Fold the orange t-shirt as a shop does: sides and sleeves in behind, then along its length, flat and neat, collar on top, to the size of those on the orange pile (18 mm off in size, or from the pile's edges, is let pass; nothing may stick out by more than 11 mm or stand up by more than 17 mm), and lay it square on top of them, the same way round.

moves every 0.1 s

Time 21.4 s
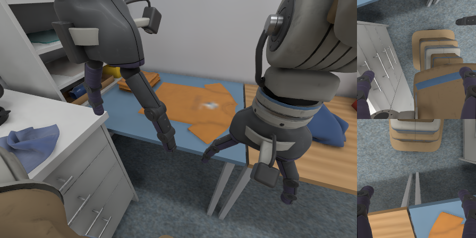C541 R531563285500600500414500551126t500426646i500574647e568486243 L482537292500600500586500449126t500575646i500426647e428476298 E531541

R500499498 L500499498
B502502501
B508507505
R500499500 B516513510
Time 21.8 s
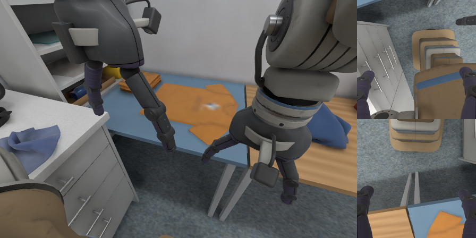C541 R531563285500600500414500551126t500426646i500574647e568486242 L482537292500600500586500449126t500575646i500426647e428476299 E531541

B524520515
B530526519
L499499501 B535531522
B541536525
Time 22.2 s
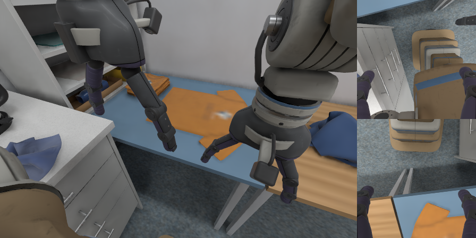C541 R531563285500600500414500551126t500426646i500574647e569486240 L482537292500600500586500449126t500575646i500426647e429476297 E531541

B544539527
B545540528
B547541529
B545539528
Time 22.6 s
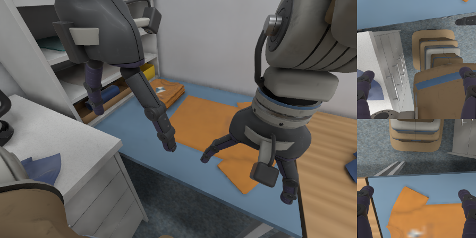C541 R531563285500600500414500551126t500426646i500574647e569486238 L482537292500600500586500449126t500575646i500426647e429476296 E531541

B542537526
B539534524
B534530521
B528524517
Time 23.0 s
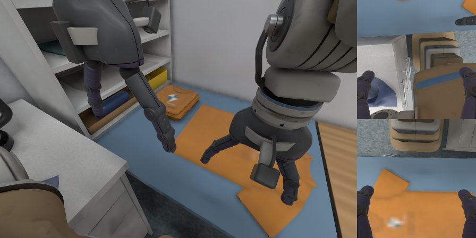C541 R531563285500600500414500551126t500426646i500574647e569486239 L482537291500600500586500449126t500575646i500426647e429476296 E531541

B520517512
B512510508
hold
hold
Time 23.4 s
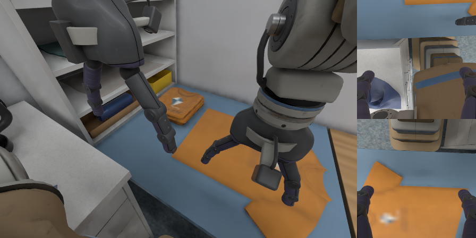C541 R531563284500600500414500551126t500426646i500574647e569486242 L482536291500600500586500449126t500575646i500426647e428476298 E531541

hold
E489502
E465506
E434511
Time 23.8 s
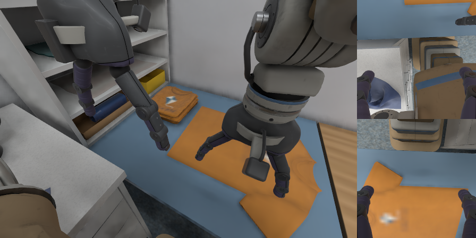C541 R527563287500600500410500545126t500426646i500574647e567486248 L478536290500600500590500456126t500575646i500426647e423476293 E527542

E413514
E413514
E437511
hold
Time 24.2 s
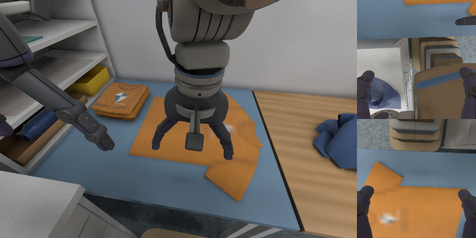C545 R506561293500600500401500512126t500426646i500574647e557484269 L459535280500600500599500487126t500575646i500426647e406475264 E508545

hold
hold
hold
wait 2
R506499503501495500500t500502500i500498500 L501501505501500500500t500498500i500502500e500499499
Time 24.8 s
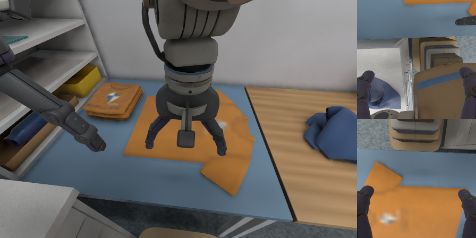C545 R505561293500600500400500510126t500426646i500574647e556484270 L458535279500600500600500490126t500575646i500426647e406475261 E506545

R510500508501491499500t500512500i500488500 L500503511t500488500i500512500e501498496
R512501511501489499500 L500504515502500500500t500488500i500512500e501498496
R513501511501488498500t500510499i500489499 L500504516t500489500i500511500e502499497
R514501511502487498500t500507499i500490499 L500505516502500500500t500493500i500511500e502500501
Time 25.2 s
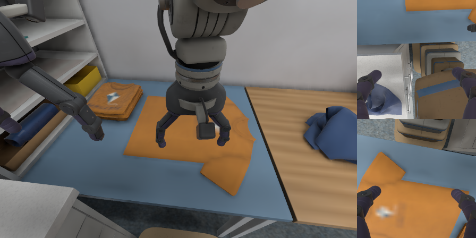C545 R508562297501600501400501497109t500437646i500563647e558484270 L457537284500600501600500490109t500563646i500437647e406474260 E506545

R514501512502486499500t500506500i500489500 L499505516502500500500t500494500i500511500
R514501512501486499500t500506500i500488500 L500505517503500500500t500495500i500511500
R514502512501486498500t500506500i500487500 L500506518t500495500i500511500
R514502513502486498500t500507500i500488500 L500506518502500500500t500493500i500511500
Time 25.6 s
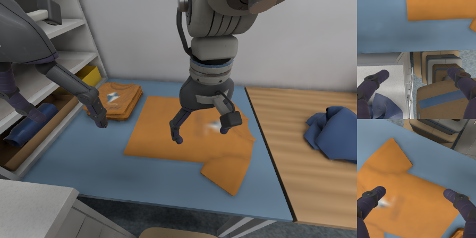C545 R515563303504600503404504473086t500445646i500548647e560483270 L457540293500600504600500491087t500555646i500451647e407475262 E506545

R514502514502485498500t500508500i500488500 L499507519503500500500t500492500i500511500
R515503513502485498500t500508500i500488500 L500507519503500500500t500492500i500511500
R515503513502485498500t500508500i500488500 L500507519503500500500t500492500i500512500
R516503514502484499500t500508500i500488500 L500508520503500500500t500492500i500512500
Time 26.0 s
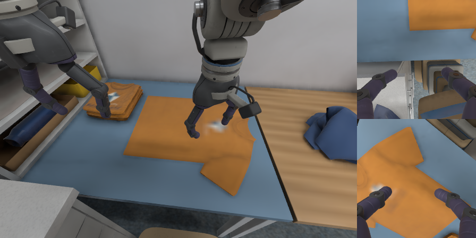C545 R520565310505600507412508452063t500455646i500534647e562483270 L456544302500600507600500490065t500545646i500464647e408476267 E506545

R516503515502483498500t500508500i500490500 L500508520503500499500t500492500i500512500
R516504515502483498500t500512500i500495500 L500508521503500499500t500489500i500506500
R515504515502483498500t500512500i500497500 L500509521503500500500t500488500i500505500
R516504516502482498500t500512500 L501509521503500500500t500488500
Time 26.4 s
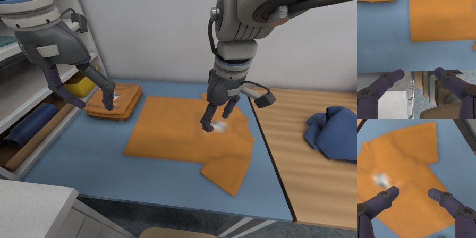C545 R527567317505599511428511432041t500468646i500525647e565483271 L456548312501599511600500491043t500533647i500474647e409478272 E506545

R516504515502482498500t500503499i500492498 L501509521503500500500t500496499i500508498
R516505515502482498500t500512496i500477492 L500510521503500500500t500487496i500522492
R516505516502482498500t500504499i500495499 L501510521503500500500t500497500i500499500
R516505516502482498500t500513497i500488496 L501510522503500500500i500494502
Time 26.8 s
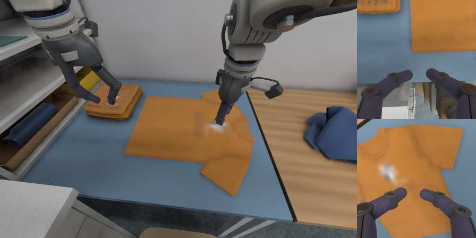C545 R533569324505599514449515415016t500479644i500511642e567484272 L455553321501599514600500491017t500521644i500488643e411481277 E506545

R516505516503481498500t500497502i500513504 L502510522503500500500e507505511
R515505516503482498500t500496502e512509510 L502511521503500499500e506505510
R515505516502481498500e513512512 L502511521504501499500i500498500e506508512
R515506516502481498500e512512512 L502511522504500500500e505511515
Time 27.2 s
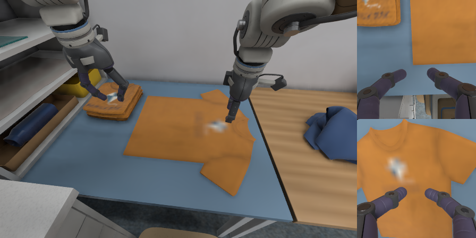C545 R540572332503598518475519405029t500476646i500522646e572487275 L456558331502598518600500490031t500524646i500477647e414483281 E506545

R515506516502481497500e511513512 L502512521503500500500
R515506517502482496500e507514512 L503512521503500500500
R514507516503482494500e502513511 L503512521504500500500
R513507515503483493500e500512510 L503511520505500499500
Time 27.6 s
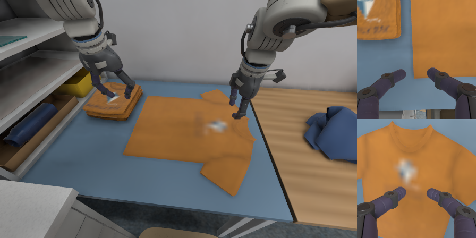C545 R546575340503598522503522402031t500476646i500523646e575492279 L457564341502598522600500490032t500524646i500476647e416487287 E506545

R512507515503483493500e500513511 L502512520505500499500
R512507515503483493500e501515511 L502513520504500499500
R513507515503482493500e501514510 L503513520504500500500
R513508515502483493500e501513508 L503513519505500500500
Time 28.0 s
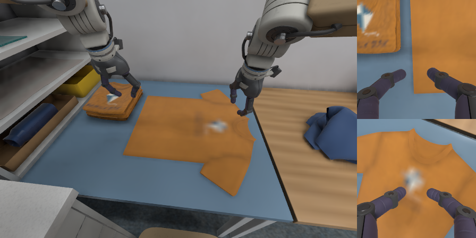C545 R551579347507596527530524408031t500476646i500524646e576497283 L458570351503596527600500490032t500524646i500476647e419492291 E506545

R513508515503483493500e501513509 L503513519505500500500
R512509514503483493500e502513508 L503513519504500499500
R512509514502483493500e503514508 L503513519504500499500e505517513
R511509514502483493500e504515508 L502514519504500499500e504520514
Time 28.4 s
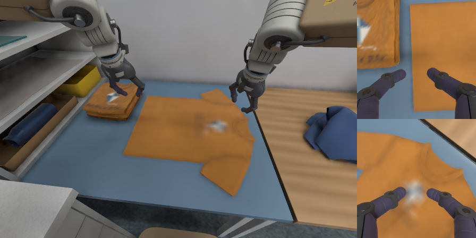C545 R556583354509594532555522419031t500476646i500524646e578502286 L459576360503594533600500490032t500524646i500476647e421497296 E506545

R511509514503484494500e505515508 L502513518504500500500e505518513
R511509513503484494500e505515507 L502514517504500500500e507516511
R511508513503484494500e504514507 L503513517504500500500
R510509513503485493500e504516507 L502513516504500499500
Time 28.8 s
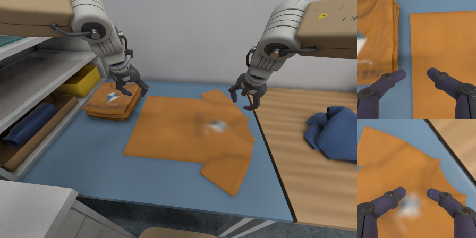C545 R561588361510592537574518435031t500476646i500524646e580507289 L459583368503593537600500490032t500524646i500476647e423503300 E506545

R510509512502485494500e504516507 L502513516504500499500
R509509512502485494500e503514505 L502513516504500499500
R509509512502486494500e502513504 L502513515504500500500
R509509511502486495500e504515505 L502513514504500500500
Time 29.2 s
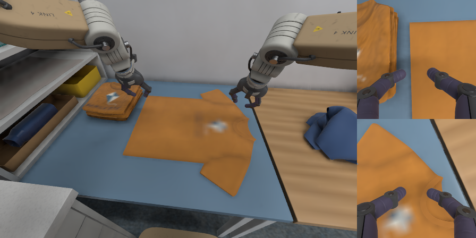C545 R564592367509590542588512454031t500476646i500524646e582512291 L460589375504591542600500491032t500524646i500476647e425509303 E506545

R509508511503487495500e504513504 L502512514504500500500
R508508510503487495500e503514505 L502512513503500500500
R508507510502487495500e502515505 L502511513503500499500
R507508509502488495500e501514504 L502511512503500499500e505521507
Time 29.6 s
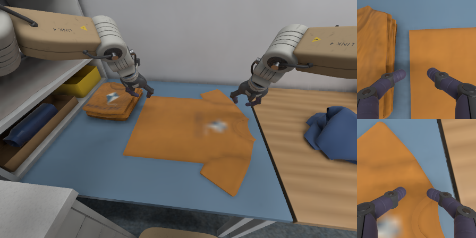C545 R568596372507588546596506472031t500476646i500524646e585517292 L461595382504589546600500491032t500524646i500476647e428515306 E506545

R507508509502489495500e501514504 L502511512503500500500e505524506
R506506508502489496500e501514504 L501510511503500500500
R506506507501490497500 L501509509503500500500
R504503504501494498500 L500505504
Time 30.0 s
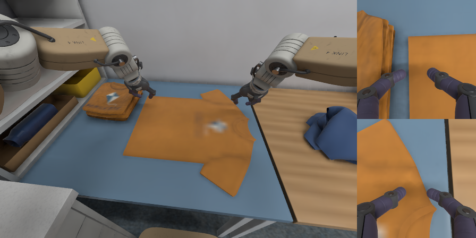C545 R571600377505587549599501488031t500476646i500524646e586522293 L462600387504587549600500491032t500524646i500476647e430522308 E506545

L500501500
hold
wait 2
R500499498
R499499497 L499497498
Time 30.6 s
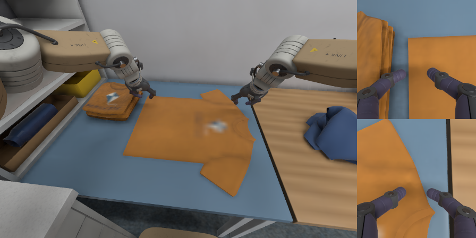C545 R571601377505587549600500490031t500476646i500524646e586522293 L462601388504587550600500490032t500524646i500476647e430522308 E506545

R499498497 L499497497
hold
L499498498
hold
hold
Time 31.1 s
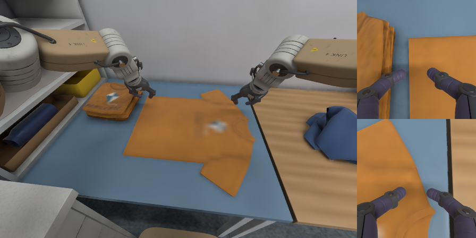C545 R571600377505587549600500490031t500476646i500524646e586522293 L462600388504587550600500491032t500524646i500476647e430522308 E506545

R498501499t500496500i500504500 L501502499t500504500i500496500
R497504501 L503504500
R496506502i500504500 L504506501
R496506503 L503506502
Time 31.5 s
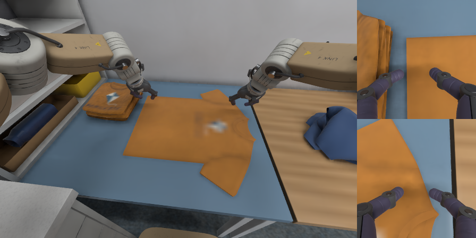C545 R569603378505587549600500490039t500472646i500527646e585524293 L463603389504587550600500490039t500528646i500473647e432524308 E506545

R496506502 L503508502
R496508502 L503508501
R498508502 L503508501
R498508501 L501509500
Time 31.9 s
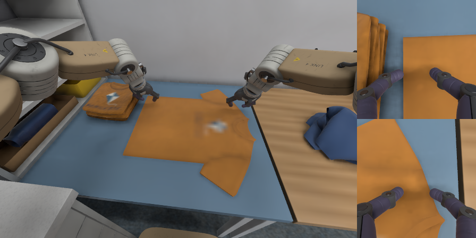C545 R568607380505587549600500490040t500472646i500528646e581527295 L464607390504587550600500490039t500528646i500472647e435527309 E506545

R499508500 L500509500
R500509499e496516503 L500508500
R500509499 L500508500
R500508499 L500508499
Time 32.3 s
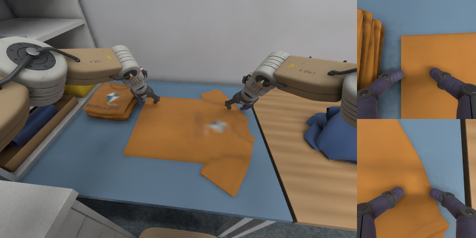C545 R568611381505587549600500490040t500472646i500528646e580532295 L464611391504587550600500490039t500528646i500472647e436531309 E506545

R500507499 L500507498
R500506498 L500506498e504513500
R500503498
hold
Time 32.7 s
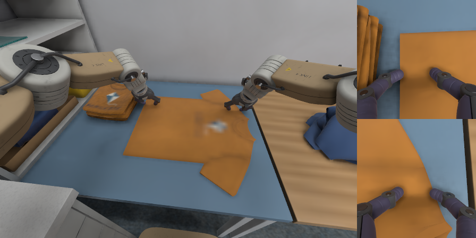C545 R568613381505587550599500490040t500472646i500528646e580534296 L464613391504586550600500491039t500528646i500473646e436534310 E506545

L499501498
Rt500499501
Rt500504501i500496501 Lt500495500i500504501
R498501498 L500501498
Rt500505500 L502501498t500494500i500505500
R498502498t500506500i500494500 L503501498t500494500i500505500
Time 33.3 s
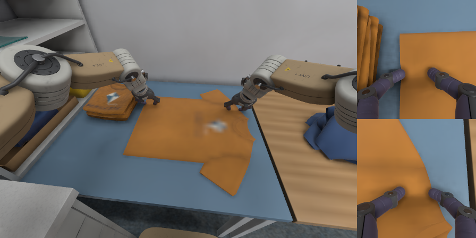C545 R567613382505587550600500490035t500475647i500526647e579534296 L465613392504586550600500491032t500524646i500475647e437534310 E506545

R497502498t500506500i500494500 L503501497t500494500i500505500
R497502498t500506500 L502501497t500494500i500505500
R498502498t500506500i500494500 L502501497t500494500i500505500
R498502498t500506500i500494500 L502501498t500494500i500505500
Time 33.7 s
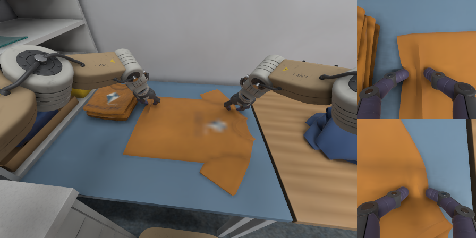C545 R566613382505587550600500490024t500480647i500521647e578534296 L466613391505586550600500491021t500518647i500481646e438534310 E506545

R498502498t500506500i500494500 L502501498t500494499i500505500
R498502498t500506500i500494500 L502501497t500494499i500505500
R499502497t500506500i500494500 L502501497t500494499i500505500
R499502497t500506500i500494500 L502501497t500495500i500505500
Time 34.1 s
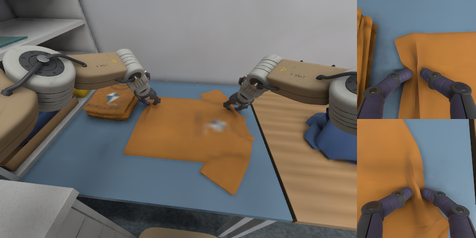C545 R565613382504587550600501490012t500486647i500515647e577534296 L467613391505586550600500491010t500513646i500486646e439534310 E506545

R499502497t500507499i500494499 L502501498t500495500i500505500
R499502498t500507499i500494499 L502501498t500495500i500505500
R499502498t500507499i500494499 L502501497t500494500i500505500
Rt500506500i500494500 Lt500494500i500505500
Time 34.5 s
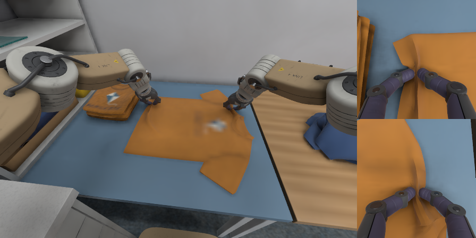C545 R563613382504587550600501490003t500491647i500511647e576535296 L468613391505586550600500491002t500508647i500490647e440534310 E506545

Rt500501499 Lt500499500i500505500
R501502497t500515493i500479490 Lt500492496i500511495
Rt500529483i500461474 Lt500478487i500531482
Rt500538473i500452458 Lt500466477i500544466
Ri500452459 Lt500463473i500548460
hold
Lt500464474
Rt500536474
R501501497 L499500498
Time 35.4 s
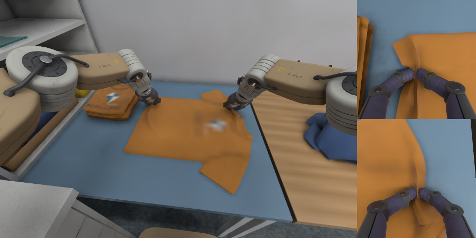C545 R563613382505587550600500490000t500492646i500509647e576535296 L468613391505586550600500490000t500507646i500491647e440534310 E506545

R501497497 L499496498500500500500
R501492497501500500500 L499491497
R500486497 L499486497501500500500
R500483497501500499500t500532479i500457467 L499483497502500500500
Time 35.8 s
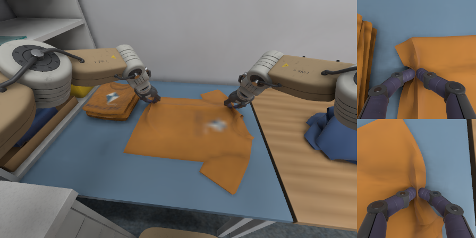C545 R563609381505586551600500490000t500492646i500509647e578532295 L468609390505586551600500490000t500507646i500491647e438532309 E506545

R500482497501500499500t500527484i500463475 L499482498502500500500
R500481498502500500500t500522489i500471483 L499481498
R501481498502500500500t500520490i500473485 L499481498501500500500
R501481498 L499481498502500500500
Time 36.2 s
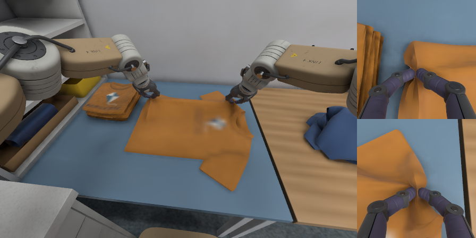C545 R563602381505585553600500490001t500492647i500509647e580527295 L468602391505585553600500490000t500507646i500491647e436527309 E506545

R500481497502500500500 L500481498502500499500
R500481497 L500481498502500499500
R501481498502500500500 L499481498
R500482498 L499482498501500500500
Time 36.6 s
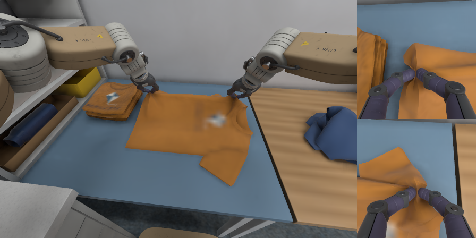C545 R564594381505583555600500490001t500492647i500509647e582522294 L468594391506583555600500490000t500507646i500491647e434522308 E506545

R500483498501500499500 L500482498502500500500
R500484498501500499500 L500483498
R500485498502500500500 L499485498501500500500
R500487498 L499487498501500500500
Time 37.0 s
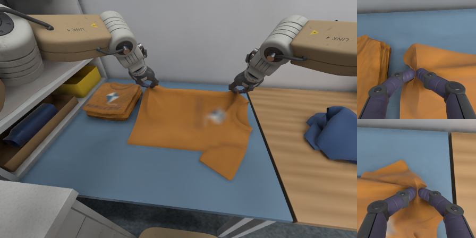C545 R563588381505582557600500491001t500492647i500509647e582518293 L468588391506582557599500490000t500507646i500491647e433518307 E506545

R501492498 L500492498
hold
hold
L499499498
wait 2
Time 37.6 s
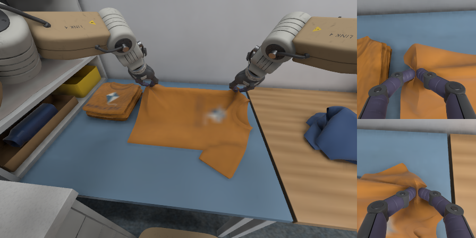C545 R564587381505582557600500490001t500492647i500509647e582517292 L468587391506582557600500490000t500507646i500491647e433517307 E506545

hold
R500492498501500500500 L500492499502500500500
R500485499503500500500 L500486499
R501482499503501499500 L500482499503500500500
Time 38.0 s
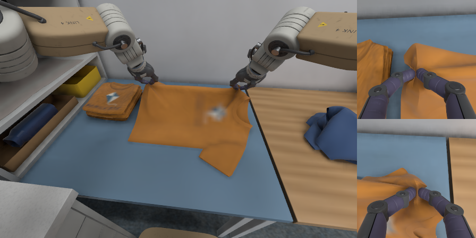C545 R564583382506581559600500490001t500492647i500509647e583516292 L468583391506581559599500490000t500507646i500491647e432516306 E506545

R501481499503501499500 L500481499503500500500
R500480500503500500500 L499480499503500499500
R501479500503500500500 L500479500503500499500
R501478500504500499500 L501478500504500500500
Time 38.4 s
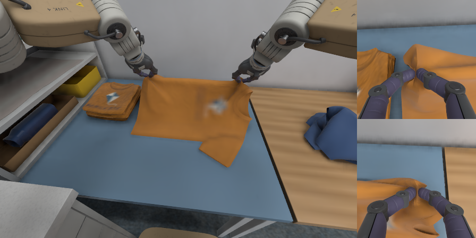C545 R564575382506578562599500490001t500492647i500509647e584512290 L469575392507578562599500490000t500507646i500491647e431512305 E506545

R502478500504500499500 L501478500504499500500
R502477500504500500500 L500477501504499500500
R502477501504500500500 L500476501504500500500
R502475501504500499500 L501475501504500499500
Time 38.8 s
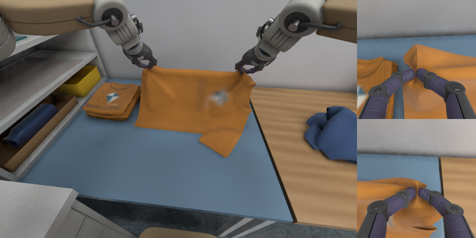C545 R565565383507574567599500490001t500492647i500509647e585508288 L469565393506574567600500490000t500507646i500491647e431508303 E506545

R501475501504500499500 L501476501504500499500
R501474501505500500500 L501475502505500500500
R502475502505500500500 L501475502505500500500
R502474502505500499500 L501474502505500499500
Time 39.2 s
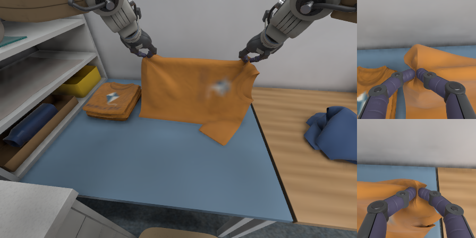C545 R565555385507569572600500490001t500492647i500509647e585504286 L470555394507569572600500490000t500507646i500491647e431504301 E506545

R501475502504500499500 L501474501504500499500
R501474502505500499500 L500474502505500500500
R502474502505500499500 L501474502505500500500
R503475503505500500500 L501475503505500499500
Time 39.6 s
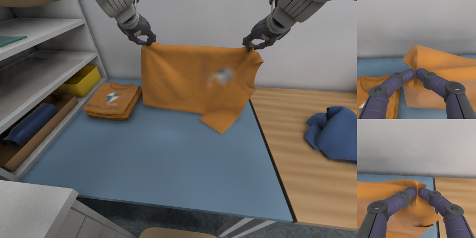C545 R566544387508564576600499490001t500492647i500509647e585500284 L470544396507564576600500490000t500507646i500491647e431500299 E506545

R502476503505500500500 L501475503506500499500
R502475503506500499500 L501475504506500499500
R502474504506500499500 L502475504505500500500
R503476504505500500500 L502476504505500500500
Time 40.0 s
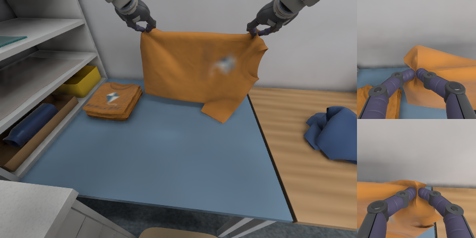C545 R567534389508558581600500490001t500492647i500509647e584498283 L471534399508558581600500490000t500507646i500491647e433498297 E506545

R503477504505500500500 L502477504505500499500
R503477504505500499500 L501477504505500499500
R502478503505500499500 L501478503505500500500
R502479503505500499500 L502479503505500500500
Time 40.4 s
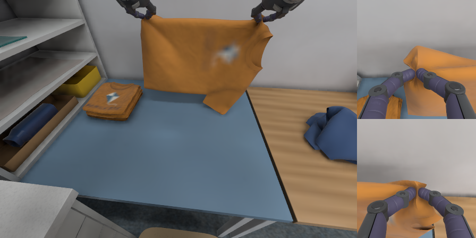C545 R568524392508552585600500490001t500492647i500509647e582496282 L472524401508552585599500490000t500507646i500491647e436496296 E506545

R502480504504501500500 L502480504505500499500
R502481504504500500500 L502481504504500499500
R502482503504500499500 L501483503504500500500
R502483502504500499500 L501483502504499500500
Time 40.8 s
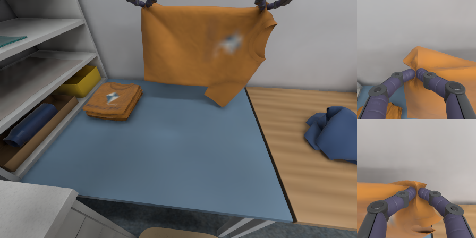C545 R569517394509548587600500490001t500492647i500509647e580495281 L473517404509547588599500490000t500507646i500491647e439495295 E506545

R501485502504500500500 L501485502503499499500
R501490501 L501490501502500499500
hold
hold
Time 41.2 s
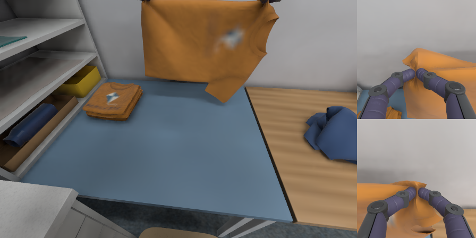C545 R569514395509546589600500490001t500492647i500509647e578495281 L473514405509545589600500490000t500507646i500491647e441496295 E506545

hold
hold
hold
L498499497
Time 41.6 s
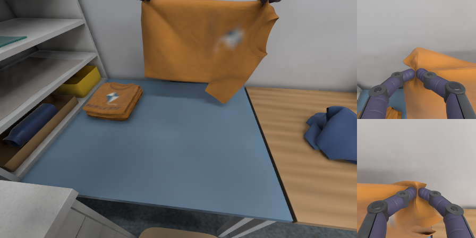C545 R569514395509545589600500490001t500492647i500509647e579495281 L473514405509545589600500490000t500507646i500491647e441495295 E506545

hold
hold
hold
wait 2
R502501506501500499500 L500501506502500500500
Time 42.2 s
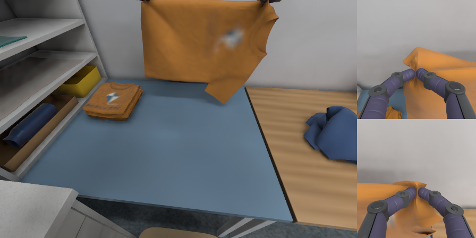C545 R569514396509545589600500490001t500492647i500509647e579495281 L473514405509545589600500490000t500507646i500491647e441495295 E506545

R503503514503500499500 L502503514503500500500
R502505516504500499500 L502506516504500500500
R503506512504500500500t500522489i500471483 L502506512504500500500
R502506506504500500500t500520490i500473485 L500507506504500500500
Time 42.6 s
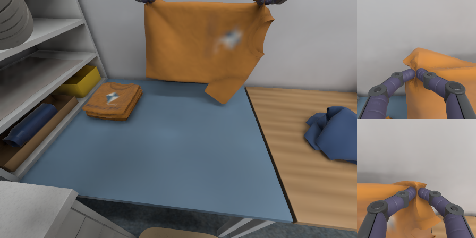C545 R570516403509541591600500490000t500492647i500509647e575500285 L474516412509541591600500490000t500507646i500491647e446501298 E506545

R502508500504501500500 L500508500504500499500
R499510493501500500500 L499510493501500499500
R498511487498500500500 L498511487498500500500
R499509482497500500500 L497509482497500501500
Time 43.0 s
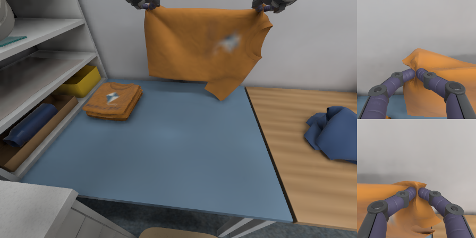C545 R570521400509541591599500490001t500492647i500509647e581499284 L474521409509540591600500490000t500507646i500491647e440500298 E506545

R499507480496500500500 L497507480496500500500
R498504479496500501500t500524487i500468481 L497504479496500500500
R498503479496500501500t500527484i500464476 L496503479496500501500
R498503478495500500500t500530481i500460471 L497503478495500501500
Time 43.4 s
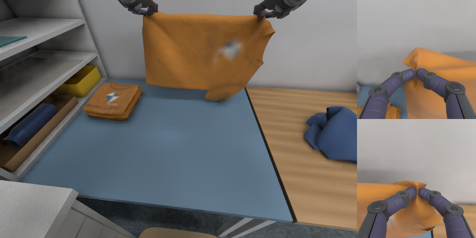C545 R569523393509545589600500490000t500492647i500509647e587496281 L473523402509544589600500490000t500507646i500491647e433496296 E506545

R498503477495500500500t500533478i500456466 L497503477495500500500
R498503478496500501500t500535475i500453461 L497504478496500500500
R498505480496500501500t500537474i500452459 L497505480496500500500
R498506481496500500500 L497506481496500500500
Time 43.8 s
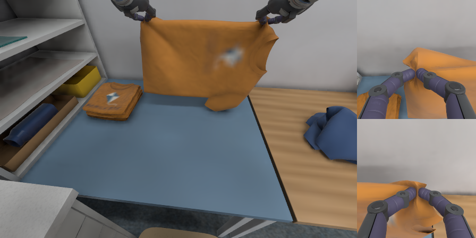C545 R569526383508551586600500490000t500492647i500509647e591493277 L472526393509550586599500490000t500507646i500491647e428493294 E506545

R498508482497500500500t500535476i500454463 L498507482497500501500
R498508482497500500500t500530481i500460471 L498509482497500501500
R498509482497500500500t500525486i500466479 L498510482497499500500
R498510483t500523488i500468481 L498510483497499500500
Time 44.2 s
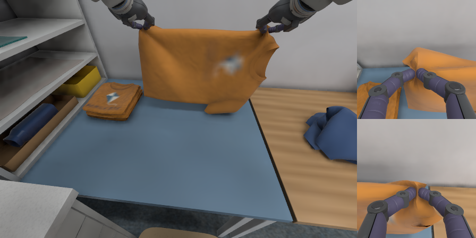C545 R568530376508554584600500490000t500492647i500509647e595492275 L472531385508554584600500491000t500507646i500491647e424492293 E506545

R499511484498500501500t500520490i500473485 L498510484
R498511486497500501500 L498510486498500500500
R498511487497500500500t500524487i500468481 L498511487497500500500
R499511487497500500500t500520490i500473485 L498511488
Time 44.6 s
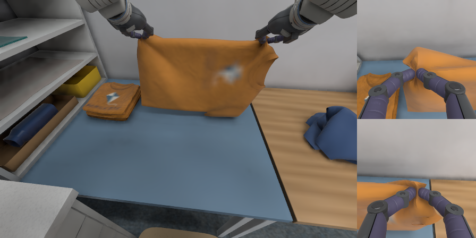C545 R567536371508557582600500491000t500492647i500509647e598492273 L471536380508556582600500491000t500507646i500491647e421492292 E506545

R499511488 L499511488498500500500
R499510489498501500500 L499510489498500501500
R499509491 L498509491498500501500
R499505494499500500500 L498505493
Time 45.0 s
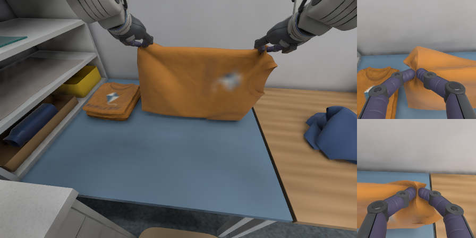C545 R567540367508558581599500490001t500492647i500509647e599493273 L471540376507558581600500490000t500507646i500491647e420492292 E506545

hold
hold
L500499499
hold
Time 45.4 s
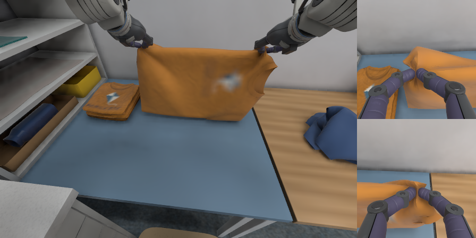C545 R567540367508559581599500490001t500492647i500509647e600493273 L471541376508559581600500490000t500507646i500491647e419492292 E506545

hold
L500498499
L500498500
hold
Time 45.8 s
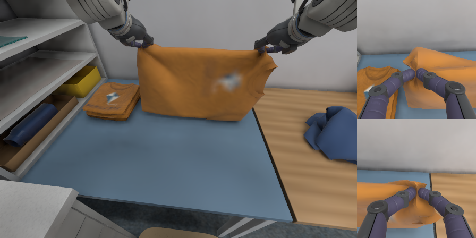C545 R567540367508559581599500490001t500492647i500509647e600493273 L471541376507559581600500490000t500507646i500491647e420492292 E506545

hold
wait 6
R499502494499500500500 L499502494499500500500
R499505489497500500500 L499506489498500500500
R499507486497500500500 L498508486497500500500
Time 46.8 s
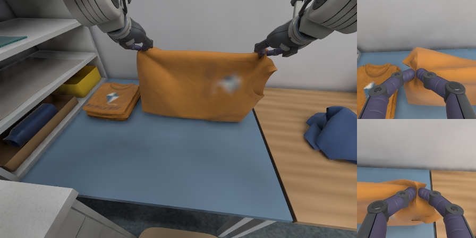C545 R567542364508561579600500490001t500492647i500509647e600493273 L471543373508560579600500490000t500507646i500491647e419493292 E506545

R498508485497500500500 L498508485497500500500
R498509485496500501500 L498509484496500500500
R498510484496500501500 L498509484496500500500
R498511484496500500500 L498510484496500501500
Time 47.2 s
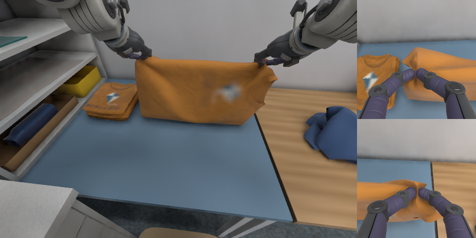C545 R566547358507565576600500490001t500492647i500509647e602493272 L470547367508564576600500490000t500507646i500491647e417493292 E506545

R498510484496500500500 L498511484496500501500
R499511483496500500500 L498511483496500500500
R499512483496500500500 L498512483496500500500
R498512482495500501500e500499499 L498513483495500501500
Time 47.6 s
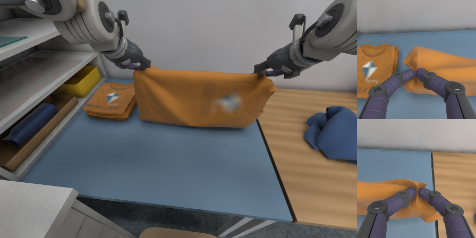C545 R565553351507569572600500490001t500492647i500509647e603493272 L469553360507569572600500490000t500507646i500491647e416493292 E506545

R498513483495500501500 L498513483495500501500
R498513482495500500500t500522488i500471482 L498513482496500500500
R498514482496500500500t500520490i500473485 L498514482496500500500e501497497
R498514481495501500500 L498515482495500501500e503494495
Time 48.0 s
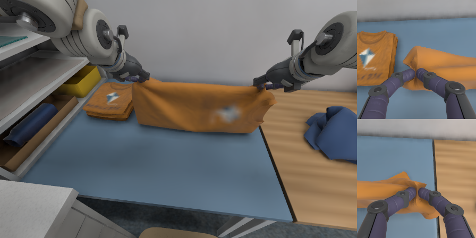C545 R565559344507574567600500490001t500492647i500509647e604493271 L469560353507573568599500490000t500507646i500491647e415492291 E506545

R498514482495501501500 L498514482495500501500e503497498
R498515482495500501500 L497515481495500501500
R498516481495500500500 L497515481495500500500
R498515482495500500500 L498515482495500500500
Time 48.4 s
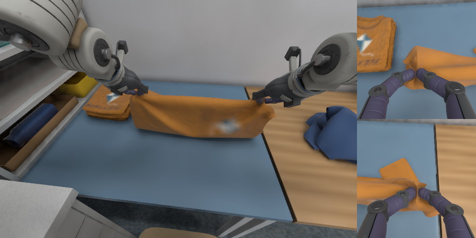C545 R564566336507578562599500490001t500492647i500509647e604494271 L468567345506578562599500490000t500507646i500491647e415492291 E506545

R498515482495500501500 L498516482495500501500
R498516481495500501500 L498516481494500501500
R498516480495500500500 L498516481494499500500
R497516481494500500500 L498516481494499500500
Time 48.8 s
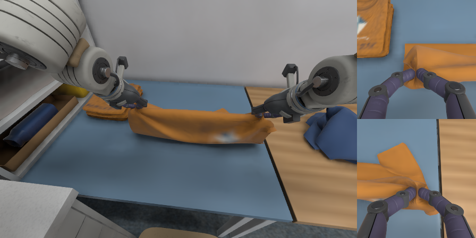C545 R563574328506582556599500490001t500492647i500509647e605496273 L467574338506583556600500491000t500507646i500491647e416493292 E506545

R497516481493500501500 L498516481494500501500
R498516481493500501500 L498516481494500501500
R498515482494500501500 L498515481494500501500
R498515482494500500500 L498515481494500501500
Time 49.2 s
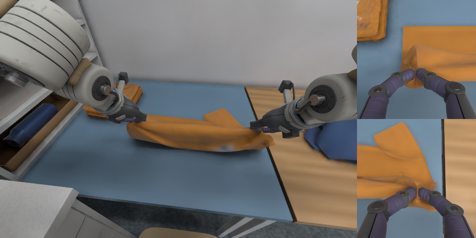C545 R562581321505588548599500490001t500492647i500509647e605498274 L466582330504587549600500491000t500507646i500491647e416495294 E506545

R498515481494500500500e498503504 L497516482494500501500
R498515481494500501500e499505504 L497516482494500500500
R498515482494500501500e500506505 L498515482494500500500
R498515483494500501500 L498515482494500501500
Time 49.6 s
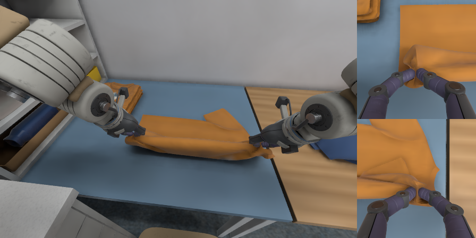C545 R562589313504591540600500490001t500492647i500509647e604500276 L466589322504591541600500490000t500507646i500491647e417498296 E506545

R498515483495500500500 L498514483494500501500
R498515483495500500500 L498514483494500501500
R498514483494500501500 L498514484495500500500e503506504
R499513484494500501500 L498514484495500500500
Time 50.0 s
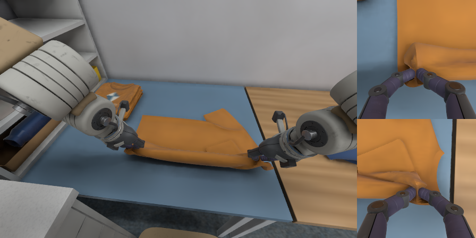C545 R561596306503594533599500490001t500492647i500509647e604503279 L465596315503594533600500490000t500507646i500491647e419501298 E506545

R499513484495500500500 L498513484495500501500
R498513484495500500500 L498513485495500501500
R498513485495500501500 L498513485495500500500
R498512486495500501500 L499512485495500500500
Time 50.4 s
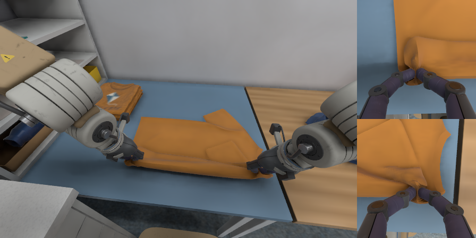C545 R560602300503597526600500490001t500492647i500509647e603506281 L464602309503596526600500490000t500507646i500491647e420504301 E506545

R498511486495500500500 L499511486495500500500
R498510487496500500500 L498511487496500501500
R498510488496500501500 L498510488496500501500
R499510488496500501500 L499510488496500500500e499514506
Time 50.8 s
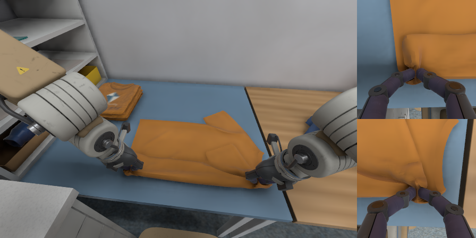C545 R560607294502598519599500490001t500492647i500509647e603510283 L464608304502598520600500490000t500507646i500491647e421508303 E506545

R500509489497500500500 L499509489496500500500
R499505492498500500500 L499505493
L499501497
hold
hold
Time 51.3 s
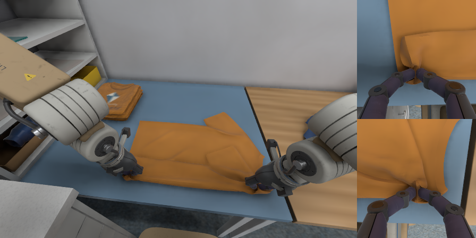C545 R559609292502599517599500490001t500492647i500509647e602512284 L463610301502599517600500490000t500507646i500491647e421511304 E506545

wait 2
R500501499 L500500498
R500503499 L500502498
R500504499 L500504498
R500503499 L499504499
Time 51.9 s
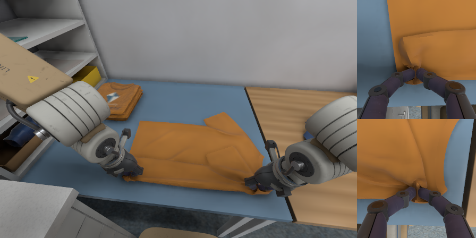C545 R559611292502599517599500490001t500492647i500509647e602513285 L463611301502599517600500490000t500507646i500491647e422512305 E506545

L499502499
R500500498
hold
hold
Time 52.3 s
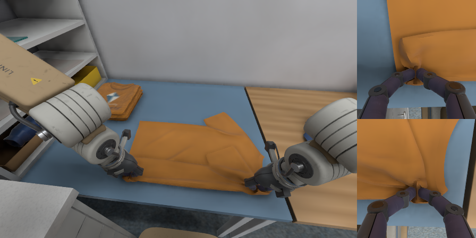C545 R560611292502599517599500490000t500492647i500509647e602514285 L463612301502598517600500490000t500507646i500491647e422513305 E506545

Rt500524487i500468480
Rt500527484i500464476
Rt500521488i500471482 Lt500471480i500541469
R501499499t500502496i500492493 L498500499t500493493i500517489
R502499499t500484499i500513499 L497500499t500515499i500489499
R502499499t500479500i500519500 L497499499t500521500i500480500
R502499498t500479500i500523501 L498499499t500522501i500476502
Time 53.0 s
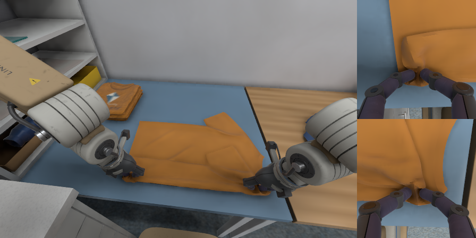C545 R560612292502599517599500490020t500480646i500516646e603514285 L462612301502599517600500490016t500518645i500485645e421513305 E506545

R502499498t500490500i500513501 L498499499t500517501i500485502
R502499499t500498500i500504500 L498499499t500511500i500495501
R502499499t500500501 L497499500
R502499499t500505499i500491498 Lt500502500i500501500
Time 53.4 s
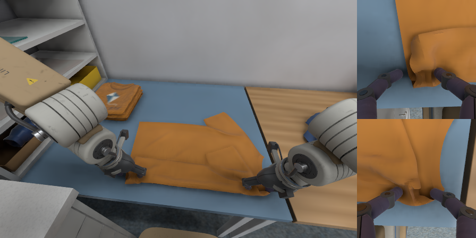C545 R561612292502599517600500490042t500470646i500529647e604514284 L461612301502599517600500490048t500536646i500471647e419513305 E506545

R502499499t500511497i500482495e501497498 L498499499t500499500
R502499499t500513496i500481494e501497498 L498498499t500497501
R502498499t500507499i500490498e502500498 L497498499t500496501
R502498499t500492503i500513504 L497499499t500495500
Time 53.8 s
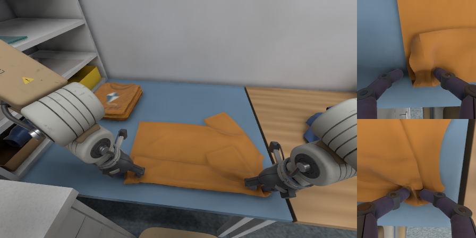C545 R562611291502599517599500490013t500482643i500511642e605513283 L461612301502599517600500490045t500534646i500472647e418513304 E506545

R502499499i500517505 Lt500495500
R502499498 L498499499
R502499498t500497500 L497499499t500497500
Rt500498500
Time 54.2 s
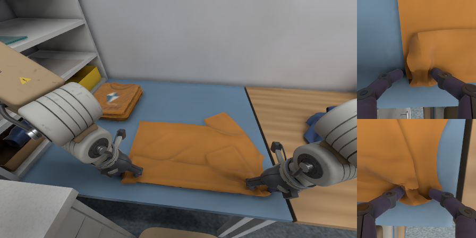C545 R563611291502599517599500490038t500472646i500527647e606513283 L460612301502599517600500490041t500529646i500472647e417513304 E506545

Lt500498500
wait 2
Lt500499499
R500497499 L500497499
R500492499 L499492500
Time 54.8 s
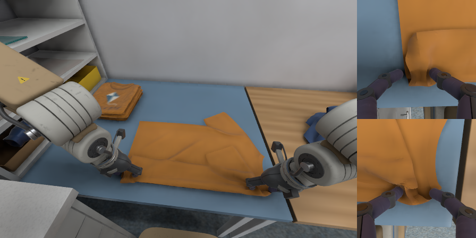C545 R563611291502599517599500490040t500471646i500528647e606513283 L459611301502599517600500490039t500527646i500472647e417513304 E506545

R500487499 L499487500t500501500
R500484500 L499484499
R500483500 L499483500
R500483502 L500483502
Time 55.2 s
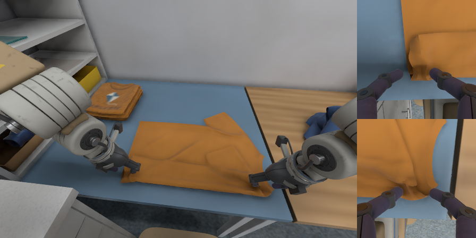C545 R564604292502599517600500490040t500471646i500528647e607508280 L459605302502598517600500490040t500528646i500472647e415508302 E506545

R500483504 L500483504
R501483507 L500483507
R501483509 L500483509
R501484511 L500485511
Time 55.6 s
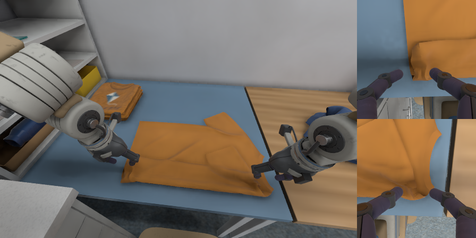C545 R564598295502599517600500490040t500471646i500528647e609504276 L459598305502598517600500490040t500528646i500472647e412504299 E506545

R501485513 L501485514
R501487515 L501486515e497493495
R502488515 L501488515
R502490514 L501490514
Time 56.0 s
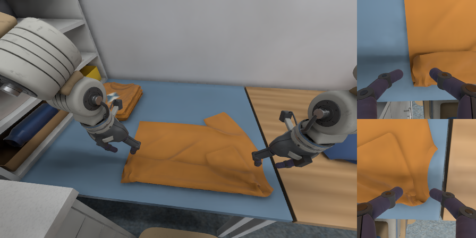C545 R565593301502599517599500490040t500471646i500528647e610503274 L460593311502599517600500490040t500528646i500472647e410502296 E506545

R501492512 L501492512
R500495507 L500495506
hold
hold
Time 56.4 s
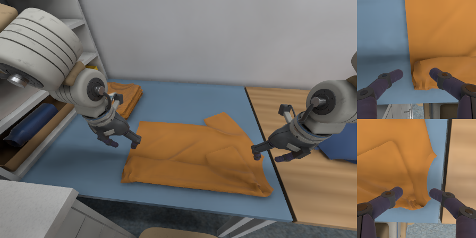C545 R565591305502599517599500490040t500471646i500528647e610502274 L460592315502599517600500490040t500528646i500472647e410501296 E506545

R498499501500499500500t500503500i500498500 L501499500499496501500t500499501i500503500
R496499503499498500500t500504499i500494499 L502499501498492501500t500497500i500507499
R496499505499497500500t500515495i500479493 L502500500497490502500t500485496i500523493
R495499505499497500500t500506499i500492498 L501499500496489502500t500493499i500509498
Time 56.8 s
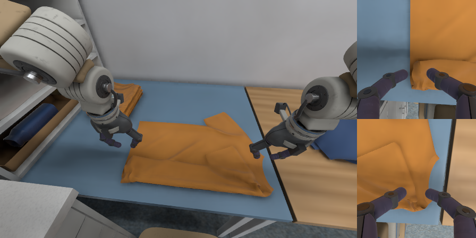C545 R563591306501599516600500493020t500480644i500516644e609503275 L460592315498599513600502502019t500520644i500484644e413501297 E506545

R495499505499497499500t500514496i500481494 L501499500496489502500t500501501i500497501
R495500505499497499500t500494503i500510504 L502499501496489502500
R495500506499497500500 L502500501496488502500
R494501506499496500500e493500504 L502500501496487502500e512497502
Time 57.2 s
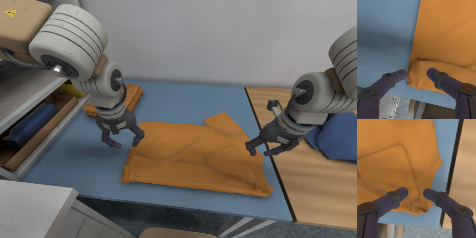C545 R561592309501599514600499498026t500478646i500520646e606503277 L461592316493600506598506519030t500524646i500477646e417502299 E506545

R494501505499496500500 L502500500496487502500e514494499
R495500505499496500500 L501500501496486502500
R495501505498496500500 L502500501495486502500
R494502506498496500500 L502500501495485502500
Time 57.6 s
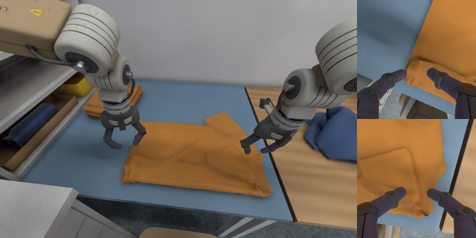C545 R559593312501599511600499504031t500476646i500524647e603503279 L462592316490599497592511539031t500524646i500477646e422501299 E506545

R494502506499496500500 L502501501495485502500
R495502505499496500500 L501501501495485503500
R495502505499496500500 L502501500495485503500e514501502
R495503505499496500500 L502502500495485503500
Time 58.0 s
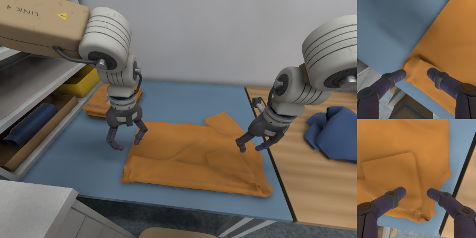C545 R557594315500600509599499510031t500476646i500524647e600504281 L463593317488598487580518557031t500524646i500477646e427502300 E506545

R496503505498496500500 L502502500495485502500e512502502
R496503505498496500500 L501502500495484502500
R495503504499496500500 L501502501495484502500
R495504504499495500500 L501503500495484503500
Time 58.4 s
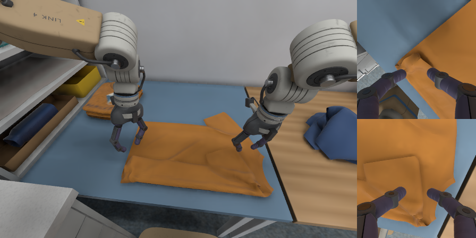C545 R555597317500600506599499516031t500476646i500524647e597506284 L463595317489596476563526573031t500524646i500477646e430504302 E506545

R496504503498495500500 L501503500495484503500
R497504503498496500500 L501502500495485502500
R497504503499496499500 L501503499495485502500e509505502
R497505502499496499500 L501503499495484503500
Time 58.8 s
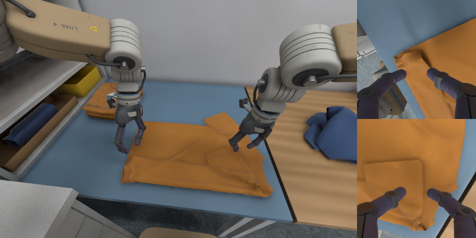C545 R553599319500600504597499523031t500476646i500524647e594507285 L464596317492594466544534583031t500524646i500477646e433508303 E506545

R498505502499496500500 L501503499495484503500
R498504502498496500500 L501503499495484502500
R498504501498496500500 L501504499494485502500
R498505500499496500500 L501504499495486502500
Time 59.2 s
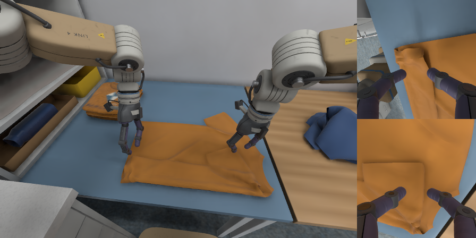C545 R553601319500600501596500529031t500476646i500524647e592509287 L465598317497590457522542588031t500524646i500477646e435512305 E506545

R499505500499497500500 L501504499496488502500
R499505500499498500500 L501504498497491502500
R499505500500498500500 L501505498497494502500e509504501
R499506500 L501506498498496502500
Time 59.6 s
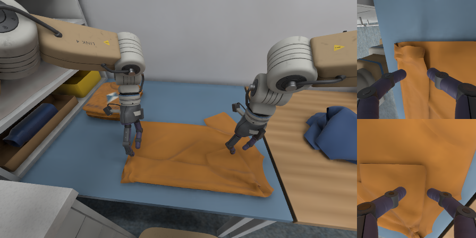C545 R552604320500600500595500532031t500476646i500524647e590510288 L465601317500588453510547588031t500524646i500477646e436515306 E506545

R499507500 L501507498499497502500
R499508500 L501509497499497502500
R499508499 L500510497498497502500
R499507499 L500509498498497502500
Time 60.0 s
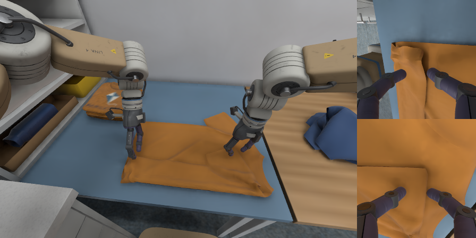C545 R552608320500600500595500532031t500476646i500524647e590513289 L466605317500587450505550587031t500524646i500477646e438518307 E506545

R500507499500499500500 L501509498499497501500
R500507499 L501508497499497501500
R500507499 L500508497499498501500
R500506499 L500507498499498501500
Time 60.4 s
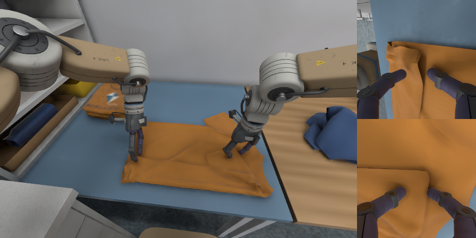C545 R552612320500600500594500533031t500476646i500524647e589515290 L466609317500586449501551586031t500524646i500477646e440522308 E506545

hold
Rt500499500 L500500498
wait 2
R501500499t500504500i500495500 L499500498t500501500
R502500500 L499501498
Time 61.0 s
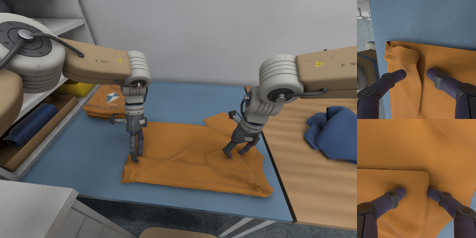C545 R552612321500600500594500533031t500476646i500523647e590516290 L466610317500586448500552586030t500524646i500477646e440523308 E506545

R503500500t500504500i500495500 L499501498
R503500500t500504500i500495500 L498500498
R503500500t500504500i500495500 Lt500503501
R504500500t500504500i500495500 L498500498
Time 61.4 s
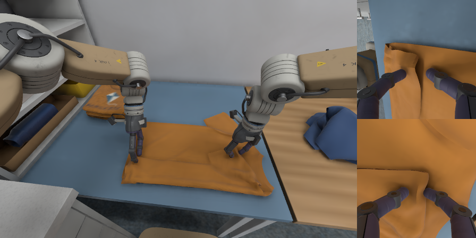C545 R553612321500600500594500533020t500481646i500518647e590516290 L466610317501586448500552586029t500523645i500477646e440523308 E506545

R504500500t500504500i500494500 Lt500504501
R503500500t500504500i500494500 L498500499
R503500500t500505500i500494500 Lt500505501
R504500500t500505500i500494500 L498500498
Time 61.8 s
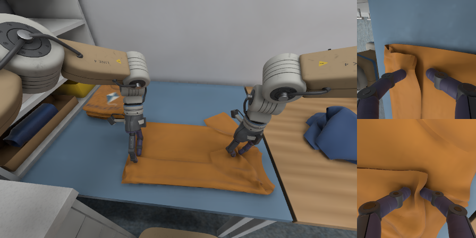C545 R554612322500600500594500533012t500483646i500512647e591516290 L466610317501586448500552586029t500523645i500477646e439523308 E506545

R504500499t500500499i500494500 L497500498
R504500499t500499500i500494500 Lt500506502
Ri500493499 L497500499
R501500499i500493499
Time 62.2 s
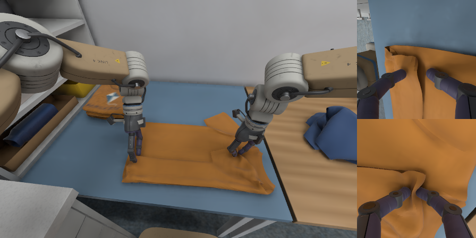C545 R555612322500600500594500533007t500483646i500507647e591516290 L465610317501586448500552586030t500523645i500477646e439523308 E506545

Rt500508497i500489494 Lt500506502
Rt500522490i500472481 L498500498
Rt500534481i500459465 Lt500507502
Rt500535478i500457460
hold
Ri500457461
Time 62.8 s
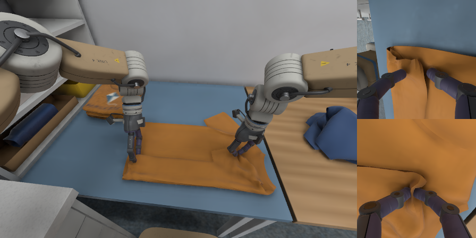C545 R555612322500600500594500533000t500485645i500502646e591516290 L465610317501586448500552586031t500524646i500477646e439523308 E506545

Rt500534479
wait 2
L499500498t500507501
L500499498
L500498498
L501498497
L501499495
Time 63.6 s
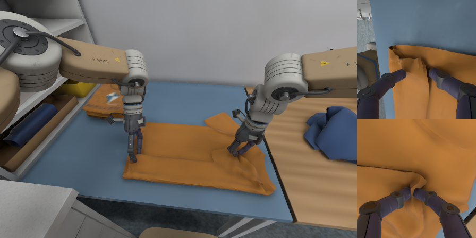C545 R555612322500600500594500533000t500485645i500502646e591516290 L465609316501586449500551586034t500528646i500477646e439522308 E506545

L501499493t500503501
L501499491t500502501
L500499490t500501500
L499500490t500500501
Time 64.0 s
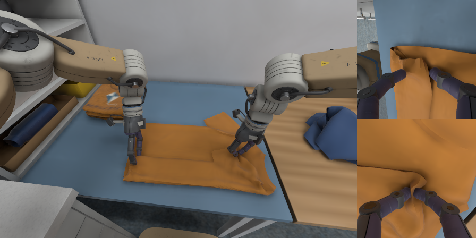C545 R555612322500600500594500533000t500485645i500502646e592516290 L466609314500586449500551586035t500528647i500477646e436522308 E506545

L499500490t500499500
L499500491t500499500
L499499492t500499500
L499499493t500499500
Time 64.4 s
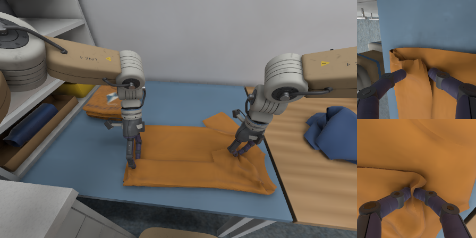C545 R555612322500600500594500533000t500485645i500502646e592516290 L466609311500586449500551586033t500526647i500477646e433522308 E506545

L500499493t500499500
Lt500499499
Lt500499499
hold
L499499498t500499500
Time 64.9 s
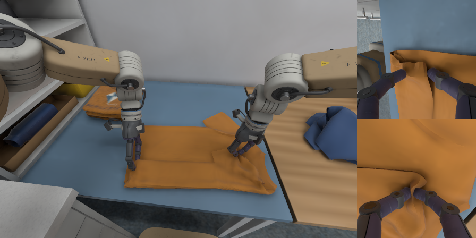C545 R555612322500600500594500533000t500485645i500502646e592516290 L466609310500586448500552586032t500525646i500477646e432522308 E506545

hold
hold
L500499498504500500500
L500499498508500500500
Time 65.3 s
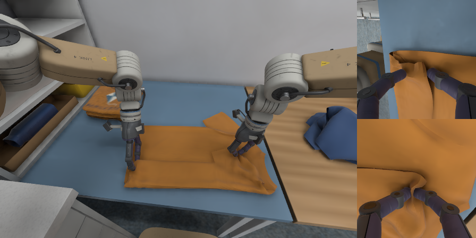C545 R555612322500600500594500533000t500485645i500502646e591516290 L465609310500588452500548588031t500524646i500477646e431521308 E506545

L500499497510500500500
L500499497511500500500
L500499497513500500500
L500500497513500500500
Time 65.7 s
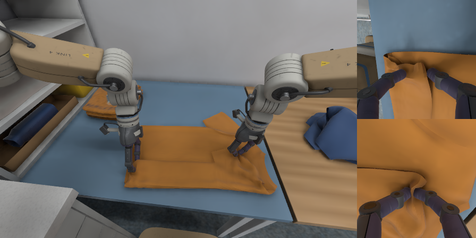C545 R555612322500600500594500533000t500485645i500502646e592516290 L465610309500595468500532595031t500524646i500477646e423519307 E506545

L500500497513500500500
L500500497513500500500
L500501497514500500500
L500501497513500500500
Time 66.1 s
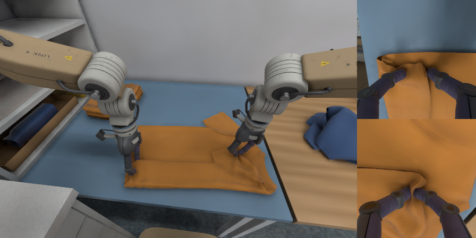C545 R555612322500600500594500533000t500485645i500502646e592516290 L465611309500599487500513599031t500524646i500477646e419518306 E506545

L500501497513500500500
L500501497512500500500
L499501497510500500500
L499501498509500500500
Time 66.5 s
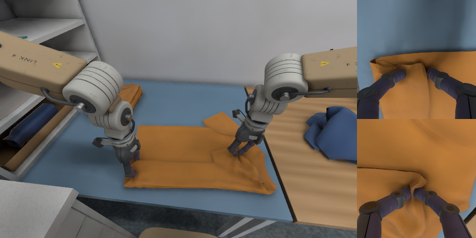C545 R555612322500600500594500533000t500485645i500502646e592516290 L465612309500600504499496600031t500524646i500477646e418516305 E506545

L500501498
L500500498502500500500
Li500499501
hold
Lt500495500i500503501
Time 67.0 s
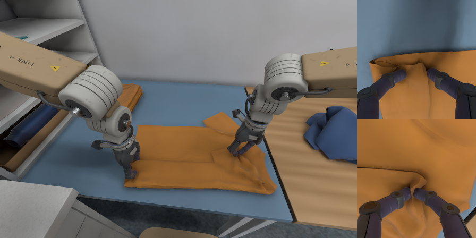C545 R555612322500600500594500533000t500485645i500502646e592516290 L465612309500600507499493600031t500524646i500477646e419516305 E506545

L500500498i500504500
L500500497t500495500i500504500
L500500496t500495500i500504500
L500500496t500495500i500504500
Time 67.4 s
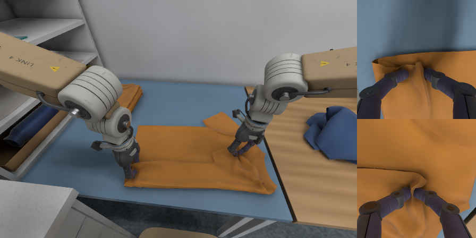C545 R555612322500600500594500533000t500485645i500502646e592516290 L465612308500600507499493600020t500518646i500481646e419516305 E506545

L500500496t500495500i500504501
L500499496t500495500i500503501
L500499496t500495500i500503501
L500500496t500495500i500504500
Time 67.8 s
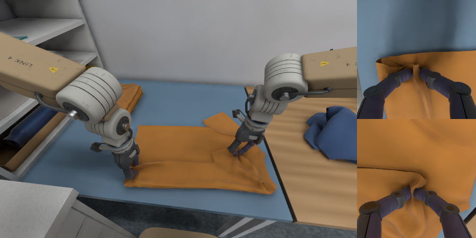C545 R555612322500600500594500533000t500485645i500502646e592516290 L465612307500600507499493600009t500512646i500486646e419516306 E506545

L500500496t500495500i500504500
L500499496t500495500i500504500
L500499496t500495500i500504501
L500499496t500494500
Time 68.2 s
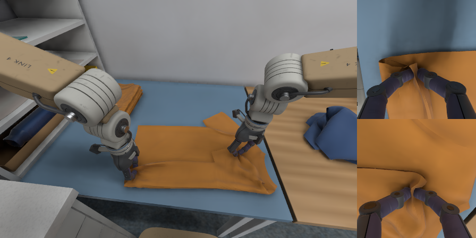C545 R555612322500600500594500533000t500485645i500502646e592516290 L465612305500600507499493600001t500508647i500490647e420516306 E506545

Lt500493499i500505500
L500500498t500498499i500506500
Lt500490495i500512495
Lt500476486i500531482
Lt500464476i500544465
Lt500461472i500548459
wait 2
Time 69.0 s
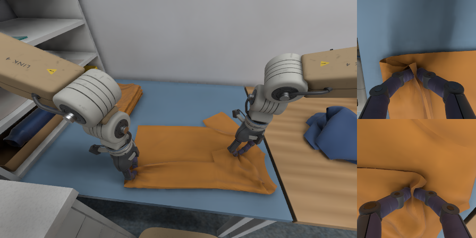C545 R555612322500600500594500533000t500485645i500502646e592516290 L465612305500600507499493600000t500507647i500491647e420516306 E506545

R499494497 L499498498499500500500
R498489495 L499496498498501500500
R497486494 L499495499497501500500
R497485493 L499494499497501500500
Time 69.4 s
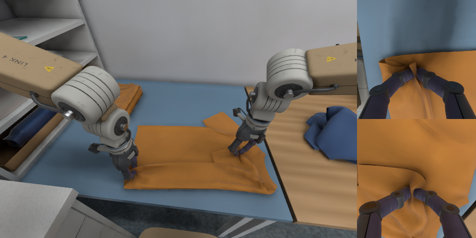C545 R555609320500600500594500533000t500485645i500502646e592513289 L465611305500600504500496600000t500507647i500491647e419516305 E506545

R497485491499501500500 L499494498497501500500
R497485490 L499494497497502500500
R497485489499502500500 L499494497497502500500
R497485487498503500500 L498493497497501500500
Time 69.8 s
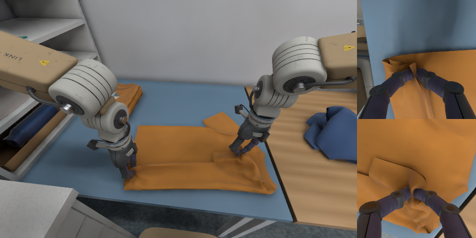C545 R553603317500600499595500531000t500485645i500502646e593510287 L465609304500600500503500600000t500507647i500491647e417515304 E506545

R498484486498503500500 L498493496497501501500
R498484484498502500500 L499494496496502501500e500496499
R498485483498503500500 L499494495496502500500e499495498
R497486483498503500500 L498494495496501500500
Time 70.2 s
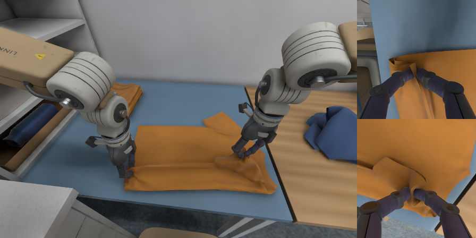C545 R552597310500600496596501527000t500485645i500502646e595506285 L464606302499600494505506600000t500507647i500491647e416513304 E506545

R497488483498503500500 L498495494497501500500
R497489482498502500500 L498495494497501500500
R498489482497502500500 L498495494497502501500
R497490482497503500500e501493495 L498495493497501501500
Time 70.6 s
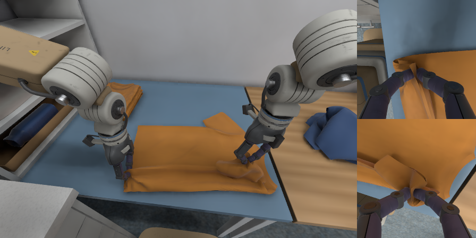C545 R551592303500600494597502524000t500485645i500502646e596503282 L463605300499599490507510599000t500507647i500491647e415512303 E506545

R497491482497503500500 L498495492498501500500
R497491482497502500500 L498496491498501500500
R498492483498502500500 L498496491498501500500
R498493482498502500500 L498496490497501500500
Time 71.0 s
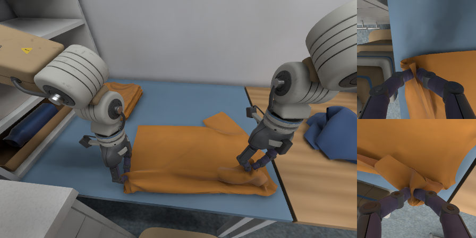C545 R550588296499600490598502520000t500485645i500502646e598500280 L462603297498599487508514599000t500506647i500491647e414511303 E506545

R498494483497502500500 L498496490
R498495484497502500500 L498497491498501500500
R498495485498502500500 L498498491498501500500
R498496486498502500500 L498498491
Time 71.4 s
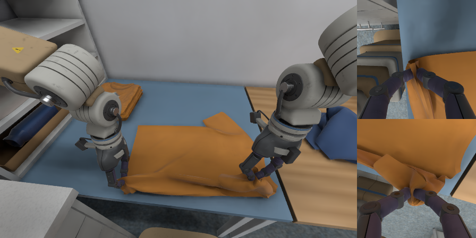C545 R550587289499599487598503517000t500485645i500502646e599500279 L461602293498599483510517598000t500506647i500491647e413511302 E506545

R499497491 L499498494499500500500
hold
R500499499
hold
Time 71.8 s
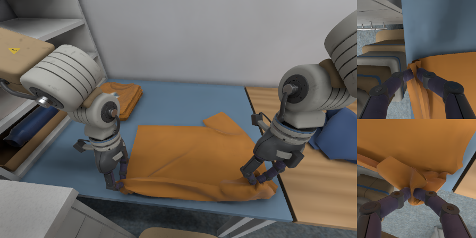C545 R549586287499599486599503516000t500485645i500502646e599499279 L461602292499598483510518598000t500506647i500491647e413511302 E506545

hold
hold
R500497499 L499497499
R500495499499501500500 L498495499500499500500
R500494499499502500500 L497494499499498500500
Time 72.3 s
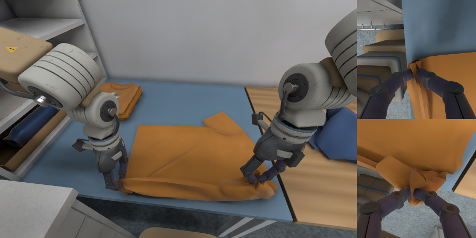C545 R550585287499599485599503515000t500485645i500502646e599499279 L461601292499598483509518598000t500506647i500491647e412511302 E506545

R500493499499502500500 L496494498
R500493499498502500500 L496494498499499501500
R501493499498502500500 L496494498499498501500
R501493500498503500500 L496494499499498500500
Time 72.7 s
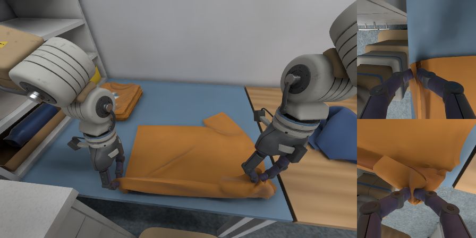C545 R550583287498598483599504512000t500485645i500502646e600498278 L459599292498598481506519598000t500506647i500491647e410510301 E506545

R501493499 L496494498499498500500
R500493499499502499500 L496494498
R500493499498502499500 L496494498499499500500
R500494500498502500500 L497494499499498500500
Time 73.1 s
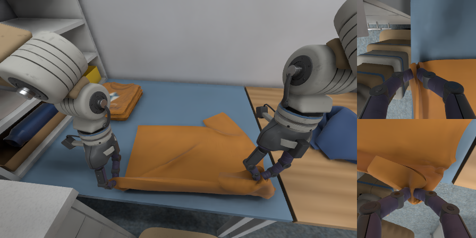C545 R550580287498598480600503509000t500485645i500502646e599497277 L457597291499598480504520598000t500506647i500491647e408509299 E506545

R501495499499502500500 L497495499
R501496499
hold
R500499499 L500498499
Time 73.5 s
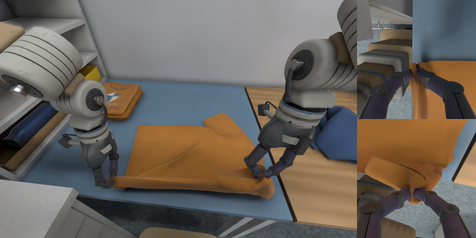C545 R550579288498598479600503507000t500485645i500502646e599497277 L457596291499598479503521598000t500506647i500491647e407508299 E506545

hold
hold
hold
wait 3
R501494503502500500500 L500494505501500500500
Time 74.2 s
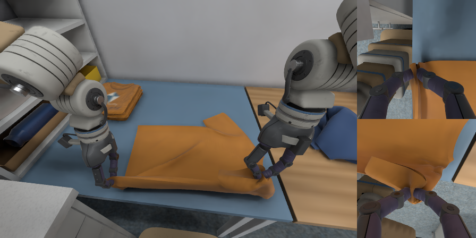C545 R550579288498598480600503507000t500485645i500502646e599497277 L457596292499598479503521598000t500506647i500491647e407508299 E506545

R501488508505500499500e495487492 L501489510503501500500
R500484511507500499500e493481487 L501486513504501500500
R500483511507500499500e494484489 L501485514504501500500
R500482512507500499500e495488491 L501484516505502499500
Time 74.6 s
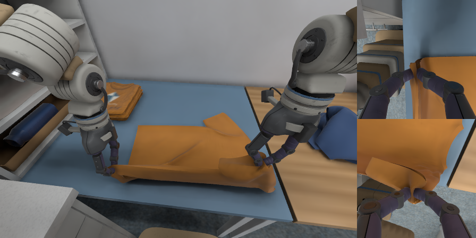C545 R550573293499599489600501508000t500485645i500502646e598491273 L457590298499599485505515599000t500506647i500491647e407505297 E506545

R500482514508500499500e495489492 L501484516505502499500e503484492
R501482514508500499500 L501483517505501500500e505480490
R501481514508500499500 L501482517505501500500e506483491
R501481515509500499500 L501482517505502500500
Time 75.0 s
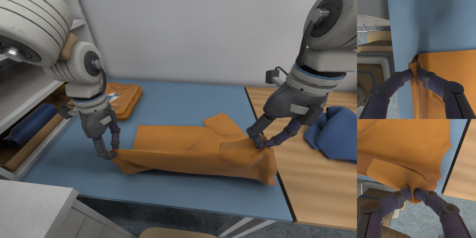C545 R550565300501600501600499508000t500485645i500502646e596486269 L457583306500600492507508599000t500506647i500491647e408498293 E506545

R500479516510500499500 L501481519506502500500
R501479516510500499500 L501480519506502500500e506487492
R501479516509500499500 L501480519506502500500e508484490
R501478517508500499500 L502479520506501499500e508486491
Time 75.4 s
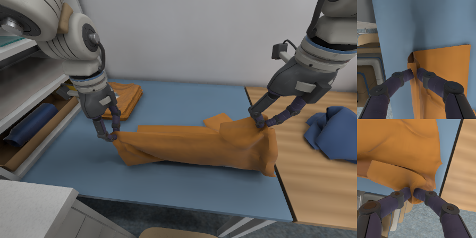C545 R551556308502599514600497508000t500485645i500502646e594482265 L458575315500600500510500600000t500507647i500491647e411492289 E506545

R501478518508500499500e490489490 L502479520506500499500
R501478519508500499500e489488488 L501479520507500500500
R501478518508500499500e490491491 L501478519507500500500
R502478518508500499500e491494494 L501477520507500499500
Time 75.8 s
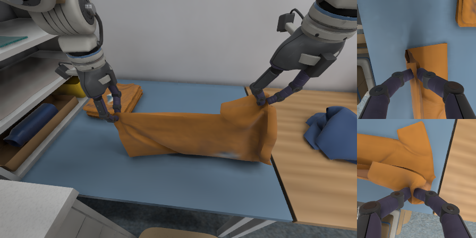C545 R551548317503597525600495507000t500485645i500502646e589478260 L458566324501600509509491599000t500507647i500491647e413488286 E506545

R502478519508500499500 L502478520507500499500
R502477519509500499500 L502478520508500499500
R502478519509500499500 L501478520508500500500
R501478519508500499500 L501477520507500500500
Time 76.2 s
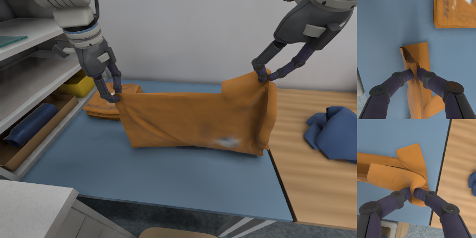C545 R552538326504593536600493507000t500485645i500502646e586476258 L459557334501598520510480598000t500507647i500491647e416485284 E506545

R501478518508500499500 L502478519507500499500
R502479518508500499500 L502478519507500499500
R502479518508501499500 L502478519507500500500
R502479518508501499500 L502479519507500500500
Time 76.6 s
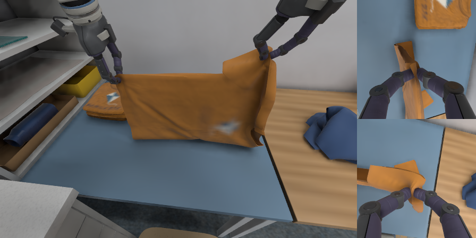C545 R552530334505589546599491505000t500485645i500502646e582475258 L460548343502596529509471595000t500507647i500491647e420482282 E506545

R502479518508500499500 L502480519507500499500
R502480518508500499500 L502480519507500499500
R502481518508500499500 L502480518507500499500
R502482516508500500500 L502481517507500500500
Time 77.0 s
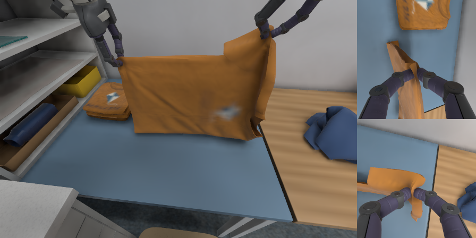C545 R553521343506583556599490504000t500485645i500502646e578474258 L460540352504593537509462592000t500507647i500491647e424481282 E506545

R502482516507500500500 L502481517507500500500
R502483516507500499500 L502482516506500499500
R502483515507500499500 L501482515506500499500
R502484514506500499500 L501484514506500500500
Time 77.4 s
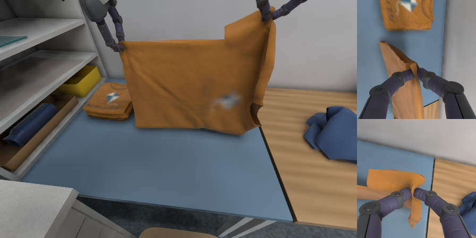C545 R554514350507577563599489503000t500485645i500502646e576474259 L461533359504589545509455589000t500507647i500491647e428481282 E506545

R501485513506500499500e494505509 L501484514506500500500
R501486513506500499500e496506511 L502485513505500499500
R502488511505500500500e496505509 L502487511504500499500
R501492506504500500500 L501492506503500500500
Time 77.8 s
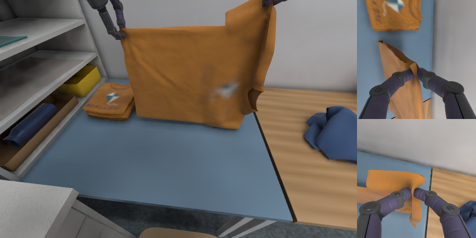C545 R554509356507573568599488503000t500485645i500502646e574476261 L462527365505586551508449586000t500507647i500491647e432481282 E506545

hold
R500498498
hold
hold
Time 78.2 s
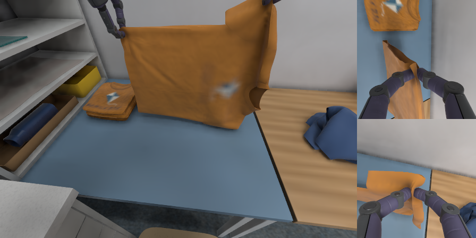C545 R554509356507572569599488503000t500485645i500502646e574476261 L462527365505586551509448585000t500507647i500491647e432481282 E506545

hold
hold
hold
hold
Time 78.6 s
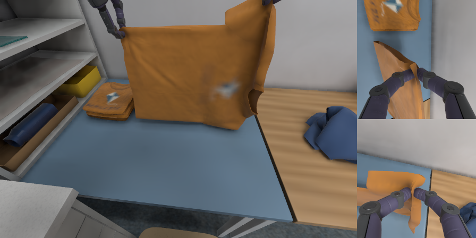C545 R554509356507572569599488503000t500485645i500502646e574476261 L462527365505586551509448585000t500507647i500491647e432481282 E506545

hold
hold
hold
hold
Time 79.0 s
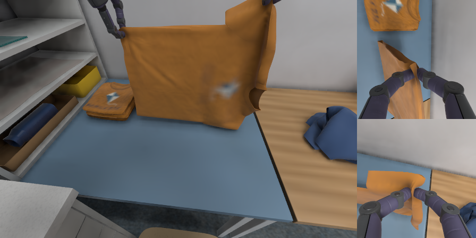C545 R554509356507572569599488503000t500485645i500502646e574476261 L462527365505586551508448585000t500507647i500491647e432481282 E506545

hold
hold
hold
hold
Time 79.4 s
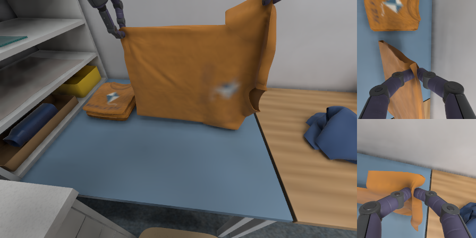C545 R554509356507572569599488503000t500485645i500502646e574476261 L462527365505586551508448585000t500507647i500491647e432481282 E506545

hold
hold
hold
hold
hold
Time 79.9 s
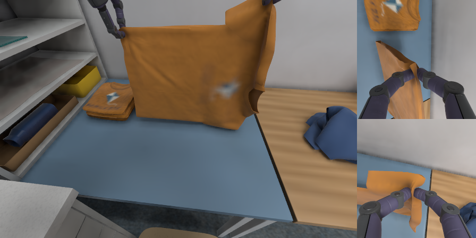C545 R554509356507572569599488503000t500485645i500502646e574476261 L462527365505586551509448585000t500507647i500491647e432481282 E506545

hold
hold
hold
hold
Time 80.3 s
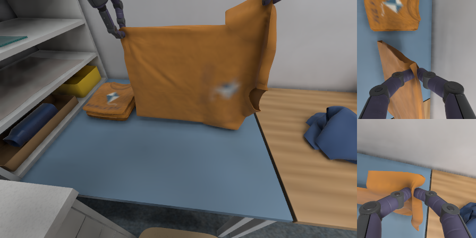C545 R554509356507572569599488503000t500485645i500502646e574476261 L462527365505586551509448585000t500507647i500491647e432481282 E506545

hold
hold
hold
hold
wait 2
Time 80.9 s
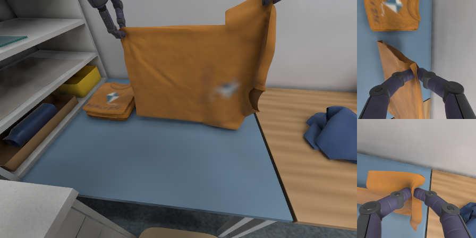C545 R554509356507572569599488503000t500485645i500502646e574476261 L462527365505586551508448585000t500507647i500491647e432481282 E506545

hold
hold
R500504495498500500500 L499504495499500500500
R499510491497500500500 L499510491498500500500
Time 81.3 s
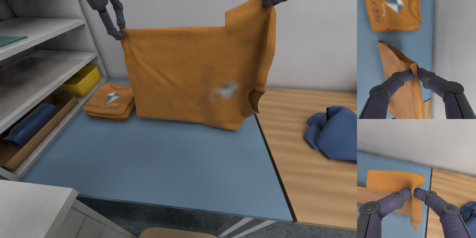C545 R554511355507573568599488503000t500485645i500502646e574476261 L461529364505586550509449586000t500507647i500491647e431481282 E506545

R499512488496500501500 L499512488497500500500
R500511487496500501500 L499512487497500500500
R499510485496500500500 L499511486497500501500
R499510484496500500500 L498511484497500501500
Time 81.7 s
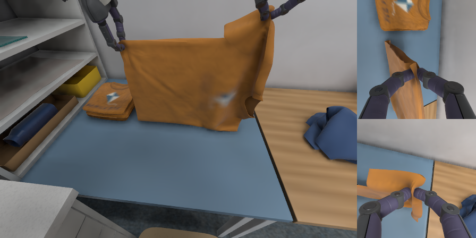C545 R553516350507577564599488504000t500485645i500502646e577476260 L461534359504588547509453588000t500507647i500491647e427481282 E506545

R499509482496500501500 L498509482496500500500
R498508480496500501500 L498508481496500500500
R498509479495501501500 L498508480495500500500
R498509480495500500500 L498509479495500501500
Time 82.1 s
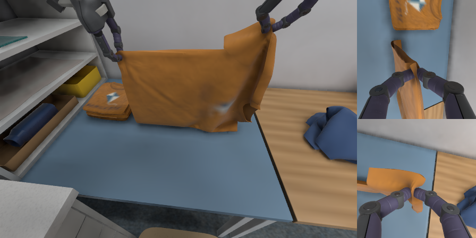C545 R553520342506580559599490504000t500485645i500502646e581475258 L460539351504591541509459591000t500507647i500491647e422481281 E506545

R498510481494500500500 L498511480495500501500
R499512480493500501500 L498512480495500501500
R498513480493500501500 L498513480495500500500
R498514480493500501500e503499498 L498513480494500500500
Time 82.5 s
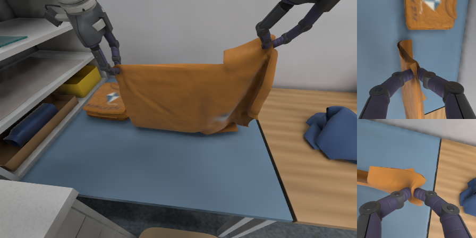C545 R552526334505586551599491505000t500485645i500502646e583475257 L459544343503594535509465593000t500507647i500491647e418481281 E506545

R498514480493500501500e501498496 L498514480494500500500
R499514480493500501500e502499498 L498515480494500501500
R499515480493500501500 L498515480494500501500e497501500
R498516480492500501500 L498515481494500501500e498499498
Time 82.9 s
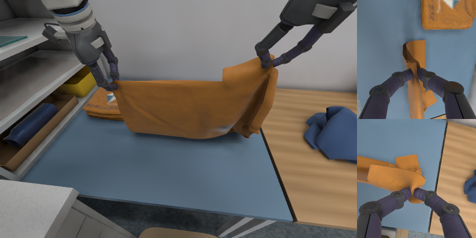C545 R551533326504590542600493506000t500485645i500502646e586474256 L458551335502596527509473596000t500507647i500491647e415482281 E506545

R498516481492500501500 L499516481493500500500e497501500
R498516481493500501500 L498517481493500500500
R498517481493500501500 L498517480493500501500
R499517480492500501500 L498517480494500501500
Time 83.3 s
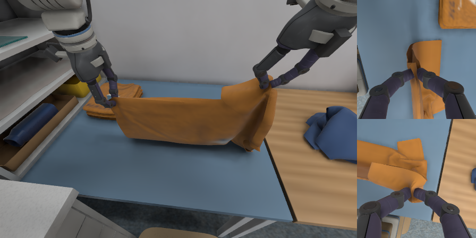C545 R550541318503594533600494507000t500485645i500502646e588476257 L458559327501598517509483598000t500507647i500491647e413483281 E506545

R499517480492500501500 L498517481494500501500
R498517481493500500500 L498517481493501500500
R498517482493500501500 L499517481493500500500
R498517481492500501500 L498517481494500501500
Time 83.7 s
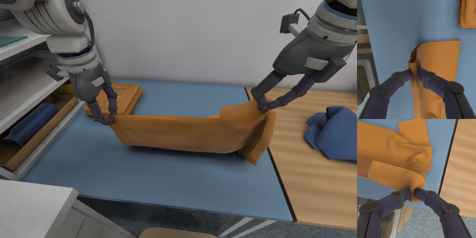C545 R550549310502597522600496507000t500485645i500502646e591478259 L457567319501600508510492599000t500507647i500491647e411486284 E506545

R499517481493500501500 L498517481494500501500
R498517481493500501500 L498517481494500500500
R498517482493500501500 L499517482494500500500
R498517482492500501500 L499517482494500501500
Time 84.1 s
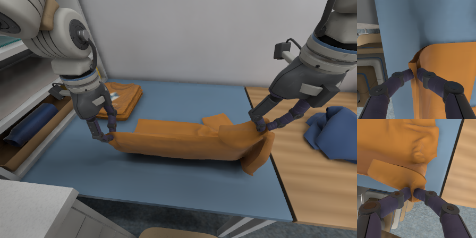C545 R549557302501599512600498508000t500485645i500502646e594481262 L456575311500600500510500600000t500507647i500491647e409490287 E506545

R499516482492500501500 L498516482494500501500
R499516482493500501500 L498516482495500500500
R498516483493500501500 L498515483495500500500
R498516483493500501500 L499516483495500501500
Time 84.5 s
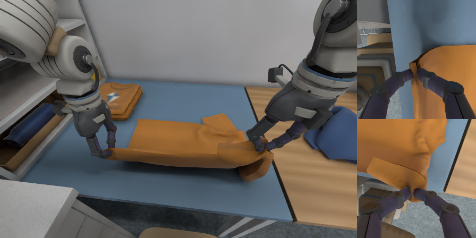C545 R548564295500600501600500508000t500485645i500502646e596484266 L455583304499600492509508599000t500506647i500491647e407494290 E506545

R499515484494500500500 L499515484495500501500
R499515483494500500500 L498515483495500500500
R498514484493500501500 L498514484496500500500
R498513485494500501500e502507507 L499514485496500500500
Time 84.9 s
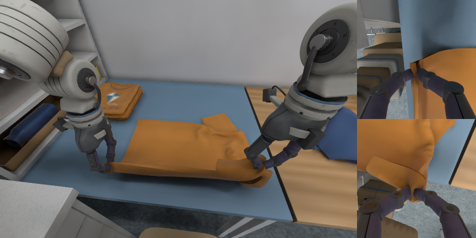C545 R547571288500600492600501508000t500485645i500502646e597488270 L455590297499599486509515598000t500506647i500491647e407498292 E506545

R499514485494500501500 L499513485496500501500
R499513486494500501500 L498513486496500501500
R499512487495500501500e503513511 L499512487496500500500
R499512487495501501500 L499512487496500500500
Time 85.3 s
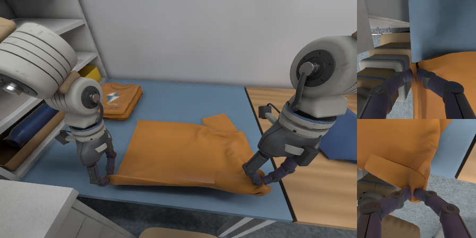C545 R547577282499599484600503508000t500485645i500502646e598492273 L454596291498598480509521597000t500506647i500491647e407502295 E506545

R499511488495500501500 L499511487496500500500
R499509489496500500500 L499509489497500500500
R500506492 L499505493498500500500
R500501497499500500500
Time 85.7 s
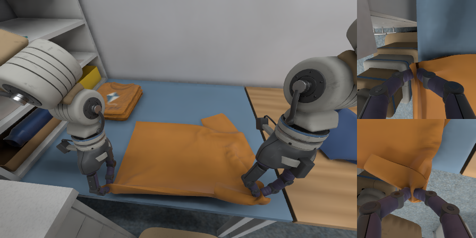C545 R547581279499598479600503507000t500485645i500502646e599495276 L454599288498597476509524597000t500506647i500491647e407505297 E506545

hold
L500499499
hold
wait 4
R501496502503498502500 L501496503501500500500
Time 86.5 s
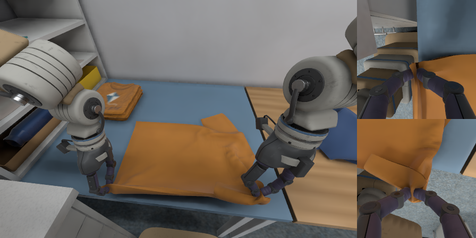C545 R547581279498598479600503507000t500485645i500502646e599495276 L454599288498597476509524597000t500506647i500491647e407505297 E506545

R502493506506495503500 L502493506503500500500
R502491508507494503500 L502491508504500500500
R502491509507494504500 L502490510504500500500
R503490510507493504500 L502490511503500500500
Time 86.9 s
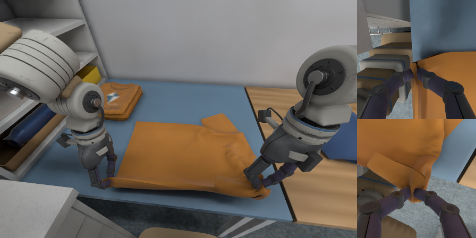C545 R547578283495599488599507515000t500485645i500502646e602494273 L454596292498598480509520598000t500506647i500491647e407503296 E506545

R503489511508493504500 L503489511503500500500
R503488511509493504500 L503488512504500499500
R504488511509492505500 L503487512505500499500
R504486513509492505500 L503487513505500500500
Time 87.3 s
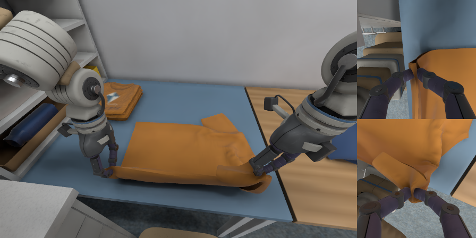C545 R548574288489599499595511528000t500485645i500502645e607493268 L456592297499599486509514599000t500506647i500491647e407500294 E506545

R504486514509492505500 L504486514504501500500
R504485514510492505500 L504485514504500500500
R505484515510492505500 L503484515505500500500
R505484515510492505500 L504483515506500499500
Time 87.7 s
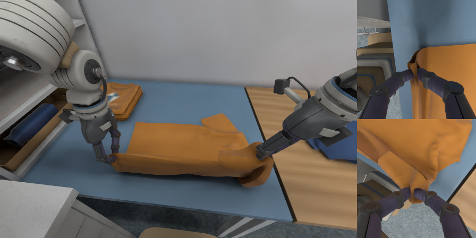C545 R550568294482598509591513539000t500485645i500502645e613493263 L457587303499600491509509599000t500506647i500491647e409497293 E506545

R506482517509491506500 L505482517507500499500
R506481517509491507500 L505481517507500499500e507488493
R507480517509492507500 L506480518506500500500
R507479518509492506500 L506479518506500500500
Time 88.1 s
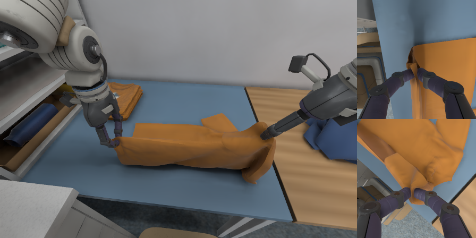C545 R552560303469593520583516554000t500485645i500502645e620496258 L459578313500600501510499600000t500506647i500491647e411492290 E506545

R507479519508492506500 L506478519507500499500
R507478519508492506500e509505491 L506478519507500499500
R507478519509492507500e508505492 L507478518507500499500
R507479518509492506500 L506479517507500499500
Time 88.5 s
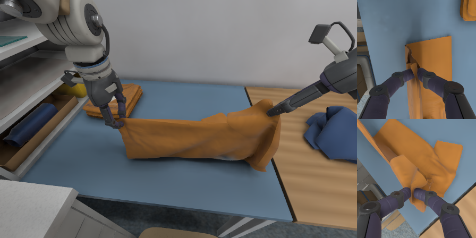C545 R555551312457586527574516565000t500485645i500502645e624498254 L462569321501599511510489599000t500506647i500491647e414488287 E506545

R508479518509492506500 L506479518507500499500
R507480518508494505500 L506480517506500500500
R506482517506496505500 L506481516505500500500
R505482516505497504500 L505481516505500499500
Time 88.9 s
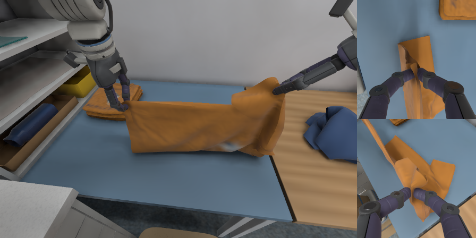C545 R558543321448579531566515574000t500485645i500502645e626501254 L465561329501598519509481598000t500507647i500491647e418485285 E506545

R505482516505498503500 L504482515505500499500
R505482515505498503500 L504482514505500500500
R505483515505498504500 L505483514505500500500
R505484514505498504500 L505484513505500499500
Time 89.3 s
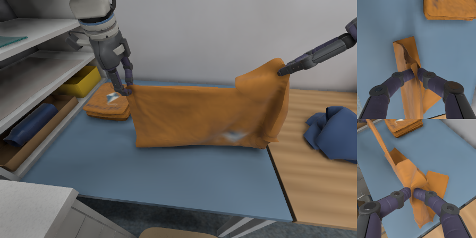C545 R560535328442574534563513577000t500485645i500502645e625500255 L468553337502597526509474596000t500507647i500491647e423483284 E506545

R505485513504498503500 L504485513505500499500
R504485512504498502500 L504485512504500500500
R504486512504498502500 L504486511504500500500
R504487511504499503500 L503487510504500499500
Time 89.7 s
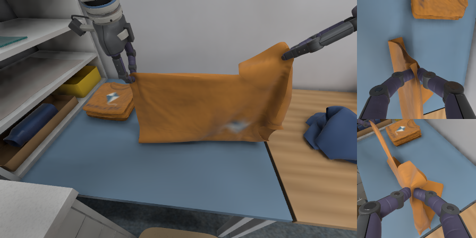C545 R563530334438570537560511579000t500485645i500502645e624499256 L470548342502595531509469595000t500507647i500491647e427482283 E506545

R503488509503499503500 L502488508503500499500
R501492505502499501500 L501492505502500500500
hold
hold
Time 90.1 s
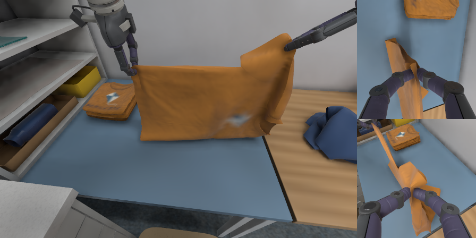C545 R564527337436567538558510580000t500485645i500502645e623499257 L471545345503594534509466594000t500507647i500491647e429481283 E506545

hold
hold
hold
R497498499
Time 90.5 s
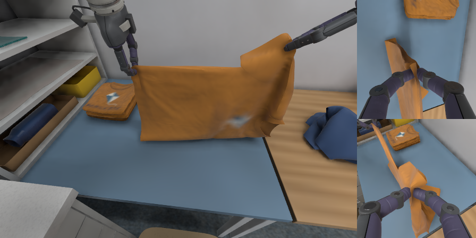C545 R564527337436567538559510580000t500485645i500502645e623499257 L471545345503594534509466594000t500507647i500491647e429481283 E506545

L498499498
hold
hold
L499499499
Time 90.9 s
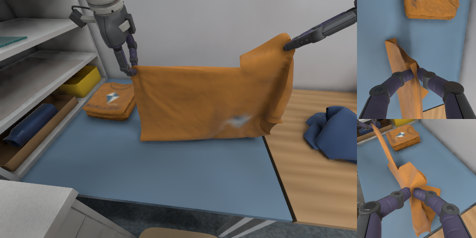C545 R563527337436567538559510580000t500485645i500502645e623499257 L470545345503594534509466594000t500507647i500491647e429481283 E506545

hold
hold
hold
hold
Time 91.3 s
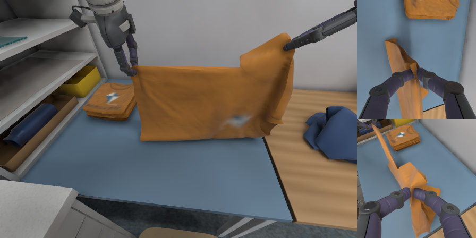C545 R563527337436567538559510580000t500485645i500502645e623499257 L471545345503594534509466594000t500507647i500491647e429481283 E506545

hold
hold
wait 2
R499492501501501501500 L499493502501500499500
R500487504502502501500 L499488505502500499500
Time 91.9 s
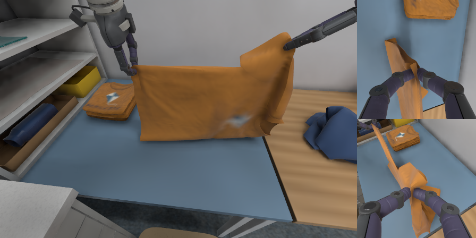C545 R563526337436567539559510580000t500485645i500502645e623499257 L471544346503594534509465593000t500507647i500491647e429481282 E506545

R500485506502502501500 L499486506503500500500
R499485508502503501500 L500485507504500500500
R499485509502503501500 L500485509504500500500
R500486509502503501500e491492503 L499486509504500500500
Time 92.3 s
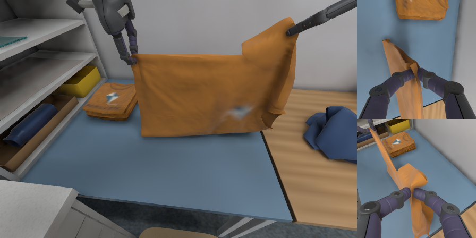C545 R564520341437565542562509578000t500485645i500502645e620496258 L471539349503592538509462592000t500507647i500491647e432480281 E506545

R500487510502503501500e492492501 L500487510504500499500
R500486510502504501500 L500487511504500499500
R500487512503504502500 L500488512504500500500
R500488515503504502500 L501488514504500500500
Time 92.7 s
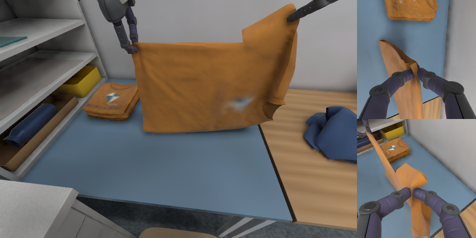C545 R564515346438562548566508575000t500485645i500502645e617494259 L471533355504590543509456590000t500507647i500491647e435480281 E506545

R501488518503504501500 L501489518504500499500
R501488520504504501500e487495509 L501489521505500499500
R501490518504504502500 L500491518505500499500
R501493513504504502500 L500493513505500500500
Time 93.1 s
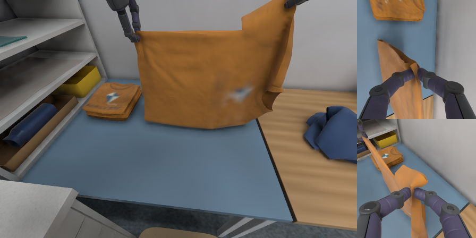C545 R565510355439558554570507571000t500485645i500502645e613492261 L472528363505587549508451587000t500507647i500491647e441482282 E506545

R499499503 L499498503502500500500
R498505493500499499500 L498505493499500500500
R497511485499496498500 L497512485498500500500
R497515480499495498500 L496516480497500500500
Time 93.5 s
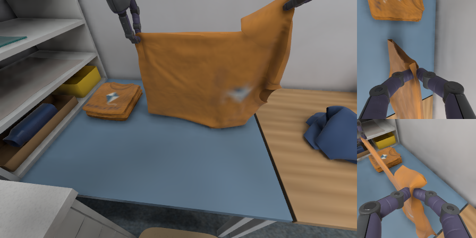C545 R565513354439558554569506572000t500485645i500502645e615493260 L472531362504587549509451587000t500507647i500491647e438481282 E506545

R496515479498495499500 L496515479496500500500
R496511479496495498500 L497512479496500500500
R496510479495495498500 L496511478496500500500e490497497
R495509478495495498500 L494510478495500500500
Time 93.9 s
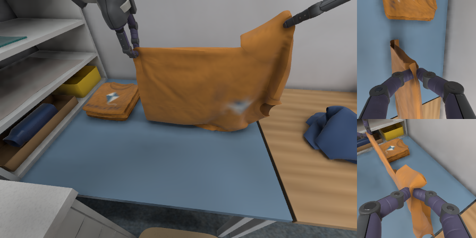C545 R564519345437562547564507576000t500485645i500502645e620495257 L471537353504590544509456589000t500507647i500491647e431480281 E506545

R494510478496495498500 L494510478495500501500
R494511480496496498500 L494511480495500501500
R494512481496496498500 L494513481494500500500
R494512480496496499500 L494514480494500500500
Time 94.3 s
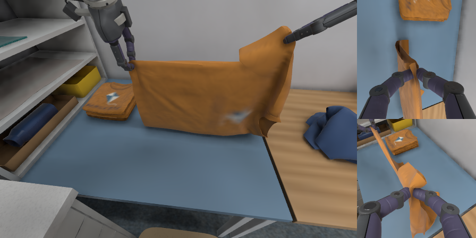C545 R562524337436566540560510580000t500485645i500502645e622496255 L469542345503593537509462592000t500507647i500491647e426480281 E506545

R494513480497497499500 L493514480494500500500
R494514481497497499500 L494514481495500501500
R494514482496496498500 L494514482494500501500
R493514482496496498500 L493515482494500501500
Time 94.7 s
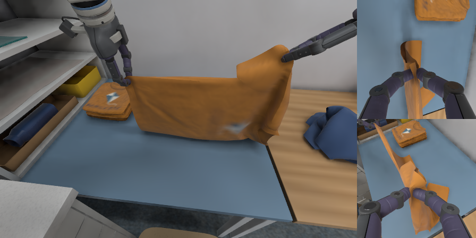C545 R560531329436569533556513582000t500485645i500502645e626499252 L467549337502595530509470595000t500507647i500491647e422481282 E506545

R493514482496497499500 L493515482494500500500
R493514482496497499500 L493515482494500500500
R493514482496497499500 L492515483494500500500
R492515482496497499500 L492515483494500501500
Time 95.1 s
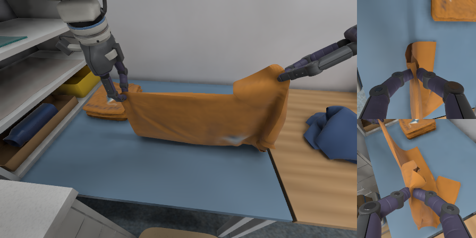C545 R557538321435572527553517583000t500485645i500502645e628501251 L464556330502598522509478597000t500507647i500491647e417483283 E506545

R492515483496497498500 L493515483494500501500
R493515484496497498500 L493516483494500500500
R493515484496497499500 L493516483494500500500
R493515483496497499500 L493516483494500501500
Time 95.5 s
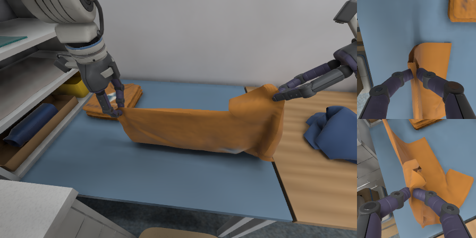C545 R555545314436574520550520584000t500485645i500502645e630504251 L462563322501599513509487599000t500507647i500491647e414486285 E506545

R494515483496497499500 L494515483494501501500e497505504
R494515483496497499500 L494515484494500500500
R494515483495497498500 L494515484494500500500
R495514484495498498500e498498502 L495515484494500501500
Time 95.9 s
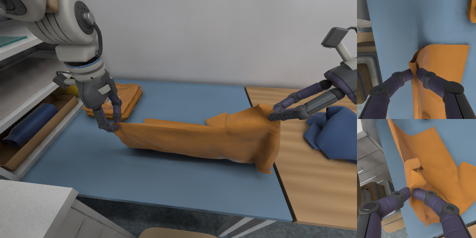C545 R552552307437576513547525585000t500485645i500502645e631506251 L460570316500600505510495599000t500506647i500491647e411489287 E506545

R495515484495498497500e498498503 L495515483495500501500
R495514484494498497500 L495515484495500500500
R495514484494498497500 L495515484495500500500
R495513485494499497500 L495514485496500500500
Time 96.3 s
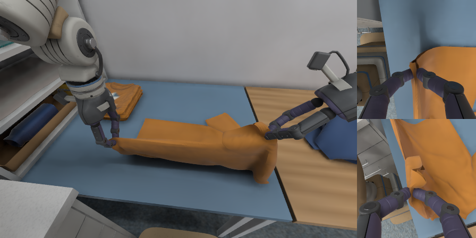C545 R551559301440580505546530584000t500485645i500502645e630506252 L458578309500600497510503600000t500506647i500491647e409493289 E506545

R495514485494499497500 L496514485496500500500
R495514484494498497500 L496514485495500501500
R496513485495498497500 L496514485495500501500
R497513486495499498500 L496513486496500500500
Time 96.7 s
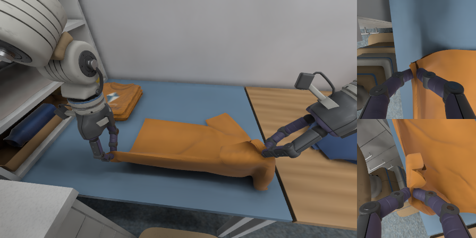C545 R549566294444582497546534582000t500485645i500502645e629506255 L457584303499600491509509599000t500506647i500491647e408496292 E506545

R496512486495499498500 L496513486496500500500
R496512486495499497500 L496513487496500500500
R496512487495499497500 L497513487496500500500
R497512487495499498500 L497512487496500500500
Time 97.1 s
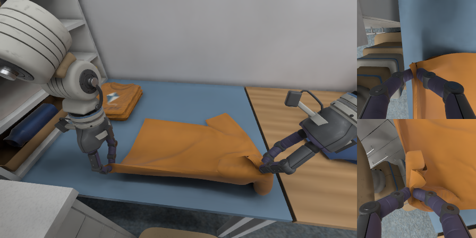C545 R548572289447584490546539580000t500485645i500502645e629507257 L455590297499599485509515598000t500506647i500491647e407500294 E506545

R497511488495499498500 L497511487496500501500
R497511488495499498500 L497511488496500501500
R497511488496498498500 L497511488497500500500e501505503
R497510489496499498500 L498510489497500500500e501507504
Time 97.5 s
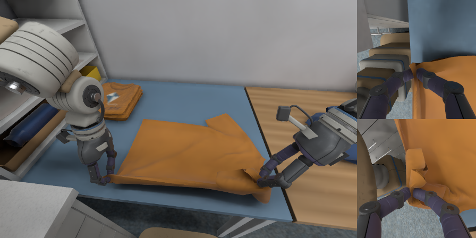C545 R547577284449585483546543578000t500485645i500501645e627508260 L454595292498598480509520597000t500506647i500491647e407503296 E506545

R498510489496499498500 L498510489497500500500e501508505
R498508490496499498500 L498509490497500500500
R499504493 L498505493
R499501497 L499501497
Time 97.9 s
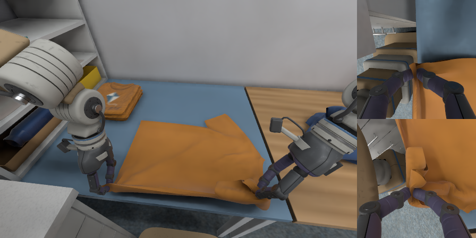C545 R546581280452585478546546576000t500485645i500501645e626509262 L454600288497597476509524597000t500506647i500491647e407506298 E506545

hold
hold
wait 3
R501499500 L500499500
hold
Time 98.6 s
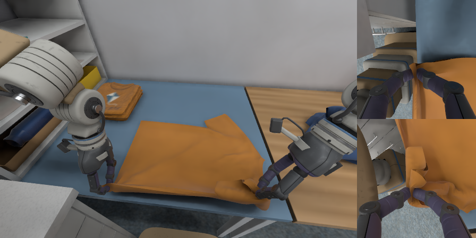C545 R547581280452585478546546576000t500485645i500501645e626509262 L454599289498597476509524597000t500506647i500491647e407506298 E506545

hold
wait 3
R500499502501502498500 L500500501
R500500506502504497500 L500501504499500500500
R500500508503504497500 L500501505
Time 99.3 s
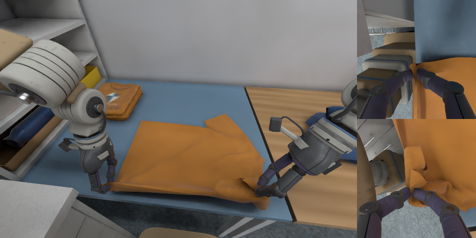C545 R547582282453586481550544575000t500485645i500501645e626509263 L454600290498597476509525597000t500506647i500491647e407506298 E506545

R501501509503505496500 L501502505
R502502509503506495500 L501502505499500500500
R502503510503506495500 L500502505
R501504510504506495500 L500502505
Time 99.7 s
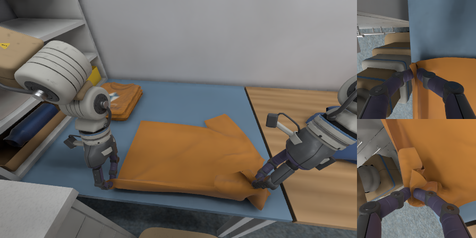C545 R548583286457590488558537573000t500485645i500502645e624507264 L454601292497597474509526596000t500506647i500491647e408508299 E506545

R501504510504507495500 L501503506500501500500
R501505510504507495500 L501503506499500500500
R501506511504507494500 L501502506499500500500
R501506511504508494500 L500503506
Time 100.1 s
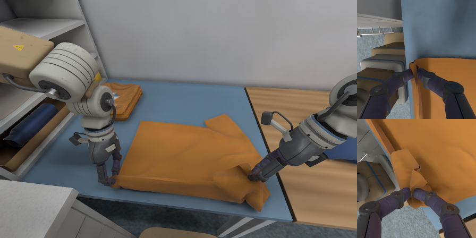C545 R548586292464593497568528568000t500485645i500502645e621505267 L455603295497596473509527596000t500506647i500491647e410509300 E506545

R501507511504508494500 L500503506
R502508511503508494500 L501502505500500500500
R502509512503509494500 L501502505
R501511511503509493500 L501503505
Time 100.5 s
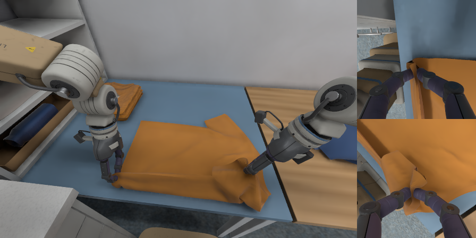C545 R549590297472596506578519560000t500485645i500502645e616504271 L455604298497596472510528596000t500506647i500491647e411510301 E506545

R501512511503509493500 L500503505
R501511510503509494500e482497512 L500503504
R501511509503509494500 L500502504
R501510508503508495500 L500502504
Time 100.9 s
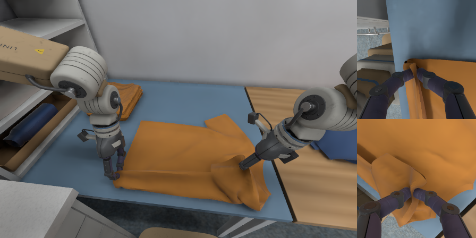C545 R550595302483598513587509549000t500485645i500502645e608503276 L455606300497596473510528596000t500506647i500491647e412511302 E506545

R501510507503507495500 L501503504501500500500
R501510506502506495500 L501503503
R501509505501506496500 L500502502502500500500
R501508505501506497500 L500502502
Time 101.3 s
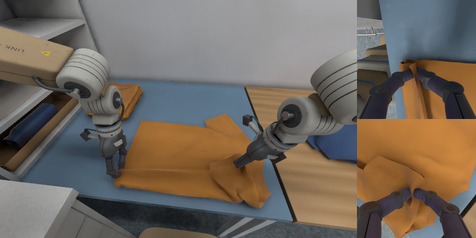C545 R551600306491598516591502541000t500485645i500502645e602504280 L456608302497596474509526596000t500506647i500491647e413512302 E506545

R501508504502506497500 L501502502
R501507503502505497500 L501502502501500500500
R500506502501504497500 L500502501
R500503501 L500500500501500500500
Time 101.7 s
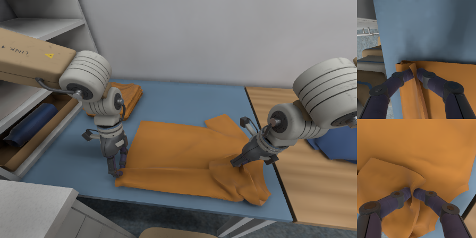C545 R551604308496598519594497534000t500485645i500502645e598506283 L456609303497597475509525596000t500506647i500491647e414513303 E506545

R500501499500501499500 L500499500
hold
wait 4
Rt500528485i500465472
R501499499t500511495i500490492
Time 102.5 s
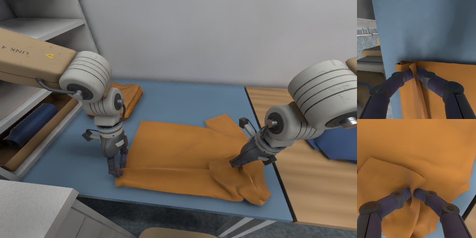C545 R551604308497598518594496533000t500485645i500502645e597506284 L456609304497597476509524596000t500506647i500491647e414513303 E506545

Rt500495500i500516500
Rt500491501i500522501
Rt500489502i500523502
Ri500514502
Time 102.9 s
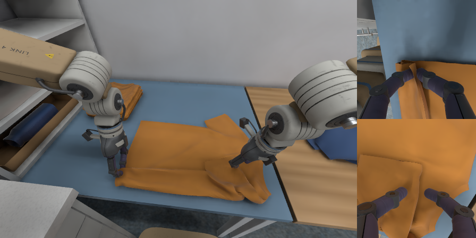C545 R551605308497598519594496533029t500477646i500522646e597506284 L456609304497597476509524597000t500506647i500491647e414513303 E506545

Rt500498500i500504500
Ri500499500
Rt500501500
hold
R501499499
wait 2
R501499499
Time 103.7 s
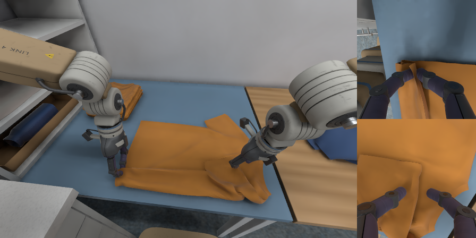C545 R552605308497598519594496533030t500476646i500523646e597506284 L456609304497597476509524597000t500506647i500491647e414513303 E506545

hold
R501500499
hold
hold
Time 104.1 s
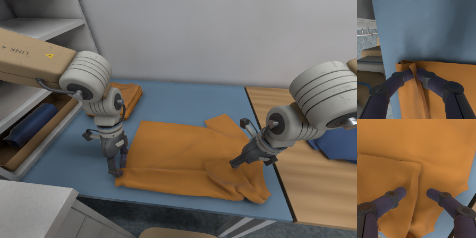C545 R552605308497598519594496533030t500476646i500523646e598506284 L456609304497597476509524597000t500506647i500491647e414513303 E506545

hold
R500491498499500500500
R501484498498500500500
R502483498498501500500
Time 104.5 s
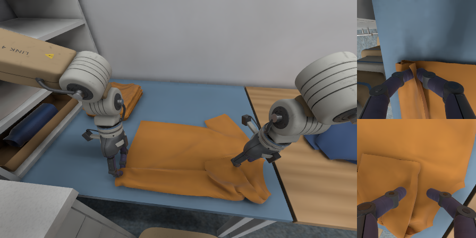C545 R552601307497599517594497533030t500476646i500523646e598504282 L456609304497597476509524597000t500506647i500491647e414513303 E506545

R502487497497502501500
R503491496496503502500
R505494496496504504500
R506496494495505505500
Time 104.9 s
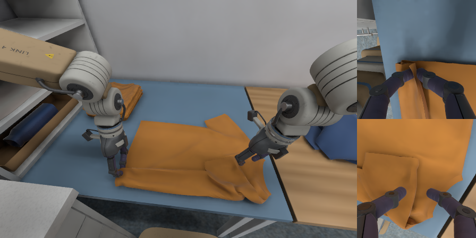C545 R554598306494599511596503528030t500476646i500523646e602503280 L456609304497597476509524596000t500506647i500491647e414513303 E506545

R507497492495506505500
R508497491495506504500
R509497491495506504500
R510498490496506505500
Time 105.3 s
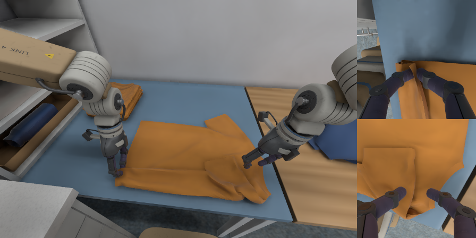C545 R557597303488599505598511519030t500476646i500523646e609505276 L456609304497597476509524596000t500506647i500491647e414513303 E506545

R510498489496505505500
R511498488496505504500
R511498488496505504500
R510499489496505503500e512503490
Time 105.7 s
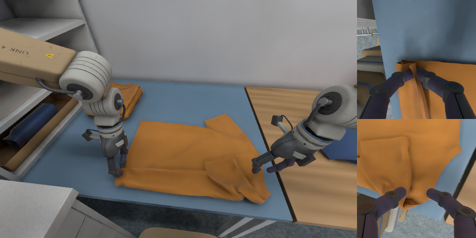C545 R562597298481598500598519511030t500476646i500523646e618507271 L456609304497597476509524596000t500506647i500491647e413513303 E506545

R509499490496504503500
R505499493
hold
hold
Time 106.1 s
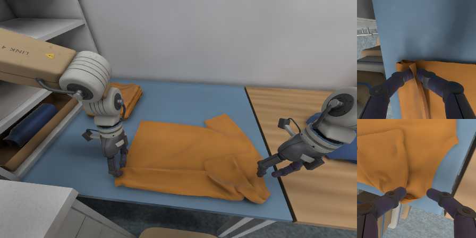C545 R564597296479598498598521508030t500476646i500523646e621508268 L456609304497597476509524597000t500506647i500491647e413513303 E506545

hold
R497500493500500502500t500505500i500496500
R495502487500500503500
R495505484500500504500t500506500i500496500
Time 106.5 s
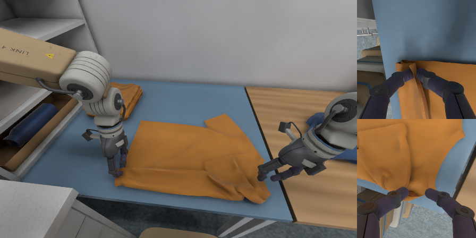C545 R563598293476597498597524508023t500481646i500520646e622509267 L456609304497597476509524597000t500506647i500491647e413513303 E506545

R495506485500500505500t500505500i500496500
R494508486499500506500t500503500i500496500
R495510488499500506500t500503499i500497499
R496511491500500505500t500510496i500486495
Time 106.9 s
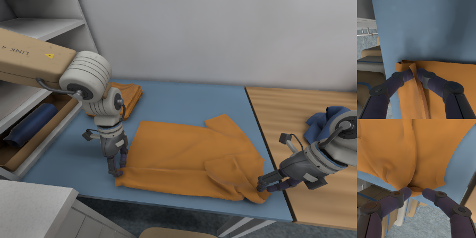C545 R560602287468595497595532507014t500485646i500516646e627514265 L456609304497597476509524597000t500506647i500491647e413513303 E506545

R497511495500500504500t500503499i500496499
R498513497t500507497i500490496
R497514498t500494502i500505503
R498514498
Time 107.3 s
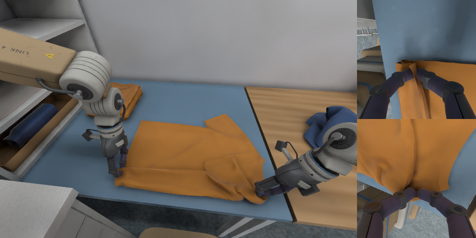C545 R559608286466594497594534507005t500489644i500510644e628519266 L456609304497597476509524597000t500506647i500491647e413513303 E506545

R499512498
R499507498
hold
Ri500501500
hold
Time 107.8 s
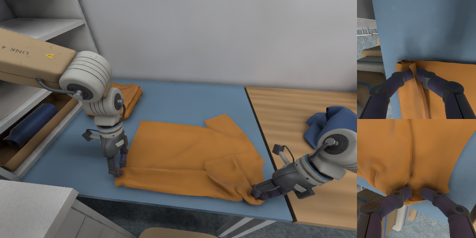C545 R559611286466594497594534507013t500485646i500514646e628522267 L456609304497597476509524597000t500506647i500491647e413513303 E506545

Ri500502500
R501499499
R502499499
R503499499i500501501
R504499499e500496498
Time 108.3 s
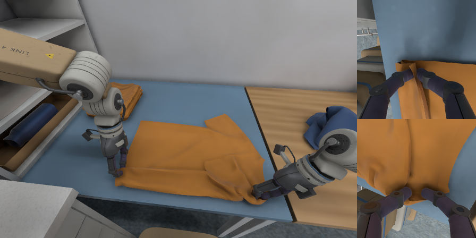C545 R560611286466594497594534507014t500484646i500515646e628522266 L456609304497597476509524597000t500506647i500491647e413513303 E506545

R505499498e501497497
R505498498i500502501e503501496
R505499498e504504496
R504499498e503505497
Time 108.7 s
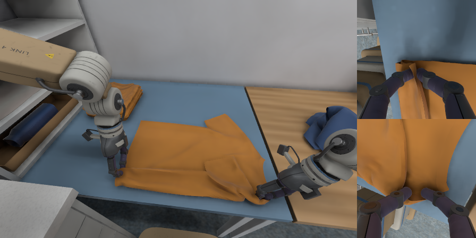C545 R563611286466594497594534507013t500484646i500514647e630521264 L456609304497597476509524596000t500506647i500491647e413513303 E506545

R504499498e503506497
R505499498e504506496
R505499499i500503500
R505499498
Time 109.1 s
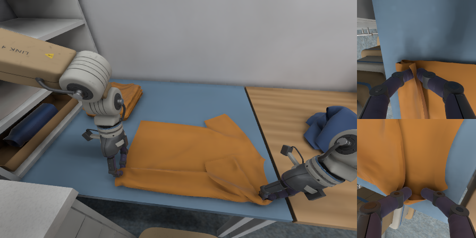C545 R565611285466594497594534507013t500484646i500514647e632524262 L456609304497597476509524597000t500506647i500491647e413513303 E506545

R504499498i500503501
R504499498
R504499498
R503499498
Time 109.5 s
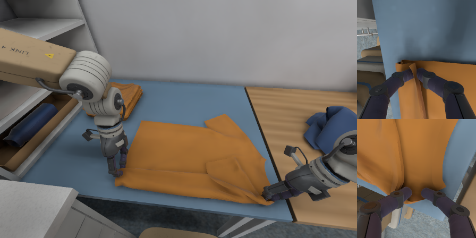C545 R567611285466594497594534507014t500484646i500515646e633524260 L456609304497597476509524597000t500506647i500491647e413513303 E506545

hold
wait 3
Lt500467477i500544465
Ri500503501 Lt500485489i500525484
Lt500507498i500498497
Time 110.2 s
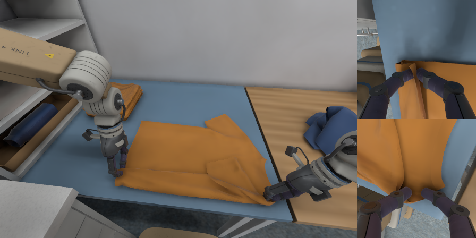C545 R567611285466594497594534507014t500484646i500515646e633524260 L456609304497597476509524597000t500507647i500491647e413513303 E506545

Lt500516499i500487499
Lt500517500i500484501
hold
Lt500504500i500494501
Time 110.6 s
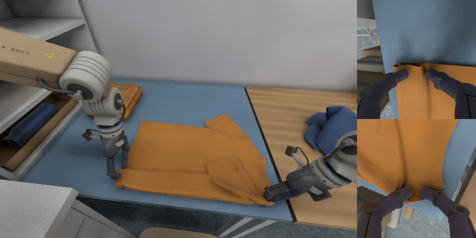C545 R567611285466594497594534507014t500484646i500515646e633524260 L456609304497597476509524596029t500524646i500479646e413513303 E506545

Lt500499500i500499500
Ri500504501 Li500501500
hold
L499500500
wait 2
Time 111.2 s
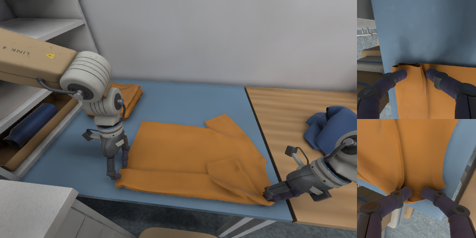C545 R567611285466594497594534507014t500484646i500515646e633524260 L456609304497597476509524596028t500523646i500478647e413513303 E506545

L500499499
hold
L500500500
hold
L499499499
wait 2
Ri500503501
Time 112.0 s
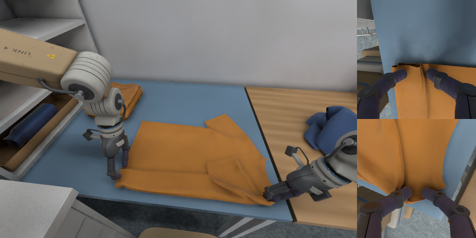C545 R567611285466594497594534507014t500484646i500515646e633524260 L456609304497597476509524596028t500523646i500478647e414513303 E506545

R500497499t500497500i500506501 L500497499t500498500i500505499
R500493499500500499500i500507501 L500493499501500499500t500486495i500521492
R500489499 L499490499t500497499i500506498
R499487500500500498500i500501500 L499489499502500500500t500485495i500521492
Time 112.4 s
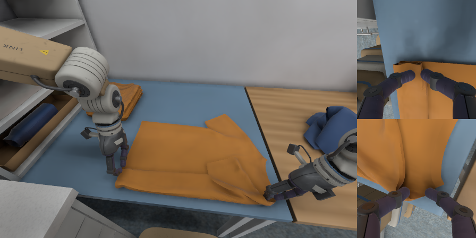C545 R567608285467594497594533507023t500482646i500521647e633523259 L456607304498597477510523597009t500515643i500490643e412512302 E506545

R499487500i500498499 L499489498t500505503i500493504
R499487500501500498500i500497499 L499489499501500500500t500496499i500506499
R499488499500502498500 L500490499502500500500t500508503i500487505
R498489501499507497500 L500490500e501490496
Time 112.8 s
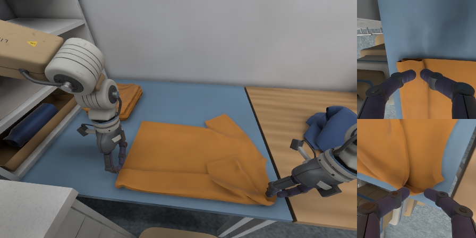C545 R567604285470595498595530505021t500482646i500519646e632519259 L456603304498598480510520597009t500515644i500489644e412509301 E506545

R498489504498511496500 L501490503502500499500
R498489508497513495500 L502490507503500499500t500502501
R498489512497515495500 L503490512504500500500
R497489516497515495500 L504490516503500500500
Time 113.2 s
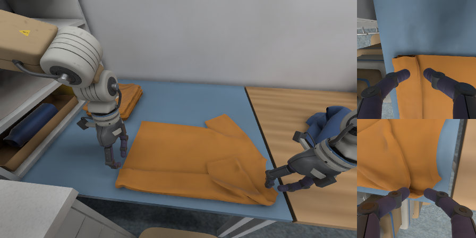C545 R567600290476597500596523484021t500482646i500519646e629515263 L457599309498599484510516598020t500519646i500482646e413505300 E506545

R497489520497516495500 L506490519503500500500
R496490522498516495500 L507491520503500499500
R496491524498516494500 L508491522504500499500
R496491525497516494500e475488519 L507492523504500500500
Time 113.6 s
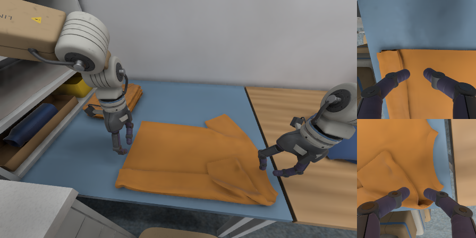C545 R566596300484599500591515461021t500482646i500519646e621510269 L460595318499599488510512599020t500519646i500482646e417504300 E506545

R496492525497516494500e475489518 L507494523504500500500
R497493525498516494500e475492518 L507494522504500499500
R497495523498516495500e478496516 L507495519503500499500
R498495522499518497500 L507496518503500500500
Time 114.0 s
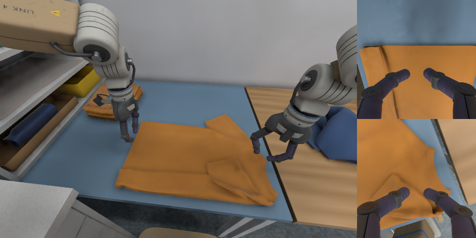C545 R565594311491600499579506439021t500482646i500519646e611506276 L464594328499600492510508599020t500519646i500482646e422503300 E506545

R498496521500519498500 L507497517
R498496522500520498500 L508496517502500500500
R498496521500520497500 L507496516503500500500
R498496520500519498500 L506497516
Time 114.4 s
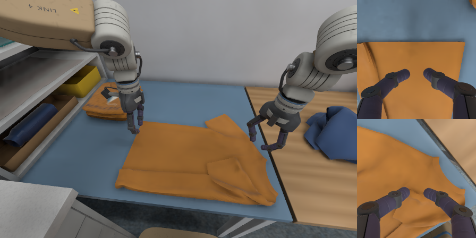C545 R564593320494600500558503419021t500482646i500519646e604507281 L467592335499600495510505599020t500519646i500482646e429504301 E506545

R498496521500518498500 L506497516502500499500
R498497521500517498500 L507497515502500499500
R498497520500517498500 L507497514
R498497519500517498500 L506498513502500500500
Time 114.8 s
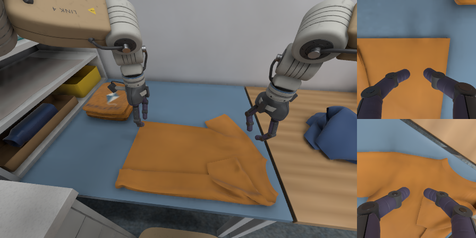C545 R563592329497600500535501406021t500482646i500519646e596508285 L470592342500600497510503599020t500519646i500482646e435505302 E506545

R498498518500516498500 L506498512502500500500
R499498517500515498500 L506498512502500500500
R499498517500514498500 L506499511
R499498515500513499500e475502507 L505499510502500500500
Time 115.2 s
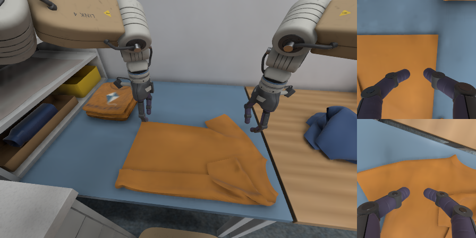C545 R563591336499600500516500401021t500482646i500519646e587510289 L472592348500600499510501600020t500519646i500482646e441507302 E506545

R499498511500509499500e480500504 L503499507
R499498505501504499500e489500502 L501498502
hold
hold
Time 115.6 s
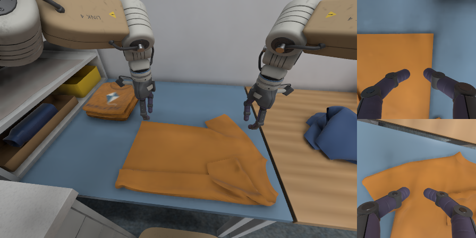C545 R563591340500600500508500400021t500482646i500519646e583509289 L473592350500600500510500600020t500519646i500482646e444508302 E506545

hold
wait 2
R500499497 L499499497
hold
hold
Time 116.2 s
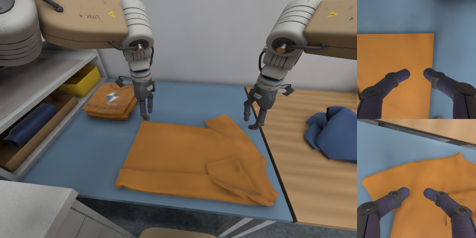C545 R563591340500600500508500400021t500482646i500519646e583509289 L473592349500600500510500600020t500519646i500482646e443508302 E506545

hold
B502500506
B507501520
B512501536
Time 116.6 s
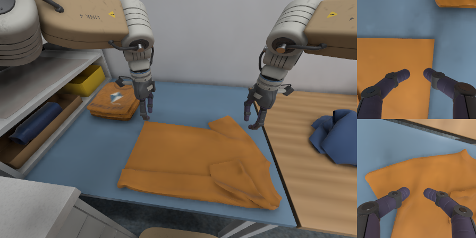C545 R563591340500600500508500400021t500482646i500519646e584509288 L473591350499600500510500600020t500519646i500482646e444508303 E506545

B514500545
B513500542
B508500528
hold
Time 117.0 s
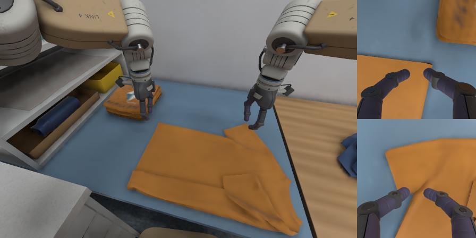C545 R563591339500600500508500400021t500482646i500519646e584509288 L473592349500600500510500600020t500519646i500482646e444508302 E506545

hold
hold
hold
hold
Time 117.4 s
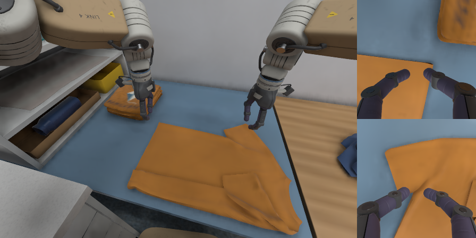C545 R563591340500600500508500400021t500482646i500519646e583509289 L473592350500600500510500600020t500519646i500482646e443508302 E506545

hold
hold
R503503503501502500500t500497500i500502500 L503502500500501500500t500503500i500497500
R507508508501505500500 L506506503500502500500
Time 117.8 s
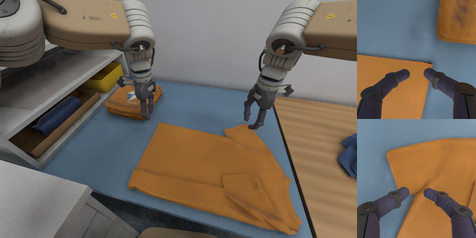C545 R564593341500600501506501400023t500480646i500519646e583510290 L474592350500600500511500599022t500520646i500481646e444509303 E506545

R509511511501506500500 L508510504500503500500i500497500e515518504
R509512511502507500500 L509510504500503500500
R509512511502507500500i500501500 L509511503500503500500
R509512511502508500500 L508511503501504500500
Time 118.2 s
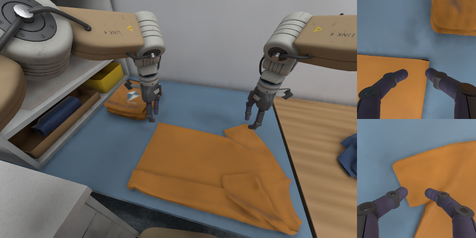C545 R568598347500600502495502400026t500479646i500521647e582515292 L478597353499600500515501599026t500522646i500479646e450515303 E506545

R508512510502508500500 L507512503501504500500
R507512509503508500500 L507511502500504500500
R507512508503508500500 L506511501500504500500
R506511506502509500500 L505512501501504499500
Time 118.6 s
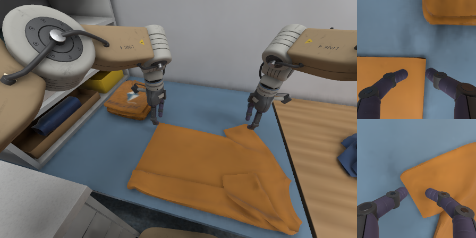C545 R571604351500600505483505402026t500479646i500521647e581521293 L481603354499600500522500598026t500522646i500479646e455520303 E506545

R504511504501507500500 L502511500501503499500
R502510502501506500500 L500511498500502500500
R501509501500503500500 L500510498
R501509500498501500500 L500510498
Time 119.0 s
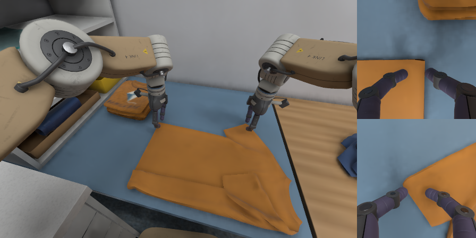C545 R572609353500600505476505403026t500479646i500521647e579525295 L482608355499600500524500597026t500522646i500479646e456524304 E506545

R501507500498500500500 L500509497
R500506499498500500500 L500508497
R500505498498500500500 L499507497
R500504498 L499506497
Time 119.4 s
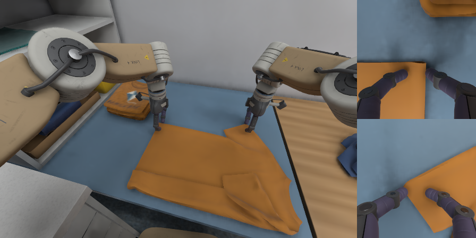C545 R572612354500600501476501403026t500479646i500521646e573531296 L482612355499600500524500597026t500522646i500479646e457526304 E506545

L499504498
hold
R500500497
hold
Rt500504500i500496500 Lt500495500i500504500
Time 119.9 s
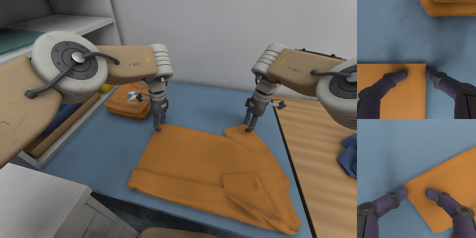C545 R572612354500600501476501403026t500479646i500521646e572532296 L482613355499600500524500597026t500522646i500479646e457527305 E506545

R499500496 L499499497
R499500495499500499500t500504500 L498499495
R499500494t500504500i500496500 L498499495t500495500i500504501
R499500494500500500500t500504500i500497501 L498499495t500495500i500503501e500505501
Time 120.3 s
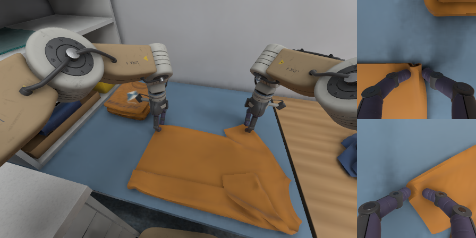C545 R572613353500600500476500403015t500484646i500516646e572532296 L482613354499600500524500597014t500515646i500484646e456526305 E506545

R499500493t500504500i500497501 L498499495i500503501
R499500493t500504500i500497501 L498500495t500495500i500504500
R499500494t500504501i500497501 L498500495t500495500i500504500
R499500494t500504501i500497501 L498500495t500495500i500504500
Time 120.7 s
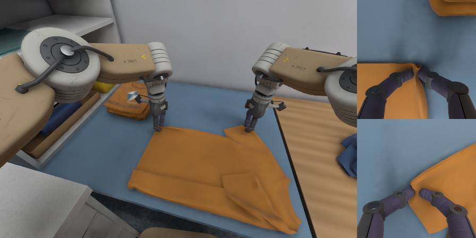C545 R572613352500600501476501403005t500489646i500511646e574530296 L482613353499600500524500597003t500509646i500489646e454527305 E506545

R499500494t500504500i500497501 L498500495t500495500i500504501
R499500493t500506500i500496501 L498500495t500495500i500503501
Rt500506500i500496501 Lt500494499i500504500
Ri500495500 Lt500499499i500505500
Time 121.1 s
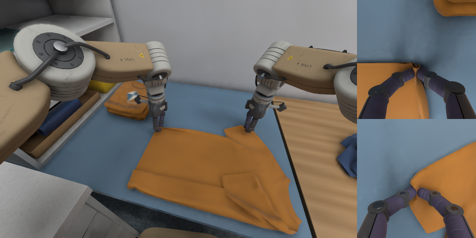C545 R572612351500600501476501403000t500492648i500509648e576529296 L482613352500600500524500597001t500508647i500490647e453526306 E506545

R500501496499500500500t500503498i500498499 Lt500484492i500520490
Rt500517491i500478488 Lt500472483i500537476
Rt500530481i500461473 Lt500462473i500547460
Rt500538473i500451459
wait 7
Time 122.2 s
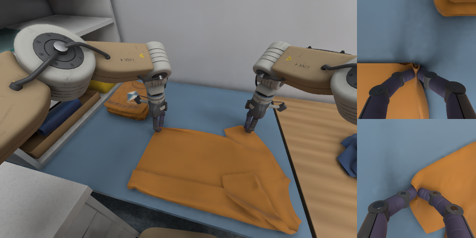C545 R572612351500600500476500403000t500493647i500508647e575530296 L482613352500600500524500597000t500508647i500491647e453526306 E506545

R500496497 L499498498
R500492496501500500500 L499495498
R499488496 L499493497
R499486495502500500500 L499492497
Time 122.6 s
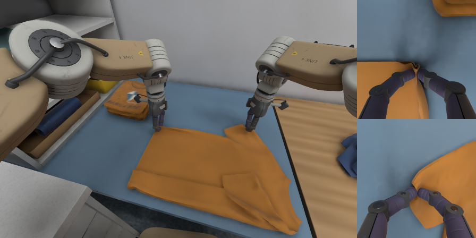C545 R571609351500600501476501403000t500493647i500508647e577527295 L482611351499600500524500597000t500508647i500491647e452524305 E506545

R499486494 L498492497
R500486494501500499500 L498492497
R499486494501500499500 L498493497
R499485494 L498493497
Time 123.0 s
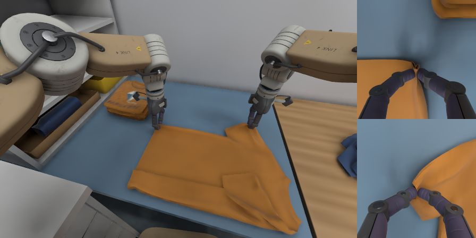C545 R571604349501600503476503403000t500493647i500508647e581522294 L481608351499600500524500597000t500508647i500491647e452522305 E506545

R499485493502500500500 L498493496
R499485492 L498493496
R499484491501500500500 L498493496501500500500
R498483491501500500500 L498493495502500499500
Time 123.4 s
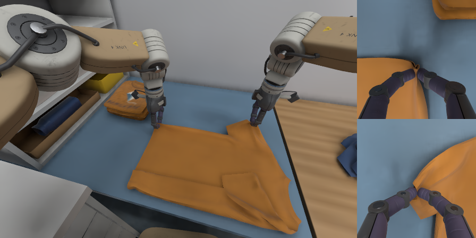C545 R571597347501600506476506403000t500493647i500508647e585517291 L481606350500600501524499597000t500508647i500491647e450520305 E506545

R497483489501500499500 L498493494502500499500
R496481487502501499500e508485492 L497493493502500499500
R496482486e508485491 L497493492502500500500
R497483484501500500500e508487492 L497493492502500500500
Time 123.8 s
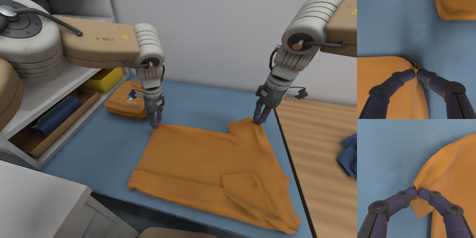C545 R570590342502600508476509403000t500493647i500508647e590510288 L480603348500600504524496597000t500508647i500491647e445517305 E506545

R497485483501500500500e508486491 L497494492502500499500
R496487483501500500500e506486491 L497495492502500499500
R495488482501500500500 L497496492503500499500
R495490482501500500500 L497496492504500499500
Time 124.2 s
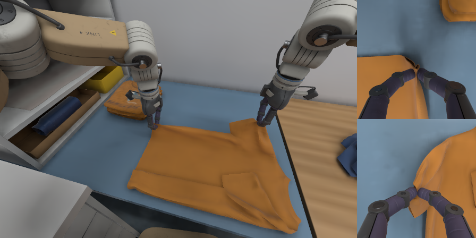C545 R568585335502599511476511404000t500493647i500508647e595504283 L479601345502600508524491597000t500508647i500491647e439514305 E506545

R495491480 L497496491504500499500
R495491478501500499500e506490491 L497496490504500499500
R495492477e505487489 L497497490504500499500
R494493476e505490490 L497497489504500499500
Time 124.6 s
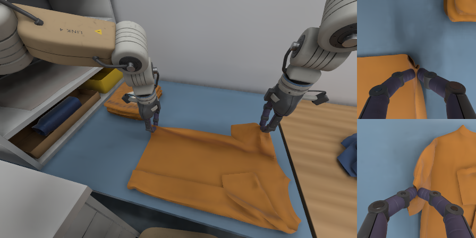C545 R567582326503599512476513404000t500493647i500508647e599499279 L478600342503599515524485596000t500508647i500491647e433512305 E506545

R494494475500500500500 L497497489504500499500
R494495476 L497498490504500499500
R494497477 L497498490504500499500
R494499477 L496499490505500499500
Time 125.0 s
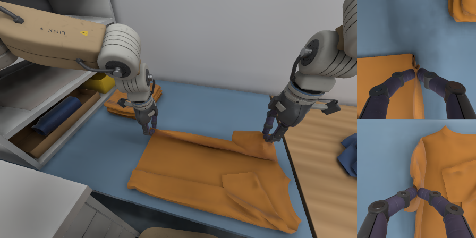C545 R564580317503599513476513404000t500493647i500508647e602497275 L477600338504598521523479595000t500508647i500492647e428511305 E506545

R493501477 L497500490506500499500
R494503477498500501500 L497501490506500498500
R494506477 L497501489506500498500
R494508477498500501500 L497502489506500498500
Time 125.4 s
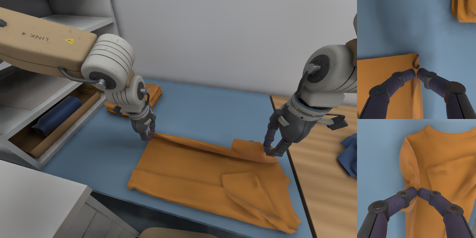C545 R562583307503599512476512404000t500493647i500508647e605497274 L476601334507595530523469592000t500508647i500492646e425511304 E506545

R494508479498500500500 L497502490506500499500
R495509479498500500500 L498503490506500499500
R495509481498500500500e499502503 L498503491506500499500
R495509482498500501500e499503503 L497503491505500499500
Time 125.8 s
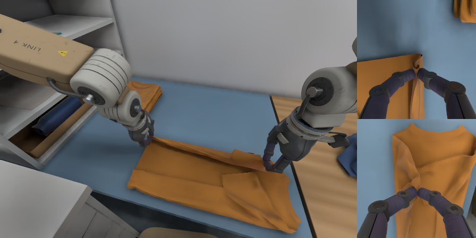C545 R560587299503600509476509403000t500493647i500508647e605498274 L476602331508592538522461589000t500508647i500492646e424511304 E506545

R495510484497500501500e499504504 L497503492504500499500
R496510485497500501500 L498503493504500499500
R496510486497500501500 L499503493504501499500
R497511486497500501500 L499503492503501499500i500546461
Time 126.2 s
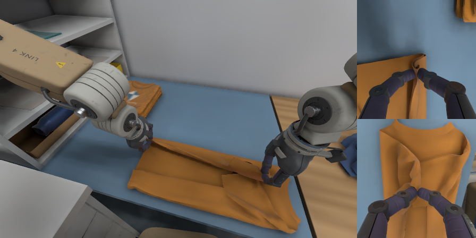C545 R558592293501600505476505403000t500493647i500508647e605500276 L475604328510589544522455587000t500508647i500492646e424512305 E506545

R497511487497500501500 L498503493503500499500
R497512488497500501500 L498504494503500499500
R497512489497500501500 L499504494503500499500
R497512489497500501500 L499503495503500499500
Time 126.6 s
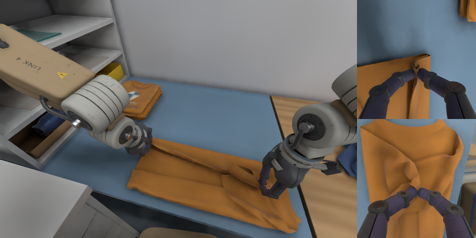C545 R557598288500600500476500403000t500493647i500508647e605504278 L475606326512587547522451585000t500508647i500492646e426513305 E506545

R497512490 L498503495503500499500
R497513491498500500500 L498504495503500500500
R498512492498500500500 L499504495503500500500
R498511493498500501500 L499503496
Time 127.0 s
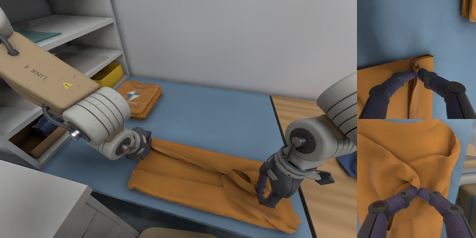C545 R556604285499600497476497403000t500493647i500509647e604508281 L474608325512585551521448583000t500508647i500492646e428515306 E506545

R499506495 L499501497501500499500
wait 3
Ri500451459
hold
L501499499
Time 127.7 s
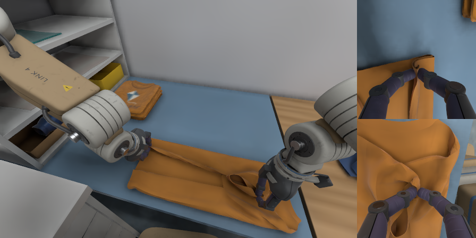C545 R556605284499600497476496403000t500493647i500509647e604509282 L474608324513585551521447582000t500508647i500492646e428515306 E506545

hold
hold
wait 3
R499500497499500500500
R499500496
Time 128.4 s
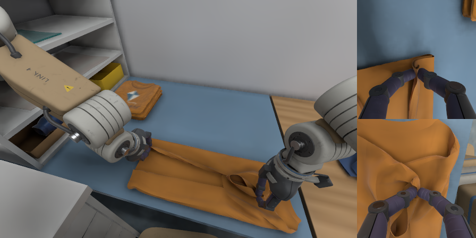C545 R556605284499600496476496403000t500493647i500509647e604509282 L474609324513585551521447582000t500508647i500492646e429515306 E506545

R499501495499500500500 L500500498
R498501495498500500500
R498501495 L500500498
R499501496499500500500
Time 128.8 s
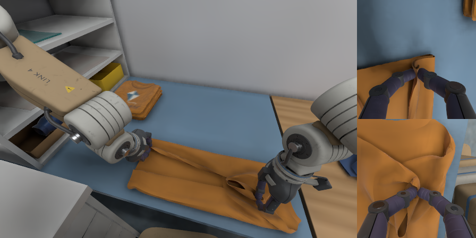C545 R556606282499600494476494403000t500493647i500509647e603510283 L474609324513585551521447582000t500508647i500492646e429516307 E506545

hold
hold
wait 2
R499499498t500536474i500452460 L499499498t500465475i500545463
R499499498499500500500t500523485i500465476 Lt500477485i500533478
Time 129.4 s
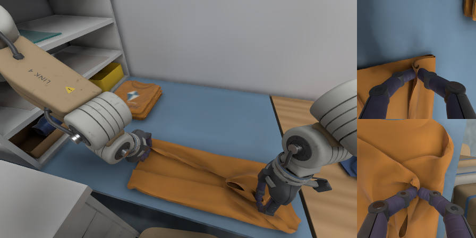C545 R556606281499600493476493403000t500493647i500509647e603511283 L474609324513585551521447582000t500508647i500492646e429516307 E506545

Rt500499496i500494494 L499499498t500500496i500505495
R500498498499500501500t500483499i500515499 L500498498t500516499i500485500
Rt500481500i500519500 L500498497t500518500i500481501
R499499498t500482501i500521502 Lt500518501i500479502
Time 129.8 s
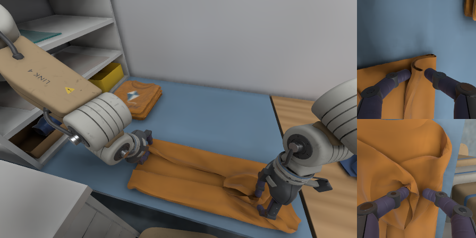C545 R556606281498600492476492403027t500477646i500520646e604511283 L474609323513585551521447582027t500523646i500480646e429516307 E506545

R499499498499500500500t500493500i500509501 L499498498t500507501i500490501
R499498498t500499500 L499498498t500501500i500498500
R499498497499500500500t500502500 Lt500498500
L499499497
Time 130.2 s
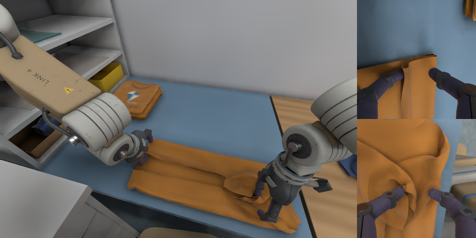C545 R555606281498600491476490403035t500474646i500526646e604511283 L474609323513585551521447582036t500526646i500474646e430515306 E506545

hold
R499499498499500500500
L500498498
hold
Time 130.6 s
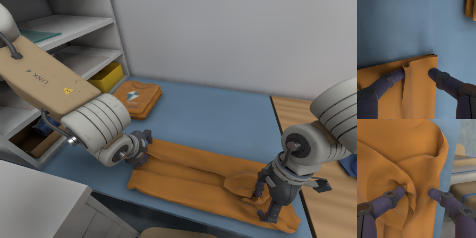C545 R555606280498599490476489404035t500474646i500526646e604511283 L474609323513585551521447582035t500526646i500475646e430515306 E506545

hold
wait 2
R500495499 L499493497499499501500
R500491498 L498487494496500501500
R500489498 L499484493494500501500
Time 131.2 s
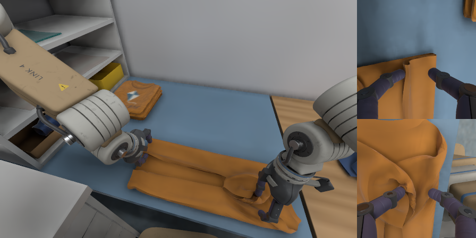C545 R555605280498599490476489404035t500474646i500526646e604510282 L474606321512586549521450584035t500526646i500475646e429513305 E506545

R500489498499500500500 L499484495494500502500
R500489498 L499484497494500502500
R500488499 L500485499493500502500
R501487499499500500500 L501486500492500502500
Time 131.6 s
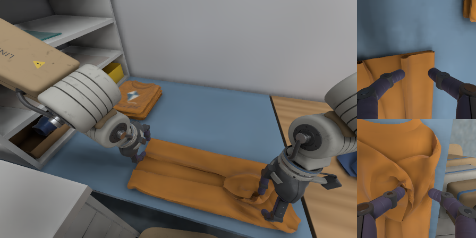C545 R555600280497599489476488404035t500474646i500526646e606507280 L474600320509591541522458588035t500526646i500475646e424508303 E506545

R502487499 L502486500492500502500
R503488499 L502487501493500502500
R503488499499500501500 L503488502493500502500
R504489499 L504490502493500502500
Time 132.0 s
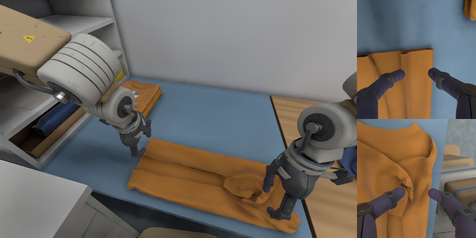C545 R557595280497599487476487404035t500474646i500526646e608505277 L475595321507595530523469592035t500526646i500475646e423505301 E506545

R505490499 L505492503493500501500
R505491499 L504494504494500501500
R504492499 L503495504495500501500
R503495499
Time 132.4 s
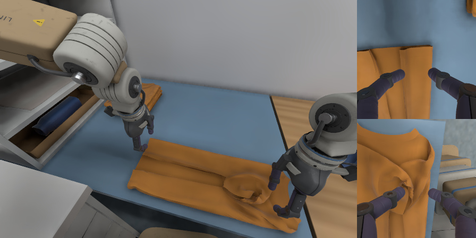C545 R559592280496599487476487404035t500474646i500526646e611503274 L476593322505598521524479595035t500526646i500475646e424504301 E506545

hold
L500499499
hold
R499499500t500498500i500501500
R500500506499499500500
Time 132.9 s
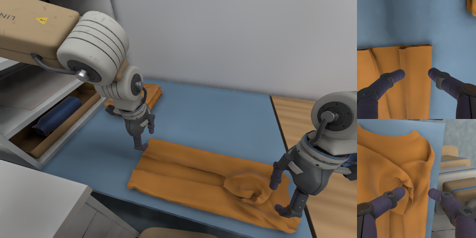C545 R559592280497599487476486404035t500474646i500526646e611503274 L477593323505598520524479595035t500526646i500475646e424504301 E506545

R500501513
R500503517
R500505517
R501507517
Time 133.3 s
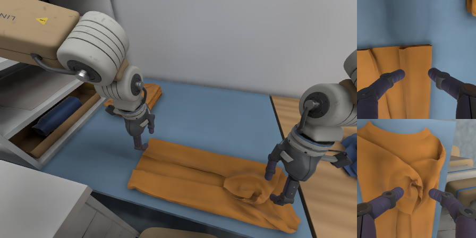C545 R560593287497599485477485404037t500472646i500526646e609505277 L477593323505598520524479595035t500526646i500475646e424504301 E506545

R501508516
R500509515500499500500
R500510513
R500511511
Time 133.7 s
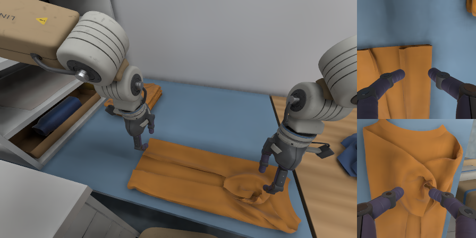C545 R560598294497599485478484404037t500472646i500526646e607508280 L477593323505598520524479595035t500526646i500475646e424504301 E506545

R499511508
R499512505500500500500
R499514503
R499515502
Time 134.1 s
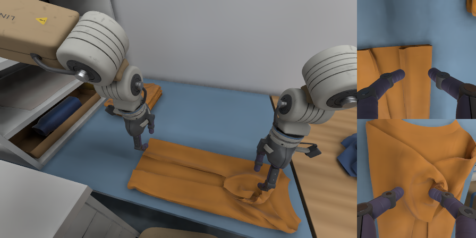C545 R560604297497599484478484404037t500472646i500526646e605512283 L477593322505598520524479595035t500526646i500475646e424504301 E506545

R499515501
R500514501
R500513500
R499507499
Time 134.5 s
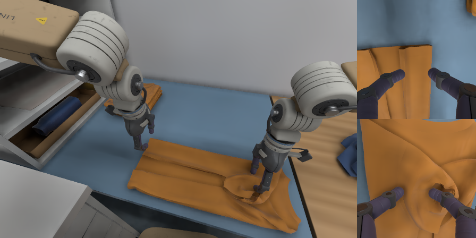C545 R560610297497599484478484404037t500473646i500526646e604517285 L477593322505598520524479595035t500526646i500475646e424504301 E506545

hold
Rt500499501
hold
Rt500491501i500507500
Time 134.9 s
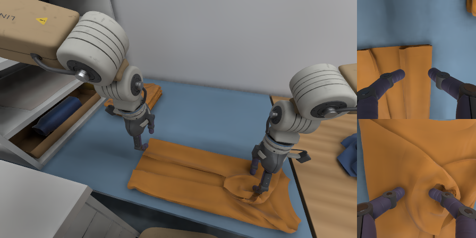C545 R560611298497599485478485404036t500474645i500527646e604517285 L477593323505598520524479595035t500526646i500475646e424504301 E506545

R499500497501500500500t500476501i500519501
R499500496t500460499i500530501
R499500496501501500500t500451495i500533500
R499502495501501499500t500456492e498499501
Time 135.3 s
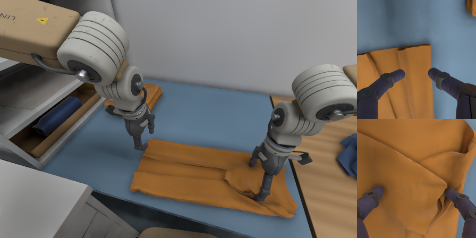C545 R559610297497599488477487404109t500433644i500558648e605516285 L477593323505598520524479595035t500526646i500475646e424505302 E506545

R499502496501501499500t500473492e498499501
R499500496t500490496e499500500 Le502497499
R499499495500501500500t500501500e501500500
R499499495501501500500t500505503
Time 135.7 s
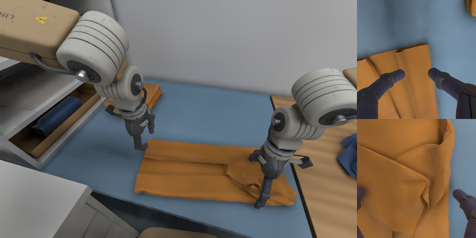C545 R559611295498599489476489404126t500416639i500565647e605516285 L477593323505598520524479595035t500526646i500475646e424503301 E506545

R499499495t500508504
R498499496t500510505
R498499496501501500500t500512505
R499499495t500512505
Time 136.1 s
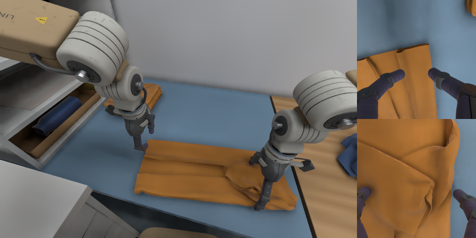C545 R558611294498600492475491404123t500425643i500565647e605516284 L477593323505598520524479595035t500526646i500475646e424504301 E506545

R499499495t500512504
R499500495500500500500t500511503
R498500495t500510503
R498500495i500491502
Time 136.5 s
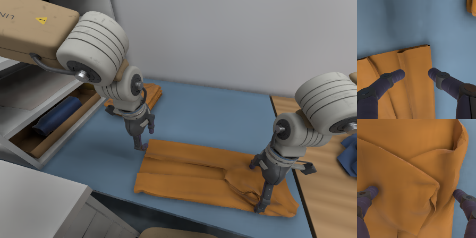C545 R558611293498600493474493404115t500433646i500565647e605515284 L477593323505598520524479595035t500526646i500475646e424504301 E506545

R498501495500500500500t500512503i500479502
R499501495t500516503i500473502
R499501495499501500500t500513502i500483501
R499501494t500509500i500494499
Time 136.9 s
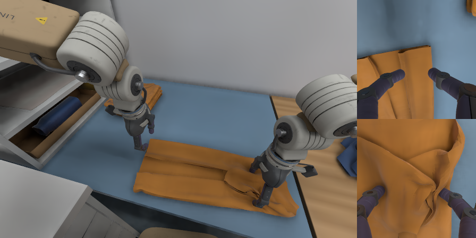C545 R558611292498600494473494404082t500443648i500542649e605515284 L477593323505598520524479595035t500526646i500475646e425504301 E506545

R499501494499500500500t500508498i500500498
R499501494
R498501495t500507499i500499499
R498500496t500506500i500498499
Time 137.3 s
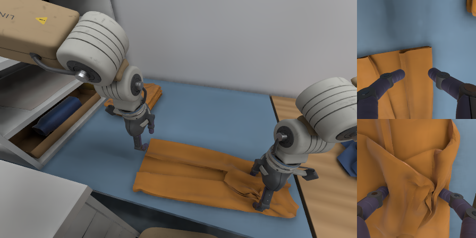C545 R557611290498600494474494404076t500449646i500542647e604515284 L477593323505598520524479595035t500526646i500475646e424504301 E506545

R498500496t500505500
R499500495500501500500t500505500
R499499495
R499499495
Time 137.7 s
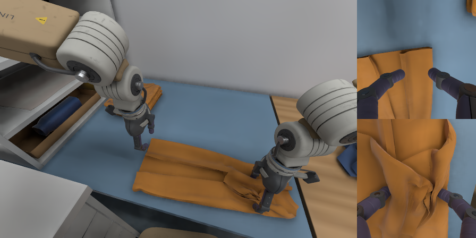C545 R557611288498600495473495404070t500454646i500540647e604515285 L477593323505598520524479595035t500526646i500475646e424504301 E506545

Rt500503500
Rt500502500
Ri500499500
Rt500502500
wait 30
R499500499501500500500
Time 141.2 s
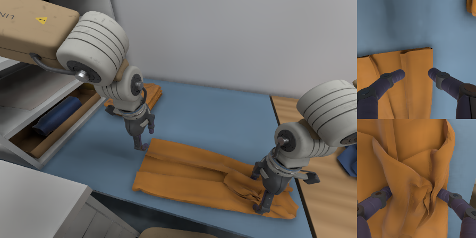C545 R557611288498600495473494404067t500455646i500539647e604515285 L477593323505598520524479595035t500526646i500475646e424504301 E506545

R499501499502500499500
R500501500502501499500
R500501500502501499500i500499500
R500501500502501499500t500501500
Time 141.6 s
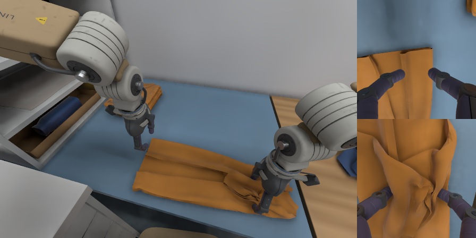C545 R557612288500600498472498404066t500456646i500539647e603515285 L477593323505598520524479595035t500526646i500475646e424504301 E506545

R500501500502501499500t500501500
R500501499502500500500
Rt500501500i500498500
hold
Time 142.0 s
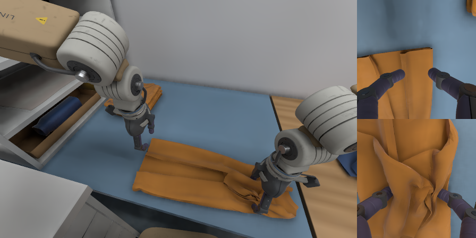C545 R557612289500600500472500404065t500457646i500539646e603515285 L477593323505598520524479595035t500526646i500475646e425504301 E506545

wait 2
Rt500499501i500501501
Rt500491501i500510501
Rt500483501i500520501
Rt500481500i500523500
Rt500484498i500521498
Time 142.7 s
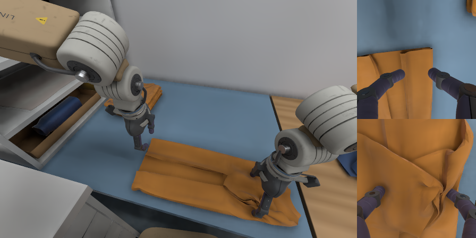C545 R557612289500600500472500404100t500440647i500557648e603515285 L477593323505598520524479595035t500526646i500475646e425504301 E506545

Rt500489498i500515497
Rt500493498i500510497
hold
Rt500497499i500499500
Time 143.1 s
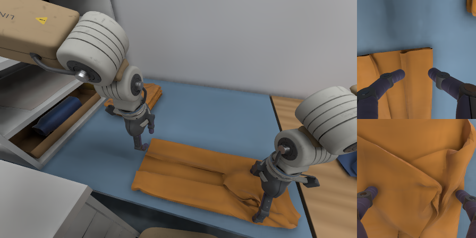C545 R557612289500600500472500404120t500432645i500569645e603515285 L477593323505598520524479595035t500526646i500475646e424504301 E506545

Rt500498500i500495502
Rt500499501
Rt500501501i500496501
Rt500507502i500491502
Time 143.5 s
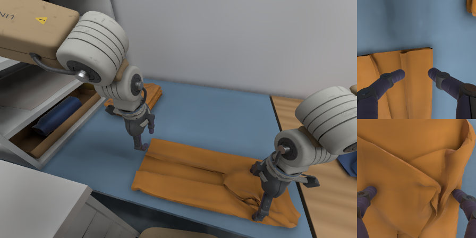C545 R557612289500600500472500404116t500431645i500564647e603515285 L477593323505598520524479595035t500526646i500475646e424504301 E506545

Rt500516503i500480502
Rt500525503i500467501
Rt500523502i500470500
R500500499499500500500t500515500i500485499
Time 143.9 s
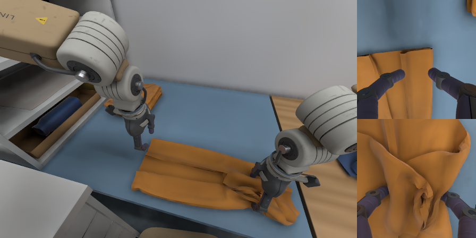C545 R557612289500600501471501404066t500451648i500534648e603515285 L477593323505598520524479595035t500526646i500475646e425504301 E506545

R500501498t500514498i500493497
Rt500511498
Ri500500498
Rt500508499i500498500
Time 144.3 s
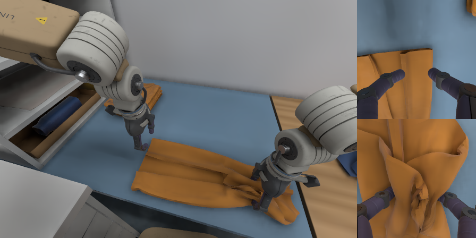C545 R557612289500600501471501404053t500462646i500531645e603515285 L477593323505598520524479595035t500526646i500475646e424504301 E506545

hold
Ri500499501
Ri500499500
Rt500502500
hold
hold
hold
Ri500501500
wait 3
R500493499
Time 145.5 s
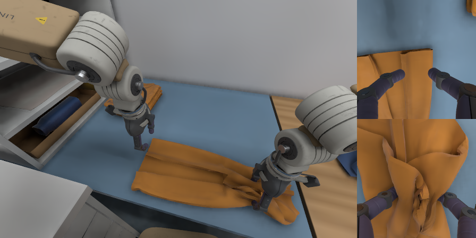C545 R557612289500600500471500404048t500466645i500531646e603515285 L477593323505598520524479595035t500526646i500475646e424504301 E506545

R500487498
R500483498
R501480498
R501478498
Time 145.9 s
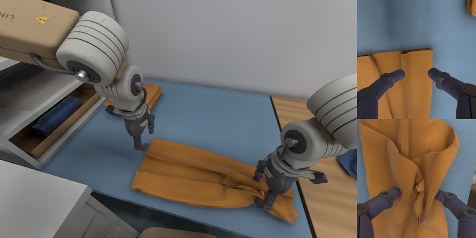C545 R557605288500600500471500404047t500467645i500531646e604511283 L477593323505598520524479595035t500526646i500475646e424504301 E506545

R501477498500499500500e503482489
R502477497500498500500t500495501i500507501e503483488
R502478496500498500500t500483501i500519501
R502479496500498500500t500472500i500529500
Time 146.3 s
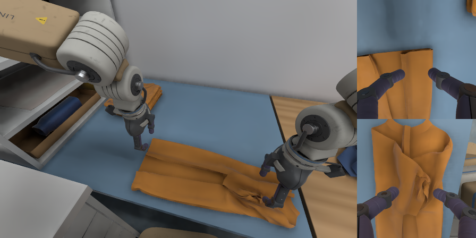C545 R558596287500600501473500404059t500462646i500537647e606504277 L477593323505598520524479595035t500526646i500475646e424504301 E506545

R502480496499498500500t500475500i500526500
R501482496
R501484496500499500500
R501490497
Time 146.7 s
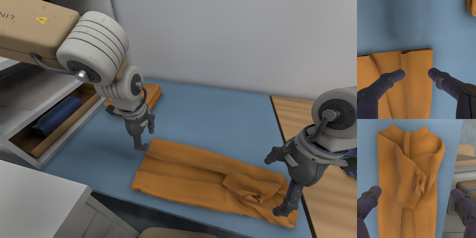C545 R559589286500600500475500403107t500437646i500561647e608499273 L477593323505598520524479595035t500526646i500475646e424504301 E506545

hold
hold
hold
Rt500509500i500492500
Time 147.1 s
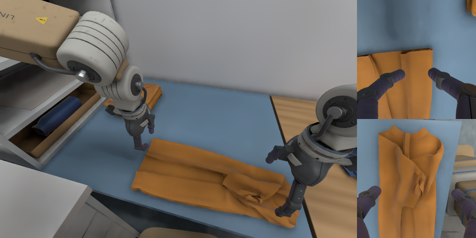C545 R559588286500600500476500403109t500437646i500562647e609499273 L477593323505598520524479595035t500526646i500475646e424504301 E506545

Rt500516501i500472500
Rt500515500i500455499
Rt500513499
Rt500508499i500477499
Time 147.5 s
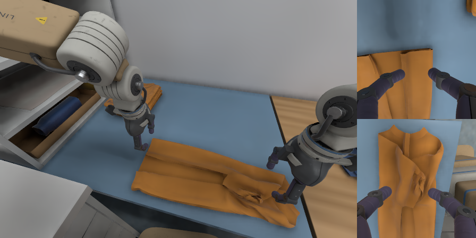C545 R559588286500600500476500403050t500455646i500522647e609499273 L477593323505598520524479595035t500526646i500475646e424504301 E506545

hold
Rt500501500
Rt500499500
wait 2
R499503502
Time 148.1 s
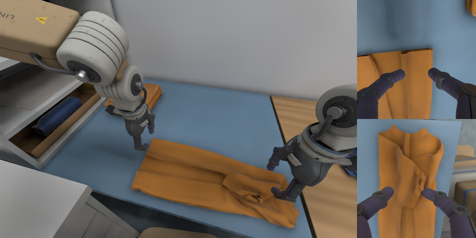C545 R559588286500600500476500403043t500457646i500516647e609499273 L477593323505598520524479595035t500526646i500475646e424504301 E506545

R498509506
R497512508499500500500
R497513509
R497515508
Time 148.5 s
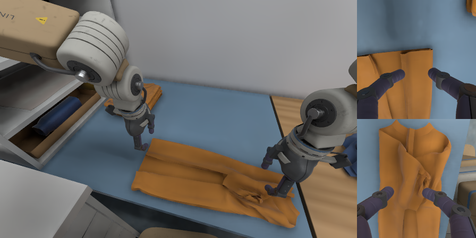C545 R558593290500600499476499403043t500457646i500516647e607503277 L477593323505598520524479595035t500526646i500475646e424504301 E506545

R498516507500500500500
R498516506499499500500
R499517505
R499517503
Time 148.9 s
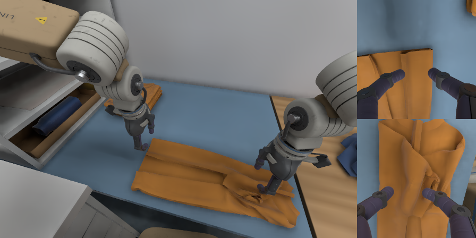C545 R558601293500600497477497403043t500457646i500516647e605508281 L477593323505598520524479595035t500526646i500475646e424504301 E506545

R500517501500500500500
R500516500e498510506
R499515499e497510506
R499514498e498511506
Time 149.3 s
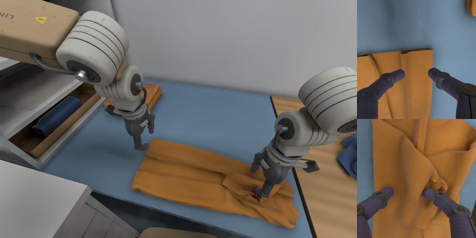C545 R558608293500600497477497403043t500457646i500516647e604513284 L477593322505598520524479595035t500526646i500475646e424503301 E506545

R500512499e500508504
R500507499
hold
hold
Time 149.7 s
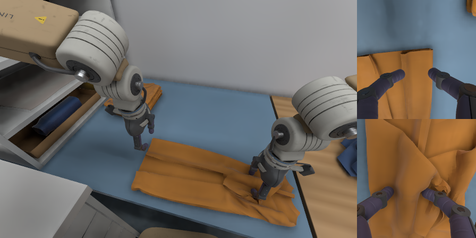C545 R558612293500600497477497403042t500457646i500516646e603515285 L477593323505598520524479595035t500526646i500475646e424503301 E506545

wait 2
Rt500492500
Rt500489501
Rt500494502
Rt500496502
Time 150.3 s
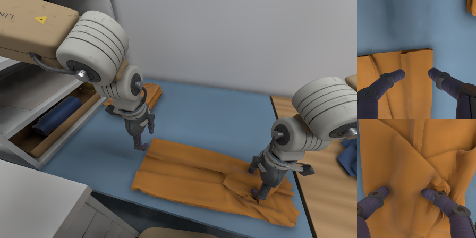C545 R558611293500600497477497403051t500449647i500516646e603515285 L477593323505598520524479595035t500526646i500475646e424503301 E506545

Rt500495502
Rt500493501
R500501499t500492500
Rt500491500
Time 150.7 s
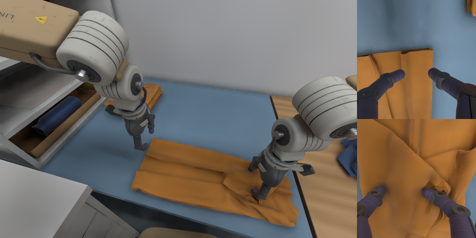C545 R558611293500600498477498403056t500443649i500516646e603515285 L477593323505598520524479595035t500526646i500475646e425503301 E506545

Rt500492500
Rt500492499
Rt500491499
Rt500491498
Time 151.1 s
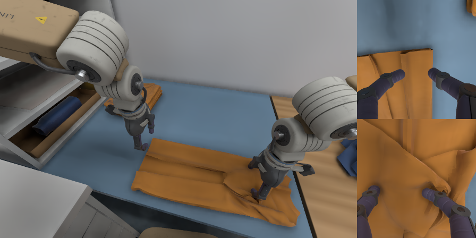C545 R558611293500600498477498403066t500433648i500516646e603515285 L477593323505598520524479595035t500526646i500475646e425503301 E506545

Rt500492498
Rt500494498
hold
R500500499499500501500
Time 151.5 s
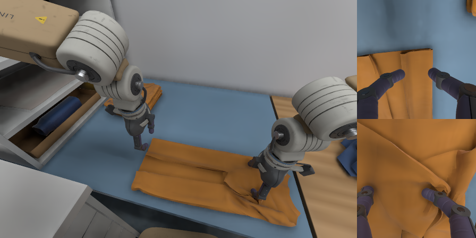C545 R558612293500600497477497403074t500425646i500515646e603515285 L477593323505598520524479595035t500526646i500475646e425503301 E506545

R500499500498500501500
R500499500497501501500
R499499499497501501500
R499499499497500500500
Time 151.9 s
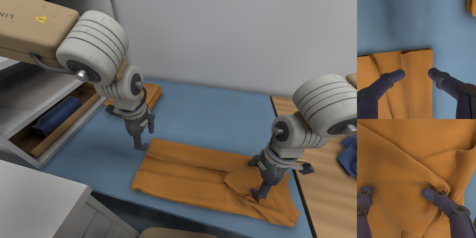C545 R558611293498600495476494403075t500424646i500515646e604515285 L477593323505598520524479595035t500526646i500475646e424503301 E506545

R500499499498500500500
hold
R500500499
Rt500502500i500504500
Rt500508500i500524500
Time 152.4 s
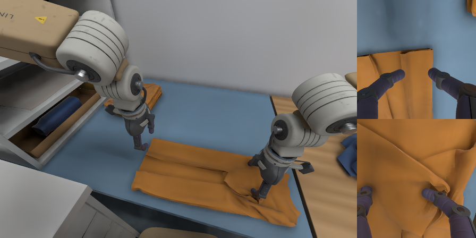C545 R558611293498600494476493403075t500424645i500516646e604515285 L477593323505598520524479595035t500526646i500475646e424503301 E506545

Ri500543500
Rt500507501i500541502
Ri500529501
Ri500521500
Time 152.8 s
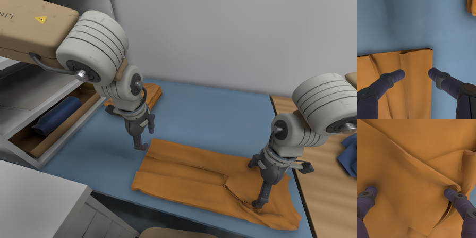C545 R558611293498600493476493403105t500432646i500553649e604515285 L477593322505598520524479595035t500526646i500475646e424503301 E506545

Ri500520498
Rt500501500i500516497
Rt500502500
hold
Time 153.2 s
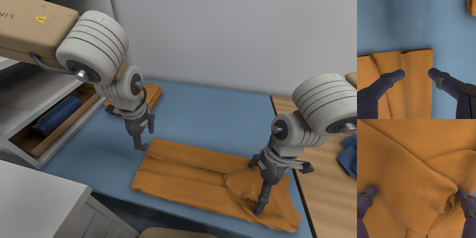C545 R558611293498600494476493403124t500431645i500572647e604515285 L477593323505598520524479595035t500526646i500475646e424503301 E506545

hold
hold
hold
R499493498
R499486499
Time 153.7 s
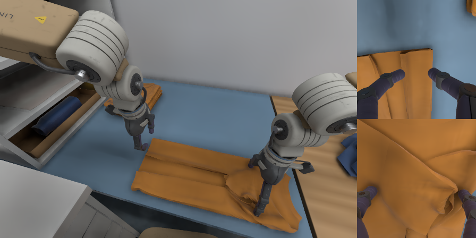C545 R558610293499600493476493403125t500432645i500573646e604514284 L477593322505598520524479595035t500526646i500475646e424503301 E506545

R499481500
R500479499500500500500
R501478498501500499500
R502477498503500499500
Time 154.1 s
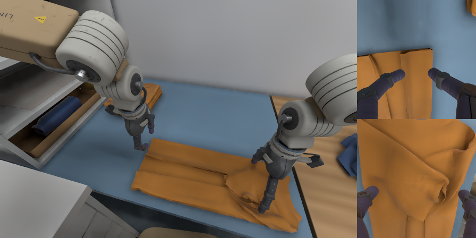C545 R558602293499600494476494403124t500433646i500573646e605509282 L477593322505598520524479595035t500526646i500475646e424503301 E506545

R503478498503500499500
R505480497503500499500
R506481497503500499500
R505484497
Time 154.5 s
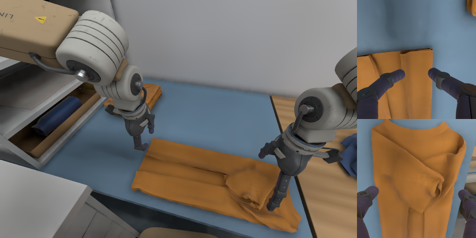C545 R560594293500600499476499403124t500433646i500573646e607504277 L477593322505598520524479595035t500526646i500475646e424503301 E506545

R503490498501500500500
R501496498
hold
hold
B500500501
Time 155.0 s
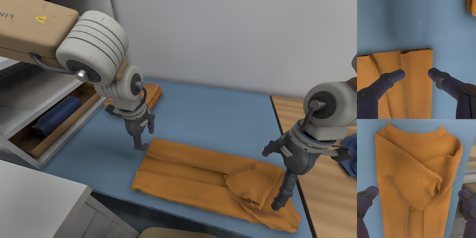C545 R561591292500600500476500403124t500433646i500573646e609503275 L477593323505598520524479595035t500526646i500475646e424503301 E506545

B501499508
B503496522
B506493539
B508491552
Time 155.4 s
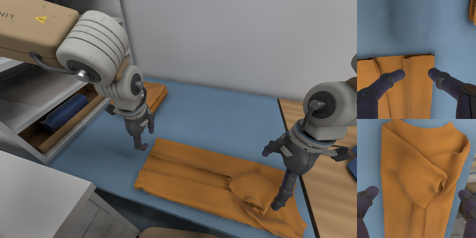C545 R561591293500600500476500403124t500433646i500573646e608503278 L477592323505598520524479595035t500526646i500475646e424503300 E506545

B509490561
B511489569
B511489569
B510489568
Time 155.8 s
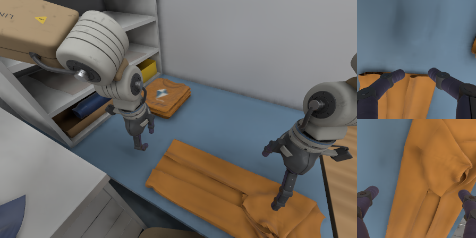C545 R561591292500600500476500403124t500433646i500573646e608503275 L477593323505598520524479595035t500526646i500475646e424503301 E506545

B509490562
B508492552
B506493540
B503496524
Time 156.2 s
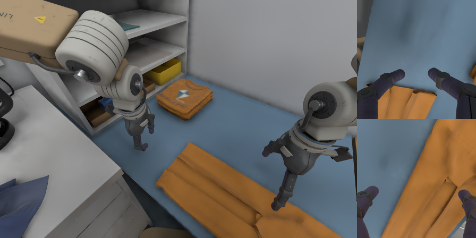C545 R561591292500600500476500403124t500433646i500573646e609503275 L477593322505598520524479595035t500526646i500475646e424503301 E506545

hold
hold
hold
hold
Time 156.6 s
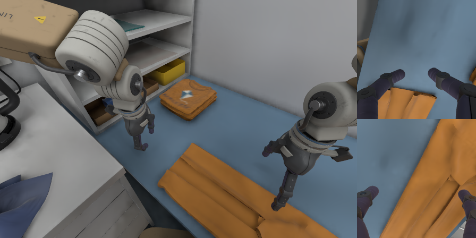C545 R561591292500600500476500403124t500433646i500573646e609503275 L477592323505598520524479595035t500526646i500475646e424503301 E506545

hold
E487504
E461514
E428527
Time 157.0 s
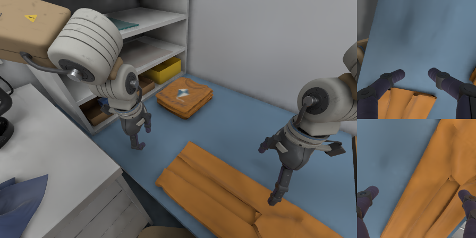C546 R559591294500600500479500402124t500433646i500573646e607502278 L474592322504598520521479595035t500526646i500475646e423503299 E505546

E404536
E397539
E411533
E442522
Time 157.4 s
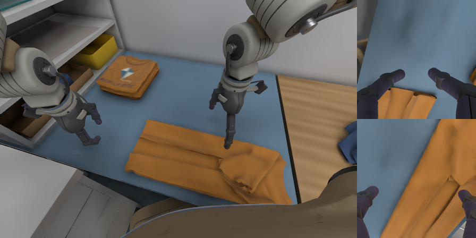C555 R527588315500600500522500402124t500433646i500573646e578499320 L438589304495598520479479596035t500526646i500475646e401500261 E480555

hold
hold
hold
hold
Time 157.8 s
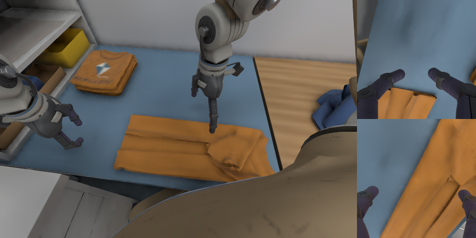C557 R519588317500600500531500405124t500433646i500573646e568499328 L432589298493598520470479593035t500526646i500475646e399500252 E474557

hold
hold
R495499499500498500500t500506500i500493500 L503499497500497500500
R490499499500495501500t500512500i500487500 L506499496499495499500t500494499i500509498
R487499500500494501500i500488500 L508499496499493499500t500498500i500502500
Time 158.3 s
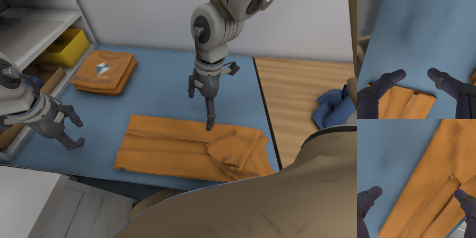C557 R517588317499600500535500406111t500439646i500567647e566499328 L433589297493598519466480592032t500525646i500476646e400500252 E474557

R487499500499494501500i500488500 L509498496499493499500t500491498i500513497
R486499500499493501500t500503500i500488500 L509499495498492499500t500501501i500498501
R486499500500493501500t500503500i500488500 L508499495498492499500
R486499500500492501500t500504500i500488500 L509499495498492499500t500504501
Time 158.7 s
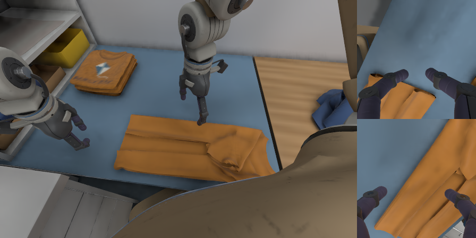C557 R510588318499600498545499411087t500447646i500550647e562499329 L437589296492599515454483587027t500523646i500479646e403500254 E474557

R485499500500492501500t500506500i500488500 L510499495498492498500
R485499500499492501500t500507500i500488500 L509499495499491498500
R484499499499492502500t500508500i500488500 L509500495499490499500
R484500499500492502500t500508500i500488500 L509500495498491499500e510497504
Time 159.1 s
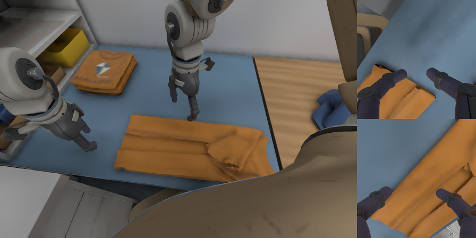C557 R503588318497600497556499417065t500455646i500537647e557500328 L441589294492599512442486580029t500524646i500478646e405500257 E474557

R484500500500492501500t500507500i500488500 L510499495498491498500e511492501
R484500500499491501500t500510500i500488500 L510499494498490498500
R484500500499491502500t500512500i500495500 L509500494498490498500
R483500500500491502500t500512500i500495500 L509501495498490499500
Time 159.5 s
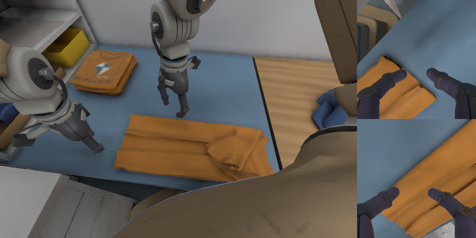C557 R496589318496600495566499425041t500468646i500526647e551501328 L445590292494599508431490571029t500524646i500477646e409498257 E474557

R483500500500491501500i500499500 L509500495498490499500
R483500500500491501500t500507498i500484496 L509500494498490498500
R483500499499491502500t500504500i500499500 L509501494498489498500
R484501499499491502500t500509498i500487496 L509501495498489498500
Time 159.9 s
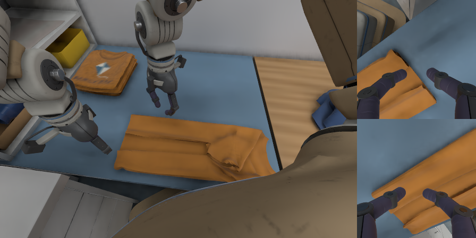C557 R489589319495600493576499435026t500476645i500518645e545501327 L449590290495600504420494560029t500524646i500477646e411499259 E474557

R483501500499491502500t500501501i500506501 L509501495499490499500
R482502500499492501500i500505501 L508502494499491499500
R481503500499492501500 L509503494499491499500
R480504500499492501500 L509503493500490498500
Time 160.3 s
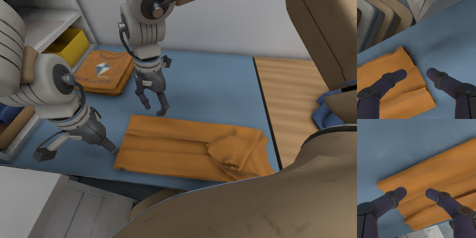C557 R480591319495599490584499445029t500477646i500522646e538503325 L453592288496600502412496548029t500524646i500477646e413501261 E474557

R481505499499493501500 L509504494500490499500
R481506499499493502500 L509505494500491499500
R481506499499492502500 L509506494499491499500
R482506499499492501500 L508506494499491499500
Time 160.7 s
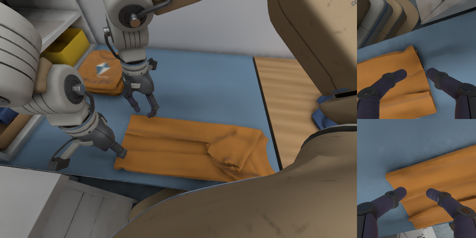C557 R472594319495599488589499455029t500477646i500523646e530506322 L456595286497600501406497535029t500524646i500477646e414504263 E474557

R484507499499493501500 L507506495500491499500
R486507499498493502500 L506507495500491499500
R489507499499493501500 L505507496500491499500
R492507499499493501500 L504506497500491499500
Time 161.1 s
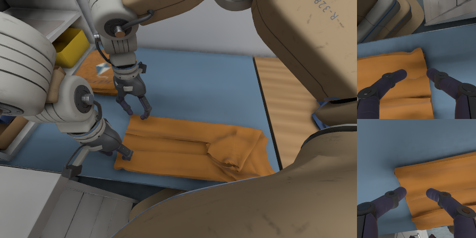C557 R466598319495599485594499465029t500477646i500523646e523509319 L459598284499600500402499522029t500524646i500477646e415507265 E474557

R495507499499493501500 L503506497500492499500
R497507499 L503506498500494499500
R499506499 L502506499e502504502
R500506499500499501500 L502506499500499500500e502503502
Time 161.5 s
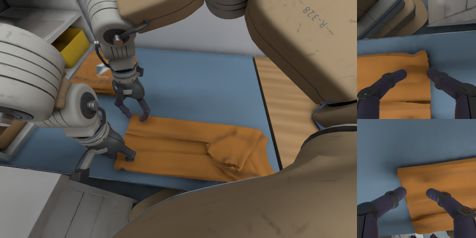C557 R465601319495598483595500470029t500477646i500523646e521512318 L460601284500600500401500515029t500524646i500477646e415509266 E474557

R500506499 L502506499e500504502
R500507499 L501507499500499500500
R500506499500500500500 L501507499
R500506499 L501506499
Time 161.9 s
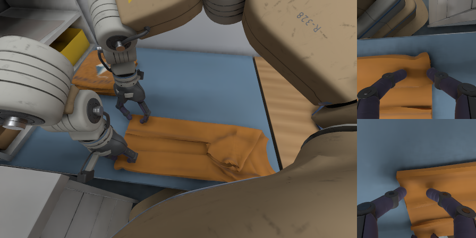C557 R464604319495598483596500471029t500477646i500523646e520514319 L460605284500600500401500514029t500524646i500477646e416511267 E474557

R500506499 L501506499500499500500
R500506499 L501506499
R500506499500499500500 L501506499
R501506499 L501505499
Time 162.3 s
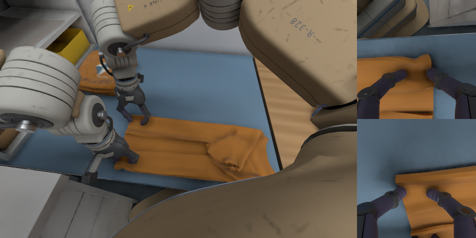C557 R464607319495598483596500471029t500477646i500523646e519516319 L460607284500600500401500513029t500524646i500477646e416513268 E474557

R501505499 L500505499500499500500
hold
L500501499
hold
Rt500499501i500501501 Li500498501
Rt500503501i500496501 Lt500496500i500503501
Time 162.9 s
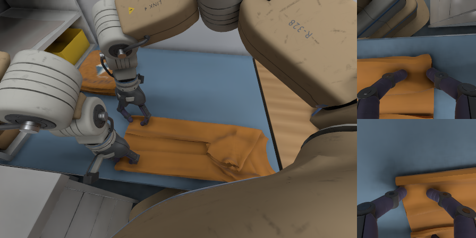C557 R464608319495598483596500472029t500477646i500523646e519517319 L460608284500600500401500512029t500523646i500478646e416514268 E474557

Rt500504501
Rt500505500i500495500 Lt500496501
Rt500505500i500495500 Lt500496500i500504500
Rt500505500i500495500 Lt500495500i500504500
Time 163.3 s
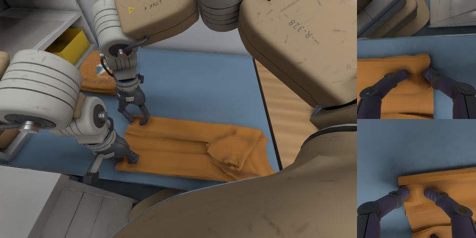C557 R464608319495598483596500472019t500482646i500518647e519517319 L460608284500600500401500512020t500518646i500481646e416514268 E474557

Rt500505500i500495500 Lt500495500
Rt500505500i500495500 Lt500495500i500504501
Rt500505500i500494500 Lt500495500
Rt500504500 Lt500495500i500504501
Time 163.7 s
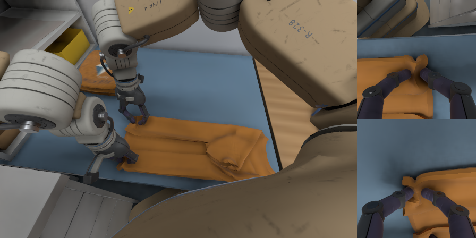C557 R464608319495598483596500472009t500488646i500514647e519517319 L460608284500600500401500512011t500513646i500485646e416514268 E474557

Rt500504500i500494500 Lt500495500i500505500
Rt500504500i500494499 Lt500495500i500505500
Rt500504500i500494499 Lt500495500i500505500
Rt500504500i500494499 Lt500494500i500500501
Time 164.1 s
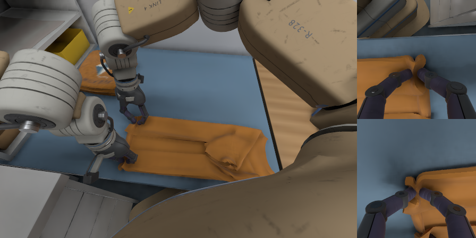C557 R464608319495598483596500472003t500492646i500511647e519517319 L460608284500600500401500512005t500509647i500487647e416514268 E474557

Rt500499500i500499499 Lt500492496i500510496
Rt500513494i500479490 Lt500479488i500530484
Rt500525485i500462475 Lt500469478i500545468
Rt500533476i500453461 Lt500467476i500548463
Rt500533477i500453462
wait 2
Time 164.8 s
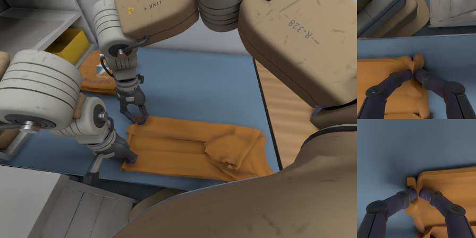C557 R464608319495598483596500472000t500494645i500510646e519517319 L460608284500600500401500512000t500505645i500488646e416514268 E474557

R500497499501500501500 L498496499
R499492499501500502500 L497491499500500501500
R498487500501500503500 L497487499
R498485500501499504500 L497485499500500502500
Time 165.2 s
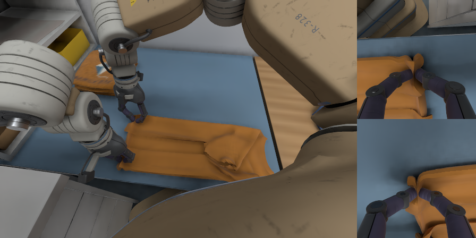C557 R463605319492598484596504472000t500493645i500510646e521515319 L459605284499600500401499512000t500505645i500488646e415512267 E474557

R497484499501499504500 L497484500501500502500
R498484500501500504500 L497484500
R498486499501500503500 L497486500500500501500
R498488499501499503500 L498488499
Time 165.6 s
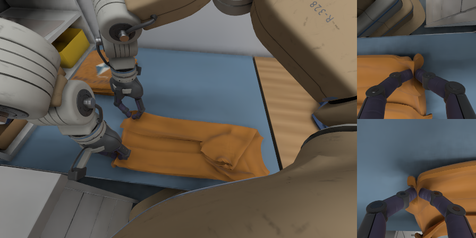C557 R461599319487598486596509473000t500493645i500510646e524511321 L458599284497600500401497512000t500505645i500488646e415508265 E474557

R499493499 L499492499500500501500
hold
L500499499
hold
hold
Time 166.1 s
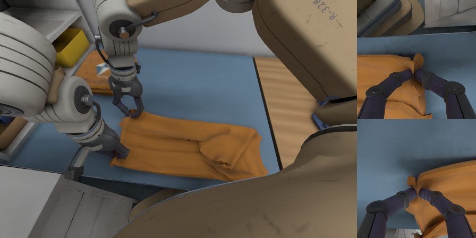C557 R461598319486598486596510474000t500493645i500510646e524510321 L457598284496600500401496512000t500505645i500488646e415506265 E474557

R499493499501500502500 L499494499e501493497
R497488500501499503500 L497488499500500501500e502486494
R496485500501499504500 L496485500e502483492
R496485500502499504500 L495485500500500501500e500485492
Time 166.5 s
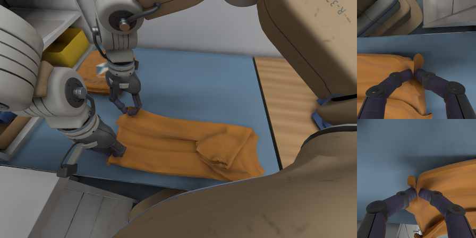C557 R459593319481597487596515475000t500493645i500510646e526508321 L456593284495600500401495512000t500505645i500488646e415501262 E474557

R495484500502499505500 L494483500500500501500
R494483500501499505500 L493482500500500501500
R494482500501498505500e505491498 L493482500500500501500
R493482500502498506500 L493482500500500502500
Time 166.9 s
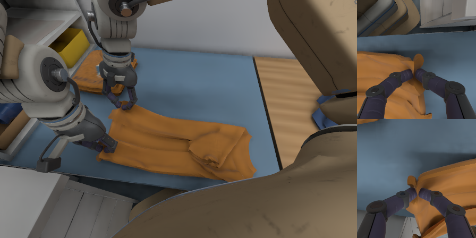C557 R456586320475596488595522478000t500493645i500510646e529504321 L453586285494600500401494512000t500505645i500488646e414496259 E474557

R492481500502499506500 L492482500
R491481500502499506500 L491481500e499485489
R491482500502498506500 L490482500500500501500e501482486
R491482500502498506500 L490482500501500502500e501485488
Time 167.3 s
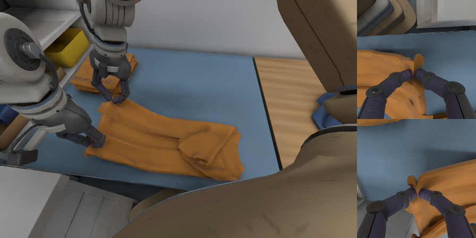C557 R452579320466594491593531480000t500493645i500510646e531501320 L448578285492600501401492512000t500505645i500489646e414490254 E474557

R491483500502499506500 L490482500501500502500e500489490
R490482501502499507500 L490482501500500502500
R489483500502499508500 L489484501500500503500
R489484501502499508500 L488484501500500503500e503489489
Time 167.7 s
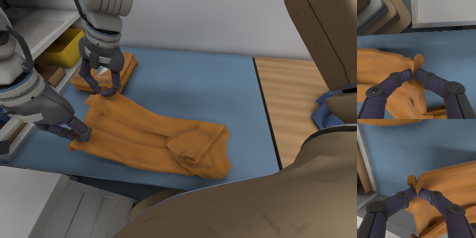C557 R447572321457590493589541483000t500493645i500510646e533499320 L443572286489599501401489512000t500505645i500489646e414485249 E474557

R489485501501499507500 L489484500500500502500e505486487
R489484500501499507500 L489484500500500502500e504488489
R489485500502499507500 L488485500500500503500
R489487501502499507500 L488486501
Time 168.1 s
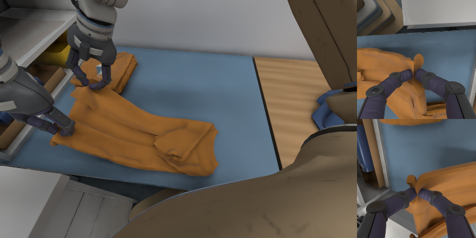C557 R442566321448585494585551485000t500493645i500510646e534499321 L438565287486599501402486512000t500505645i500489646e415480244 E474557

R489488501502499506500 L489487501501500502500
R490489500501499505500 L489489500501500502500
R490489500501499505500 L490489500500500502500
R491490500501499505500 L491490500500500502500
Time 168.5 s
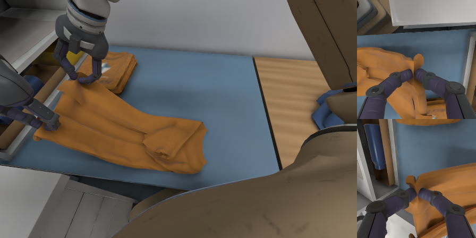C557 R437561322442581494581557488000t500493645i500510646e534499321 L433561287483599502402483512000t500505645i500489646e415478241 E474557

R496494500501500503500 L495494499
R499497499
hold
hold
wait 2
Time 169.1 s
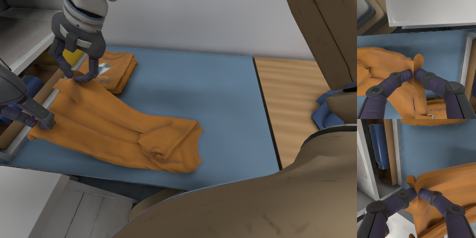C557 R436560322441580495580558488000t500493645i500510646e534499320 L432560287483598502402483512000t500505645i500489646e415477240 E474557

R502499499
hold
hold
L501499499
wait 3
R508498499500499499500 L507499499500500499500
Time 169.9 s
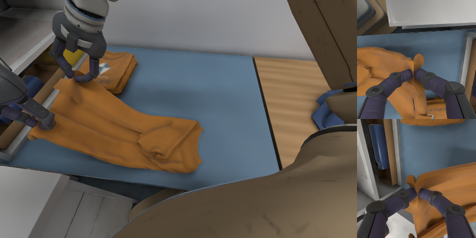C557 R436561322441580495580558488000t500493645i500510646e534499321 L432560287483598502402483512000t500505645i500489646e415477240 E474557

R515498499500499498500 L514499499
R518498499500500497500 L518498498500500498500
R519498498499500496500 L518498498500500497500
R519498498499499495500 L518499498499500497500
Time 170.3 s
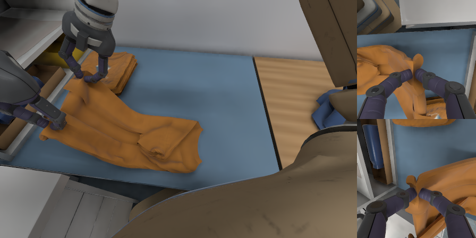C557 R443560322444583494583555488000t500493645i500510646e538497322 L438560287486599502402485512000t500505645i500489646e417478242 E474557

R520498498499499495500 L520499498499500497500
R521499498499499495500 L521499497500500497500
R522498498499500495500 L521499497500500497500
R522499497500500495500 L521499497500500496500
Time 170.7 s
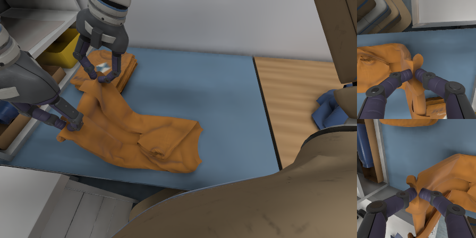C557 R452560321450586492587549488000t500493645i500510646e543495322 L447560286490599501401489512000t500505645i500489646e419478244 E474557

R522499497500499495500 L523499497500500496500
R522499497499499495500 L522500497499500496500
R523500498499499495500 L522501498499500496500e508502505
R523501497499499495500 L522501497500500496500
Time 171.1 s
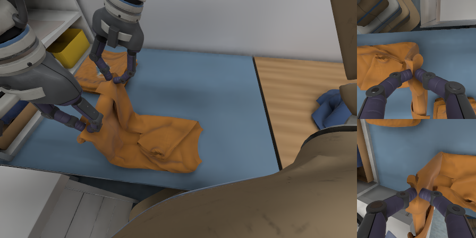C557 R461561321456590491590543489000t500493645i500510646e548493322 L457561286495600500401495512000t500505645i500488646e422479246 E474557

R522502497500499495500 L522502497500500496500
R521504497500499496500 L521504497499500495500
R520507497499499496500 L520507497499500495500
R519509497499500496500 L519510497500500495500
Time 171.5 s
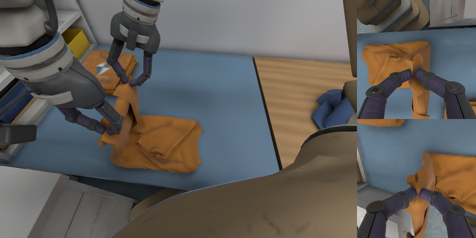C557 R470563320462592490592537490000t500493645i500510646e553492323 L466563285501600499401501512000t500505645i500488646e423481249 E474557

R519511496500500496500e508501502 L518512497500500494500
R517512497500500497500e508501502 L517512497499500494500
R515512497500500497500 L516512497499500495500
R515512497499500497500 L515512497500500495500
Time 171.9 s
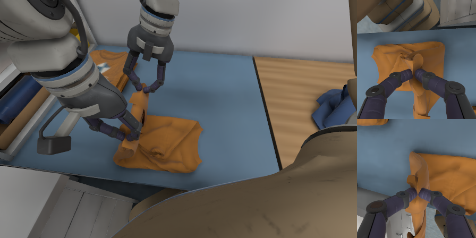C557 R478569319466594490594533489000t500493645i500510646e557493324 L474568284509600498401509512000t500505645i500488646e423486254 E474557

R515512497 L513512496500500495500
R514512497500500498500 L513512497500500496500
R513512497500500497500 L512512497500500496500
R512512497 L511512497500500496500
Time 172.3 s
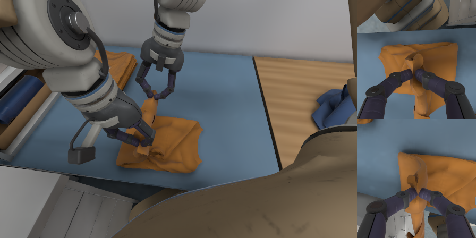C557 R484574319469595489595529489000t500493645i500510646e560495326 L480574284515599498402515512000t500505645i500488646e422491258 E474557

R510511497500500499500 L509512498500500496500
R509510497500500498500 L508511498500500497500
R508509497 L508510497500500497500
R504505498 L505505497
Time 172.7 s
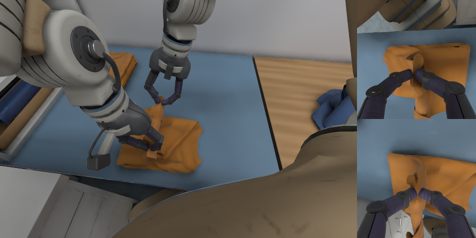C557 R489579318471595489596527489000t500493645i500510646e562497327 L484580283520598498403520512000t500505645i500488646e422495261 E474557

R501501499 L501501498500500499500
hold
hold
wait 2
R499498498 L499499499
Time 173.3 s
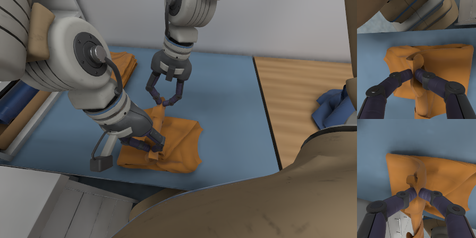C557 R489580318471595489596527489000t500493645i500510646e562497328 L484580283520598497403521512000t500505645i500488646e422495261 E474557

L498499499
R499499499
R499499499
hold
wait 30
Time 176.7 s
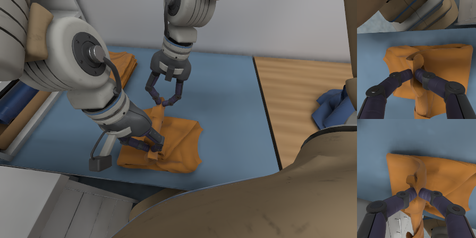C557 R489580318471595489596527489000t500493645i500510646e562497328 L484580283520598497403521512000t500505645i500488646e421495261 E474557

R504499498 L504499498500500499500
R508499497 L508499497500500497500
R512499497 L511499497500500496500
R513499497500500499500 L512500496499500495500
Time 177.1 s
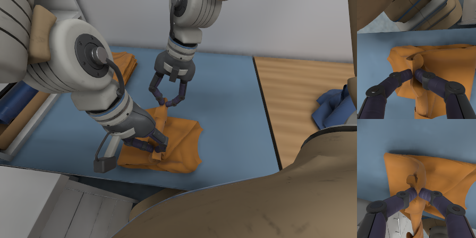C557 R492580318471595489596528489000t500493645i500510646e565498328 L487580283524597497404524512000t500505645i500488646e421497262 E474557

R513499497 L513500496499500495500
R512499497500500499500 L512499497500500495500
R512500497500500499500 L511499497500500495500
R510500497 L509500497500500496500
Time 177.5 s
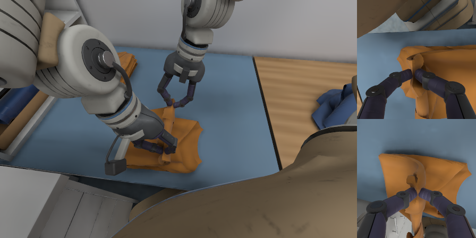C557 R497580317472595489596526489000t500493645i500510646e570498328 L492580282530595496406531512000t500505645i500488646e421499263 E474557

R505499498500500499500
L501499498
hold
hold
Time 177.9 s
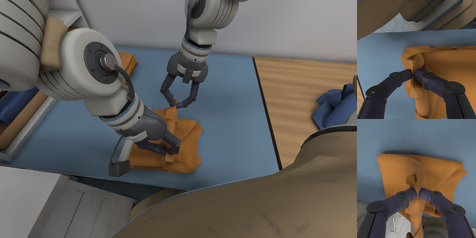C557 R499581317473596489596526489000t500493645i500510646e571498328 L494581281532595496406532512000t500505645i500488646e421500264 E474557

hold
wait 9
R503503498 L502503498500500499500
R506508497500500501500 L505507498500500498500
R508511497 L507511498500500498500e502507504
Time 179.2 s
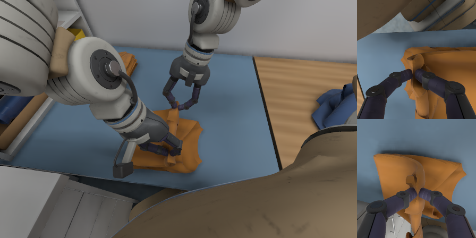C557 R500583316472595489596526489000t500493645i500510646e572499328 L495583281534594496407534512000t500505645i500488646e421502265 E474557

R508512498500500501500 L507511498500500497500
R509513498501500502500e508508503 L508512497499500497500
R509514498e509508503 L508513497500500497500
R510515497500500502500e509511503 L508514497500500497500
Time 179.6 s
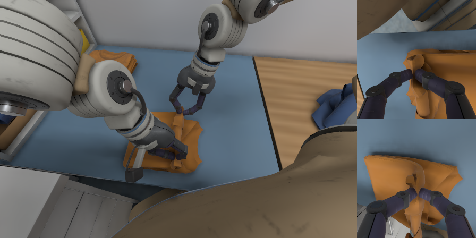C557 R504589316470595489595529489000t500493645i500510646e576502329 L499589281537593496408537511000t500505645i500488646e422505267 E474557

R510516497 L508514497500500497500
R509515497501500502500 L508513498500500496500
R509514497501500502500 L508513498500500496500
R509513498500500502500 L507513498500499497500
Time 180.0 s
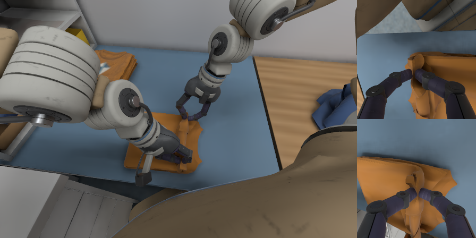C557 R508596315467594489594532489000t500493645i500510646e580508331 L502595280542591495410542511000t500505645i500488646e423512269 E474557

R509513498500500502500 L507512497500500497500
R508512498 L507511497500500497500
R506509497501500501500 L505509498500500498500
R503505498 L503505498t500469477
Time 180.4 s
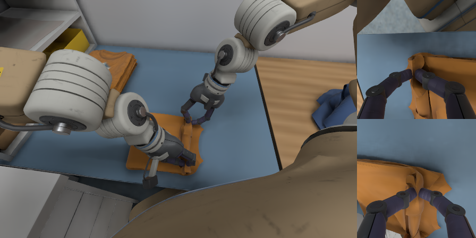C557 R511601315465593490594534490000t500493645i500510646e584513331 L505600280545589495411545511000t500505645i500488646e424517271 E474557

hold
hold
hold
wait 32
R496493499 L496493499500500501500
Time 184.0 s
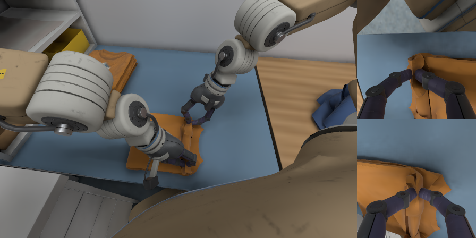C557 R511602315465593490594534490000t500493645i500510646e584513332 L505600280545589495411545511000t500505645i500488646e424517271 E474557

R492487499500500499500 L492488500500500502500
R489484500499500498500 L490485500500500503500
R488483500499500498500 L489484500501500504500
R488482500500500498500 L488482500501500504500
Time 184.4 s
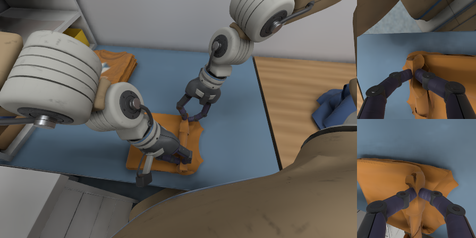C557 R507596316467594489594532489000t500493645i500510646e580509331 L502595280541591495409541511000t500505645i500488646e423512269 E474557

R487481500500500498500 L487482500500500504500
R485481501500500498500 L487482501500500504500
R484481501e484485496 L486482501501500505500
R485481501500500499500 L486483500501500506500
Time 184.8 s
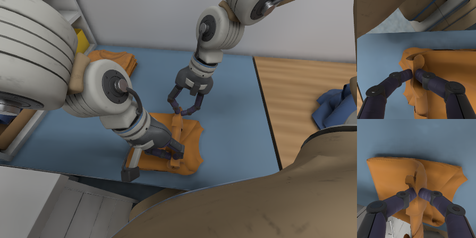C557 R501589316470595489595529489000t500493645i500510646e574503330 L496587281535594496407535511000t500505645i500488646e421505266 E474557

R485482500 L486483500501500506500
R485484500 L486484501501500505500
R485484501500500499500 L486485501500500505500e499484490
R487486501 L488487500500500504500
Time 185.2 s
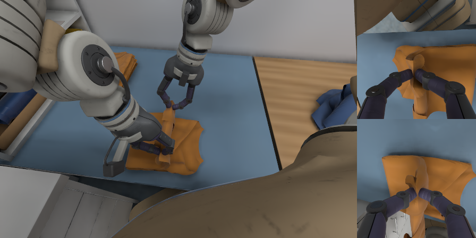C557 R495582317471595489595528489000t500493645i500510646e568498328 L489581282527596497405527511000t500505645i500488646e421498262 E474557

R489488500 L490489500501500504500
R493492499 L494493499
hold
hold
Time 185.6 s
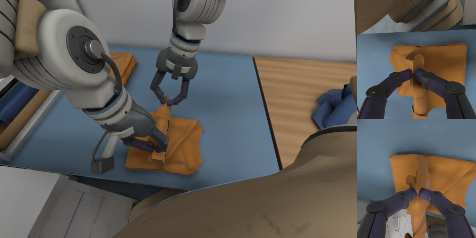C557 R492578317471595489596528489000t500493645i500510646e566497327 L487578282524597497404524512000t500505645i500488646e421495260 E474557

hold
hold
R495493499 L494493500500500502500
R489487500500500501500 L489487500500500503500
R485484500501500502500 L486484500500500504500
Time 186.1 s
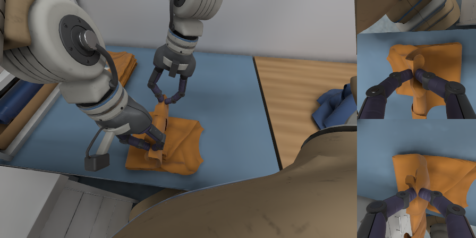C557 R490576318471595489595528489000t500493645i500510646e565496326 L484576282522598497403522511000t500505645i500488646e421493259 E474557

R483484501 L484484501501500505500
R482483501500500502500 L483484501501500506500
R480483501500500502500 L481484501501500506500
R478484502501500502500 L479484502501500506500
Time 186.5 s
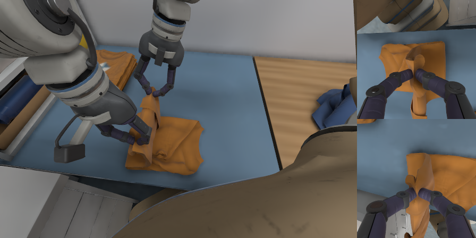C557 R482569318468594489595531489000t500493645i500510646e560493325 L477569283514599498402514512000t500505645i500488646e421487254 E474557

R478485502501500502500 L478485501501500506500
R477486502501500504500 L478486501500500506500
R477487501501501505500 L477488501500500506500
R477489501500501505500 L477489502501500506500
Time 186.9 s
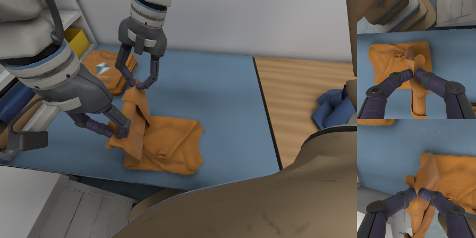C557 R472564320464593490593535489000t500493645i500510646e554492323 L467564284506600499401506512000t500505645i500488646e420483250 E474557

R476489502500500505500 L477490502501500506500
R477491502501500505500 L477491501501500505500
R479492501501500504500 L479492501501500505500
R481494501501500504500 L481494501500500505500
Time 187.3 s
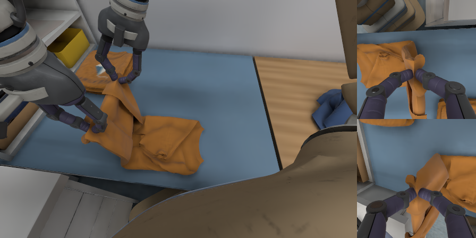C557 R462560321458590490591541489000t500493645i500510646e548492322 L457560285498600500401498512000t500505645i500489646e419480246 E474557

R484495501 L484495501500500504500
R495497500 L495497500e502496497
R507498498500500499500 L507499498500500500500
R515499497500500498500 L514501497500500499500
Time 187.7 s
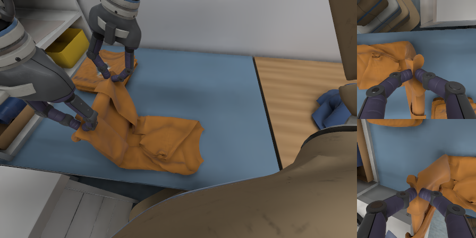C557 R460560321457590491590542490000t500493645i500510646e547492322 L455559286495600500401495512000t500505645i500489646e421478245 E474557

R517501497500500498500 L517502497500500498500
R517502497500500497500e508496499 L517502497500500497500
R517503497499500496500 L517502497500500497500
R517504497499500497500 L517504496500500496500
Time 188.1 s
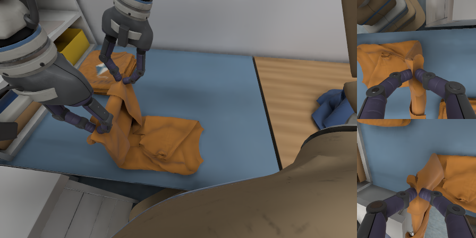C557 R467561320461591490592538490000t500493645i500510646e551491322 L462561285499600500401499512000t500505645i500489646e422480247 E474557

R518505496500500497500 L517505497500500496500
R518507496500500497500 L517507497499500496500
R518508497 L517509497499500495500
R518510497500500498500 L517510496500500495500
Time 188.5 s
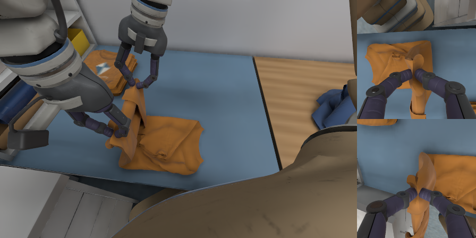C557 R475564320463593490593536489000t500493645i500510646e556492323 L469564284505600499401505512000t500505645i500488646e422483251 E474557

R517511496499500497500 L516510496500500495500
R516511496499500497500 L515511496499500495500
R516511497500500497500 L515512497499500495500
R515511497 L514512497500500495500
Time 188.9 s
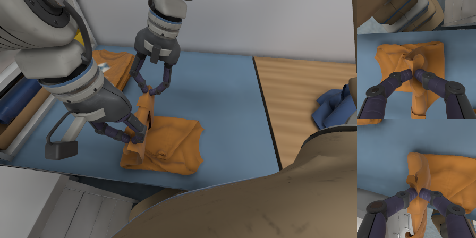C557 R482570319467594490594532489000t500493645i500510646e560493325 L476570283512599498401512512000t500505645i500488646e422487255 E474557

R514511497500500498500 L513511497500500495500
R513512497 L513512497500500495500
R512512497499500498500 L511512498500500496500
R512512497500500498500 L511512497500500496500
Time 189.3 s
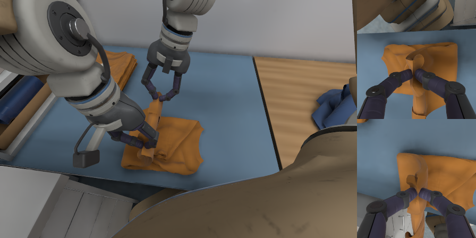C557 R488575318469594489595530489000t500493645i500510646e564496327 L482575283518598498402518511000t500505645i500488646e421492259 E474557

R511511497500500498500 L510511497500500496500
R509510497 L508510497500500496500e500508505
R507509498500500499500 L507509498500500497500
R504505498 L504505498500500498500
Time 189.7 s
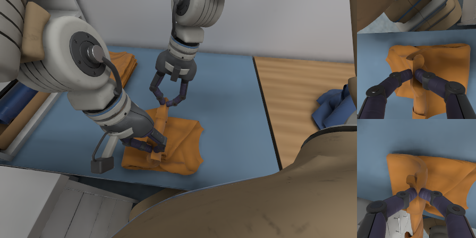C557 R492580317471595489595528489000t500494645i500510646e566498328 L486580282523597497403523511000t500505645i500488646e421496261 E474557

hold
L499499499
hold
hold
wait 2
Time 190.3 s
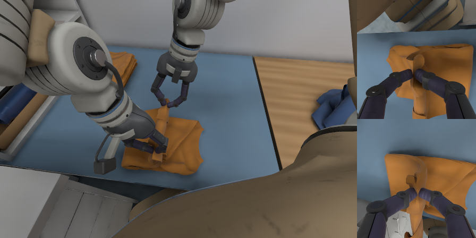C557 R492581317471595489595528489000t500494645i500510646e566498328 L486581282524597497404524511000t500505645i500488646e421496261 E474557

R504503498 L503503498500500499500
R508508497500500501500 L506507497500500498500
R510511497 L508510497500500497500
R511512498500500501500 L509511497500500497500
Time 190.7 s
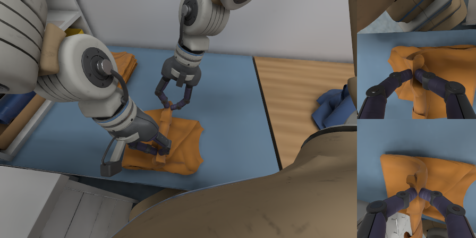C557 R495584317470595489595529489000t500493645i500510646e568500329 L489584282526596497404527511000t500505645i500488646e421499263 E474557

R512513497500500501500e511507503 L510513497500500496500
R513514497501500501500 L510513497500500496500
R513514497501500502500 L510513497500500496500
R512514497500500502500 L510514497499500496500
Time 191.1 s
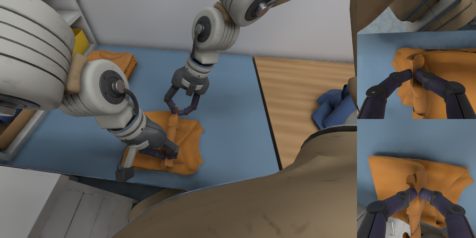C557 R500590316468594490594531489000t500493645i500510646e574504331 L493590281532595497406532511000t500505645i500488646e422505266 E474557

R513515497500500502500 L510514497499500496500
R512514497501500503500 L510513498500500496500
R512514497501500503500 L510513498500500496500
R511513497500500502500 L509512497500500496500
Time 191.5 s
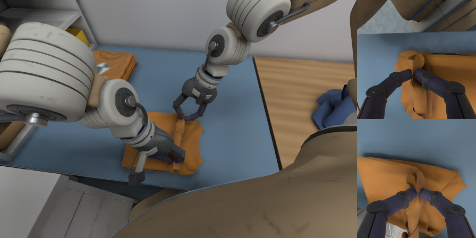C557 R506597316464593490593535489000t500493645i500510646e580510332 L498596281537593495408537511000t500505645i500488646e422511269 E474557

R510512497500500502500 L508510497500500497500
R508510498500500502500 L507509498500500498500
R504505498 L504505498500500498500
R501500498
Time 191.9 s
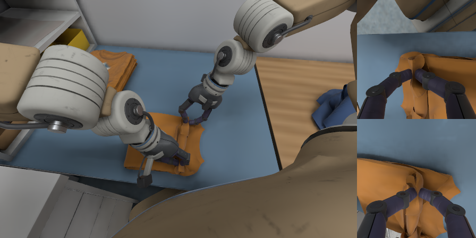C557 R509602315462592490592537489000t500493645i500510646e584515332 L501600280540592495409540511000t500505645i500488646e423516271 E474557

hold
hold
R501498499500500498500t500531478i500454463 L501498499t500469478i500547464
R501498499500500496500t500519487i500466477 L502498499t500482488i500534478
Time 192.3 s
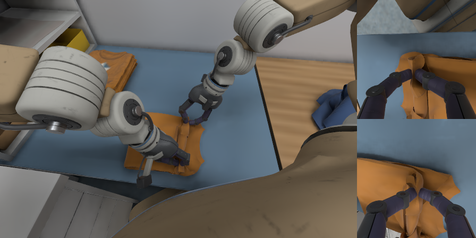C557 R509602315463592490593536489000t500493645i500510646e584514332 L501600280540591495409541511000t500505645i500488646e423516271 E474557

R501497499500500494500t500494498i500497495 L502498499t500509499i500503496
R501497499500500493500t500475501i500521500 L502498498500500499500t500529501i500479500
R501497499499500494500t500472502i500527501 L502497498t500532502i500473501
R502497498499500494500t500476502i500528503 L502497499t500527501i500472502
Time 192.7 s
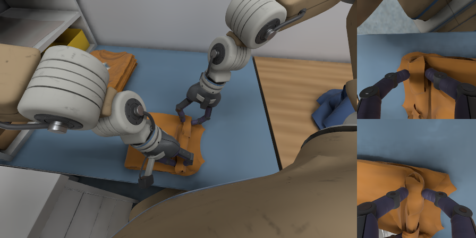C557 R510601315470595489595529489020t500480645i500516645e579511332 L502600280541591495410541511023t500521645i500482645e423516271 E474557

R502497498499500494500t500491500i500513501 L502498499t500510500i500487501
R501497499500500494500t500499500i500503500 L501498498500500499500t500501500i500496500
R500498499
Li500501500
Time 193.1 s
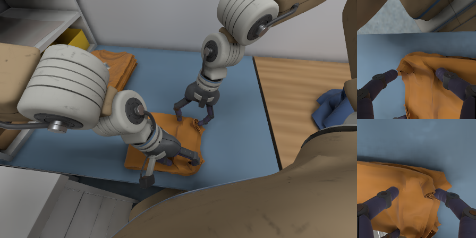C557 R511601315478597488597521489053t500465646i500535646e575509332 L503599280542591495410542511058t500537646i500463647e423516271 E474557

Lt500499500
hold
L500499499
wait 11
R500499498500500499500 L500498499
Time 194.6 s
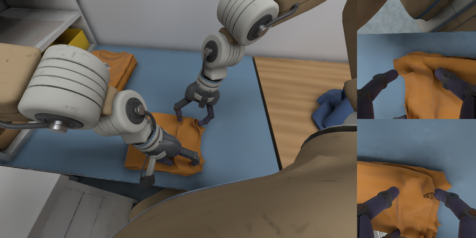C557 R511601315478597488597521489052t500465646i500534646e575509332 L503599280542591495410542511056t500537646i500464647e424516271 E474557

R503499499499500496500e493495499 L499495499
R505499499499500493500 L499492498501500501500
R507499499499500491500 L498490498
R508499499499500490500 L498489499500500501500
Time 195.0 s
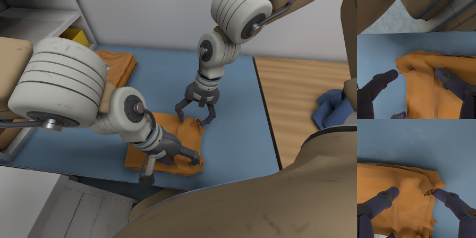C557 R513601315487598487599512489052t500465646i500534646e570506332 L503597280541591496410541511056t500537646i500464647e424514270 E474557

R508499500499500489500 L497489500500500502500
R509499500499500489500 L496490499e501488496
R510499499499500488500 L495490499500500502500e501488496
R511499498499500488500 L493490499501500504500e502489496
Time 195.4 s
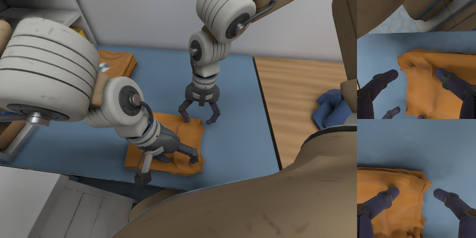C557 R518601316503599485599495489052t500465646i500534646e563504331 L501593280539592496408539511056t500537646i500464647e424509269 E474557

R512499498499500491500 L489490500501500506500
R514499498500500493500 L485490501501500508500
R514499498500500494500 L480490501501500510500
R514499498499500495500 L475490501501500510500
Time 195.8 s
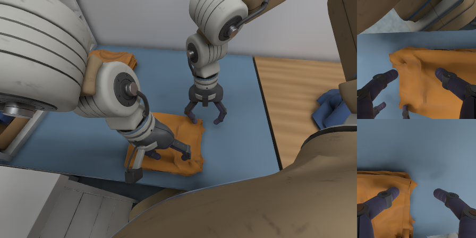C557 R524601315514598485598484489052t500465646i500534646e560503331 L495589281528596497405528511056t500537646i500464647e425503266 E474557

R514498498499501496500 L470490502501500510500
R513496498500501497500 L468492502501500510500
R512490498500501498500 L469493502501500510500
R511485498500502499500 L470494502501500510500
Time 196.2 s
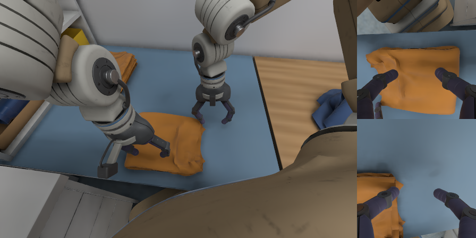C557 R530599315518597483597479488052t500465646i500534646e563502330 L481586282514599498402514511056t500537646i500464647e424497262 E474557

R507484499500503501500 L474496502501501509500
R503484500500505503500 L476498501501501508500
R497484501501506505500 L478499501501501505500
R493485503501507506500e514493495 L480499500501501503500e492495495
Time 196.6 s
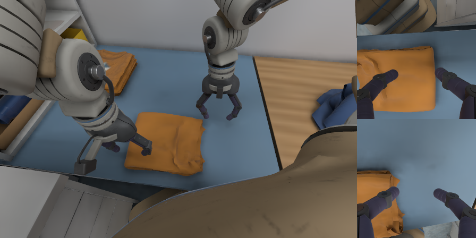C557 R531593316513598483597484481052t500465646i500534646e571499328 L470585283503600499401503513056t500537646i500464647e422494260 E474557

R488485504501508506500 L481499500e492496495
R485486504501508506500 L484499500500501501500
R482486505501507507500 L485501499500501501500
R480487506500506506500 L487501499500501501500
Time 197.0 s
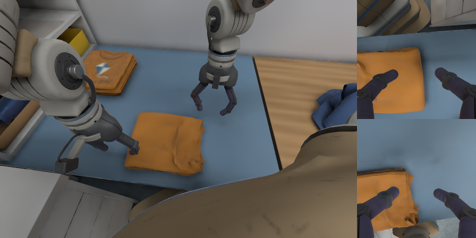C557 R525588318501599483595494470052t500465646i500534646e575497327 L463585284501600500401501514056t500537646i500464647e418493258 E474557

R479488506500506505500 L488501499500501501500
R479489505501505505500 L489501499500501501500
R487492502501503503500 L494500499
hold
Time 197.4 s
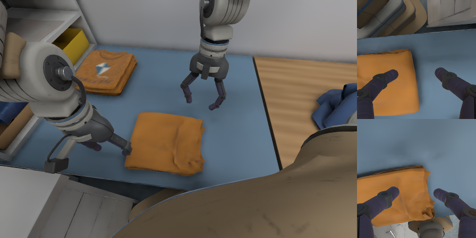C557 R517584320494598484593499463052t500465646i500534646e574497326 L459586284500600500401500515056t500537646i500464647e416493257 E474557

hold
hold
B500500499
B502500489
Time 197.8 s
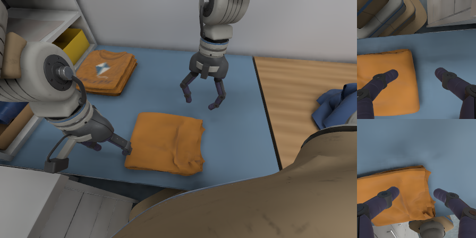C557 R517583321494598484593500463052t500465646i500534646e574497326 L459586284500600500401500515056t500537646i500464647e416493257 E474557

B505501472
B508502456
B508502450
B508502451
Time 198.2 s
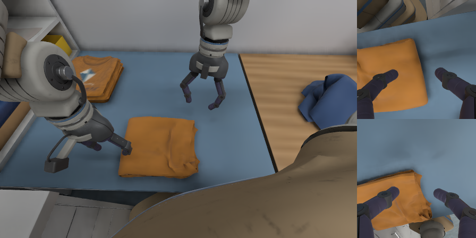C557 R517584321494598484593500463052t500465646i500534646e574497326 L459586284500600499401500515056t500537646i500464647e416493257 E474557

L500499498 B506502464
B503501481
R499499498500500500500
hold
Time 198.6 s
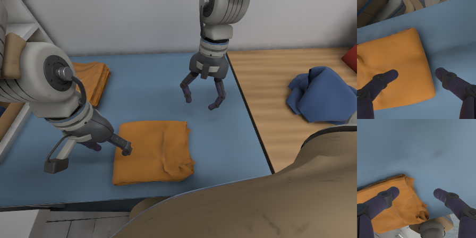C557 R517584320494598484593500463052t500465646i500534646e574497326 L459586284500600499401500515056t500537646i500464647e416493257 E474557

hold
hold
E507497
E529489
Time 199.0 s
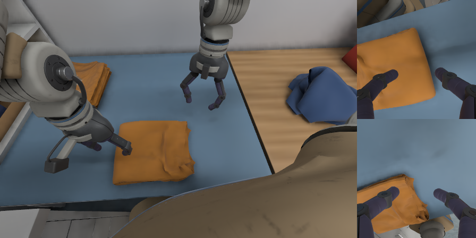C557 R518584320494598484593500463052t500465646i500534646e575497326 L459586284500600499401500516056t500537646i500464647e416493258 E474557

E560478
E587469
E596466
E583471
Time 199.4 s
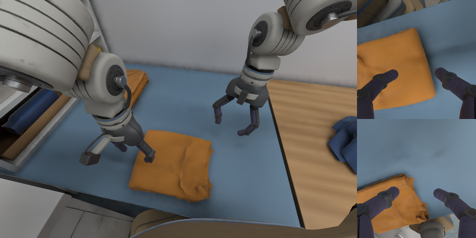C551 R543586310489598486578500437052t500465646i500534646e599499299 L476588293500600500410500544056t500537646i500464647e427495280 E491551

E553481
hold
hold
hold
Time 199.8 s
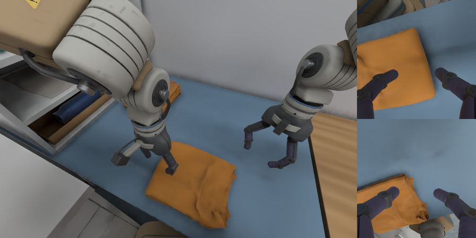C547 R556587301487598488565500424052t500465646i500534646e609500279 L488589296500600500420500560056t500537646i500464647e437496292 E502547

hold
hold
hold
R490499503500501501500t500505500i500495500 L498499497t500495500i500505500
R482499507499501501500 L496499496500501499500
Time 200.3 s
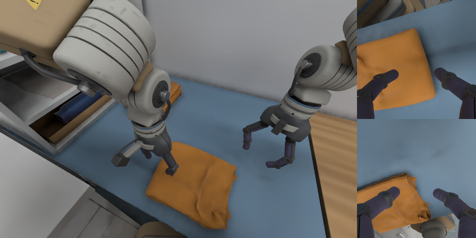C547 R554587302486598488564500423048t500468646i500532646e608500280 L487589295500600500420500560052t500534646i500466647e437496292 E502547

R477499509498501502500i500495500 L495499495499501499500t500495500i500505500
R476499509499501502500t500508498i500488497 L495500495t500495500i500505500
R476500509499502502500t500501500i500499500 L496500495499500499500t500496499i500505499
R475500509499502503500 L496500495t500486496i500521494
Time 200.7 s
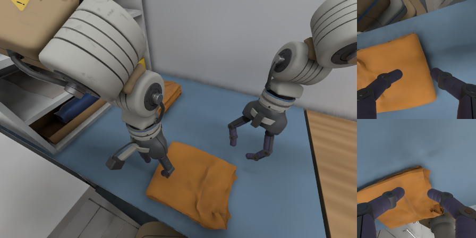C547 R544587306483598486562500422036t500473645i500525646e601501285 L486590293501600498421502561040t500528645i500472646e435496293 E502547

R473501510498502503500 L496501495499501499500t500495499i500508498
R472501510498502503500 L496501494t500488497i500518495
R472501511499502503500 L495502495499501499500t500507502i500490503
R472502510499502503500 L495502495499501498500t500507502
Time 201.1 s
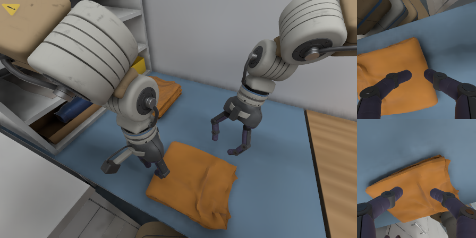C547 R532588310478596483560500420041t500471646i500529646e593504290 L484591292503600497422504562024t500522644i500482644e433497293 E502547

R471502510498502503500 L495503494
R470502510498502503500 L496503494499501499500
R469503511498502502500 L497503495499501499500
R467504511497501501500 L497504496499501499500
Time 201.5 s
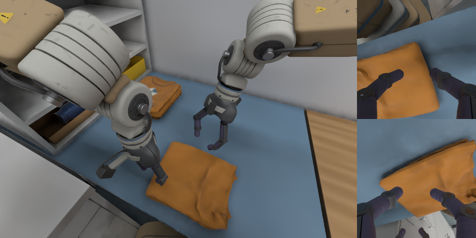C547 R519590315475595480558498419041t500471646i500529646e581507295 L483593290505600495423506563039t500528646i500472646e430499294 E502547

R465506511496501501500 L497504496499501498500
R463507510496500501500 L497504496
R465508509497500500500 L497505496499501499500
R469508508497500501500 L498505496499501499500
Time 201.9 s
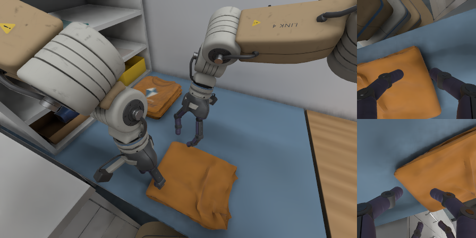C547 R503594319475593474558493419041t500471646i500529646e563512297 L482595288506600494424509564039t500528646i500472646e429501295 E502547

R474509507496501501500 L499505496499501499500
R482509505497501501500 L499505497499501499500
R490510502498500500500 L500506497
R497510500499500500500 L500507497
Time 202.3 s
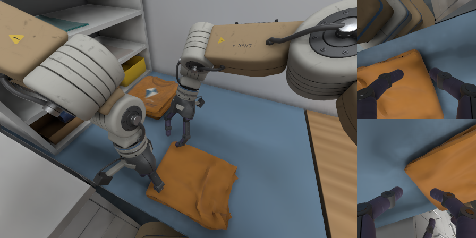C547 R496598321475592469558489420041t500471646i500529646e550519296 L482598287508599493425511565039t500528646i500472646e428503297 E502547

R499509499 L500507498
R500510499 L500508498
R500511498 L500510498
R500511498 L500511498
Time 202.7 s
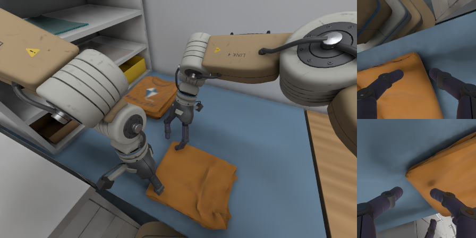C547 R496603321474592469558489419041t500471646i500529646e549522296 L481603287508599493424511565039t500528646i500472646e429506298 E502547

R501510499 L500511498
R501509499 L500511498
R500509498 L501511498
R500510498 L501510498
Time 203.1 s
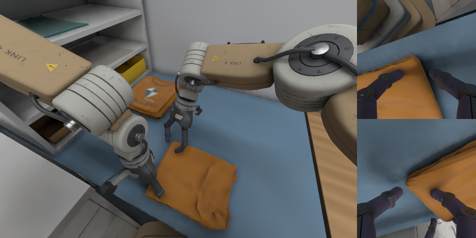C547 R496608321474591469558489419041t500471646i500529646e549525297 L481608287508599493425511565039t500528646i500472646e430510300 E502547

R501510499 L500510499e502507503
R501508499 L500508499e502505502
R501504498 L500504499e499503502
Le499502501
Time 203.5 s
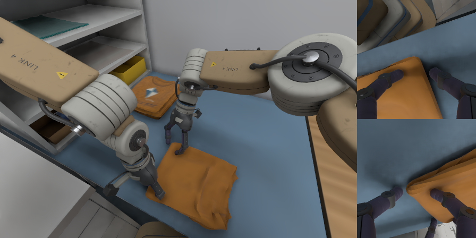C547 R496611322474592469558489419041t500471646i500528646e548528297 L481611287508599492425511565039t500528646i500472646e431512301 E502547

hold
L501500499i500500501
Rt500505500i500496500 L501500499500500499500t500496500i500504500
R501499497499500500500 L502500498499500498500
R502499496498500499500t500505500 L502500497498500497500t500496500i500504500
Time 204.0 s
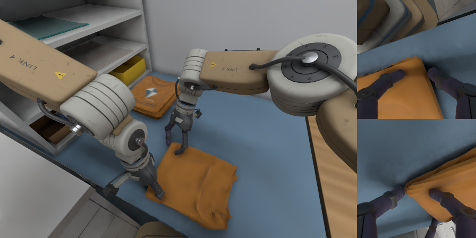C547 R496611321474591468558488419034t500475646i500526646e548528297 L482611286510599491425513565033t500525646i500475646e430513301 E502547

R503500496498500499500t500505500i500496500 L502500497498500498500t500496500i500504500
R503500496498500500500t500505500i500496500 L503500497498500498500t500496500i500504500
R503499495498500500500t500505500 L503499497t500496500
R503499495t500505500i500496501 L503499497499500499500t500496501i500498501
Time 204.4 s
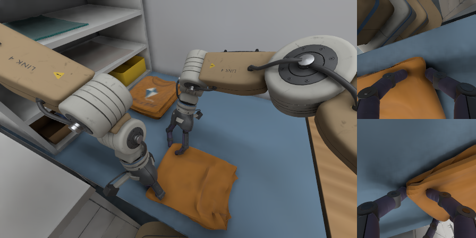C547 R497611320475590465558485420026t500480646i500522646e548528297 L483611286513599489425517564026t500521646i500479646e428514301 E502547

R503499495499500500500t500505500 L503499497499500499500t500496500
R503499496t500505500i500496501 L503499497499500499500t500495500
R503499496499501501500t500505500i500495500 L503499497499500499500t500494499
R503499496t500505500i500495500 L503499497
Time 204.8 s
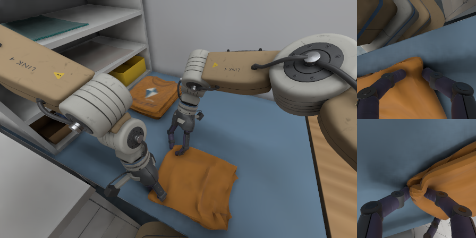C547 R498611319474590464557484420015t500486646i500517647e549528297 L484611285514598487425519564022t500515646i500476647e428514302 E502547

R503499496499500500500t500505500i500495500 L502499497499500499500t500495500
R502499497499500499500t500505500i500495500 L501499498499500498500t500495500
R501499498499500499500t500506500i500495500
Rt500506500i500494500 L501500498t500495500
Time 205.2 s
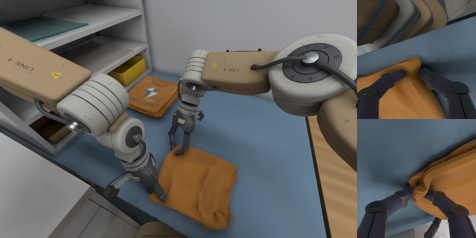C547 R498611318475589463557482420008t500490647i500515647e549528297 L484611284516598486426521564018t500510646i500476647e426515302 E502547

Rt500507499i500493499 Lt500495500
Rt500508499i500497499 Lt500495500
Rt500511495i500486494 L500499499t500495500
Rt500523486i500466481 Lt500494500
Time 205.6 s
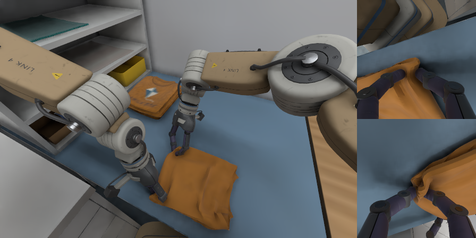C547 R498610318475589462557482420004t500494647i500515648e549528297 L484611284516598486426521564014t500505647i500475647e426515302 E502547

Rt500533476i500451465 Lt500498499i500502499
Rt500535474i500449460 Lt500487492i500523492
Lt500475483i500541480
Lt500468476i500549469
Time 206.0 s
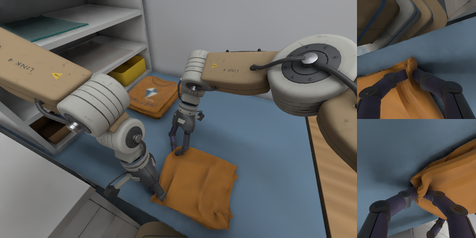C547 R498611318475589462557482420003t500495646i500514647e549528297 L484611284516598486426521564002t500500644i500482645e426515302 E502547

Lt500470477i500545470
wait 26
R501499499 L501499499
R501495499502500501500 L500495499501500501500
R500490499504500502500 L500490499502500503500
R500485499506500502500 L500486499503500504500
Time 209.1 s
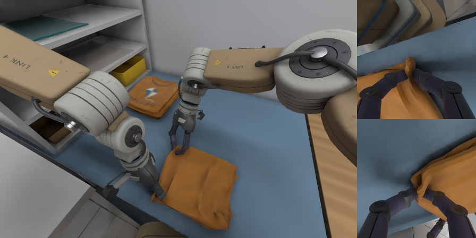C547 R498609318474590465558485420002t500495646i500514647e551526298 L484609284515598487425519564002t500500644i500482645e427513301 E502547

R500483499506501502500 L500483500504500504500
R500482499506501502500 L499482500504500504500
R499483499506500503500i500450461 L499482499503501504500
R499483499506500503500 L499483499503501505500
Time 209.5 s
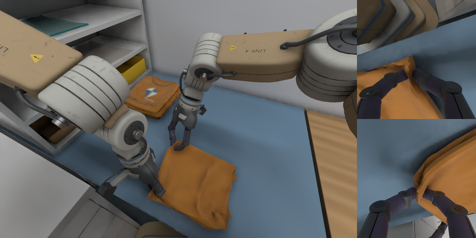C547 R497602319471592473557494418002t500495646i500514647e558521298 L483602285509599492425512565002t500500644i500482645e430506298 E502547

R499483499505501503500 L500483500504500505500e509482491
R500484499505501502500 L500485500503500504500e507484491
R500487499504500502500 L500487499502500503500
R500492499 L500492499
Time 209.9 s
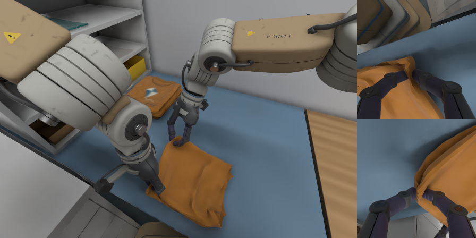C547 R497596319468593480557502418002t500495646i500514647e563516298 L483596285503600497424504565002t500500644i500482645e433499295 E502547

R500497499501500500500 L500497499501500501500
hold
R500499499
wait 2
R501499499
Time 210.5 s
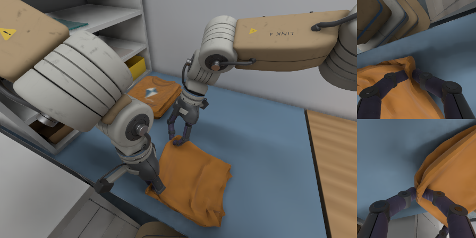C547 R497595319468593481557503418002t500495646i500514647e564516298 L483595285502600497424503565002t500500644i500482645e434499294 E502547

R502499499 L501499499
hold
R501499498
hold
hold
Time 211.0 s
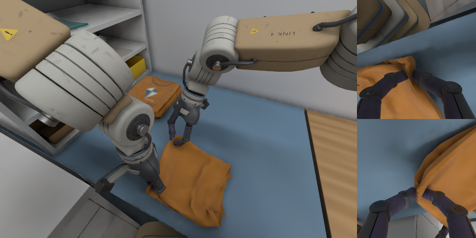C547 R497595319468593481557503418002t500495646i500514647e564516298 L483595285502600497424503565002t500500644i500482645e434499294 E502547

hold
R501502499 L501502498
R502505498 L502505498
R503507497 L502507498501500501500
R503508497501500501500 L502508498502500501500
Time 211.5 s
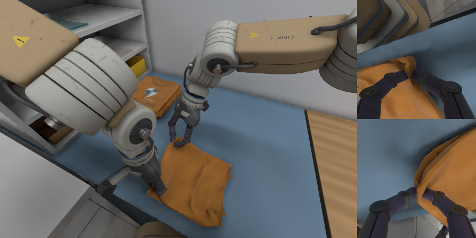C547 R498598319468593481557503418002t500495646i500514647e565517299 L484598285502600498424503565002t500500644i500482645e436500295 E502547

R503509497 L502509497502500501500
R503510497 L503510497501500501500
R503510497 L502511497501500502500
R502509497 L502510498
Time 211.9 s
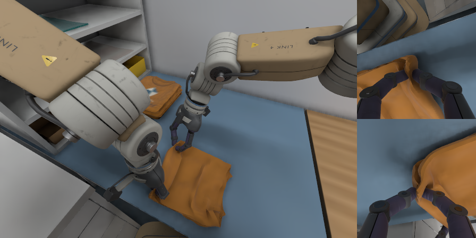C547 R499602318467593482557504418002t500495646i500514647e567520300 L484603284500600500424500565002t500500644i500482645e441503296 E502547

R502509497501500500500 L502509498502500501500i500544471
R503509498 L502509497502500501500
R503508498 L502508497
R502506498 L502507498501500501500
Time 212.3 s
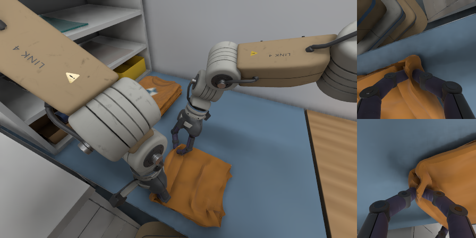C547 R500606318467593482557505418002t500495646i500514647e568522300 L485607284498600502424498565002t500500644i500482645e445506297 E502547

R501503498
hold
hold
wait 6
Rt500529480
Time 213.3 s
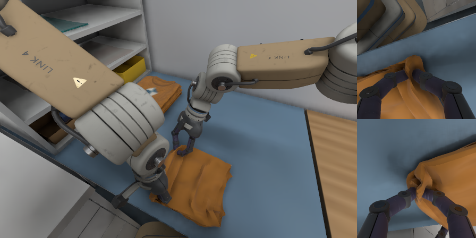C547 R500607317467593482557505418002t500495646i500514647e568523300 L485608284497600502424497565002t500500644i500482645e446507297 E502547

Rt500497497
Rt500477503
Rt500473503
Rt500473500
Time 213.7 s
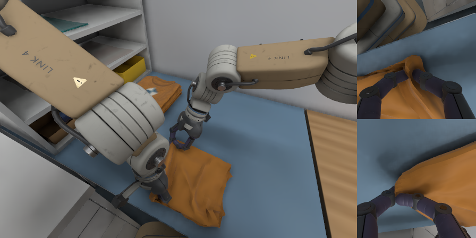C547 R500608317467593482557504418000t500464650i500477626e568523300 L485608284497600502424497565002t500500644i500482644e446506297 E502547

Rt500475497
Rt500481496
hold
R500499499
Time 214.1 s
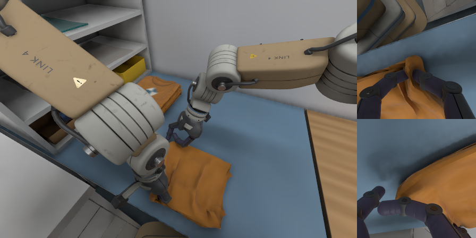C547 R500608317467593482557505418005t500442646i500464609e568523300 L485608284497600502424497565002t500500644i500482645e446506297 E502547

hold
hold
hold
hold
Lt500473480
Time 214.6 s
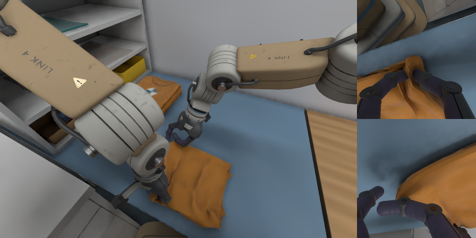C547 R500608317467593482557505418006t500442646i500464608e568523300 L485608284497600502424497565002t500500644i500482644e446507297 E502547

Lt500505498
Rt500502500 Lt500524504
Rt500503500 Lt500529505
Rt500503500 Lt500530502
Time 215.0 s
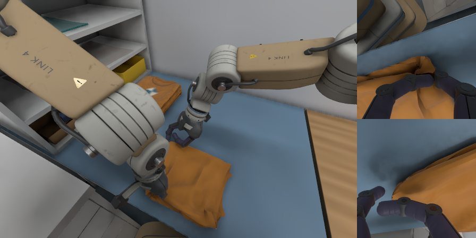C547 R500608317467593482557505418004t500444646i500464608e568523300 L485608284497600502424497565000t500529649i500519623e446507297 E502547

Rt500503499 Lt500528499
Rt500503499 Lt500525497
Rt500503499 L500499499t500515497
hold
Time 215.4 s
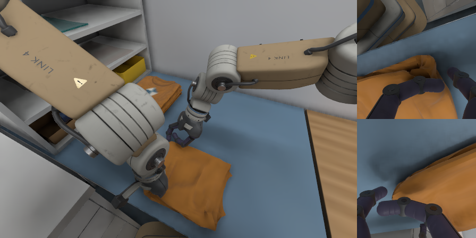C547 R500608317467593482557505418000t500447645i500464608e568523300 L485608284497600502424497565014t500557647i500526616e446507297 E502547

hold
hold
L500499499
hold
R500498499 L500498499
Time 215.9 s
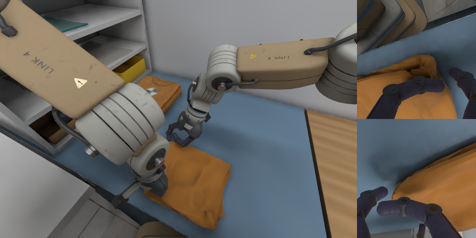C547 R500608317467593482557505418000t500448645i500464608e568523300 L485608284497600502424497565016t500558646i500526616e446507297 E502547

R500494499500498500500t500499500 L501494500500499500500t500499500
R500489500499496500500 L501489500499498500500t500498500
R500486500499495499500 L501486501499498499500t500497500
R500486500499495499500 L502484502500498499500t500497499
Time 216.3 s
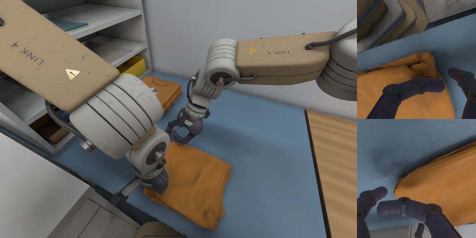C547 R500604318468593480561504420000t500447645i500464608e566521300 L486605284498600501423498563014t500556646i500526616e444504296 E502547

R500485501499495499500 L502485501500498499500t500497499
R500487500499496499500 L501487500500498500500t500497499
R500492499499498499500 L501492500t500497499
L501496499500499500500
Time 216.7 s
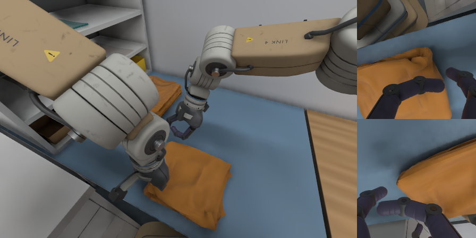C547 R500600318471593477565502424000t500447645i500464608e563518299 L486600285498600501421498561010t500552645i500526616e443501295 E502547

hold
L500499499
Rt500491501i500514516 Lt500511501i500483516
R500499499500499500500t500497502i500555537 Lt500505502i500445531
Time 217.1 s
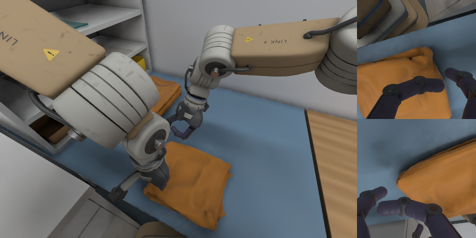C547 R500600318471593477565501424004t500445645i500466611e563518298 L486599285498600501421498561013t500553645i500524618e442501295 E502547

R500499499500497500500t500498501i500563536 L500500500499499500500t500503501
R500500499500497499500 L501500500499498499500t500499501
R499500500500497499500t500499500 L501501500t500501500
R500501500500496499500 L500501500500498500500t500500499
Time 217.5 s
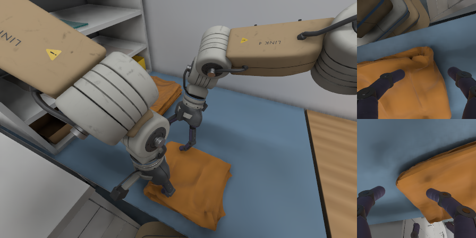C547 R500600318473593475568500427065t500443647i500525646e561517298 L487600285499600500420500560067t500557647i500473647e442502296 E502547

R500502499501496499500t500492501i500497499 L500502500500498500500t500491499i500498500
R500502499501496499500t500510502i500478493 L500503500500498499500t500484500
R500503499500496499500t500511499i500502500 L500503499500498499500t500483500
R500504499t500517498 L500503499t500487500e501501501
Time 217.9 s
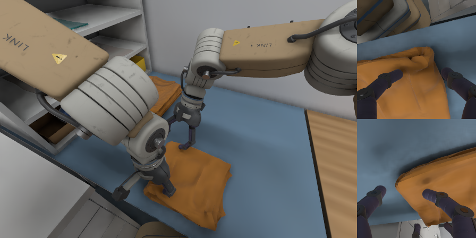C547 R500601319475593474572500431051t500448648i500515643e557518298 L487602286500600500418500557056t500544646i500471647e441504296 E502547

R500505498t500512498 L500504499t500488500
R501505499t500511499i500506501 L500506499t500499500i500502500
R501507499t500512500 L500507499t500492498i500515496
R500508499t500509500i500499500 L501507499t500495500i500500499
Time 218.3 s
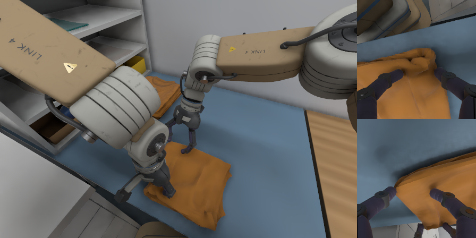C547 R500605319476593473573499431049t500463646i500528646e557520298 L487605286500600500418500557044t500535646i500474646e443505297 E502547

R500508498t500515497i500476492 L501508499t500491499i500509498
R500508498t500504500i500501500 L500508498t500486497i500516495
R500508498t500508499i500491498 L500508499i500517495
R500507499t500511498i500490498 L500508499t500493499i500509498
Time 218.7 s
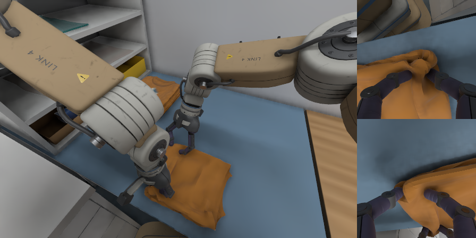C547 R500609318476593473573500431031t500473645i500520645e556523299 L487609286500600500418500557015t500520643i500489642e444508298 E502547

R501506499t500508498i500490498 L500507499i500501502
R501504499t500504500i500495500 Lt500501502i500497503
hold
Rt500499501i500502502 Li500497502
L500500499
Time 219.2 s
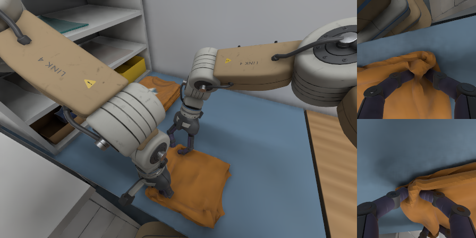C547 R500611319476593474573500431016t500480645i500513644e556524299 L487611286500600500418500557015t500520645i500488644e445510299 E502547

Rt500499501i500502502
Ri500503502 Lt500501501i500497502
hold
R500500498
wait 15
R500498498 L500498499
R500495498 L500495499
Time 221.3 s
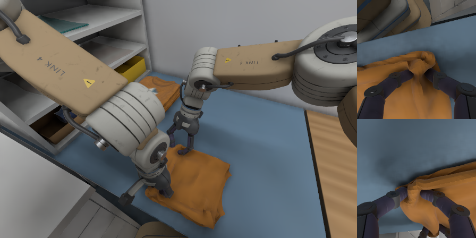C547 R500610319476593474573500431018t500479645i500514645e556524299 L487610286500600500418500557017t500521646i500488645e444510299 E502547

R500494499 L500494499
R501494499 L500494499
hold
Lt500499500
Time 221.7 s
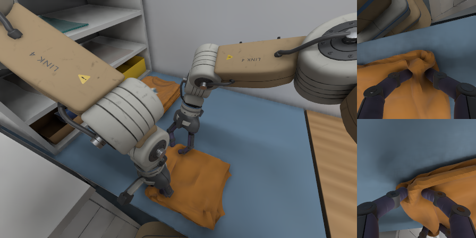C547 R500609319476593474573500431019t500479646i500515646e556522299 L487609286500600500418500557018t500520646i500486646e444508298 E502547

hold
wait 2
Rt500489501i500516501
hold
hold
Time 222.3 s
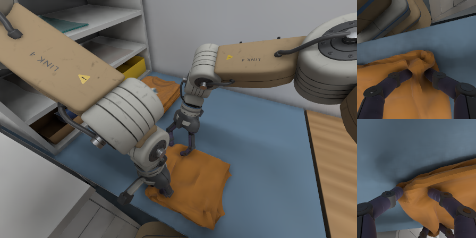C547 R500609319476593474573500431041t500470646i500527647e556523299 L487609286500600500418500557018t500520646i500486646e444508298 E502547

hold
hold
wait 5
Lt500511500i500483500
hold
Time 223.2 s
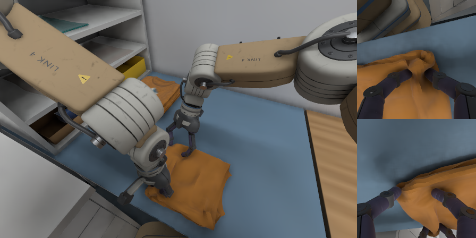C547 R500609319476593474573500431046t500468647i500531647e556523299 L487609286500600500418500557022t500522646i500483646e444508298 E502547

hold
hold
hold
hold
hold
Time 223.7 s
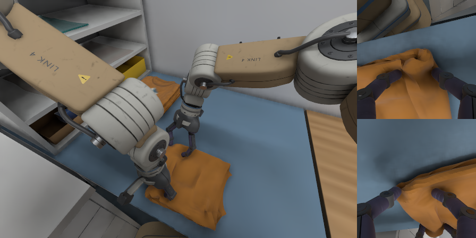C547 R500609319476593474573500431046t500468647i500531647e556523299 L487609286500600500418500557045t500531646i500470646e444508298 E502547

hold
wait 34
R500494498 L500494499
R500490498 L500490499
R500488499 L500489499
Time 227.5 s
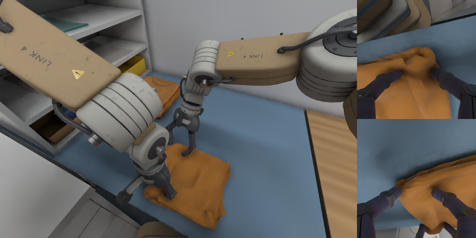C547 R500606319476593474573500431046t500468647i500531647e557521298 L487606286500600500418500557045t500531646i500469646e443507298 E502547

R499489499 L499489499
R499490499 L499490500
R499492499 L499492500
R498495500499502500500 L498495501499501499500
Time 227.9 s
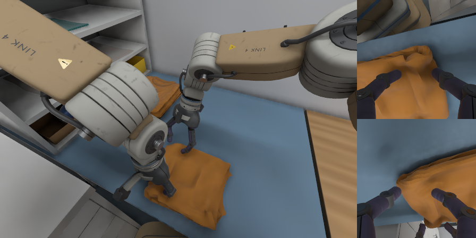C547 R499603319476593474573500431046t500468647i500531647e556519298 L486603286500600500418501557045t500531646i500469646e442505297 E502547

R497497501497505500500 L496497503498501498500
R495498503496507499500 L493499506498502497500
R494499504495508498500 L491500508498502496500
R493499505495509499500 L490500508497502496500
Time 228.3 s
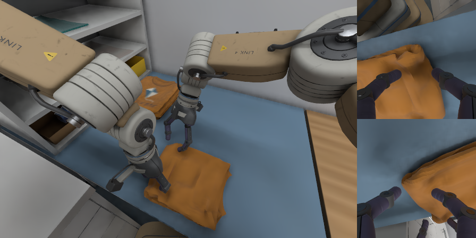C547 R497603321474592470565494424046t500468647i500531647e552521297 L483603289505600496420507559045t500531646i500469646e434506298 E502547

R494500504495508499500 L491500507497502496500
R496500502497506499500 L495501504498502497500
R498501500498503500500 L498502501e494503501
R500503499499502500500 L500503500e499502501
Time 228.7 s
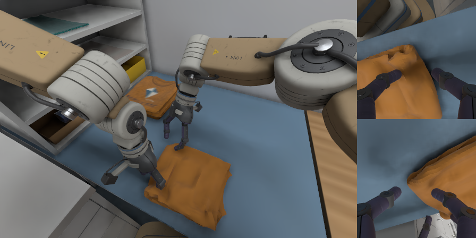C547 R495603322473591468559489420046t500468647i500531647e548524296 L481604291509599493421511561045t500531646i500469646e428507299 E502547

R501505498 L500505500500500500500e501503501
R501507498 L500507499
R501508498 L500508499
R501508499 L500508499
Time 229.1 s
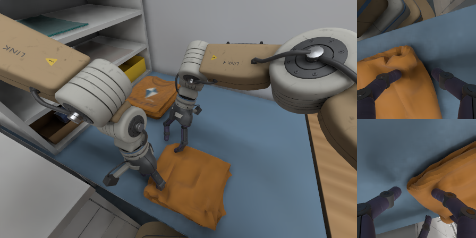C547 R495607322473591468558489420046t500468647i500531647e548526297 L481607291509599493421511561045t500531646i500469646e428509300 E502547

R501509499 L500508499
R500509498 L501508499
R500508498 L501508499
L500504499
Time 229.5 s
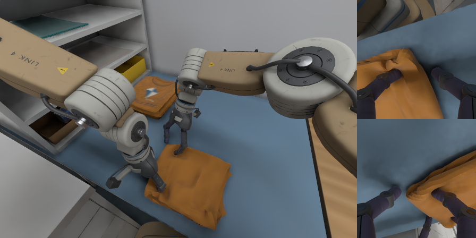C547 R495611322473591468558489420046t500469646i500531647e547529297 L481611291509599493421511561045t500531646i500470646e429512301 E502547

L500501499
R502500498t500500499
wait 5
Rt500500501
hold
hold
hold
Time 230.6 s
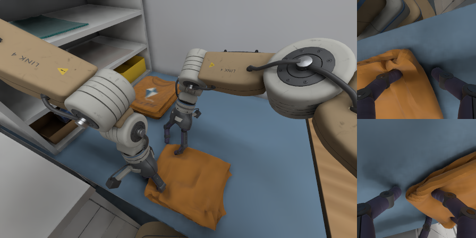C547 R495611322473591468558489419045t500469646i500531647e547529297 L481611291509599493421512561045t500531646i500470646e429512301 E502547

Rt500499500 L500495499
L500489499
Rt500498500 L500486498
L501485498
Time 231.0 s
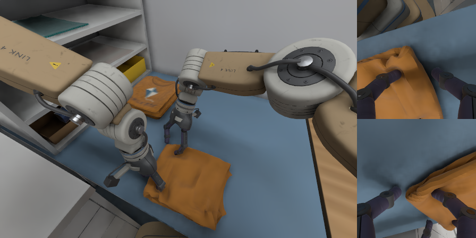C547 R495611322473591468558489419045t500469646i500531647e547529297 L481608291509599493421511561046t500531646i500469646e428510300 E502547

Rt500497500 L501485498
L501487498
Rt500498500 L502490497500499501500
Rt500500501 L503493496501497502500
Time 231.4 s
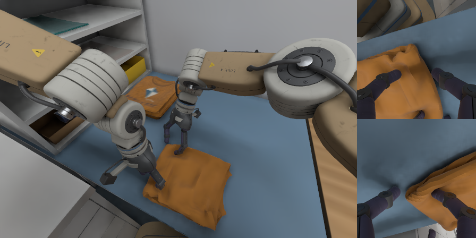C547 R495611322473591468558489419047t500467646i500531647e547529297 L481603290509599493421511560046t500531646i500469646e428507298 E502547

Rt500501501 L506496492502495503500
Rt500502501 L509497488503493505500
Rt500503500 L512497485503491506500
Rt500503499 L514497483503491506500
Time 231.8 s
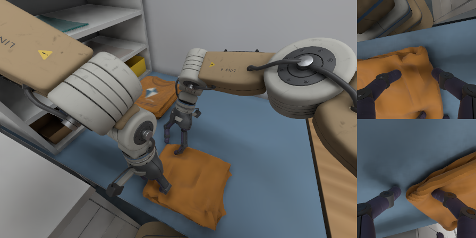C547 R495611322473591468558489419046t500468647i500531647e547529297 L484602286502600498415503552046t500531646i500469646e437504297 E502547

L513498483503492505500
Rt500501499 L512498485503492505500
Rt500499500 L508499490502493504500
Rt500498500 L505499494502494503500
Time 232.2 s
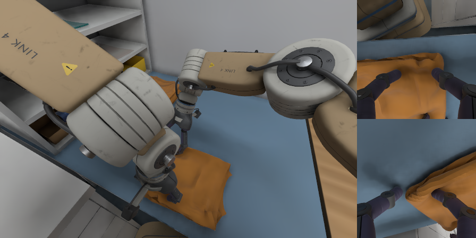C547 R495611322473591468558489419043t500470646i500531647e547529297 L489601281495600501409495542046t500531646i500469646e449503294 E502547

L502502497501497502500e509499497
Rt500498500 L501505498
L500507499
L500509499
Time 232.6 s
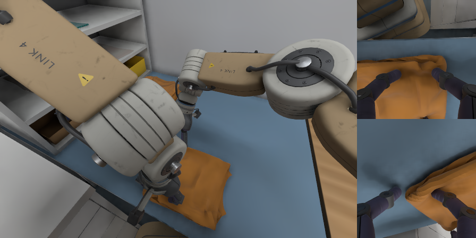C547 R495611322473591468558489419045t500469646i500530647e547529297 L489604280493600502408493539046t500531646i500469646e452504294 E502547

Rt500499501 L500510499
Rt500498501 L500511499
Rt500498502 L500511499
L500510499
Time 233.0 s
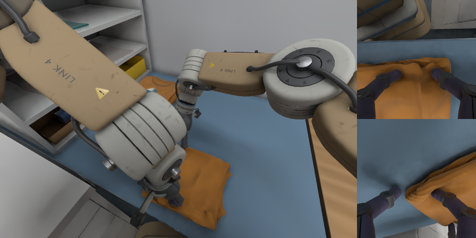C547 R495611322473591468558489419045t500469646i500530647e547529297 L489609280493600502408493539046t500531646i500469646e454507295 E502547

hold
Rt500497500
Rt500497499 Li500499501
Rt500496498 L499501499
Rt500497498
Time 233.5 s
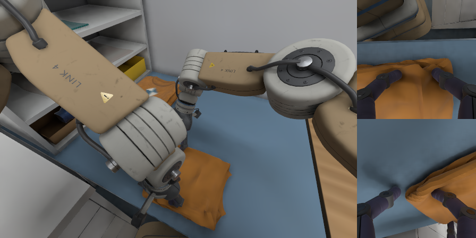C547 R495611322473591468558489419047t500467646i500531647e547529297 L489610280494600502408493539045t500532646i500470646e454508296 E502547

hold
Rt500501500
Rt500502501 Lt500518500
Lt500520500
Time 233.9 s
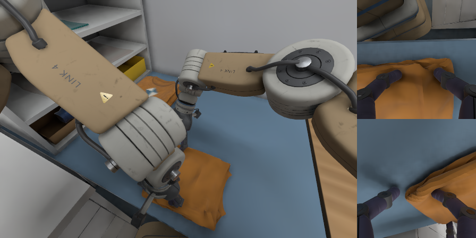C547 R495611322473591468558489419047t500467645i500530647e547529297 L489610280494600502408494539053t500540646i500470646e454508296 E502547

Rt500502501
Rt500503501
Rt500503501
Rt500503501
hold
Rt500501500
Rt500499499
Rt500497498
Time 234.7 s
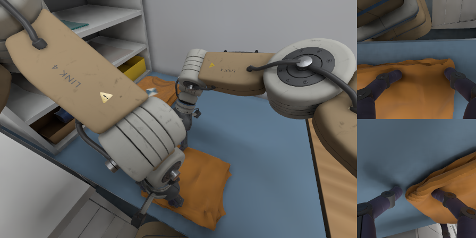C547 R495611322473591468558489419044t500470646i500531647e547529297 L489610280494600502408494539065t500551646i500470646e454508296 E502547

Rt500496498
Rt500496499
Rt500499500
Rt500502501
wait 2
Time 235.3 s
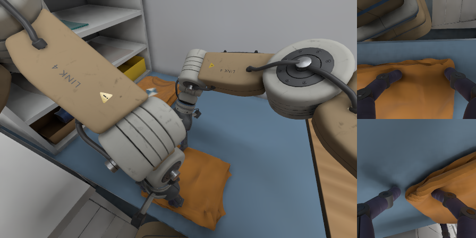C547 R495611322473591468558489419046t500468646i500530647e547529297 L489610280494600502408494539065t500551646i500470646e454508296 E502547

Rt500501501
Rt500501501
Rt500502501
hold
Rt500501500
R500500498t500500499
Rt500499499
Rt500498498
Rt500497499
Rt500498500
Rt500500501
Rt500501501
Rt500502501
Rt500503501
Rt500504501
hold
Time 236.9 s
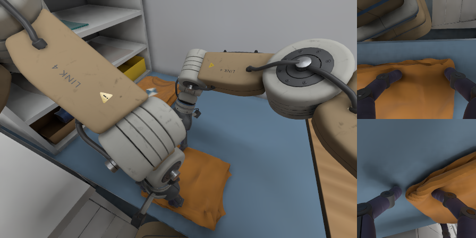C547 R495611322473591468558489419044t500470647i500531647e547529297 L489610280494600502408494539065t500551646i500470646e454508296 E502547

Rt500502500
Rt500500499
Rt500497498
Rt500495497
Rt500495498
Rt500499501
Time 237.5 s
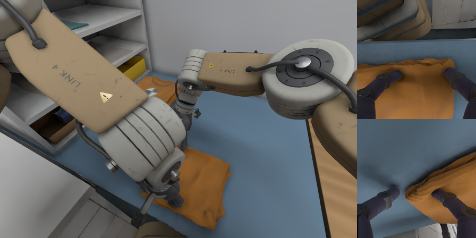C547 R495611322473591468558489419048t500466645i500531647e547529297 L489610280494600502408494539065t500551646i500470646e454508296 E502547

Rt500501502
Rt500502502
Rt500502501
Rt500503501
Rt500504500
R501497498 L499498500
R501491497t500502499 L499492500
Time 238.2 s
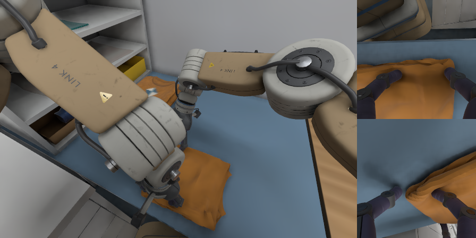C547 R495611322473591468558489419044t500471646i500531647e547529297 L489610280494600502408494539065t500551646i500470646e454508296 E502547

R501484497t500499500 L500487500
R502482496t500498500 L500484500
R502483495501499500500 L499483501
R502485493503496500500t500498500 L499485503500502499500
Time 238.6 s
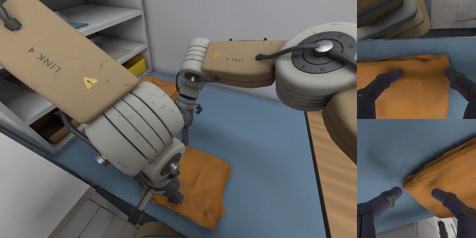C547 R495604321473591469559490420045t500470646i500531647e549524297 L489604281494600502408493539066t500551646i500469646e451504294 E502547

R503487492504494500500 L499488504499505498500
R503489492504494500500 L498490506499506498500
R504491491505494500500 L498491508499506498500
R504492490505494500500 L497492509499506498500
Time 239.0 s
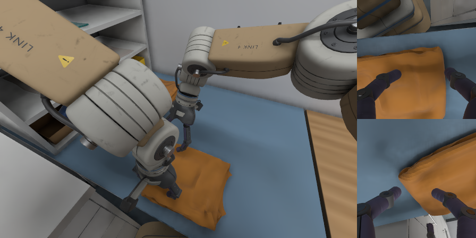C547 R497600318475593473566495425046t500468646i500531647e554518297 L489600284497600501412497547066t500551646i500469646e446502295 E502547

R504494490504494500500 L497494509499506498500
R503496491504495500500 L497496509499506498500
R503497492503496500500 L498497508499504498500
R502498495 L499499504500502499500
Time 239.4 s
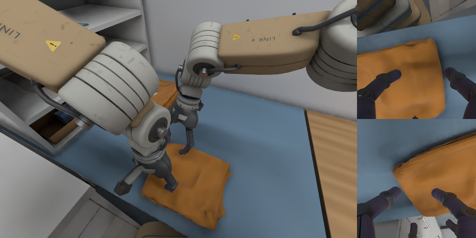C547 R498598315477594476571500430046t500468646i500531647e558515297 L487598288500600499416500554066t500551646i500469646e440501295 E502547

hold
hold
hold
Lt500482500
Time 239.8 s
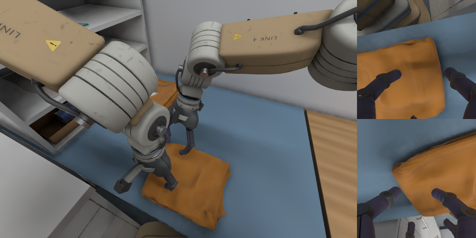C547 R498598315477594476571500430046t500468646i500531647e558515297 L487598288500600500416500554065t500551646i500469646e440502295 E502547

Lt500480500
hold
hold
hold
hold
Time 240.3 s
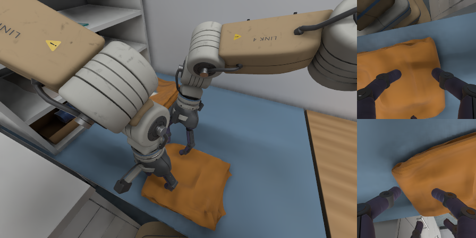C547 R498598315477594476571499430046t500468646i500531647e558515297 L487598288500600500416500554046t500531646i500469646e440502295 E502547

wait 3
R501502499 L500502499
R501505499500499500500 L500505499
R500508499 L500507499
R500509499500499500500 L499508499500499500500e502505502
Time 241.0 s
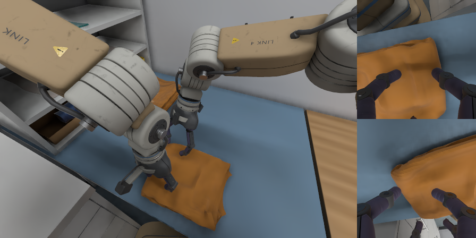C547 R498601315478594476572499431046t500468646i500531647e557516297 L487601288500600500416500554046t500531646i500469646e441503296 E502547

R501510499500498500500 L499510499500499499500e501506503
R501510499500498501500 L499510499
R500509499 L500510499499499499500
R501510500500499500500 L500511499
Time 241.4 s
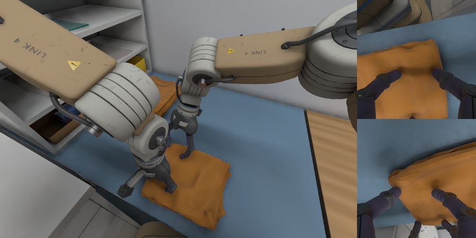C547 R498605315477594475573500432046t500468646i500531647e557520298 L487606288501600499415502553046t500531646i500469646e441506298 E502547

R501510500500498500500 L500510499
R500509499 L500509499
R500507499500499500500 L500508499
R501506499 L500507499500499499500
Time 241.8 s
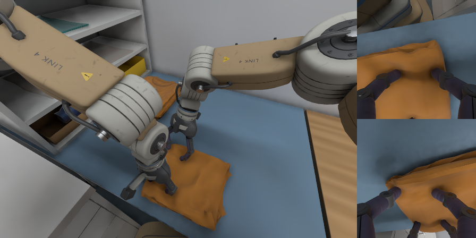C547 R498610315478594474575499434046t500468646i500531647e555522298 L487610288501600498415502553046t500531646i500469646e442510299 E502547

R501504499
hold
R500501499500500500500
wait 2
R501501499
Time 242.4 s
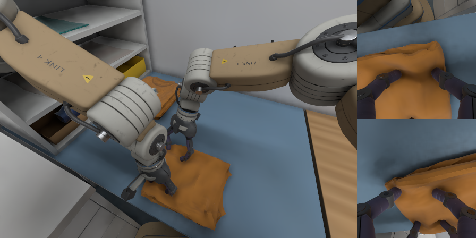C547 R498611316478594474575499434046t500469646i500532647e555523299 L487611288502600498415503552046t500531646i500469646e442510300 E502547

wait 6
Rt500505500i500495500 Lt500496500i500504500
hold
Rt500505500i500495500 Lt500496500
Rt500505500i500495500 Lt500496500i500504500
Rt500505500i500495500 Lt500496500
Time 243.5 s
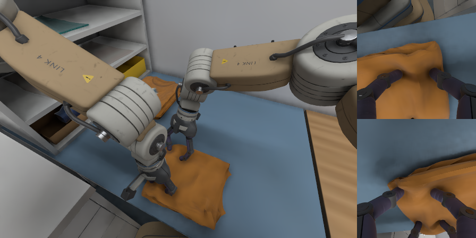C547 R498610316478594474575499434039t500473646i500529647e555523299 L487611288502600498415503552040t500527646i500471646e442510300 E502547

Rt500505500i500495500 Lt500496500i500499500
Rt500505500i500495500 Lt500496500
Rt500505500i500494500 Lt500496500
Rt500505500 Lt500496501i500499501
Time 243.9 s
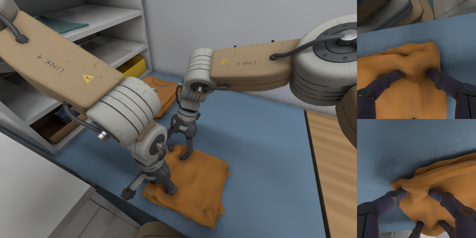C547 R498610316478594474575499434031t500479646i500526647e555523299 L487611289502600498415503552036t500523646i500470646e442510300 E502547

Rt500505500i500494500 Lt500496500
Rt500505500i500494500 Lt500495500
Rt500505500i500494500 Lt500494500
Rt500505500i500493500
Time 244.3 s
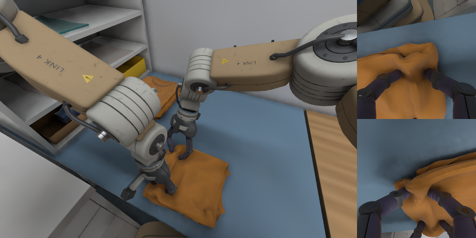C547 R498610316478594474575499434024t500483646i500524647e555523299 L487611289502600498415503552032t500518646i500470646e442510300 E502547

Rt500506500i500493499 Lt500494500
Rt500506500i500498499 Lt500494499
Rt500506499 Lt500494499
Rt500507499 Lt500494499
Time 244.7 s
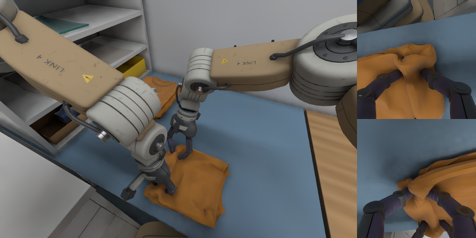C547 R498610316478594474575499434018t500488647i500523647e555523299 L487611289502600498415503552027t500513646i500470646e442510300 E502547

Rt500512494i500480493 Lt500495500
Rt500524486i500461481 Lt500495500
Rt500532477i500449466 Lt500495500
Ri500455469 Lt500494499
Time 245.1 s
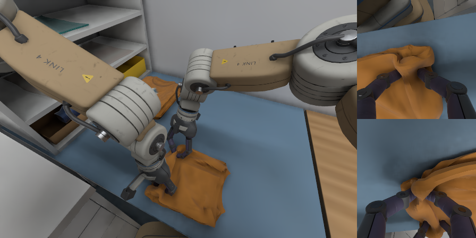C547 R498611316478594474575499434005t500494644i500515645e555523299 L487611289502600498415503552022t500509647i500470646e442510300 E502547

Lt500494499
Lt500494499
Lt500495500
Rt500529480 Lt500489494i500519495
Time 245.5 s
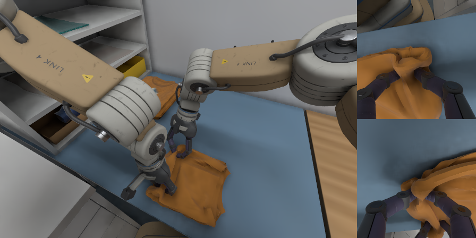C547 R498611316478594474575499434004t500494644i500515645e555523299 L487611289502600498415503552018t500504646i500469646e442510300 E502547

L500501498t500477484i500539484
Lt500468474i500552470
Lt500471478i500546473
hold
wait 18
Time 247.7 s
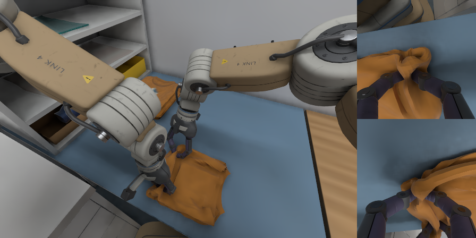C547 R498611316478594474575499434004t500494644i500515645e555523298 L487611288502600498415503552004t500498643i500477644e442511300 E502547

R500494499501500500500 L499494499
R500488499501499500500 L498488499500500501500
R499484499502499500500 L497483500
R499481500502499500500 L497481500501500501500
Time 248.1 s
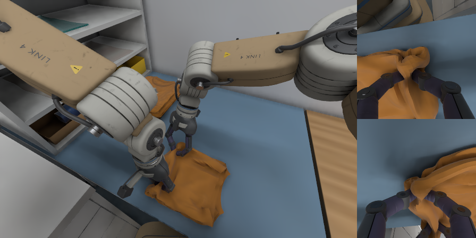C547 R498606316478594475576500435004t500494644i500515645e555520298 L486606289502600498414502552004t500498643i500477644e440508298 E502547

R499479500502498500500 L497479499
R499479499502498500500 L497479499
R499480499502499500500 L497480500500499501500
R499481500502499500500 L497481500
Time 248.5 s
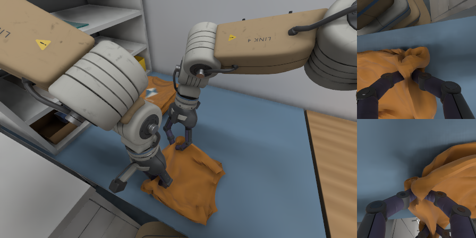C547 R497598316479595478577502437004t500494644i500515645e555515296 L485598289501600499414501551004t500498643i500477644e437502296 E502547

R499483500 L498482500e496487491
R499485499501499500500 L498485499500500501500e497489493
R500491499501499500500 L499491499
R501496499
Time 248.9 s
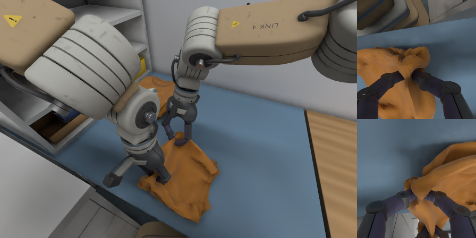C547 R497593316479596479578503438004t500494644i500515645e555511295 L484593289500600499414500551004t500498643i500477644e435497293 E502547

R501499499
hold
hold
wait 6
R500493499500499500500 L499492500
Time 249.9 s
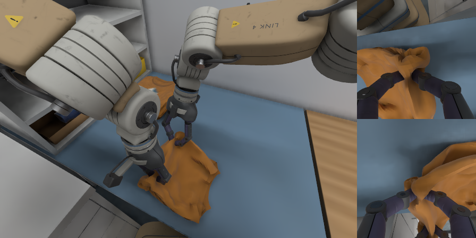C547 R497593316479595479578503438004t500494644i500515645e555511295 L484593289500600499414500551004t500498643i500477644e436497293 E502547

R499486500501498501500 L498486500500500501500
R499483500501498502500 L498483500
R499482500501498502500 L498482501500500502500
R499481501500498501500 L497481503
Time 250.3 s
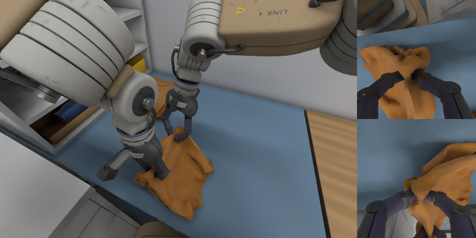C547 R496587317478595479580506440004t500494644i500515645e555507293 L483586290498600499414499551004t500498643i500478644e434494291 E502547

R499481501500498501500 L497481503500500502500
R499481502501498502500 L497481504
R500480502501497502500 L496480504499500502500
R500478502501499503500 L496478505499501502500
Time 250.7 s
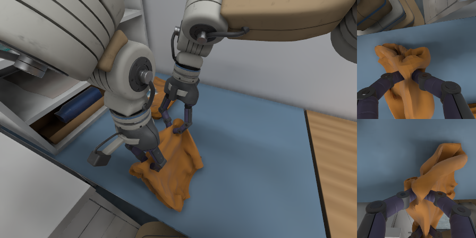C547 R496579318476595479582508443004t500494644i500515645e554503291 L481578292496600498414497551004t500499643i500478644e432490287 E502547

R499478503501501504500 L496478505500503502500
R500477504500503504500 L495477507501505503500
R501476504500504504500 L495476508501505503500
R501476505501504505500 L494476510501506503500e504486485
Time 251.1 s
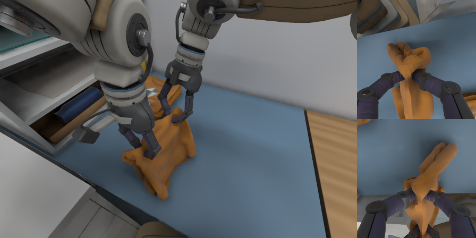C547 R495569320470594481579513440004t500494644i500514644e557500289 L479569295493600499417494556004t500499643i500478644e432485283 E502547

R501477506501504505500 L494477511500506503500e506487484
R501479507501504505500 L494479512500506503500
R501480508501505505500 L493480513501506503500
R500483508502506505500 L493482513502507504500
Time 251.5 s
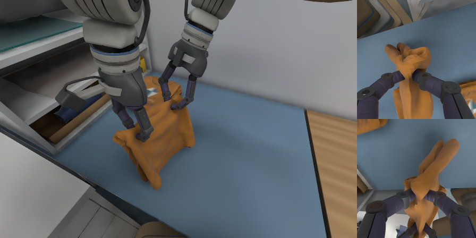C547 R495560324462591484574519435004t500494644i500514644e560497288 L476560301489599500423491563004t500499643i500478644e434479276 E502547

R500486507502507504500 L493485513503508504500
R500487507503508504500 L493487514504510504500
R499487507504509504500 L493487514505510504500
R499488507504509504500 L492488515505510504500
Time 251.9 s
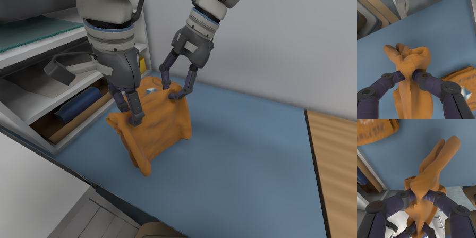C547 R494555328456589493564526428003t500494644i500514644e565496289 L472554308484598507433484572004t500499644i500478644e437476272 E502547

R499489507503509504500t500530479 L492488516505510504500
R498490508503508504500 L493489516505509504500t500471478
R498491508503508504500 L493490516504509504500
R498491508503508504500 L492491517504509504500
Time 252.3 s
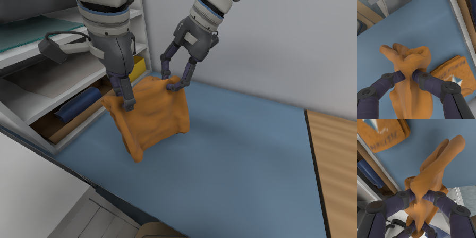C547 R493550332450587503553533422003t500494644i500514644e569496289 L469550316480597515445476580004t500499644i500478644e440475268 E502547

R498492507503508503500 L492492517504509504500
R498494507503508503500 L492493517504509504500
R497494508503508503500 L493494516504508503500
R498495508503507503500 L493495516504508503500
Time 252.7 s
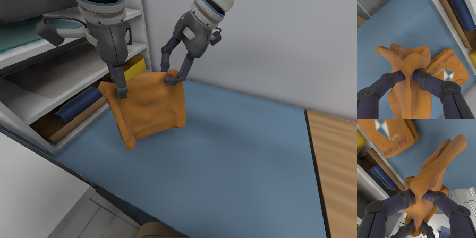C547 R492548336447584512542538418003t500494644i500513644e571497289 L466547324478595523457469585004t500499644i500478644e441474268 E502547

R498496507503506503500 L493496515504507503500
R498497506503506503500 L494497514504507503500
R498498505502506503500 L494498513503506502500
R499499502 L496498507502504501500
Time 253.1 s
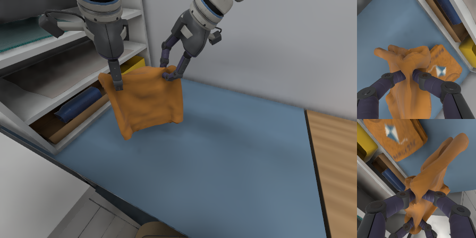C547 R491547339445581520534543416003t500494644i500513644e573498290 L463546330476593529466464587004t500499644i500478644e441475268 E502547

L498499502
R500498499
hold
hold
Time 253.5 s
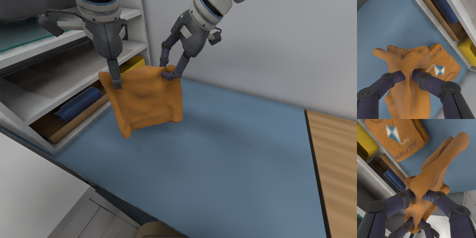C547 R491547340445581521532543416003t500494644i500513644e573498290 L462546331477592531468463587004t500499644i500478644e440475268 E502547

hold
hold
hold
hold
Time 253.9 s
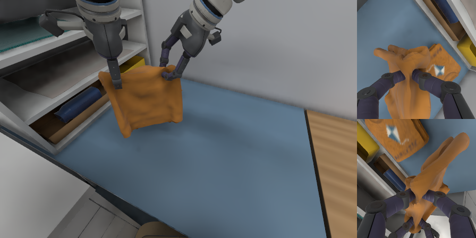C547 R491547340445581521532543416003t500494644i500513644e573498290 L462546331477592531468463587004t500499644i500478644e440475268 E502547

hold
hold
hold
hold
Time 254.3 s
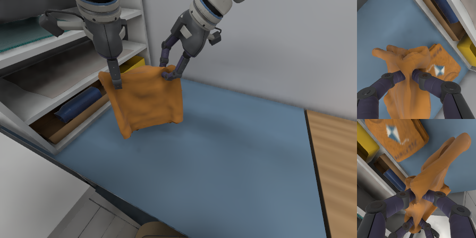C547 R491547340445581521532543416003t500494644i500513644e573498290 L462546331477592531468463587004t500499644i500478644e440475268 E502547

R500498502502501501500 L499498504502501501500
R500498506504503501500 L499497510504502501500
R500498508505503501500 L499497512504503502500e500505508
R499498508505503502500 L498498513505503502500e500505508
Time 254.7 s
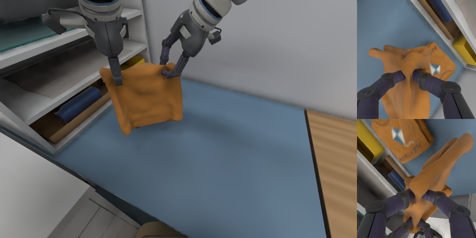C547 R491547343444579526529548417003t500494644i500513644e574498290 L462546335476591535471459586004t500499644i500478644e441475270 E502547

R499498509505503502500 L498498514506503502500i500544474
R500498510505504502500 L499497515506504502500
R500498510505504502500 L498497515506504502500
R500498510505504502500 L498498516506504502500t500470477
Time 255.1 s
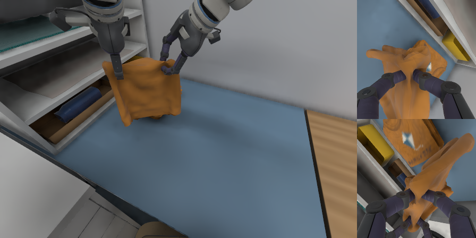C547 R490546348444575534523554419003t500494644i500513644e575500291 L461545342475587544476451584004t500499644i500479644e441476271 E502547

R500498511506504502500 L499498516506504502500
R500498511506504502500 L499497517507504502500e498507511
R500498512506504502500 L498497517507504503500e497507512
R500498513507504502500 L498498518507504503500
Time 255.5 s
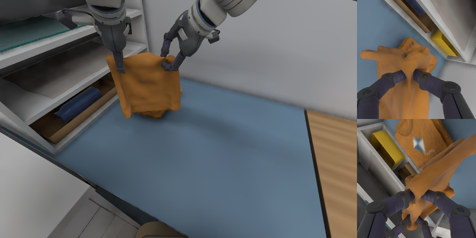C547 R490546354444570544517561423003t500494644i500513644e575501292 L461545350475581553483443580004t500499644i500479644e440479274 E502547

R500498512507504502500 L499498518508505502500i500544474
R500499512506504502500 L500498518508505502500e496509511
R500498513507504503500 L499498519507505503500e497510512
R501499514507504503500i500458471 L499498520507504503500
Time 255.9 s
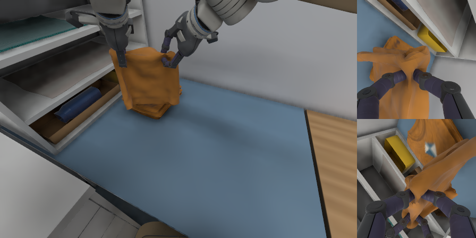C547 R490546360444564553510569428003t500493644i500513644e576503293 L460544359476575562490435575004t500499644i500479644e439481278 E502547

R501499514507505502500 L500498520508504503500
R501499514507505502500 L500498520508505502500
R500498514507504503500 L500498520508505502500e495511513
R501499514507504503500 L500499520508505503500e495513515
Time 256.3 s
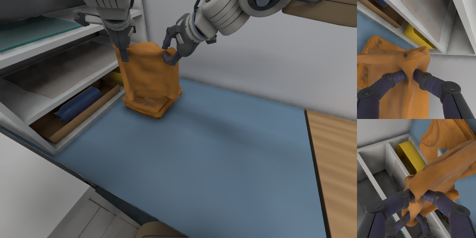C547 R490546367446556563503576435003t500493645i500513644e575505294 L460544369478567571498427568004t500500644i500479644e438484281 E502547

R501499515507505502500 L501499520508505503500e496513514
R501499515507505502500 L501499520508505502500e495513514
R501499515508505502500 L501499520509504501500t500469476e494515515
R501499515508504501500 L501499521509504500500e493517515
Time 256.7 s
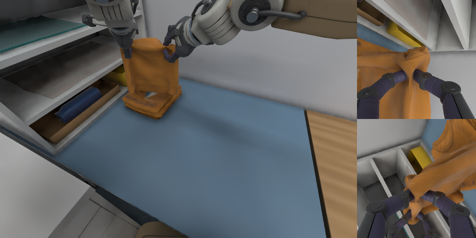C547 R490546374449548572497582443003t500493645i500512644e574509296 L461544378481557580504419559004t500500644i500480644e436489287 E502547

R502499515508504500500e492505502 L501500521509504500500
R501499515508504499500 L502500520509503499500
R502499515508503499500 L503499519509503499500e496515512
R502500515508503499500 L502499520508503499500e493518513
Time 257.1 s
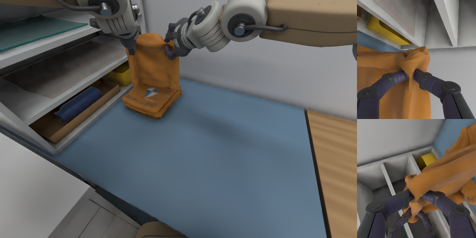C547 R491546382453540579495588453003t500493645i500512644e571510296 L462544388486547587506413548003t500500645i500480644e434495291 E502547

R502500516508503499500 L502500520508503499500
R502500515508503499500 L502500520509503499500
R502500514508503499500 L502500519508504499500
R503500515508504499500 L503500519508504498500e494519511
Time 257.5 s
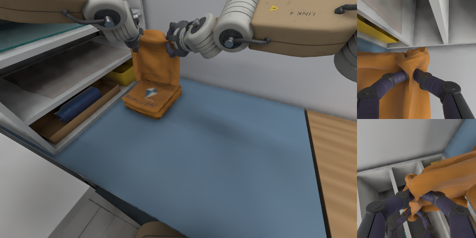C547 R491546389458531585495593463003t500493645i500512644e567514297 L463544397490537592507408538003t500500645i500480644e432500295 E502547

R502500514507504499500 L503500518508503498500e495521512
R502501514507503499500 L502501518508503499500e497521511
R503500514508503499500 L503501518508503499500e498522510
R503500513507503499500 L503501517508503499500
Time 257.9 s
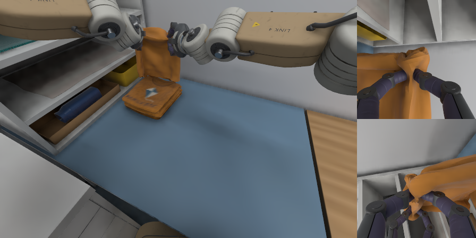C547 R492547396462522590495596474002t500493645i500512644e563518298 L464545406495527596506404528003t500500645i500480643e430508299 E502547

R503501513507503499500 L503500516507503499500
R503500513507503499500 L504500516507503499500
R503501512506502499500 L504500515507503499500e504522508
R503501512506502499500 L503500514507502499500e504524508
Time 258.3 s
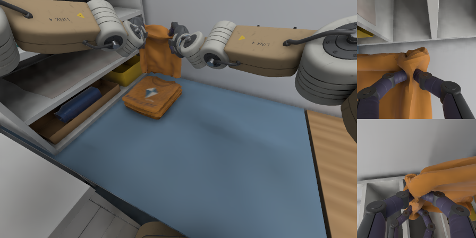C547 R493548403466515593495598483002t500493645i500512644e558524299 L466546414499518598505402518003t500500645i500480643e432515302 E502547

R503501511506503499500 L503500514506502499500e506525507
R503500510506503499500 L504501513506502499500e509526507
R503500510505502499500 L503502512506502499500
R503500508505502500500 L503500511505502499500
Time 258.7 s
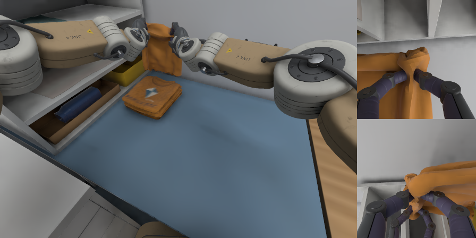C547 R494549409470508595497600491002t500493645i500512644e551531298 L467547421502510600504401509003t500500645i500480643e434524304 E502547

R503499502 L502499505503502500500
L501498499502501500500
hold
hold
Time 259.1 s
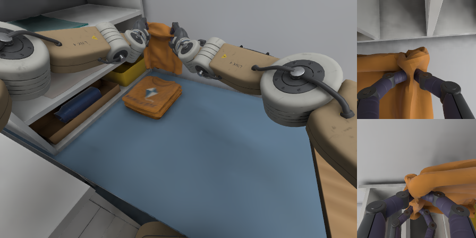C547 R494549411471505596496600493002t500493645i500512644e548534297 L467547422503507600504400507003t500500645i500480643e435526304 E502547

hold
L501499498
hold
hold
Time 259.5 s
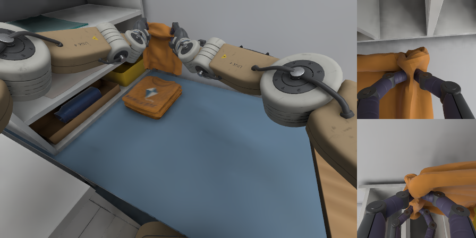C547 R494549411471505596496600493003t500493645i500512644e548534297 L467547423503507600504400507003t500500645i500480643e436526304 E502547

hold
hold
hold
hold
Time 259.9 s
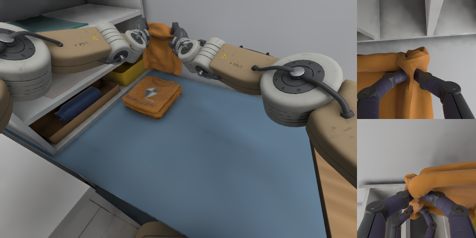C547 R494549411471505596496600493003t500493645i500512644e548534297 L467547422503507600504400507003t500500645i500480643e436526304 E502547

hold
hold
hold
hold
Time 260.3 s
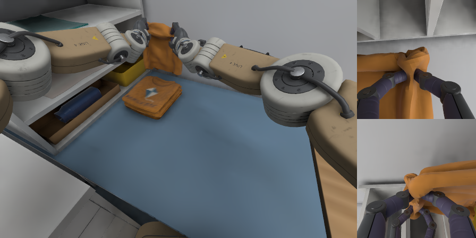C547 R494549411471505596496600493002t500493645i500512644e548534297 L467547422503507600504400507003t500500645i500480643e436526304 E502547

hold
hold
R502499497500500499500
hold
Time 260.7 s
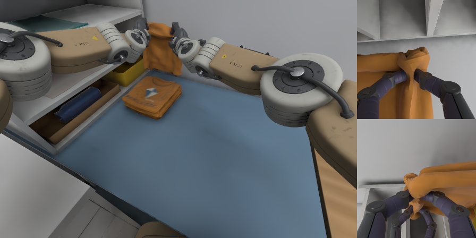C547 R494549411471506596497600493002t500493645i500512644e548534297 L467547423503507600504400507003t500500645i500480643e435526304 E502547

hold
R502498496
hold
hold
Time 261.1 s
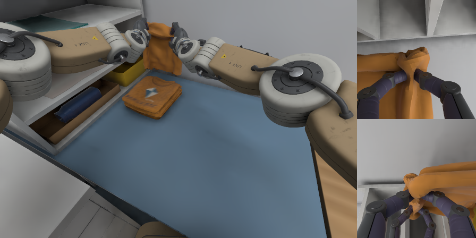C547 R494549411471506596497600493002t500493645i500512644e548534297 L467547423503507600504400507003t500500645i500480643e436526304 E502547

hold
hold
hold
hold
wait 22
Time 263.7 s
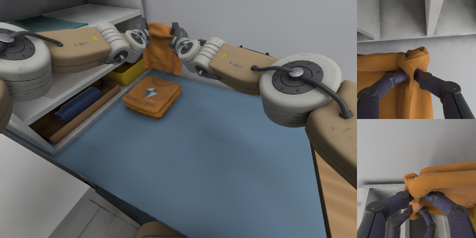C547 R494549411471506596497600493002t500493645i500512644e548534297 L467547422503507600504400507003t500500645i500480643e436526304 E502547

R502499496 L501498499500501500500
R502500496500499500500 L502499501500502500500
R502501497500498501500 L502501502500503500500
R502501497e500510501 L501502503500504500500
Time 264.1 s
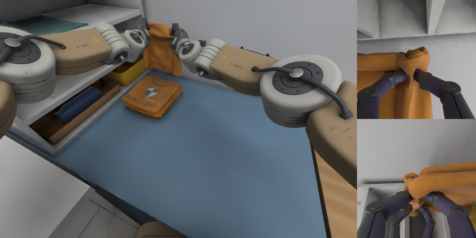C547 R494550411469506595496600493002t500493645i500512644e548535297 L468547424507507600504400507003t500500645i500480643e436528304 E502547

R501502497500499500500t500531478e500511499 L502502503500504500500
R502502497500498500500e499508500 L502502502500504500500
R502502496e499506500 L502502501500504500500
R502502496500499501500 L501503500500504500500
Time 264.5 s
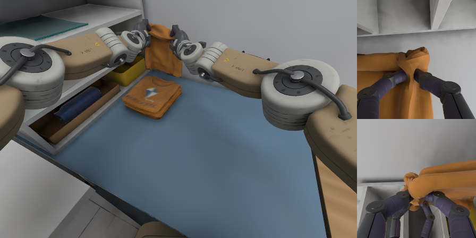C547 R494551411468506594496600493002t500493645i500512644e549537298 L469549426513508599504400507003t500500645i500480643e438532305 E502547

R502505496499498501500 L500504499499504501500
R502504496 L500504499499504501500
R502504496499499500500 L500504498499503500500
R501506496499499500500 L500506496499502500500
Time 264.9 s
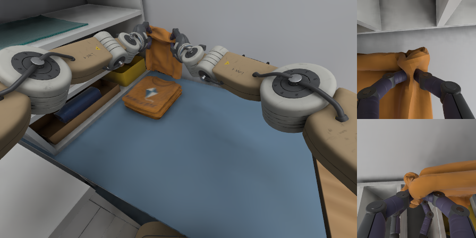C547 R494554411466507594496599491002t500493645i500512644e550538298 L469552427518510598505401509003t500500645i500480643e439535305 E502547

R502507496499499501500 L500507495499502500500
R502508496499499501500 L500508496499502501500
R502508496499499501500 L499508496499502501500
R502508495498500501500 L500508495499502501500
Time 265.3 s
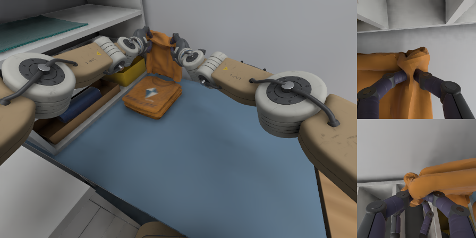C547 R493559411464508593495599489002t500493645i500512644e549541297 L469556428520512597506401511003t500500645i500480643e439538305 E502547

R502506495498500501500 L500506495499502501500
R502504495 L500504495498501500500
R501503494 L499502495
R501502493499500500500 L499501493
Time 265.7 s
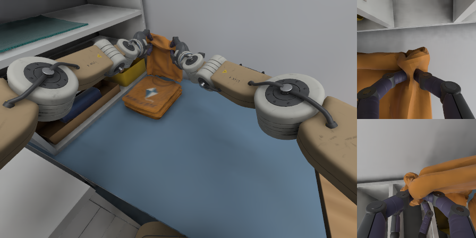C547 R493561410464510593494599487002t500493645i500512644e549543297 L469559427522514597506401513003t500500645i500480643e439539305 E502547

R501501493 L498501492500500501500e489501500
R501500492 L497500491
R500500491 L497500490
R500499492499501501500 L497499489500501500500
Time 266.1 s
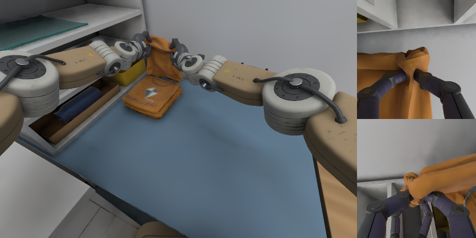C547 R493562408465511593494599487002t500493645i500512644e552541298 L468560425522514597507401513003t500500645i500480643e432537305 E502547

R500499492 L497499490
R499499491 L496499490499500501500
R500499492 L497498490
R500498493 L498498491
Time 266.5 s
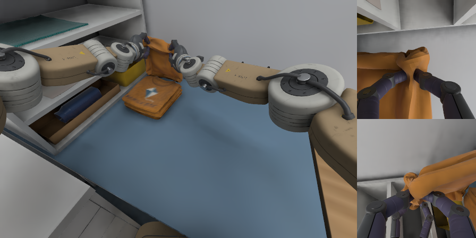C547 R492563406465511593493599486002t500493645i500512644e554539299 L466560422521515596508401514003t500500645i500480643e426533305 E502547

R500498494 L499498494
hold
hold
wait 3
R502498496 L501498497
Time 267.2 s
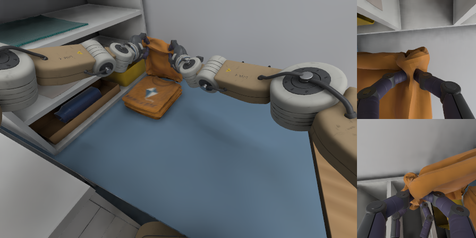C547 R492562406465511593493599486002t500493645i500512644e555539299 L466560421522515596508401514003t500500645i500480643e424533305 E502547

R503498496
L501497498
hold
hold
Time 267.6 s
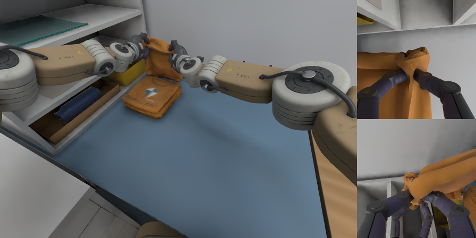C547 R492562405465511593493599486002t500493645i500512644e555538299 L466560421522515596508401514003t500500645i500480643e424532305 E502547

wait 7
R501495497 L500496496
R501493496499500500500 L500494495
R501492495 L499492495
R501492495 L499492495499500500500
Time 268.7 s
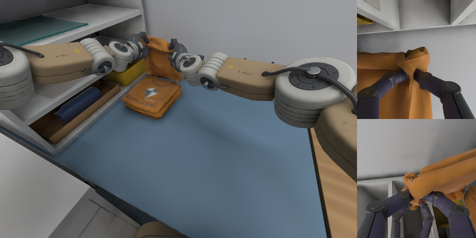C547 R492561405465512593493599485002t500494644i500512644e556536300 L466559420522515596508401514003t500500645i500480643e423531304 E502547

R500493495 L498492495
R500494495499500501500 L499494494499500501500
R500496494 L498496494
R500496494499501501500 L498496493499500501500
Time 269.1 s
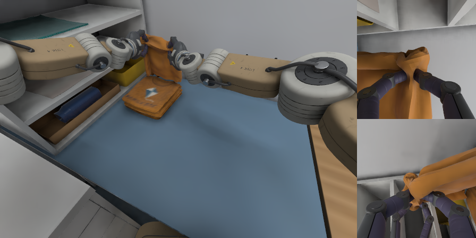C547 R491559403465513593492598484002t500494644i500512644e557535300 L465557418521517596508402516003t500500645i500480643e421528304 E502547

R500497494498501501500 L498497493498500501500
R499498494 L498498493498500501500
R500498494498500500500 L499498492498501501500
R500498493498501501500 L498497493498500501500
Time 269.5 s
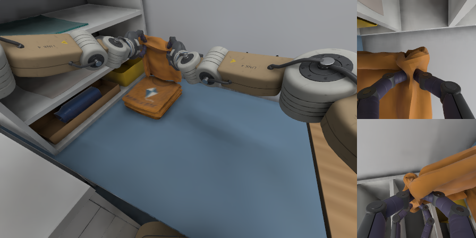C547 R491559402466515593492598481002t500494644i500512644e558533300 L464557416522520596509402518003t500500645i500480643e418526303 E502547

R500498493498501501500 L498498493
R499498494 L499499494499500501500
R500499496499500500500 L499498496
hold
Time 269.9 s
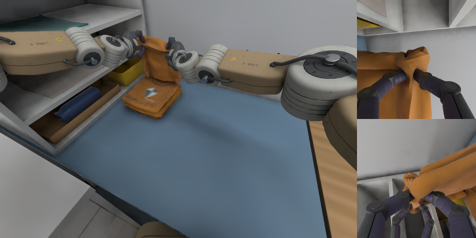C547 R490559400467517593491597479002t500494644i500512644e558532300 L463557414521522595510403520003t500500645i500480643e416524302 E502547

hold
hold
hold
L501498498
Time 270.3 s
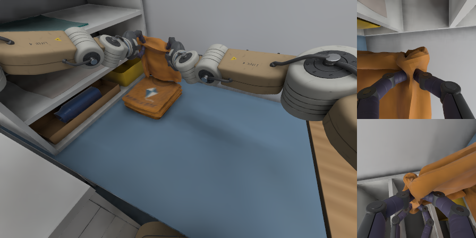C547 R490559400467517593490597479002t500494644i500512644e558532300 L463557414521522595510403520003t500500645i500480643e416524302 E502547

hold
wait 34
R502497498 L501497498
R502495499501500500500 L502495499501501502500
R502493499 L502492501502501504500
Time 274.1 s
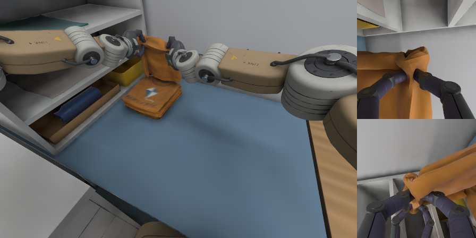C547 R490558400467516593491597480002t500494644i500512644e558532300 L464556414522521595512403519003t500500645i500480643e416524302 E502547

R502492499501500500500 L503490502503502506500
R503491500502499500500 L503489501503502506500
R503491501502499499500 L503490501503502506500
R503492501 L504491502504502507500
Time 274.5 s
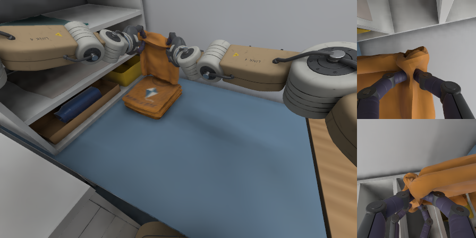C547 R491555401466515593492598482002t500494644i500512644e558531300 L465552416522519596521403515003t500500645i500480643e418523302 E502547

R503493501501500500500 L504493503504502507500
R503493502502499500500 L504494504504502507500
R504494502502499499500 L505496504504503507500
R504495503502500499500 L504497504504502508500
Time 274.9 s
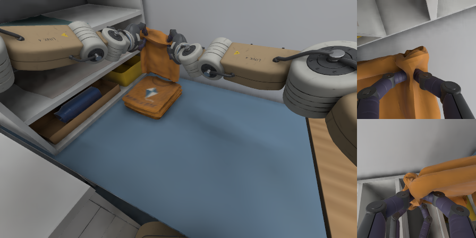C547 R491553403465513593493598484002t500494644i500512644e558531300 L466551418524516596531405508003t500500645i500480643e421523303 E502547

R504496503502500499500 L504498505504502508500e512512504
R504497503502499499500 L505498505504502508500e512514504
R504498504502499500500 L504498505504502508500e511514502
R504497504502500500500 L505498505504502507500
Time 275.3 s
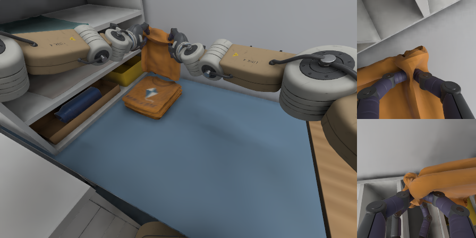C547 R492553406465511593493599486002t500494644i500512644e557532300 L468551421525514596542409503003t500500645i500480643e424527304 E502547

R505497504502500499500 L505498505504502507500
R504497504502499499500 L504498505504502507500
R504498504502499500500 L504497505504502507500
R505498504502500500500 L505498504504502506500
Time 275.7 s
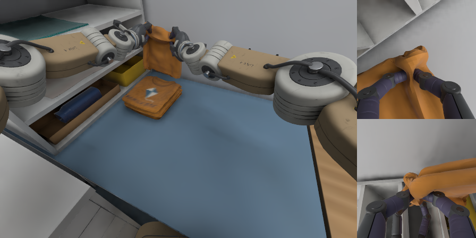C547 R493552409464509593494599489002t500494644i500512644e554535299 L470550425527512596551414496003t500500645i500481643e430530305 E502547

R504498504502500499500 L504498503503501505500
R504498502 L503498502503501505500
hold
R502498497 L501498497
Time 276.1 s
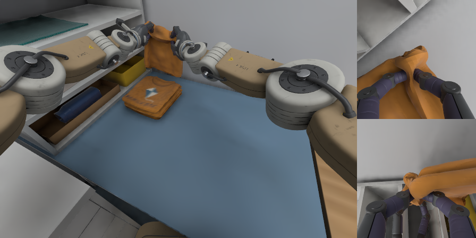C547 R494552411464508593495599490002t500494644i500512644e551537298 L471550427527510596555417493003t500500645i500481643e436535305 E502547

hold
hold
hold
hold
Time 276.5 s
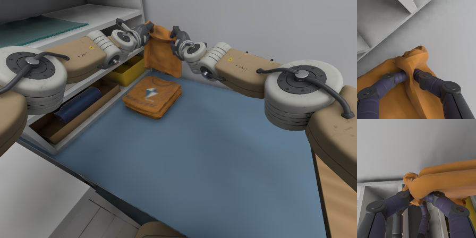C547 R494552411464508593495599490002t500494644i500512644e551537298 L471550427527510596555417493003t500500645i500481643e436535305 E502547

R503498496
R503498495
hold
hold
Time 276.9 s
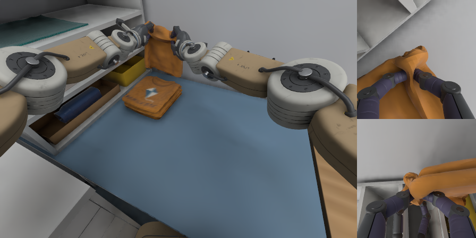C547 R494552411464508593495599490002t500494644i500512644e552537299 L471550427527510596555417493003t500500645i500481643e436535305 E502547

R502498496
hold
hold
hold
hold
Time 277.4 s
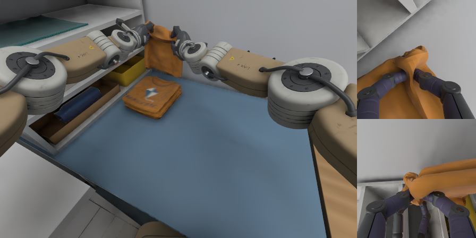C547 R494552411464508593495599490002t500494644i500512644e552536299 L471550427527510596555417493003t500500645i500481643e436535305 E502547

hold
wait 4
R500500496 L499500496
R499501496500499500500 L498502496500500501500
R499502496 L498504495
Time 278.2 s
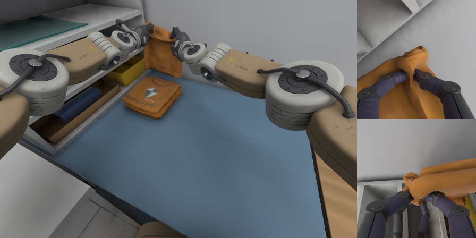C547 R494553411464508593495599490002t500494644i500512644e551537298 L470551427527511596556417493003t500500645i500481643e437536305 E502547

R499502495 L498504495500499501500
R498502495500499501500 L497504495
R499503495 L498504495
R499503494 L498504495499499500500
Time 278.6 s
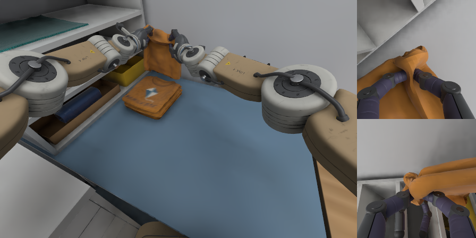C547 R492555410463508592495599489002t500494644i500512644e550539298 L469554427526511596556417494003t500500645i500481643e436537305 E502547

R500503493499500500500 L498504494
R500503492 L498503493
R500503492499500501500 L498503492499500501500
R500502492499500501500 L498503491
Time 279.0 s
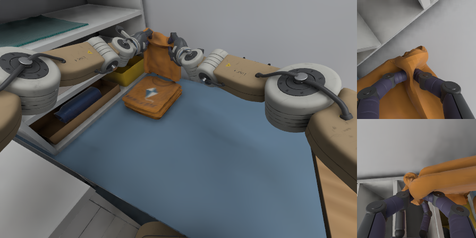C547 R491557408463509592494599488002t500494644i500512644e552539298 L468557426525513596556417496003t500500645i500481643e433535305 E502547

R500502491498500501500 L497503491498499501500
R500502491 L497503490498499501500e492499501
R500502492499501500500 L497502490498499501500e490500499
R499503492498501501500 L497502490
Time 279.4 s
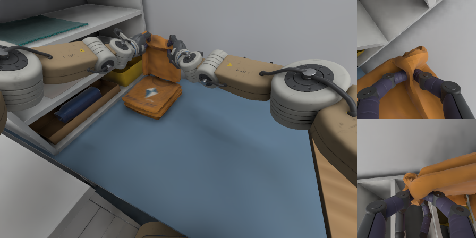C547 R490559406464511593493599485002t500494644i500512644e554537299 L467559423524516596557418499003t500500645i500481643e427533305 E502547

R499503491 L497503490499500500500
R500503491498500501500 L498503490498499501500
R500503491498501501500 L498503490497499501500
R501503492498501501500 L499502491497499501500
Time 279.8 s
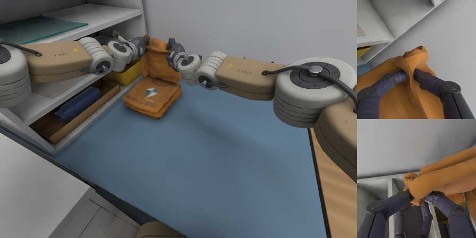C547 R490561403464513593491598483002t500494644i500512644e556537300 L466561419523519596557418503003t500500645i500481643e423530304 E502547

R500504492497501501500 L498503491
R500504492 L499504491498499501500
R500503492497501501500 L499504492497499501500
R501503492 L499502492497499500500
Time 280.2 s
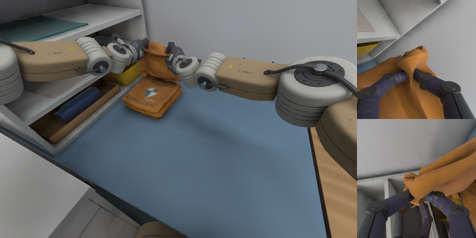C547 R489563401466517592490597479002t500494644i500512644e557536300 L465563416521522595558419507003t500500645i500480643e420529304 E502547

R501503492498500501500 L499502492498499500500
R501504493498500501500 L499503492498499501500
R501503493498501500500 L500503492498499501500
R500503493498501500500 L500502493498499501500
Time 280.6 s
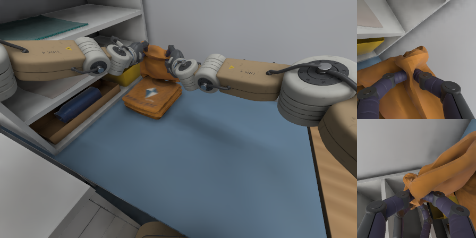C547 R489565398466519592489596476002t500494644i500512644e558536300 L464565413519525595558419510003t500500645i500480643e418527303 E502547

R500502494498501501500 L499501494
hold
L500499498499500500500
L501498498
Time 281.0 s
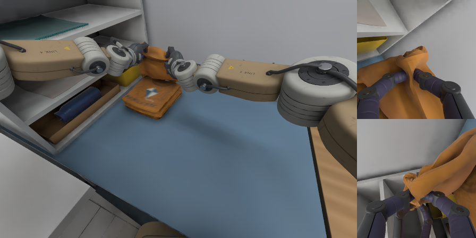C547 R489566398467520592488596475002t500494644i500512644e558536300 L464566413519527594558419511003t500500645i500480643e418527303 E502547

hold
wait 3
R501498499
hold
hold
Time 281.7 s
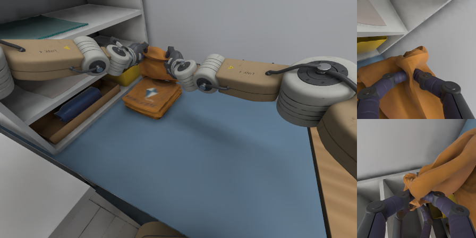C547 R489566398467520592488596475002t500494644i500512644e558536300 L464566412519527594558419512003t500500645i500480643e418527303 E502547

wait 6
R500499499 L499498499500499501500
R498499499 L498498500501498501500
R497499499500499500500 L497498500501497501500
R497498500 L496499499500497501500
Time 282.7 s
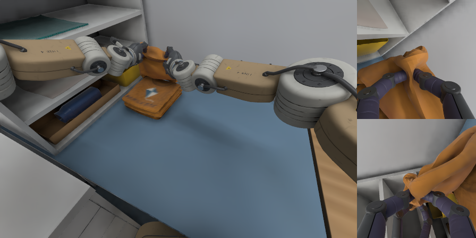C547 R487567398466520592488596474002t500494644i500512644e557537300 L463566413516526595558420512003t500500645i500480643e418527303 E502547

R497499500 L496499500500497501500
R497499499 L497498500501497501500
R498499499501499501500 L497498499501497501500
R498499499 L498498499500497501500
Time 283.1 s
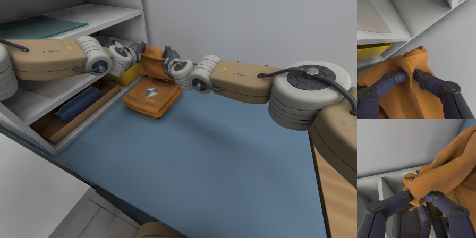C547 R486567399465520592488596475002t500494644i500512644e554538299 L461566413512526596558420514003t500500645i500480643e419527303 E502547

R499499498 L499499499
R501498498500500500500
hold
hold
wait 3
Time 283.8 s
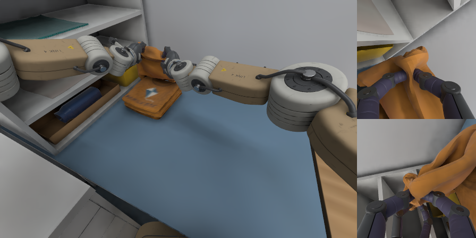C547 R485567399465520591488596475002t500494644i500512644e553538299 L461566414510526596558420516003t500500645i500480643e419527303 E502547

R501500496499500500500 L500499497
R500502494 L500501495499500501500
R500503494499500501500 L499502494499499501500
R500503494498501501500 L499503493499499500500
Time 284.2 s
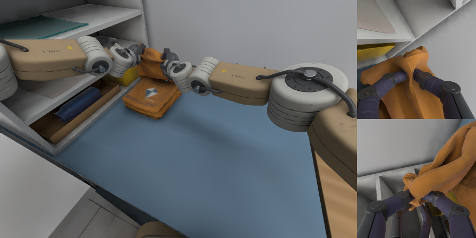C547 R485569398465521591487595473002t500494644i500512644e554539299 L460567412509528596559421517003t500500645i500480643e419527303 E502547

R500503493 L499503493498499500500
R500503492498500500500 L499503493498499501500
R501504493498500501500 L499503493498498501500
R500504493498501501500 L500503493498498500500
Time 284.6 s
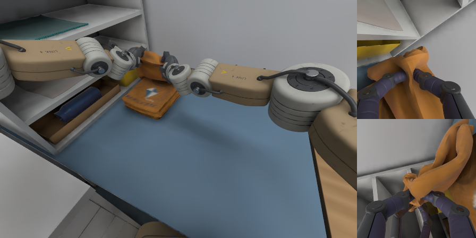C547 R484571396465524591486595470002t500494644i500512644e555539299 L459570410507530595558421521003t500500645i500480644e418527303 E502547

R501504493498501501500 L500503492498499500500
R501504492 L500503492498499501500
R502504492498500501500 L500503492498499501500
R502504492498501501500 L501503492498499500500
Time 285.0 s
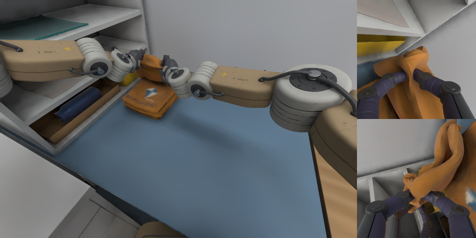C547 R484573393466526590485594468002t500494644i500512644e556539300 L459572407506533594558422524003t500500645i500480644e417526303 E502547

R503503492498501500500 L503503491498499500500
R504503491497501500500 L503504491498499500500
R505503491497501501500e502499501 L504503491498499500500
R505503492498501501500e503497500 L504503491498499501500
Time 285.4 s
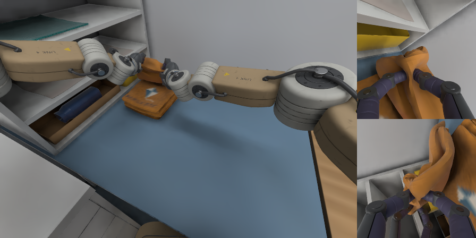C547 R485576390467529590484592465002t500494644i500512644e558538300 L460574404505536593558423527003t500500645i500480644e416526303 E502547

R504502492498501500500e502499500 L504503492498499501500
R504502492498501500500 L503503492498499500500
R503505491497501501500 L502504492498499500500
R503503492 L502502492498499500500
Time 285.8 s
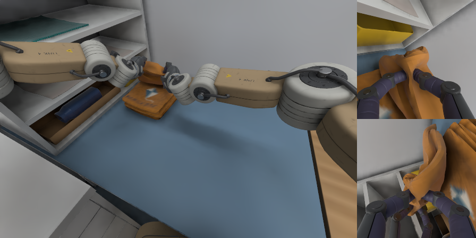C547 R486578387468532589483591462002t500494644i500512644e560539300 L461576401503539592557424530003t500500645i500480644e417527303 E502547

R502503493498501501500 L502503492497499501500
R502503493497501501500 L501504493497499501500
R501503493497501501500 L501503493498499500500
R501503493 L501503493498498500500
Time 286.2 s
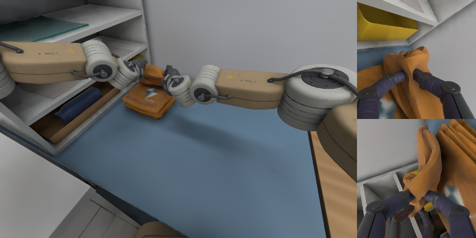C547 R487580385469534589481589459002t500494644i500512644e561539301 L461579398502542591557425533003t500500645i500480644e417527303 E502547

R501503494498500501500 L500502494
R501502495498500501500 L500502495498499501500
R501500496 L501500496
hold
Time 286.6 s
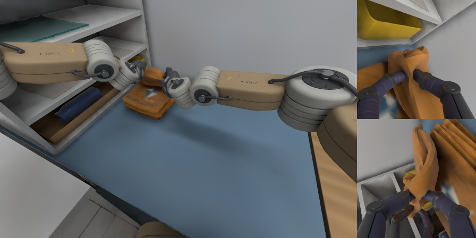C547 R486581384469536588480588457002t500494644i500512644e561540301 L461580397500544590557426536003t500500645i500480644e417527303 E502547

L501498498
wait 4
R500500497498501500500 L500500497499500500500
R499502495496501501500 L499502495497499501500
R498503494495501502500 L497503494496498501500
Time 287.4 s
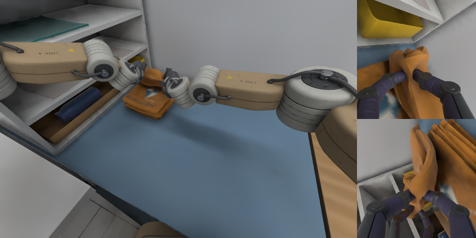C547 R486582383469538587480587455002t500494644i500512644e561540301 L461581396500546589557427538003t500500645i500480644e417527303 E502547

R498503493495501502500 L497503494495498501500
R498503493495501502500 L497503493495498502500
R498503493494501502500 L498503493495498502500
R497504493494501502500 L497503493495498502500
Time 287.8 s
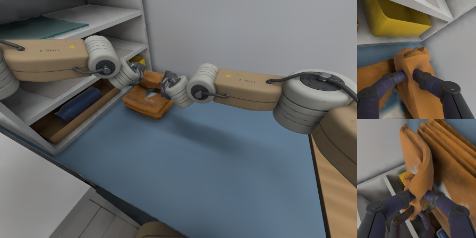C547 R485584381469544584476582449002t500494644i500512644e560541300 L459583394496552585557431544003t500499645i500480644e419527303 E502547

R497504493494501502500 L496504493494498502500
R498503493494501502500 L497504493494498502500
R498503493494501502500 L498503493495497502500
R497503493494500502500 L498503493495497502500
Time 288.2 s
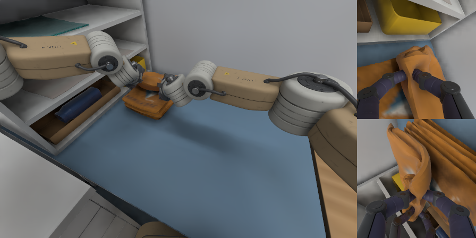C547 R483587378469550581473577442002t500494644i500512644e558542300 L458586391492558581557436551003t500499644i500480644e420526303 E502547

R497503493494500502500i500458470 L497503494495498502500
R498503493494501502500 L497503494495498502500
R498502494495501502500 L497502494495498502500i500544473
R499501495495500502500 L498502495496498502500
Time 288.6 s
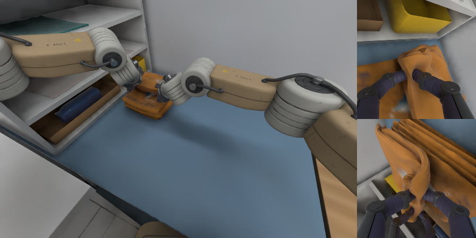C547 R482589376468556576471571436002t500494644i500512644e556543300 L456588389488564576557442558003t500499644i500479644e423526304 E502547

R499501496496500502500 L499501496497498502500
R500500496 L499500497498499501500
R501499497499500500500
R501498498
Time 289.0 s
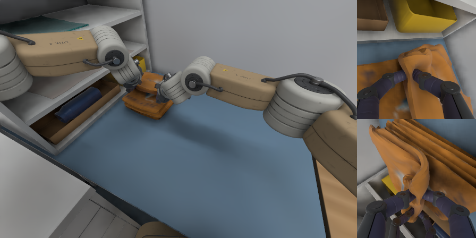C547 R481590375467559574470568433002t500494644i500512644e556543300 L455589388486566574557444560003t500499644i500479644e424526304 E502547

hold
hold
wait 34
R500499497 L500499497499499500500
R500500496499500501500 L500500496
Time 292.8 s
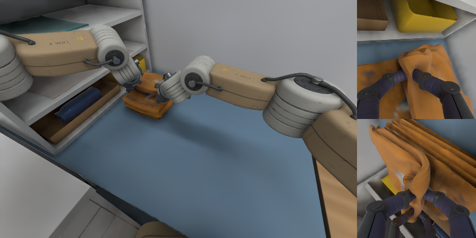C547 R481590375467559574470568433002t500494644i500512644e556543300 L455589388486566573557445561003t500499644i500479644e424526304 E502547

R499501495498501501500 L499501495498499501500
R499501494497501501500 L499501495498499501500
R499501493497500501500t500530479 L499501495498499500500
R499501493497500501500 L499502495498498500500
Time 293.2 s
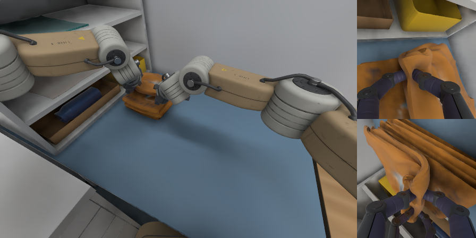C547 R480591373467561572469565431002t500494644i500512644e555543299 L455590387485568571556446563003t500499644i500479644e425526304 E502547

R499501494 L498501495498498501500
R499501494498501501500 L499501495498499501500
R499501494497501501500 L499500495498499501500
R500501495 L499500495
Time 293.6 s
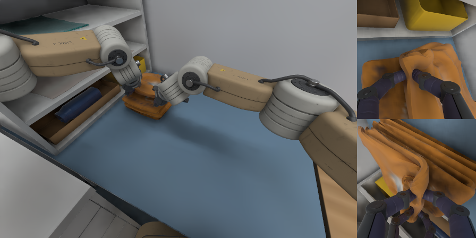C547 R479592371467563570467562429002t500494644i500513644e554544299 L454591385483570569555449566003t500499644i500479644e426527304 E502547

R500500496499500500500 L500499497499499500500
L500499498
hold
hold
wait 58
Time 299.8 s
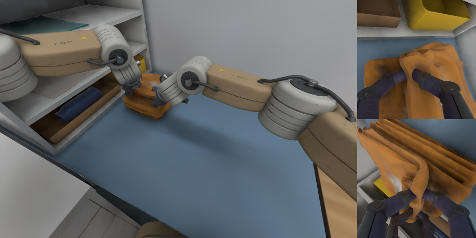C547 R479592370467564570467562428002t500494644i500513644e554544299 L454591385482571568554449567003t500499644i500479644e426527304 E502547

R501496498496499502500i500458470 L500497498497499500500t500470477i500544474
R501494498493499504500t500517490i500471483 L500495497495497500500t500484489i500532485
R501494497492499505500t500484502i500505500 L500494496494496501500t500518502i500500501
R501494497492500505500t500457503i500535503 L499495496494497501500t500548503i500472503
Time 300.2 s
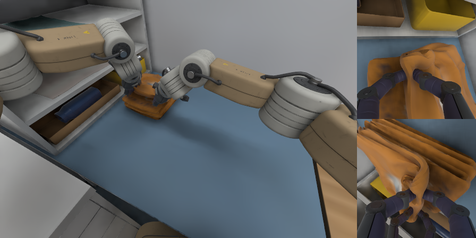C547 R479591370463567564466554423004t500492644i500512644e554543299 L453590384480575563552454572005t500502645i500481644e430525304 E502547

R500495497493500504500t500456502i500543502 L500496495495497500500t500554501i500464502
R499496497495500503500t500464499i500539501 L499497495496497500500t500542498i500466500
R499496496496500503500t500486498i500518498 L499498495496497500500t500517498i500485499
R499496496496500503500t500496499i500505499 L498497495496497500500t500503499i500496499
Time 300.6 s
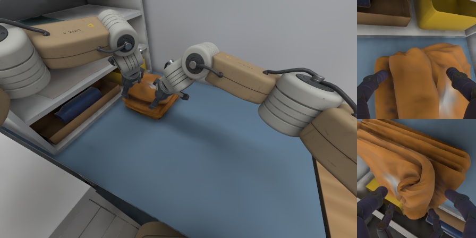C547 R478590369460571558463545419091t500446646i500553647e553541299 L453590383477579557549459577093t500556646i500446647e434525304 E502547

R500497496496499502500 L498497494497497500500t500498500
R499498496496499502500i500499500 L498498494497497500500t500498500i500501500
R499498496496500503500 L497498493497497501500
R499498495497500502500 L497498494497498501500
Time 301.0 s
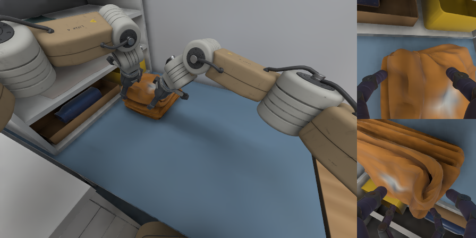C547 R477590368457573553462539416091t500446646i500553646e552541299 L451590381475582552546463581090t500554646i500447647e436524304 E502547

R500498496498500501500 L499498495498499500500
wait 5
L500499498
hold
hold
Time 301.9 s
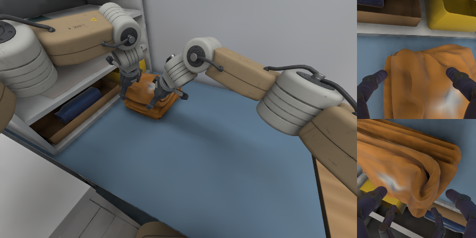C547 R477589367456573552462537415090t500446646i500553646e552540299 L451590380474583550545464582090t500554646i500447647e437524304 E502547

hold
R500501496 L499500496
R499504495 L498503494500499500500e501499500
R498505494 L498504492
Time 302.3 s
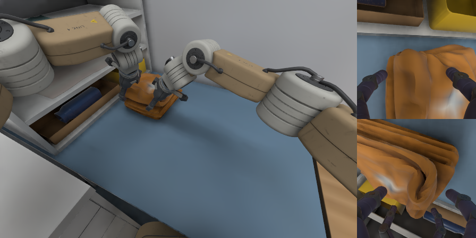C547 R476591366456573552462537415090t500446646i500553646e552541299 L450590379474583550544464582090t500554646i500447647e436523304 E502547

R498505493 L498503491499500500500
R498504492500500499500 L497503491
R498504492 L497503491499499500500e498497499
R497502491499500499500 L497502490
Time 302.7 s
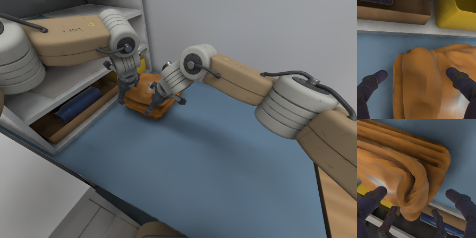C547 R475593364457574552462537415090t500446646i500553646e552543299 L449592376474583549544465583090t500554646i500447647e433522304 E502547

R497500490499501500500 L497500489
R497499489499501500500 L497500489499499500500e496497499
R497499489498500500500 L496500489e499494499
R496499488498500500500 L497499488499499501500
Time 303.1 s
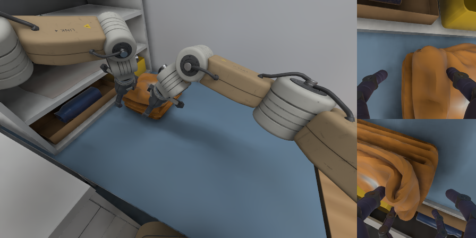C547 R473593360458575550461535415090t500446646i500553646e551543298 L447593371473584548543466584090t500554646i500447647e430519303 E502547

R496499488 L496499488498499501500
R497499488498500500500 L496499488
R497500489 L496500488499499500500e498495499
R497500490498500500500 L497501489499499500500e499494498
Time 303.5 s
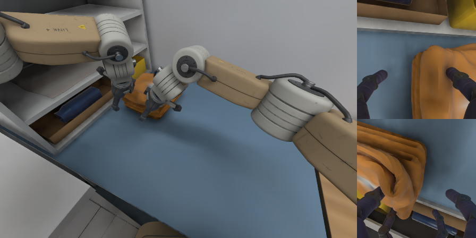C547 R471594355458576549461533414090t500446646i500553646e550543298 L446593367472584546542468585090t500554646i500447647e428517302 E502547

R497501489498500500500 L497501489498498500500e500497499
R497502490498500500500 L498502490e499498499
R497502490498501500500 L498502490499499500500e499497499
R498503492498501500500 L498504491498499500500e502499500
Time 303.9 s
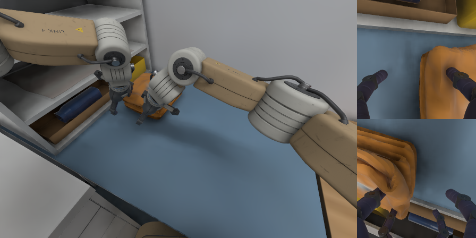C547 R470595352458578547461531414090t500446646i500553646e549544298 L445595363471585544541469586090t500554646i500447647e427515302 E502547

R498503493497500500500 L498504492497499501500e504500500
R499504494497500500500 L498504494
R500504495497500500500 L499503495498500501500
R500502496 L500502497
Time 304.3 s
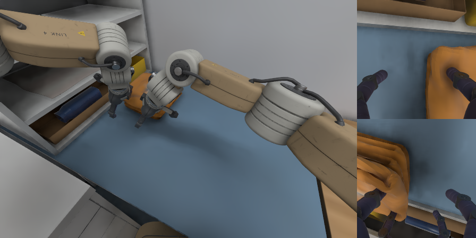C547 R469597350458580543461527412091t500446646i500553646e547545297 L444597361470586541540472587091t500554646i500447647e427515302 E502547

hold
hold
Lt500499501
Rt500501500
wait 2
Lt500499500
Re499496500
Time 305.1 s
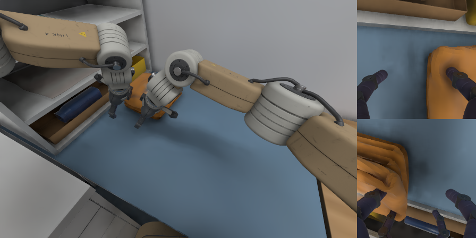C547 R468598350458580543461527412090t500446646i500553646e547545297 L444598361470586541540473587090t500554647i500447647e428515302 E502547

Re500488501
R501498499e500483501
Re500481500
Re499480499 Lt500499499
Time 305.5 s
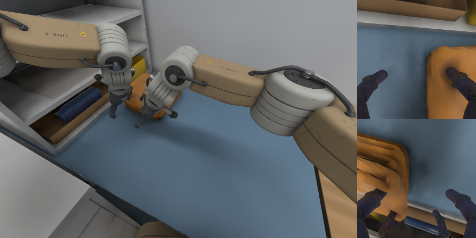C547 R468598350458580544461527412090t500446646i500553646e547539297 L444598361470586541540473587090t500553646i500447647e428516302 E502547

Re497482499
R502496499e498484499 L500497498
R504487499500500499500e500485499 L500490499e503494498
R507479500501501499500e501485499 L501483501e506487497
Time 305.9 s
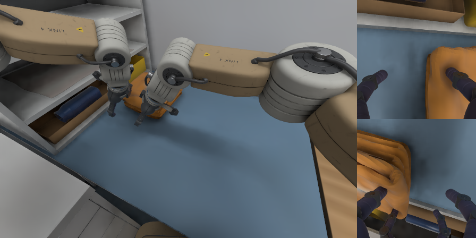C547 R469594350459580544461528412090t500447646i500553646e547530297 L443595361470586541540473587089t500553645i500447647e428514301 E502547

R509479500501501499500 L502483502501500500500t500500501e506488496
R511479501500501498500 L502482503
R513480503498501496500 L502481504501500499500t500501500
R515480504497501495500 L502480505501500498500
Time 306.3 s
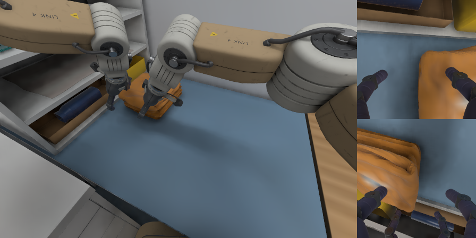C547 R474586351463582543460528413090t500447646i500553646e548524296 L444588363471586542540471587090t500553646i500447647e429509299 E502547

R518480504497501495500 L502480506501500497500
R520481504498502495500 L503480508501501497500
R523484505498502496500 L504481509501501498500
R524486506497502496500 L504482510501501498500
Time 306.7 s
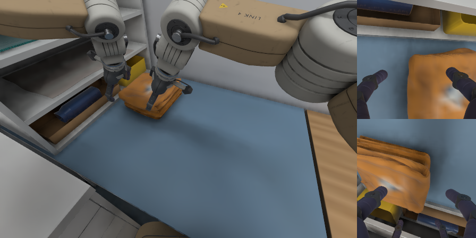C547 R483579354469586541460528413090t500447646i500553646e548518295 L445580368475587543540469586090t500554646i500447647e429506298 E502547

R525487506497501496500 L504484511501501498500
R524489506498501496500 L504486510501501498500
R524493506498501496500 L504487509501500498500
R519495504499501497500 L503490508
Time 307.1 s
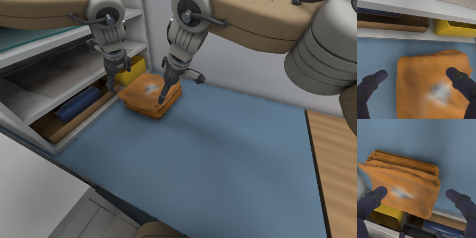C547 R492575357475589539461527412090t500447646i500553646e549515294 L446575373478587544539467586090t500554646i500447647e432505298 E502547

R510497501 L502495503500500499500
hold
hold
hold
hold
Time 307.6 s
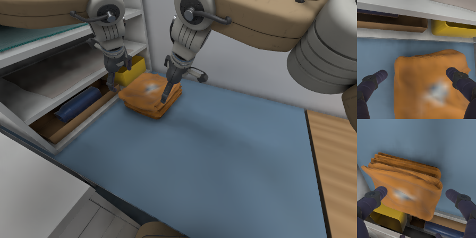C547 R494575358476589539460527412090t500447646i500553646e550514294 L447574373479587544539466586090t500554646i500447647e433505298 E502547

hold
R501500498
hold
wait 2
R503499501503498498500t500510500i500489500 L502498505502503501500t500489500i500511500
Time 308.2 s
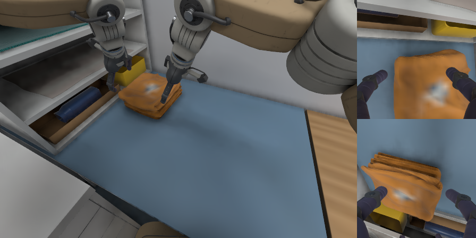C547 R493575358476589539460527412090t500447646i500553646e550514294 L447574373479587544539466586090t500554646i500447647e433505298 E502547

R505499505506496497500t500511500i500487500 L503499512505505502500t500487500i500512500
R506500508508494496500t500510500i500487500 L504500516506506502500i500512500
R506500508509493496500t500506500i500488500e509498502 L504500517506507502500t500495500i500512500
R506500508509493496500i500494500 L504499518507508502500t500497500i500511500
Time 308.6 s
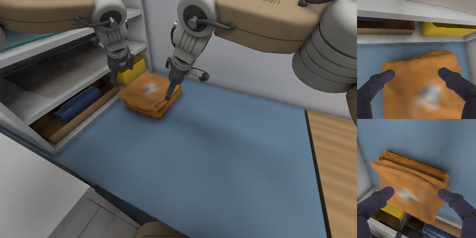C547 R495576362477586546469539413065t500458646i500539646e553514295 L448575380480583552547462579065t500541646i500460647e434507298 E502547

R507500509510493496500t500504500i500495500 L504500518507508502500t500497500i500505500
R507501510511493496500t500504500i500495500 L504501518507508502500t500496500i500504500
R506501510511493496500t500505500i500496500 L504501518508509503500t500495500
R506501510511492495500t500505500 L504501518509509503500t500495500
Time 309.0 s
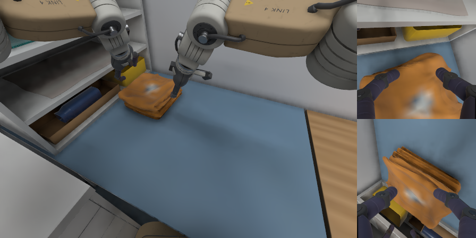C547 R497576366477580555479551417055t500462646i500534646e558514296 L449575388484578561556457570055t500538646i500466647e433510300 E502547

R506501509511491495500t500501500i500499500 L504503518508509502500t500499500e495515506
R507502510512492495500t500506499i500490498 L504503517508509502500t500495499i500510498e491518506
R506503510512492495500t500501500i500499500 L503503517509509502500t500499500i500501500e491518507
R506503510512491495500t500507499i500491498 L503503517509510503500t500493499i500509498e490518505
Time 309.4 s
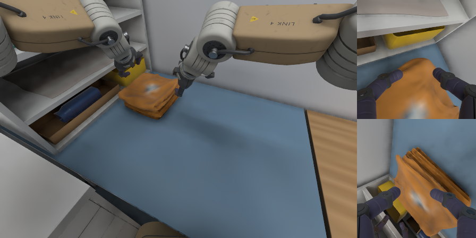C547 R500578372475571566496568426043t500468645i500528646e563515297 L451577398491568572568451555044t500533645i500472646e429515302 E502547

R507503510513491495500t500499501i500504501 L502504517509510503500t500500501i500496501e490518504
R507504510513491495500i500504501 L503504516509510503500e492518504
R506504509513491495500 L502504514509510503500e492515503
R506503509513491495500t500499500 L502504513509510502500
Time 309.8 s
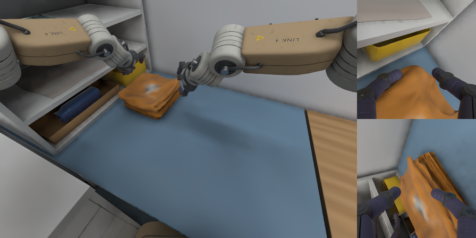C547 R502580377471559575511580441047t500467646i500531647e568518299 L452579406499558581577449538046t500532646i500469647e425521303 E502547

R506503509512491495500 L502505512508510502500
R505505510508494497500 L502506513506507502500e500522503
R503505511504498499500 L502506512
R501507511 L502508511
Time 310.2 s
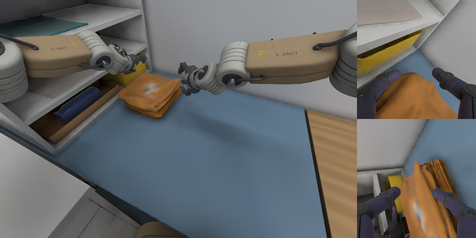C547 R504582382467551579519586452048t500467646i500532647e571521299 L453582412505552585582448526047t500532646i500469647e424528304 E502547

R499508511500500500500 L502508510
R498508511 L501509508
R498508510 L501510507
R498507506 L501509504
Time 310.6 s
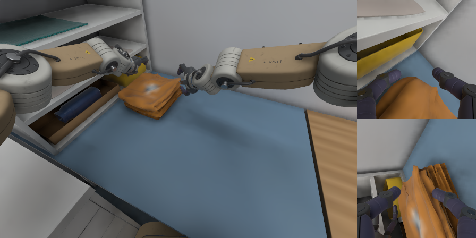C547 R503586387467552579520586452048t500467646i500532647e567526300 L453587417506552585582448526047t500532646i500469647e431535305 E502547

R499507504 L501508500
R500505503 L501507498
R500504502 L501506498
R500504501 L500506497
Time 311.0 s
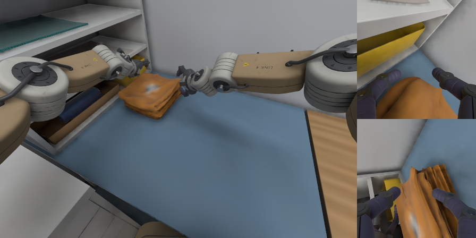C547 R502589390467552579519586452048t500467646i500532647e565529301 L454591418506552585582448526047t500532646i500469647e435540305 E502547

R500504501 L500506497
R500502500 L500505497
R500502499 L500505496
hold
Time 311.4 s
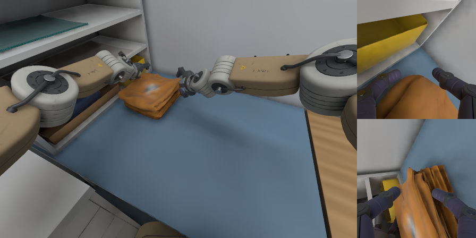C547 R502591390467552579520586452048t500467646i500532647e564531301 L454594419506552585582448526047t500532646i500469647e438544305 E502547

R501499499
L500498495
hold
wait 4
R500497498
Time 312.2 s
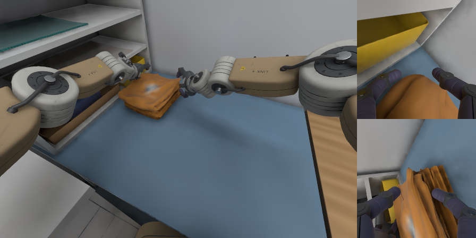C547 R502591390467552579519586452048t500467646i500532647e564531301 L454594419506552585582448526047t500532646i500469647e438544305 E502547

hold
hold
hold
R500499499 L501498495
R499498500 L503497495
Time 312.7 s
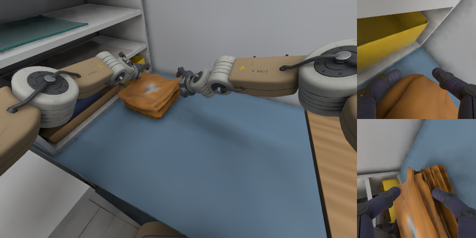C547 R502591391467552579519586452048t500467646i500532647e564531301 L454594419506552585582448526047t500532646i500469647e437544305 E502547

R499498500 L504497494
R498498500 L504497493
R498498500 L504497494
R498498501 L504497494
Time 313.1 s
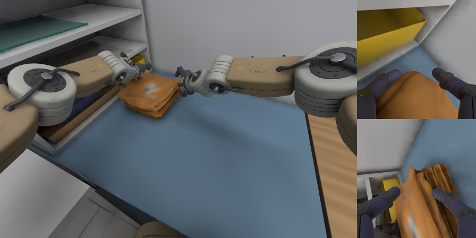C547 R501591391467552579519586452048t500467646i500532647e563531301 L456594418506552585582448526047t500532646i500469647e437542305 E502547

R498498501 L505497494
R498498500 L505496494
R498498500 L505497494
R498498500 L504497494
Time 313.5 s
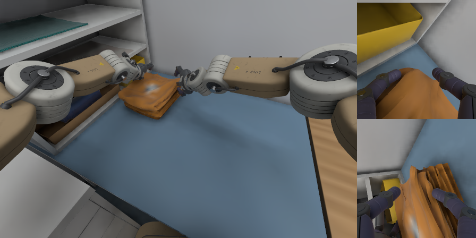C547 R499591392467552579519586452048t500467646i500532647e561532300 L458594417506552585582448526047t500532646i500468647e437541305 E502547

R498498500 L504497494
R499498500 L503497495
L502498496
hold
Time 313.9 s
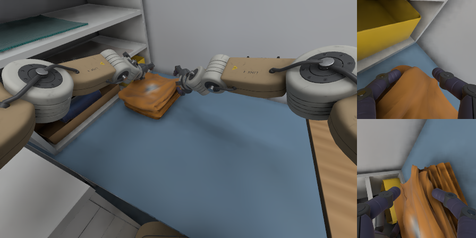C547 R499591393467552579519586452048t500467646i500532647e559533300 L459593416506552585582448526048t500532646i500468647e437540305 E502547

hold
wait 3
L501497495i500500499
hold
hold
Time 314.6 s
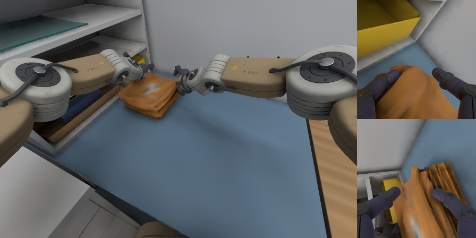C547 R499591393467552579519586452048t500467646i500532647e559533300 L460593416506552585582448526048t500532646i500468646e436540305 E502547

L499498496
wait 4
Li500500501
hold
hold
L497498498
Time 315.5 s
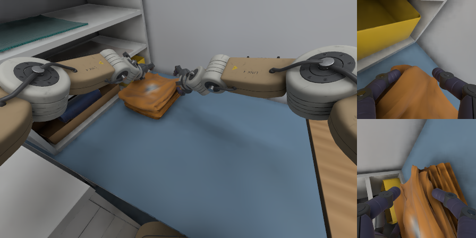C547 R499590393467552579519586452048t500467646i500532647e559533300 L460593416506552585582448526048t500532646i500468647e436540305 E502547

L494498499
L492499499
L492498499
L492498500
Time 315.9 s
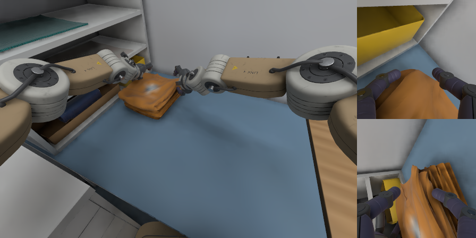C547 R499591393467552579519586452048t500467646i500532647e559533300 L457593417506552585582448526048t500532646i500468647e435540305 E502547

L493498500501500500500
L495499499
L497500499502500500500
L499501499503501500500
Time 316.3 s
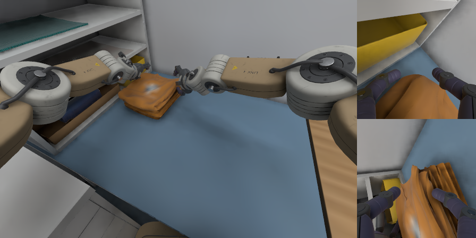C547 R499590393467552579519586452048t500467646i500532647e559533300 L454594418506550586582448525048t500532646i500468647e435542305 E502547

L499501500504501500500
L499501501
L501501501503500499500
hold
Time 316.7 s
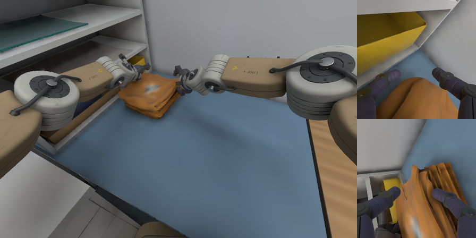C547 R499591393467552579519586452048t500467646i500532647e559533300 L454595420507547588581446522048t500532646i500468647e437546304 E502547

hold
hold
hold
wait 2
L499497494
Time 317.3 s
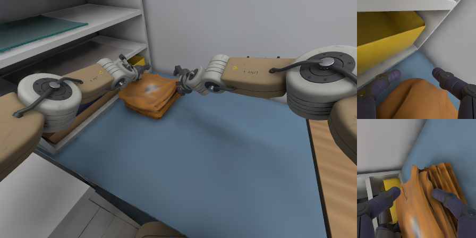C547 R499590393467552579519586452048t500467646i500532647e559533300 L454595420507546589581446522048t500532646i500468647e437547304 E502547

hold
hold
L500498496
hold
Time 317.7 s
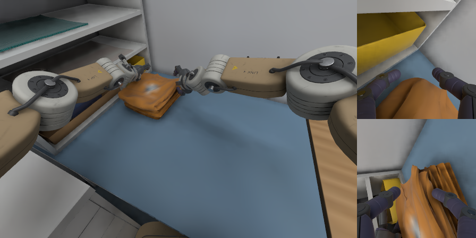C547 R499591393467552579519586452048t500467646i500532647e559533300 L454595420507546589581446522048t500532646i500468647e436546305 E502547

L501496495t500506500i500495500
L507489492498502501500t500518500i500483500
L512482490497503501500t500528500i500472500
L510483491497503500500t500525500i500474500
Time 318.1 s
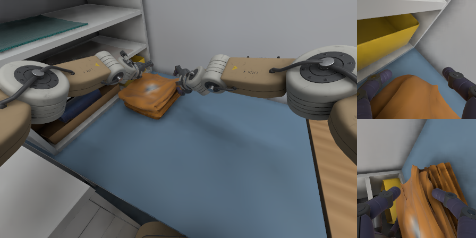C547 R499590393467552579519586452048t500467646i500532647e559533300 L458591418509548587582447521089t500554647i500449648e434541305 E502547

L505489494498502500500t500515499i500483499
L502494496498502500500
L502496496497503501500
L502496496497503501500
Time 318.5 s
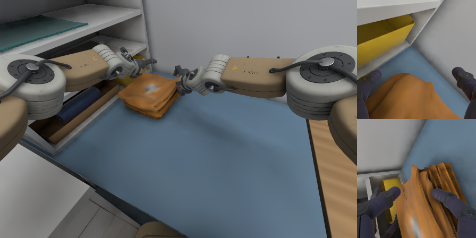C547 R499591393467552579519586452048t500467646i500532647e559533300 L459589418512552585583448520109t500563646i500437647e434538305 E502547

L502498495497503501500
L501501495497503501500
L500503494497503501500
L499506493497503501500
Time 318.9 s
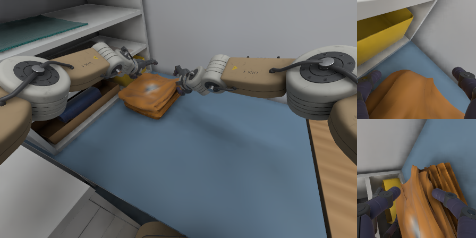C547 R499591393467552579519586452048t500467646i500532647e559533300 L459590417515555582585450519109t500563646i500437647e436539305 E502547

L498509492497503501500
L498510492498503501500
L498508492499502501500
L499504494499501501500
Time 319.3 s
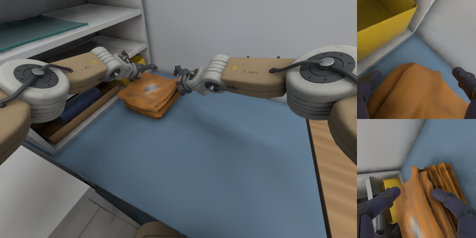C547 R499591393467552579519586452048t500467646i500532647e559533300 L459595415517558580586452517109t500563646i500437647e434540305 E502547

hold
hold
L500498495
hold
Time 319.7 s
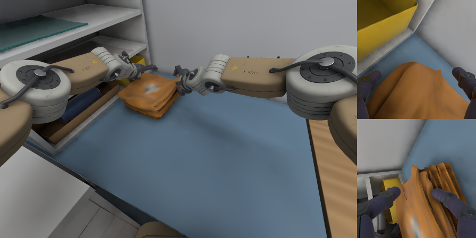C547 R499590393467552579519586452048t500467646i500532647e559533300 L458596415517559579586452517109t500563646i500437647e435541305 E502547

hold
L502497496
L505497496
L506497495
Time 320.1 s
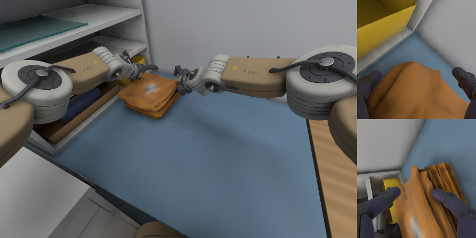C547 R499590393467552579519586452048t500467646i500532647e559533300 L460595415517559579586452517109t500563646i500437647e436541305 E502547

L506496495
L505495496
L505495496
L505494496
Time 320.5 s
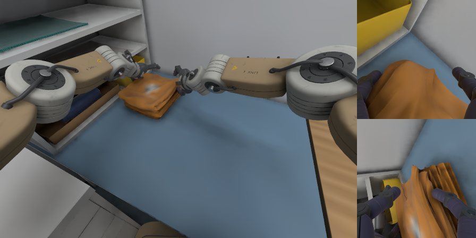C547 R499591393467552579519586452048t500467646i500532647e559533300 L462594415517559579586452517110t500563646i500437647e437541305 E502547

L505492496
L504492496
L504491496
L504492495
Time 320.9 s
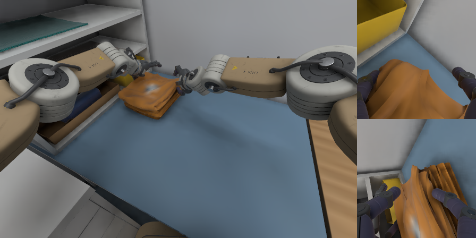C547 R499591393467552579519586452048t500467646i500532647e559533300 L464591415517559579586452517110t500563646i500437647e440540305 E502547

L504493495
L504494494
L505494494
L504494494
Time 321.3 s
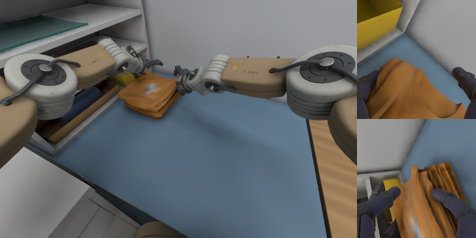C547 R499590393467552579519586452048t500467646i500532647e559533300 L466590415517559579586452517110t500563646i500437647e440538305 E502547

L504495494
L502497495
hold
hold
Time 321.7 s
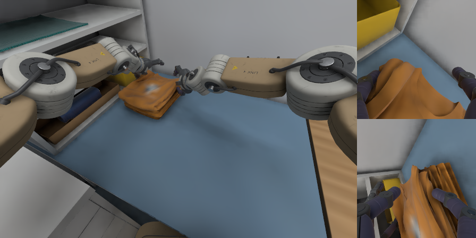C547 R499590393467552579519586452048t500467646i500532647e559533300 L467589415517559579586452517110t500563646i500437647e440537305 E502547

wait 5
L497498496
L494497497
L492497497
L492497497
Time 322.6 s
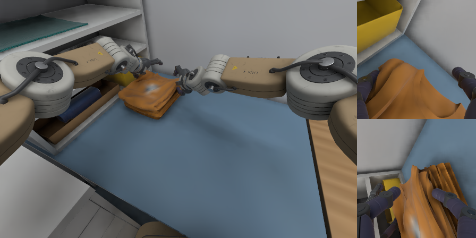C547 R499590393467552579519586452048t500467646i500532647e559533300 L465589415517559579586452517110t500563646i500437647e438537305 E502547

L492498496
L491498496
L491498496
L491498496
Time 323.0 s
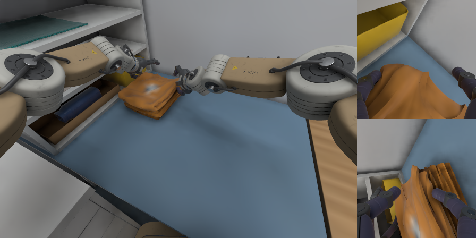C547 R499590393467552579519586452048t500467646i500532647e559533300 L461589415517559579586452517110t500563646i500437647e435536305 E502547

L493499496
L494499497
hold
L499498496
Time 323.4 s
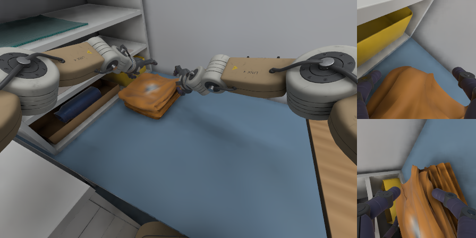C547 R499591393467552579519586452048t500467646i500532647e559533300 L459589415517559579586452517110t500563646i500437647e433536305 E502547

L500498496
hold
hold
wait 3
L501498497
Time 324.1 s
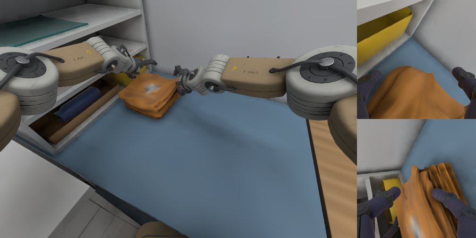C547 R499590393467552579519586452048t500467646i500532647e559533300 L459589415517559579586452517110t500563646i500437647e432535305 E502547

hold
hold
hold
L501496496
L503494496
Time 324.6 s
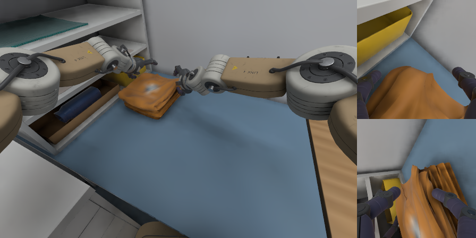C547 R499591393467552579519586452048t500467646i500532647e559533300 L459589415517559579586452517110t500563646i500437647e433535305 E502547

L505493497
L506493497
L506495496
L507496496
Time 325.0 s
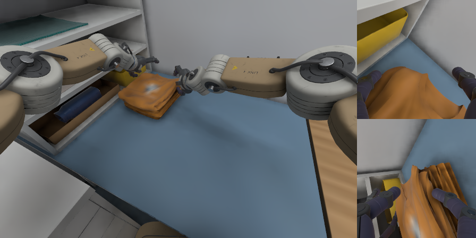C547 R499590393467552579519586452048t500467646i500532647e559533300 L461587415517559579586452517110t500563646i500437647e435535305 E502547

L508498496
L508499496
L507500496
L507501496
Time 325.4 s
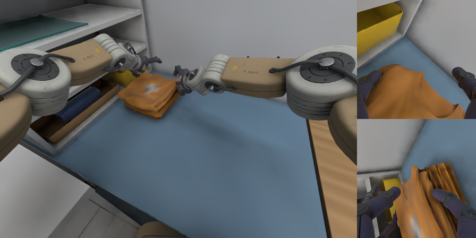C547 R499591393467552579519586452048t500467646i500532647e559533300 L465587415517559579586452517110t500563646i500437647e439536305 E502547

L505502496
L504503495
L502504495
L501504495
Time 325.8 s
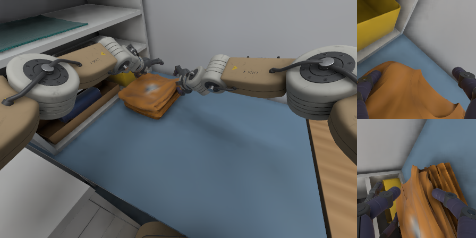C547 R499590393467552579519586452048t500467646i500532647e559533300 L467589415517559579586452517110t500563646i500437647e441538305 E502547

hold
hold
hold
hold
L502500495
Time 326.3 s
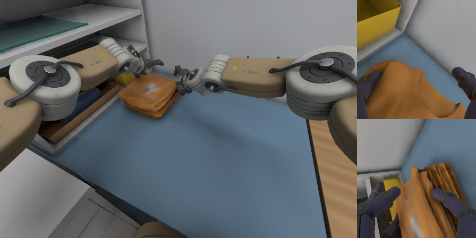C547 R499591393467552579519586452048t500467646i500532647e559533300 L467590415517559579587453517109t500563646i500437647e441539305 E502547

L503500495
L504500495
L505500494
L506500494
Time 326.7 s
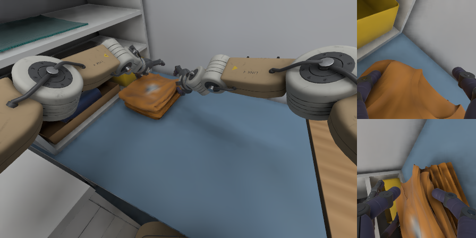C547 R499591393467552579519586452048t500467646i500532647e559533300 L468590415516559579587453517110t500563646i500436646e442539304 E502547

L505500494
L505500494
L505500494
L505500494
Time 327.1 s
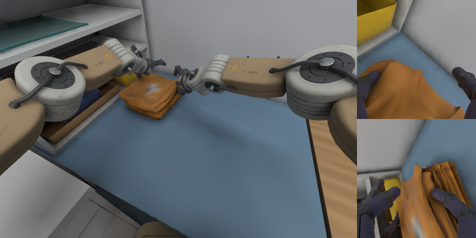C547 R499590393467552579519586452048t500467646i500531647e559533300 L470590415516559579587453517111t500563646i500436646e444539304 E502547

Ri500501500 L506500494i500502500
L506500494
L505500494i500503501
L504500494
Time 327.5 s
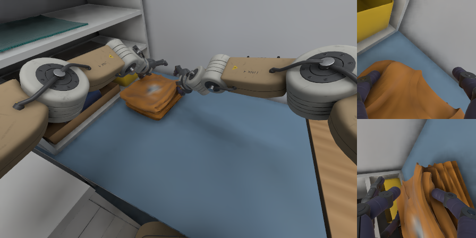C547 R499590393467552579519586452047t500467646i500531646e559533300 L471590414516558579587453517112t500564646i500435646e445539304 E502547

Ri500502500 L505500493
Li500504501
Li500504501
Li500504501
Li500504501
Ri500502501 Li500504501
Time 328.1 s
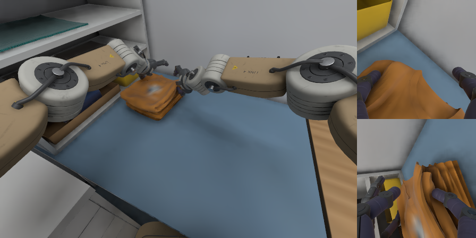C547 R499590393467552579520586452048t500467646i500532647e559533300 L472590414516559579587453517110t500564646i500437647e445539304 E502547

hold
Ri500502501 Li500504501
Li500504501
Ri500502500
hold
Rt500499500i500503500
R502496498t500488500i500515500
R504491496i500518499
R506490494i500518499 Li500503500
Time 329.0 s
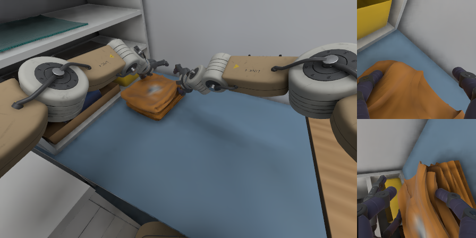C547 R499589393467552579519586452065t500459646i500540647e560531300 L472590414517559579587453517108t500564646i500439647e445539304 E502547

R506493493i500513499 Li500502500
R505496493i500508499 Li500501499
R505498494 L499499496500500499500i500499499
R505500494i500503500 Li500498500
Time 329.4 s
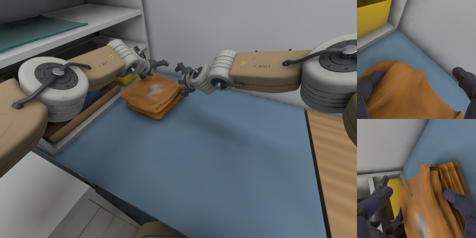C547 R501587390467552579519586452078t500455646i500550646e564529301 L472590414517559579586453517107t500563646i500440647e445539304 E502547

R507502495i500501500
R507503496i500495501 Li500497500
R505506496i500493501 Li500497500
R504507498 Li500496499
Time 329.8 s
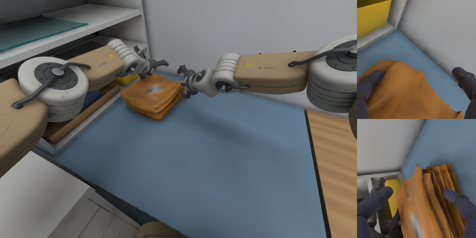C547 R504590389467552579519586452076t500455646i500548647e567529301 L472590414517559579586453517107t500563646i500440647e445539304 E502547

R503506499i500496500
R501506499 Li500495499
R501506500
R500505501 Li500494499
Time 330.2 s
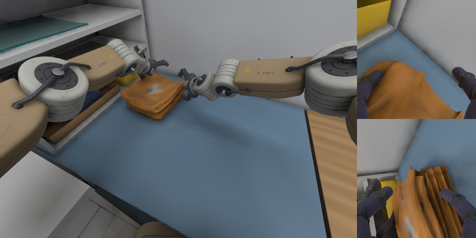C547 R504593389467552579519586452073t500455646i500545647e567531301 L472590414517559579586453517107t500563646i500439647e445539304 E502547

R500504501
R500503500 Li500494499
R500501499 Li500494499
Li500494499
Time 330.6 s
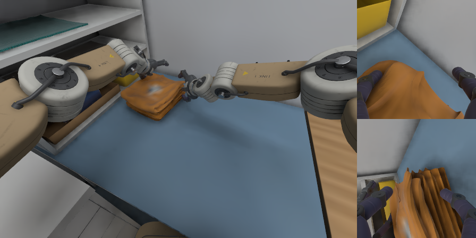C547 R504595390467552579519586452073t500455646i500544647e566533301 L473590414517559579587453516109t500563646i500437647e445539304 E502547

Li500494499
hold
R500498499 L499499496
R499498500
R498498501 L499498496
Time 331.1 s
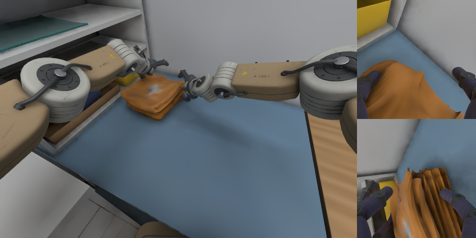C547 R504595391467552579519586452073t500455646i500544647e566533301 L472590414517559579586453517112t500563646i500435647e446539304 E502547

R497499501 L500497496i500497499e507506498
Li500498499e506506498
hold
Li500501500
Li500502500
Li500503500
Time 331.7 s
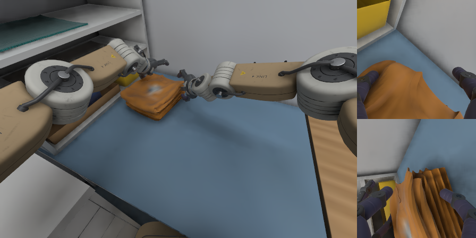C547 R503595391467552579520586452072t500455646i500544646e565533301 L473589414517559579586453517114t500564646i500433646e447540304 E502547

L500498495e503504498
L501498494i500503501e505505498
Ri500499501 L502498494i500503501
L502499493
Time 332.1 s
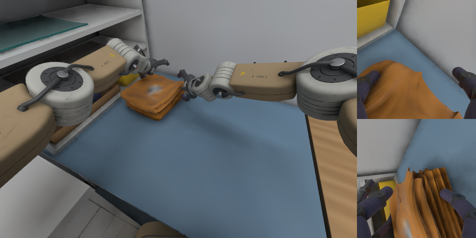C547 R503595391467552579520586452072t500455646i500544646e565533301 L473589414517559579586452517112t500564646i500435646e448541303 E502547

L503498493i500503501
L502499493i500503501
L502499494i500503501
L503499494i500503501
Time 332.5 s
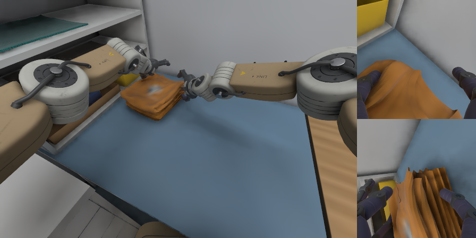C547 R504595391467552579520585452072t500455646i500544647e565533301 L474589413517559579587453517110t500564646i500436646e447540304 E502547

L504499493i500503501
L503499493
L503499494
Ri500500499 L503499495
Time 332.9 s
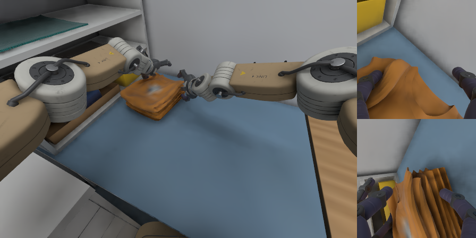C547 R503595391467552579520585452072t500455646i500544647e565533301 L476589412517559579587453517108t500563646i500438647e446539304 E502547

hold
hold
Li500501500
L500499495i500499500
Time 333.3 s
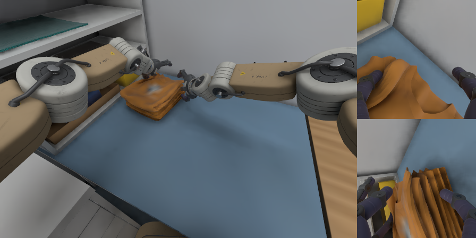C547 R503595391467552579520586452072t500455646i500544646e565534301 L477589412517559579587453517108t500563646i500439647e446539304 E502547

hold
R500498499i500499501
hold
hold
Li500499499
hold
hold
Li500499500
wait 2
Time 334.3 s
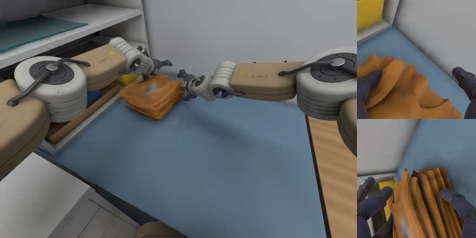C547 R503595391467552579520585452073t500455646i500544647e565533301 L477589412517559579587453516110t500563646i500436646e446539304 E502547

R501498497 L498496496
R503497495 L496492495
R505496494 L494488494
R505496493 L494487493499500499500
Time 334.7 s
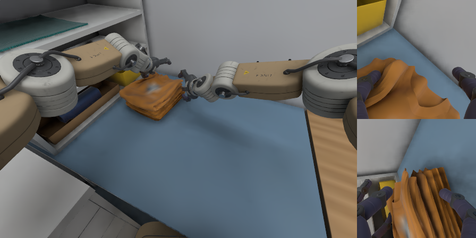C547 R505594389467552579519586452072t500455646i500543647e567532301 L475586411517559579586452517110t500563646i500436646e442536304 E502547

R505496493 L492487493498499499500
R504496493i500501500 L491487493498499499500
R504495493 L490487492497499498500
R504494493 L489487491497499498500
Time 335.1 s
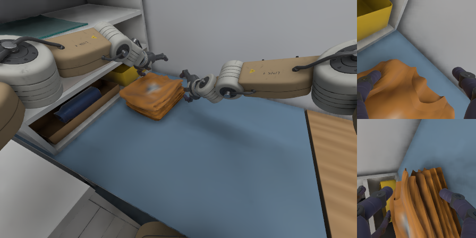C547 R506593387467551579519586452072t500455646i500544647e570530301 L472581409517561577585451520110t500563646i500436646e436531305 E502547

R503493493 L490487490497499499500
R503493493 L492487489497499499500
R504492494e502492498 L493488489496499498500
R503492494e502493498 L493488489496498498500
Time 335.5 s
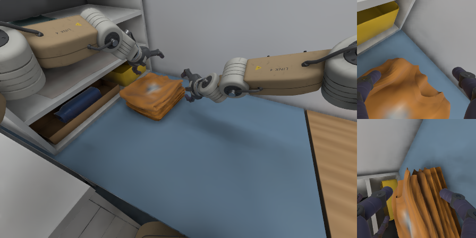C547 R508591385467551579519586452072t500455646i500544647e572527301 L468577406518565574583450524110t500563646i500436646e431526304 E502547

R502491494 L494489488496498499500
R502492494 L494489489497499499500
R502491495 L495489489497499499500
R501491495 L495490489497499499500
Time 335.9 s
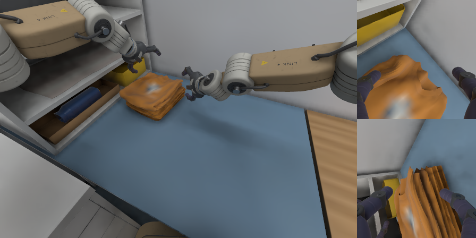C547 R508587383467552579519586452072t500455646i500544647e574524300 L466572402517568572582450528110t500563646i500436646e427521303 E502547

R501491496 L496491489497499499500
R501492496 L497492490
L497494493
L499498496499500500500
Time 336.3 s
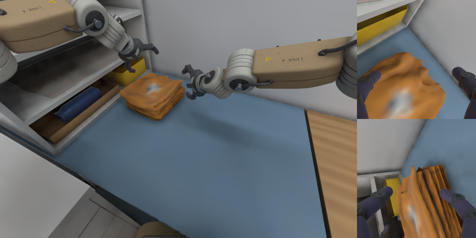C547 R508585382467552579519586452072t500455646i500544647e575522300 L465570399517569570581450529110t500563646i500436646e424519302 E502547

hold
hold
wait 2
L500499499
L500499500
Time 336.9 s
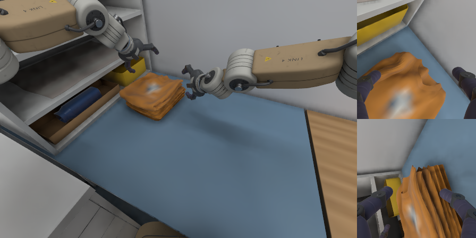C547 R508585382467552579519586452072t500455646i500544647e575522300 L465570399517569570581450530110t500563646i500436646e424519302 E502547

hold
hold
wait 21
R500498499501498498500t500510500i500490500
R500499499502497495500t500512500i500488500
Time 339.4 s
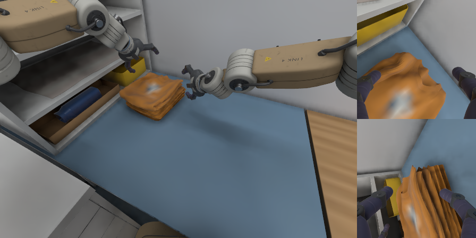C547 R508585382467552579521586453069t500457646i500543647e575522300 L465571399517569570581450530110t500563646i500436646e425519302 E502547

R500500499502496493500t500512500i500488500
R500500499502496493500t500504499i500494499
R500500499502496493500t500516496i500477494
R500501499502496493500t500506499i500492498
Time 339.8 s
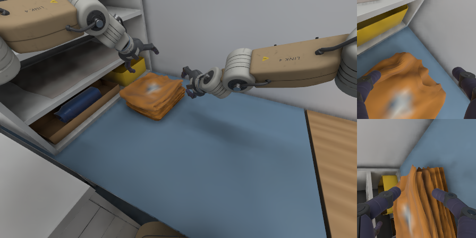C547 R508586382467552579532584457042t500470645i500528646e573521300 L465571399517569570581450530110t500563646i500436646e425519302 E502547

R499501499502495492500t500516496i500478493
R498501500503495491500t500494502i500509503e496505500
R498501500503495491500i500510503
R498502500503495491500
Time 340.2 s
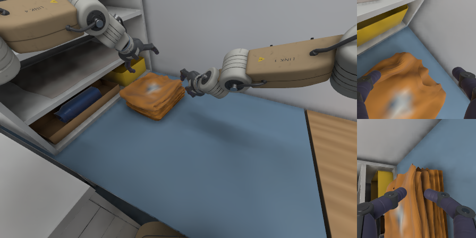C547 R507587382468554578546581463032t500474645i500523645e571521300 L465571399517569570581450530110t500563646i500436646e425519302 E502547

R497502500503495491500e493506501
R496502500503495491500e496511502
R496503500503494491500e493507501
R496503501503494491500e488504501
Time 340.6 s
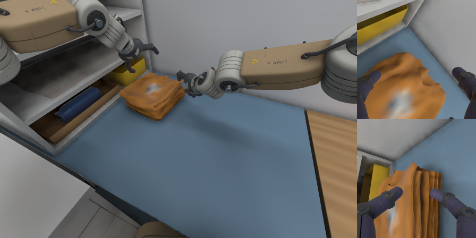C547 R506589383469554578559575471042t500471646i500529646e569523300 L465571399517569570581450530110t500563646i500436646e425519302 E502547

R495503501503495491500e488505500
R495502501503495491500e490508501
R495503501502495491500e492511501
R494503501502495492500
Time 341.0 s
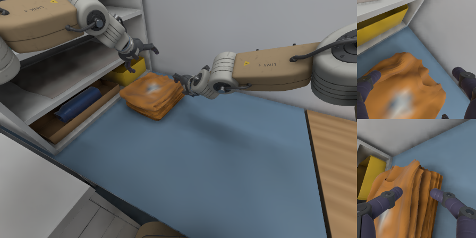C547 R503590384470556578571567479042t500470646i500529646e565525300 L465570399517569570581450530110t500563646i500436646e425519302 E502547

R494503502503495492500
R494503501503495492500
R494502501502496493500e490510500
R494502502502497494500e490512500
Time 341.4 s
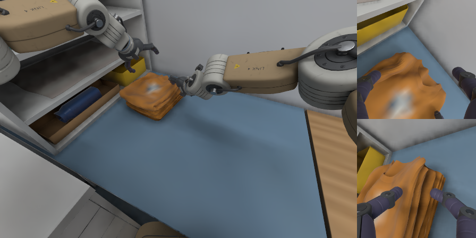C547 R500592385471556578580559487042t500470646i500529646e561527300 L465570399517569570581450530110t500563646i500436646e425519302 E502547

R492502506e487516500
R490502508e485518499
R493501505e489515499
hold
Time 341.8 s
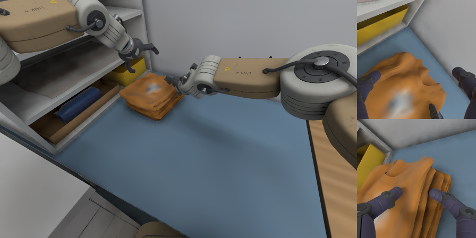C547 R497593389472556578582557488040t500470646i500527646e556532300 L465570399517569570581450530110t500563646i500436646e425519302 E502547

hold
Ri500503501
R501499498
hold
Ri500504501
hold
Ri500504501
hold
Ri500504501
Ri500505501
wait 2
R501500499
R501501499
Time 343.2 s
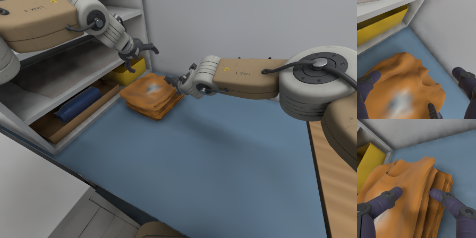C547 R496594389472556578581557488041t500470646i500528647e556533300 L465570399517569570581450530110t500563646i500436646e425519302 E502547

R501502499i500505501
R500502499
R499501499i500506501
R498501500
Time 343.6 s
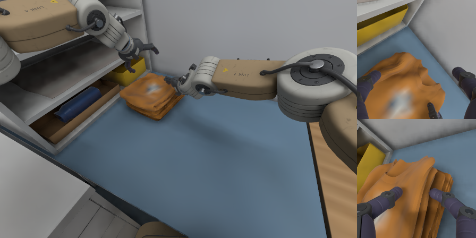C547 R496594389472556578582557488041t500470646i500528646e555533300 L465570399517569570581450530110t500563646i500436646e425519303 E502547

R497501501
R496501501i500506501
R496501500
hold
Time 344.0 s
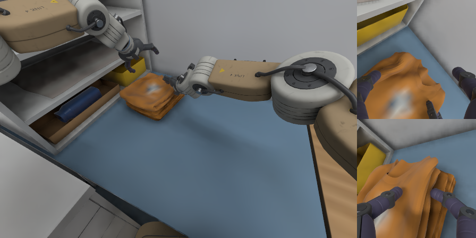C547 R495594390473556578582556488042t500470646i500529646e553534299 L465570399517569570581450530110t500563646i500436646e425519303 E502547

hold
hold
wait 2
R500501498501498498500t500505500i500497501
R500500497502497495500i500496500
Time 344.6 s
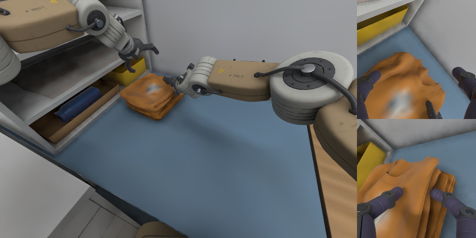C547 R495594390473556578583554490038t500473646i500527647e552534299 L465570399517569570581450530110t500563646i500436646e425519303 E502547

R500500497502496493500t500505500i500496500e497507500
R500500497502496492500t500501500i500499500
R502500497503496492500t500508498i500488497
R501500497503496491500t500518494i500475491e496504498
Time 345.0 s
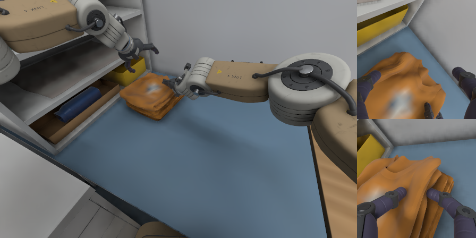C547 R495595389475556579590544497024t500479645i500520645e552535299 L465570399517569570581450530110t500563646i500436646e425519302 E502547

R501500497503496491500t500519493i500473489
R502501496503496491500t500509497i500488496e495505499
R503500497503496491500t500500501i500501502e497508500
R503501497503496491500t500499502i500504503
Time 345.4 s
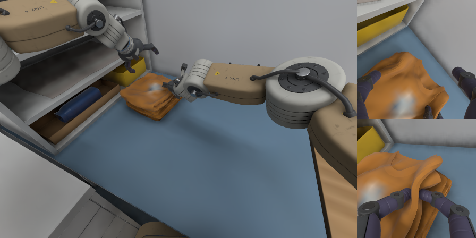C547 R495596389478556580595531504007t500486644i500510643e551536298 L465570399517569570581450530110t500563646i500436646e425519302 E502547

R503501497503497492500t500498502i500504503
R501501497502497493500t500500501
Ri500501501
Rt500502500i500499500
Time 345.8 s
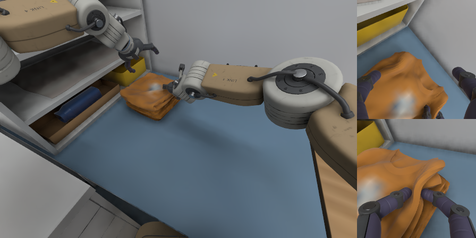C547 R495596388480556581597523508012t500485645i500513645e550536298 L465570399517569570581450530110t500563646i500436646e425519303 E502547

R501500498500500499500t500501500i500499500
Ri500500501
Ri500501501
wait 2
Rt500500501
R500500498t500503499i500496498
Rt500508498i500489496
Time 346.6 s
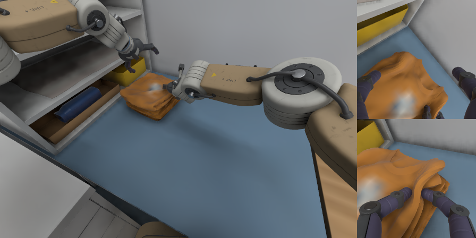C547 R495596388480556581597522508010t500486645i500513645e549536298 L465570399517569570581450530110t500563646i500436646e425519303 E502547

Rt500512495i500483492
hold
Rt500512496i500486494
Rt500511496
hold
Rt500512496
hold
Rt500512495
Rt500512495i500485493
R503499499
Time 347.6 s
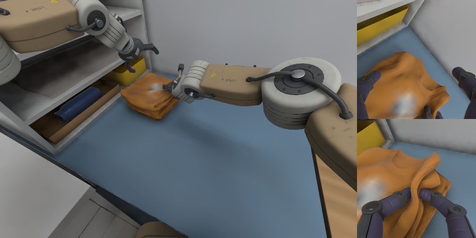C547 R495596388480556581597523508004t500488645i500509645e549536298 L465570399517569570581450530110t500563646i500436646e425519303 E502547

R503497499
R503496498
R503496498
R504496498t500512495
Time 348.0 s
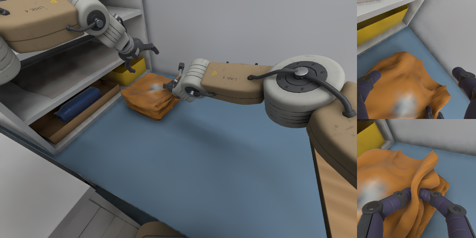C547 R495595388480556580597523508003t500489645i500509645e550535298 L465570399517569570581450530110t500563646i500436646e425519302 E502547

R505496497t500508497i500491496
R505497497t500504499i500496499
R506498497
R506498497t500505498i500495498
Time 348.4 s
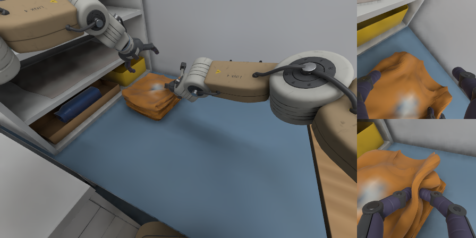C547 R497595388480556580597523508005t500488646i500510645e552534299 L465570399517569570581450530110t500563646i500436646e425519302 E502547

R506498497t500506498i500494498
R505498497
R504498498
hold
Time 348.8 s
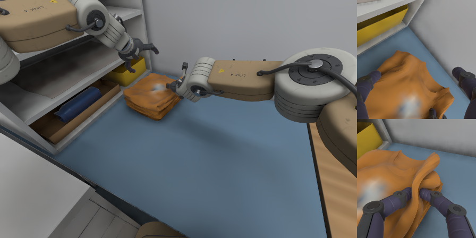C547 R498595387480556581597523508005t500488646i500510646e554533299 L465570399517569570581450530110t500563646i500436646e425519302 E502547

hold
L501499499501501500500
L502499501502503500500
L502500502502504499500
L502500502503505499500
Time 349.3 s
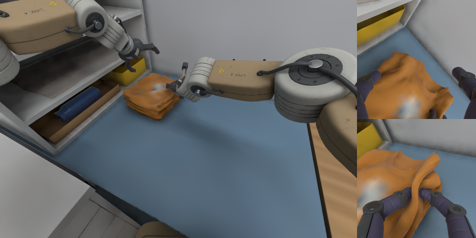C547 R498594387480556580597523508005t500488646i500510646e554533299 L465571400520568571582449526110t500563646i500436646e424520302 E502547

L502500502503505500500
L502500502503505500500
L503501503503505499500
L503502503503505499500
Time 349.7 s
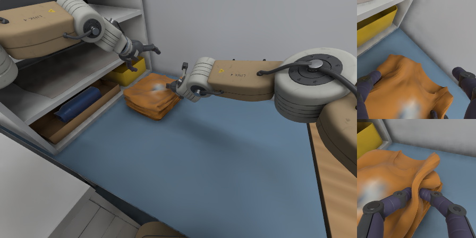C547 R498594387480556580597523508005t500488646i500510646e554533299 L466571402526565572583447517110t500563646i500436646e422522303 E502547

L502502503504506499500
L503503503504506499500
L503504504503506499500
L503505504503506499500
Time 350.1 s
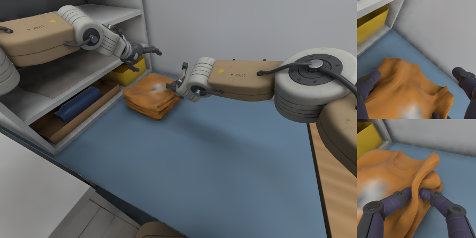C547 R498595387480556580597522508005t500488646i500510646e554533299 L467573405533561572584446508110t500563646i500436646e420525303 E502547

L503504504504506499500
L503505504504506500500
L503505504504506500500
L504506503503506499500
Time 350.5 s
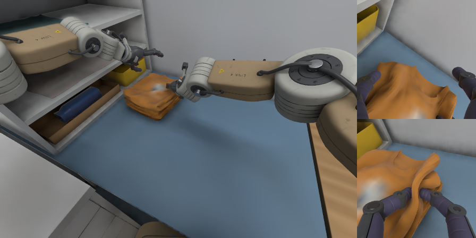C547 R498595387480556580597523508005t500488646i500510646e554533299 L468576407540557572584445497110t500563646i500436646e421529304 E502547

L503506503503505499500
L502505503503503500500
L502507503502502500500
L503509502
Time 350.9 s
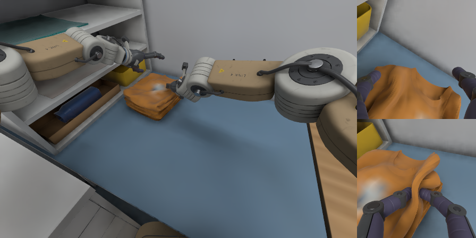C547 R498594387480556580597522508005t500488646i500510646e554533299 L469579410544554571583445491110t500563646i500436646e423533304 E502547

L504511502500500500500
L503509501
L502505499
hold
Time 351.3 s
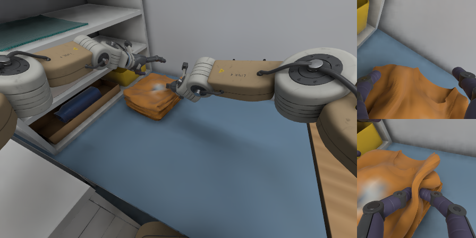C547 R498595387480556580597523508005t500488646i500510646e554533299 L470584411545554571583445490110t500563646i500436646e428537305 E502547

hold
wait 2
L501498496
L501498495
hold
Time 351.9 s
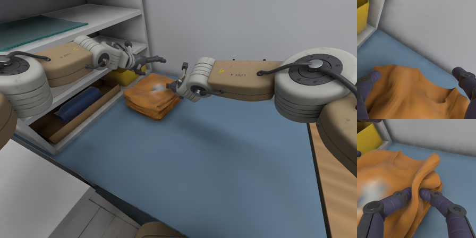C547 R498595387480556580597523508005t500488646i500510646e554533299 L470584411544554571583445491110t500563646i500436646e427537305 E502547

hold
hold
L502501497
L503505497
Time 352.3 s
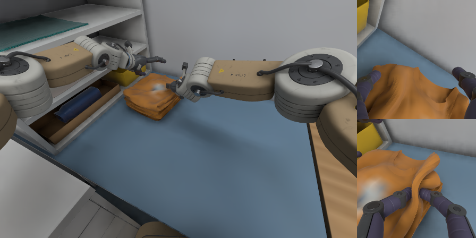C547 R498595387480556580597523508005t500488646i500510646e554533299 L471584411544554571583445491110t500563646i500436646e427537305 E502547

L503508497
L503507497
L504504496
L504502495
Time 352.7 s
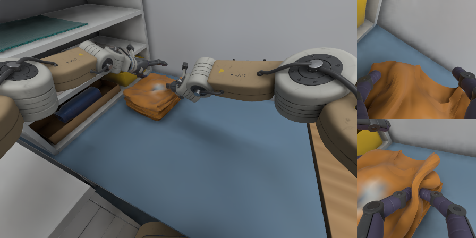C547 R498595387480556580597523508005t500488646i500510646e554533299 L472588411544554571583445491110t500563646i500436646e429539305 E502547

L505501494
L506499494i500501500
L507498493
L507499493
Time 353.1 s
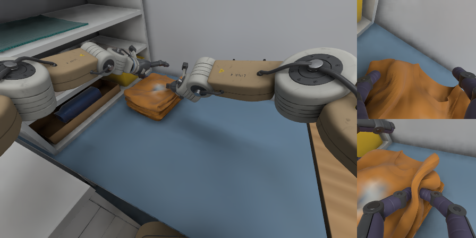C547 R498595387480556580597522508004t500489646i500510646e554533299 L474588410544554571583445490111t500563646i500436646e428539305 E502547

L507499493
L507499493i500502501
hold
hold
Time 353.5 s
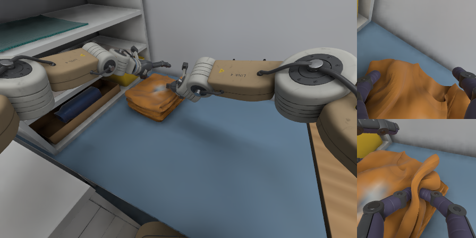C547 R498594387480556580597522508004t500489646i500510646e554533299 L476588409544554571583445490110t500564646i500437646e428538305 E502547

Li500503501
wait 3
Li500503500
hold
Li500504500
Li500503501
Li500503501
hold
hold
R503499497
R505500496
R506500496 Li500503501
R506501495
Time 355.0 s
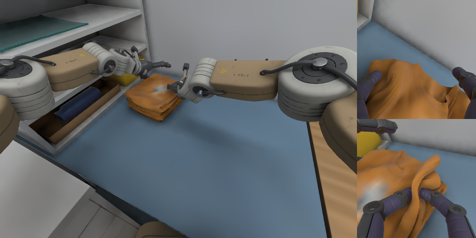C547 R500595386480556580597523508005t500489646i500510646e556533299 L476588409544554571583445490109t500564646i500438647e428539305 E502547

R505502496
R503502497
R502502497t500506498 Li500501500
R502503498t500507497i500491496 Li500499500
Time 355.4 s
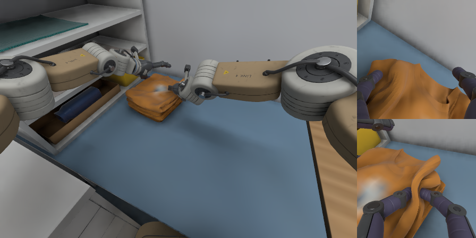C547 R501596386480556581597523508005t500489646i500510646e557533300 L476588409544554571583445490108t500564646i500439647e428539305 E502547

Rt500509496i500489495 L501498497
Rt500510496i500487495
R501501499t500511495i500486494 Li500499500
R500501499t500512495i500484493
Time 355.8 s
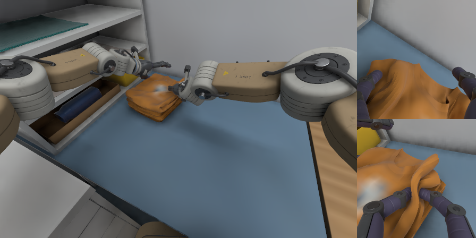C547 R500596386480556581597523508004t500489646i500509646e557533300 L476588409544554571583445490108t500563646i500438647e428539305 E502547

R499501500t500513494i500483492
R498501501 Li500498499
R496501502
R496501503
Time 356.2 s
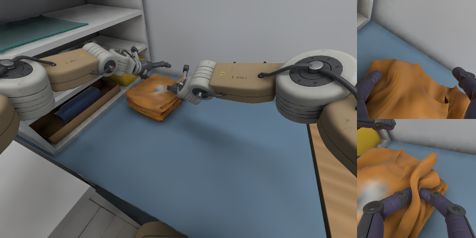C547 R499596387480556581597523508003t500490645i500509645e555534300 L476588409544554571583445490109t500563646i500438647e427539305 E502547

R496501502
R496501502
hold
hold
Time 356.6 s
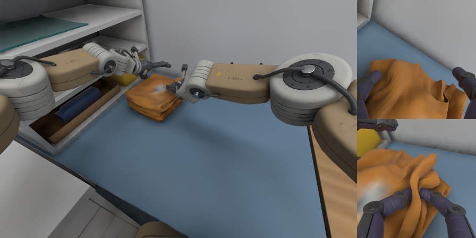C547 R498596388480556581597522508003t500490645i500509645e552535299 L476588409544554571583445490110t500563646i500437647e428539305 E502547

Li500498500
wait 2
L501498497
L503498496
L504498496
L504498495
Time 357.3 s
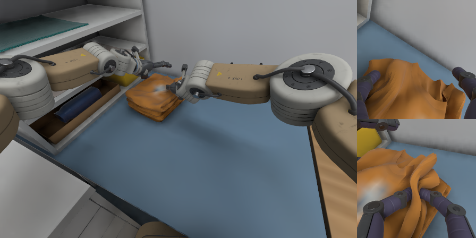C547 R498596388480556581597522508003t500490645i500509645e553535299 L477588409544554571583445490112t500563646i500435646e427538305 E502547

L505498495
L505499495i500501500
L505499495
L504499495i500502500
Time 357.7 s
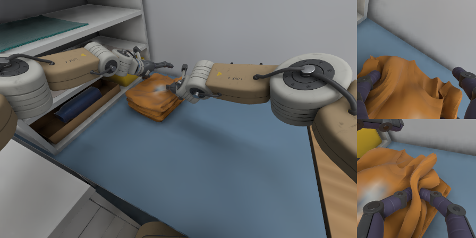C547 R498596388480556581597522508003t500490645i500509645e553535299 L479588407544554571583445490111t500564646i500436646e427538305 E502547

hold
hold
Li500501500
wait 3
L501499499i500501501
hold
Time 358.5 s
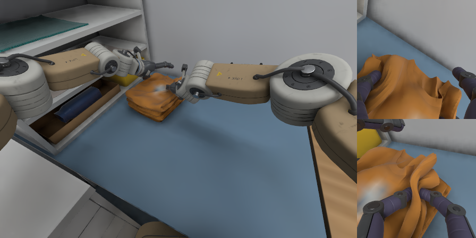C547 R498596388480556581597522508003t500490645i500509645e553535299 L479588407544554571583445491110t500564646i500437646e427538305 E502547

L500499499
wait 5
Li500499500
hold
hold
L502499498
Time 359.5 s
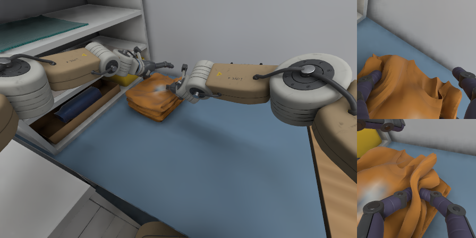C547 R498596388480556581597522508003t500490645i500509645e552535299 L479588407544554571583445491109t500564646i500438647e427538305 E502547

L504499497i500499499
L505499496
L505499495
L504500496
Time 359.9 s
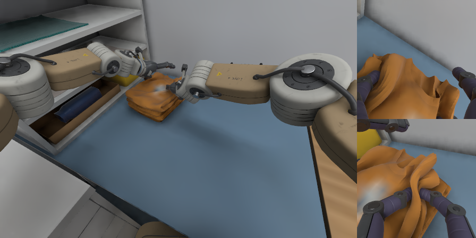C547 R498596388480556581597522508003t500490645i500509645e552535299 L481588407544554571583445491110t500564646i500436646e427538305 E502547

L503500497
L502500497
L501501497i500501501
hold
Li500501501
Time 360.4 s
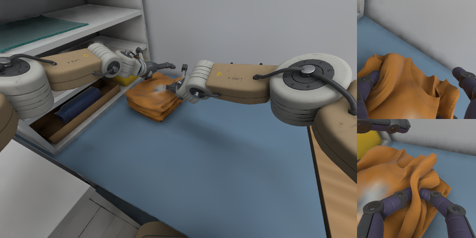C547 R498596388480556581597522508003t500490645i500509645e553535299 L481588407544554572583446490110t500564646i500437647e427538306 E502547

hold
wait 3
R499499498
R500498498
R501497498
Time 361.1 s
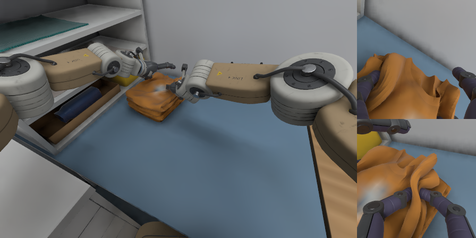C547 R498596388480556581597522508003t500490645i500509645e553535299 L481588406544554572583446491110t500564646i500437647e427538305 E502547

R502496498
R503496497
R505496496t500508497i500489495
R506497496t500505498i500494497
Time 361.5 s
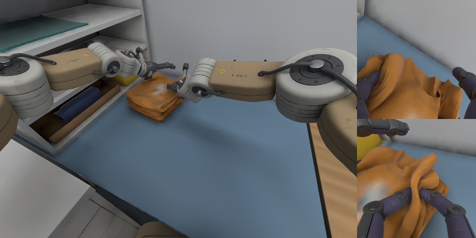C547 R499595387480556580597523508003t500489646i500509646e555533299 L481588406544555572583446491110t500564646i500437647e427537305 E502547

R506498496
R506498496
R506498496
R504499497
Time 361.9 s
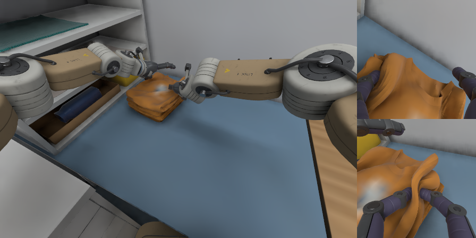C547 R501595386480556581597523508004t500489646i500510645e557532300 L481588406544555572583446491110t500564646i500437647e427537305 E502547

R503499498i500493498
R502499498
R502499498
Li500499500
Ri500493497
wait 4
R502498498
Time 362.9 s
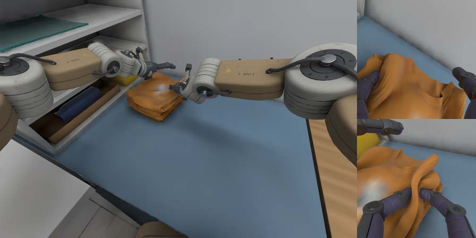C547 R502595386480556581597523508004t500489646i500509646e558532300 L481588406544555572583446491110t500564646i500437647e427537305 E502547

R503498498
R504499498
R504499498 Li500499499
R504498498
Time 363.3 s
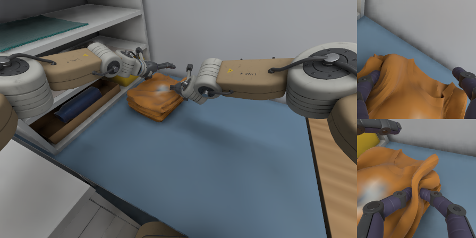C547 R503595385480556581597523508004t500489646i500509646e559531300 L481588406544554572583446491110t500564646i500437647e427537305 E502547

hold
Li500499500
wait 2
L501498497
L501496498
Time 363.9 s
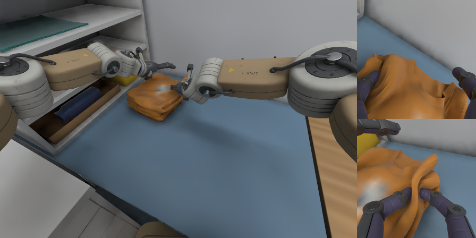C547 R503595385480556580597523508004t500489646i500509646e559531300 L481588406544554571583445490110t500564646i500437646e427537305 E502547

L500494498
L499491498i500500501
L496489498
L495488498
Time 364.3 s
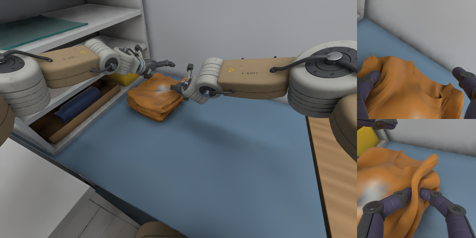C547 R503595385480556580597523508004t500489646i500509646e559531300 L480585406544554571583445491111t500563646i500436647e426536305 E502547

L494488499500499499500i500501500
L493488500499498499500
L493489500498497498500
L494490501498496497500
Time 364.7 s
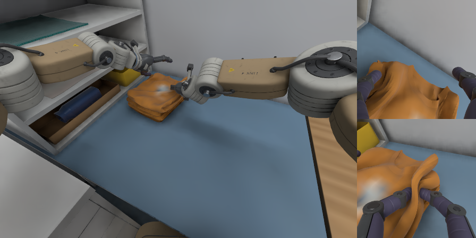C547 R503595385480556581597523508004t500489646i500509646e559531300 L477581407544555572582443494110t500564646i500437647e425533305 E502547

L494491501498495497500
L495492501498495497500
L495493501497495497500
L496494500497496498500
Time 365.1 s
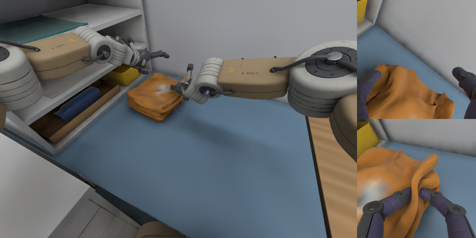C547 R503595385480556580597523508004t500489646i500509646e559531300 L475578408541555573579439502110t500564646i500437647e425532305 E502547

L497495500498496498500
L497497500499496498500
hold
hold
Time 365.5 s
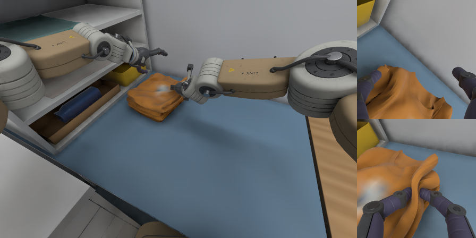C547 R503595385480556580597523508004t500489646i500509646e559531300 L473577409539556573577437507110t500564646i500437647e426532305 E502547

L500498497
hold
Rt500496500i500510501
Ri500511501
Ri500512501
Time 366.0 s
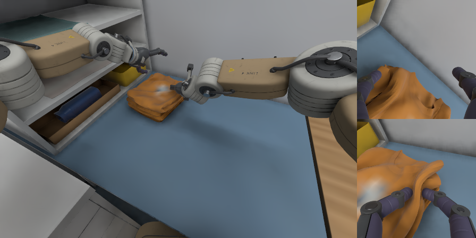C547 R503595385480556581597522508015t500485646i500517646e559531300 L473577409539556573577437507110t500564646i500437647e426532305 E502547

Ri500512501
R501499498i500513501
Ri500513500
Ri500513500
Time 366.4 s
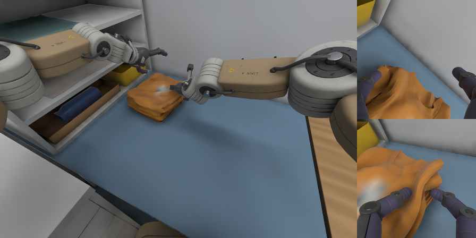C547 R503595385480556581597522508030t500485646i500531647e560531300 L473577409539556573578437507110t500564646i500437647e426532305 E502547

Ri500512499
hold
hold
hold
hold
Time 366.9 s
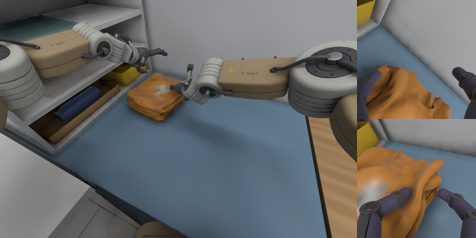C547 R503595385480556580597523508040t500485646i500541646e560531300 L473577409539556573578437507110t500564646i500437647e426532305 E502547

R501496499
R501494499
R501493498
R501492498
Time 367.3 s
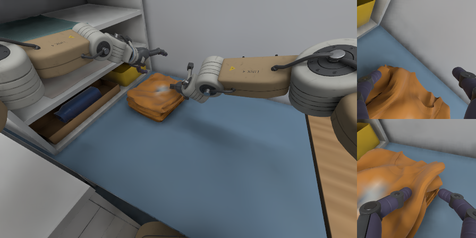C547 R503593385480556580597522508040t500485646i500541646e560530300 L473577409539556573578437507110t500564646i500437647e426532305 E502547

R501491499
R501492498
R501493498
R502493498
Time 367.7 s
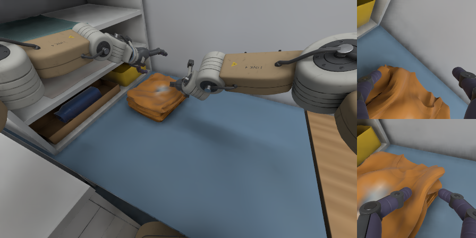C547 R503591385480556580597522508040t500485646i500541646e560528300 L473577409539556573578437506110t500564646i500437647e426532305 E502547

hold
hold
hold
R504494497t500497500i500488500 L501499496500502501500t500488500i500511500
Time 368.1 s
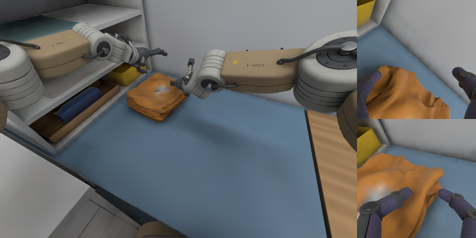C547 R503590385480556580597522508040t500485646i500541646e561528300 L473577409539556573578437507110t500564646i500437647e426532305 E502547

R508491494 L502498495501503502500
R509492493500499500500i500488500 L502497494502504503500t500490500i500511500
R508495494501497500500i500488500 L502498493502505504500t500495500i500511500
R507498495501495500500i500488500 L502498493502505504500t500496500i500512500
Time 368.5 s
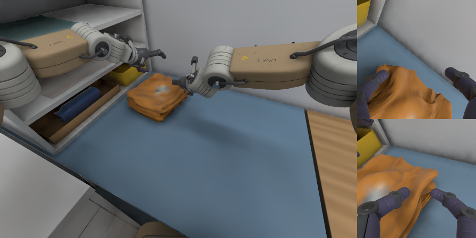C547 R506587383479556580597522509031t500482646i500530647e565525300 L474577408541556572580440502087t500552646i500448647e424531305 E502547

R506499496502494500500t500501500i500498500 L503498494502505503500t500496500i500512500
R506498496502494499500t500505499i500494498 L503498493502506503500t500494500i500512500
R505498495502494499500t500501500i500498499 L503498493502506504500t500492500i500512500
R505498495502493499500t500504499i500490498e515503501 L503498492502506504500t500491500i500512500
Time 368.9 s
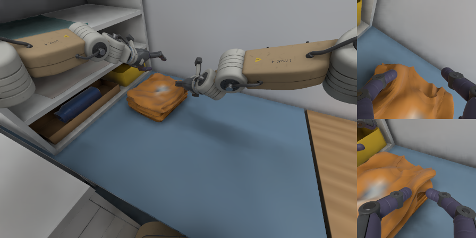C547 R508587382472554580596521519020t500485645i500521646e572523300 L475577406544556570583445492064t500545646i500464647e422530304 E502547

R505499495503493500500t500497501i500498501 L504498491502507504500t500492500i500510500
R505499495503493500500t500501500i500497500 L504498492502507504500t500489500i500505500
R504499495502493499500t500496501i500501501 L505498492502506504500t500488500i500504500
R504499496502492499500 L504498491502506504500t500499500i500503499
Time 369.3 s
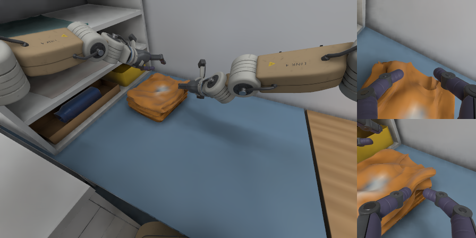C547 R510588380465551578594519530017t500484646i500517646e578524300 L477577403547557568585450483043t500532646i500473647e421529304 E502547

R504498496503492499500i500501501 L504498491502507505500t500492498i500517495
R504499495503492499500t500499500 L505498491502507505500t500496500i500501500
R504499495502492500500 L507498490503508505500t500490498i500511497
R504499495502492499500 L506498490503507504500t500499501i500492502
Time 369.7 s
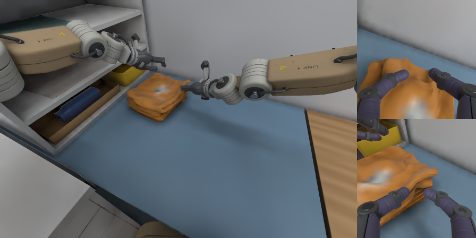C547 R511587379456549576590516541020t500481646i500518647e584524299 L479577400550558564586458472028t500526645i500480645e420527303 E502547

R504499495503492499500e513508499 L505499491502507504500
R504499495503492500500e513509499 L506499490502507505500i500492502
R504499495503492500500e515511498 L507498490502508505500
R504499495503492500500e512508498 L506498490503508504500
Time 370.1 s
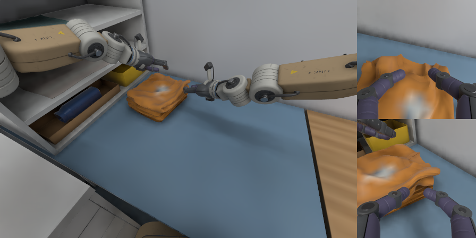C547 R512588377448546572584513552020t500481646i500518647e590526298 L482577396553560561585464461034t500526646i500475646e419525303 E502547

R504500495503492501500e510507498 L506498490503508504500
R503500495503492501500e509507498 L506500489503508504500
R504500495503492500500 L507500489503508503500
R504500494503492500500 L507501489503508502500
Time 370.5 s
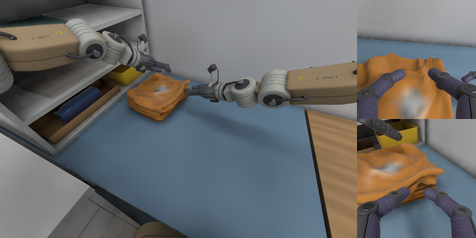C547 R514588375440543567577511562020t500481646i500518647e594528297 L485577393556560557581471450035t500526646i500475646e418524303 E502547

R503501495503493501500 L507502489503508502500
R502501495503493501500 L508502489503507503500
R503502495503492500500 L508503489503507503500
R503502495503492500500 L509503489503508503500
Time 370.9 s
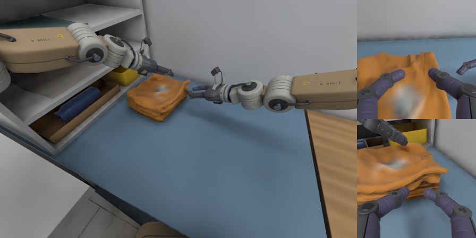C547 R515589373432540562570509571020t500481646i500518647e597530297 L488579388560560553576477440035t500526646i500475646e417524302 E502547

R503501495503493500500 L508504489502508502500
R502501495503493500500 L508504489502507502500
R502502494503493501500 L508504489503507502500
R502502495503493501500 L509504489503507502500
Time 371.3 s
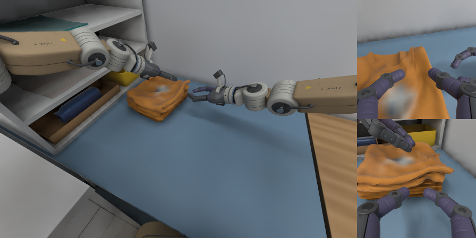C547 R516590371426537556562506578020t500481646i500518647e599533296 L492581384564560549570482431035t500526646i500475646e417525303 E502547

R502501496503494500500 L508504489502507502500
R502502495502494500500 L508505489502506503500
R502502495502494500500 L508504489502506502500
R501501496502494500500 L508504490502506502500
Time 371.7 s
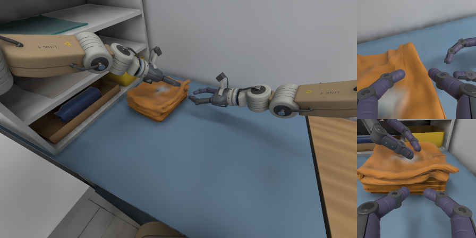C547 R516591370421535550554503584020t500481646i500518647e600535296 L496583380566561544564487424035t500526646i500475646e418525303 E502547

R501501496502495501500 L507504491502506502500
R500502496502495501500 L507503491502505502500
R501501496502495500500 L506503491502504501500
L504501494501503501500
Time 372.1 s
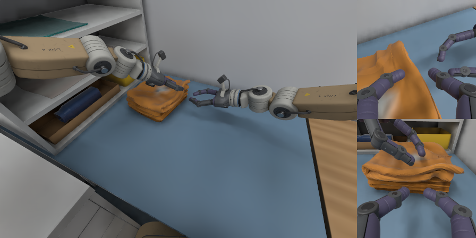C547 R517592369417533546549502587020t500481646i500518647e600538296 L499585377567561541559490419035t500526646i500475647e419525303 E502547

R500499498501499500500
hold
hold
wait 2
R499498499 L499499499
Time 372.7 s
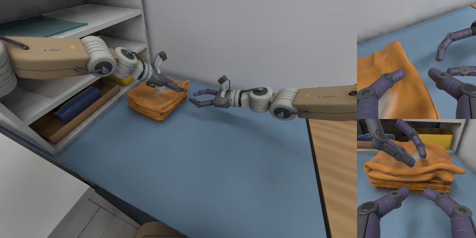C547 R517593368416532544547501588020t500481646i500518647e600538296 L499586376568562540557491418035t500526646i500475646e419525303 E502547

R498498499 L498498499
hold
hold
hold
L500501499
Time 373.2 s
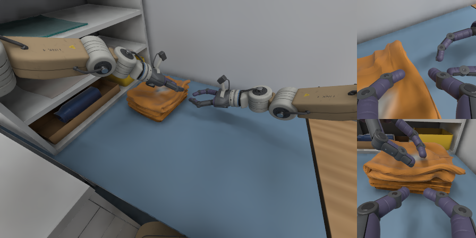C547 R516593368416532544547501588020t500481646i500518647e600538296 L499586377568562540557491418035t500526646i500475646e419525303 E502547

L500504499
L500506498
L499506498
L499507499
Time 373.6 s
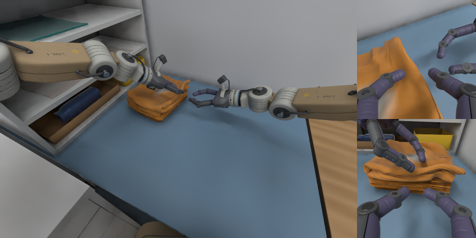C547 R516593368416532544547501588020t500481646i500518647e600538296 L499589377568562540557491418035t500526646i500475646e419527303 E502547

L499507499
L500507499
L499506499
L499505499
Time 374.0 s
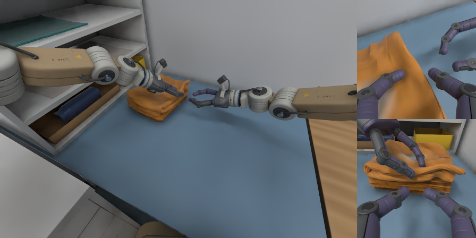C547 R516593368416532544547501588020t500481646i500518647e600538296 L499593377568562540557491418035t500526646i500475646e420529304 E502547

L499505498
hold
hold
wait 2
L499499500t500495500i500505500
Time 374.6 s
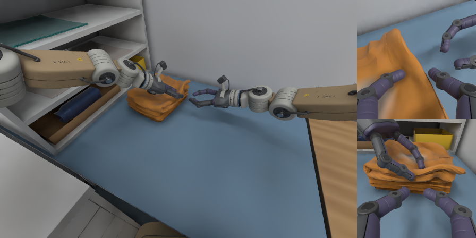C547 R516593368416532544547501588020t500481646i500518647e600538296 L499594377568562540557491418035t500526646i500475646e420530304 E502547

L498499501
Lt500495500i500505500
L498498500t500495500i500505500
L498498501t500495500i500505500
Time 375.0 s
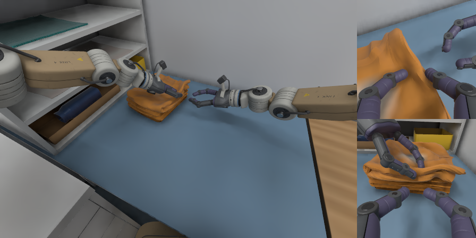C547 R516593368416532544547501588020t500481646i500518647e600538296 L499594377568562540557491418024t500520646i500480647e420530304 E502547

L498498501t500495500i500505500
L498498501t500495500i500505500
Lt500495500i500505500
L499498500t500495500i500505500
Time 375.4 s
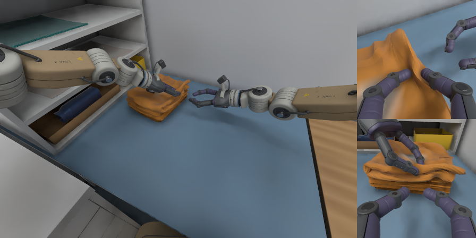C547 R516593368416532544547501588020t500481646i500518647e600538296 L498594378568562540557491418012t500514646i500485647e420531304 E502547

L499498500t500495500i500505500
L499498500t500495500i500506500
Lt500495500i500506500
Lt500495500i500506500
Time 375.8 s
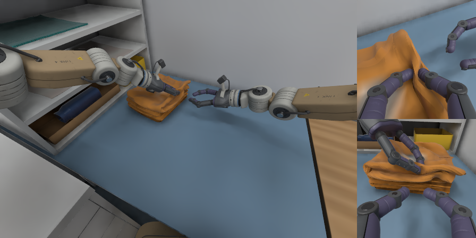C547 R516593368416532544547501588020t500481646i500518647e600538296 L498594379568562540557491418003t500509646i500489648e421531304 E502547

Lt500494500i500507499
Lt500493499i500509498
Lt500495498i500507497
Lt500491496i500515494
Lt500486493i500521490
Lt500485493i500523489
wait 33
R499499499 L499497499
R497499500 L499494499
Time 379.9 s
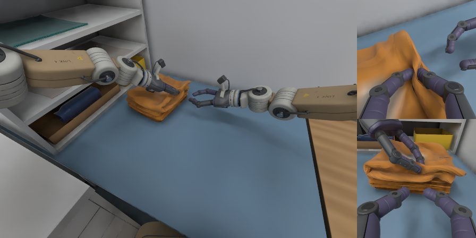C547 R516593369416532544547501588020t500481646i500518647e600538296 L497593379568562540557491418001t500507647i500489649e421531304 E502547

R496498500 L499493498
R496498500 L499492498
R496498500 L498492498
R496498500 L498492498
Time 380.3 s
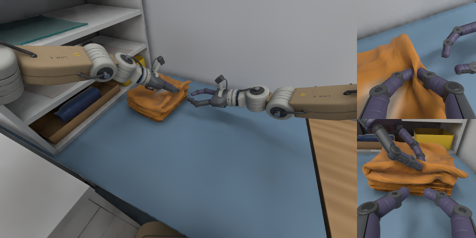C547 R514593369416532544547501588020t500481646i500518647e599539296 L497590379568562540557491418001t500507647i500489649e420529304 E502547

R496498501 L498492498
R496498501 L498491498
R495498500 L497491498
R495498500 L497491498
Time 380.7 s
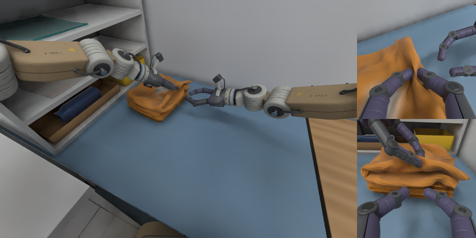C547 R513592370416532544547501588020t500481646i500518647e597539297 L496587379568562540557491418001t500507647i500489649e419527303 E502547

R495499500 L496491498
R496499500 L496492498
R496498500 L495493498
R495498500 L495493498
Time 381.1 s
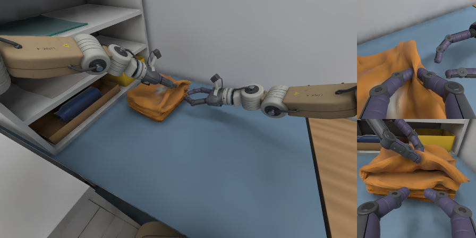C547 R511592371416532544547501588020t500481646i500518647e596539298 L494585378568562540557491418001t500507647i500489649e417525303 E502547

R495498500 L495493498
R496498500 L495493498
R497498500 L495493498
R497498500 L495494498
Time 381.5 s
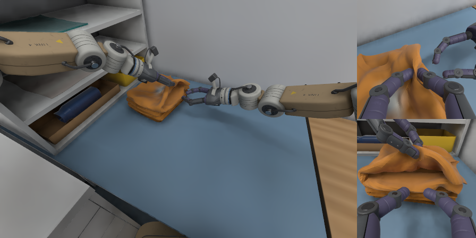C547 R509592371416532544547501588020t500481646i500518647e594540298 L492582378568562540557491418001t500507647i500489649e415523302 E502547

R496498500 L496495498
R497499500 L496496498
R498499499
hold
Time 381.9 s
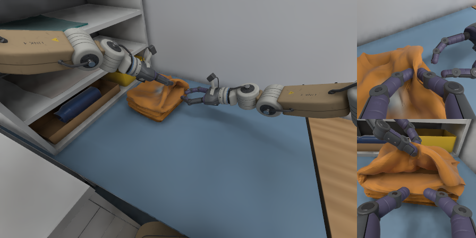C547 R508593372416532544547501588020t500481646i500518647e593540298 L491582378568562540557491418001t500507647i500489649e414523301 E502547

hold
R500498499 L500498498
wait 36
R497498499 L500497498
R495498500 L499496497
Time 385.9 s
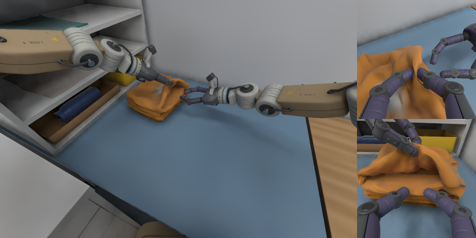C547 R507592372416532544547501588020t500481646i500518647e592540298 L491581378568562540557491418001t500507647i500489649e414522301 E502547

R493498501 L498495497
R492499502 L498494496
R492499502 L498494496
R492498502 L497495496
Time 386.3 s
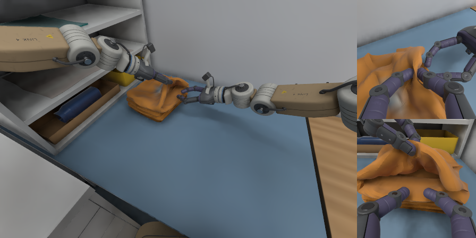C547 R504592373416532544547501588020t500481646i500518647e590541299 L490579377568562540557491418001t500507647i500489649e413521301 E502547

R491498502 L498495496
R490499502 L498494496
R491499502 L498494497
R491499502 L499495497
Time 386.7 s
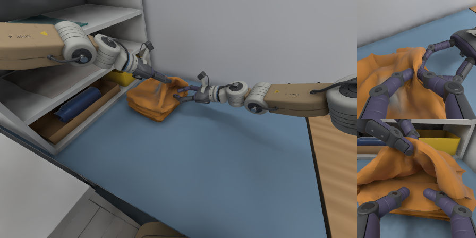C547 R500593375416532544547501588020t500481646i500518647e586542300 L489578376568562540557491418001t500507647i500489649e411520300 E502547

R490500503
R490500503
R491501502
R492502501
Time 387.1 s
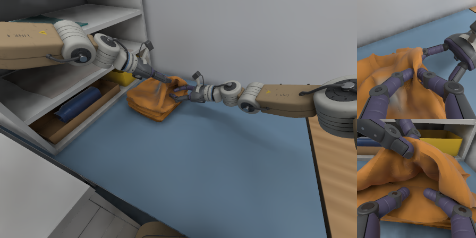C547 R496594376416532544547501588020t500481646i500518647e581545301 L489577376568562540557491418001t500507647i500489649e411519300 E502547

R494502501
R496503501
R497504500
R498504499
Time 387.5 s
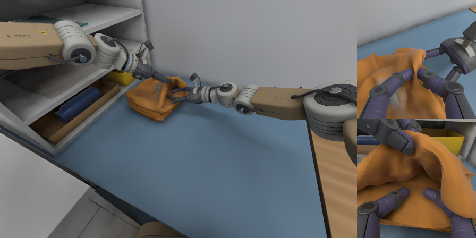C547 R494596377416533544547501588020t500481646i500518647e578547301 L489577376568562540557491418001t500507647i500489649e411519300 E502547

R499502499
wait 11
R500499498
R499500498
R498500499
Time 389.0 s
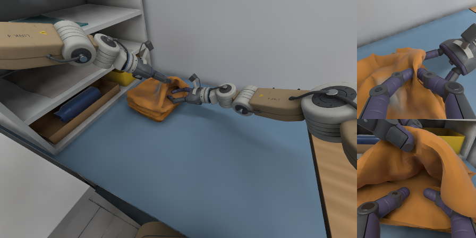C547 R493597378416532544547501588020t500482646i500518647e577548301 L489577376568562540557491418001t500507647i500489649e411519300 E502547

R497500500i500499500
R496500501t500500501
R495500501
R495499501
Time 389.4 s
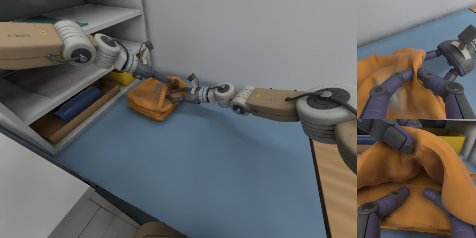C547 R492597379416532544547501588019t500482646i500517646e575549301 L489577376568562540557491418001t500507647i500489649e411519300 E502547

R495499501i500501500
R496500501t500499500
R497500500
R498499499
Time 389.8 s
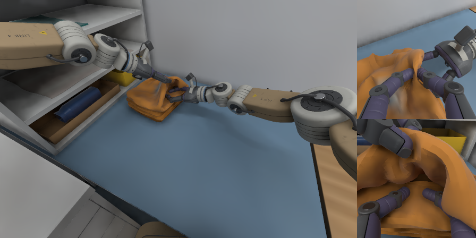C547 R490597380416532544547501588018t500482646i500517646e573550301 L489577376568562540557491418001t500507647i500489649e411519300 E502547

Rt500499500
Ri500502501
hold
Rt500498500
R498500499i500502501
R497499499
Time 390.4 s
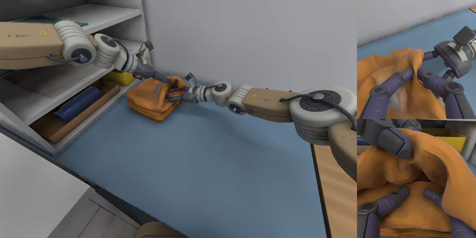C547 R490597380416532544547501588020t500481646i500518646e572551301 L489577376568562540557491418001t500507647i500489649e411519300 E502547

R498498499t500499501i500502501
R499496499
R500494498i500502500
R501492498
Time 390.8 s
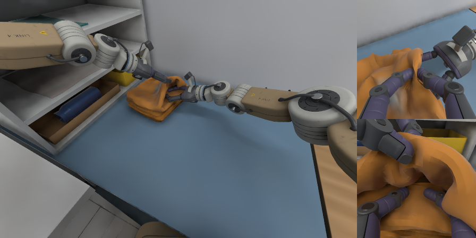C547 R489596380416533544547501588022t500481646i500519647e572550301 L489577376568562540557491418001t500507647i500489649e411519300 E502547

R503491497i500500499
R504492496t500501500i500499500
R503494496
Ri500499500
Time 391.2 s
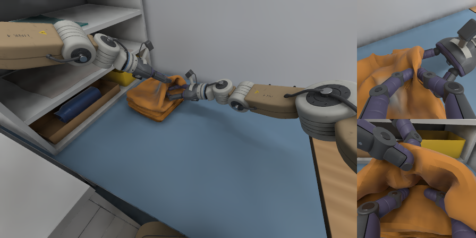C547 R490593379417532544547501588021t500481647i500519647e574547301 L489577376568562540557491418001t500507647i500489649e411519300 E502547

R501498498
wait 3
R502498498
hold
hold
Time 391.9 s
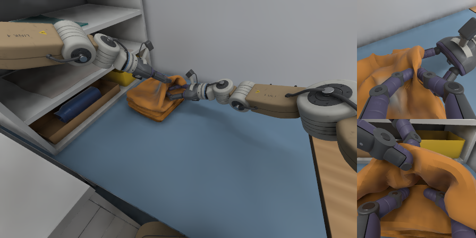C547 R491593379416532544547501588021t500481646i500518647e574547301 L489577376568562540557491418001t500507647i500489649e411519300 E502547

hold
R504498496
R508498494
R511498493
R512499493
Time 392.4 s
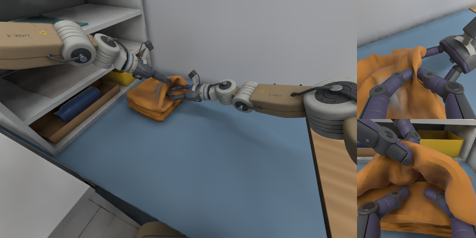C547 R493593378417533545547501588021t500481646i500518647e578546301 L489577376568562540557491418001t500507647i500489649e411519300 E502547

R512498493
R513498493
R513498492
R514498492 L500499499
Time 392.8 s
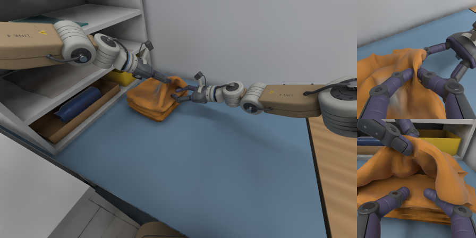C547 R498593375417532545547501588021t500481646i500518647e584544300 L489577376568562540557491418001t500507647i500489649e411519300 E502547

R515498492 L501500500
R514498492 L503502501
R513497493 L504503501
R514497493 L504504501
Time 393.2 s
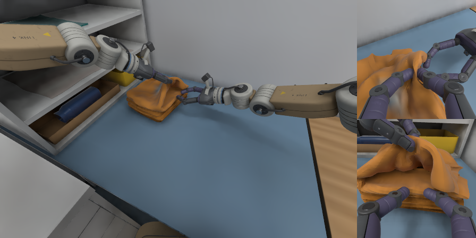C547 R505593373417532545547500588021t500481646i500518647e590542299 L490579377568562540557491418001t500507647i500489649e412520300 E502547

R514498493 L504504501501500500500
R513498493 L504504501
R512498494 L504504501
R511497494 L505505500
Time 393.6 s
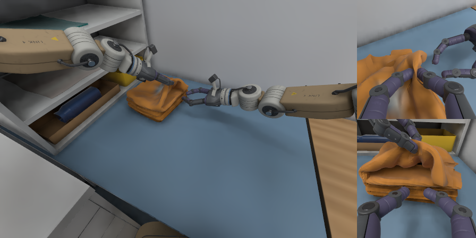C547 R510593371417532545547500588021t500481646i500518647e595540298 L492581378568561541557491418001t500507647i500489649e414522301 E502547

R510498494 L506505500
R509498495 L507504500
R506498497 L506505500
L506506499
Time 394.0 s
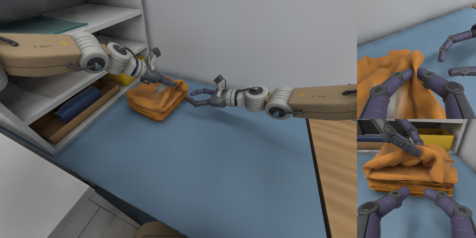C547 R514593369416532544547501588021t500481646i500518647e598539297 L495584378568561541557491418001t500507647i500489649e417524302 E502547

L504506499
L503506499
L503507499
L503507499
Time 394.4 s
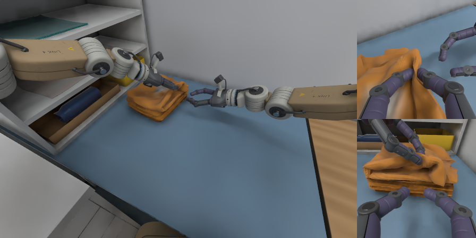C547 R514593369416532544547501588021t500481646i500518647e598539297 L497587379568561541557491418001t500507647i500489649e419527303 E502547

L502506499
L501506499
L500506500
L500505500
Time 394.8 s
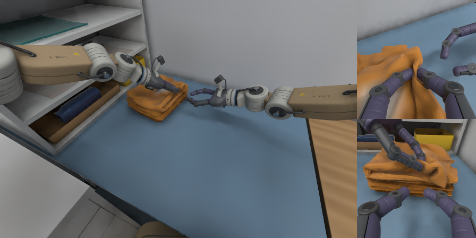C547 R514593369416532544547501588021t500481646i500518647e598539297 L497591379568561541557491418001t500507647i500489649e420529304 E502547

L500505499
L500504498
L499502498
hold
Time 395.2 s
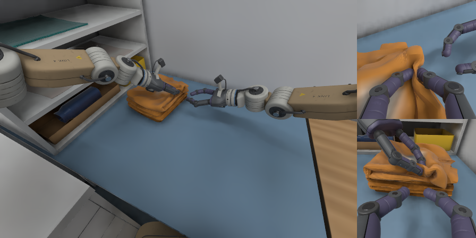C547 R514593369416532544547501588021t500481646i500518647e598539297 L497593379568561541557491418001t500507647i500489649e420530304 E502547

hold
hold
hold
hold
R499499499
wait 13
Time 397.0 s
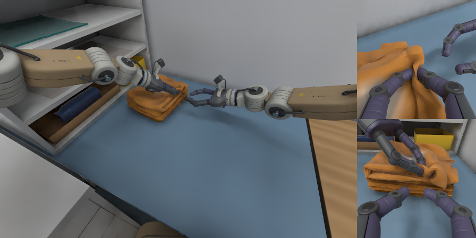C547 R514593369416532544547501588021t500481646i500518647e598539297 L497593379568561541557491418001t500507647i500489649e420530304 E502547

R500498499497503502500t500494500i500506500
R501498500494505504500
R501498501493506505500i500505500
R501499501493507505500
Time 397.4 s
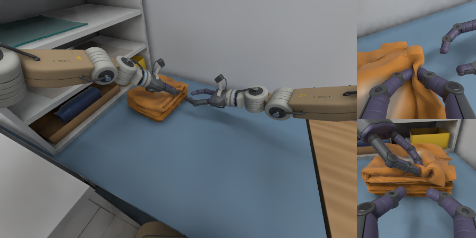C547 R514593370418532547552509585031t500476647i500523647e599540296 L497593379568561541557491418001t500507647i500489649e420530304 E502547

R502499501492507505500
R502499502492507505500
R501498502491508506500
R501499502491509506500
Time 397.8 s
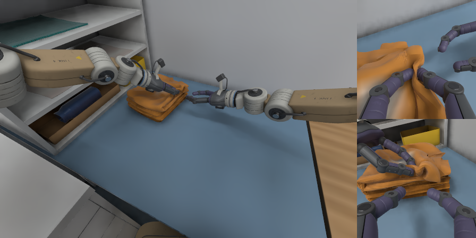C547 R515593371421532552560524577032t500475647i500524647e600541296 L497593379568561541557491418001t500507647i500489649e420530304 E502547

R501498502491509507500
R502499502490509507500e499501500
R502499502490509507500
R501499503490509507500
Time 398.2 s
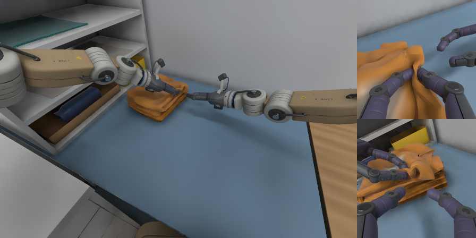C547 R516593373425532558566541563032t500475647i500524647e601541296 L497593379568561541557491418001t500507647i500489649e420530304 E502547

R501499503489509507500
R502499503489509507500
R502498503490510508500
R502499503490510508500
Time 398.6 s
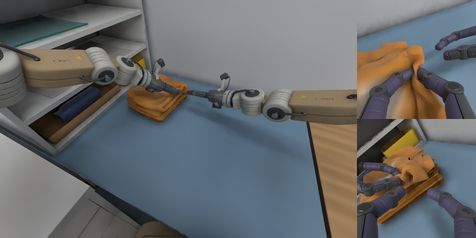C547 R517593375429533563568557546032t500475647i500524647e601542295 L497593379568561541557491418001t500507647i500489649e420530304 E502547

R501499504491510509500
R501499504491509510500
R501500504492509510500
R501499505492510510500
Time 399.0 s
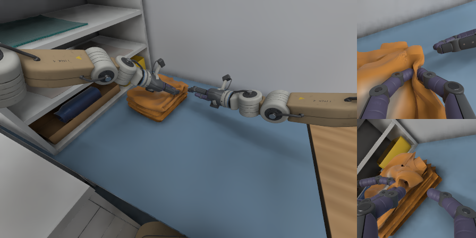C547 R517594377434533568564572528032t500475647i500524647e601545295 L497593379568561541557491418001t500507647i500489649e420530304 E502547

R501500505492510510500
R501500505492509509500
R499500505492509509500
R498501505492509509500
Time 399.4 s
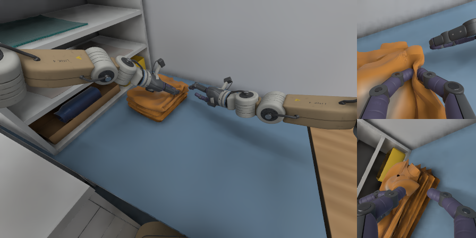C547 R518594380439532572555583509032t500475647i500524647e600548295 L497593379568561541557491418001t500507647i500489649e420530304 E502547

R499501505493508509500
R499500505493508509500
R498500504493508508500
R496500503494508507500
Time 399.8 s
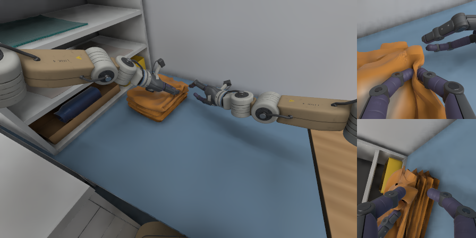C547 R517595383444533576544589494032t500475647i500524647e598550296 L497593379568561541557491418001t500507647i500489649e420530304 E502547

R496501503494507507500
R495502503495506506500
R487501506497504504500
R481503508
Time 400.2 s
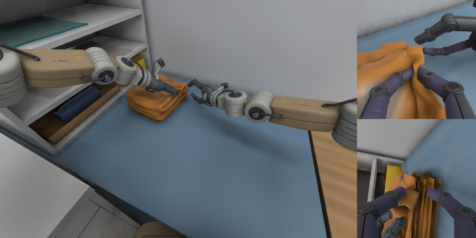C547 R514596385447534578535592484032t500475647i500524647e593553297 L497593379568561541557491418001t500507647i500489649e420530304 E502547

R486502505
hold
hold
hold
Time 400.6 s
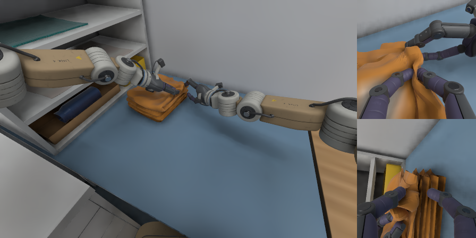C547 R511597387448534578535592483032t500475647i500524647e589554298 L497593379568561541557491418001t500507647i500489649e420530304 E502547

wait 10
Rt500506500i500495500
hold
R500498498t500506500i500495500
Rt500506500i500495500
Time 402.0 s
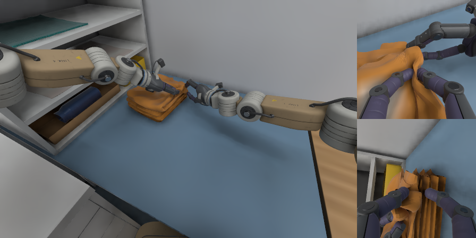C547 R511597387448534578535592483022t500481647i500520647e589554298 L497593379568561541557491418001t500507647i500489649e420530304 E502547

Rt500506500i500495500
Rt500506500i500495500
Rt500506500i500495500
Rt500506500i500495500
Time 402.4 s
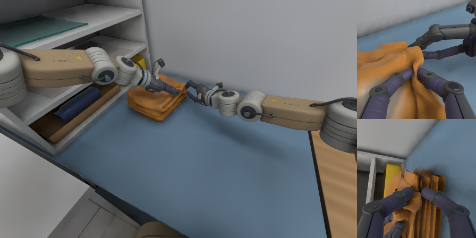C547 R511597387448534578535592483010t500488647i500514647e589554298 L497593379568561541557491418001t500507647i500489649e420530304 E502547

Rt500506500i500495500
Rt500506500i500494500
Rt500506500i500494500
Rt500506499i500494499
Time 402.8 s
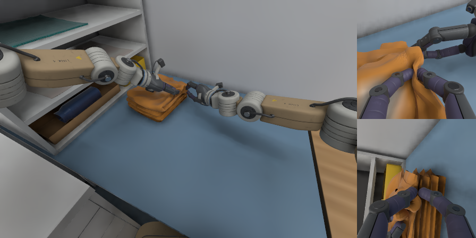C547 R511597387448534578535592483000t500494648i500511648e589554298 L497593379568561541557491418001t500507647i500489649e420530304 E502547

Ri500493499
Rt500506497i500493497
Rt500509496i500488495
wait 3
R499498498
hold
R499498498
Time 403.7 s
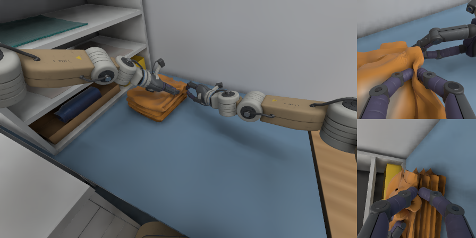C547 R510597387448534578535592483000t500494648i500510648e589553298 L497593379568561541557491418001t500507647i500489649e420530304 E502547

hold
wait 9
R501496499
R502494499
R503493500
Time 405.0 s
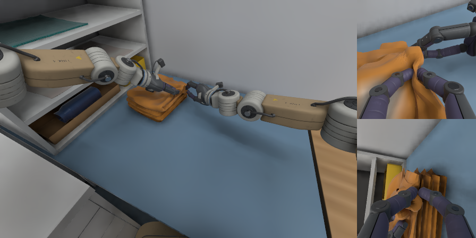C547 R511596387448534578535592484000t500494648i500510648e590553298 L497593379568561541557491418001t500507647i500489649e420530304 E502547

R503493500t500510496
R502493501i500488495
R502494502i500487495
R502494502t500510495
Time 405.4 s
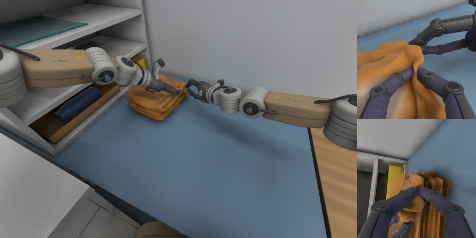C547 R512594388448534578535592483000t500494648i500511648e590552298 L497593379568561541557491418001t500507647i500489649e420530304 E502547

R502493503i500486494
R502494503
R501495502t500511495
R500497501
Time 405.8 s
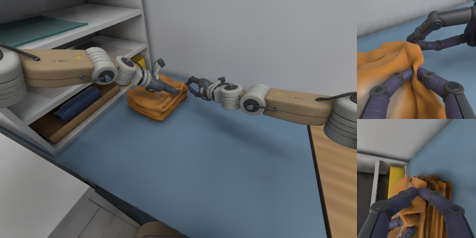C547 R512592389448534578535592483000t500494648i500511648e590551298 L497593379568561541557491418001t500507647i500489649e420530304 E502547

Ri500485494
hold
hold
Ri500484493
Rt500512494
hold
hold
Ri500483493
hold
Rt500513494
Ri500483492
Ri500482492
hold
hold
Rt500514493i500481491
hold
hold
Ri500480491
Rt500515493
hold
Ri500479490
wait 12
R501497500499500499500
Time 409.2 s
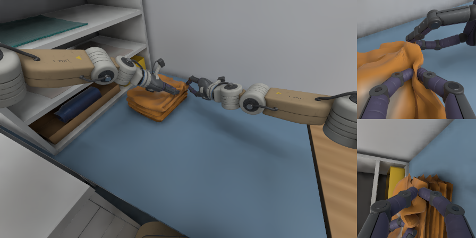C547 R512592389448534578535592483000t500495648i500511648e590551298 L497593379568561541557491418001t500507647i500489649e420530304 E502547

R501496501498501499500
R501495502498501499500
R501495503497501498500
R501495503497502498500
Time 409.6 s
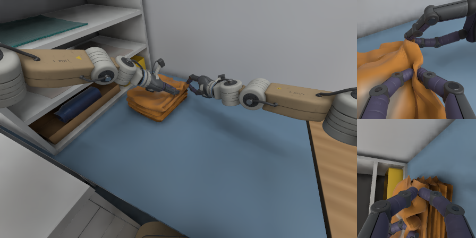C547 R513591391449538577537591480000t500495648i500511648e588548299 L497593379568561541557491418001t500507647i500489649e420530304 E502547

R501495503497502498500
R500496504497502498500
R500496504497502498500
R499496504496502498500
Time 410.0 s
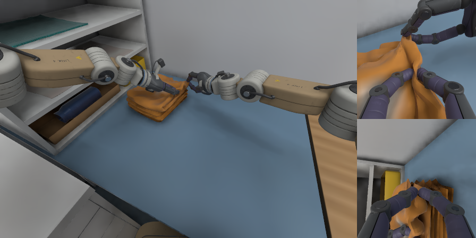C547 R513590393452542577539589475000t500495648i500511648e585546300 L497593379568561541557491418001t500507647i500489649e420530304 E502547

R499497504496501498500
R498497504497501498500
R498497503498502498500
R498497503498501498500
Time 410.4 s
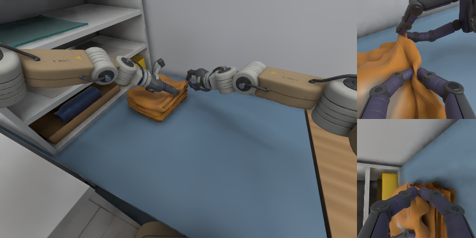C547 R512590395456548576541586470000t500495648i500511648e581544301 L497593379568561541557491418001t500507647i500489649e420530304 E502547

R498498503498501498500
R499498501
hold
hold
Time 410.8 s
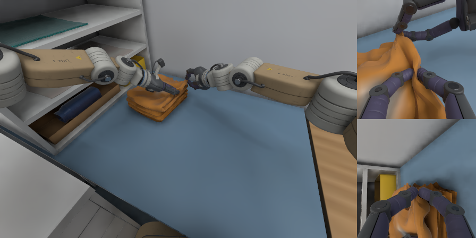C547 R511590396457550575542585468000t500495647i500511648e578543301 L497593379568561541557491418001t500507647i500489649e420530304 E502547

hold
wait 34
R500498500 L500498499
R500498502499501500500 L499498500
R500499503
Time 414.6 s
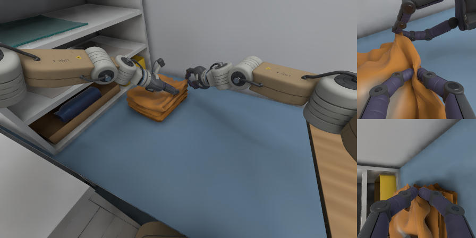C547 R511590398458551575542584467000t500495647i500511648e576543301 L497593379568561541557491418001t500507647i500489649e420530304 E502547

R500498503499502500500 L498499499
R500498503 L498498499
R499498503500502499500 L497498500
R498498503500502499500 L498498500
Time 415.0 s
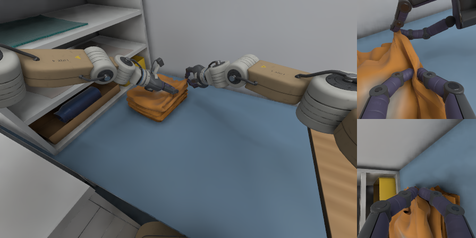C547 R511590400460552576542584465000t500495647i500511648e573542301 L496593380568561541557491418001t500507647i500489649e420530304 E502547

R498498503500502500500 L498498500
R498498502499502500500 L498498499
R498499502499503500500 L498498499
R497499502 L498498500
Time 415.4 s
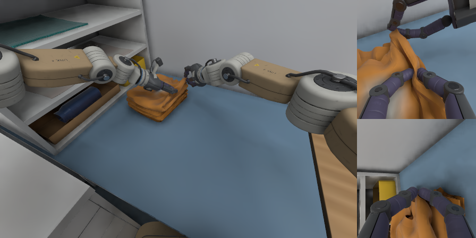C547 R510590402462552576540583463000t500495647i500511648e567542301 L495592380568561541557491418001t500507647i500489649e420530304 E502547

R497499501500502499500 L498498500
R497499500500502499500
R497498500 L499498499
R499499499500501500500 L499498499
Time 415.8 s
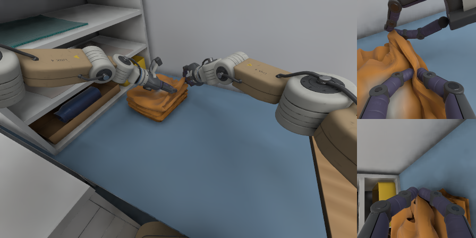C547 R508590403464553577541583462000t500495647i500511648e561543301 L495592381568561541557491418001t500507647i500489649e420530304 E502547

hold
hold
hold
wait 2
R502498495 L501499498
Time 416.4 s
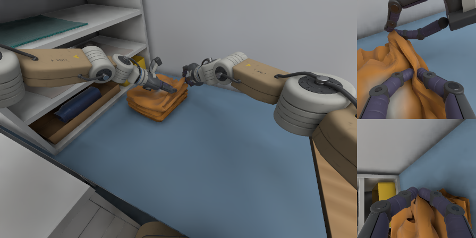C547 R508590403464553577540583461000t500495647i500511648e561543300 L495592381568561541557491418001t500507647i500489649e420530304 E502547

hold
L501498498
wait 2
Lt500499498i500507496
Lt500504499i500494499
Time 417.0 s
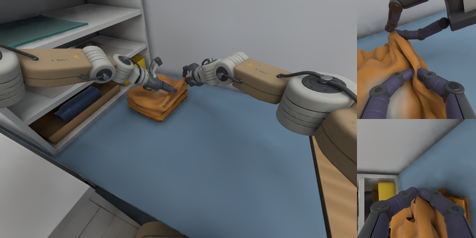C547 R508590403464553577540583461000t500495647i500511648e562543301 L495592381568561541557491418002t500508647i500490648e420530304 E502547

hold
Lt500504499i500494499
Lt500504499i500497499
Lt500504499
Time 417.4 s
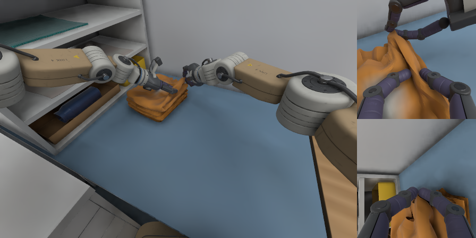C547 R508590403464553577540583461000t500495647i500511648e562543301 L495592381568561541557491418012t500513646i500484647e420530304 E502547

Lt500505500
Lt500506500
Lt500507500
Lt500507500
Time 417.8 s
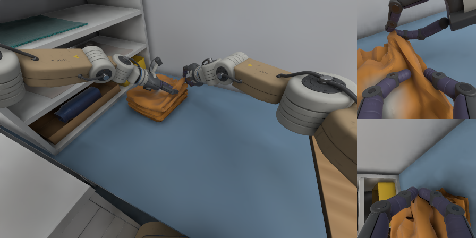C547 R508590403464553577540583461000t500495647i500511648e562543301 L495592381568561541557491418020t500520646i500484646e420530304 E502547

Lt500508500
Lt500508501
Lt500509500
Lt500509500
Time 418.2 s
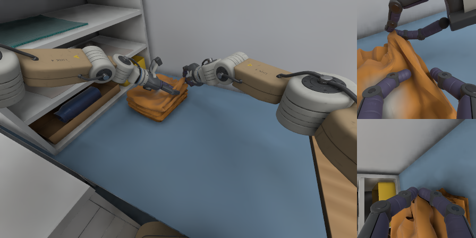C547 R508590403464553577540583461000t500495647i500511648e562543301 L495592381568561541557491418030t500530646i500484646e420530304 E502547

Lt500504500i500496500
L500495499t500504500i500481500
L499490499t500503500i500480500
R502498497 L498486499500499500500i500484500
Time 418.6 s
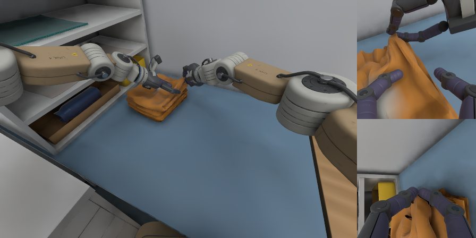C547 R508590403464553577540583461000t500495647i500511648e562543301 L494590381568561541557491418050t500536646i500469647e419529304 E502547

L497485499
L495484501499497500500
L493484502499496499500
L491485502500495499500
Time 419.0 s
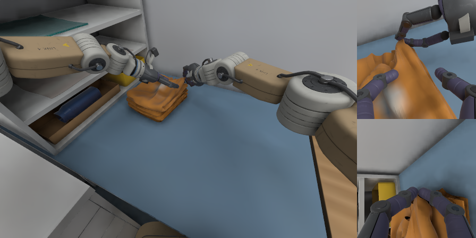C547 R508590403464553577540583461000t500495647i500511648e562543301 L492584382566561543561490421056t500536646i500464646e418526303 E502547

L490488502500495500500
L491490503499494500500
L491492503498493499500
L491494503498492498500
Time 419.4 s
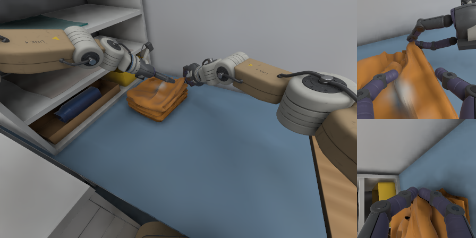C547 R508590403464553577540583461000t500495647i500511648e562543301 L487581384563561548568488428056t500536646i500464646e415523302 E502547

L492494504499493498500
L492494504499493499500
L492495504498492499500
L492495504498492499500
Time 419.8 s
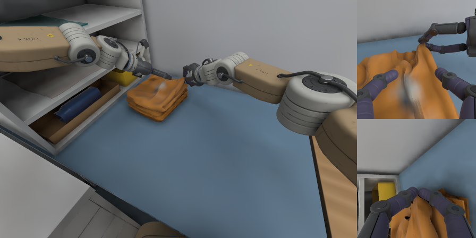C547 R508590403464553577540583461000t500495647i500511648e562543301 L484579386558561554575484436056t500536646i500464646e413522301 E502547

L492496505499492499500
L492496505499492498500
L492496505498492498500
L492497505498492499500
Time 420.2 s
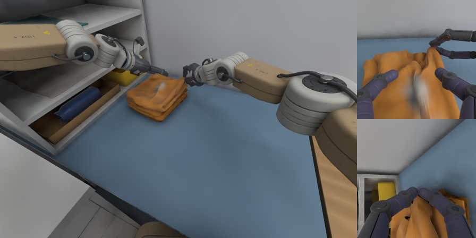C547 R508590403464553577540583461000t500495647i500511648e562543301 L480578389553561559582481446056t500536646i500464646e413522301 E502547

L492497504499492499500
L491498504499492499500
L491498505499492498500
L491498505499492498500
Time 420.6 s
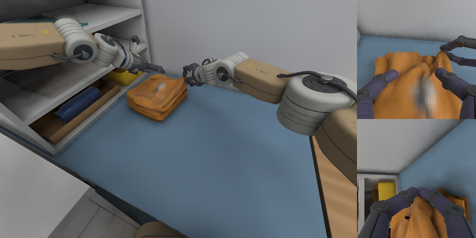C547 R508590403464553577540583461000t500495647i500511648e562543301 L475578392547561564587478456056t500536646i500464646e412522301 E502547

L491499504499493498500
L491499504499493499500
L491499504499493499500
L492498504499493498500
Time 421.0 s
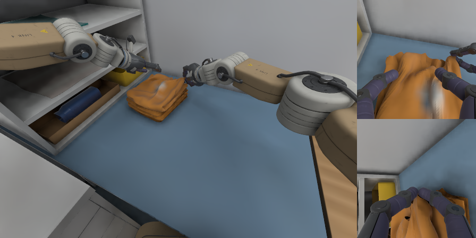C547 R508590403464553577540583461000t500495647i500511648e562543301 L472578394542561567590476465056t500536646i500464646e412522301 E502547

L492499504499493498500
L492499504499494499500
L493499504499494499500
L493499503499494499500
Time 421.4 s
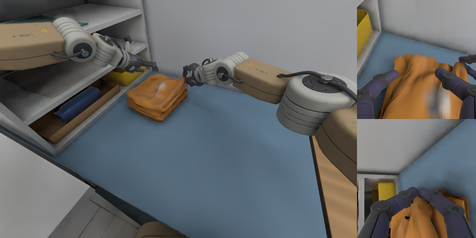C547 R508590403465553577540583461000t500495647i500511648e562543301 L467578397537561570593472475056t500536646i500464646e412522301 E502547

L493500503499495499500
L495499502500497499500
hold
L501499498500499500500
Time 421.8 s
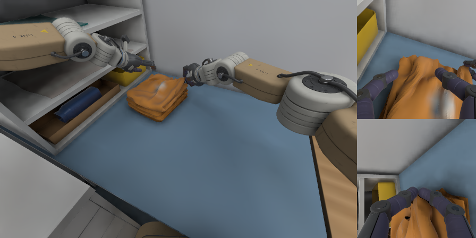C547 R508590403465553577540583461000t500495647i500511648e562543301 L465578398535561571593471479056t500536646i500464646e412523301 E502547

L501499498
hold
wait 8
L502500501t500495500i500505500
L504501503499499499500
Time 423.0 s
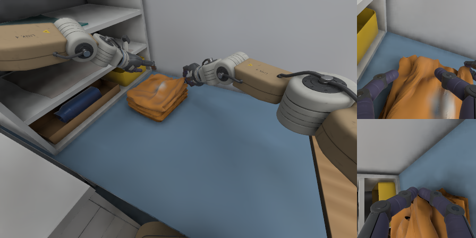C547 R508590403465553577540583461000t500495647i500511648e562543301 L466579399535561571593471480052t500534646i500466646e413523301 E502547

L505503504499498498500t500495500
L504503504499498498500t500495500i500505500
L504504505499498498500t500496500i500505500
L505504505499498498500t500497499i500505499
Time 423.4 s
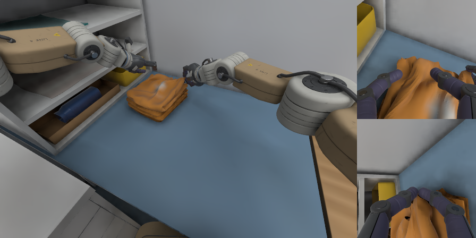C547 R508590403465553577540583461000t500495647i500511648e562543301 L467581402534562571593468483041t500529646i500471646e417526303 E502547

L505505504499498498500t500498500i500502500
L504506504498498498500t500496499i500505499
L504506503498498498500t500500501i500500501
L504506503499497498500
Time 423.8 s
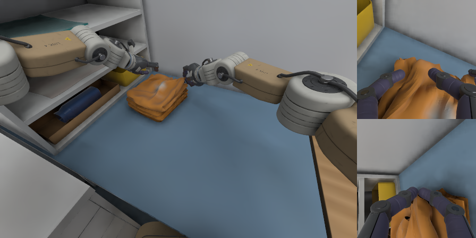C547 R508590403465553577540583461000t500495647i500511648e562543301 L469584404534563570592464487036t500527646i500474646e422529304 E502547

L504506502499497498500
L503507502499498498500
L503507501
L503507500
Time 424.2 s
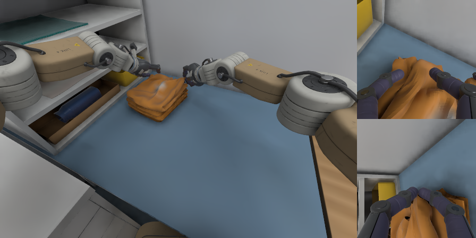C547 R508590403465553577540583461000t500495647i500511648e562543301 L470588406534563570592462489038t500528646i500473647e425532305 E502547

L502506499
L502506499
L502507499
L502506498
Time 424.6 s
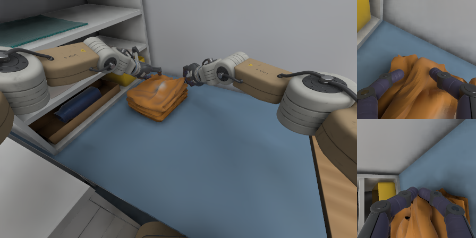C547 R508590403464553577540583461000t500495647i500511648e562543301 L471592407534563570592462489038t500528646i500473647e428535305 E502547

hold
hold
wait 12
L500499497t500494500i500506500
L501499496
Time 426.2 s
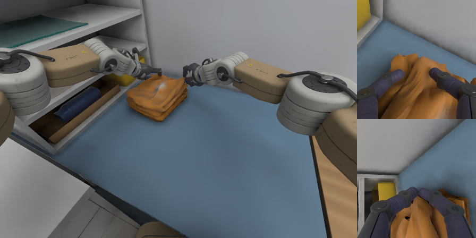C547 R508590403464553577540583461000t500495647i500511648e562543301 L471592407534563570592462489036t500527647i500474647e428535305 E502547

L501499496t500494500i500506500
L501499497t500494500i500506500
L502500497t500494500i500506500
Lt500494500i500506500
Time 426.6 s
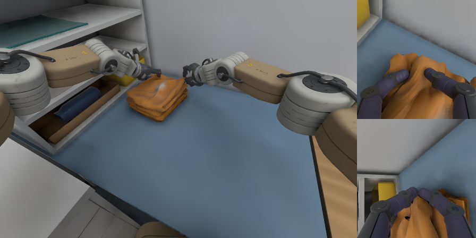C547 R508590403464553577540583461000t500495647i500511648e562543301 L472593406534563570592462489020t500518647i500481647e428536305 E502547

L502499497t500494500i500506500
L502499497t500494500i500506500
Lt500494500i500506500
L501500497t500494499i500506499
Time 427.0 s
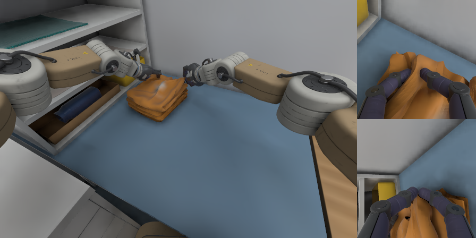C547 R508590403464553577540583461000t500495647i500511648e562543301 L473593406534563570592462489008t500512647i500487647e428536305 E502547

Lt500493499i500507499
L501499497t500494499i500507499
Lt500494499i500507499
Lt500496498i500507497
Lt500491496i500514494
Lt500486494i500520491
Lt500485493i500520490
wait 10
L500497497
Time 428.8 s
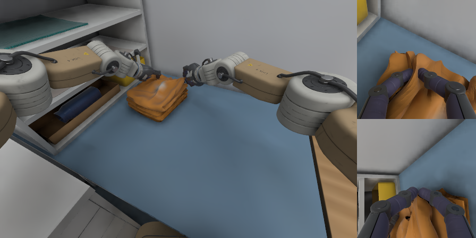C547 R508590403464553577540583461000t500495647i500511648e562543301 L473593406534563570592462489002t500508647i500490648e428536305 E502547

L500495498
L500493498
L500493497
L499494498
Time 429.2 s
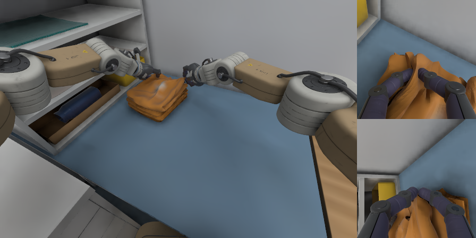C547 R508590403464553577540583461000t500495647i500511648e562543301 L473592406534563570592462489002t500508647i500490648e428535305 E502547

L498494499
L497494499
L496495500
L495496501
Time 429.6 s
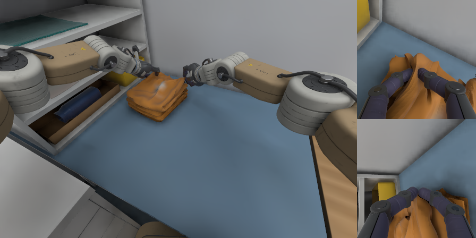C547 R508590403464553577540583461000t500495647i500511648e562543301 L472590407534563570592462489002t500508647i500490648e428534305 E502547

L495497501
L495497500
L496498500
L495499500
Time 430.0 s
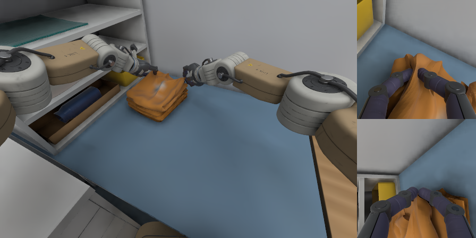C547 R508590403464553577540583461000t500495647i500511648e562543301 L469590408534563570592462489002t500508647i500490648e429535305 E502547

L496499500
L495498500
L496498500
L496499499
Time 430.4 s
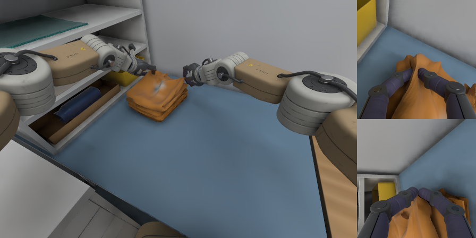C547 R508590403464553577540583461000t500495647i500511648e562543301 L468590410534563570592462489002t500508647i500490648e431536305 E502547

L497499498
hold
hold
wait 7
L500499496
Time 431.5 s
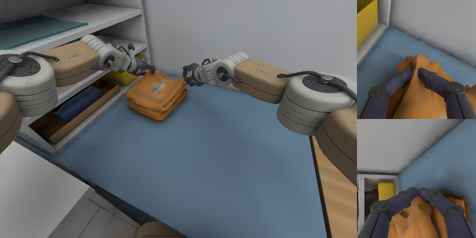C547 R508590403464553577540583461000t500495647i500511648e562543301 L467590410534563570592462489002t500508647i500490648e431536305 E502547

L501499495
L502498494
L503498494
L504499493
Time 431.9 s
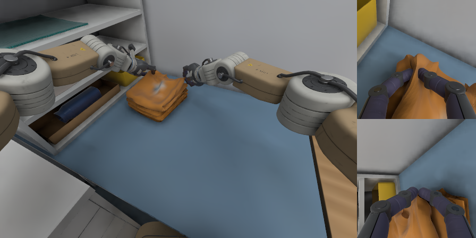C547 R508590403464553577540583461000t500495647i500511648e562543301 L468590409534563570592462489002t500508647i500490648e430536305 E502547

L504499494
L504499494
L505499493
L505499493
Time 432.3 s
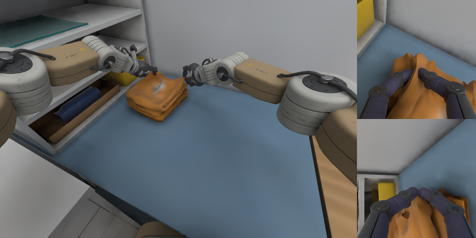C547 R508590403464553577540583461000t500495647i500511648e562543301 L469590408534563570592462489002t500508647i500490648e429535305 E502547

L506499493
L505499494
L506500494
L506500493
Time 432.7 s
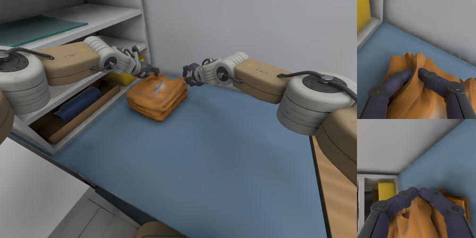C547 R508590403464553577540583461000t500495647i500511648e562543301 L472591407534563570592462489002t500508647i500490648e428535305 E502547

L506500493
L504500495
L504501496
L504502496
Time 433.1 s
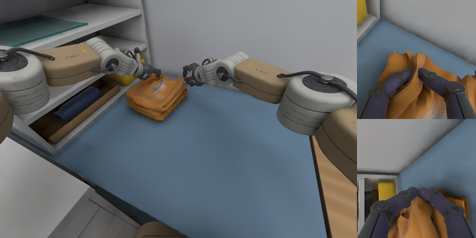C547 R508590403464553577540583461000t500495647i500511648e562543301 L474592405534563570592462489002t500508647i500490648e428535305 E502547

L503503496
L502504496
L502504496
L501503497
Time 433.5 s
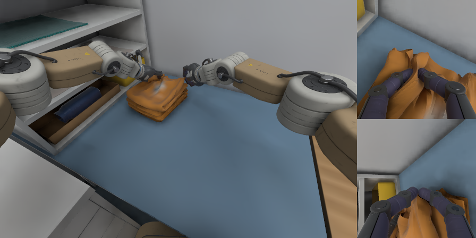C547 R508590403464553577540583461000t500495647i500511648e562543301 L475594405534563570592462489002t500508647i500490648e428536305 E502547

L500502498
hold
hold
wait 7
Lt500503499i500501499
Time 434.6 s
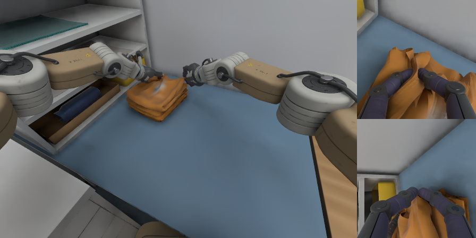C547 R508590403464553577540583461000t500495647i500511648e562543301 L475594405534563570592462489002t500508647i500490648e428536305 E502547

hold
Lt500504499
Lt500504499
Lt500504499
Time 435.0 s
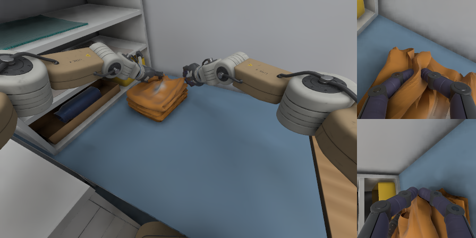C547 R508590403464553577540583461000t500495647i500511648e562543301 L475595405534563570592462489006t500514646i500491647e428536305 E502547

Lt500505500
Lt500506500
Lt500507500
Lt500507500
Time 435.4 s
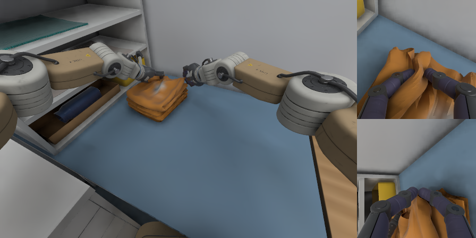C547 R508590403464553577540583461000t500495647i500511648e562543301 L475595405534563570592462489014t500521646i500491647e428536305 E502547

Lt500508500
Lt500508501
Lt500508500
Lt500508500
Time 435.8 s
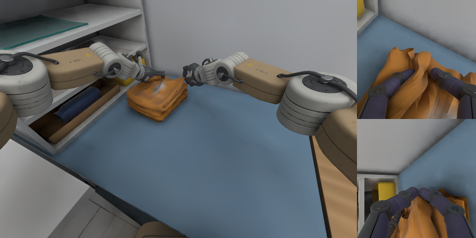C547 R508590403464553577540583461000t500495647i500511648e562543301 L475595405534563570592462489023t500531646i500491647e428536305 E502547

L500497497
L500495497
L499494498
L498494499
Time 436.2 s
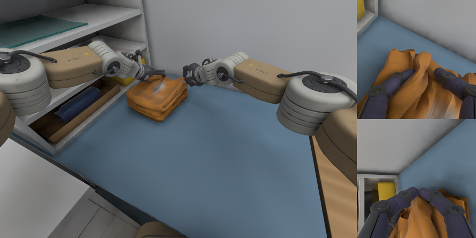C547 R508590403464553577540583461000t500495647i500511648e562543301 L475593405534563570592462489028t500535646i500491647e428535305 E502547

L498494499
L499495499
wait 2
L500498497
hold
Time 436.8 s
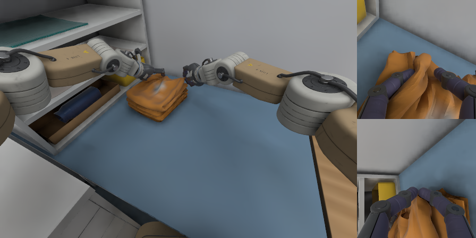C547 R508590403464553577540583461000t500495647i500511648e562543301 L474592405534563570592462489028t500535646i500491647e428535305 E502547

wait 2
Lt500499500i500501500
Lt500495500i500505500
L501498497
L502499497t500495500i500505500
Lt500495500i500506500
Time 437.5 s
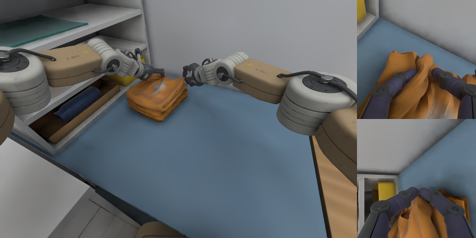C547 R508590403464553577540583461000t500495647i500511648e562543301 L474592405534563570592462489020t500531646i500494647e428535305 E502547

Lt500495500i500505500
L501498497t500495500
Lt500495500
L501498497t500495500
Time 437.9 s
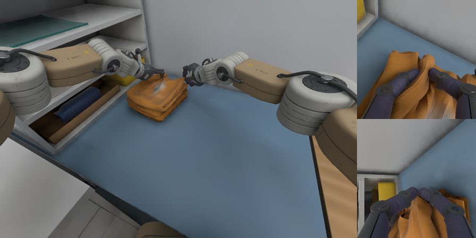C547 R508590403464553577540583461000t500495647i500511648e562543301 L475592405534563570592462489009t500524646i500499647e428535305 E502547

Lt500495500
Lt500495500
Lt500495500
Lt500495500
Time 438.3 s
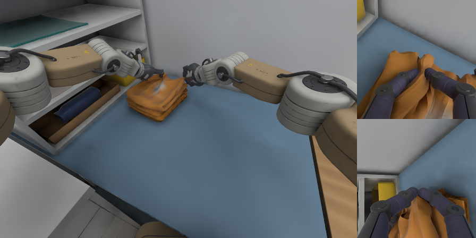C547 R508590403464553577540583461000t500495647i500511648e562543301 L475592405534563570592462489004t500519646i500498647e428535305 E502547

Lt500494500
Lt500494499
Lt500493499
Lt500493499
Lt500497499i500504498
Lt500493497i500511495
L500499498t500489495i500518491
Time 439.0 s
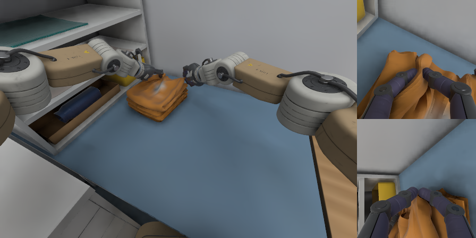C547 R508590403464553577540583461000t500495647i500511648e562543301 L475592405534563570592462489003t500515647i500496648e428535305 E502547

L500499499t500486494i500521489
hold
hold
hold
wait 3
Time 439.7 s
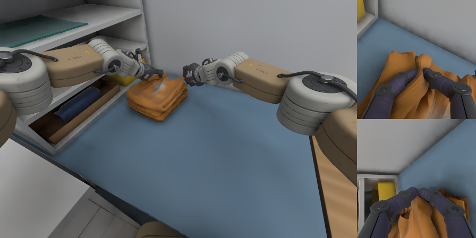C547 R508590403464553577540583461000t500495647i500511648e562543301 L475592405534563570592462489002t500515647i500497648e429535305 E502547

L500496497
L500494497
L500494498
L499494498
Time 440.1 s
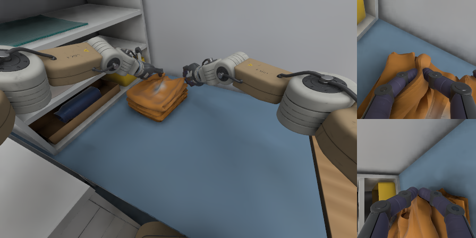C547 R508590403464553577540583461000t500495647i500511648e562543301 L475591405534563570592462489002t500515647i500497648e429534305 E502547

L498494499
L498494499
L497496499
L496496499
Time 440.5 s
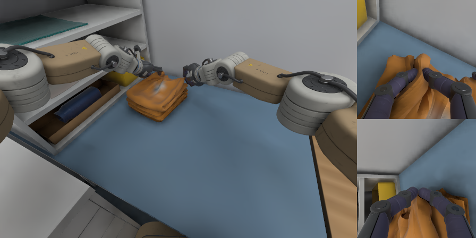C547 R508590403464553577540583461000t500495647i500511648e562543301 L473590406534563570592462489002t500515647i500497648e429534305 E502547

L496497500
L497497500
hold
L499498497
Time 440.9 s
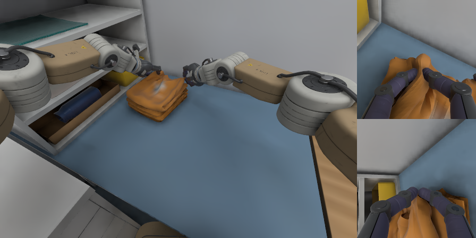C547 R508590403464553577540583461000t500495647i500511648e562543301 L472589407534563570592462489002t500515647i500497648e429534305 E502547

hold
hold
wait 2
L499498498
L498497499
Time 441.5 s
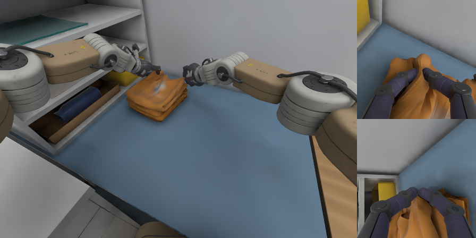C547 R508590403464553577540583461000t500495647i500511648e562543301 L472589407534563570592462489002t500515647i500497648e429534305 E502547

L497497500
L496497499
L496498499
L495497500
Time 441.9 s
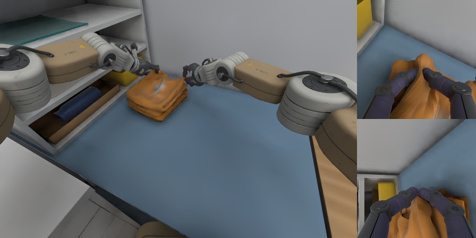C547 R508590403464553577540583461000t500495647i500511648e562543301 L470589408534563570592462489002t500515647i500497648e429534305 E502547

L496498500
L496498500
L495499500
L495499499
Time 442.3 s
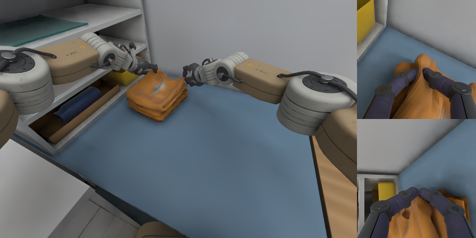C547 R508590403464553577540583461000t500495647i500511648e562543301 L468589409534563570592462489002t500515647i500497648e430535305 E502547

L495499499
L495500499
L496500499
L497500499
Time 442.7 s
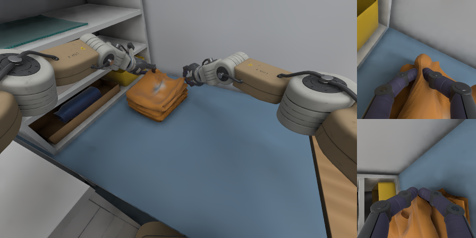C547 R508590403464553577540583461000t500495647i500511648e562543301 L466589411534563570592462489002t500515647i500497648e431536305 E502547

L498501498
L497502497
L498502497
L498502497
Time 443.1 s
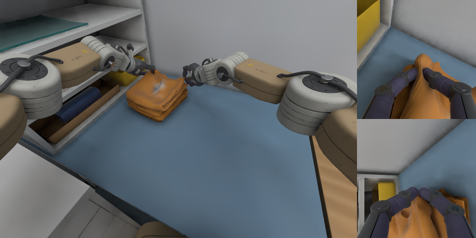C547 R508590403464553577540583461000t500495647i500511648e562543301 L466591411534563570592462489002t500515647i500497648e433538305 E502547

hold
hold
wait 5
R502499496 L500499495
R502500495 L499499495
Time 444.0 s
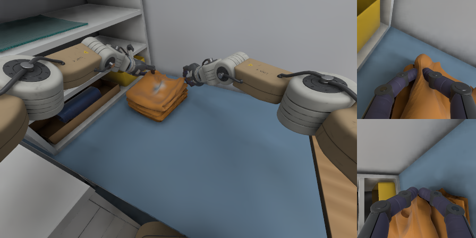C547 R509590403465553577540583461000t500495647i500511648e563543301 L465591411534563570592462489002t500515647i500497648e433539305 E502547

R503500495
R503500495 L499498496
R503500495 L499499496
R503500495
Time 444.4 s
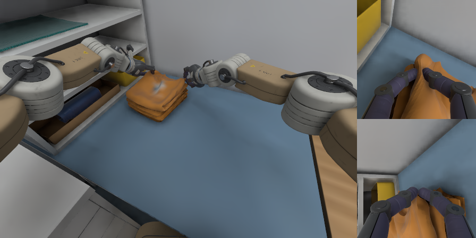C547 R509591402465553577540583461000t500495647i500511648e565543301 L465591412534563570592462489002t500515647i500497648e433539305 E502547

R503500495 L499499495
R503500496 L499499496
R503500496 L499499496
R503500496 L499499495
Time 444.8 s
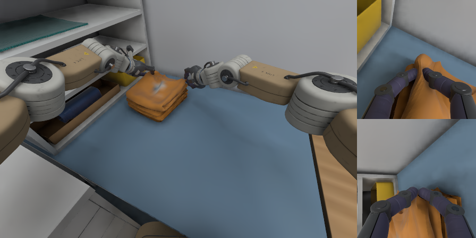C547 R510592401464553577540583461000t500495647i500511648e567543301 L465592412534563570592462489002t500515647i500497648e434539305 E502547

hold
hold
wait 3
Rt500498499i500501499
Rt500496499
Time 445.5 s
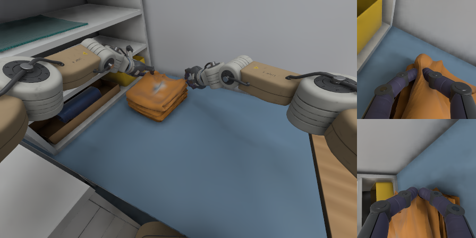C547 R511592401464553577540583461000t500494647i500511648e568543301 L464592411534563570592462489002t500515647i500497648e433539305 E502547

hold
Rt500496499
Rt500496499
Rt500496499
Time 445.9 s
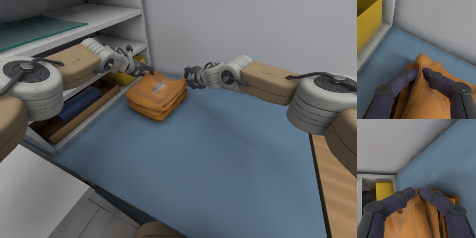C547 R511592401464553577540583461006t500489646i500511647e568543301 L464592411534563570592462489002t500515647i500497648e433539305 E502547

Rt500495500
Rt500494500
Rt500494501
Rt500493501
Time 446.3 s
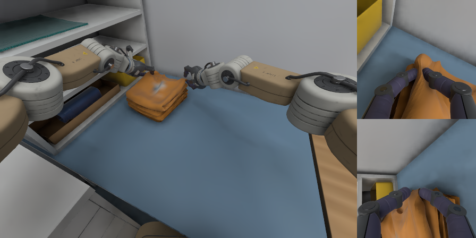C547 R511592401464553577540583461013t500482646i500512647e568543301 L464592411534563570592462489002t500515647i500497648e433539305 E502547

Rt500493501
Rt500493500
Rt500494500
Rt500493500 Lt500503499i500500498
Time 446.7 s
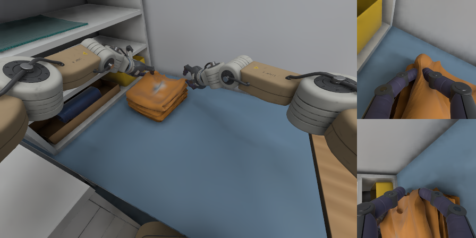C547 R511592401464553577540583461021t500474647i500512647e568543301 L464592411534563570592462489002t500515647i500497648e433539305 E502547

Rt500493500 Li500493500
Rt500493500
Rt500493500 Li500493500
Rt500494500 Li500493499
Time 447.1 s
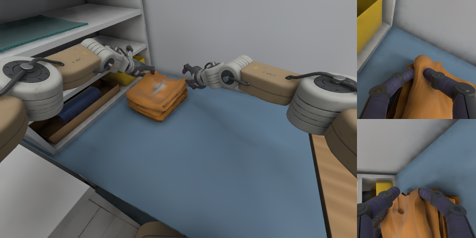C547 R511592401464553577540583461030t500465647i500512647e568543301 L464592411534563570592462489011t500518646i500490647e433539305 E502547

Li500493499
Li500493499
Li500492500
Li500491500
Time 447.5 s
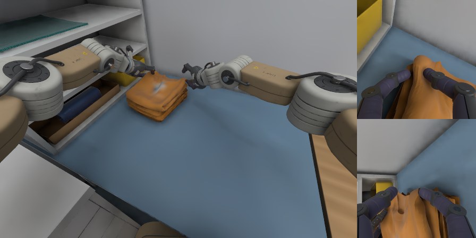C547 R511592401464553577540583461032t500463647i500512647e568543301 L464592411534563570592462489020t500518646i500482646e433539305 E502547

Li500490500
Li500490500
hold
hold
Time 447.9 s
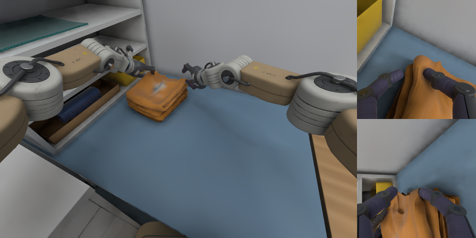C547 R511592401464553577540583461032t500462647i500512647e568543301 L464592411534563570592462489030t500518646i500472646e433539305 E502547

hold
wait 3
R504499497 L500496496
R507499496 L499494496
R509499496 L499493495
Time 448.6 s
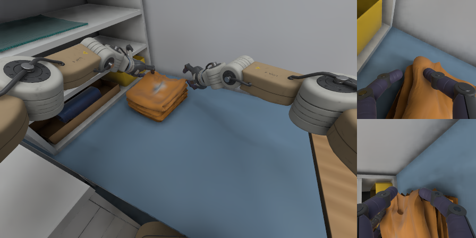C547 R512592400465553577540583461032t500462647i500512647e570543301 L464591412534563570592462489031t500518646i500471646e433539305 E502547

R508498495 L499493495
R508498494 L499492495
R508497492 L499492495
R508496490 L499491495
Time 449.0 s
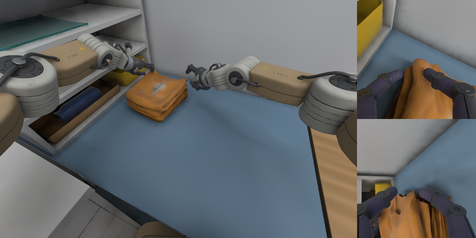C547 R515592398465553577540583462032t500462647i500512647e575543301 L464589411534563570592462489031t500518646i500471646e431537305 E502547

R507496489 L499492495
R505496489500499500500 L499492494
R503495490501498500500 L499492493
R503495490502497500500 L498492493
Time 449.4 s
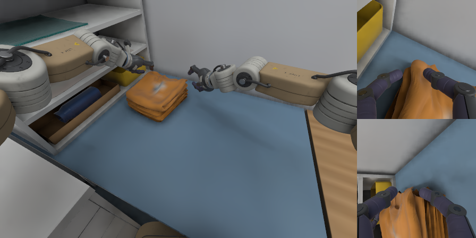C547 R517591395464552577541583463032t500462647i500512647e582542301 L464586411534563570592462489031t500518646i500471646e429534305 E502547

R502496490502497500500 L498492493
R501496490502496501500 L499493493
R501496490503496501500 L499493493
R501497490503497500500 L499494493
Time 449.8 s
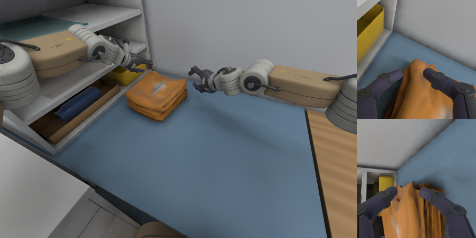C547 R518589391459549577542585468032t500462647i500512647e588542300 L463583409534563570592462489031t500518646i500471646e425531304 E502547

R500497491502497500500 L498494493
R499496493502497500500e503497499 L498494493
R498496493 L499495494
R499497495501499500500 L500496495
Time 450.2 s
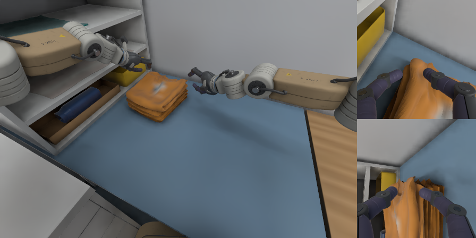C547 R517589388457547577543586472032t500462647i500512647e590541299 L462582407534563570592462489031t500518646i500471646e421529304 E502547

hold
hold
R500498499
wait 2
R500498499
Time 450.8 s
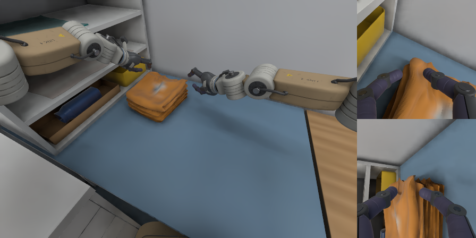C547 R517589388456547577543586472032t500462647i500512647e591541299 L463582407534563570592462489031t500518646i500471646e421529304 E502547

R499498500
hold
hold
hold
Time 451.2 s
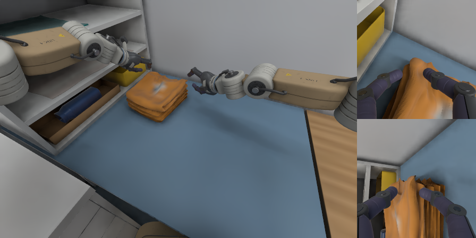C547 R517589388456547577543586472032t500462647i500512647e590541299 L463582407534563570592462489031t500518646i500471646e421529304 E502547

R498494500t500503500i500523500 L500497498500498499500t500512500
R495490501499500500500t500491500i500535500 L501496499501497497500
R494488501499500499500t500484499i500538499 L502496499502496496500
R493488501499501499500 L501496499502495496500t500504500
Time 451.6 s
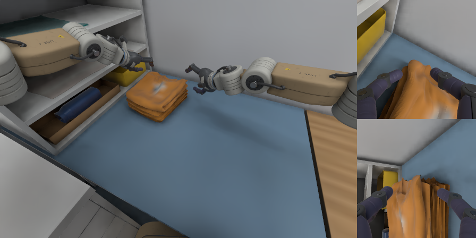C547 R515585389457548576544585471076t500452646i500545647e588539300 L463581408533560573591458493042t500530646i500471646e420529304 E502547

R493488502499501499500i500513499 L502496500502495497500
R492489501499501499500t500497500 L503496500502495496500
R493489502499501499500 L504496500502495496500
R492489502499501499500 L503496500502495496500
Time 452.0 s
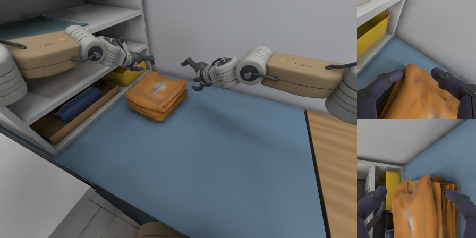C547 R511581391459550576545584469089t500447646i500552647e584536301 L464580409531556577588453499043t500530646i500471646e419530304 E502547

R492491502499501498500 L504496500502495496500
R491491502499501498500 L504496500502494495500
R490491502498501499500 L505497500502494495500
R491493501498501499500 L505498500502494495500
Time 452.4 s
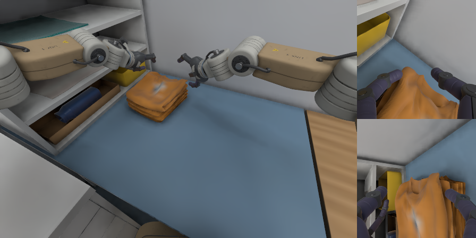C547 R507578392460553575546582466089t500447646i500552647e577534301 L466579410528552581585447505043t500530646i500471646e420531304 E502547

R490495501499501498500 L505498501503494495500
R490495502499501498500 L505498501503494495500
R491496502499501499500 L505498501502494495500
R490496501499501499500 L505498501502493495500
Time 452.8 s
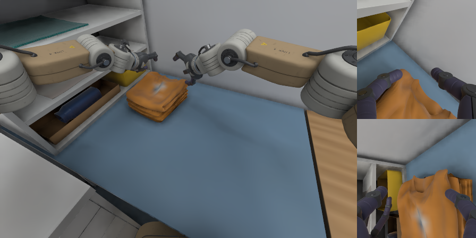C547 R503577393463555575547580464089t500447646i500552647e570532301 L468579411524547585580441510043t500530646i500471646e421533304 E502547

R490498500499501499500 L505498501503493496500
R489499500 L506498500503494496500
R488502499 L506499500502494495500
R488503498 L506499501502494495500
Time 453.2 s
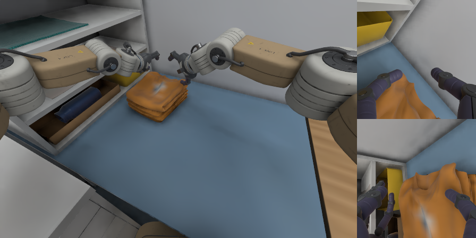C547 R498578394464556574548580463089t500447646i500552647e562532301 L470579412519543588574435516043t500530646i500471646e424536305 E502547

R491504498 L506503501502496497500
R495504498 L506509500
R498506498 L504513500
R500507497 L503514499
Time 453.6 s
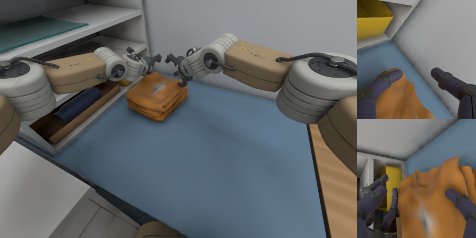C547 R495581394464556574548580463089t500447646i500552647e558534300 L472583413518542589573433517043t500530646i500471646e427539305 E502547

R500508497 L502515498
R501508498 L501513498
R501508498 L500513498
R501508497 L500511498
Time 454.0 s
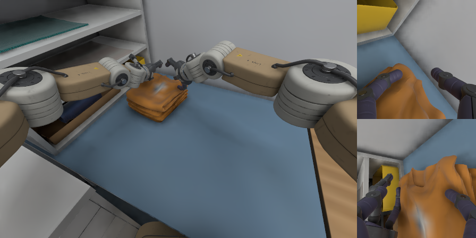C547 R495585394464556574548580463089t500447646i500552647e558537300 L472590414518542589573433517043t500530646i500471646e429543305 E502547

R501505497 L500506498i500499500
Ri500502500
Ri500504500
Ri500505500 Li500497501
Ri500506500
hold
Ri500507499 Li500496501
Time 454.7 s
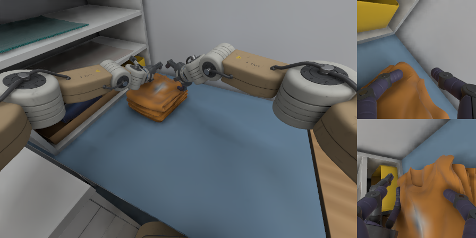C547 R495586394464556574548580463087t500447646i500550647e558538300 L472591414518542589573433517043t500530646i500471647e430545305 E502547

Ri500507499
Ri500508499
Ri500508499
Ri500509499 Li500496500
L500500498
Ri500509499 L501501497i500495500
Ri500510499 L501501497
L502501497
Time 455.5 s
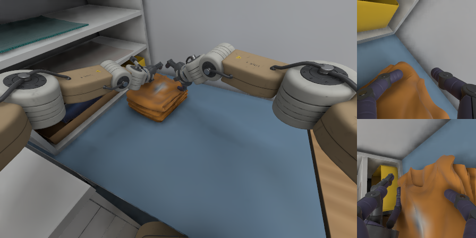C547 R495586394464556574548580463088t500447646i500551647e558538300 L472591414518541589573434516042t500530646i500471646e430545305 E502547

Ri500510499 L503501497
Ri500510499 L503501496
Ri500511499 L504501496i500495501
L504501496
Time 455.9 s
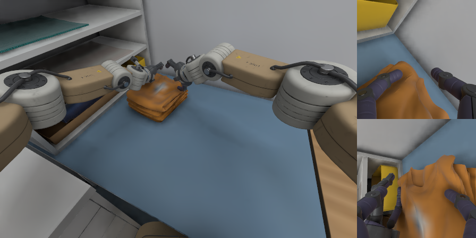C547 R495586394464556575548580463089t500447646i500552647e558538300 L473591413517541589573434516043t500530646i500470647e430545305 E502547

Ri500511499 L504501496i500495501
L504501496
Ri500511499
hold
hold
Ri500511498
Ri500512498
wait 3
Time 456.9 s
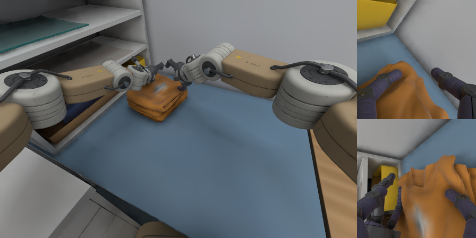C547 R495585394464556575548580463089t500447646i500552647e558538300 L474591413517541589573434516044t500530646i500470647e430545305 E502547

L502499497i500496500
L501497498
Ri500512498 L501494498
L500490498
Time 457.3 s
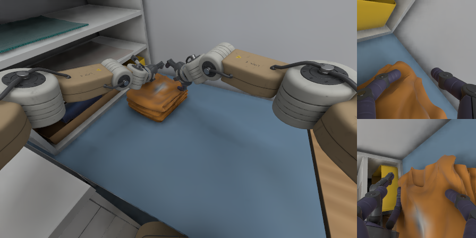C547 R495585394464556574548580463089t500447646i500552647e557537300 L474589413518542589573434516046t500530646i500468647e430544305 E502547

L499486497i500498500
L498483496
L497479495i500502500
Ri500512498 L496478494i500503500
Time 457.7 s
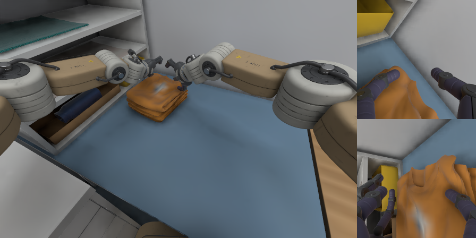C547 R495585394464556574548580463090t500447646i500553647e558537300 L473582412518541589573433516047t500530646i500467647e427540305 E502547

L495479492
Ri500512498 L493481489i500502500
L493484488
L493486488i500501500
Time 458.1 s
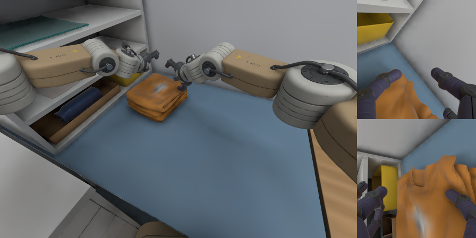C547 R495585394464556574548580463090t500447646i500553647e558537300 L470575408518541589573433516045t500530646i500469647e420534304 E502547

L496492492
hold
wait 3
L501498499
L502499500
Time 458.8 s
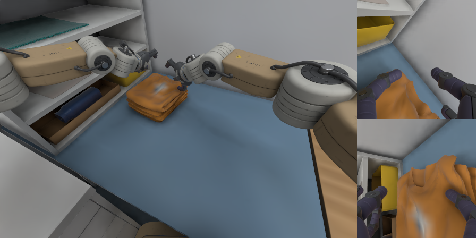C547 R495585394464556574548580463090t500447646i500553647e558537300 L469574407518542589573433517044t500530646i500470647e417533304 E502547

hold
hold
hold
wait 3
Le507491501
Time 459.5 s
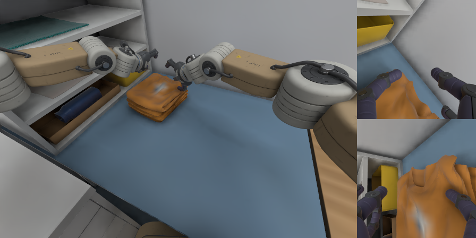C547 R495585394464556574548580463090t500447646i500553646e558537300 L469575407518542589573433517044t500530646i500470647e418533304 E502547

Le510485501
Le512482499
Le515481499
Ri500511499 Le516482498
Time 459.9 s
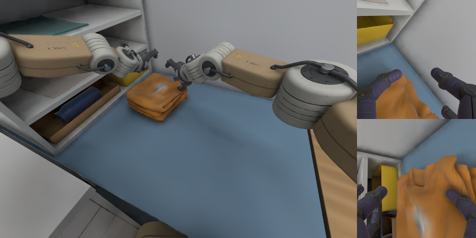C547 R495585394464556574548580463090t500447646i500553646e558537300 L469574407518541589573433516044t500530646i500470647e422525304 E502547

Le518485499
Le518487498
Le516490498
hold
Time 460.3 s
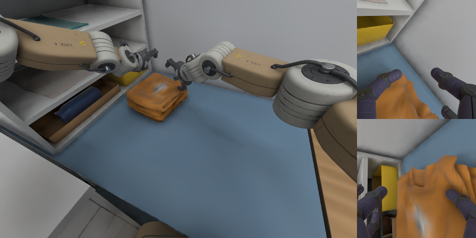C547 R495585394464556574548580463090t500447646i500554647e557537300 L469574407518541589573433516044t500530646i500470647e428518303 E502547

hold
hold
Ri500510498
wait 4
Ri500510499
L499498497
R502499498 L496499491
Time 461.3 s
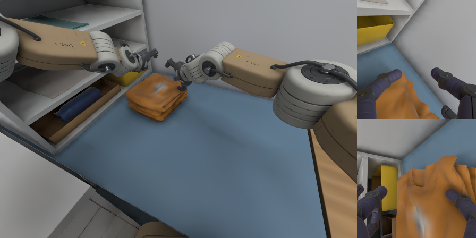C547 R495585394464556574548580463090t500447646i500553646e557537300 L469574407518542589573433517044t500530646i500470647e428517302 E502547

R501497498 L494500487e486500499
R501495499 L493501485e480504499
R502493498 L492504484e479506499
R502490497i500506499 L493505485e482507499
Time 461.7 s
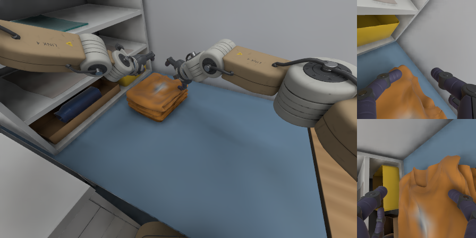C547 R495583394464556574548580463095t500447646i500558646e558536300 L466575401518542589573433517044t500530646i500470647e420517301 E502547

R503487496 L494507485e483510500
R503484495i500501500 L495510487e485513500
R503482494i500495501 L496511489e487518502
R504483494i500492501 L497512492e489520502
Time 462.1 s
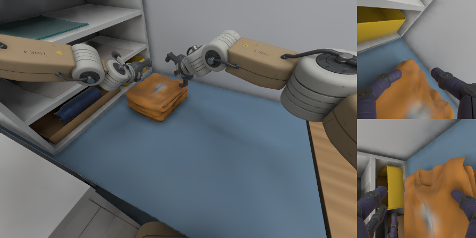C547 R496578393464556575548580463097t500447646i500561646e560532300 L464580396518542589573433517044t500530646i500470647e413521301 E502547

R504482493 L498512494e494516502
R504483492 L499513495e498512501
R504485492i500498500 L500512496e501512503
R505487492 L500511497e500512501
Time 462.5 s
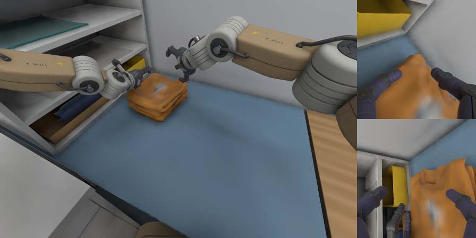C547 R497571390464556575548580464091t500447646i500554647e564528300 L463586394518542589573433517044t500530646i500470647e410526301 E502547

R505488492 L500509498e500512502
R503490492 L501506499e500512503
R503493494 L501506499e501512501
R503495495 L500505499
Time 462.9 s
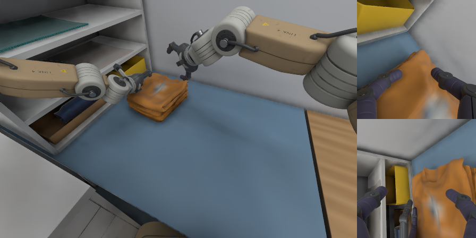C547 R498567388464556575548580463090t500447646i500553647e567526300 L463590394518542589573433517043t500530646i500471647e410531301 E502547

R502496495 L500503499
R501497496
R501498497 L501501498
Li500497500
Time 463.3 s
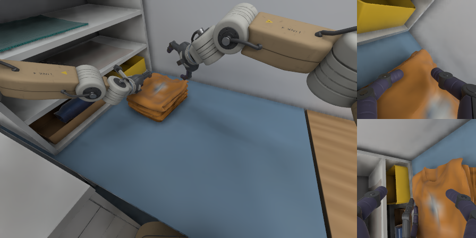C547 R498566387464556575548580463090t500447646i500553647e568525300 L462590394518541589573433517041t500530646i500472646e409531302 E502547

Li500496500
hold
Li500495500
Li500495501
Li500494501
R502499498
Li500494501
hold
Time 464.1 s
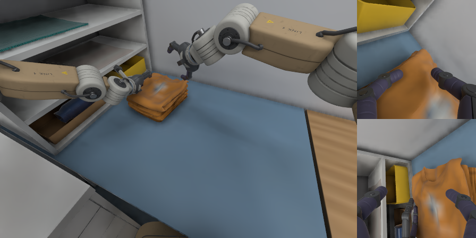C547 R499567387464556574548580463090t500447646i500553647e568525301 L463591394518542589573434517042t500530646i500472646e410531302 E502547

Li500494501
Li500494500
Li500493500
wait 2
R508499496500501502500t500511500i500488500 L501498498
R515500494499501504500 L501495498
R519501493499501506500i500488500 L501491499
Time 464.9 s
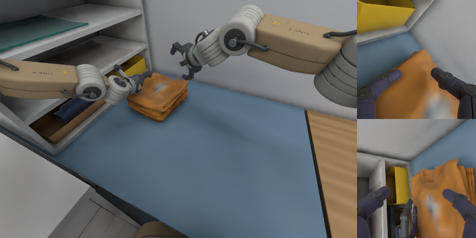C547 R502567386463555575545581462075t500454646i500546647e573526301 L463590394518542589573434517045t500530646i500469646e410531301 E502547

R519502492499501507500t500505500i500488500 L501487499i500495501
R519503492499502508500t500503500i500488500 L502484498i500498501
R519505492499502508500t500504500i500490500 L504482499i500501500
R518506493499502508500t500511500i500495500 L506483499i500504500
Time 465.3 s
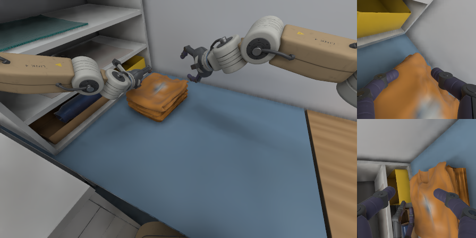C547 R509568383459552575535585460057t500460646i500533647e585529300 L463584394518542589573433517049t500530646i500465647e409528301 E502547

R517508493499501507500t500502500i500497500 L509483500i500505499
R515508493499501507500t500506499i500491498 L514483500
R513509493499501506500t500501500i500498500 L518484500
R510511494500501504500t500507499i500493499 L520487500
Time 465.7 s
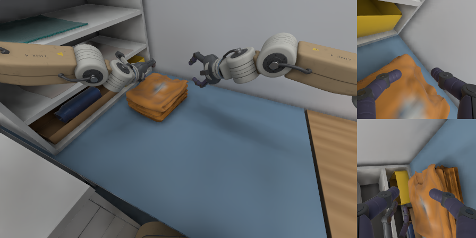C547 R516573381455549575526587458043t500466646i500526646e595535298 L469578395518542589573433516044t500530646i500469646e413525302 E502547

R509513494t500503500i500504501 L521488500
R508516494500500500500 L522491500
R507516494 L522493500
R506517494i500502500 L520496500
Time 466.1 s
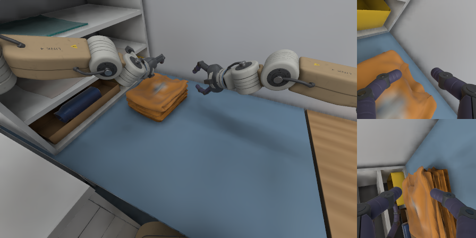C547 R519580379455548575524587458043t500469646i500529647e599539296 L478574395518542589573433517044t500530646i500469646e420524303 E502547

R504517495 L519497500
R502518495 L518497500
R501514496 L515498500
R500508497 L509498500
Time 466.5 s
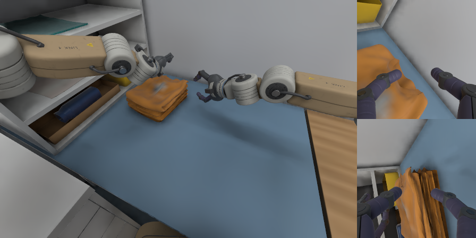C547 R520587377455548575524587458044t500469646i500530647e600544295 L486574396518542589573433517044t500530646i500469646e428525304 E502547

hold
L500498498
hold
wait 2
L498498499
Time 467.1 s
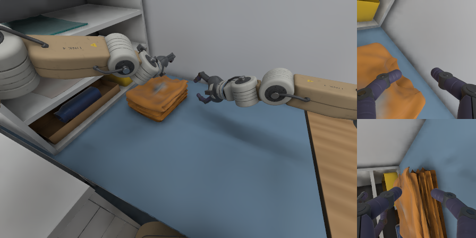C547 R520588377455548575524588458044t500469646i500530646e600544295 L487574396518542589573433517044t500530646i500469646e428525304 E502547

R499498499
hold
hold
hold
L503504500
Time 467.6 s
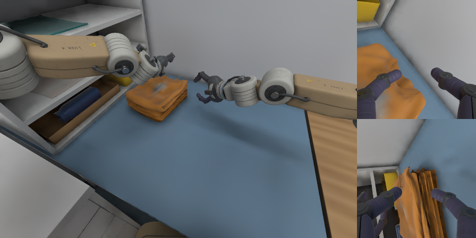C547 R520588377455548575524588458044t500469646i500530646e600544296 L486574396518542589573433517044t500530646i500469646e428525304 E502547

L506509502
L508513503
L506515503
L504515502
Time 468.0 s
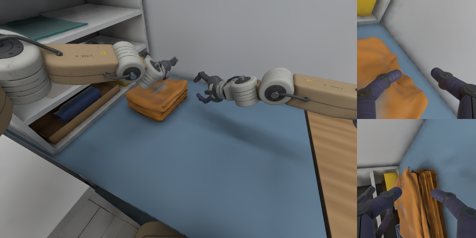C547 R520588377455548575524588458044t500469646i500530646e600544295 L489579398518542589573433517044t500530646i500469646e432529305 E502547

L502514500
L501512499
L499511499
L499509499
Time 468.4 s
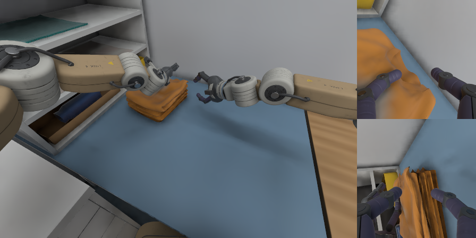C547 R520588377455548575524588458044t500469646i500530646e600544296 L490585399518542589573433517044t500530646i500469646e434533305 E502547

L499508498
L499507498
R499499499 L499505499
L499504499
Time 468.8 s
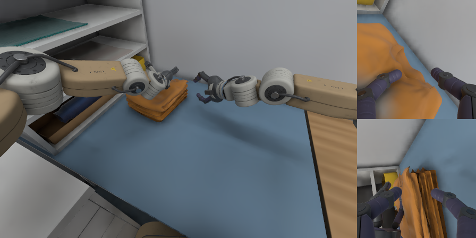C547 R520588377455548575524588458044t500469646i500530646e600544296 L490589399518541589573433517044t500530646i500470646e434535305 E502547

L499504498
L500503498
L500503498
Li500499501
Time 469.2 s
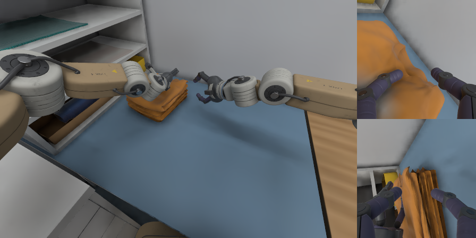C547 R520588377455548575524588458044t500469646i500530646e600544296 L490590399517541589573434517042t500530646i500472646e435536305 E502547

Li500498501
L500501499i500497501
L500501499500500499500i500496501
L500500499
L500498499
L500494499i500495501
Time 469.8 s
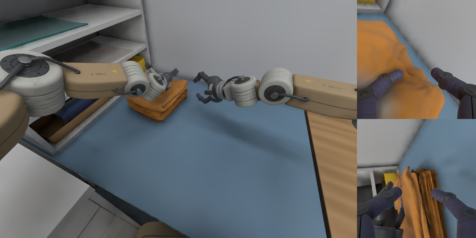C547 R520588378455548575524588458044t500469646i500530646e600544296 L490590399517542589573434517042t500530646i500472647e435536305 E502547

L500490499
L499486498
L497482497500496498500i500499500
L494480497500493497500i500501499
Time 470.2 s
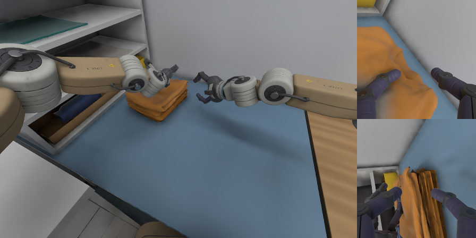C547 R520588377455548575524588458044t500469646i500530646e600544295 L489585398516542590572433518046t500530646i500468648e434533305 E502547

L492482495500491497500i500502499
L488483494500489496500
L484485492500488496500
L480487491500488496500
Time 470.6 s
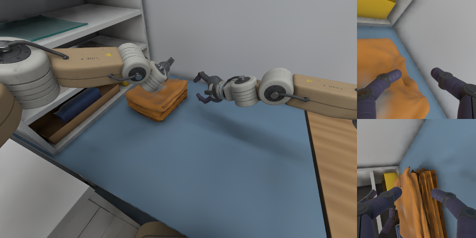C547 R520588377455548575524588458044t500469646i500530646e600544296 L484579396505541591564429529044t500530646i500469647e433531305 E502547

L476488488500487496500
L473489486500486495500
L471491485500486495500
L471494485500486496500
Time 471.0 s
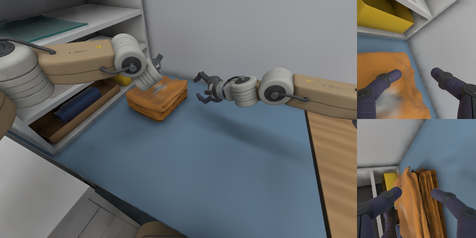C547 R520588377455548575524588458044t500469646i500530646e600544296 L473575391491541591552425540044t500530646i500469647e430531305 E502547

L471497486500486496500e500503500
L473499486499486495500
L475500487499486495500
L478502488499487496500
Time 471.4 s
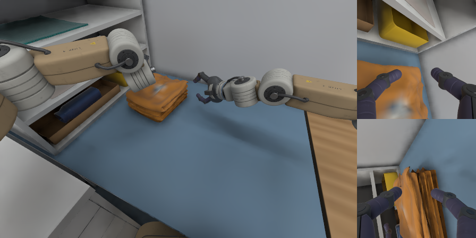C547 R520588377455548575524588458044t500469646i500530646e600545296 L461574386476543587538421549044t500530646i500469647e429533305 E502547

L480503489499488497500e514485499
R500498499 L480504489500488496500e518470497
L478502489500488497500e515473495
L482503491499490497500e512483496
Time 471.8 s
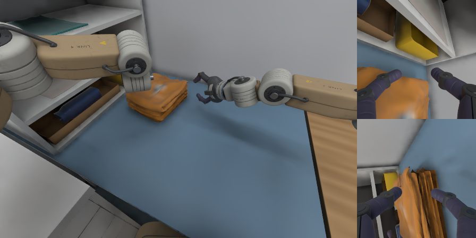C547 R520588377455548575524588458044t500469646i500530646e600544296 L452576382464544582525420554044t500530646i500469647e434524304 E502547

L489501494499494498500e508491498
Le504497499
hold
hold
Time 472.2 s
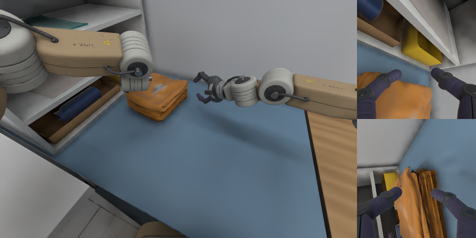C547 R520588377455548575524588458044t500469646i500530646e600544296 L450577381461545580521420556044t500530646i500469647e435521303 E502547

R496492503 L500500499
R493486508 L500501498e503500500
R491484512 L499502498e504497499
R490483514 L499503498e505499500
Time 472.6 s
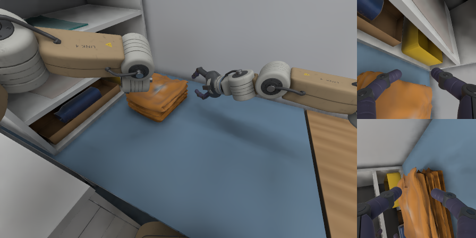C547 R518584381455548575524588458044t500469646i500530646e596542297 L450578381461545580521420556044t500530646i500469647e436521303 E502547

R489486516 L499504498e504501500
R487489518 L500504498e503502500
R486492520 L500504498e505501500
R486493521 L499505498e505501500
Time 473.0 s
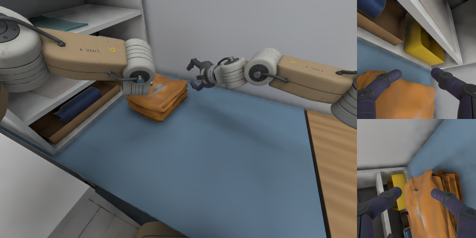C547 R513580389455549575524587458044t500469646i500530646e587540300 L450580380461545580521420556044t500530646i500469647e438521303 E502547

R486495522 L499504498
R486496521 L499504498
R487497518 L499504498
R489500515 L499504498
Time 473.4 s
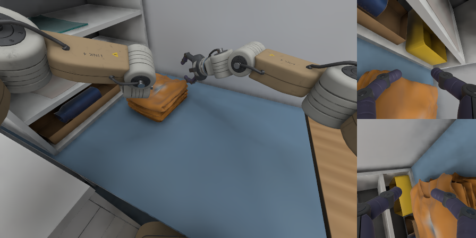C547 R506579399455549575524587458044t500469646i500530646e573539302 L450583380461545580521420556044t500530646i500469647e438521303 E502547

R491506511 L500505498
R493511508 L500505498
R496513503 L500506498
R500511498 L500506498
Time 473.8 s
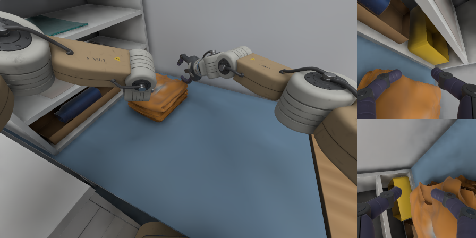C547 R503583403455549575524587458044t500469646i500530646e561542301 L450586380461546580521420556044t500530646i500469647e439523303 E502547

R502510497 L500505498
R501509497 L501504499
R500506496 L500503499
R501504496 L500503498
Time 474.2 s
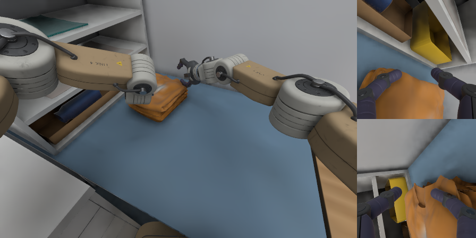C547 R503588404455548575524587458043t500469646i500529646e559545300 L450588380461545580521420556044t500530646i500470647e439525304 E502547

R502504497 L500503498
R501504497 L500503498
R501503497i500503501 L500502499
Ri500505501 L500501499
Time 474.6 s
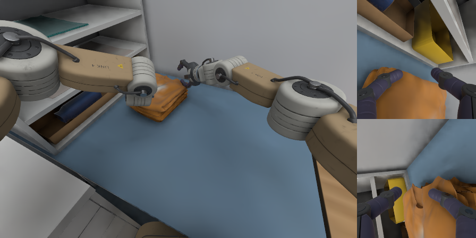C547 R503589404455549575524587458040t500469646i500526646e558545300 L450590380461545580521420556042t500530646i500471646e439526304 E502547

R501502497i500506501
Ri500507501 L500500499
Ri500508501
Ri500509501 Li500497501
R500501497i500510501
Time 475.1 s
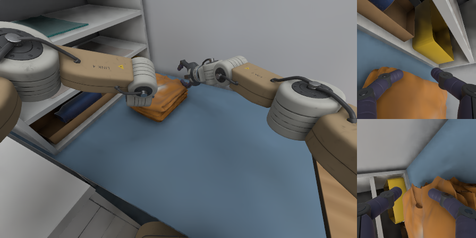C547 R503589404455549575524587458040t500469646i500526646e558545300 L450590380461546580521420556042t500530646i500472646e439527304 E502547

R500498497i500511501 L500496499i500496501
R501495497 L500493499
R501491497i500511501 L500489499i500496500
R501486496i500509501 L500485498i500497500
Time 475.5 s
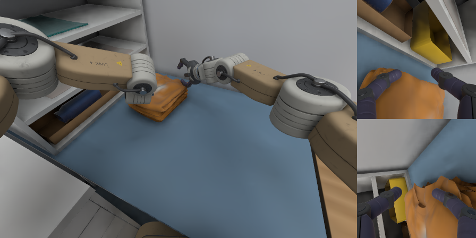C547 R503587403455549575525587458047t500469646i500533647e559544300 L450587380461546580521420556045t500530646i500469647e439525304 E502547

R502480494 L502482497501503501500i500499500
R504477491i500502500 L505480496501507502500i500501500
R508484488i500495499 L508482496500508503500i500502500
R510492486i500493499 L511485496500509503500
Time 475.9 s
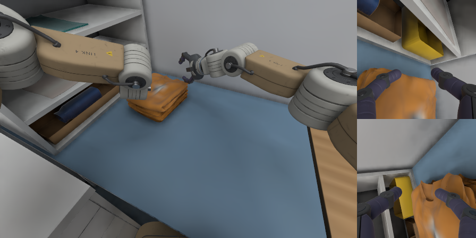C547 R505580400455548575524587458049t500469646i500535647e568540301 L453580379467544584529421553045t500530646i500469647e436519303 E502547

R513497481 L515488495500510504500
R516498476 L518489493500510504500
R519499473i500498500 L522490492500511504500
R520500472 L525491491501512504500
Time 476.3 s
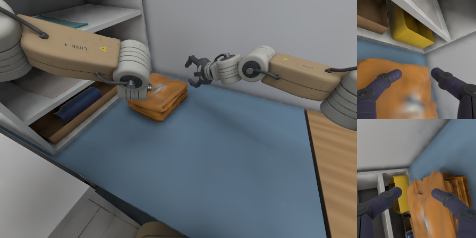C547 R513579391455548575524588458045t500469646i500531646e584540301 L461576377479542588542423548044t500530646i500470647e435515302 E502547

R518502473 L527493491501512504500
R516503476 L527494491500512504500e506493497
R514507478e521502493 L527496491500512504500
R513511478 L526497491500512504500
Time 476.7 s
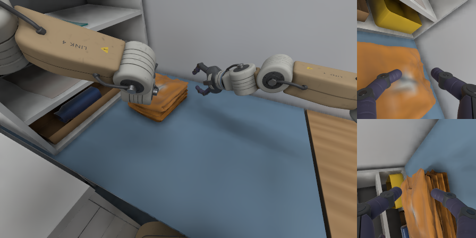C547 R519582381455548575524588458044t500469646i500530646e597541297 L473574374492541591555426539044t500530646i500470647e437512300 E502547

R511514480 L525499491500512504500
R510516482 L523500492500512504500
R509516485 L522501493500511504500
R507514487 L521502493500511503500
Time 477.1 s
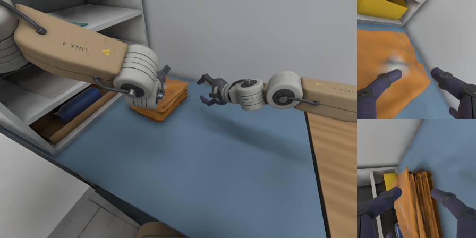C547 R524589374455548575524588458044t500469646i500530646e604544294 L484575372505541591565429528044t500530646i500470647e439511300 E502547

R504509491 L520503493500511503500
L519503493500510503500
L517504494500509503500
L515504495500508502500
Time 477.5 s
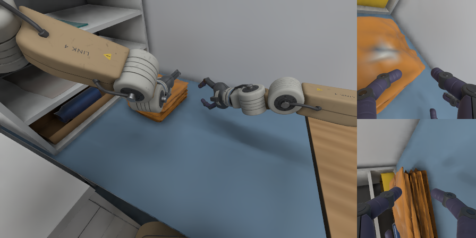C547 R525591373455548575524588458044t500469646i500530646e606546293 L493577370515542590572433519044t500530646i500470647e439511300 E502547

L509502496500505501500
hold
hold
hold
hold
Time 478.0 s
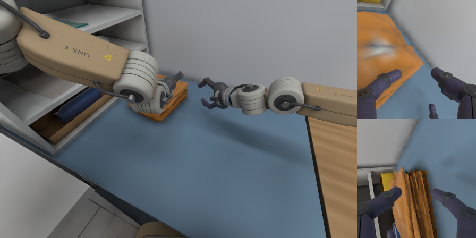C547 R525591373455548575524588458044t500469646i500530646e606546293 L494578369518542589572433517044t500530646i500470647e439511300 E502547

L500502495
L500506492
L500508491
L499510491
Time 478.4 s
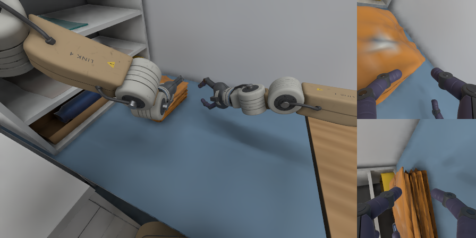C547 R525591373455548575524588458044t500469646i500530646e606546293 L494580367518542589572433517044t500530646i500470647e440513300 E502547

L498510493
L498510495
L498510496
L498509498
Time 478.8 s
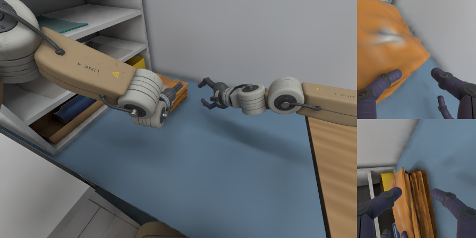C547 R525591373455548575524588458044t500469646i500530646e606546293 L494586365518542589572433517044t500530646i500470647e441516301 E502547

L499508499
L499507499
L498506499
L498505499e503502500
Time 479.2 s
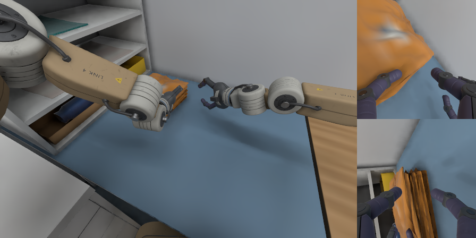C547 R525591373455548575524588458044t500469646i500530646e606546293 L494589365518542589572433517044t500530646i500470647e441518302 E502547

L498504499
L499503499
L498503499
Li500499500
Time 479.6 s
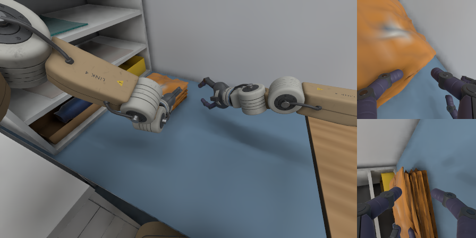C547 R525591373455548575524588458044t500469646i500530646e606546293 L493590365518542589573433517042t500530646i500472647e442519302 E502547

L499502499
Li500497500
Li500496500
Li500495500
L500500499i500494501
L500497498
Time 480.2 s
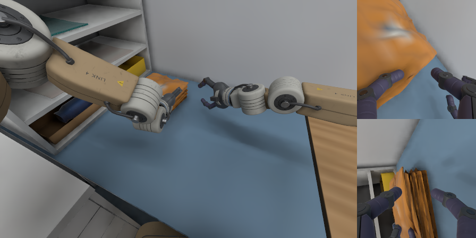C547 R525591373455548575524588458044t500469646i500530646e606546293 L493591366517542589573434517041t500530646i500473646e442519302 E502547

L499494498i500493501
R499498499 L499491499
L499486499
L499481499
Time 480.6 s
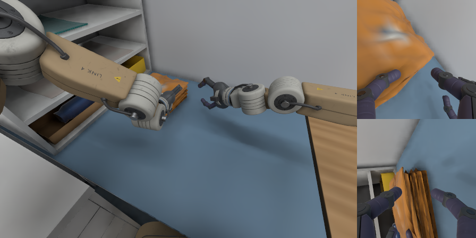C547 R525591373455548575524588458044t500469646i500530646e606546293 L493587365518542589573433517046t500530646i500467647e441516302 E502547

L498479500i500501500
L498485500i500503500
hold
hold
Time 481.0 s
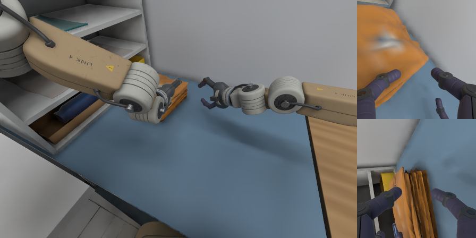C547 R525591373455548575524588458044t500469646i500530646e606546293 L493582366518542589572433517045t500530646i500469647e440513301 E502547

hold
L497491501499503503500t500506500i500495500
L494484504498505506500t500518500i500483500
L492480505497507508500t500529500i500471500
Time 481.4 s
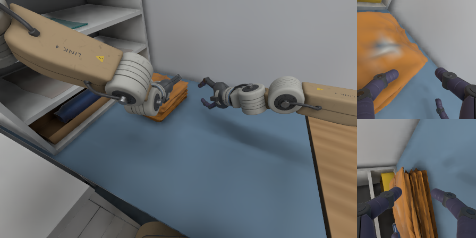C547 R525591373455548575524588458044t500469646i500530646e606546293 L492578367519545587577438515064t500541646i500460647e437510300 E502547

L492479506496508509500t500536500i500464500
L492480507496509510500t500528499i500471499
L492483508495509510500t500516499
L491487509495509510500t500506499
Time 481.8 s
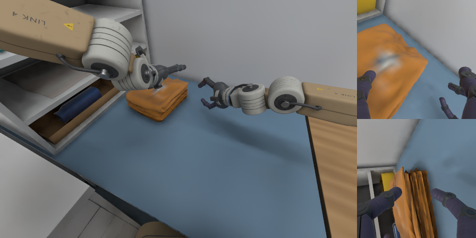C547 R525591373455548575524588458044t500469646i500530646e606546293 L488571371523554581587451508126t500574646i500427647e430502296 E502547

L491491509495510510500e485500500
L491493509495510511500t500499500e488502501
L490494510495510512500t500499500e494501500
L491495510495510512500e497503501
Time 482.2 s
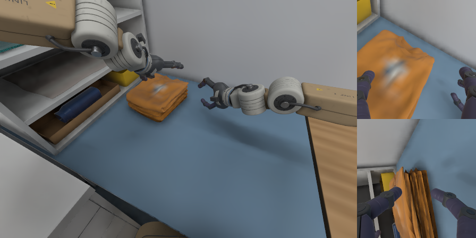C547 R525591373455548575524588458044t500469646i500530646e606546293 L485569375524564573594467498126t500574646i500426647e426501295 E502547

L491495510495510511500e499505503
L491495510496510511500e503504503
L491496510496510511500e509502502
L492497510495509511500
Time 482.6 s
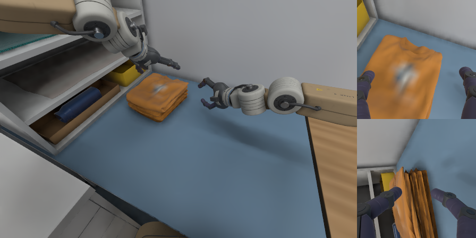C547 R525591373455548575524588458044t500469646i500530646e606546293 L481568380524573565597482485126t500574646i500426647e426502296 E502547

L493496510496509510500
L493497509496509510500
L492497509496508509500e517511506
L493498508497506508500e517514507
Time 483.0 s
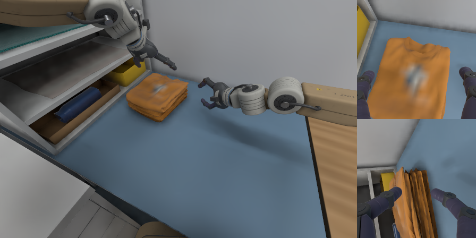C547 R525591373455548575524588458044t500469646i500530646e606546293 L478568384521580557596494473126t500574646i500426647e432503297 E502547

L495498506497506507500e518513505
L497498503e513510504
hold
hold
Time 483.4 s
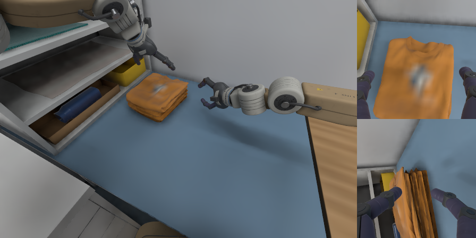C547 R525591373455548575524588458044t500469646i500530646e606546293 L477567386519582554595498469126t500574646i500426647e436506298 E502547

hold
hold
R501499497t500494500i500506500
R502499495t500482500i500518500 L499499498
R504498494t500471500i500530500
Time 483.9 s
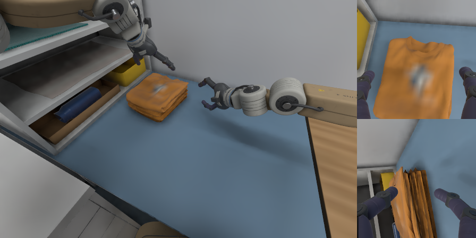C547 R526591372455548575524588458065t500458646i500540647e607546292 L477568386519582554595498469126t500574646i500426647e436506298 E502547

R504498494t500463500i500537500
R504498494t500472500i500529500
R505499494t500485500i500517499
R505499493t500495499
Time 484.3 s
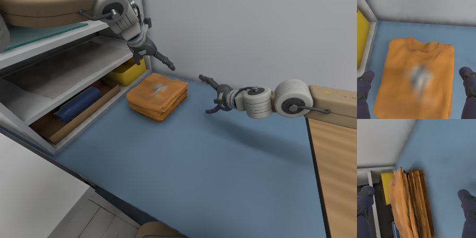C547 R528591369455548575524588458126t500426646i500574647e609546291 L477568386519582554595498469126t500574646i500426647e436506298 E502547

R505499493
R505498493t500500499
R504498492
R504498493
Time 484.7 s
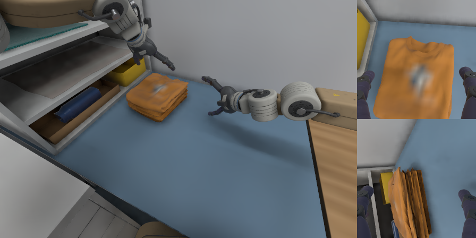C547 R530591367455548575524588458126t500426645i500574647e612546289 L477568386519582554595498469126t500574646i500426647e436506298 E502547

R504499493t500500501
R504499493
R504499494
R504498495
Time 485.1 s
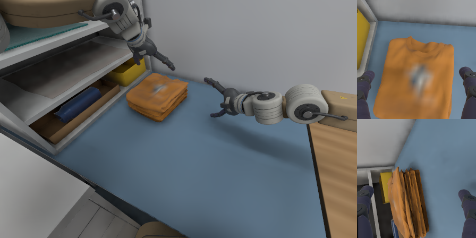C547 R532591364455548575524588458126t500425646i500574647e614546287 L477568386519582554595498469126t500574646i500426647e436506298 E502547

R503498495
hold
R500499498
hold
hold
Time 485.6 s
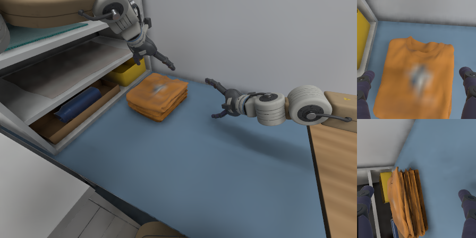C547 R533591363455548575524588458126t500425646i500574647e616546286 L477568386519582554595498469126t500574646i500426647e436506298 E502547

L496499500501498498500t500495500i500506500
L494499501503495495500t500487500i500512500
L493499502503494493500i500512500
L493499502503493493500t500490500i500511500
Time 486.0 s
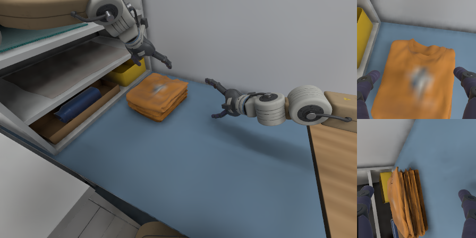C547 R533591363455548575524588458126t500425646i500574647e616546286 L476568387520579557596495474114t500566646i500435647e432506298 E502547

L493499502504493493500t500493500i500511500
L493499502504492492500t500495500i500511500
L492500503504492491500t500495500i500511500
L493500503504492491500t500494500i500511500
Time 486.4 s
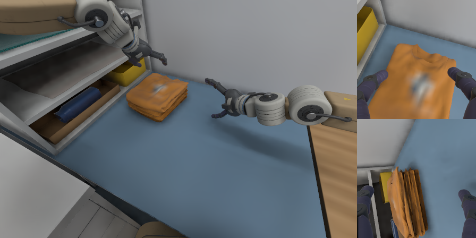C547 R533591363455548575524588458126t500425646i500574647e616546286 L473568389522573565598483486090t500556646i500449647e425508299 E502547

L493500502504491491500t500493500i500512500
L493499502505491491500t500492500i500512500
L492500503505491491500t500492500i500512500
L493501503505491490500t500492500i500510500
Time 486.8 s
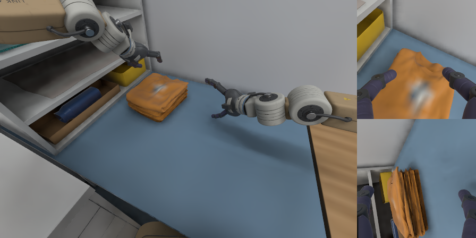C547 R533591363455548575524588458126t500425646i500574647e616546286 L470568391522567571596473496070t500548646i500461647e418510299 E502547

L494501502505491490500t500492500i500505500
L494501502505491491500t500492500i500504500
R500498499 L495501501504490491500t500489500
L495501501504490490500t500498500i500506499
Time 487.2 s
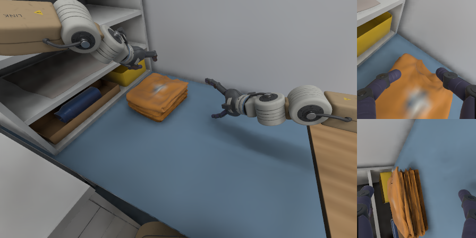C547 R533591363455548575524588458126t500425646i500574647e616546286 L468569392520557579590457508051t500536646i500469647e414514299 E502547

L495502501505491490500t500496500i500501500
L494502501505491491500t500497499i500504499
L495502501505491491500t500492499i500509498
L496502501504492491500t500497500i500499500
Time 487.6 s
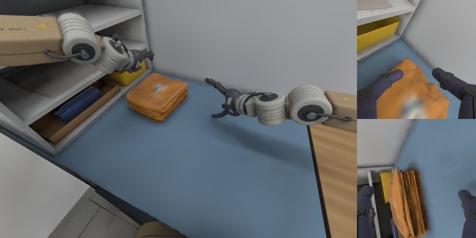C547 R533591364455548575524588458126t500425646i500574647e616546286 L465570394516549586582445516041t500531646i500474646e412518300 E502547

L496502501504492492500
L496503500504492492500i500494501
L497505500503494494500
L497508500502496496500
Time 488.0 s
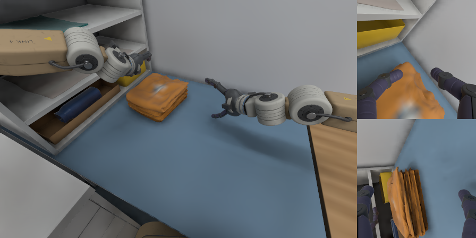C547 R533591364455548575524588458126t500425646i500574647e616546286 L464572394512543589573435522042t500530646i500471646e411522301 E502547

L498515500502498498500
L498520499
L498513499
L499504498500500500500
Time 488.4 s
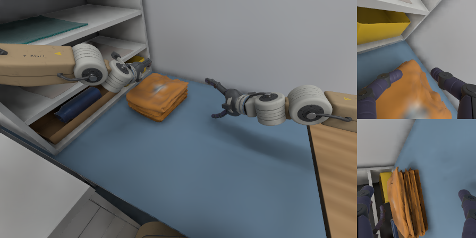C547 R533591364455548575524588458126t500425646i500574647e616546286 L463579395511541590571433522043t500530646i500471646e411526301 E502547

hold
hold
L500504499
L500510499
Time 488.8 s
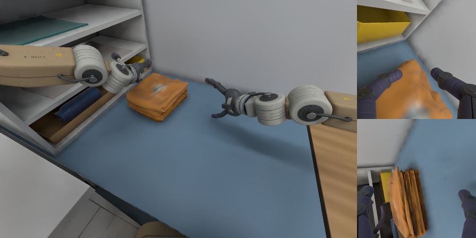C547 R533591364455548575524588458126t500425646i500574647e616546286 L463580395511541590571433522043t500530646i500471646e411527302 E502547

L500513499
L500512499
L499511499
L499510498
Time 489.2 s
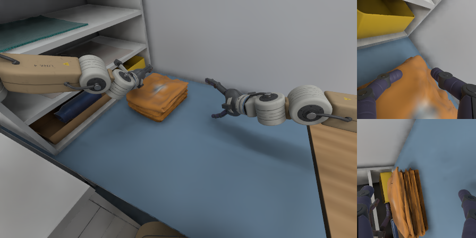C547 R533591364455548575524588458126t500425646i500574647e616546286 L463586395511541590571433522043t500530646i500471646e412530302 E502547

L500509498
L500507499
L500506499
L500505499
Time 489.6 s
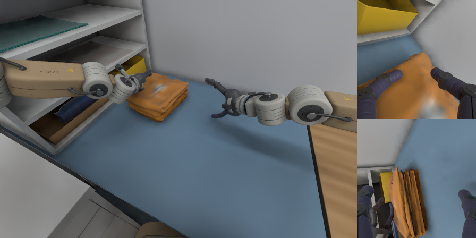C547 R533591364455548575524588458126t500425646i500574647e616546286 L463589395511541590571433522043t500530646i500471646e412532303 E502547

L499504499
L499503498
Li500497501
L500502499
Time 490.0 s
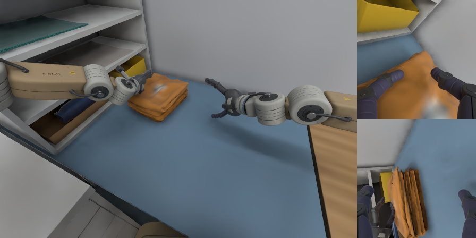C547 R533591364455548575524588458126t500425646i500574647e616546287 L463591395511541590571433522040t500530646i500473646e412533303 E502547

Li500495501
Li500494501
hold
Li500493501
Li500493501
Li500492501
hold
Li500491500
L500498498
L500495498
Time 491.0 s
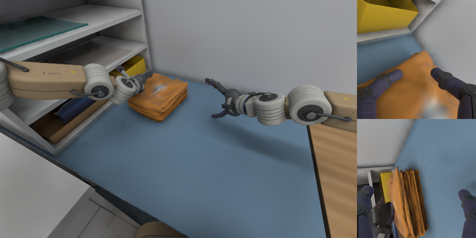C547 R533591364455548575524588458126t500425646i500574647e616546287 L463590395511542590571434522043t500530646i500470646e412533303 E502547

L499490499i500492501
L500485500
L502482502
L504482506i500501500
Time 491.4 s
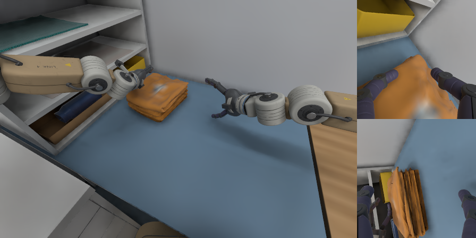C547 R533591364455548575524588458126t500425646i500574647e616546286 L464586395511542590571433522050t500530646i500464647e412531302 E502547

L507484513i500505499
L510489518i500506499
L511496520
L510502519
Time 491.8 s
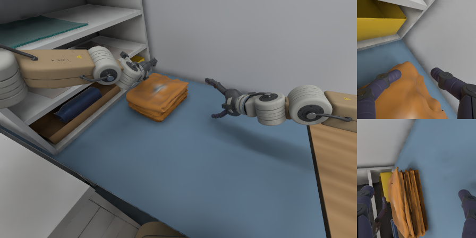C547 R533591364455548575524588458126t500425646i500574647e616546286 L468582404511542590571433522044t500530646i500469646e419531304 E502547

L508507514
L505510508
L502510503
L500510500
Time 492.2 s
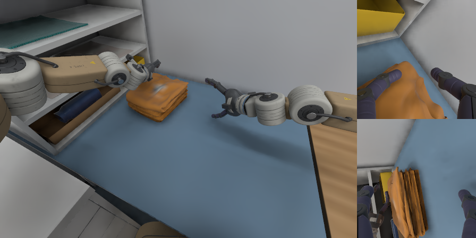C547 R533591363455548575524588458126t500425646i500574647e616546286 L470587408511542590571433522044t500530646i500469646e426535305 E502547

L500508499
L500507499
L499505498
L499504498
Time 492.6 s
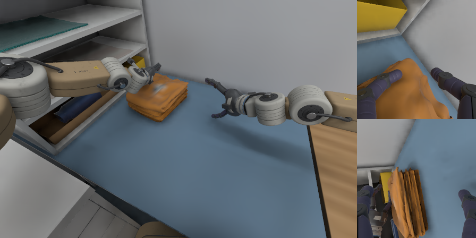C547 R533591364455548575524588458126t500425646i500574647e616546286 L470590408511541590571433522043t500530646i500471646e426538305 E502547

L499504498
L499503498
L499503498i500498501
hold
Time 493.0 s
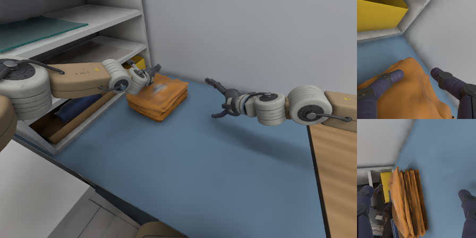C547 R533591364455548575524588458126t500425646i500574647e616546287 L470591408511541590571434522040t500530646i500473646e427538305 E502547

Li500496501
L500502499
Li500495501
Li500494501
hold
Li500493501
hold
Li500493501
Li500492500
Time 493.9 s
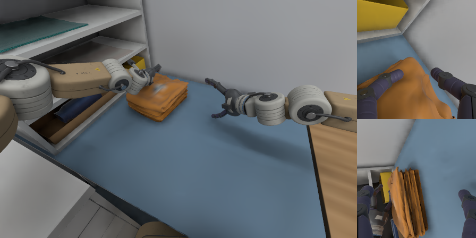C547 R533591364455548575524588458126t500425646i500574647e616546287 L470591408510542590572434522041t500530646i500472647e427539306 E502547

L499500499
L499496499
L499492498i500492501
L499487498
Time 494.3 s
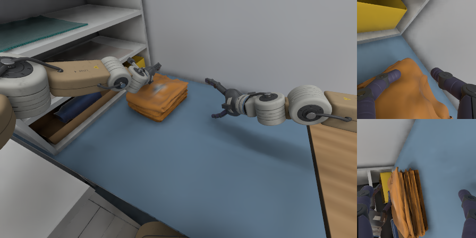C547 R533591364455548575524588458126t500425646i500574647e616546286 L470589408511542590571434522047t500530646i500467647e427537305 E502547

L499480497
L500476496i500499500
L500482496i500504499
L499492498i500506499
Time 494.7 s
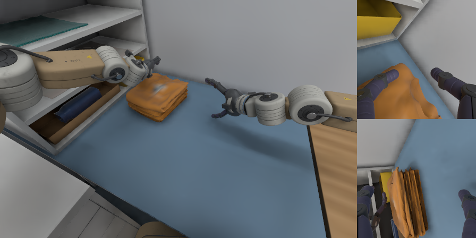C547 R533591364455548575524588458126t500425646i500574647e616546286 L470582407511541590571433522048t500530646i500466647e425533305 E502547

hold
hold
L501491495499503503500t500505500i500497500
L502484492497506506500t500517500i500485500e501483498
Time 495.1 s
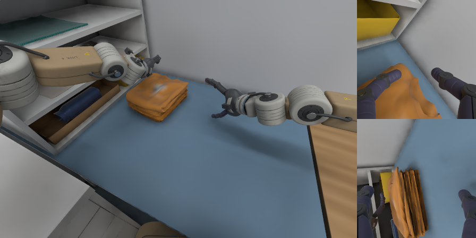C547 R533591363455548575524588458126t500425646i500574647e616546286 L471580406512543589574436521048t500533646i500468646e424531305 E502547

L502481491496508508500t500528500i500473500
L502481491496508509500t500535500i500464500
L502481490495509509500t500530499i500469499
L503482489495510510500t500517499
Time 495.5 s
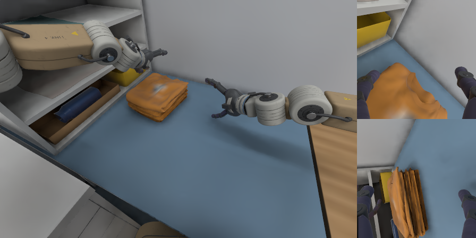C547 R533591364455548575524588458126t500425646i500574647e616546286 L472572403517551584584447514124t500572646i500431647e423522303 E502547

L503484488495510510500i500492499
L503486487495511511500t500501500
L503487486494511511500
L503488486494511511500
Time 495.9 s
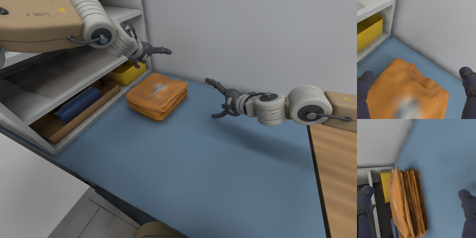C547 R533591364455548575524588458126t500425646i500574647e616546286 L474567398521560577593462504126t500575646i500426646e424514301 E502547

L503488486494511511500
L503489486494511512500
L503490485495511511500
L503491485495511511500
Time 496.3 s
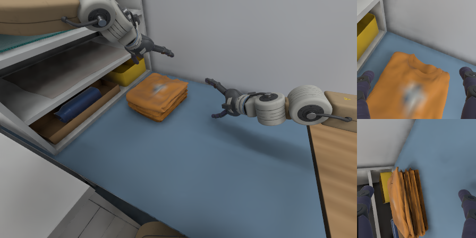C547 R533591364455548575524588458126t500425646i500574647e616546286 L476564392523570568597478490126t500575646i500426646e427508299 E502547

L502492485495510511500
L503494486495510510500
L503495486495509509500
L503496486495509509500
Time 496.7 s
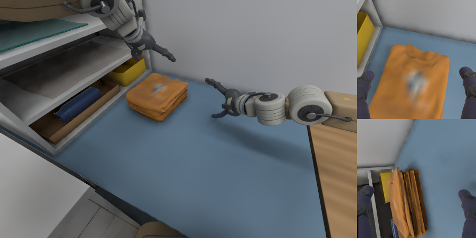C547 R533591364455548575524588458126t500425646i500574647e616546286 L477562386521578559597491477126t500575646i500426646e431504297 E502547

L501496488496508509500
L501497489497507507500
L500498493498504504500
hold
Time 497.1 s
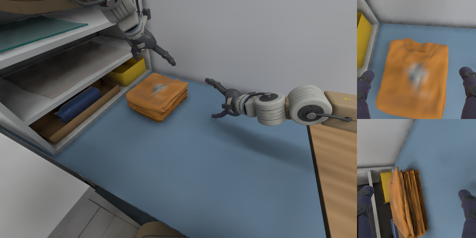C547 R533591364455548575524588458126t500425646i500574647e616546286 L478561383519582555595499469126t500575646i500426646e435501296 E502547

hold
hold
L499499498
hold
L499499497
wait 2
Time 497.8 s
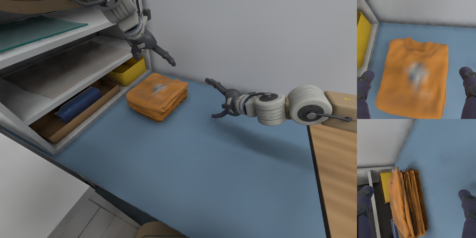C547 R533591364455548575524588458126t500425646i500574647e616546286 L478561383519582554595499469126t500575646i500426646e435501296 E502547

hold
hold
hold
hold
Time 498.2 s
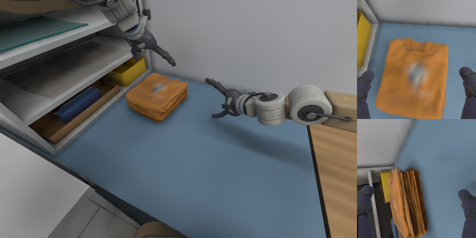C547 R533591364455548575524588458126t500425646i500574647e616546286 L478561383519582554595499469126t500575646i500426646e435501296 E502547

hold
hold
hold
hold
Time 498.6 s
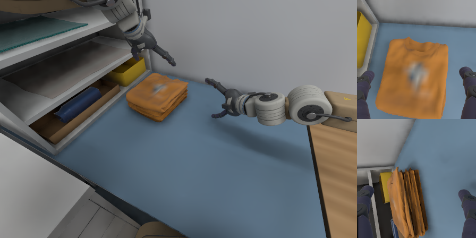C547 R533591364455548575524588458126t500425646i500574647e616546286 L478561383519582554595499469126t500575646i500426646e435501296 E502547

done
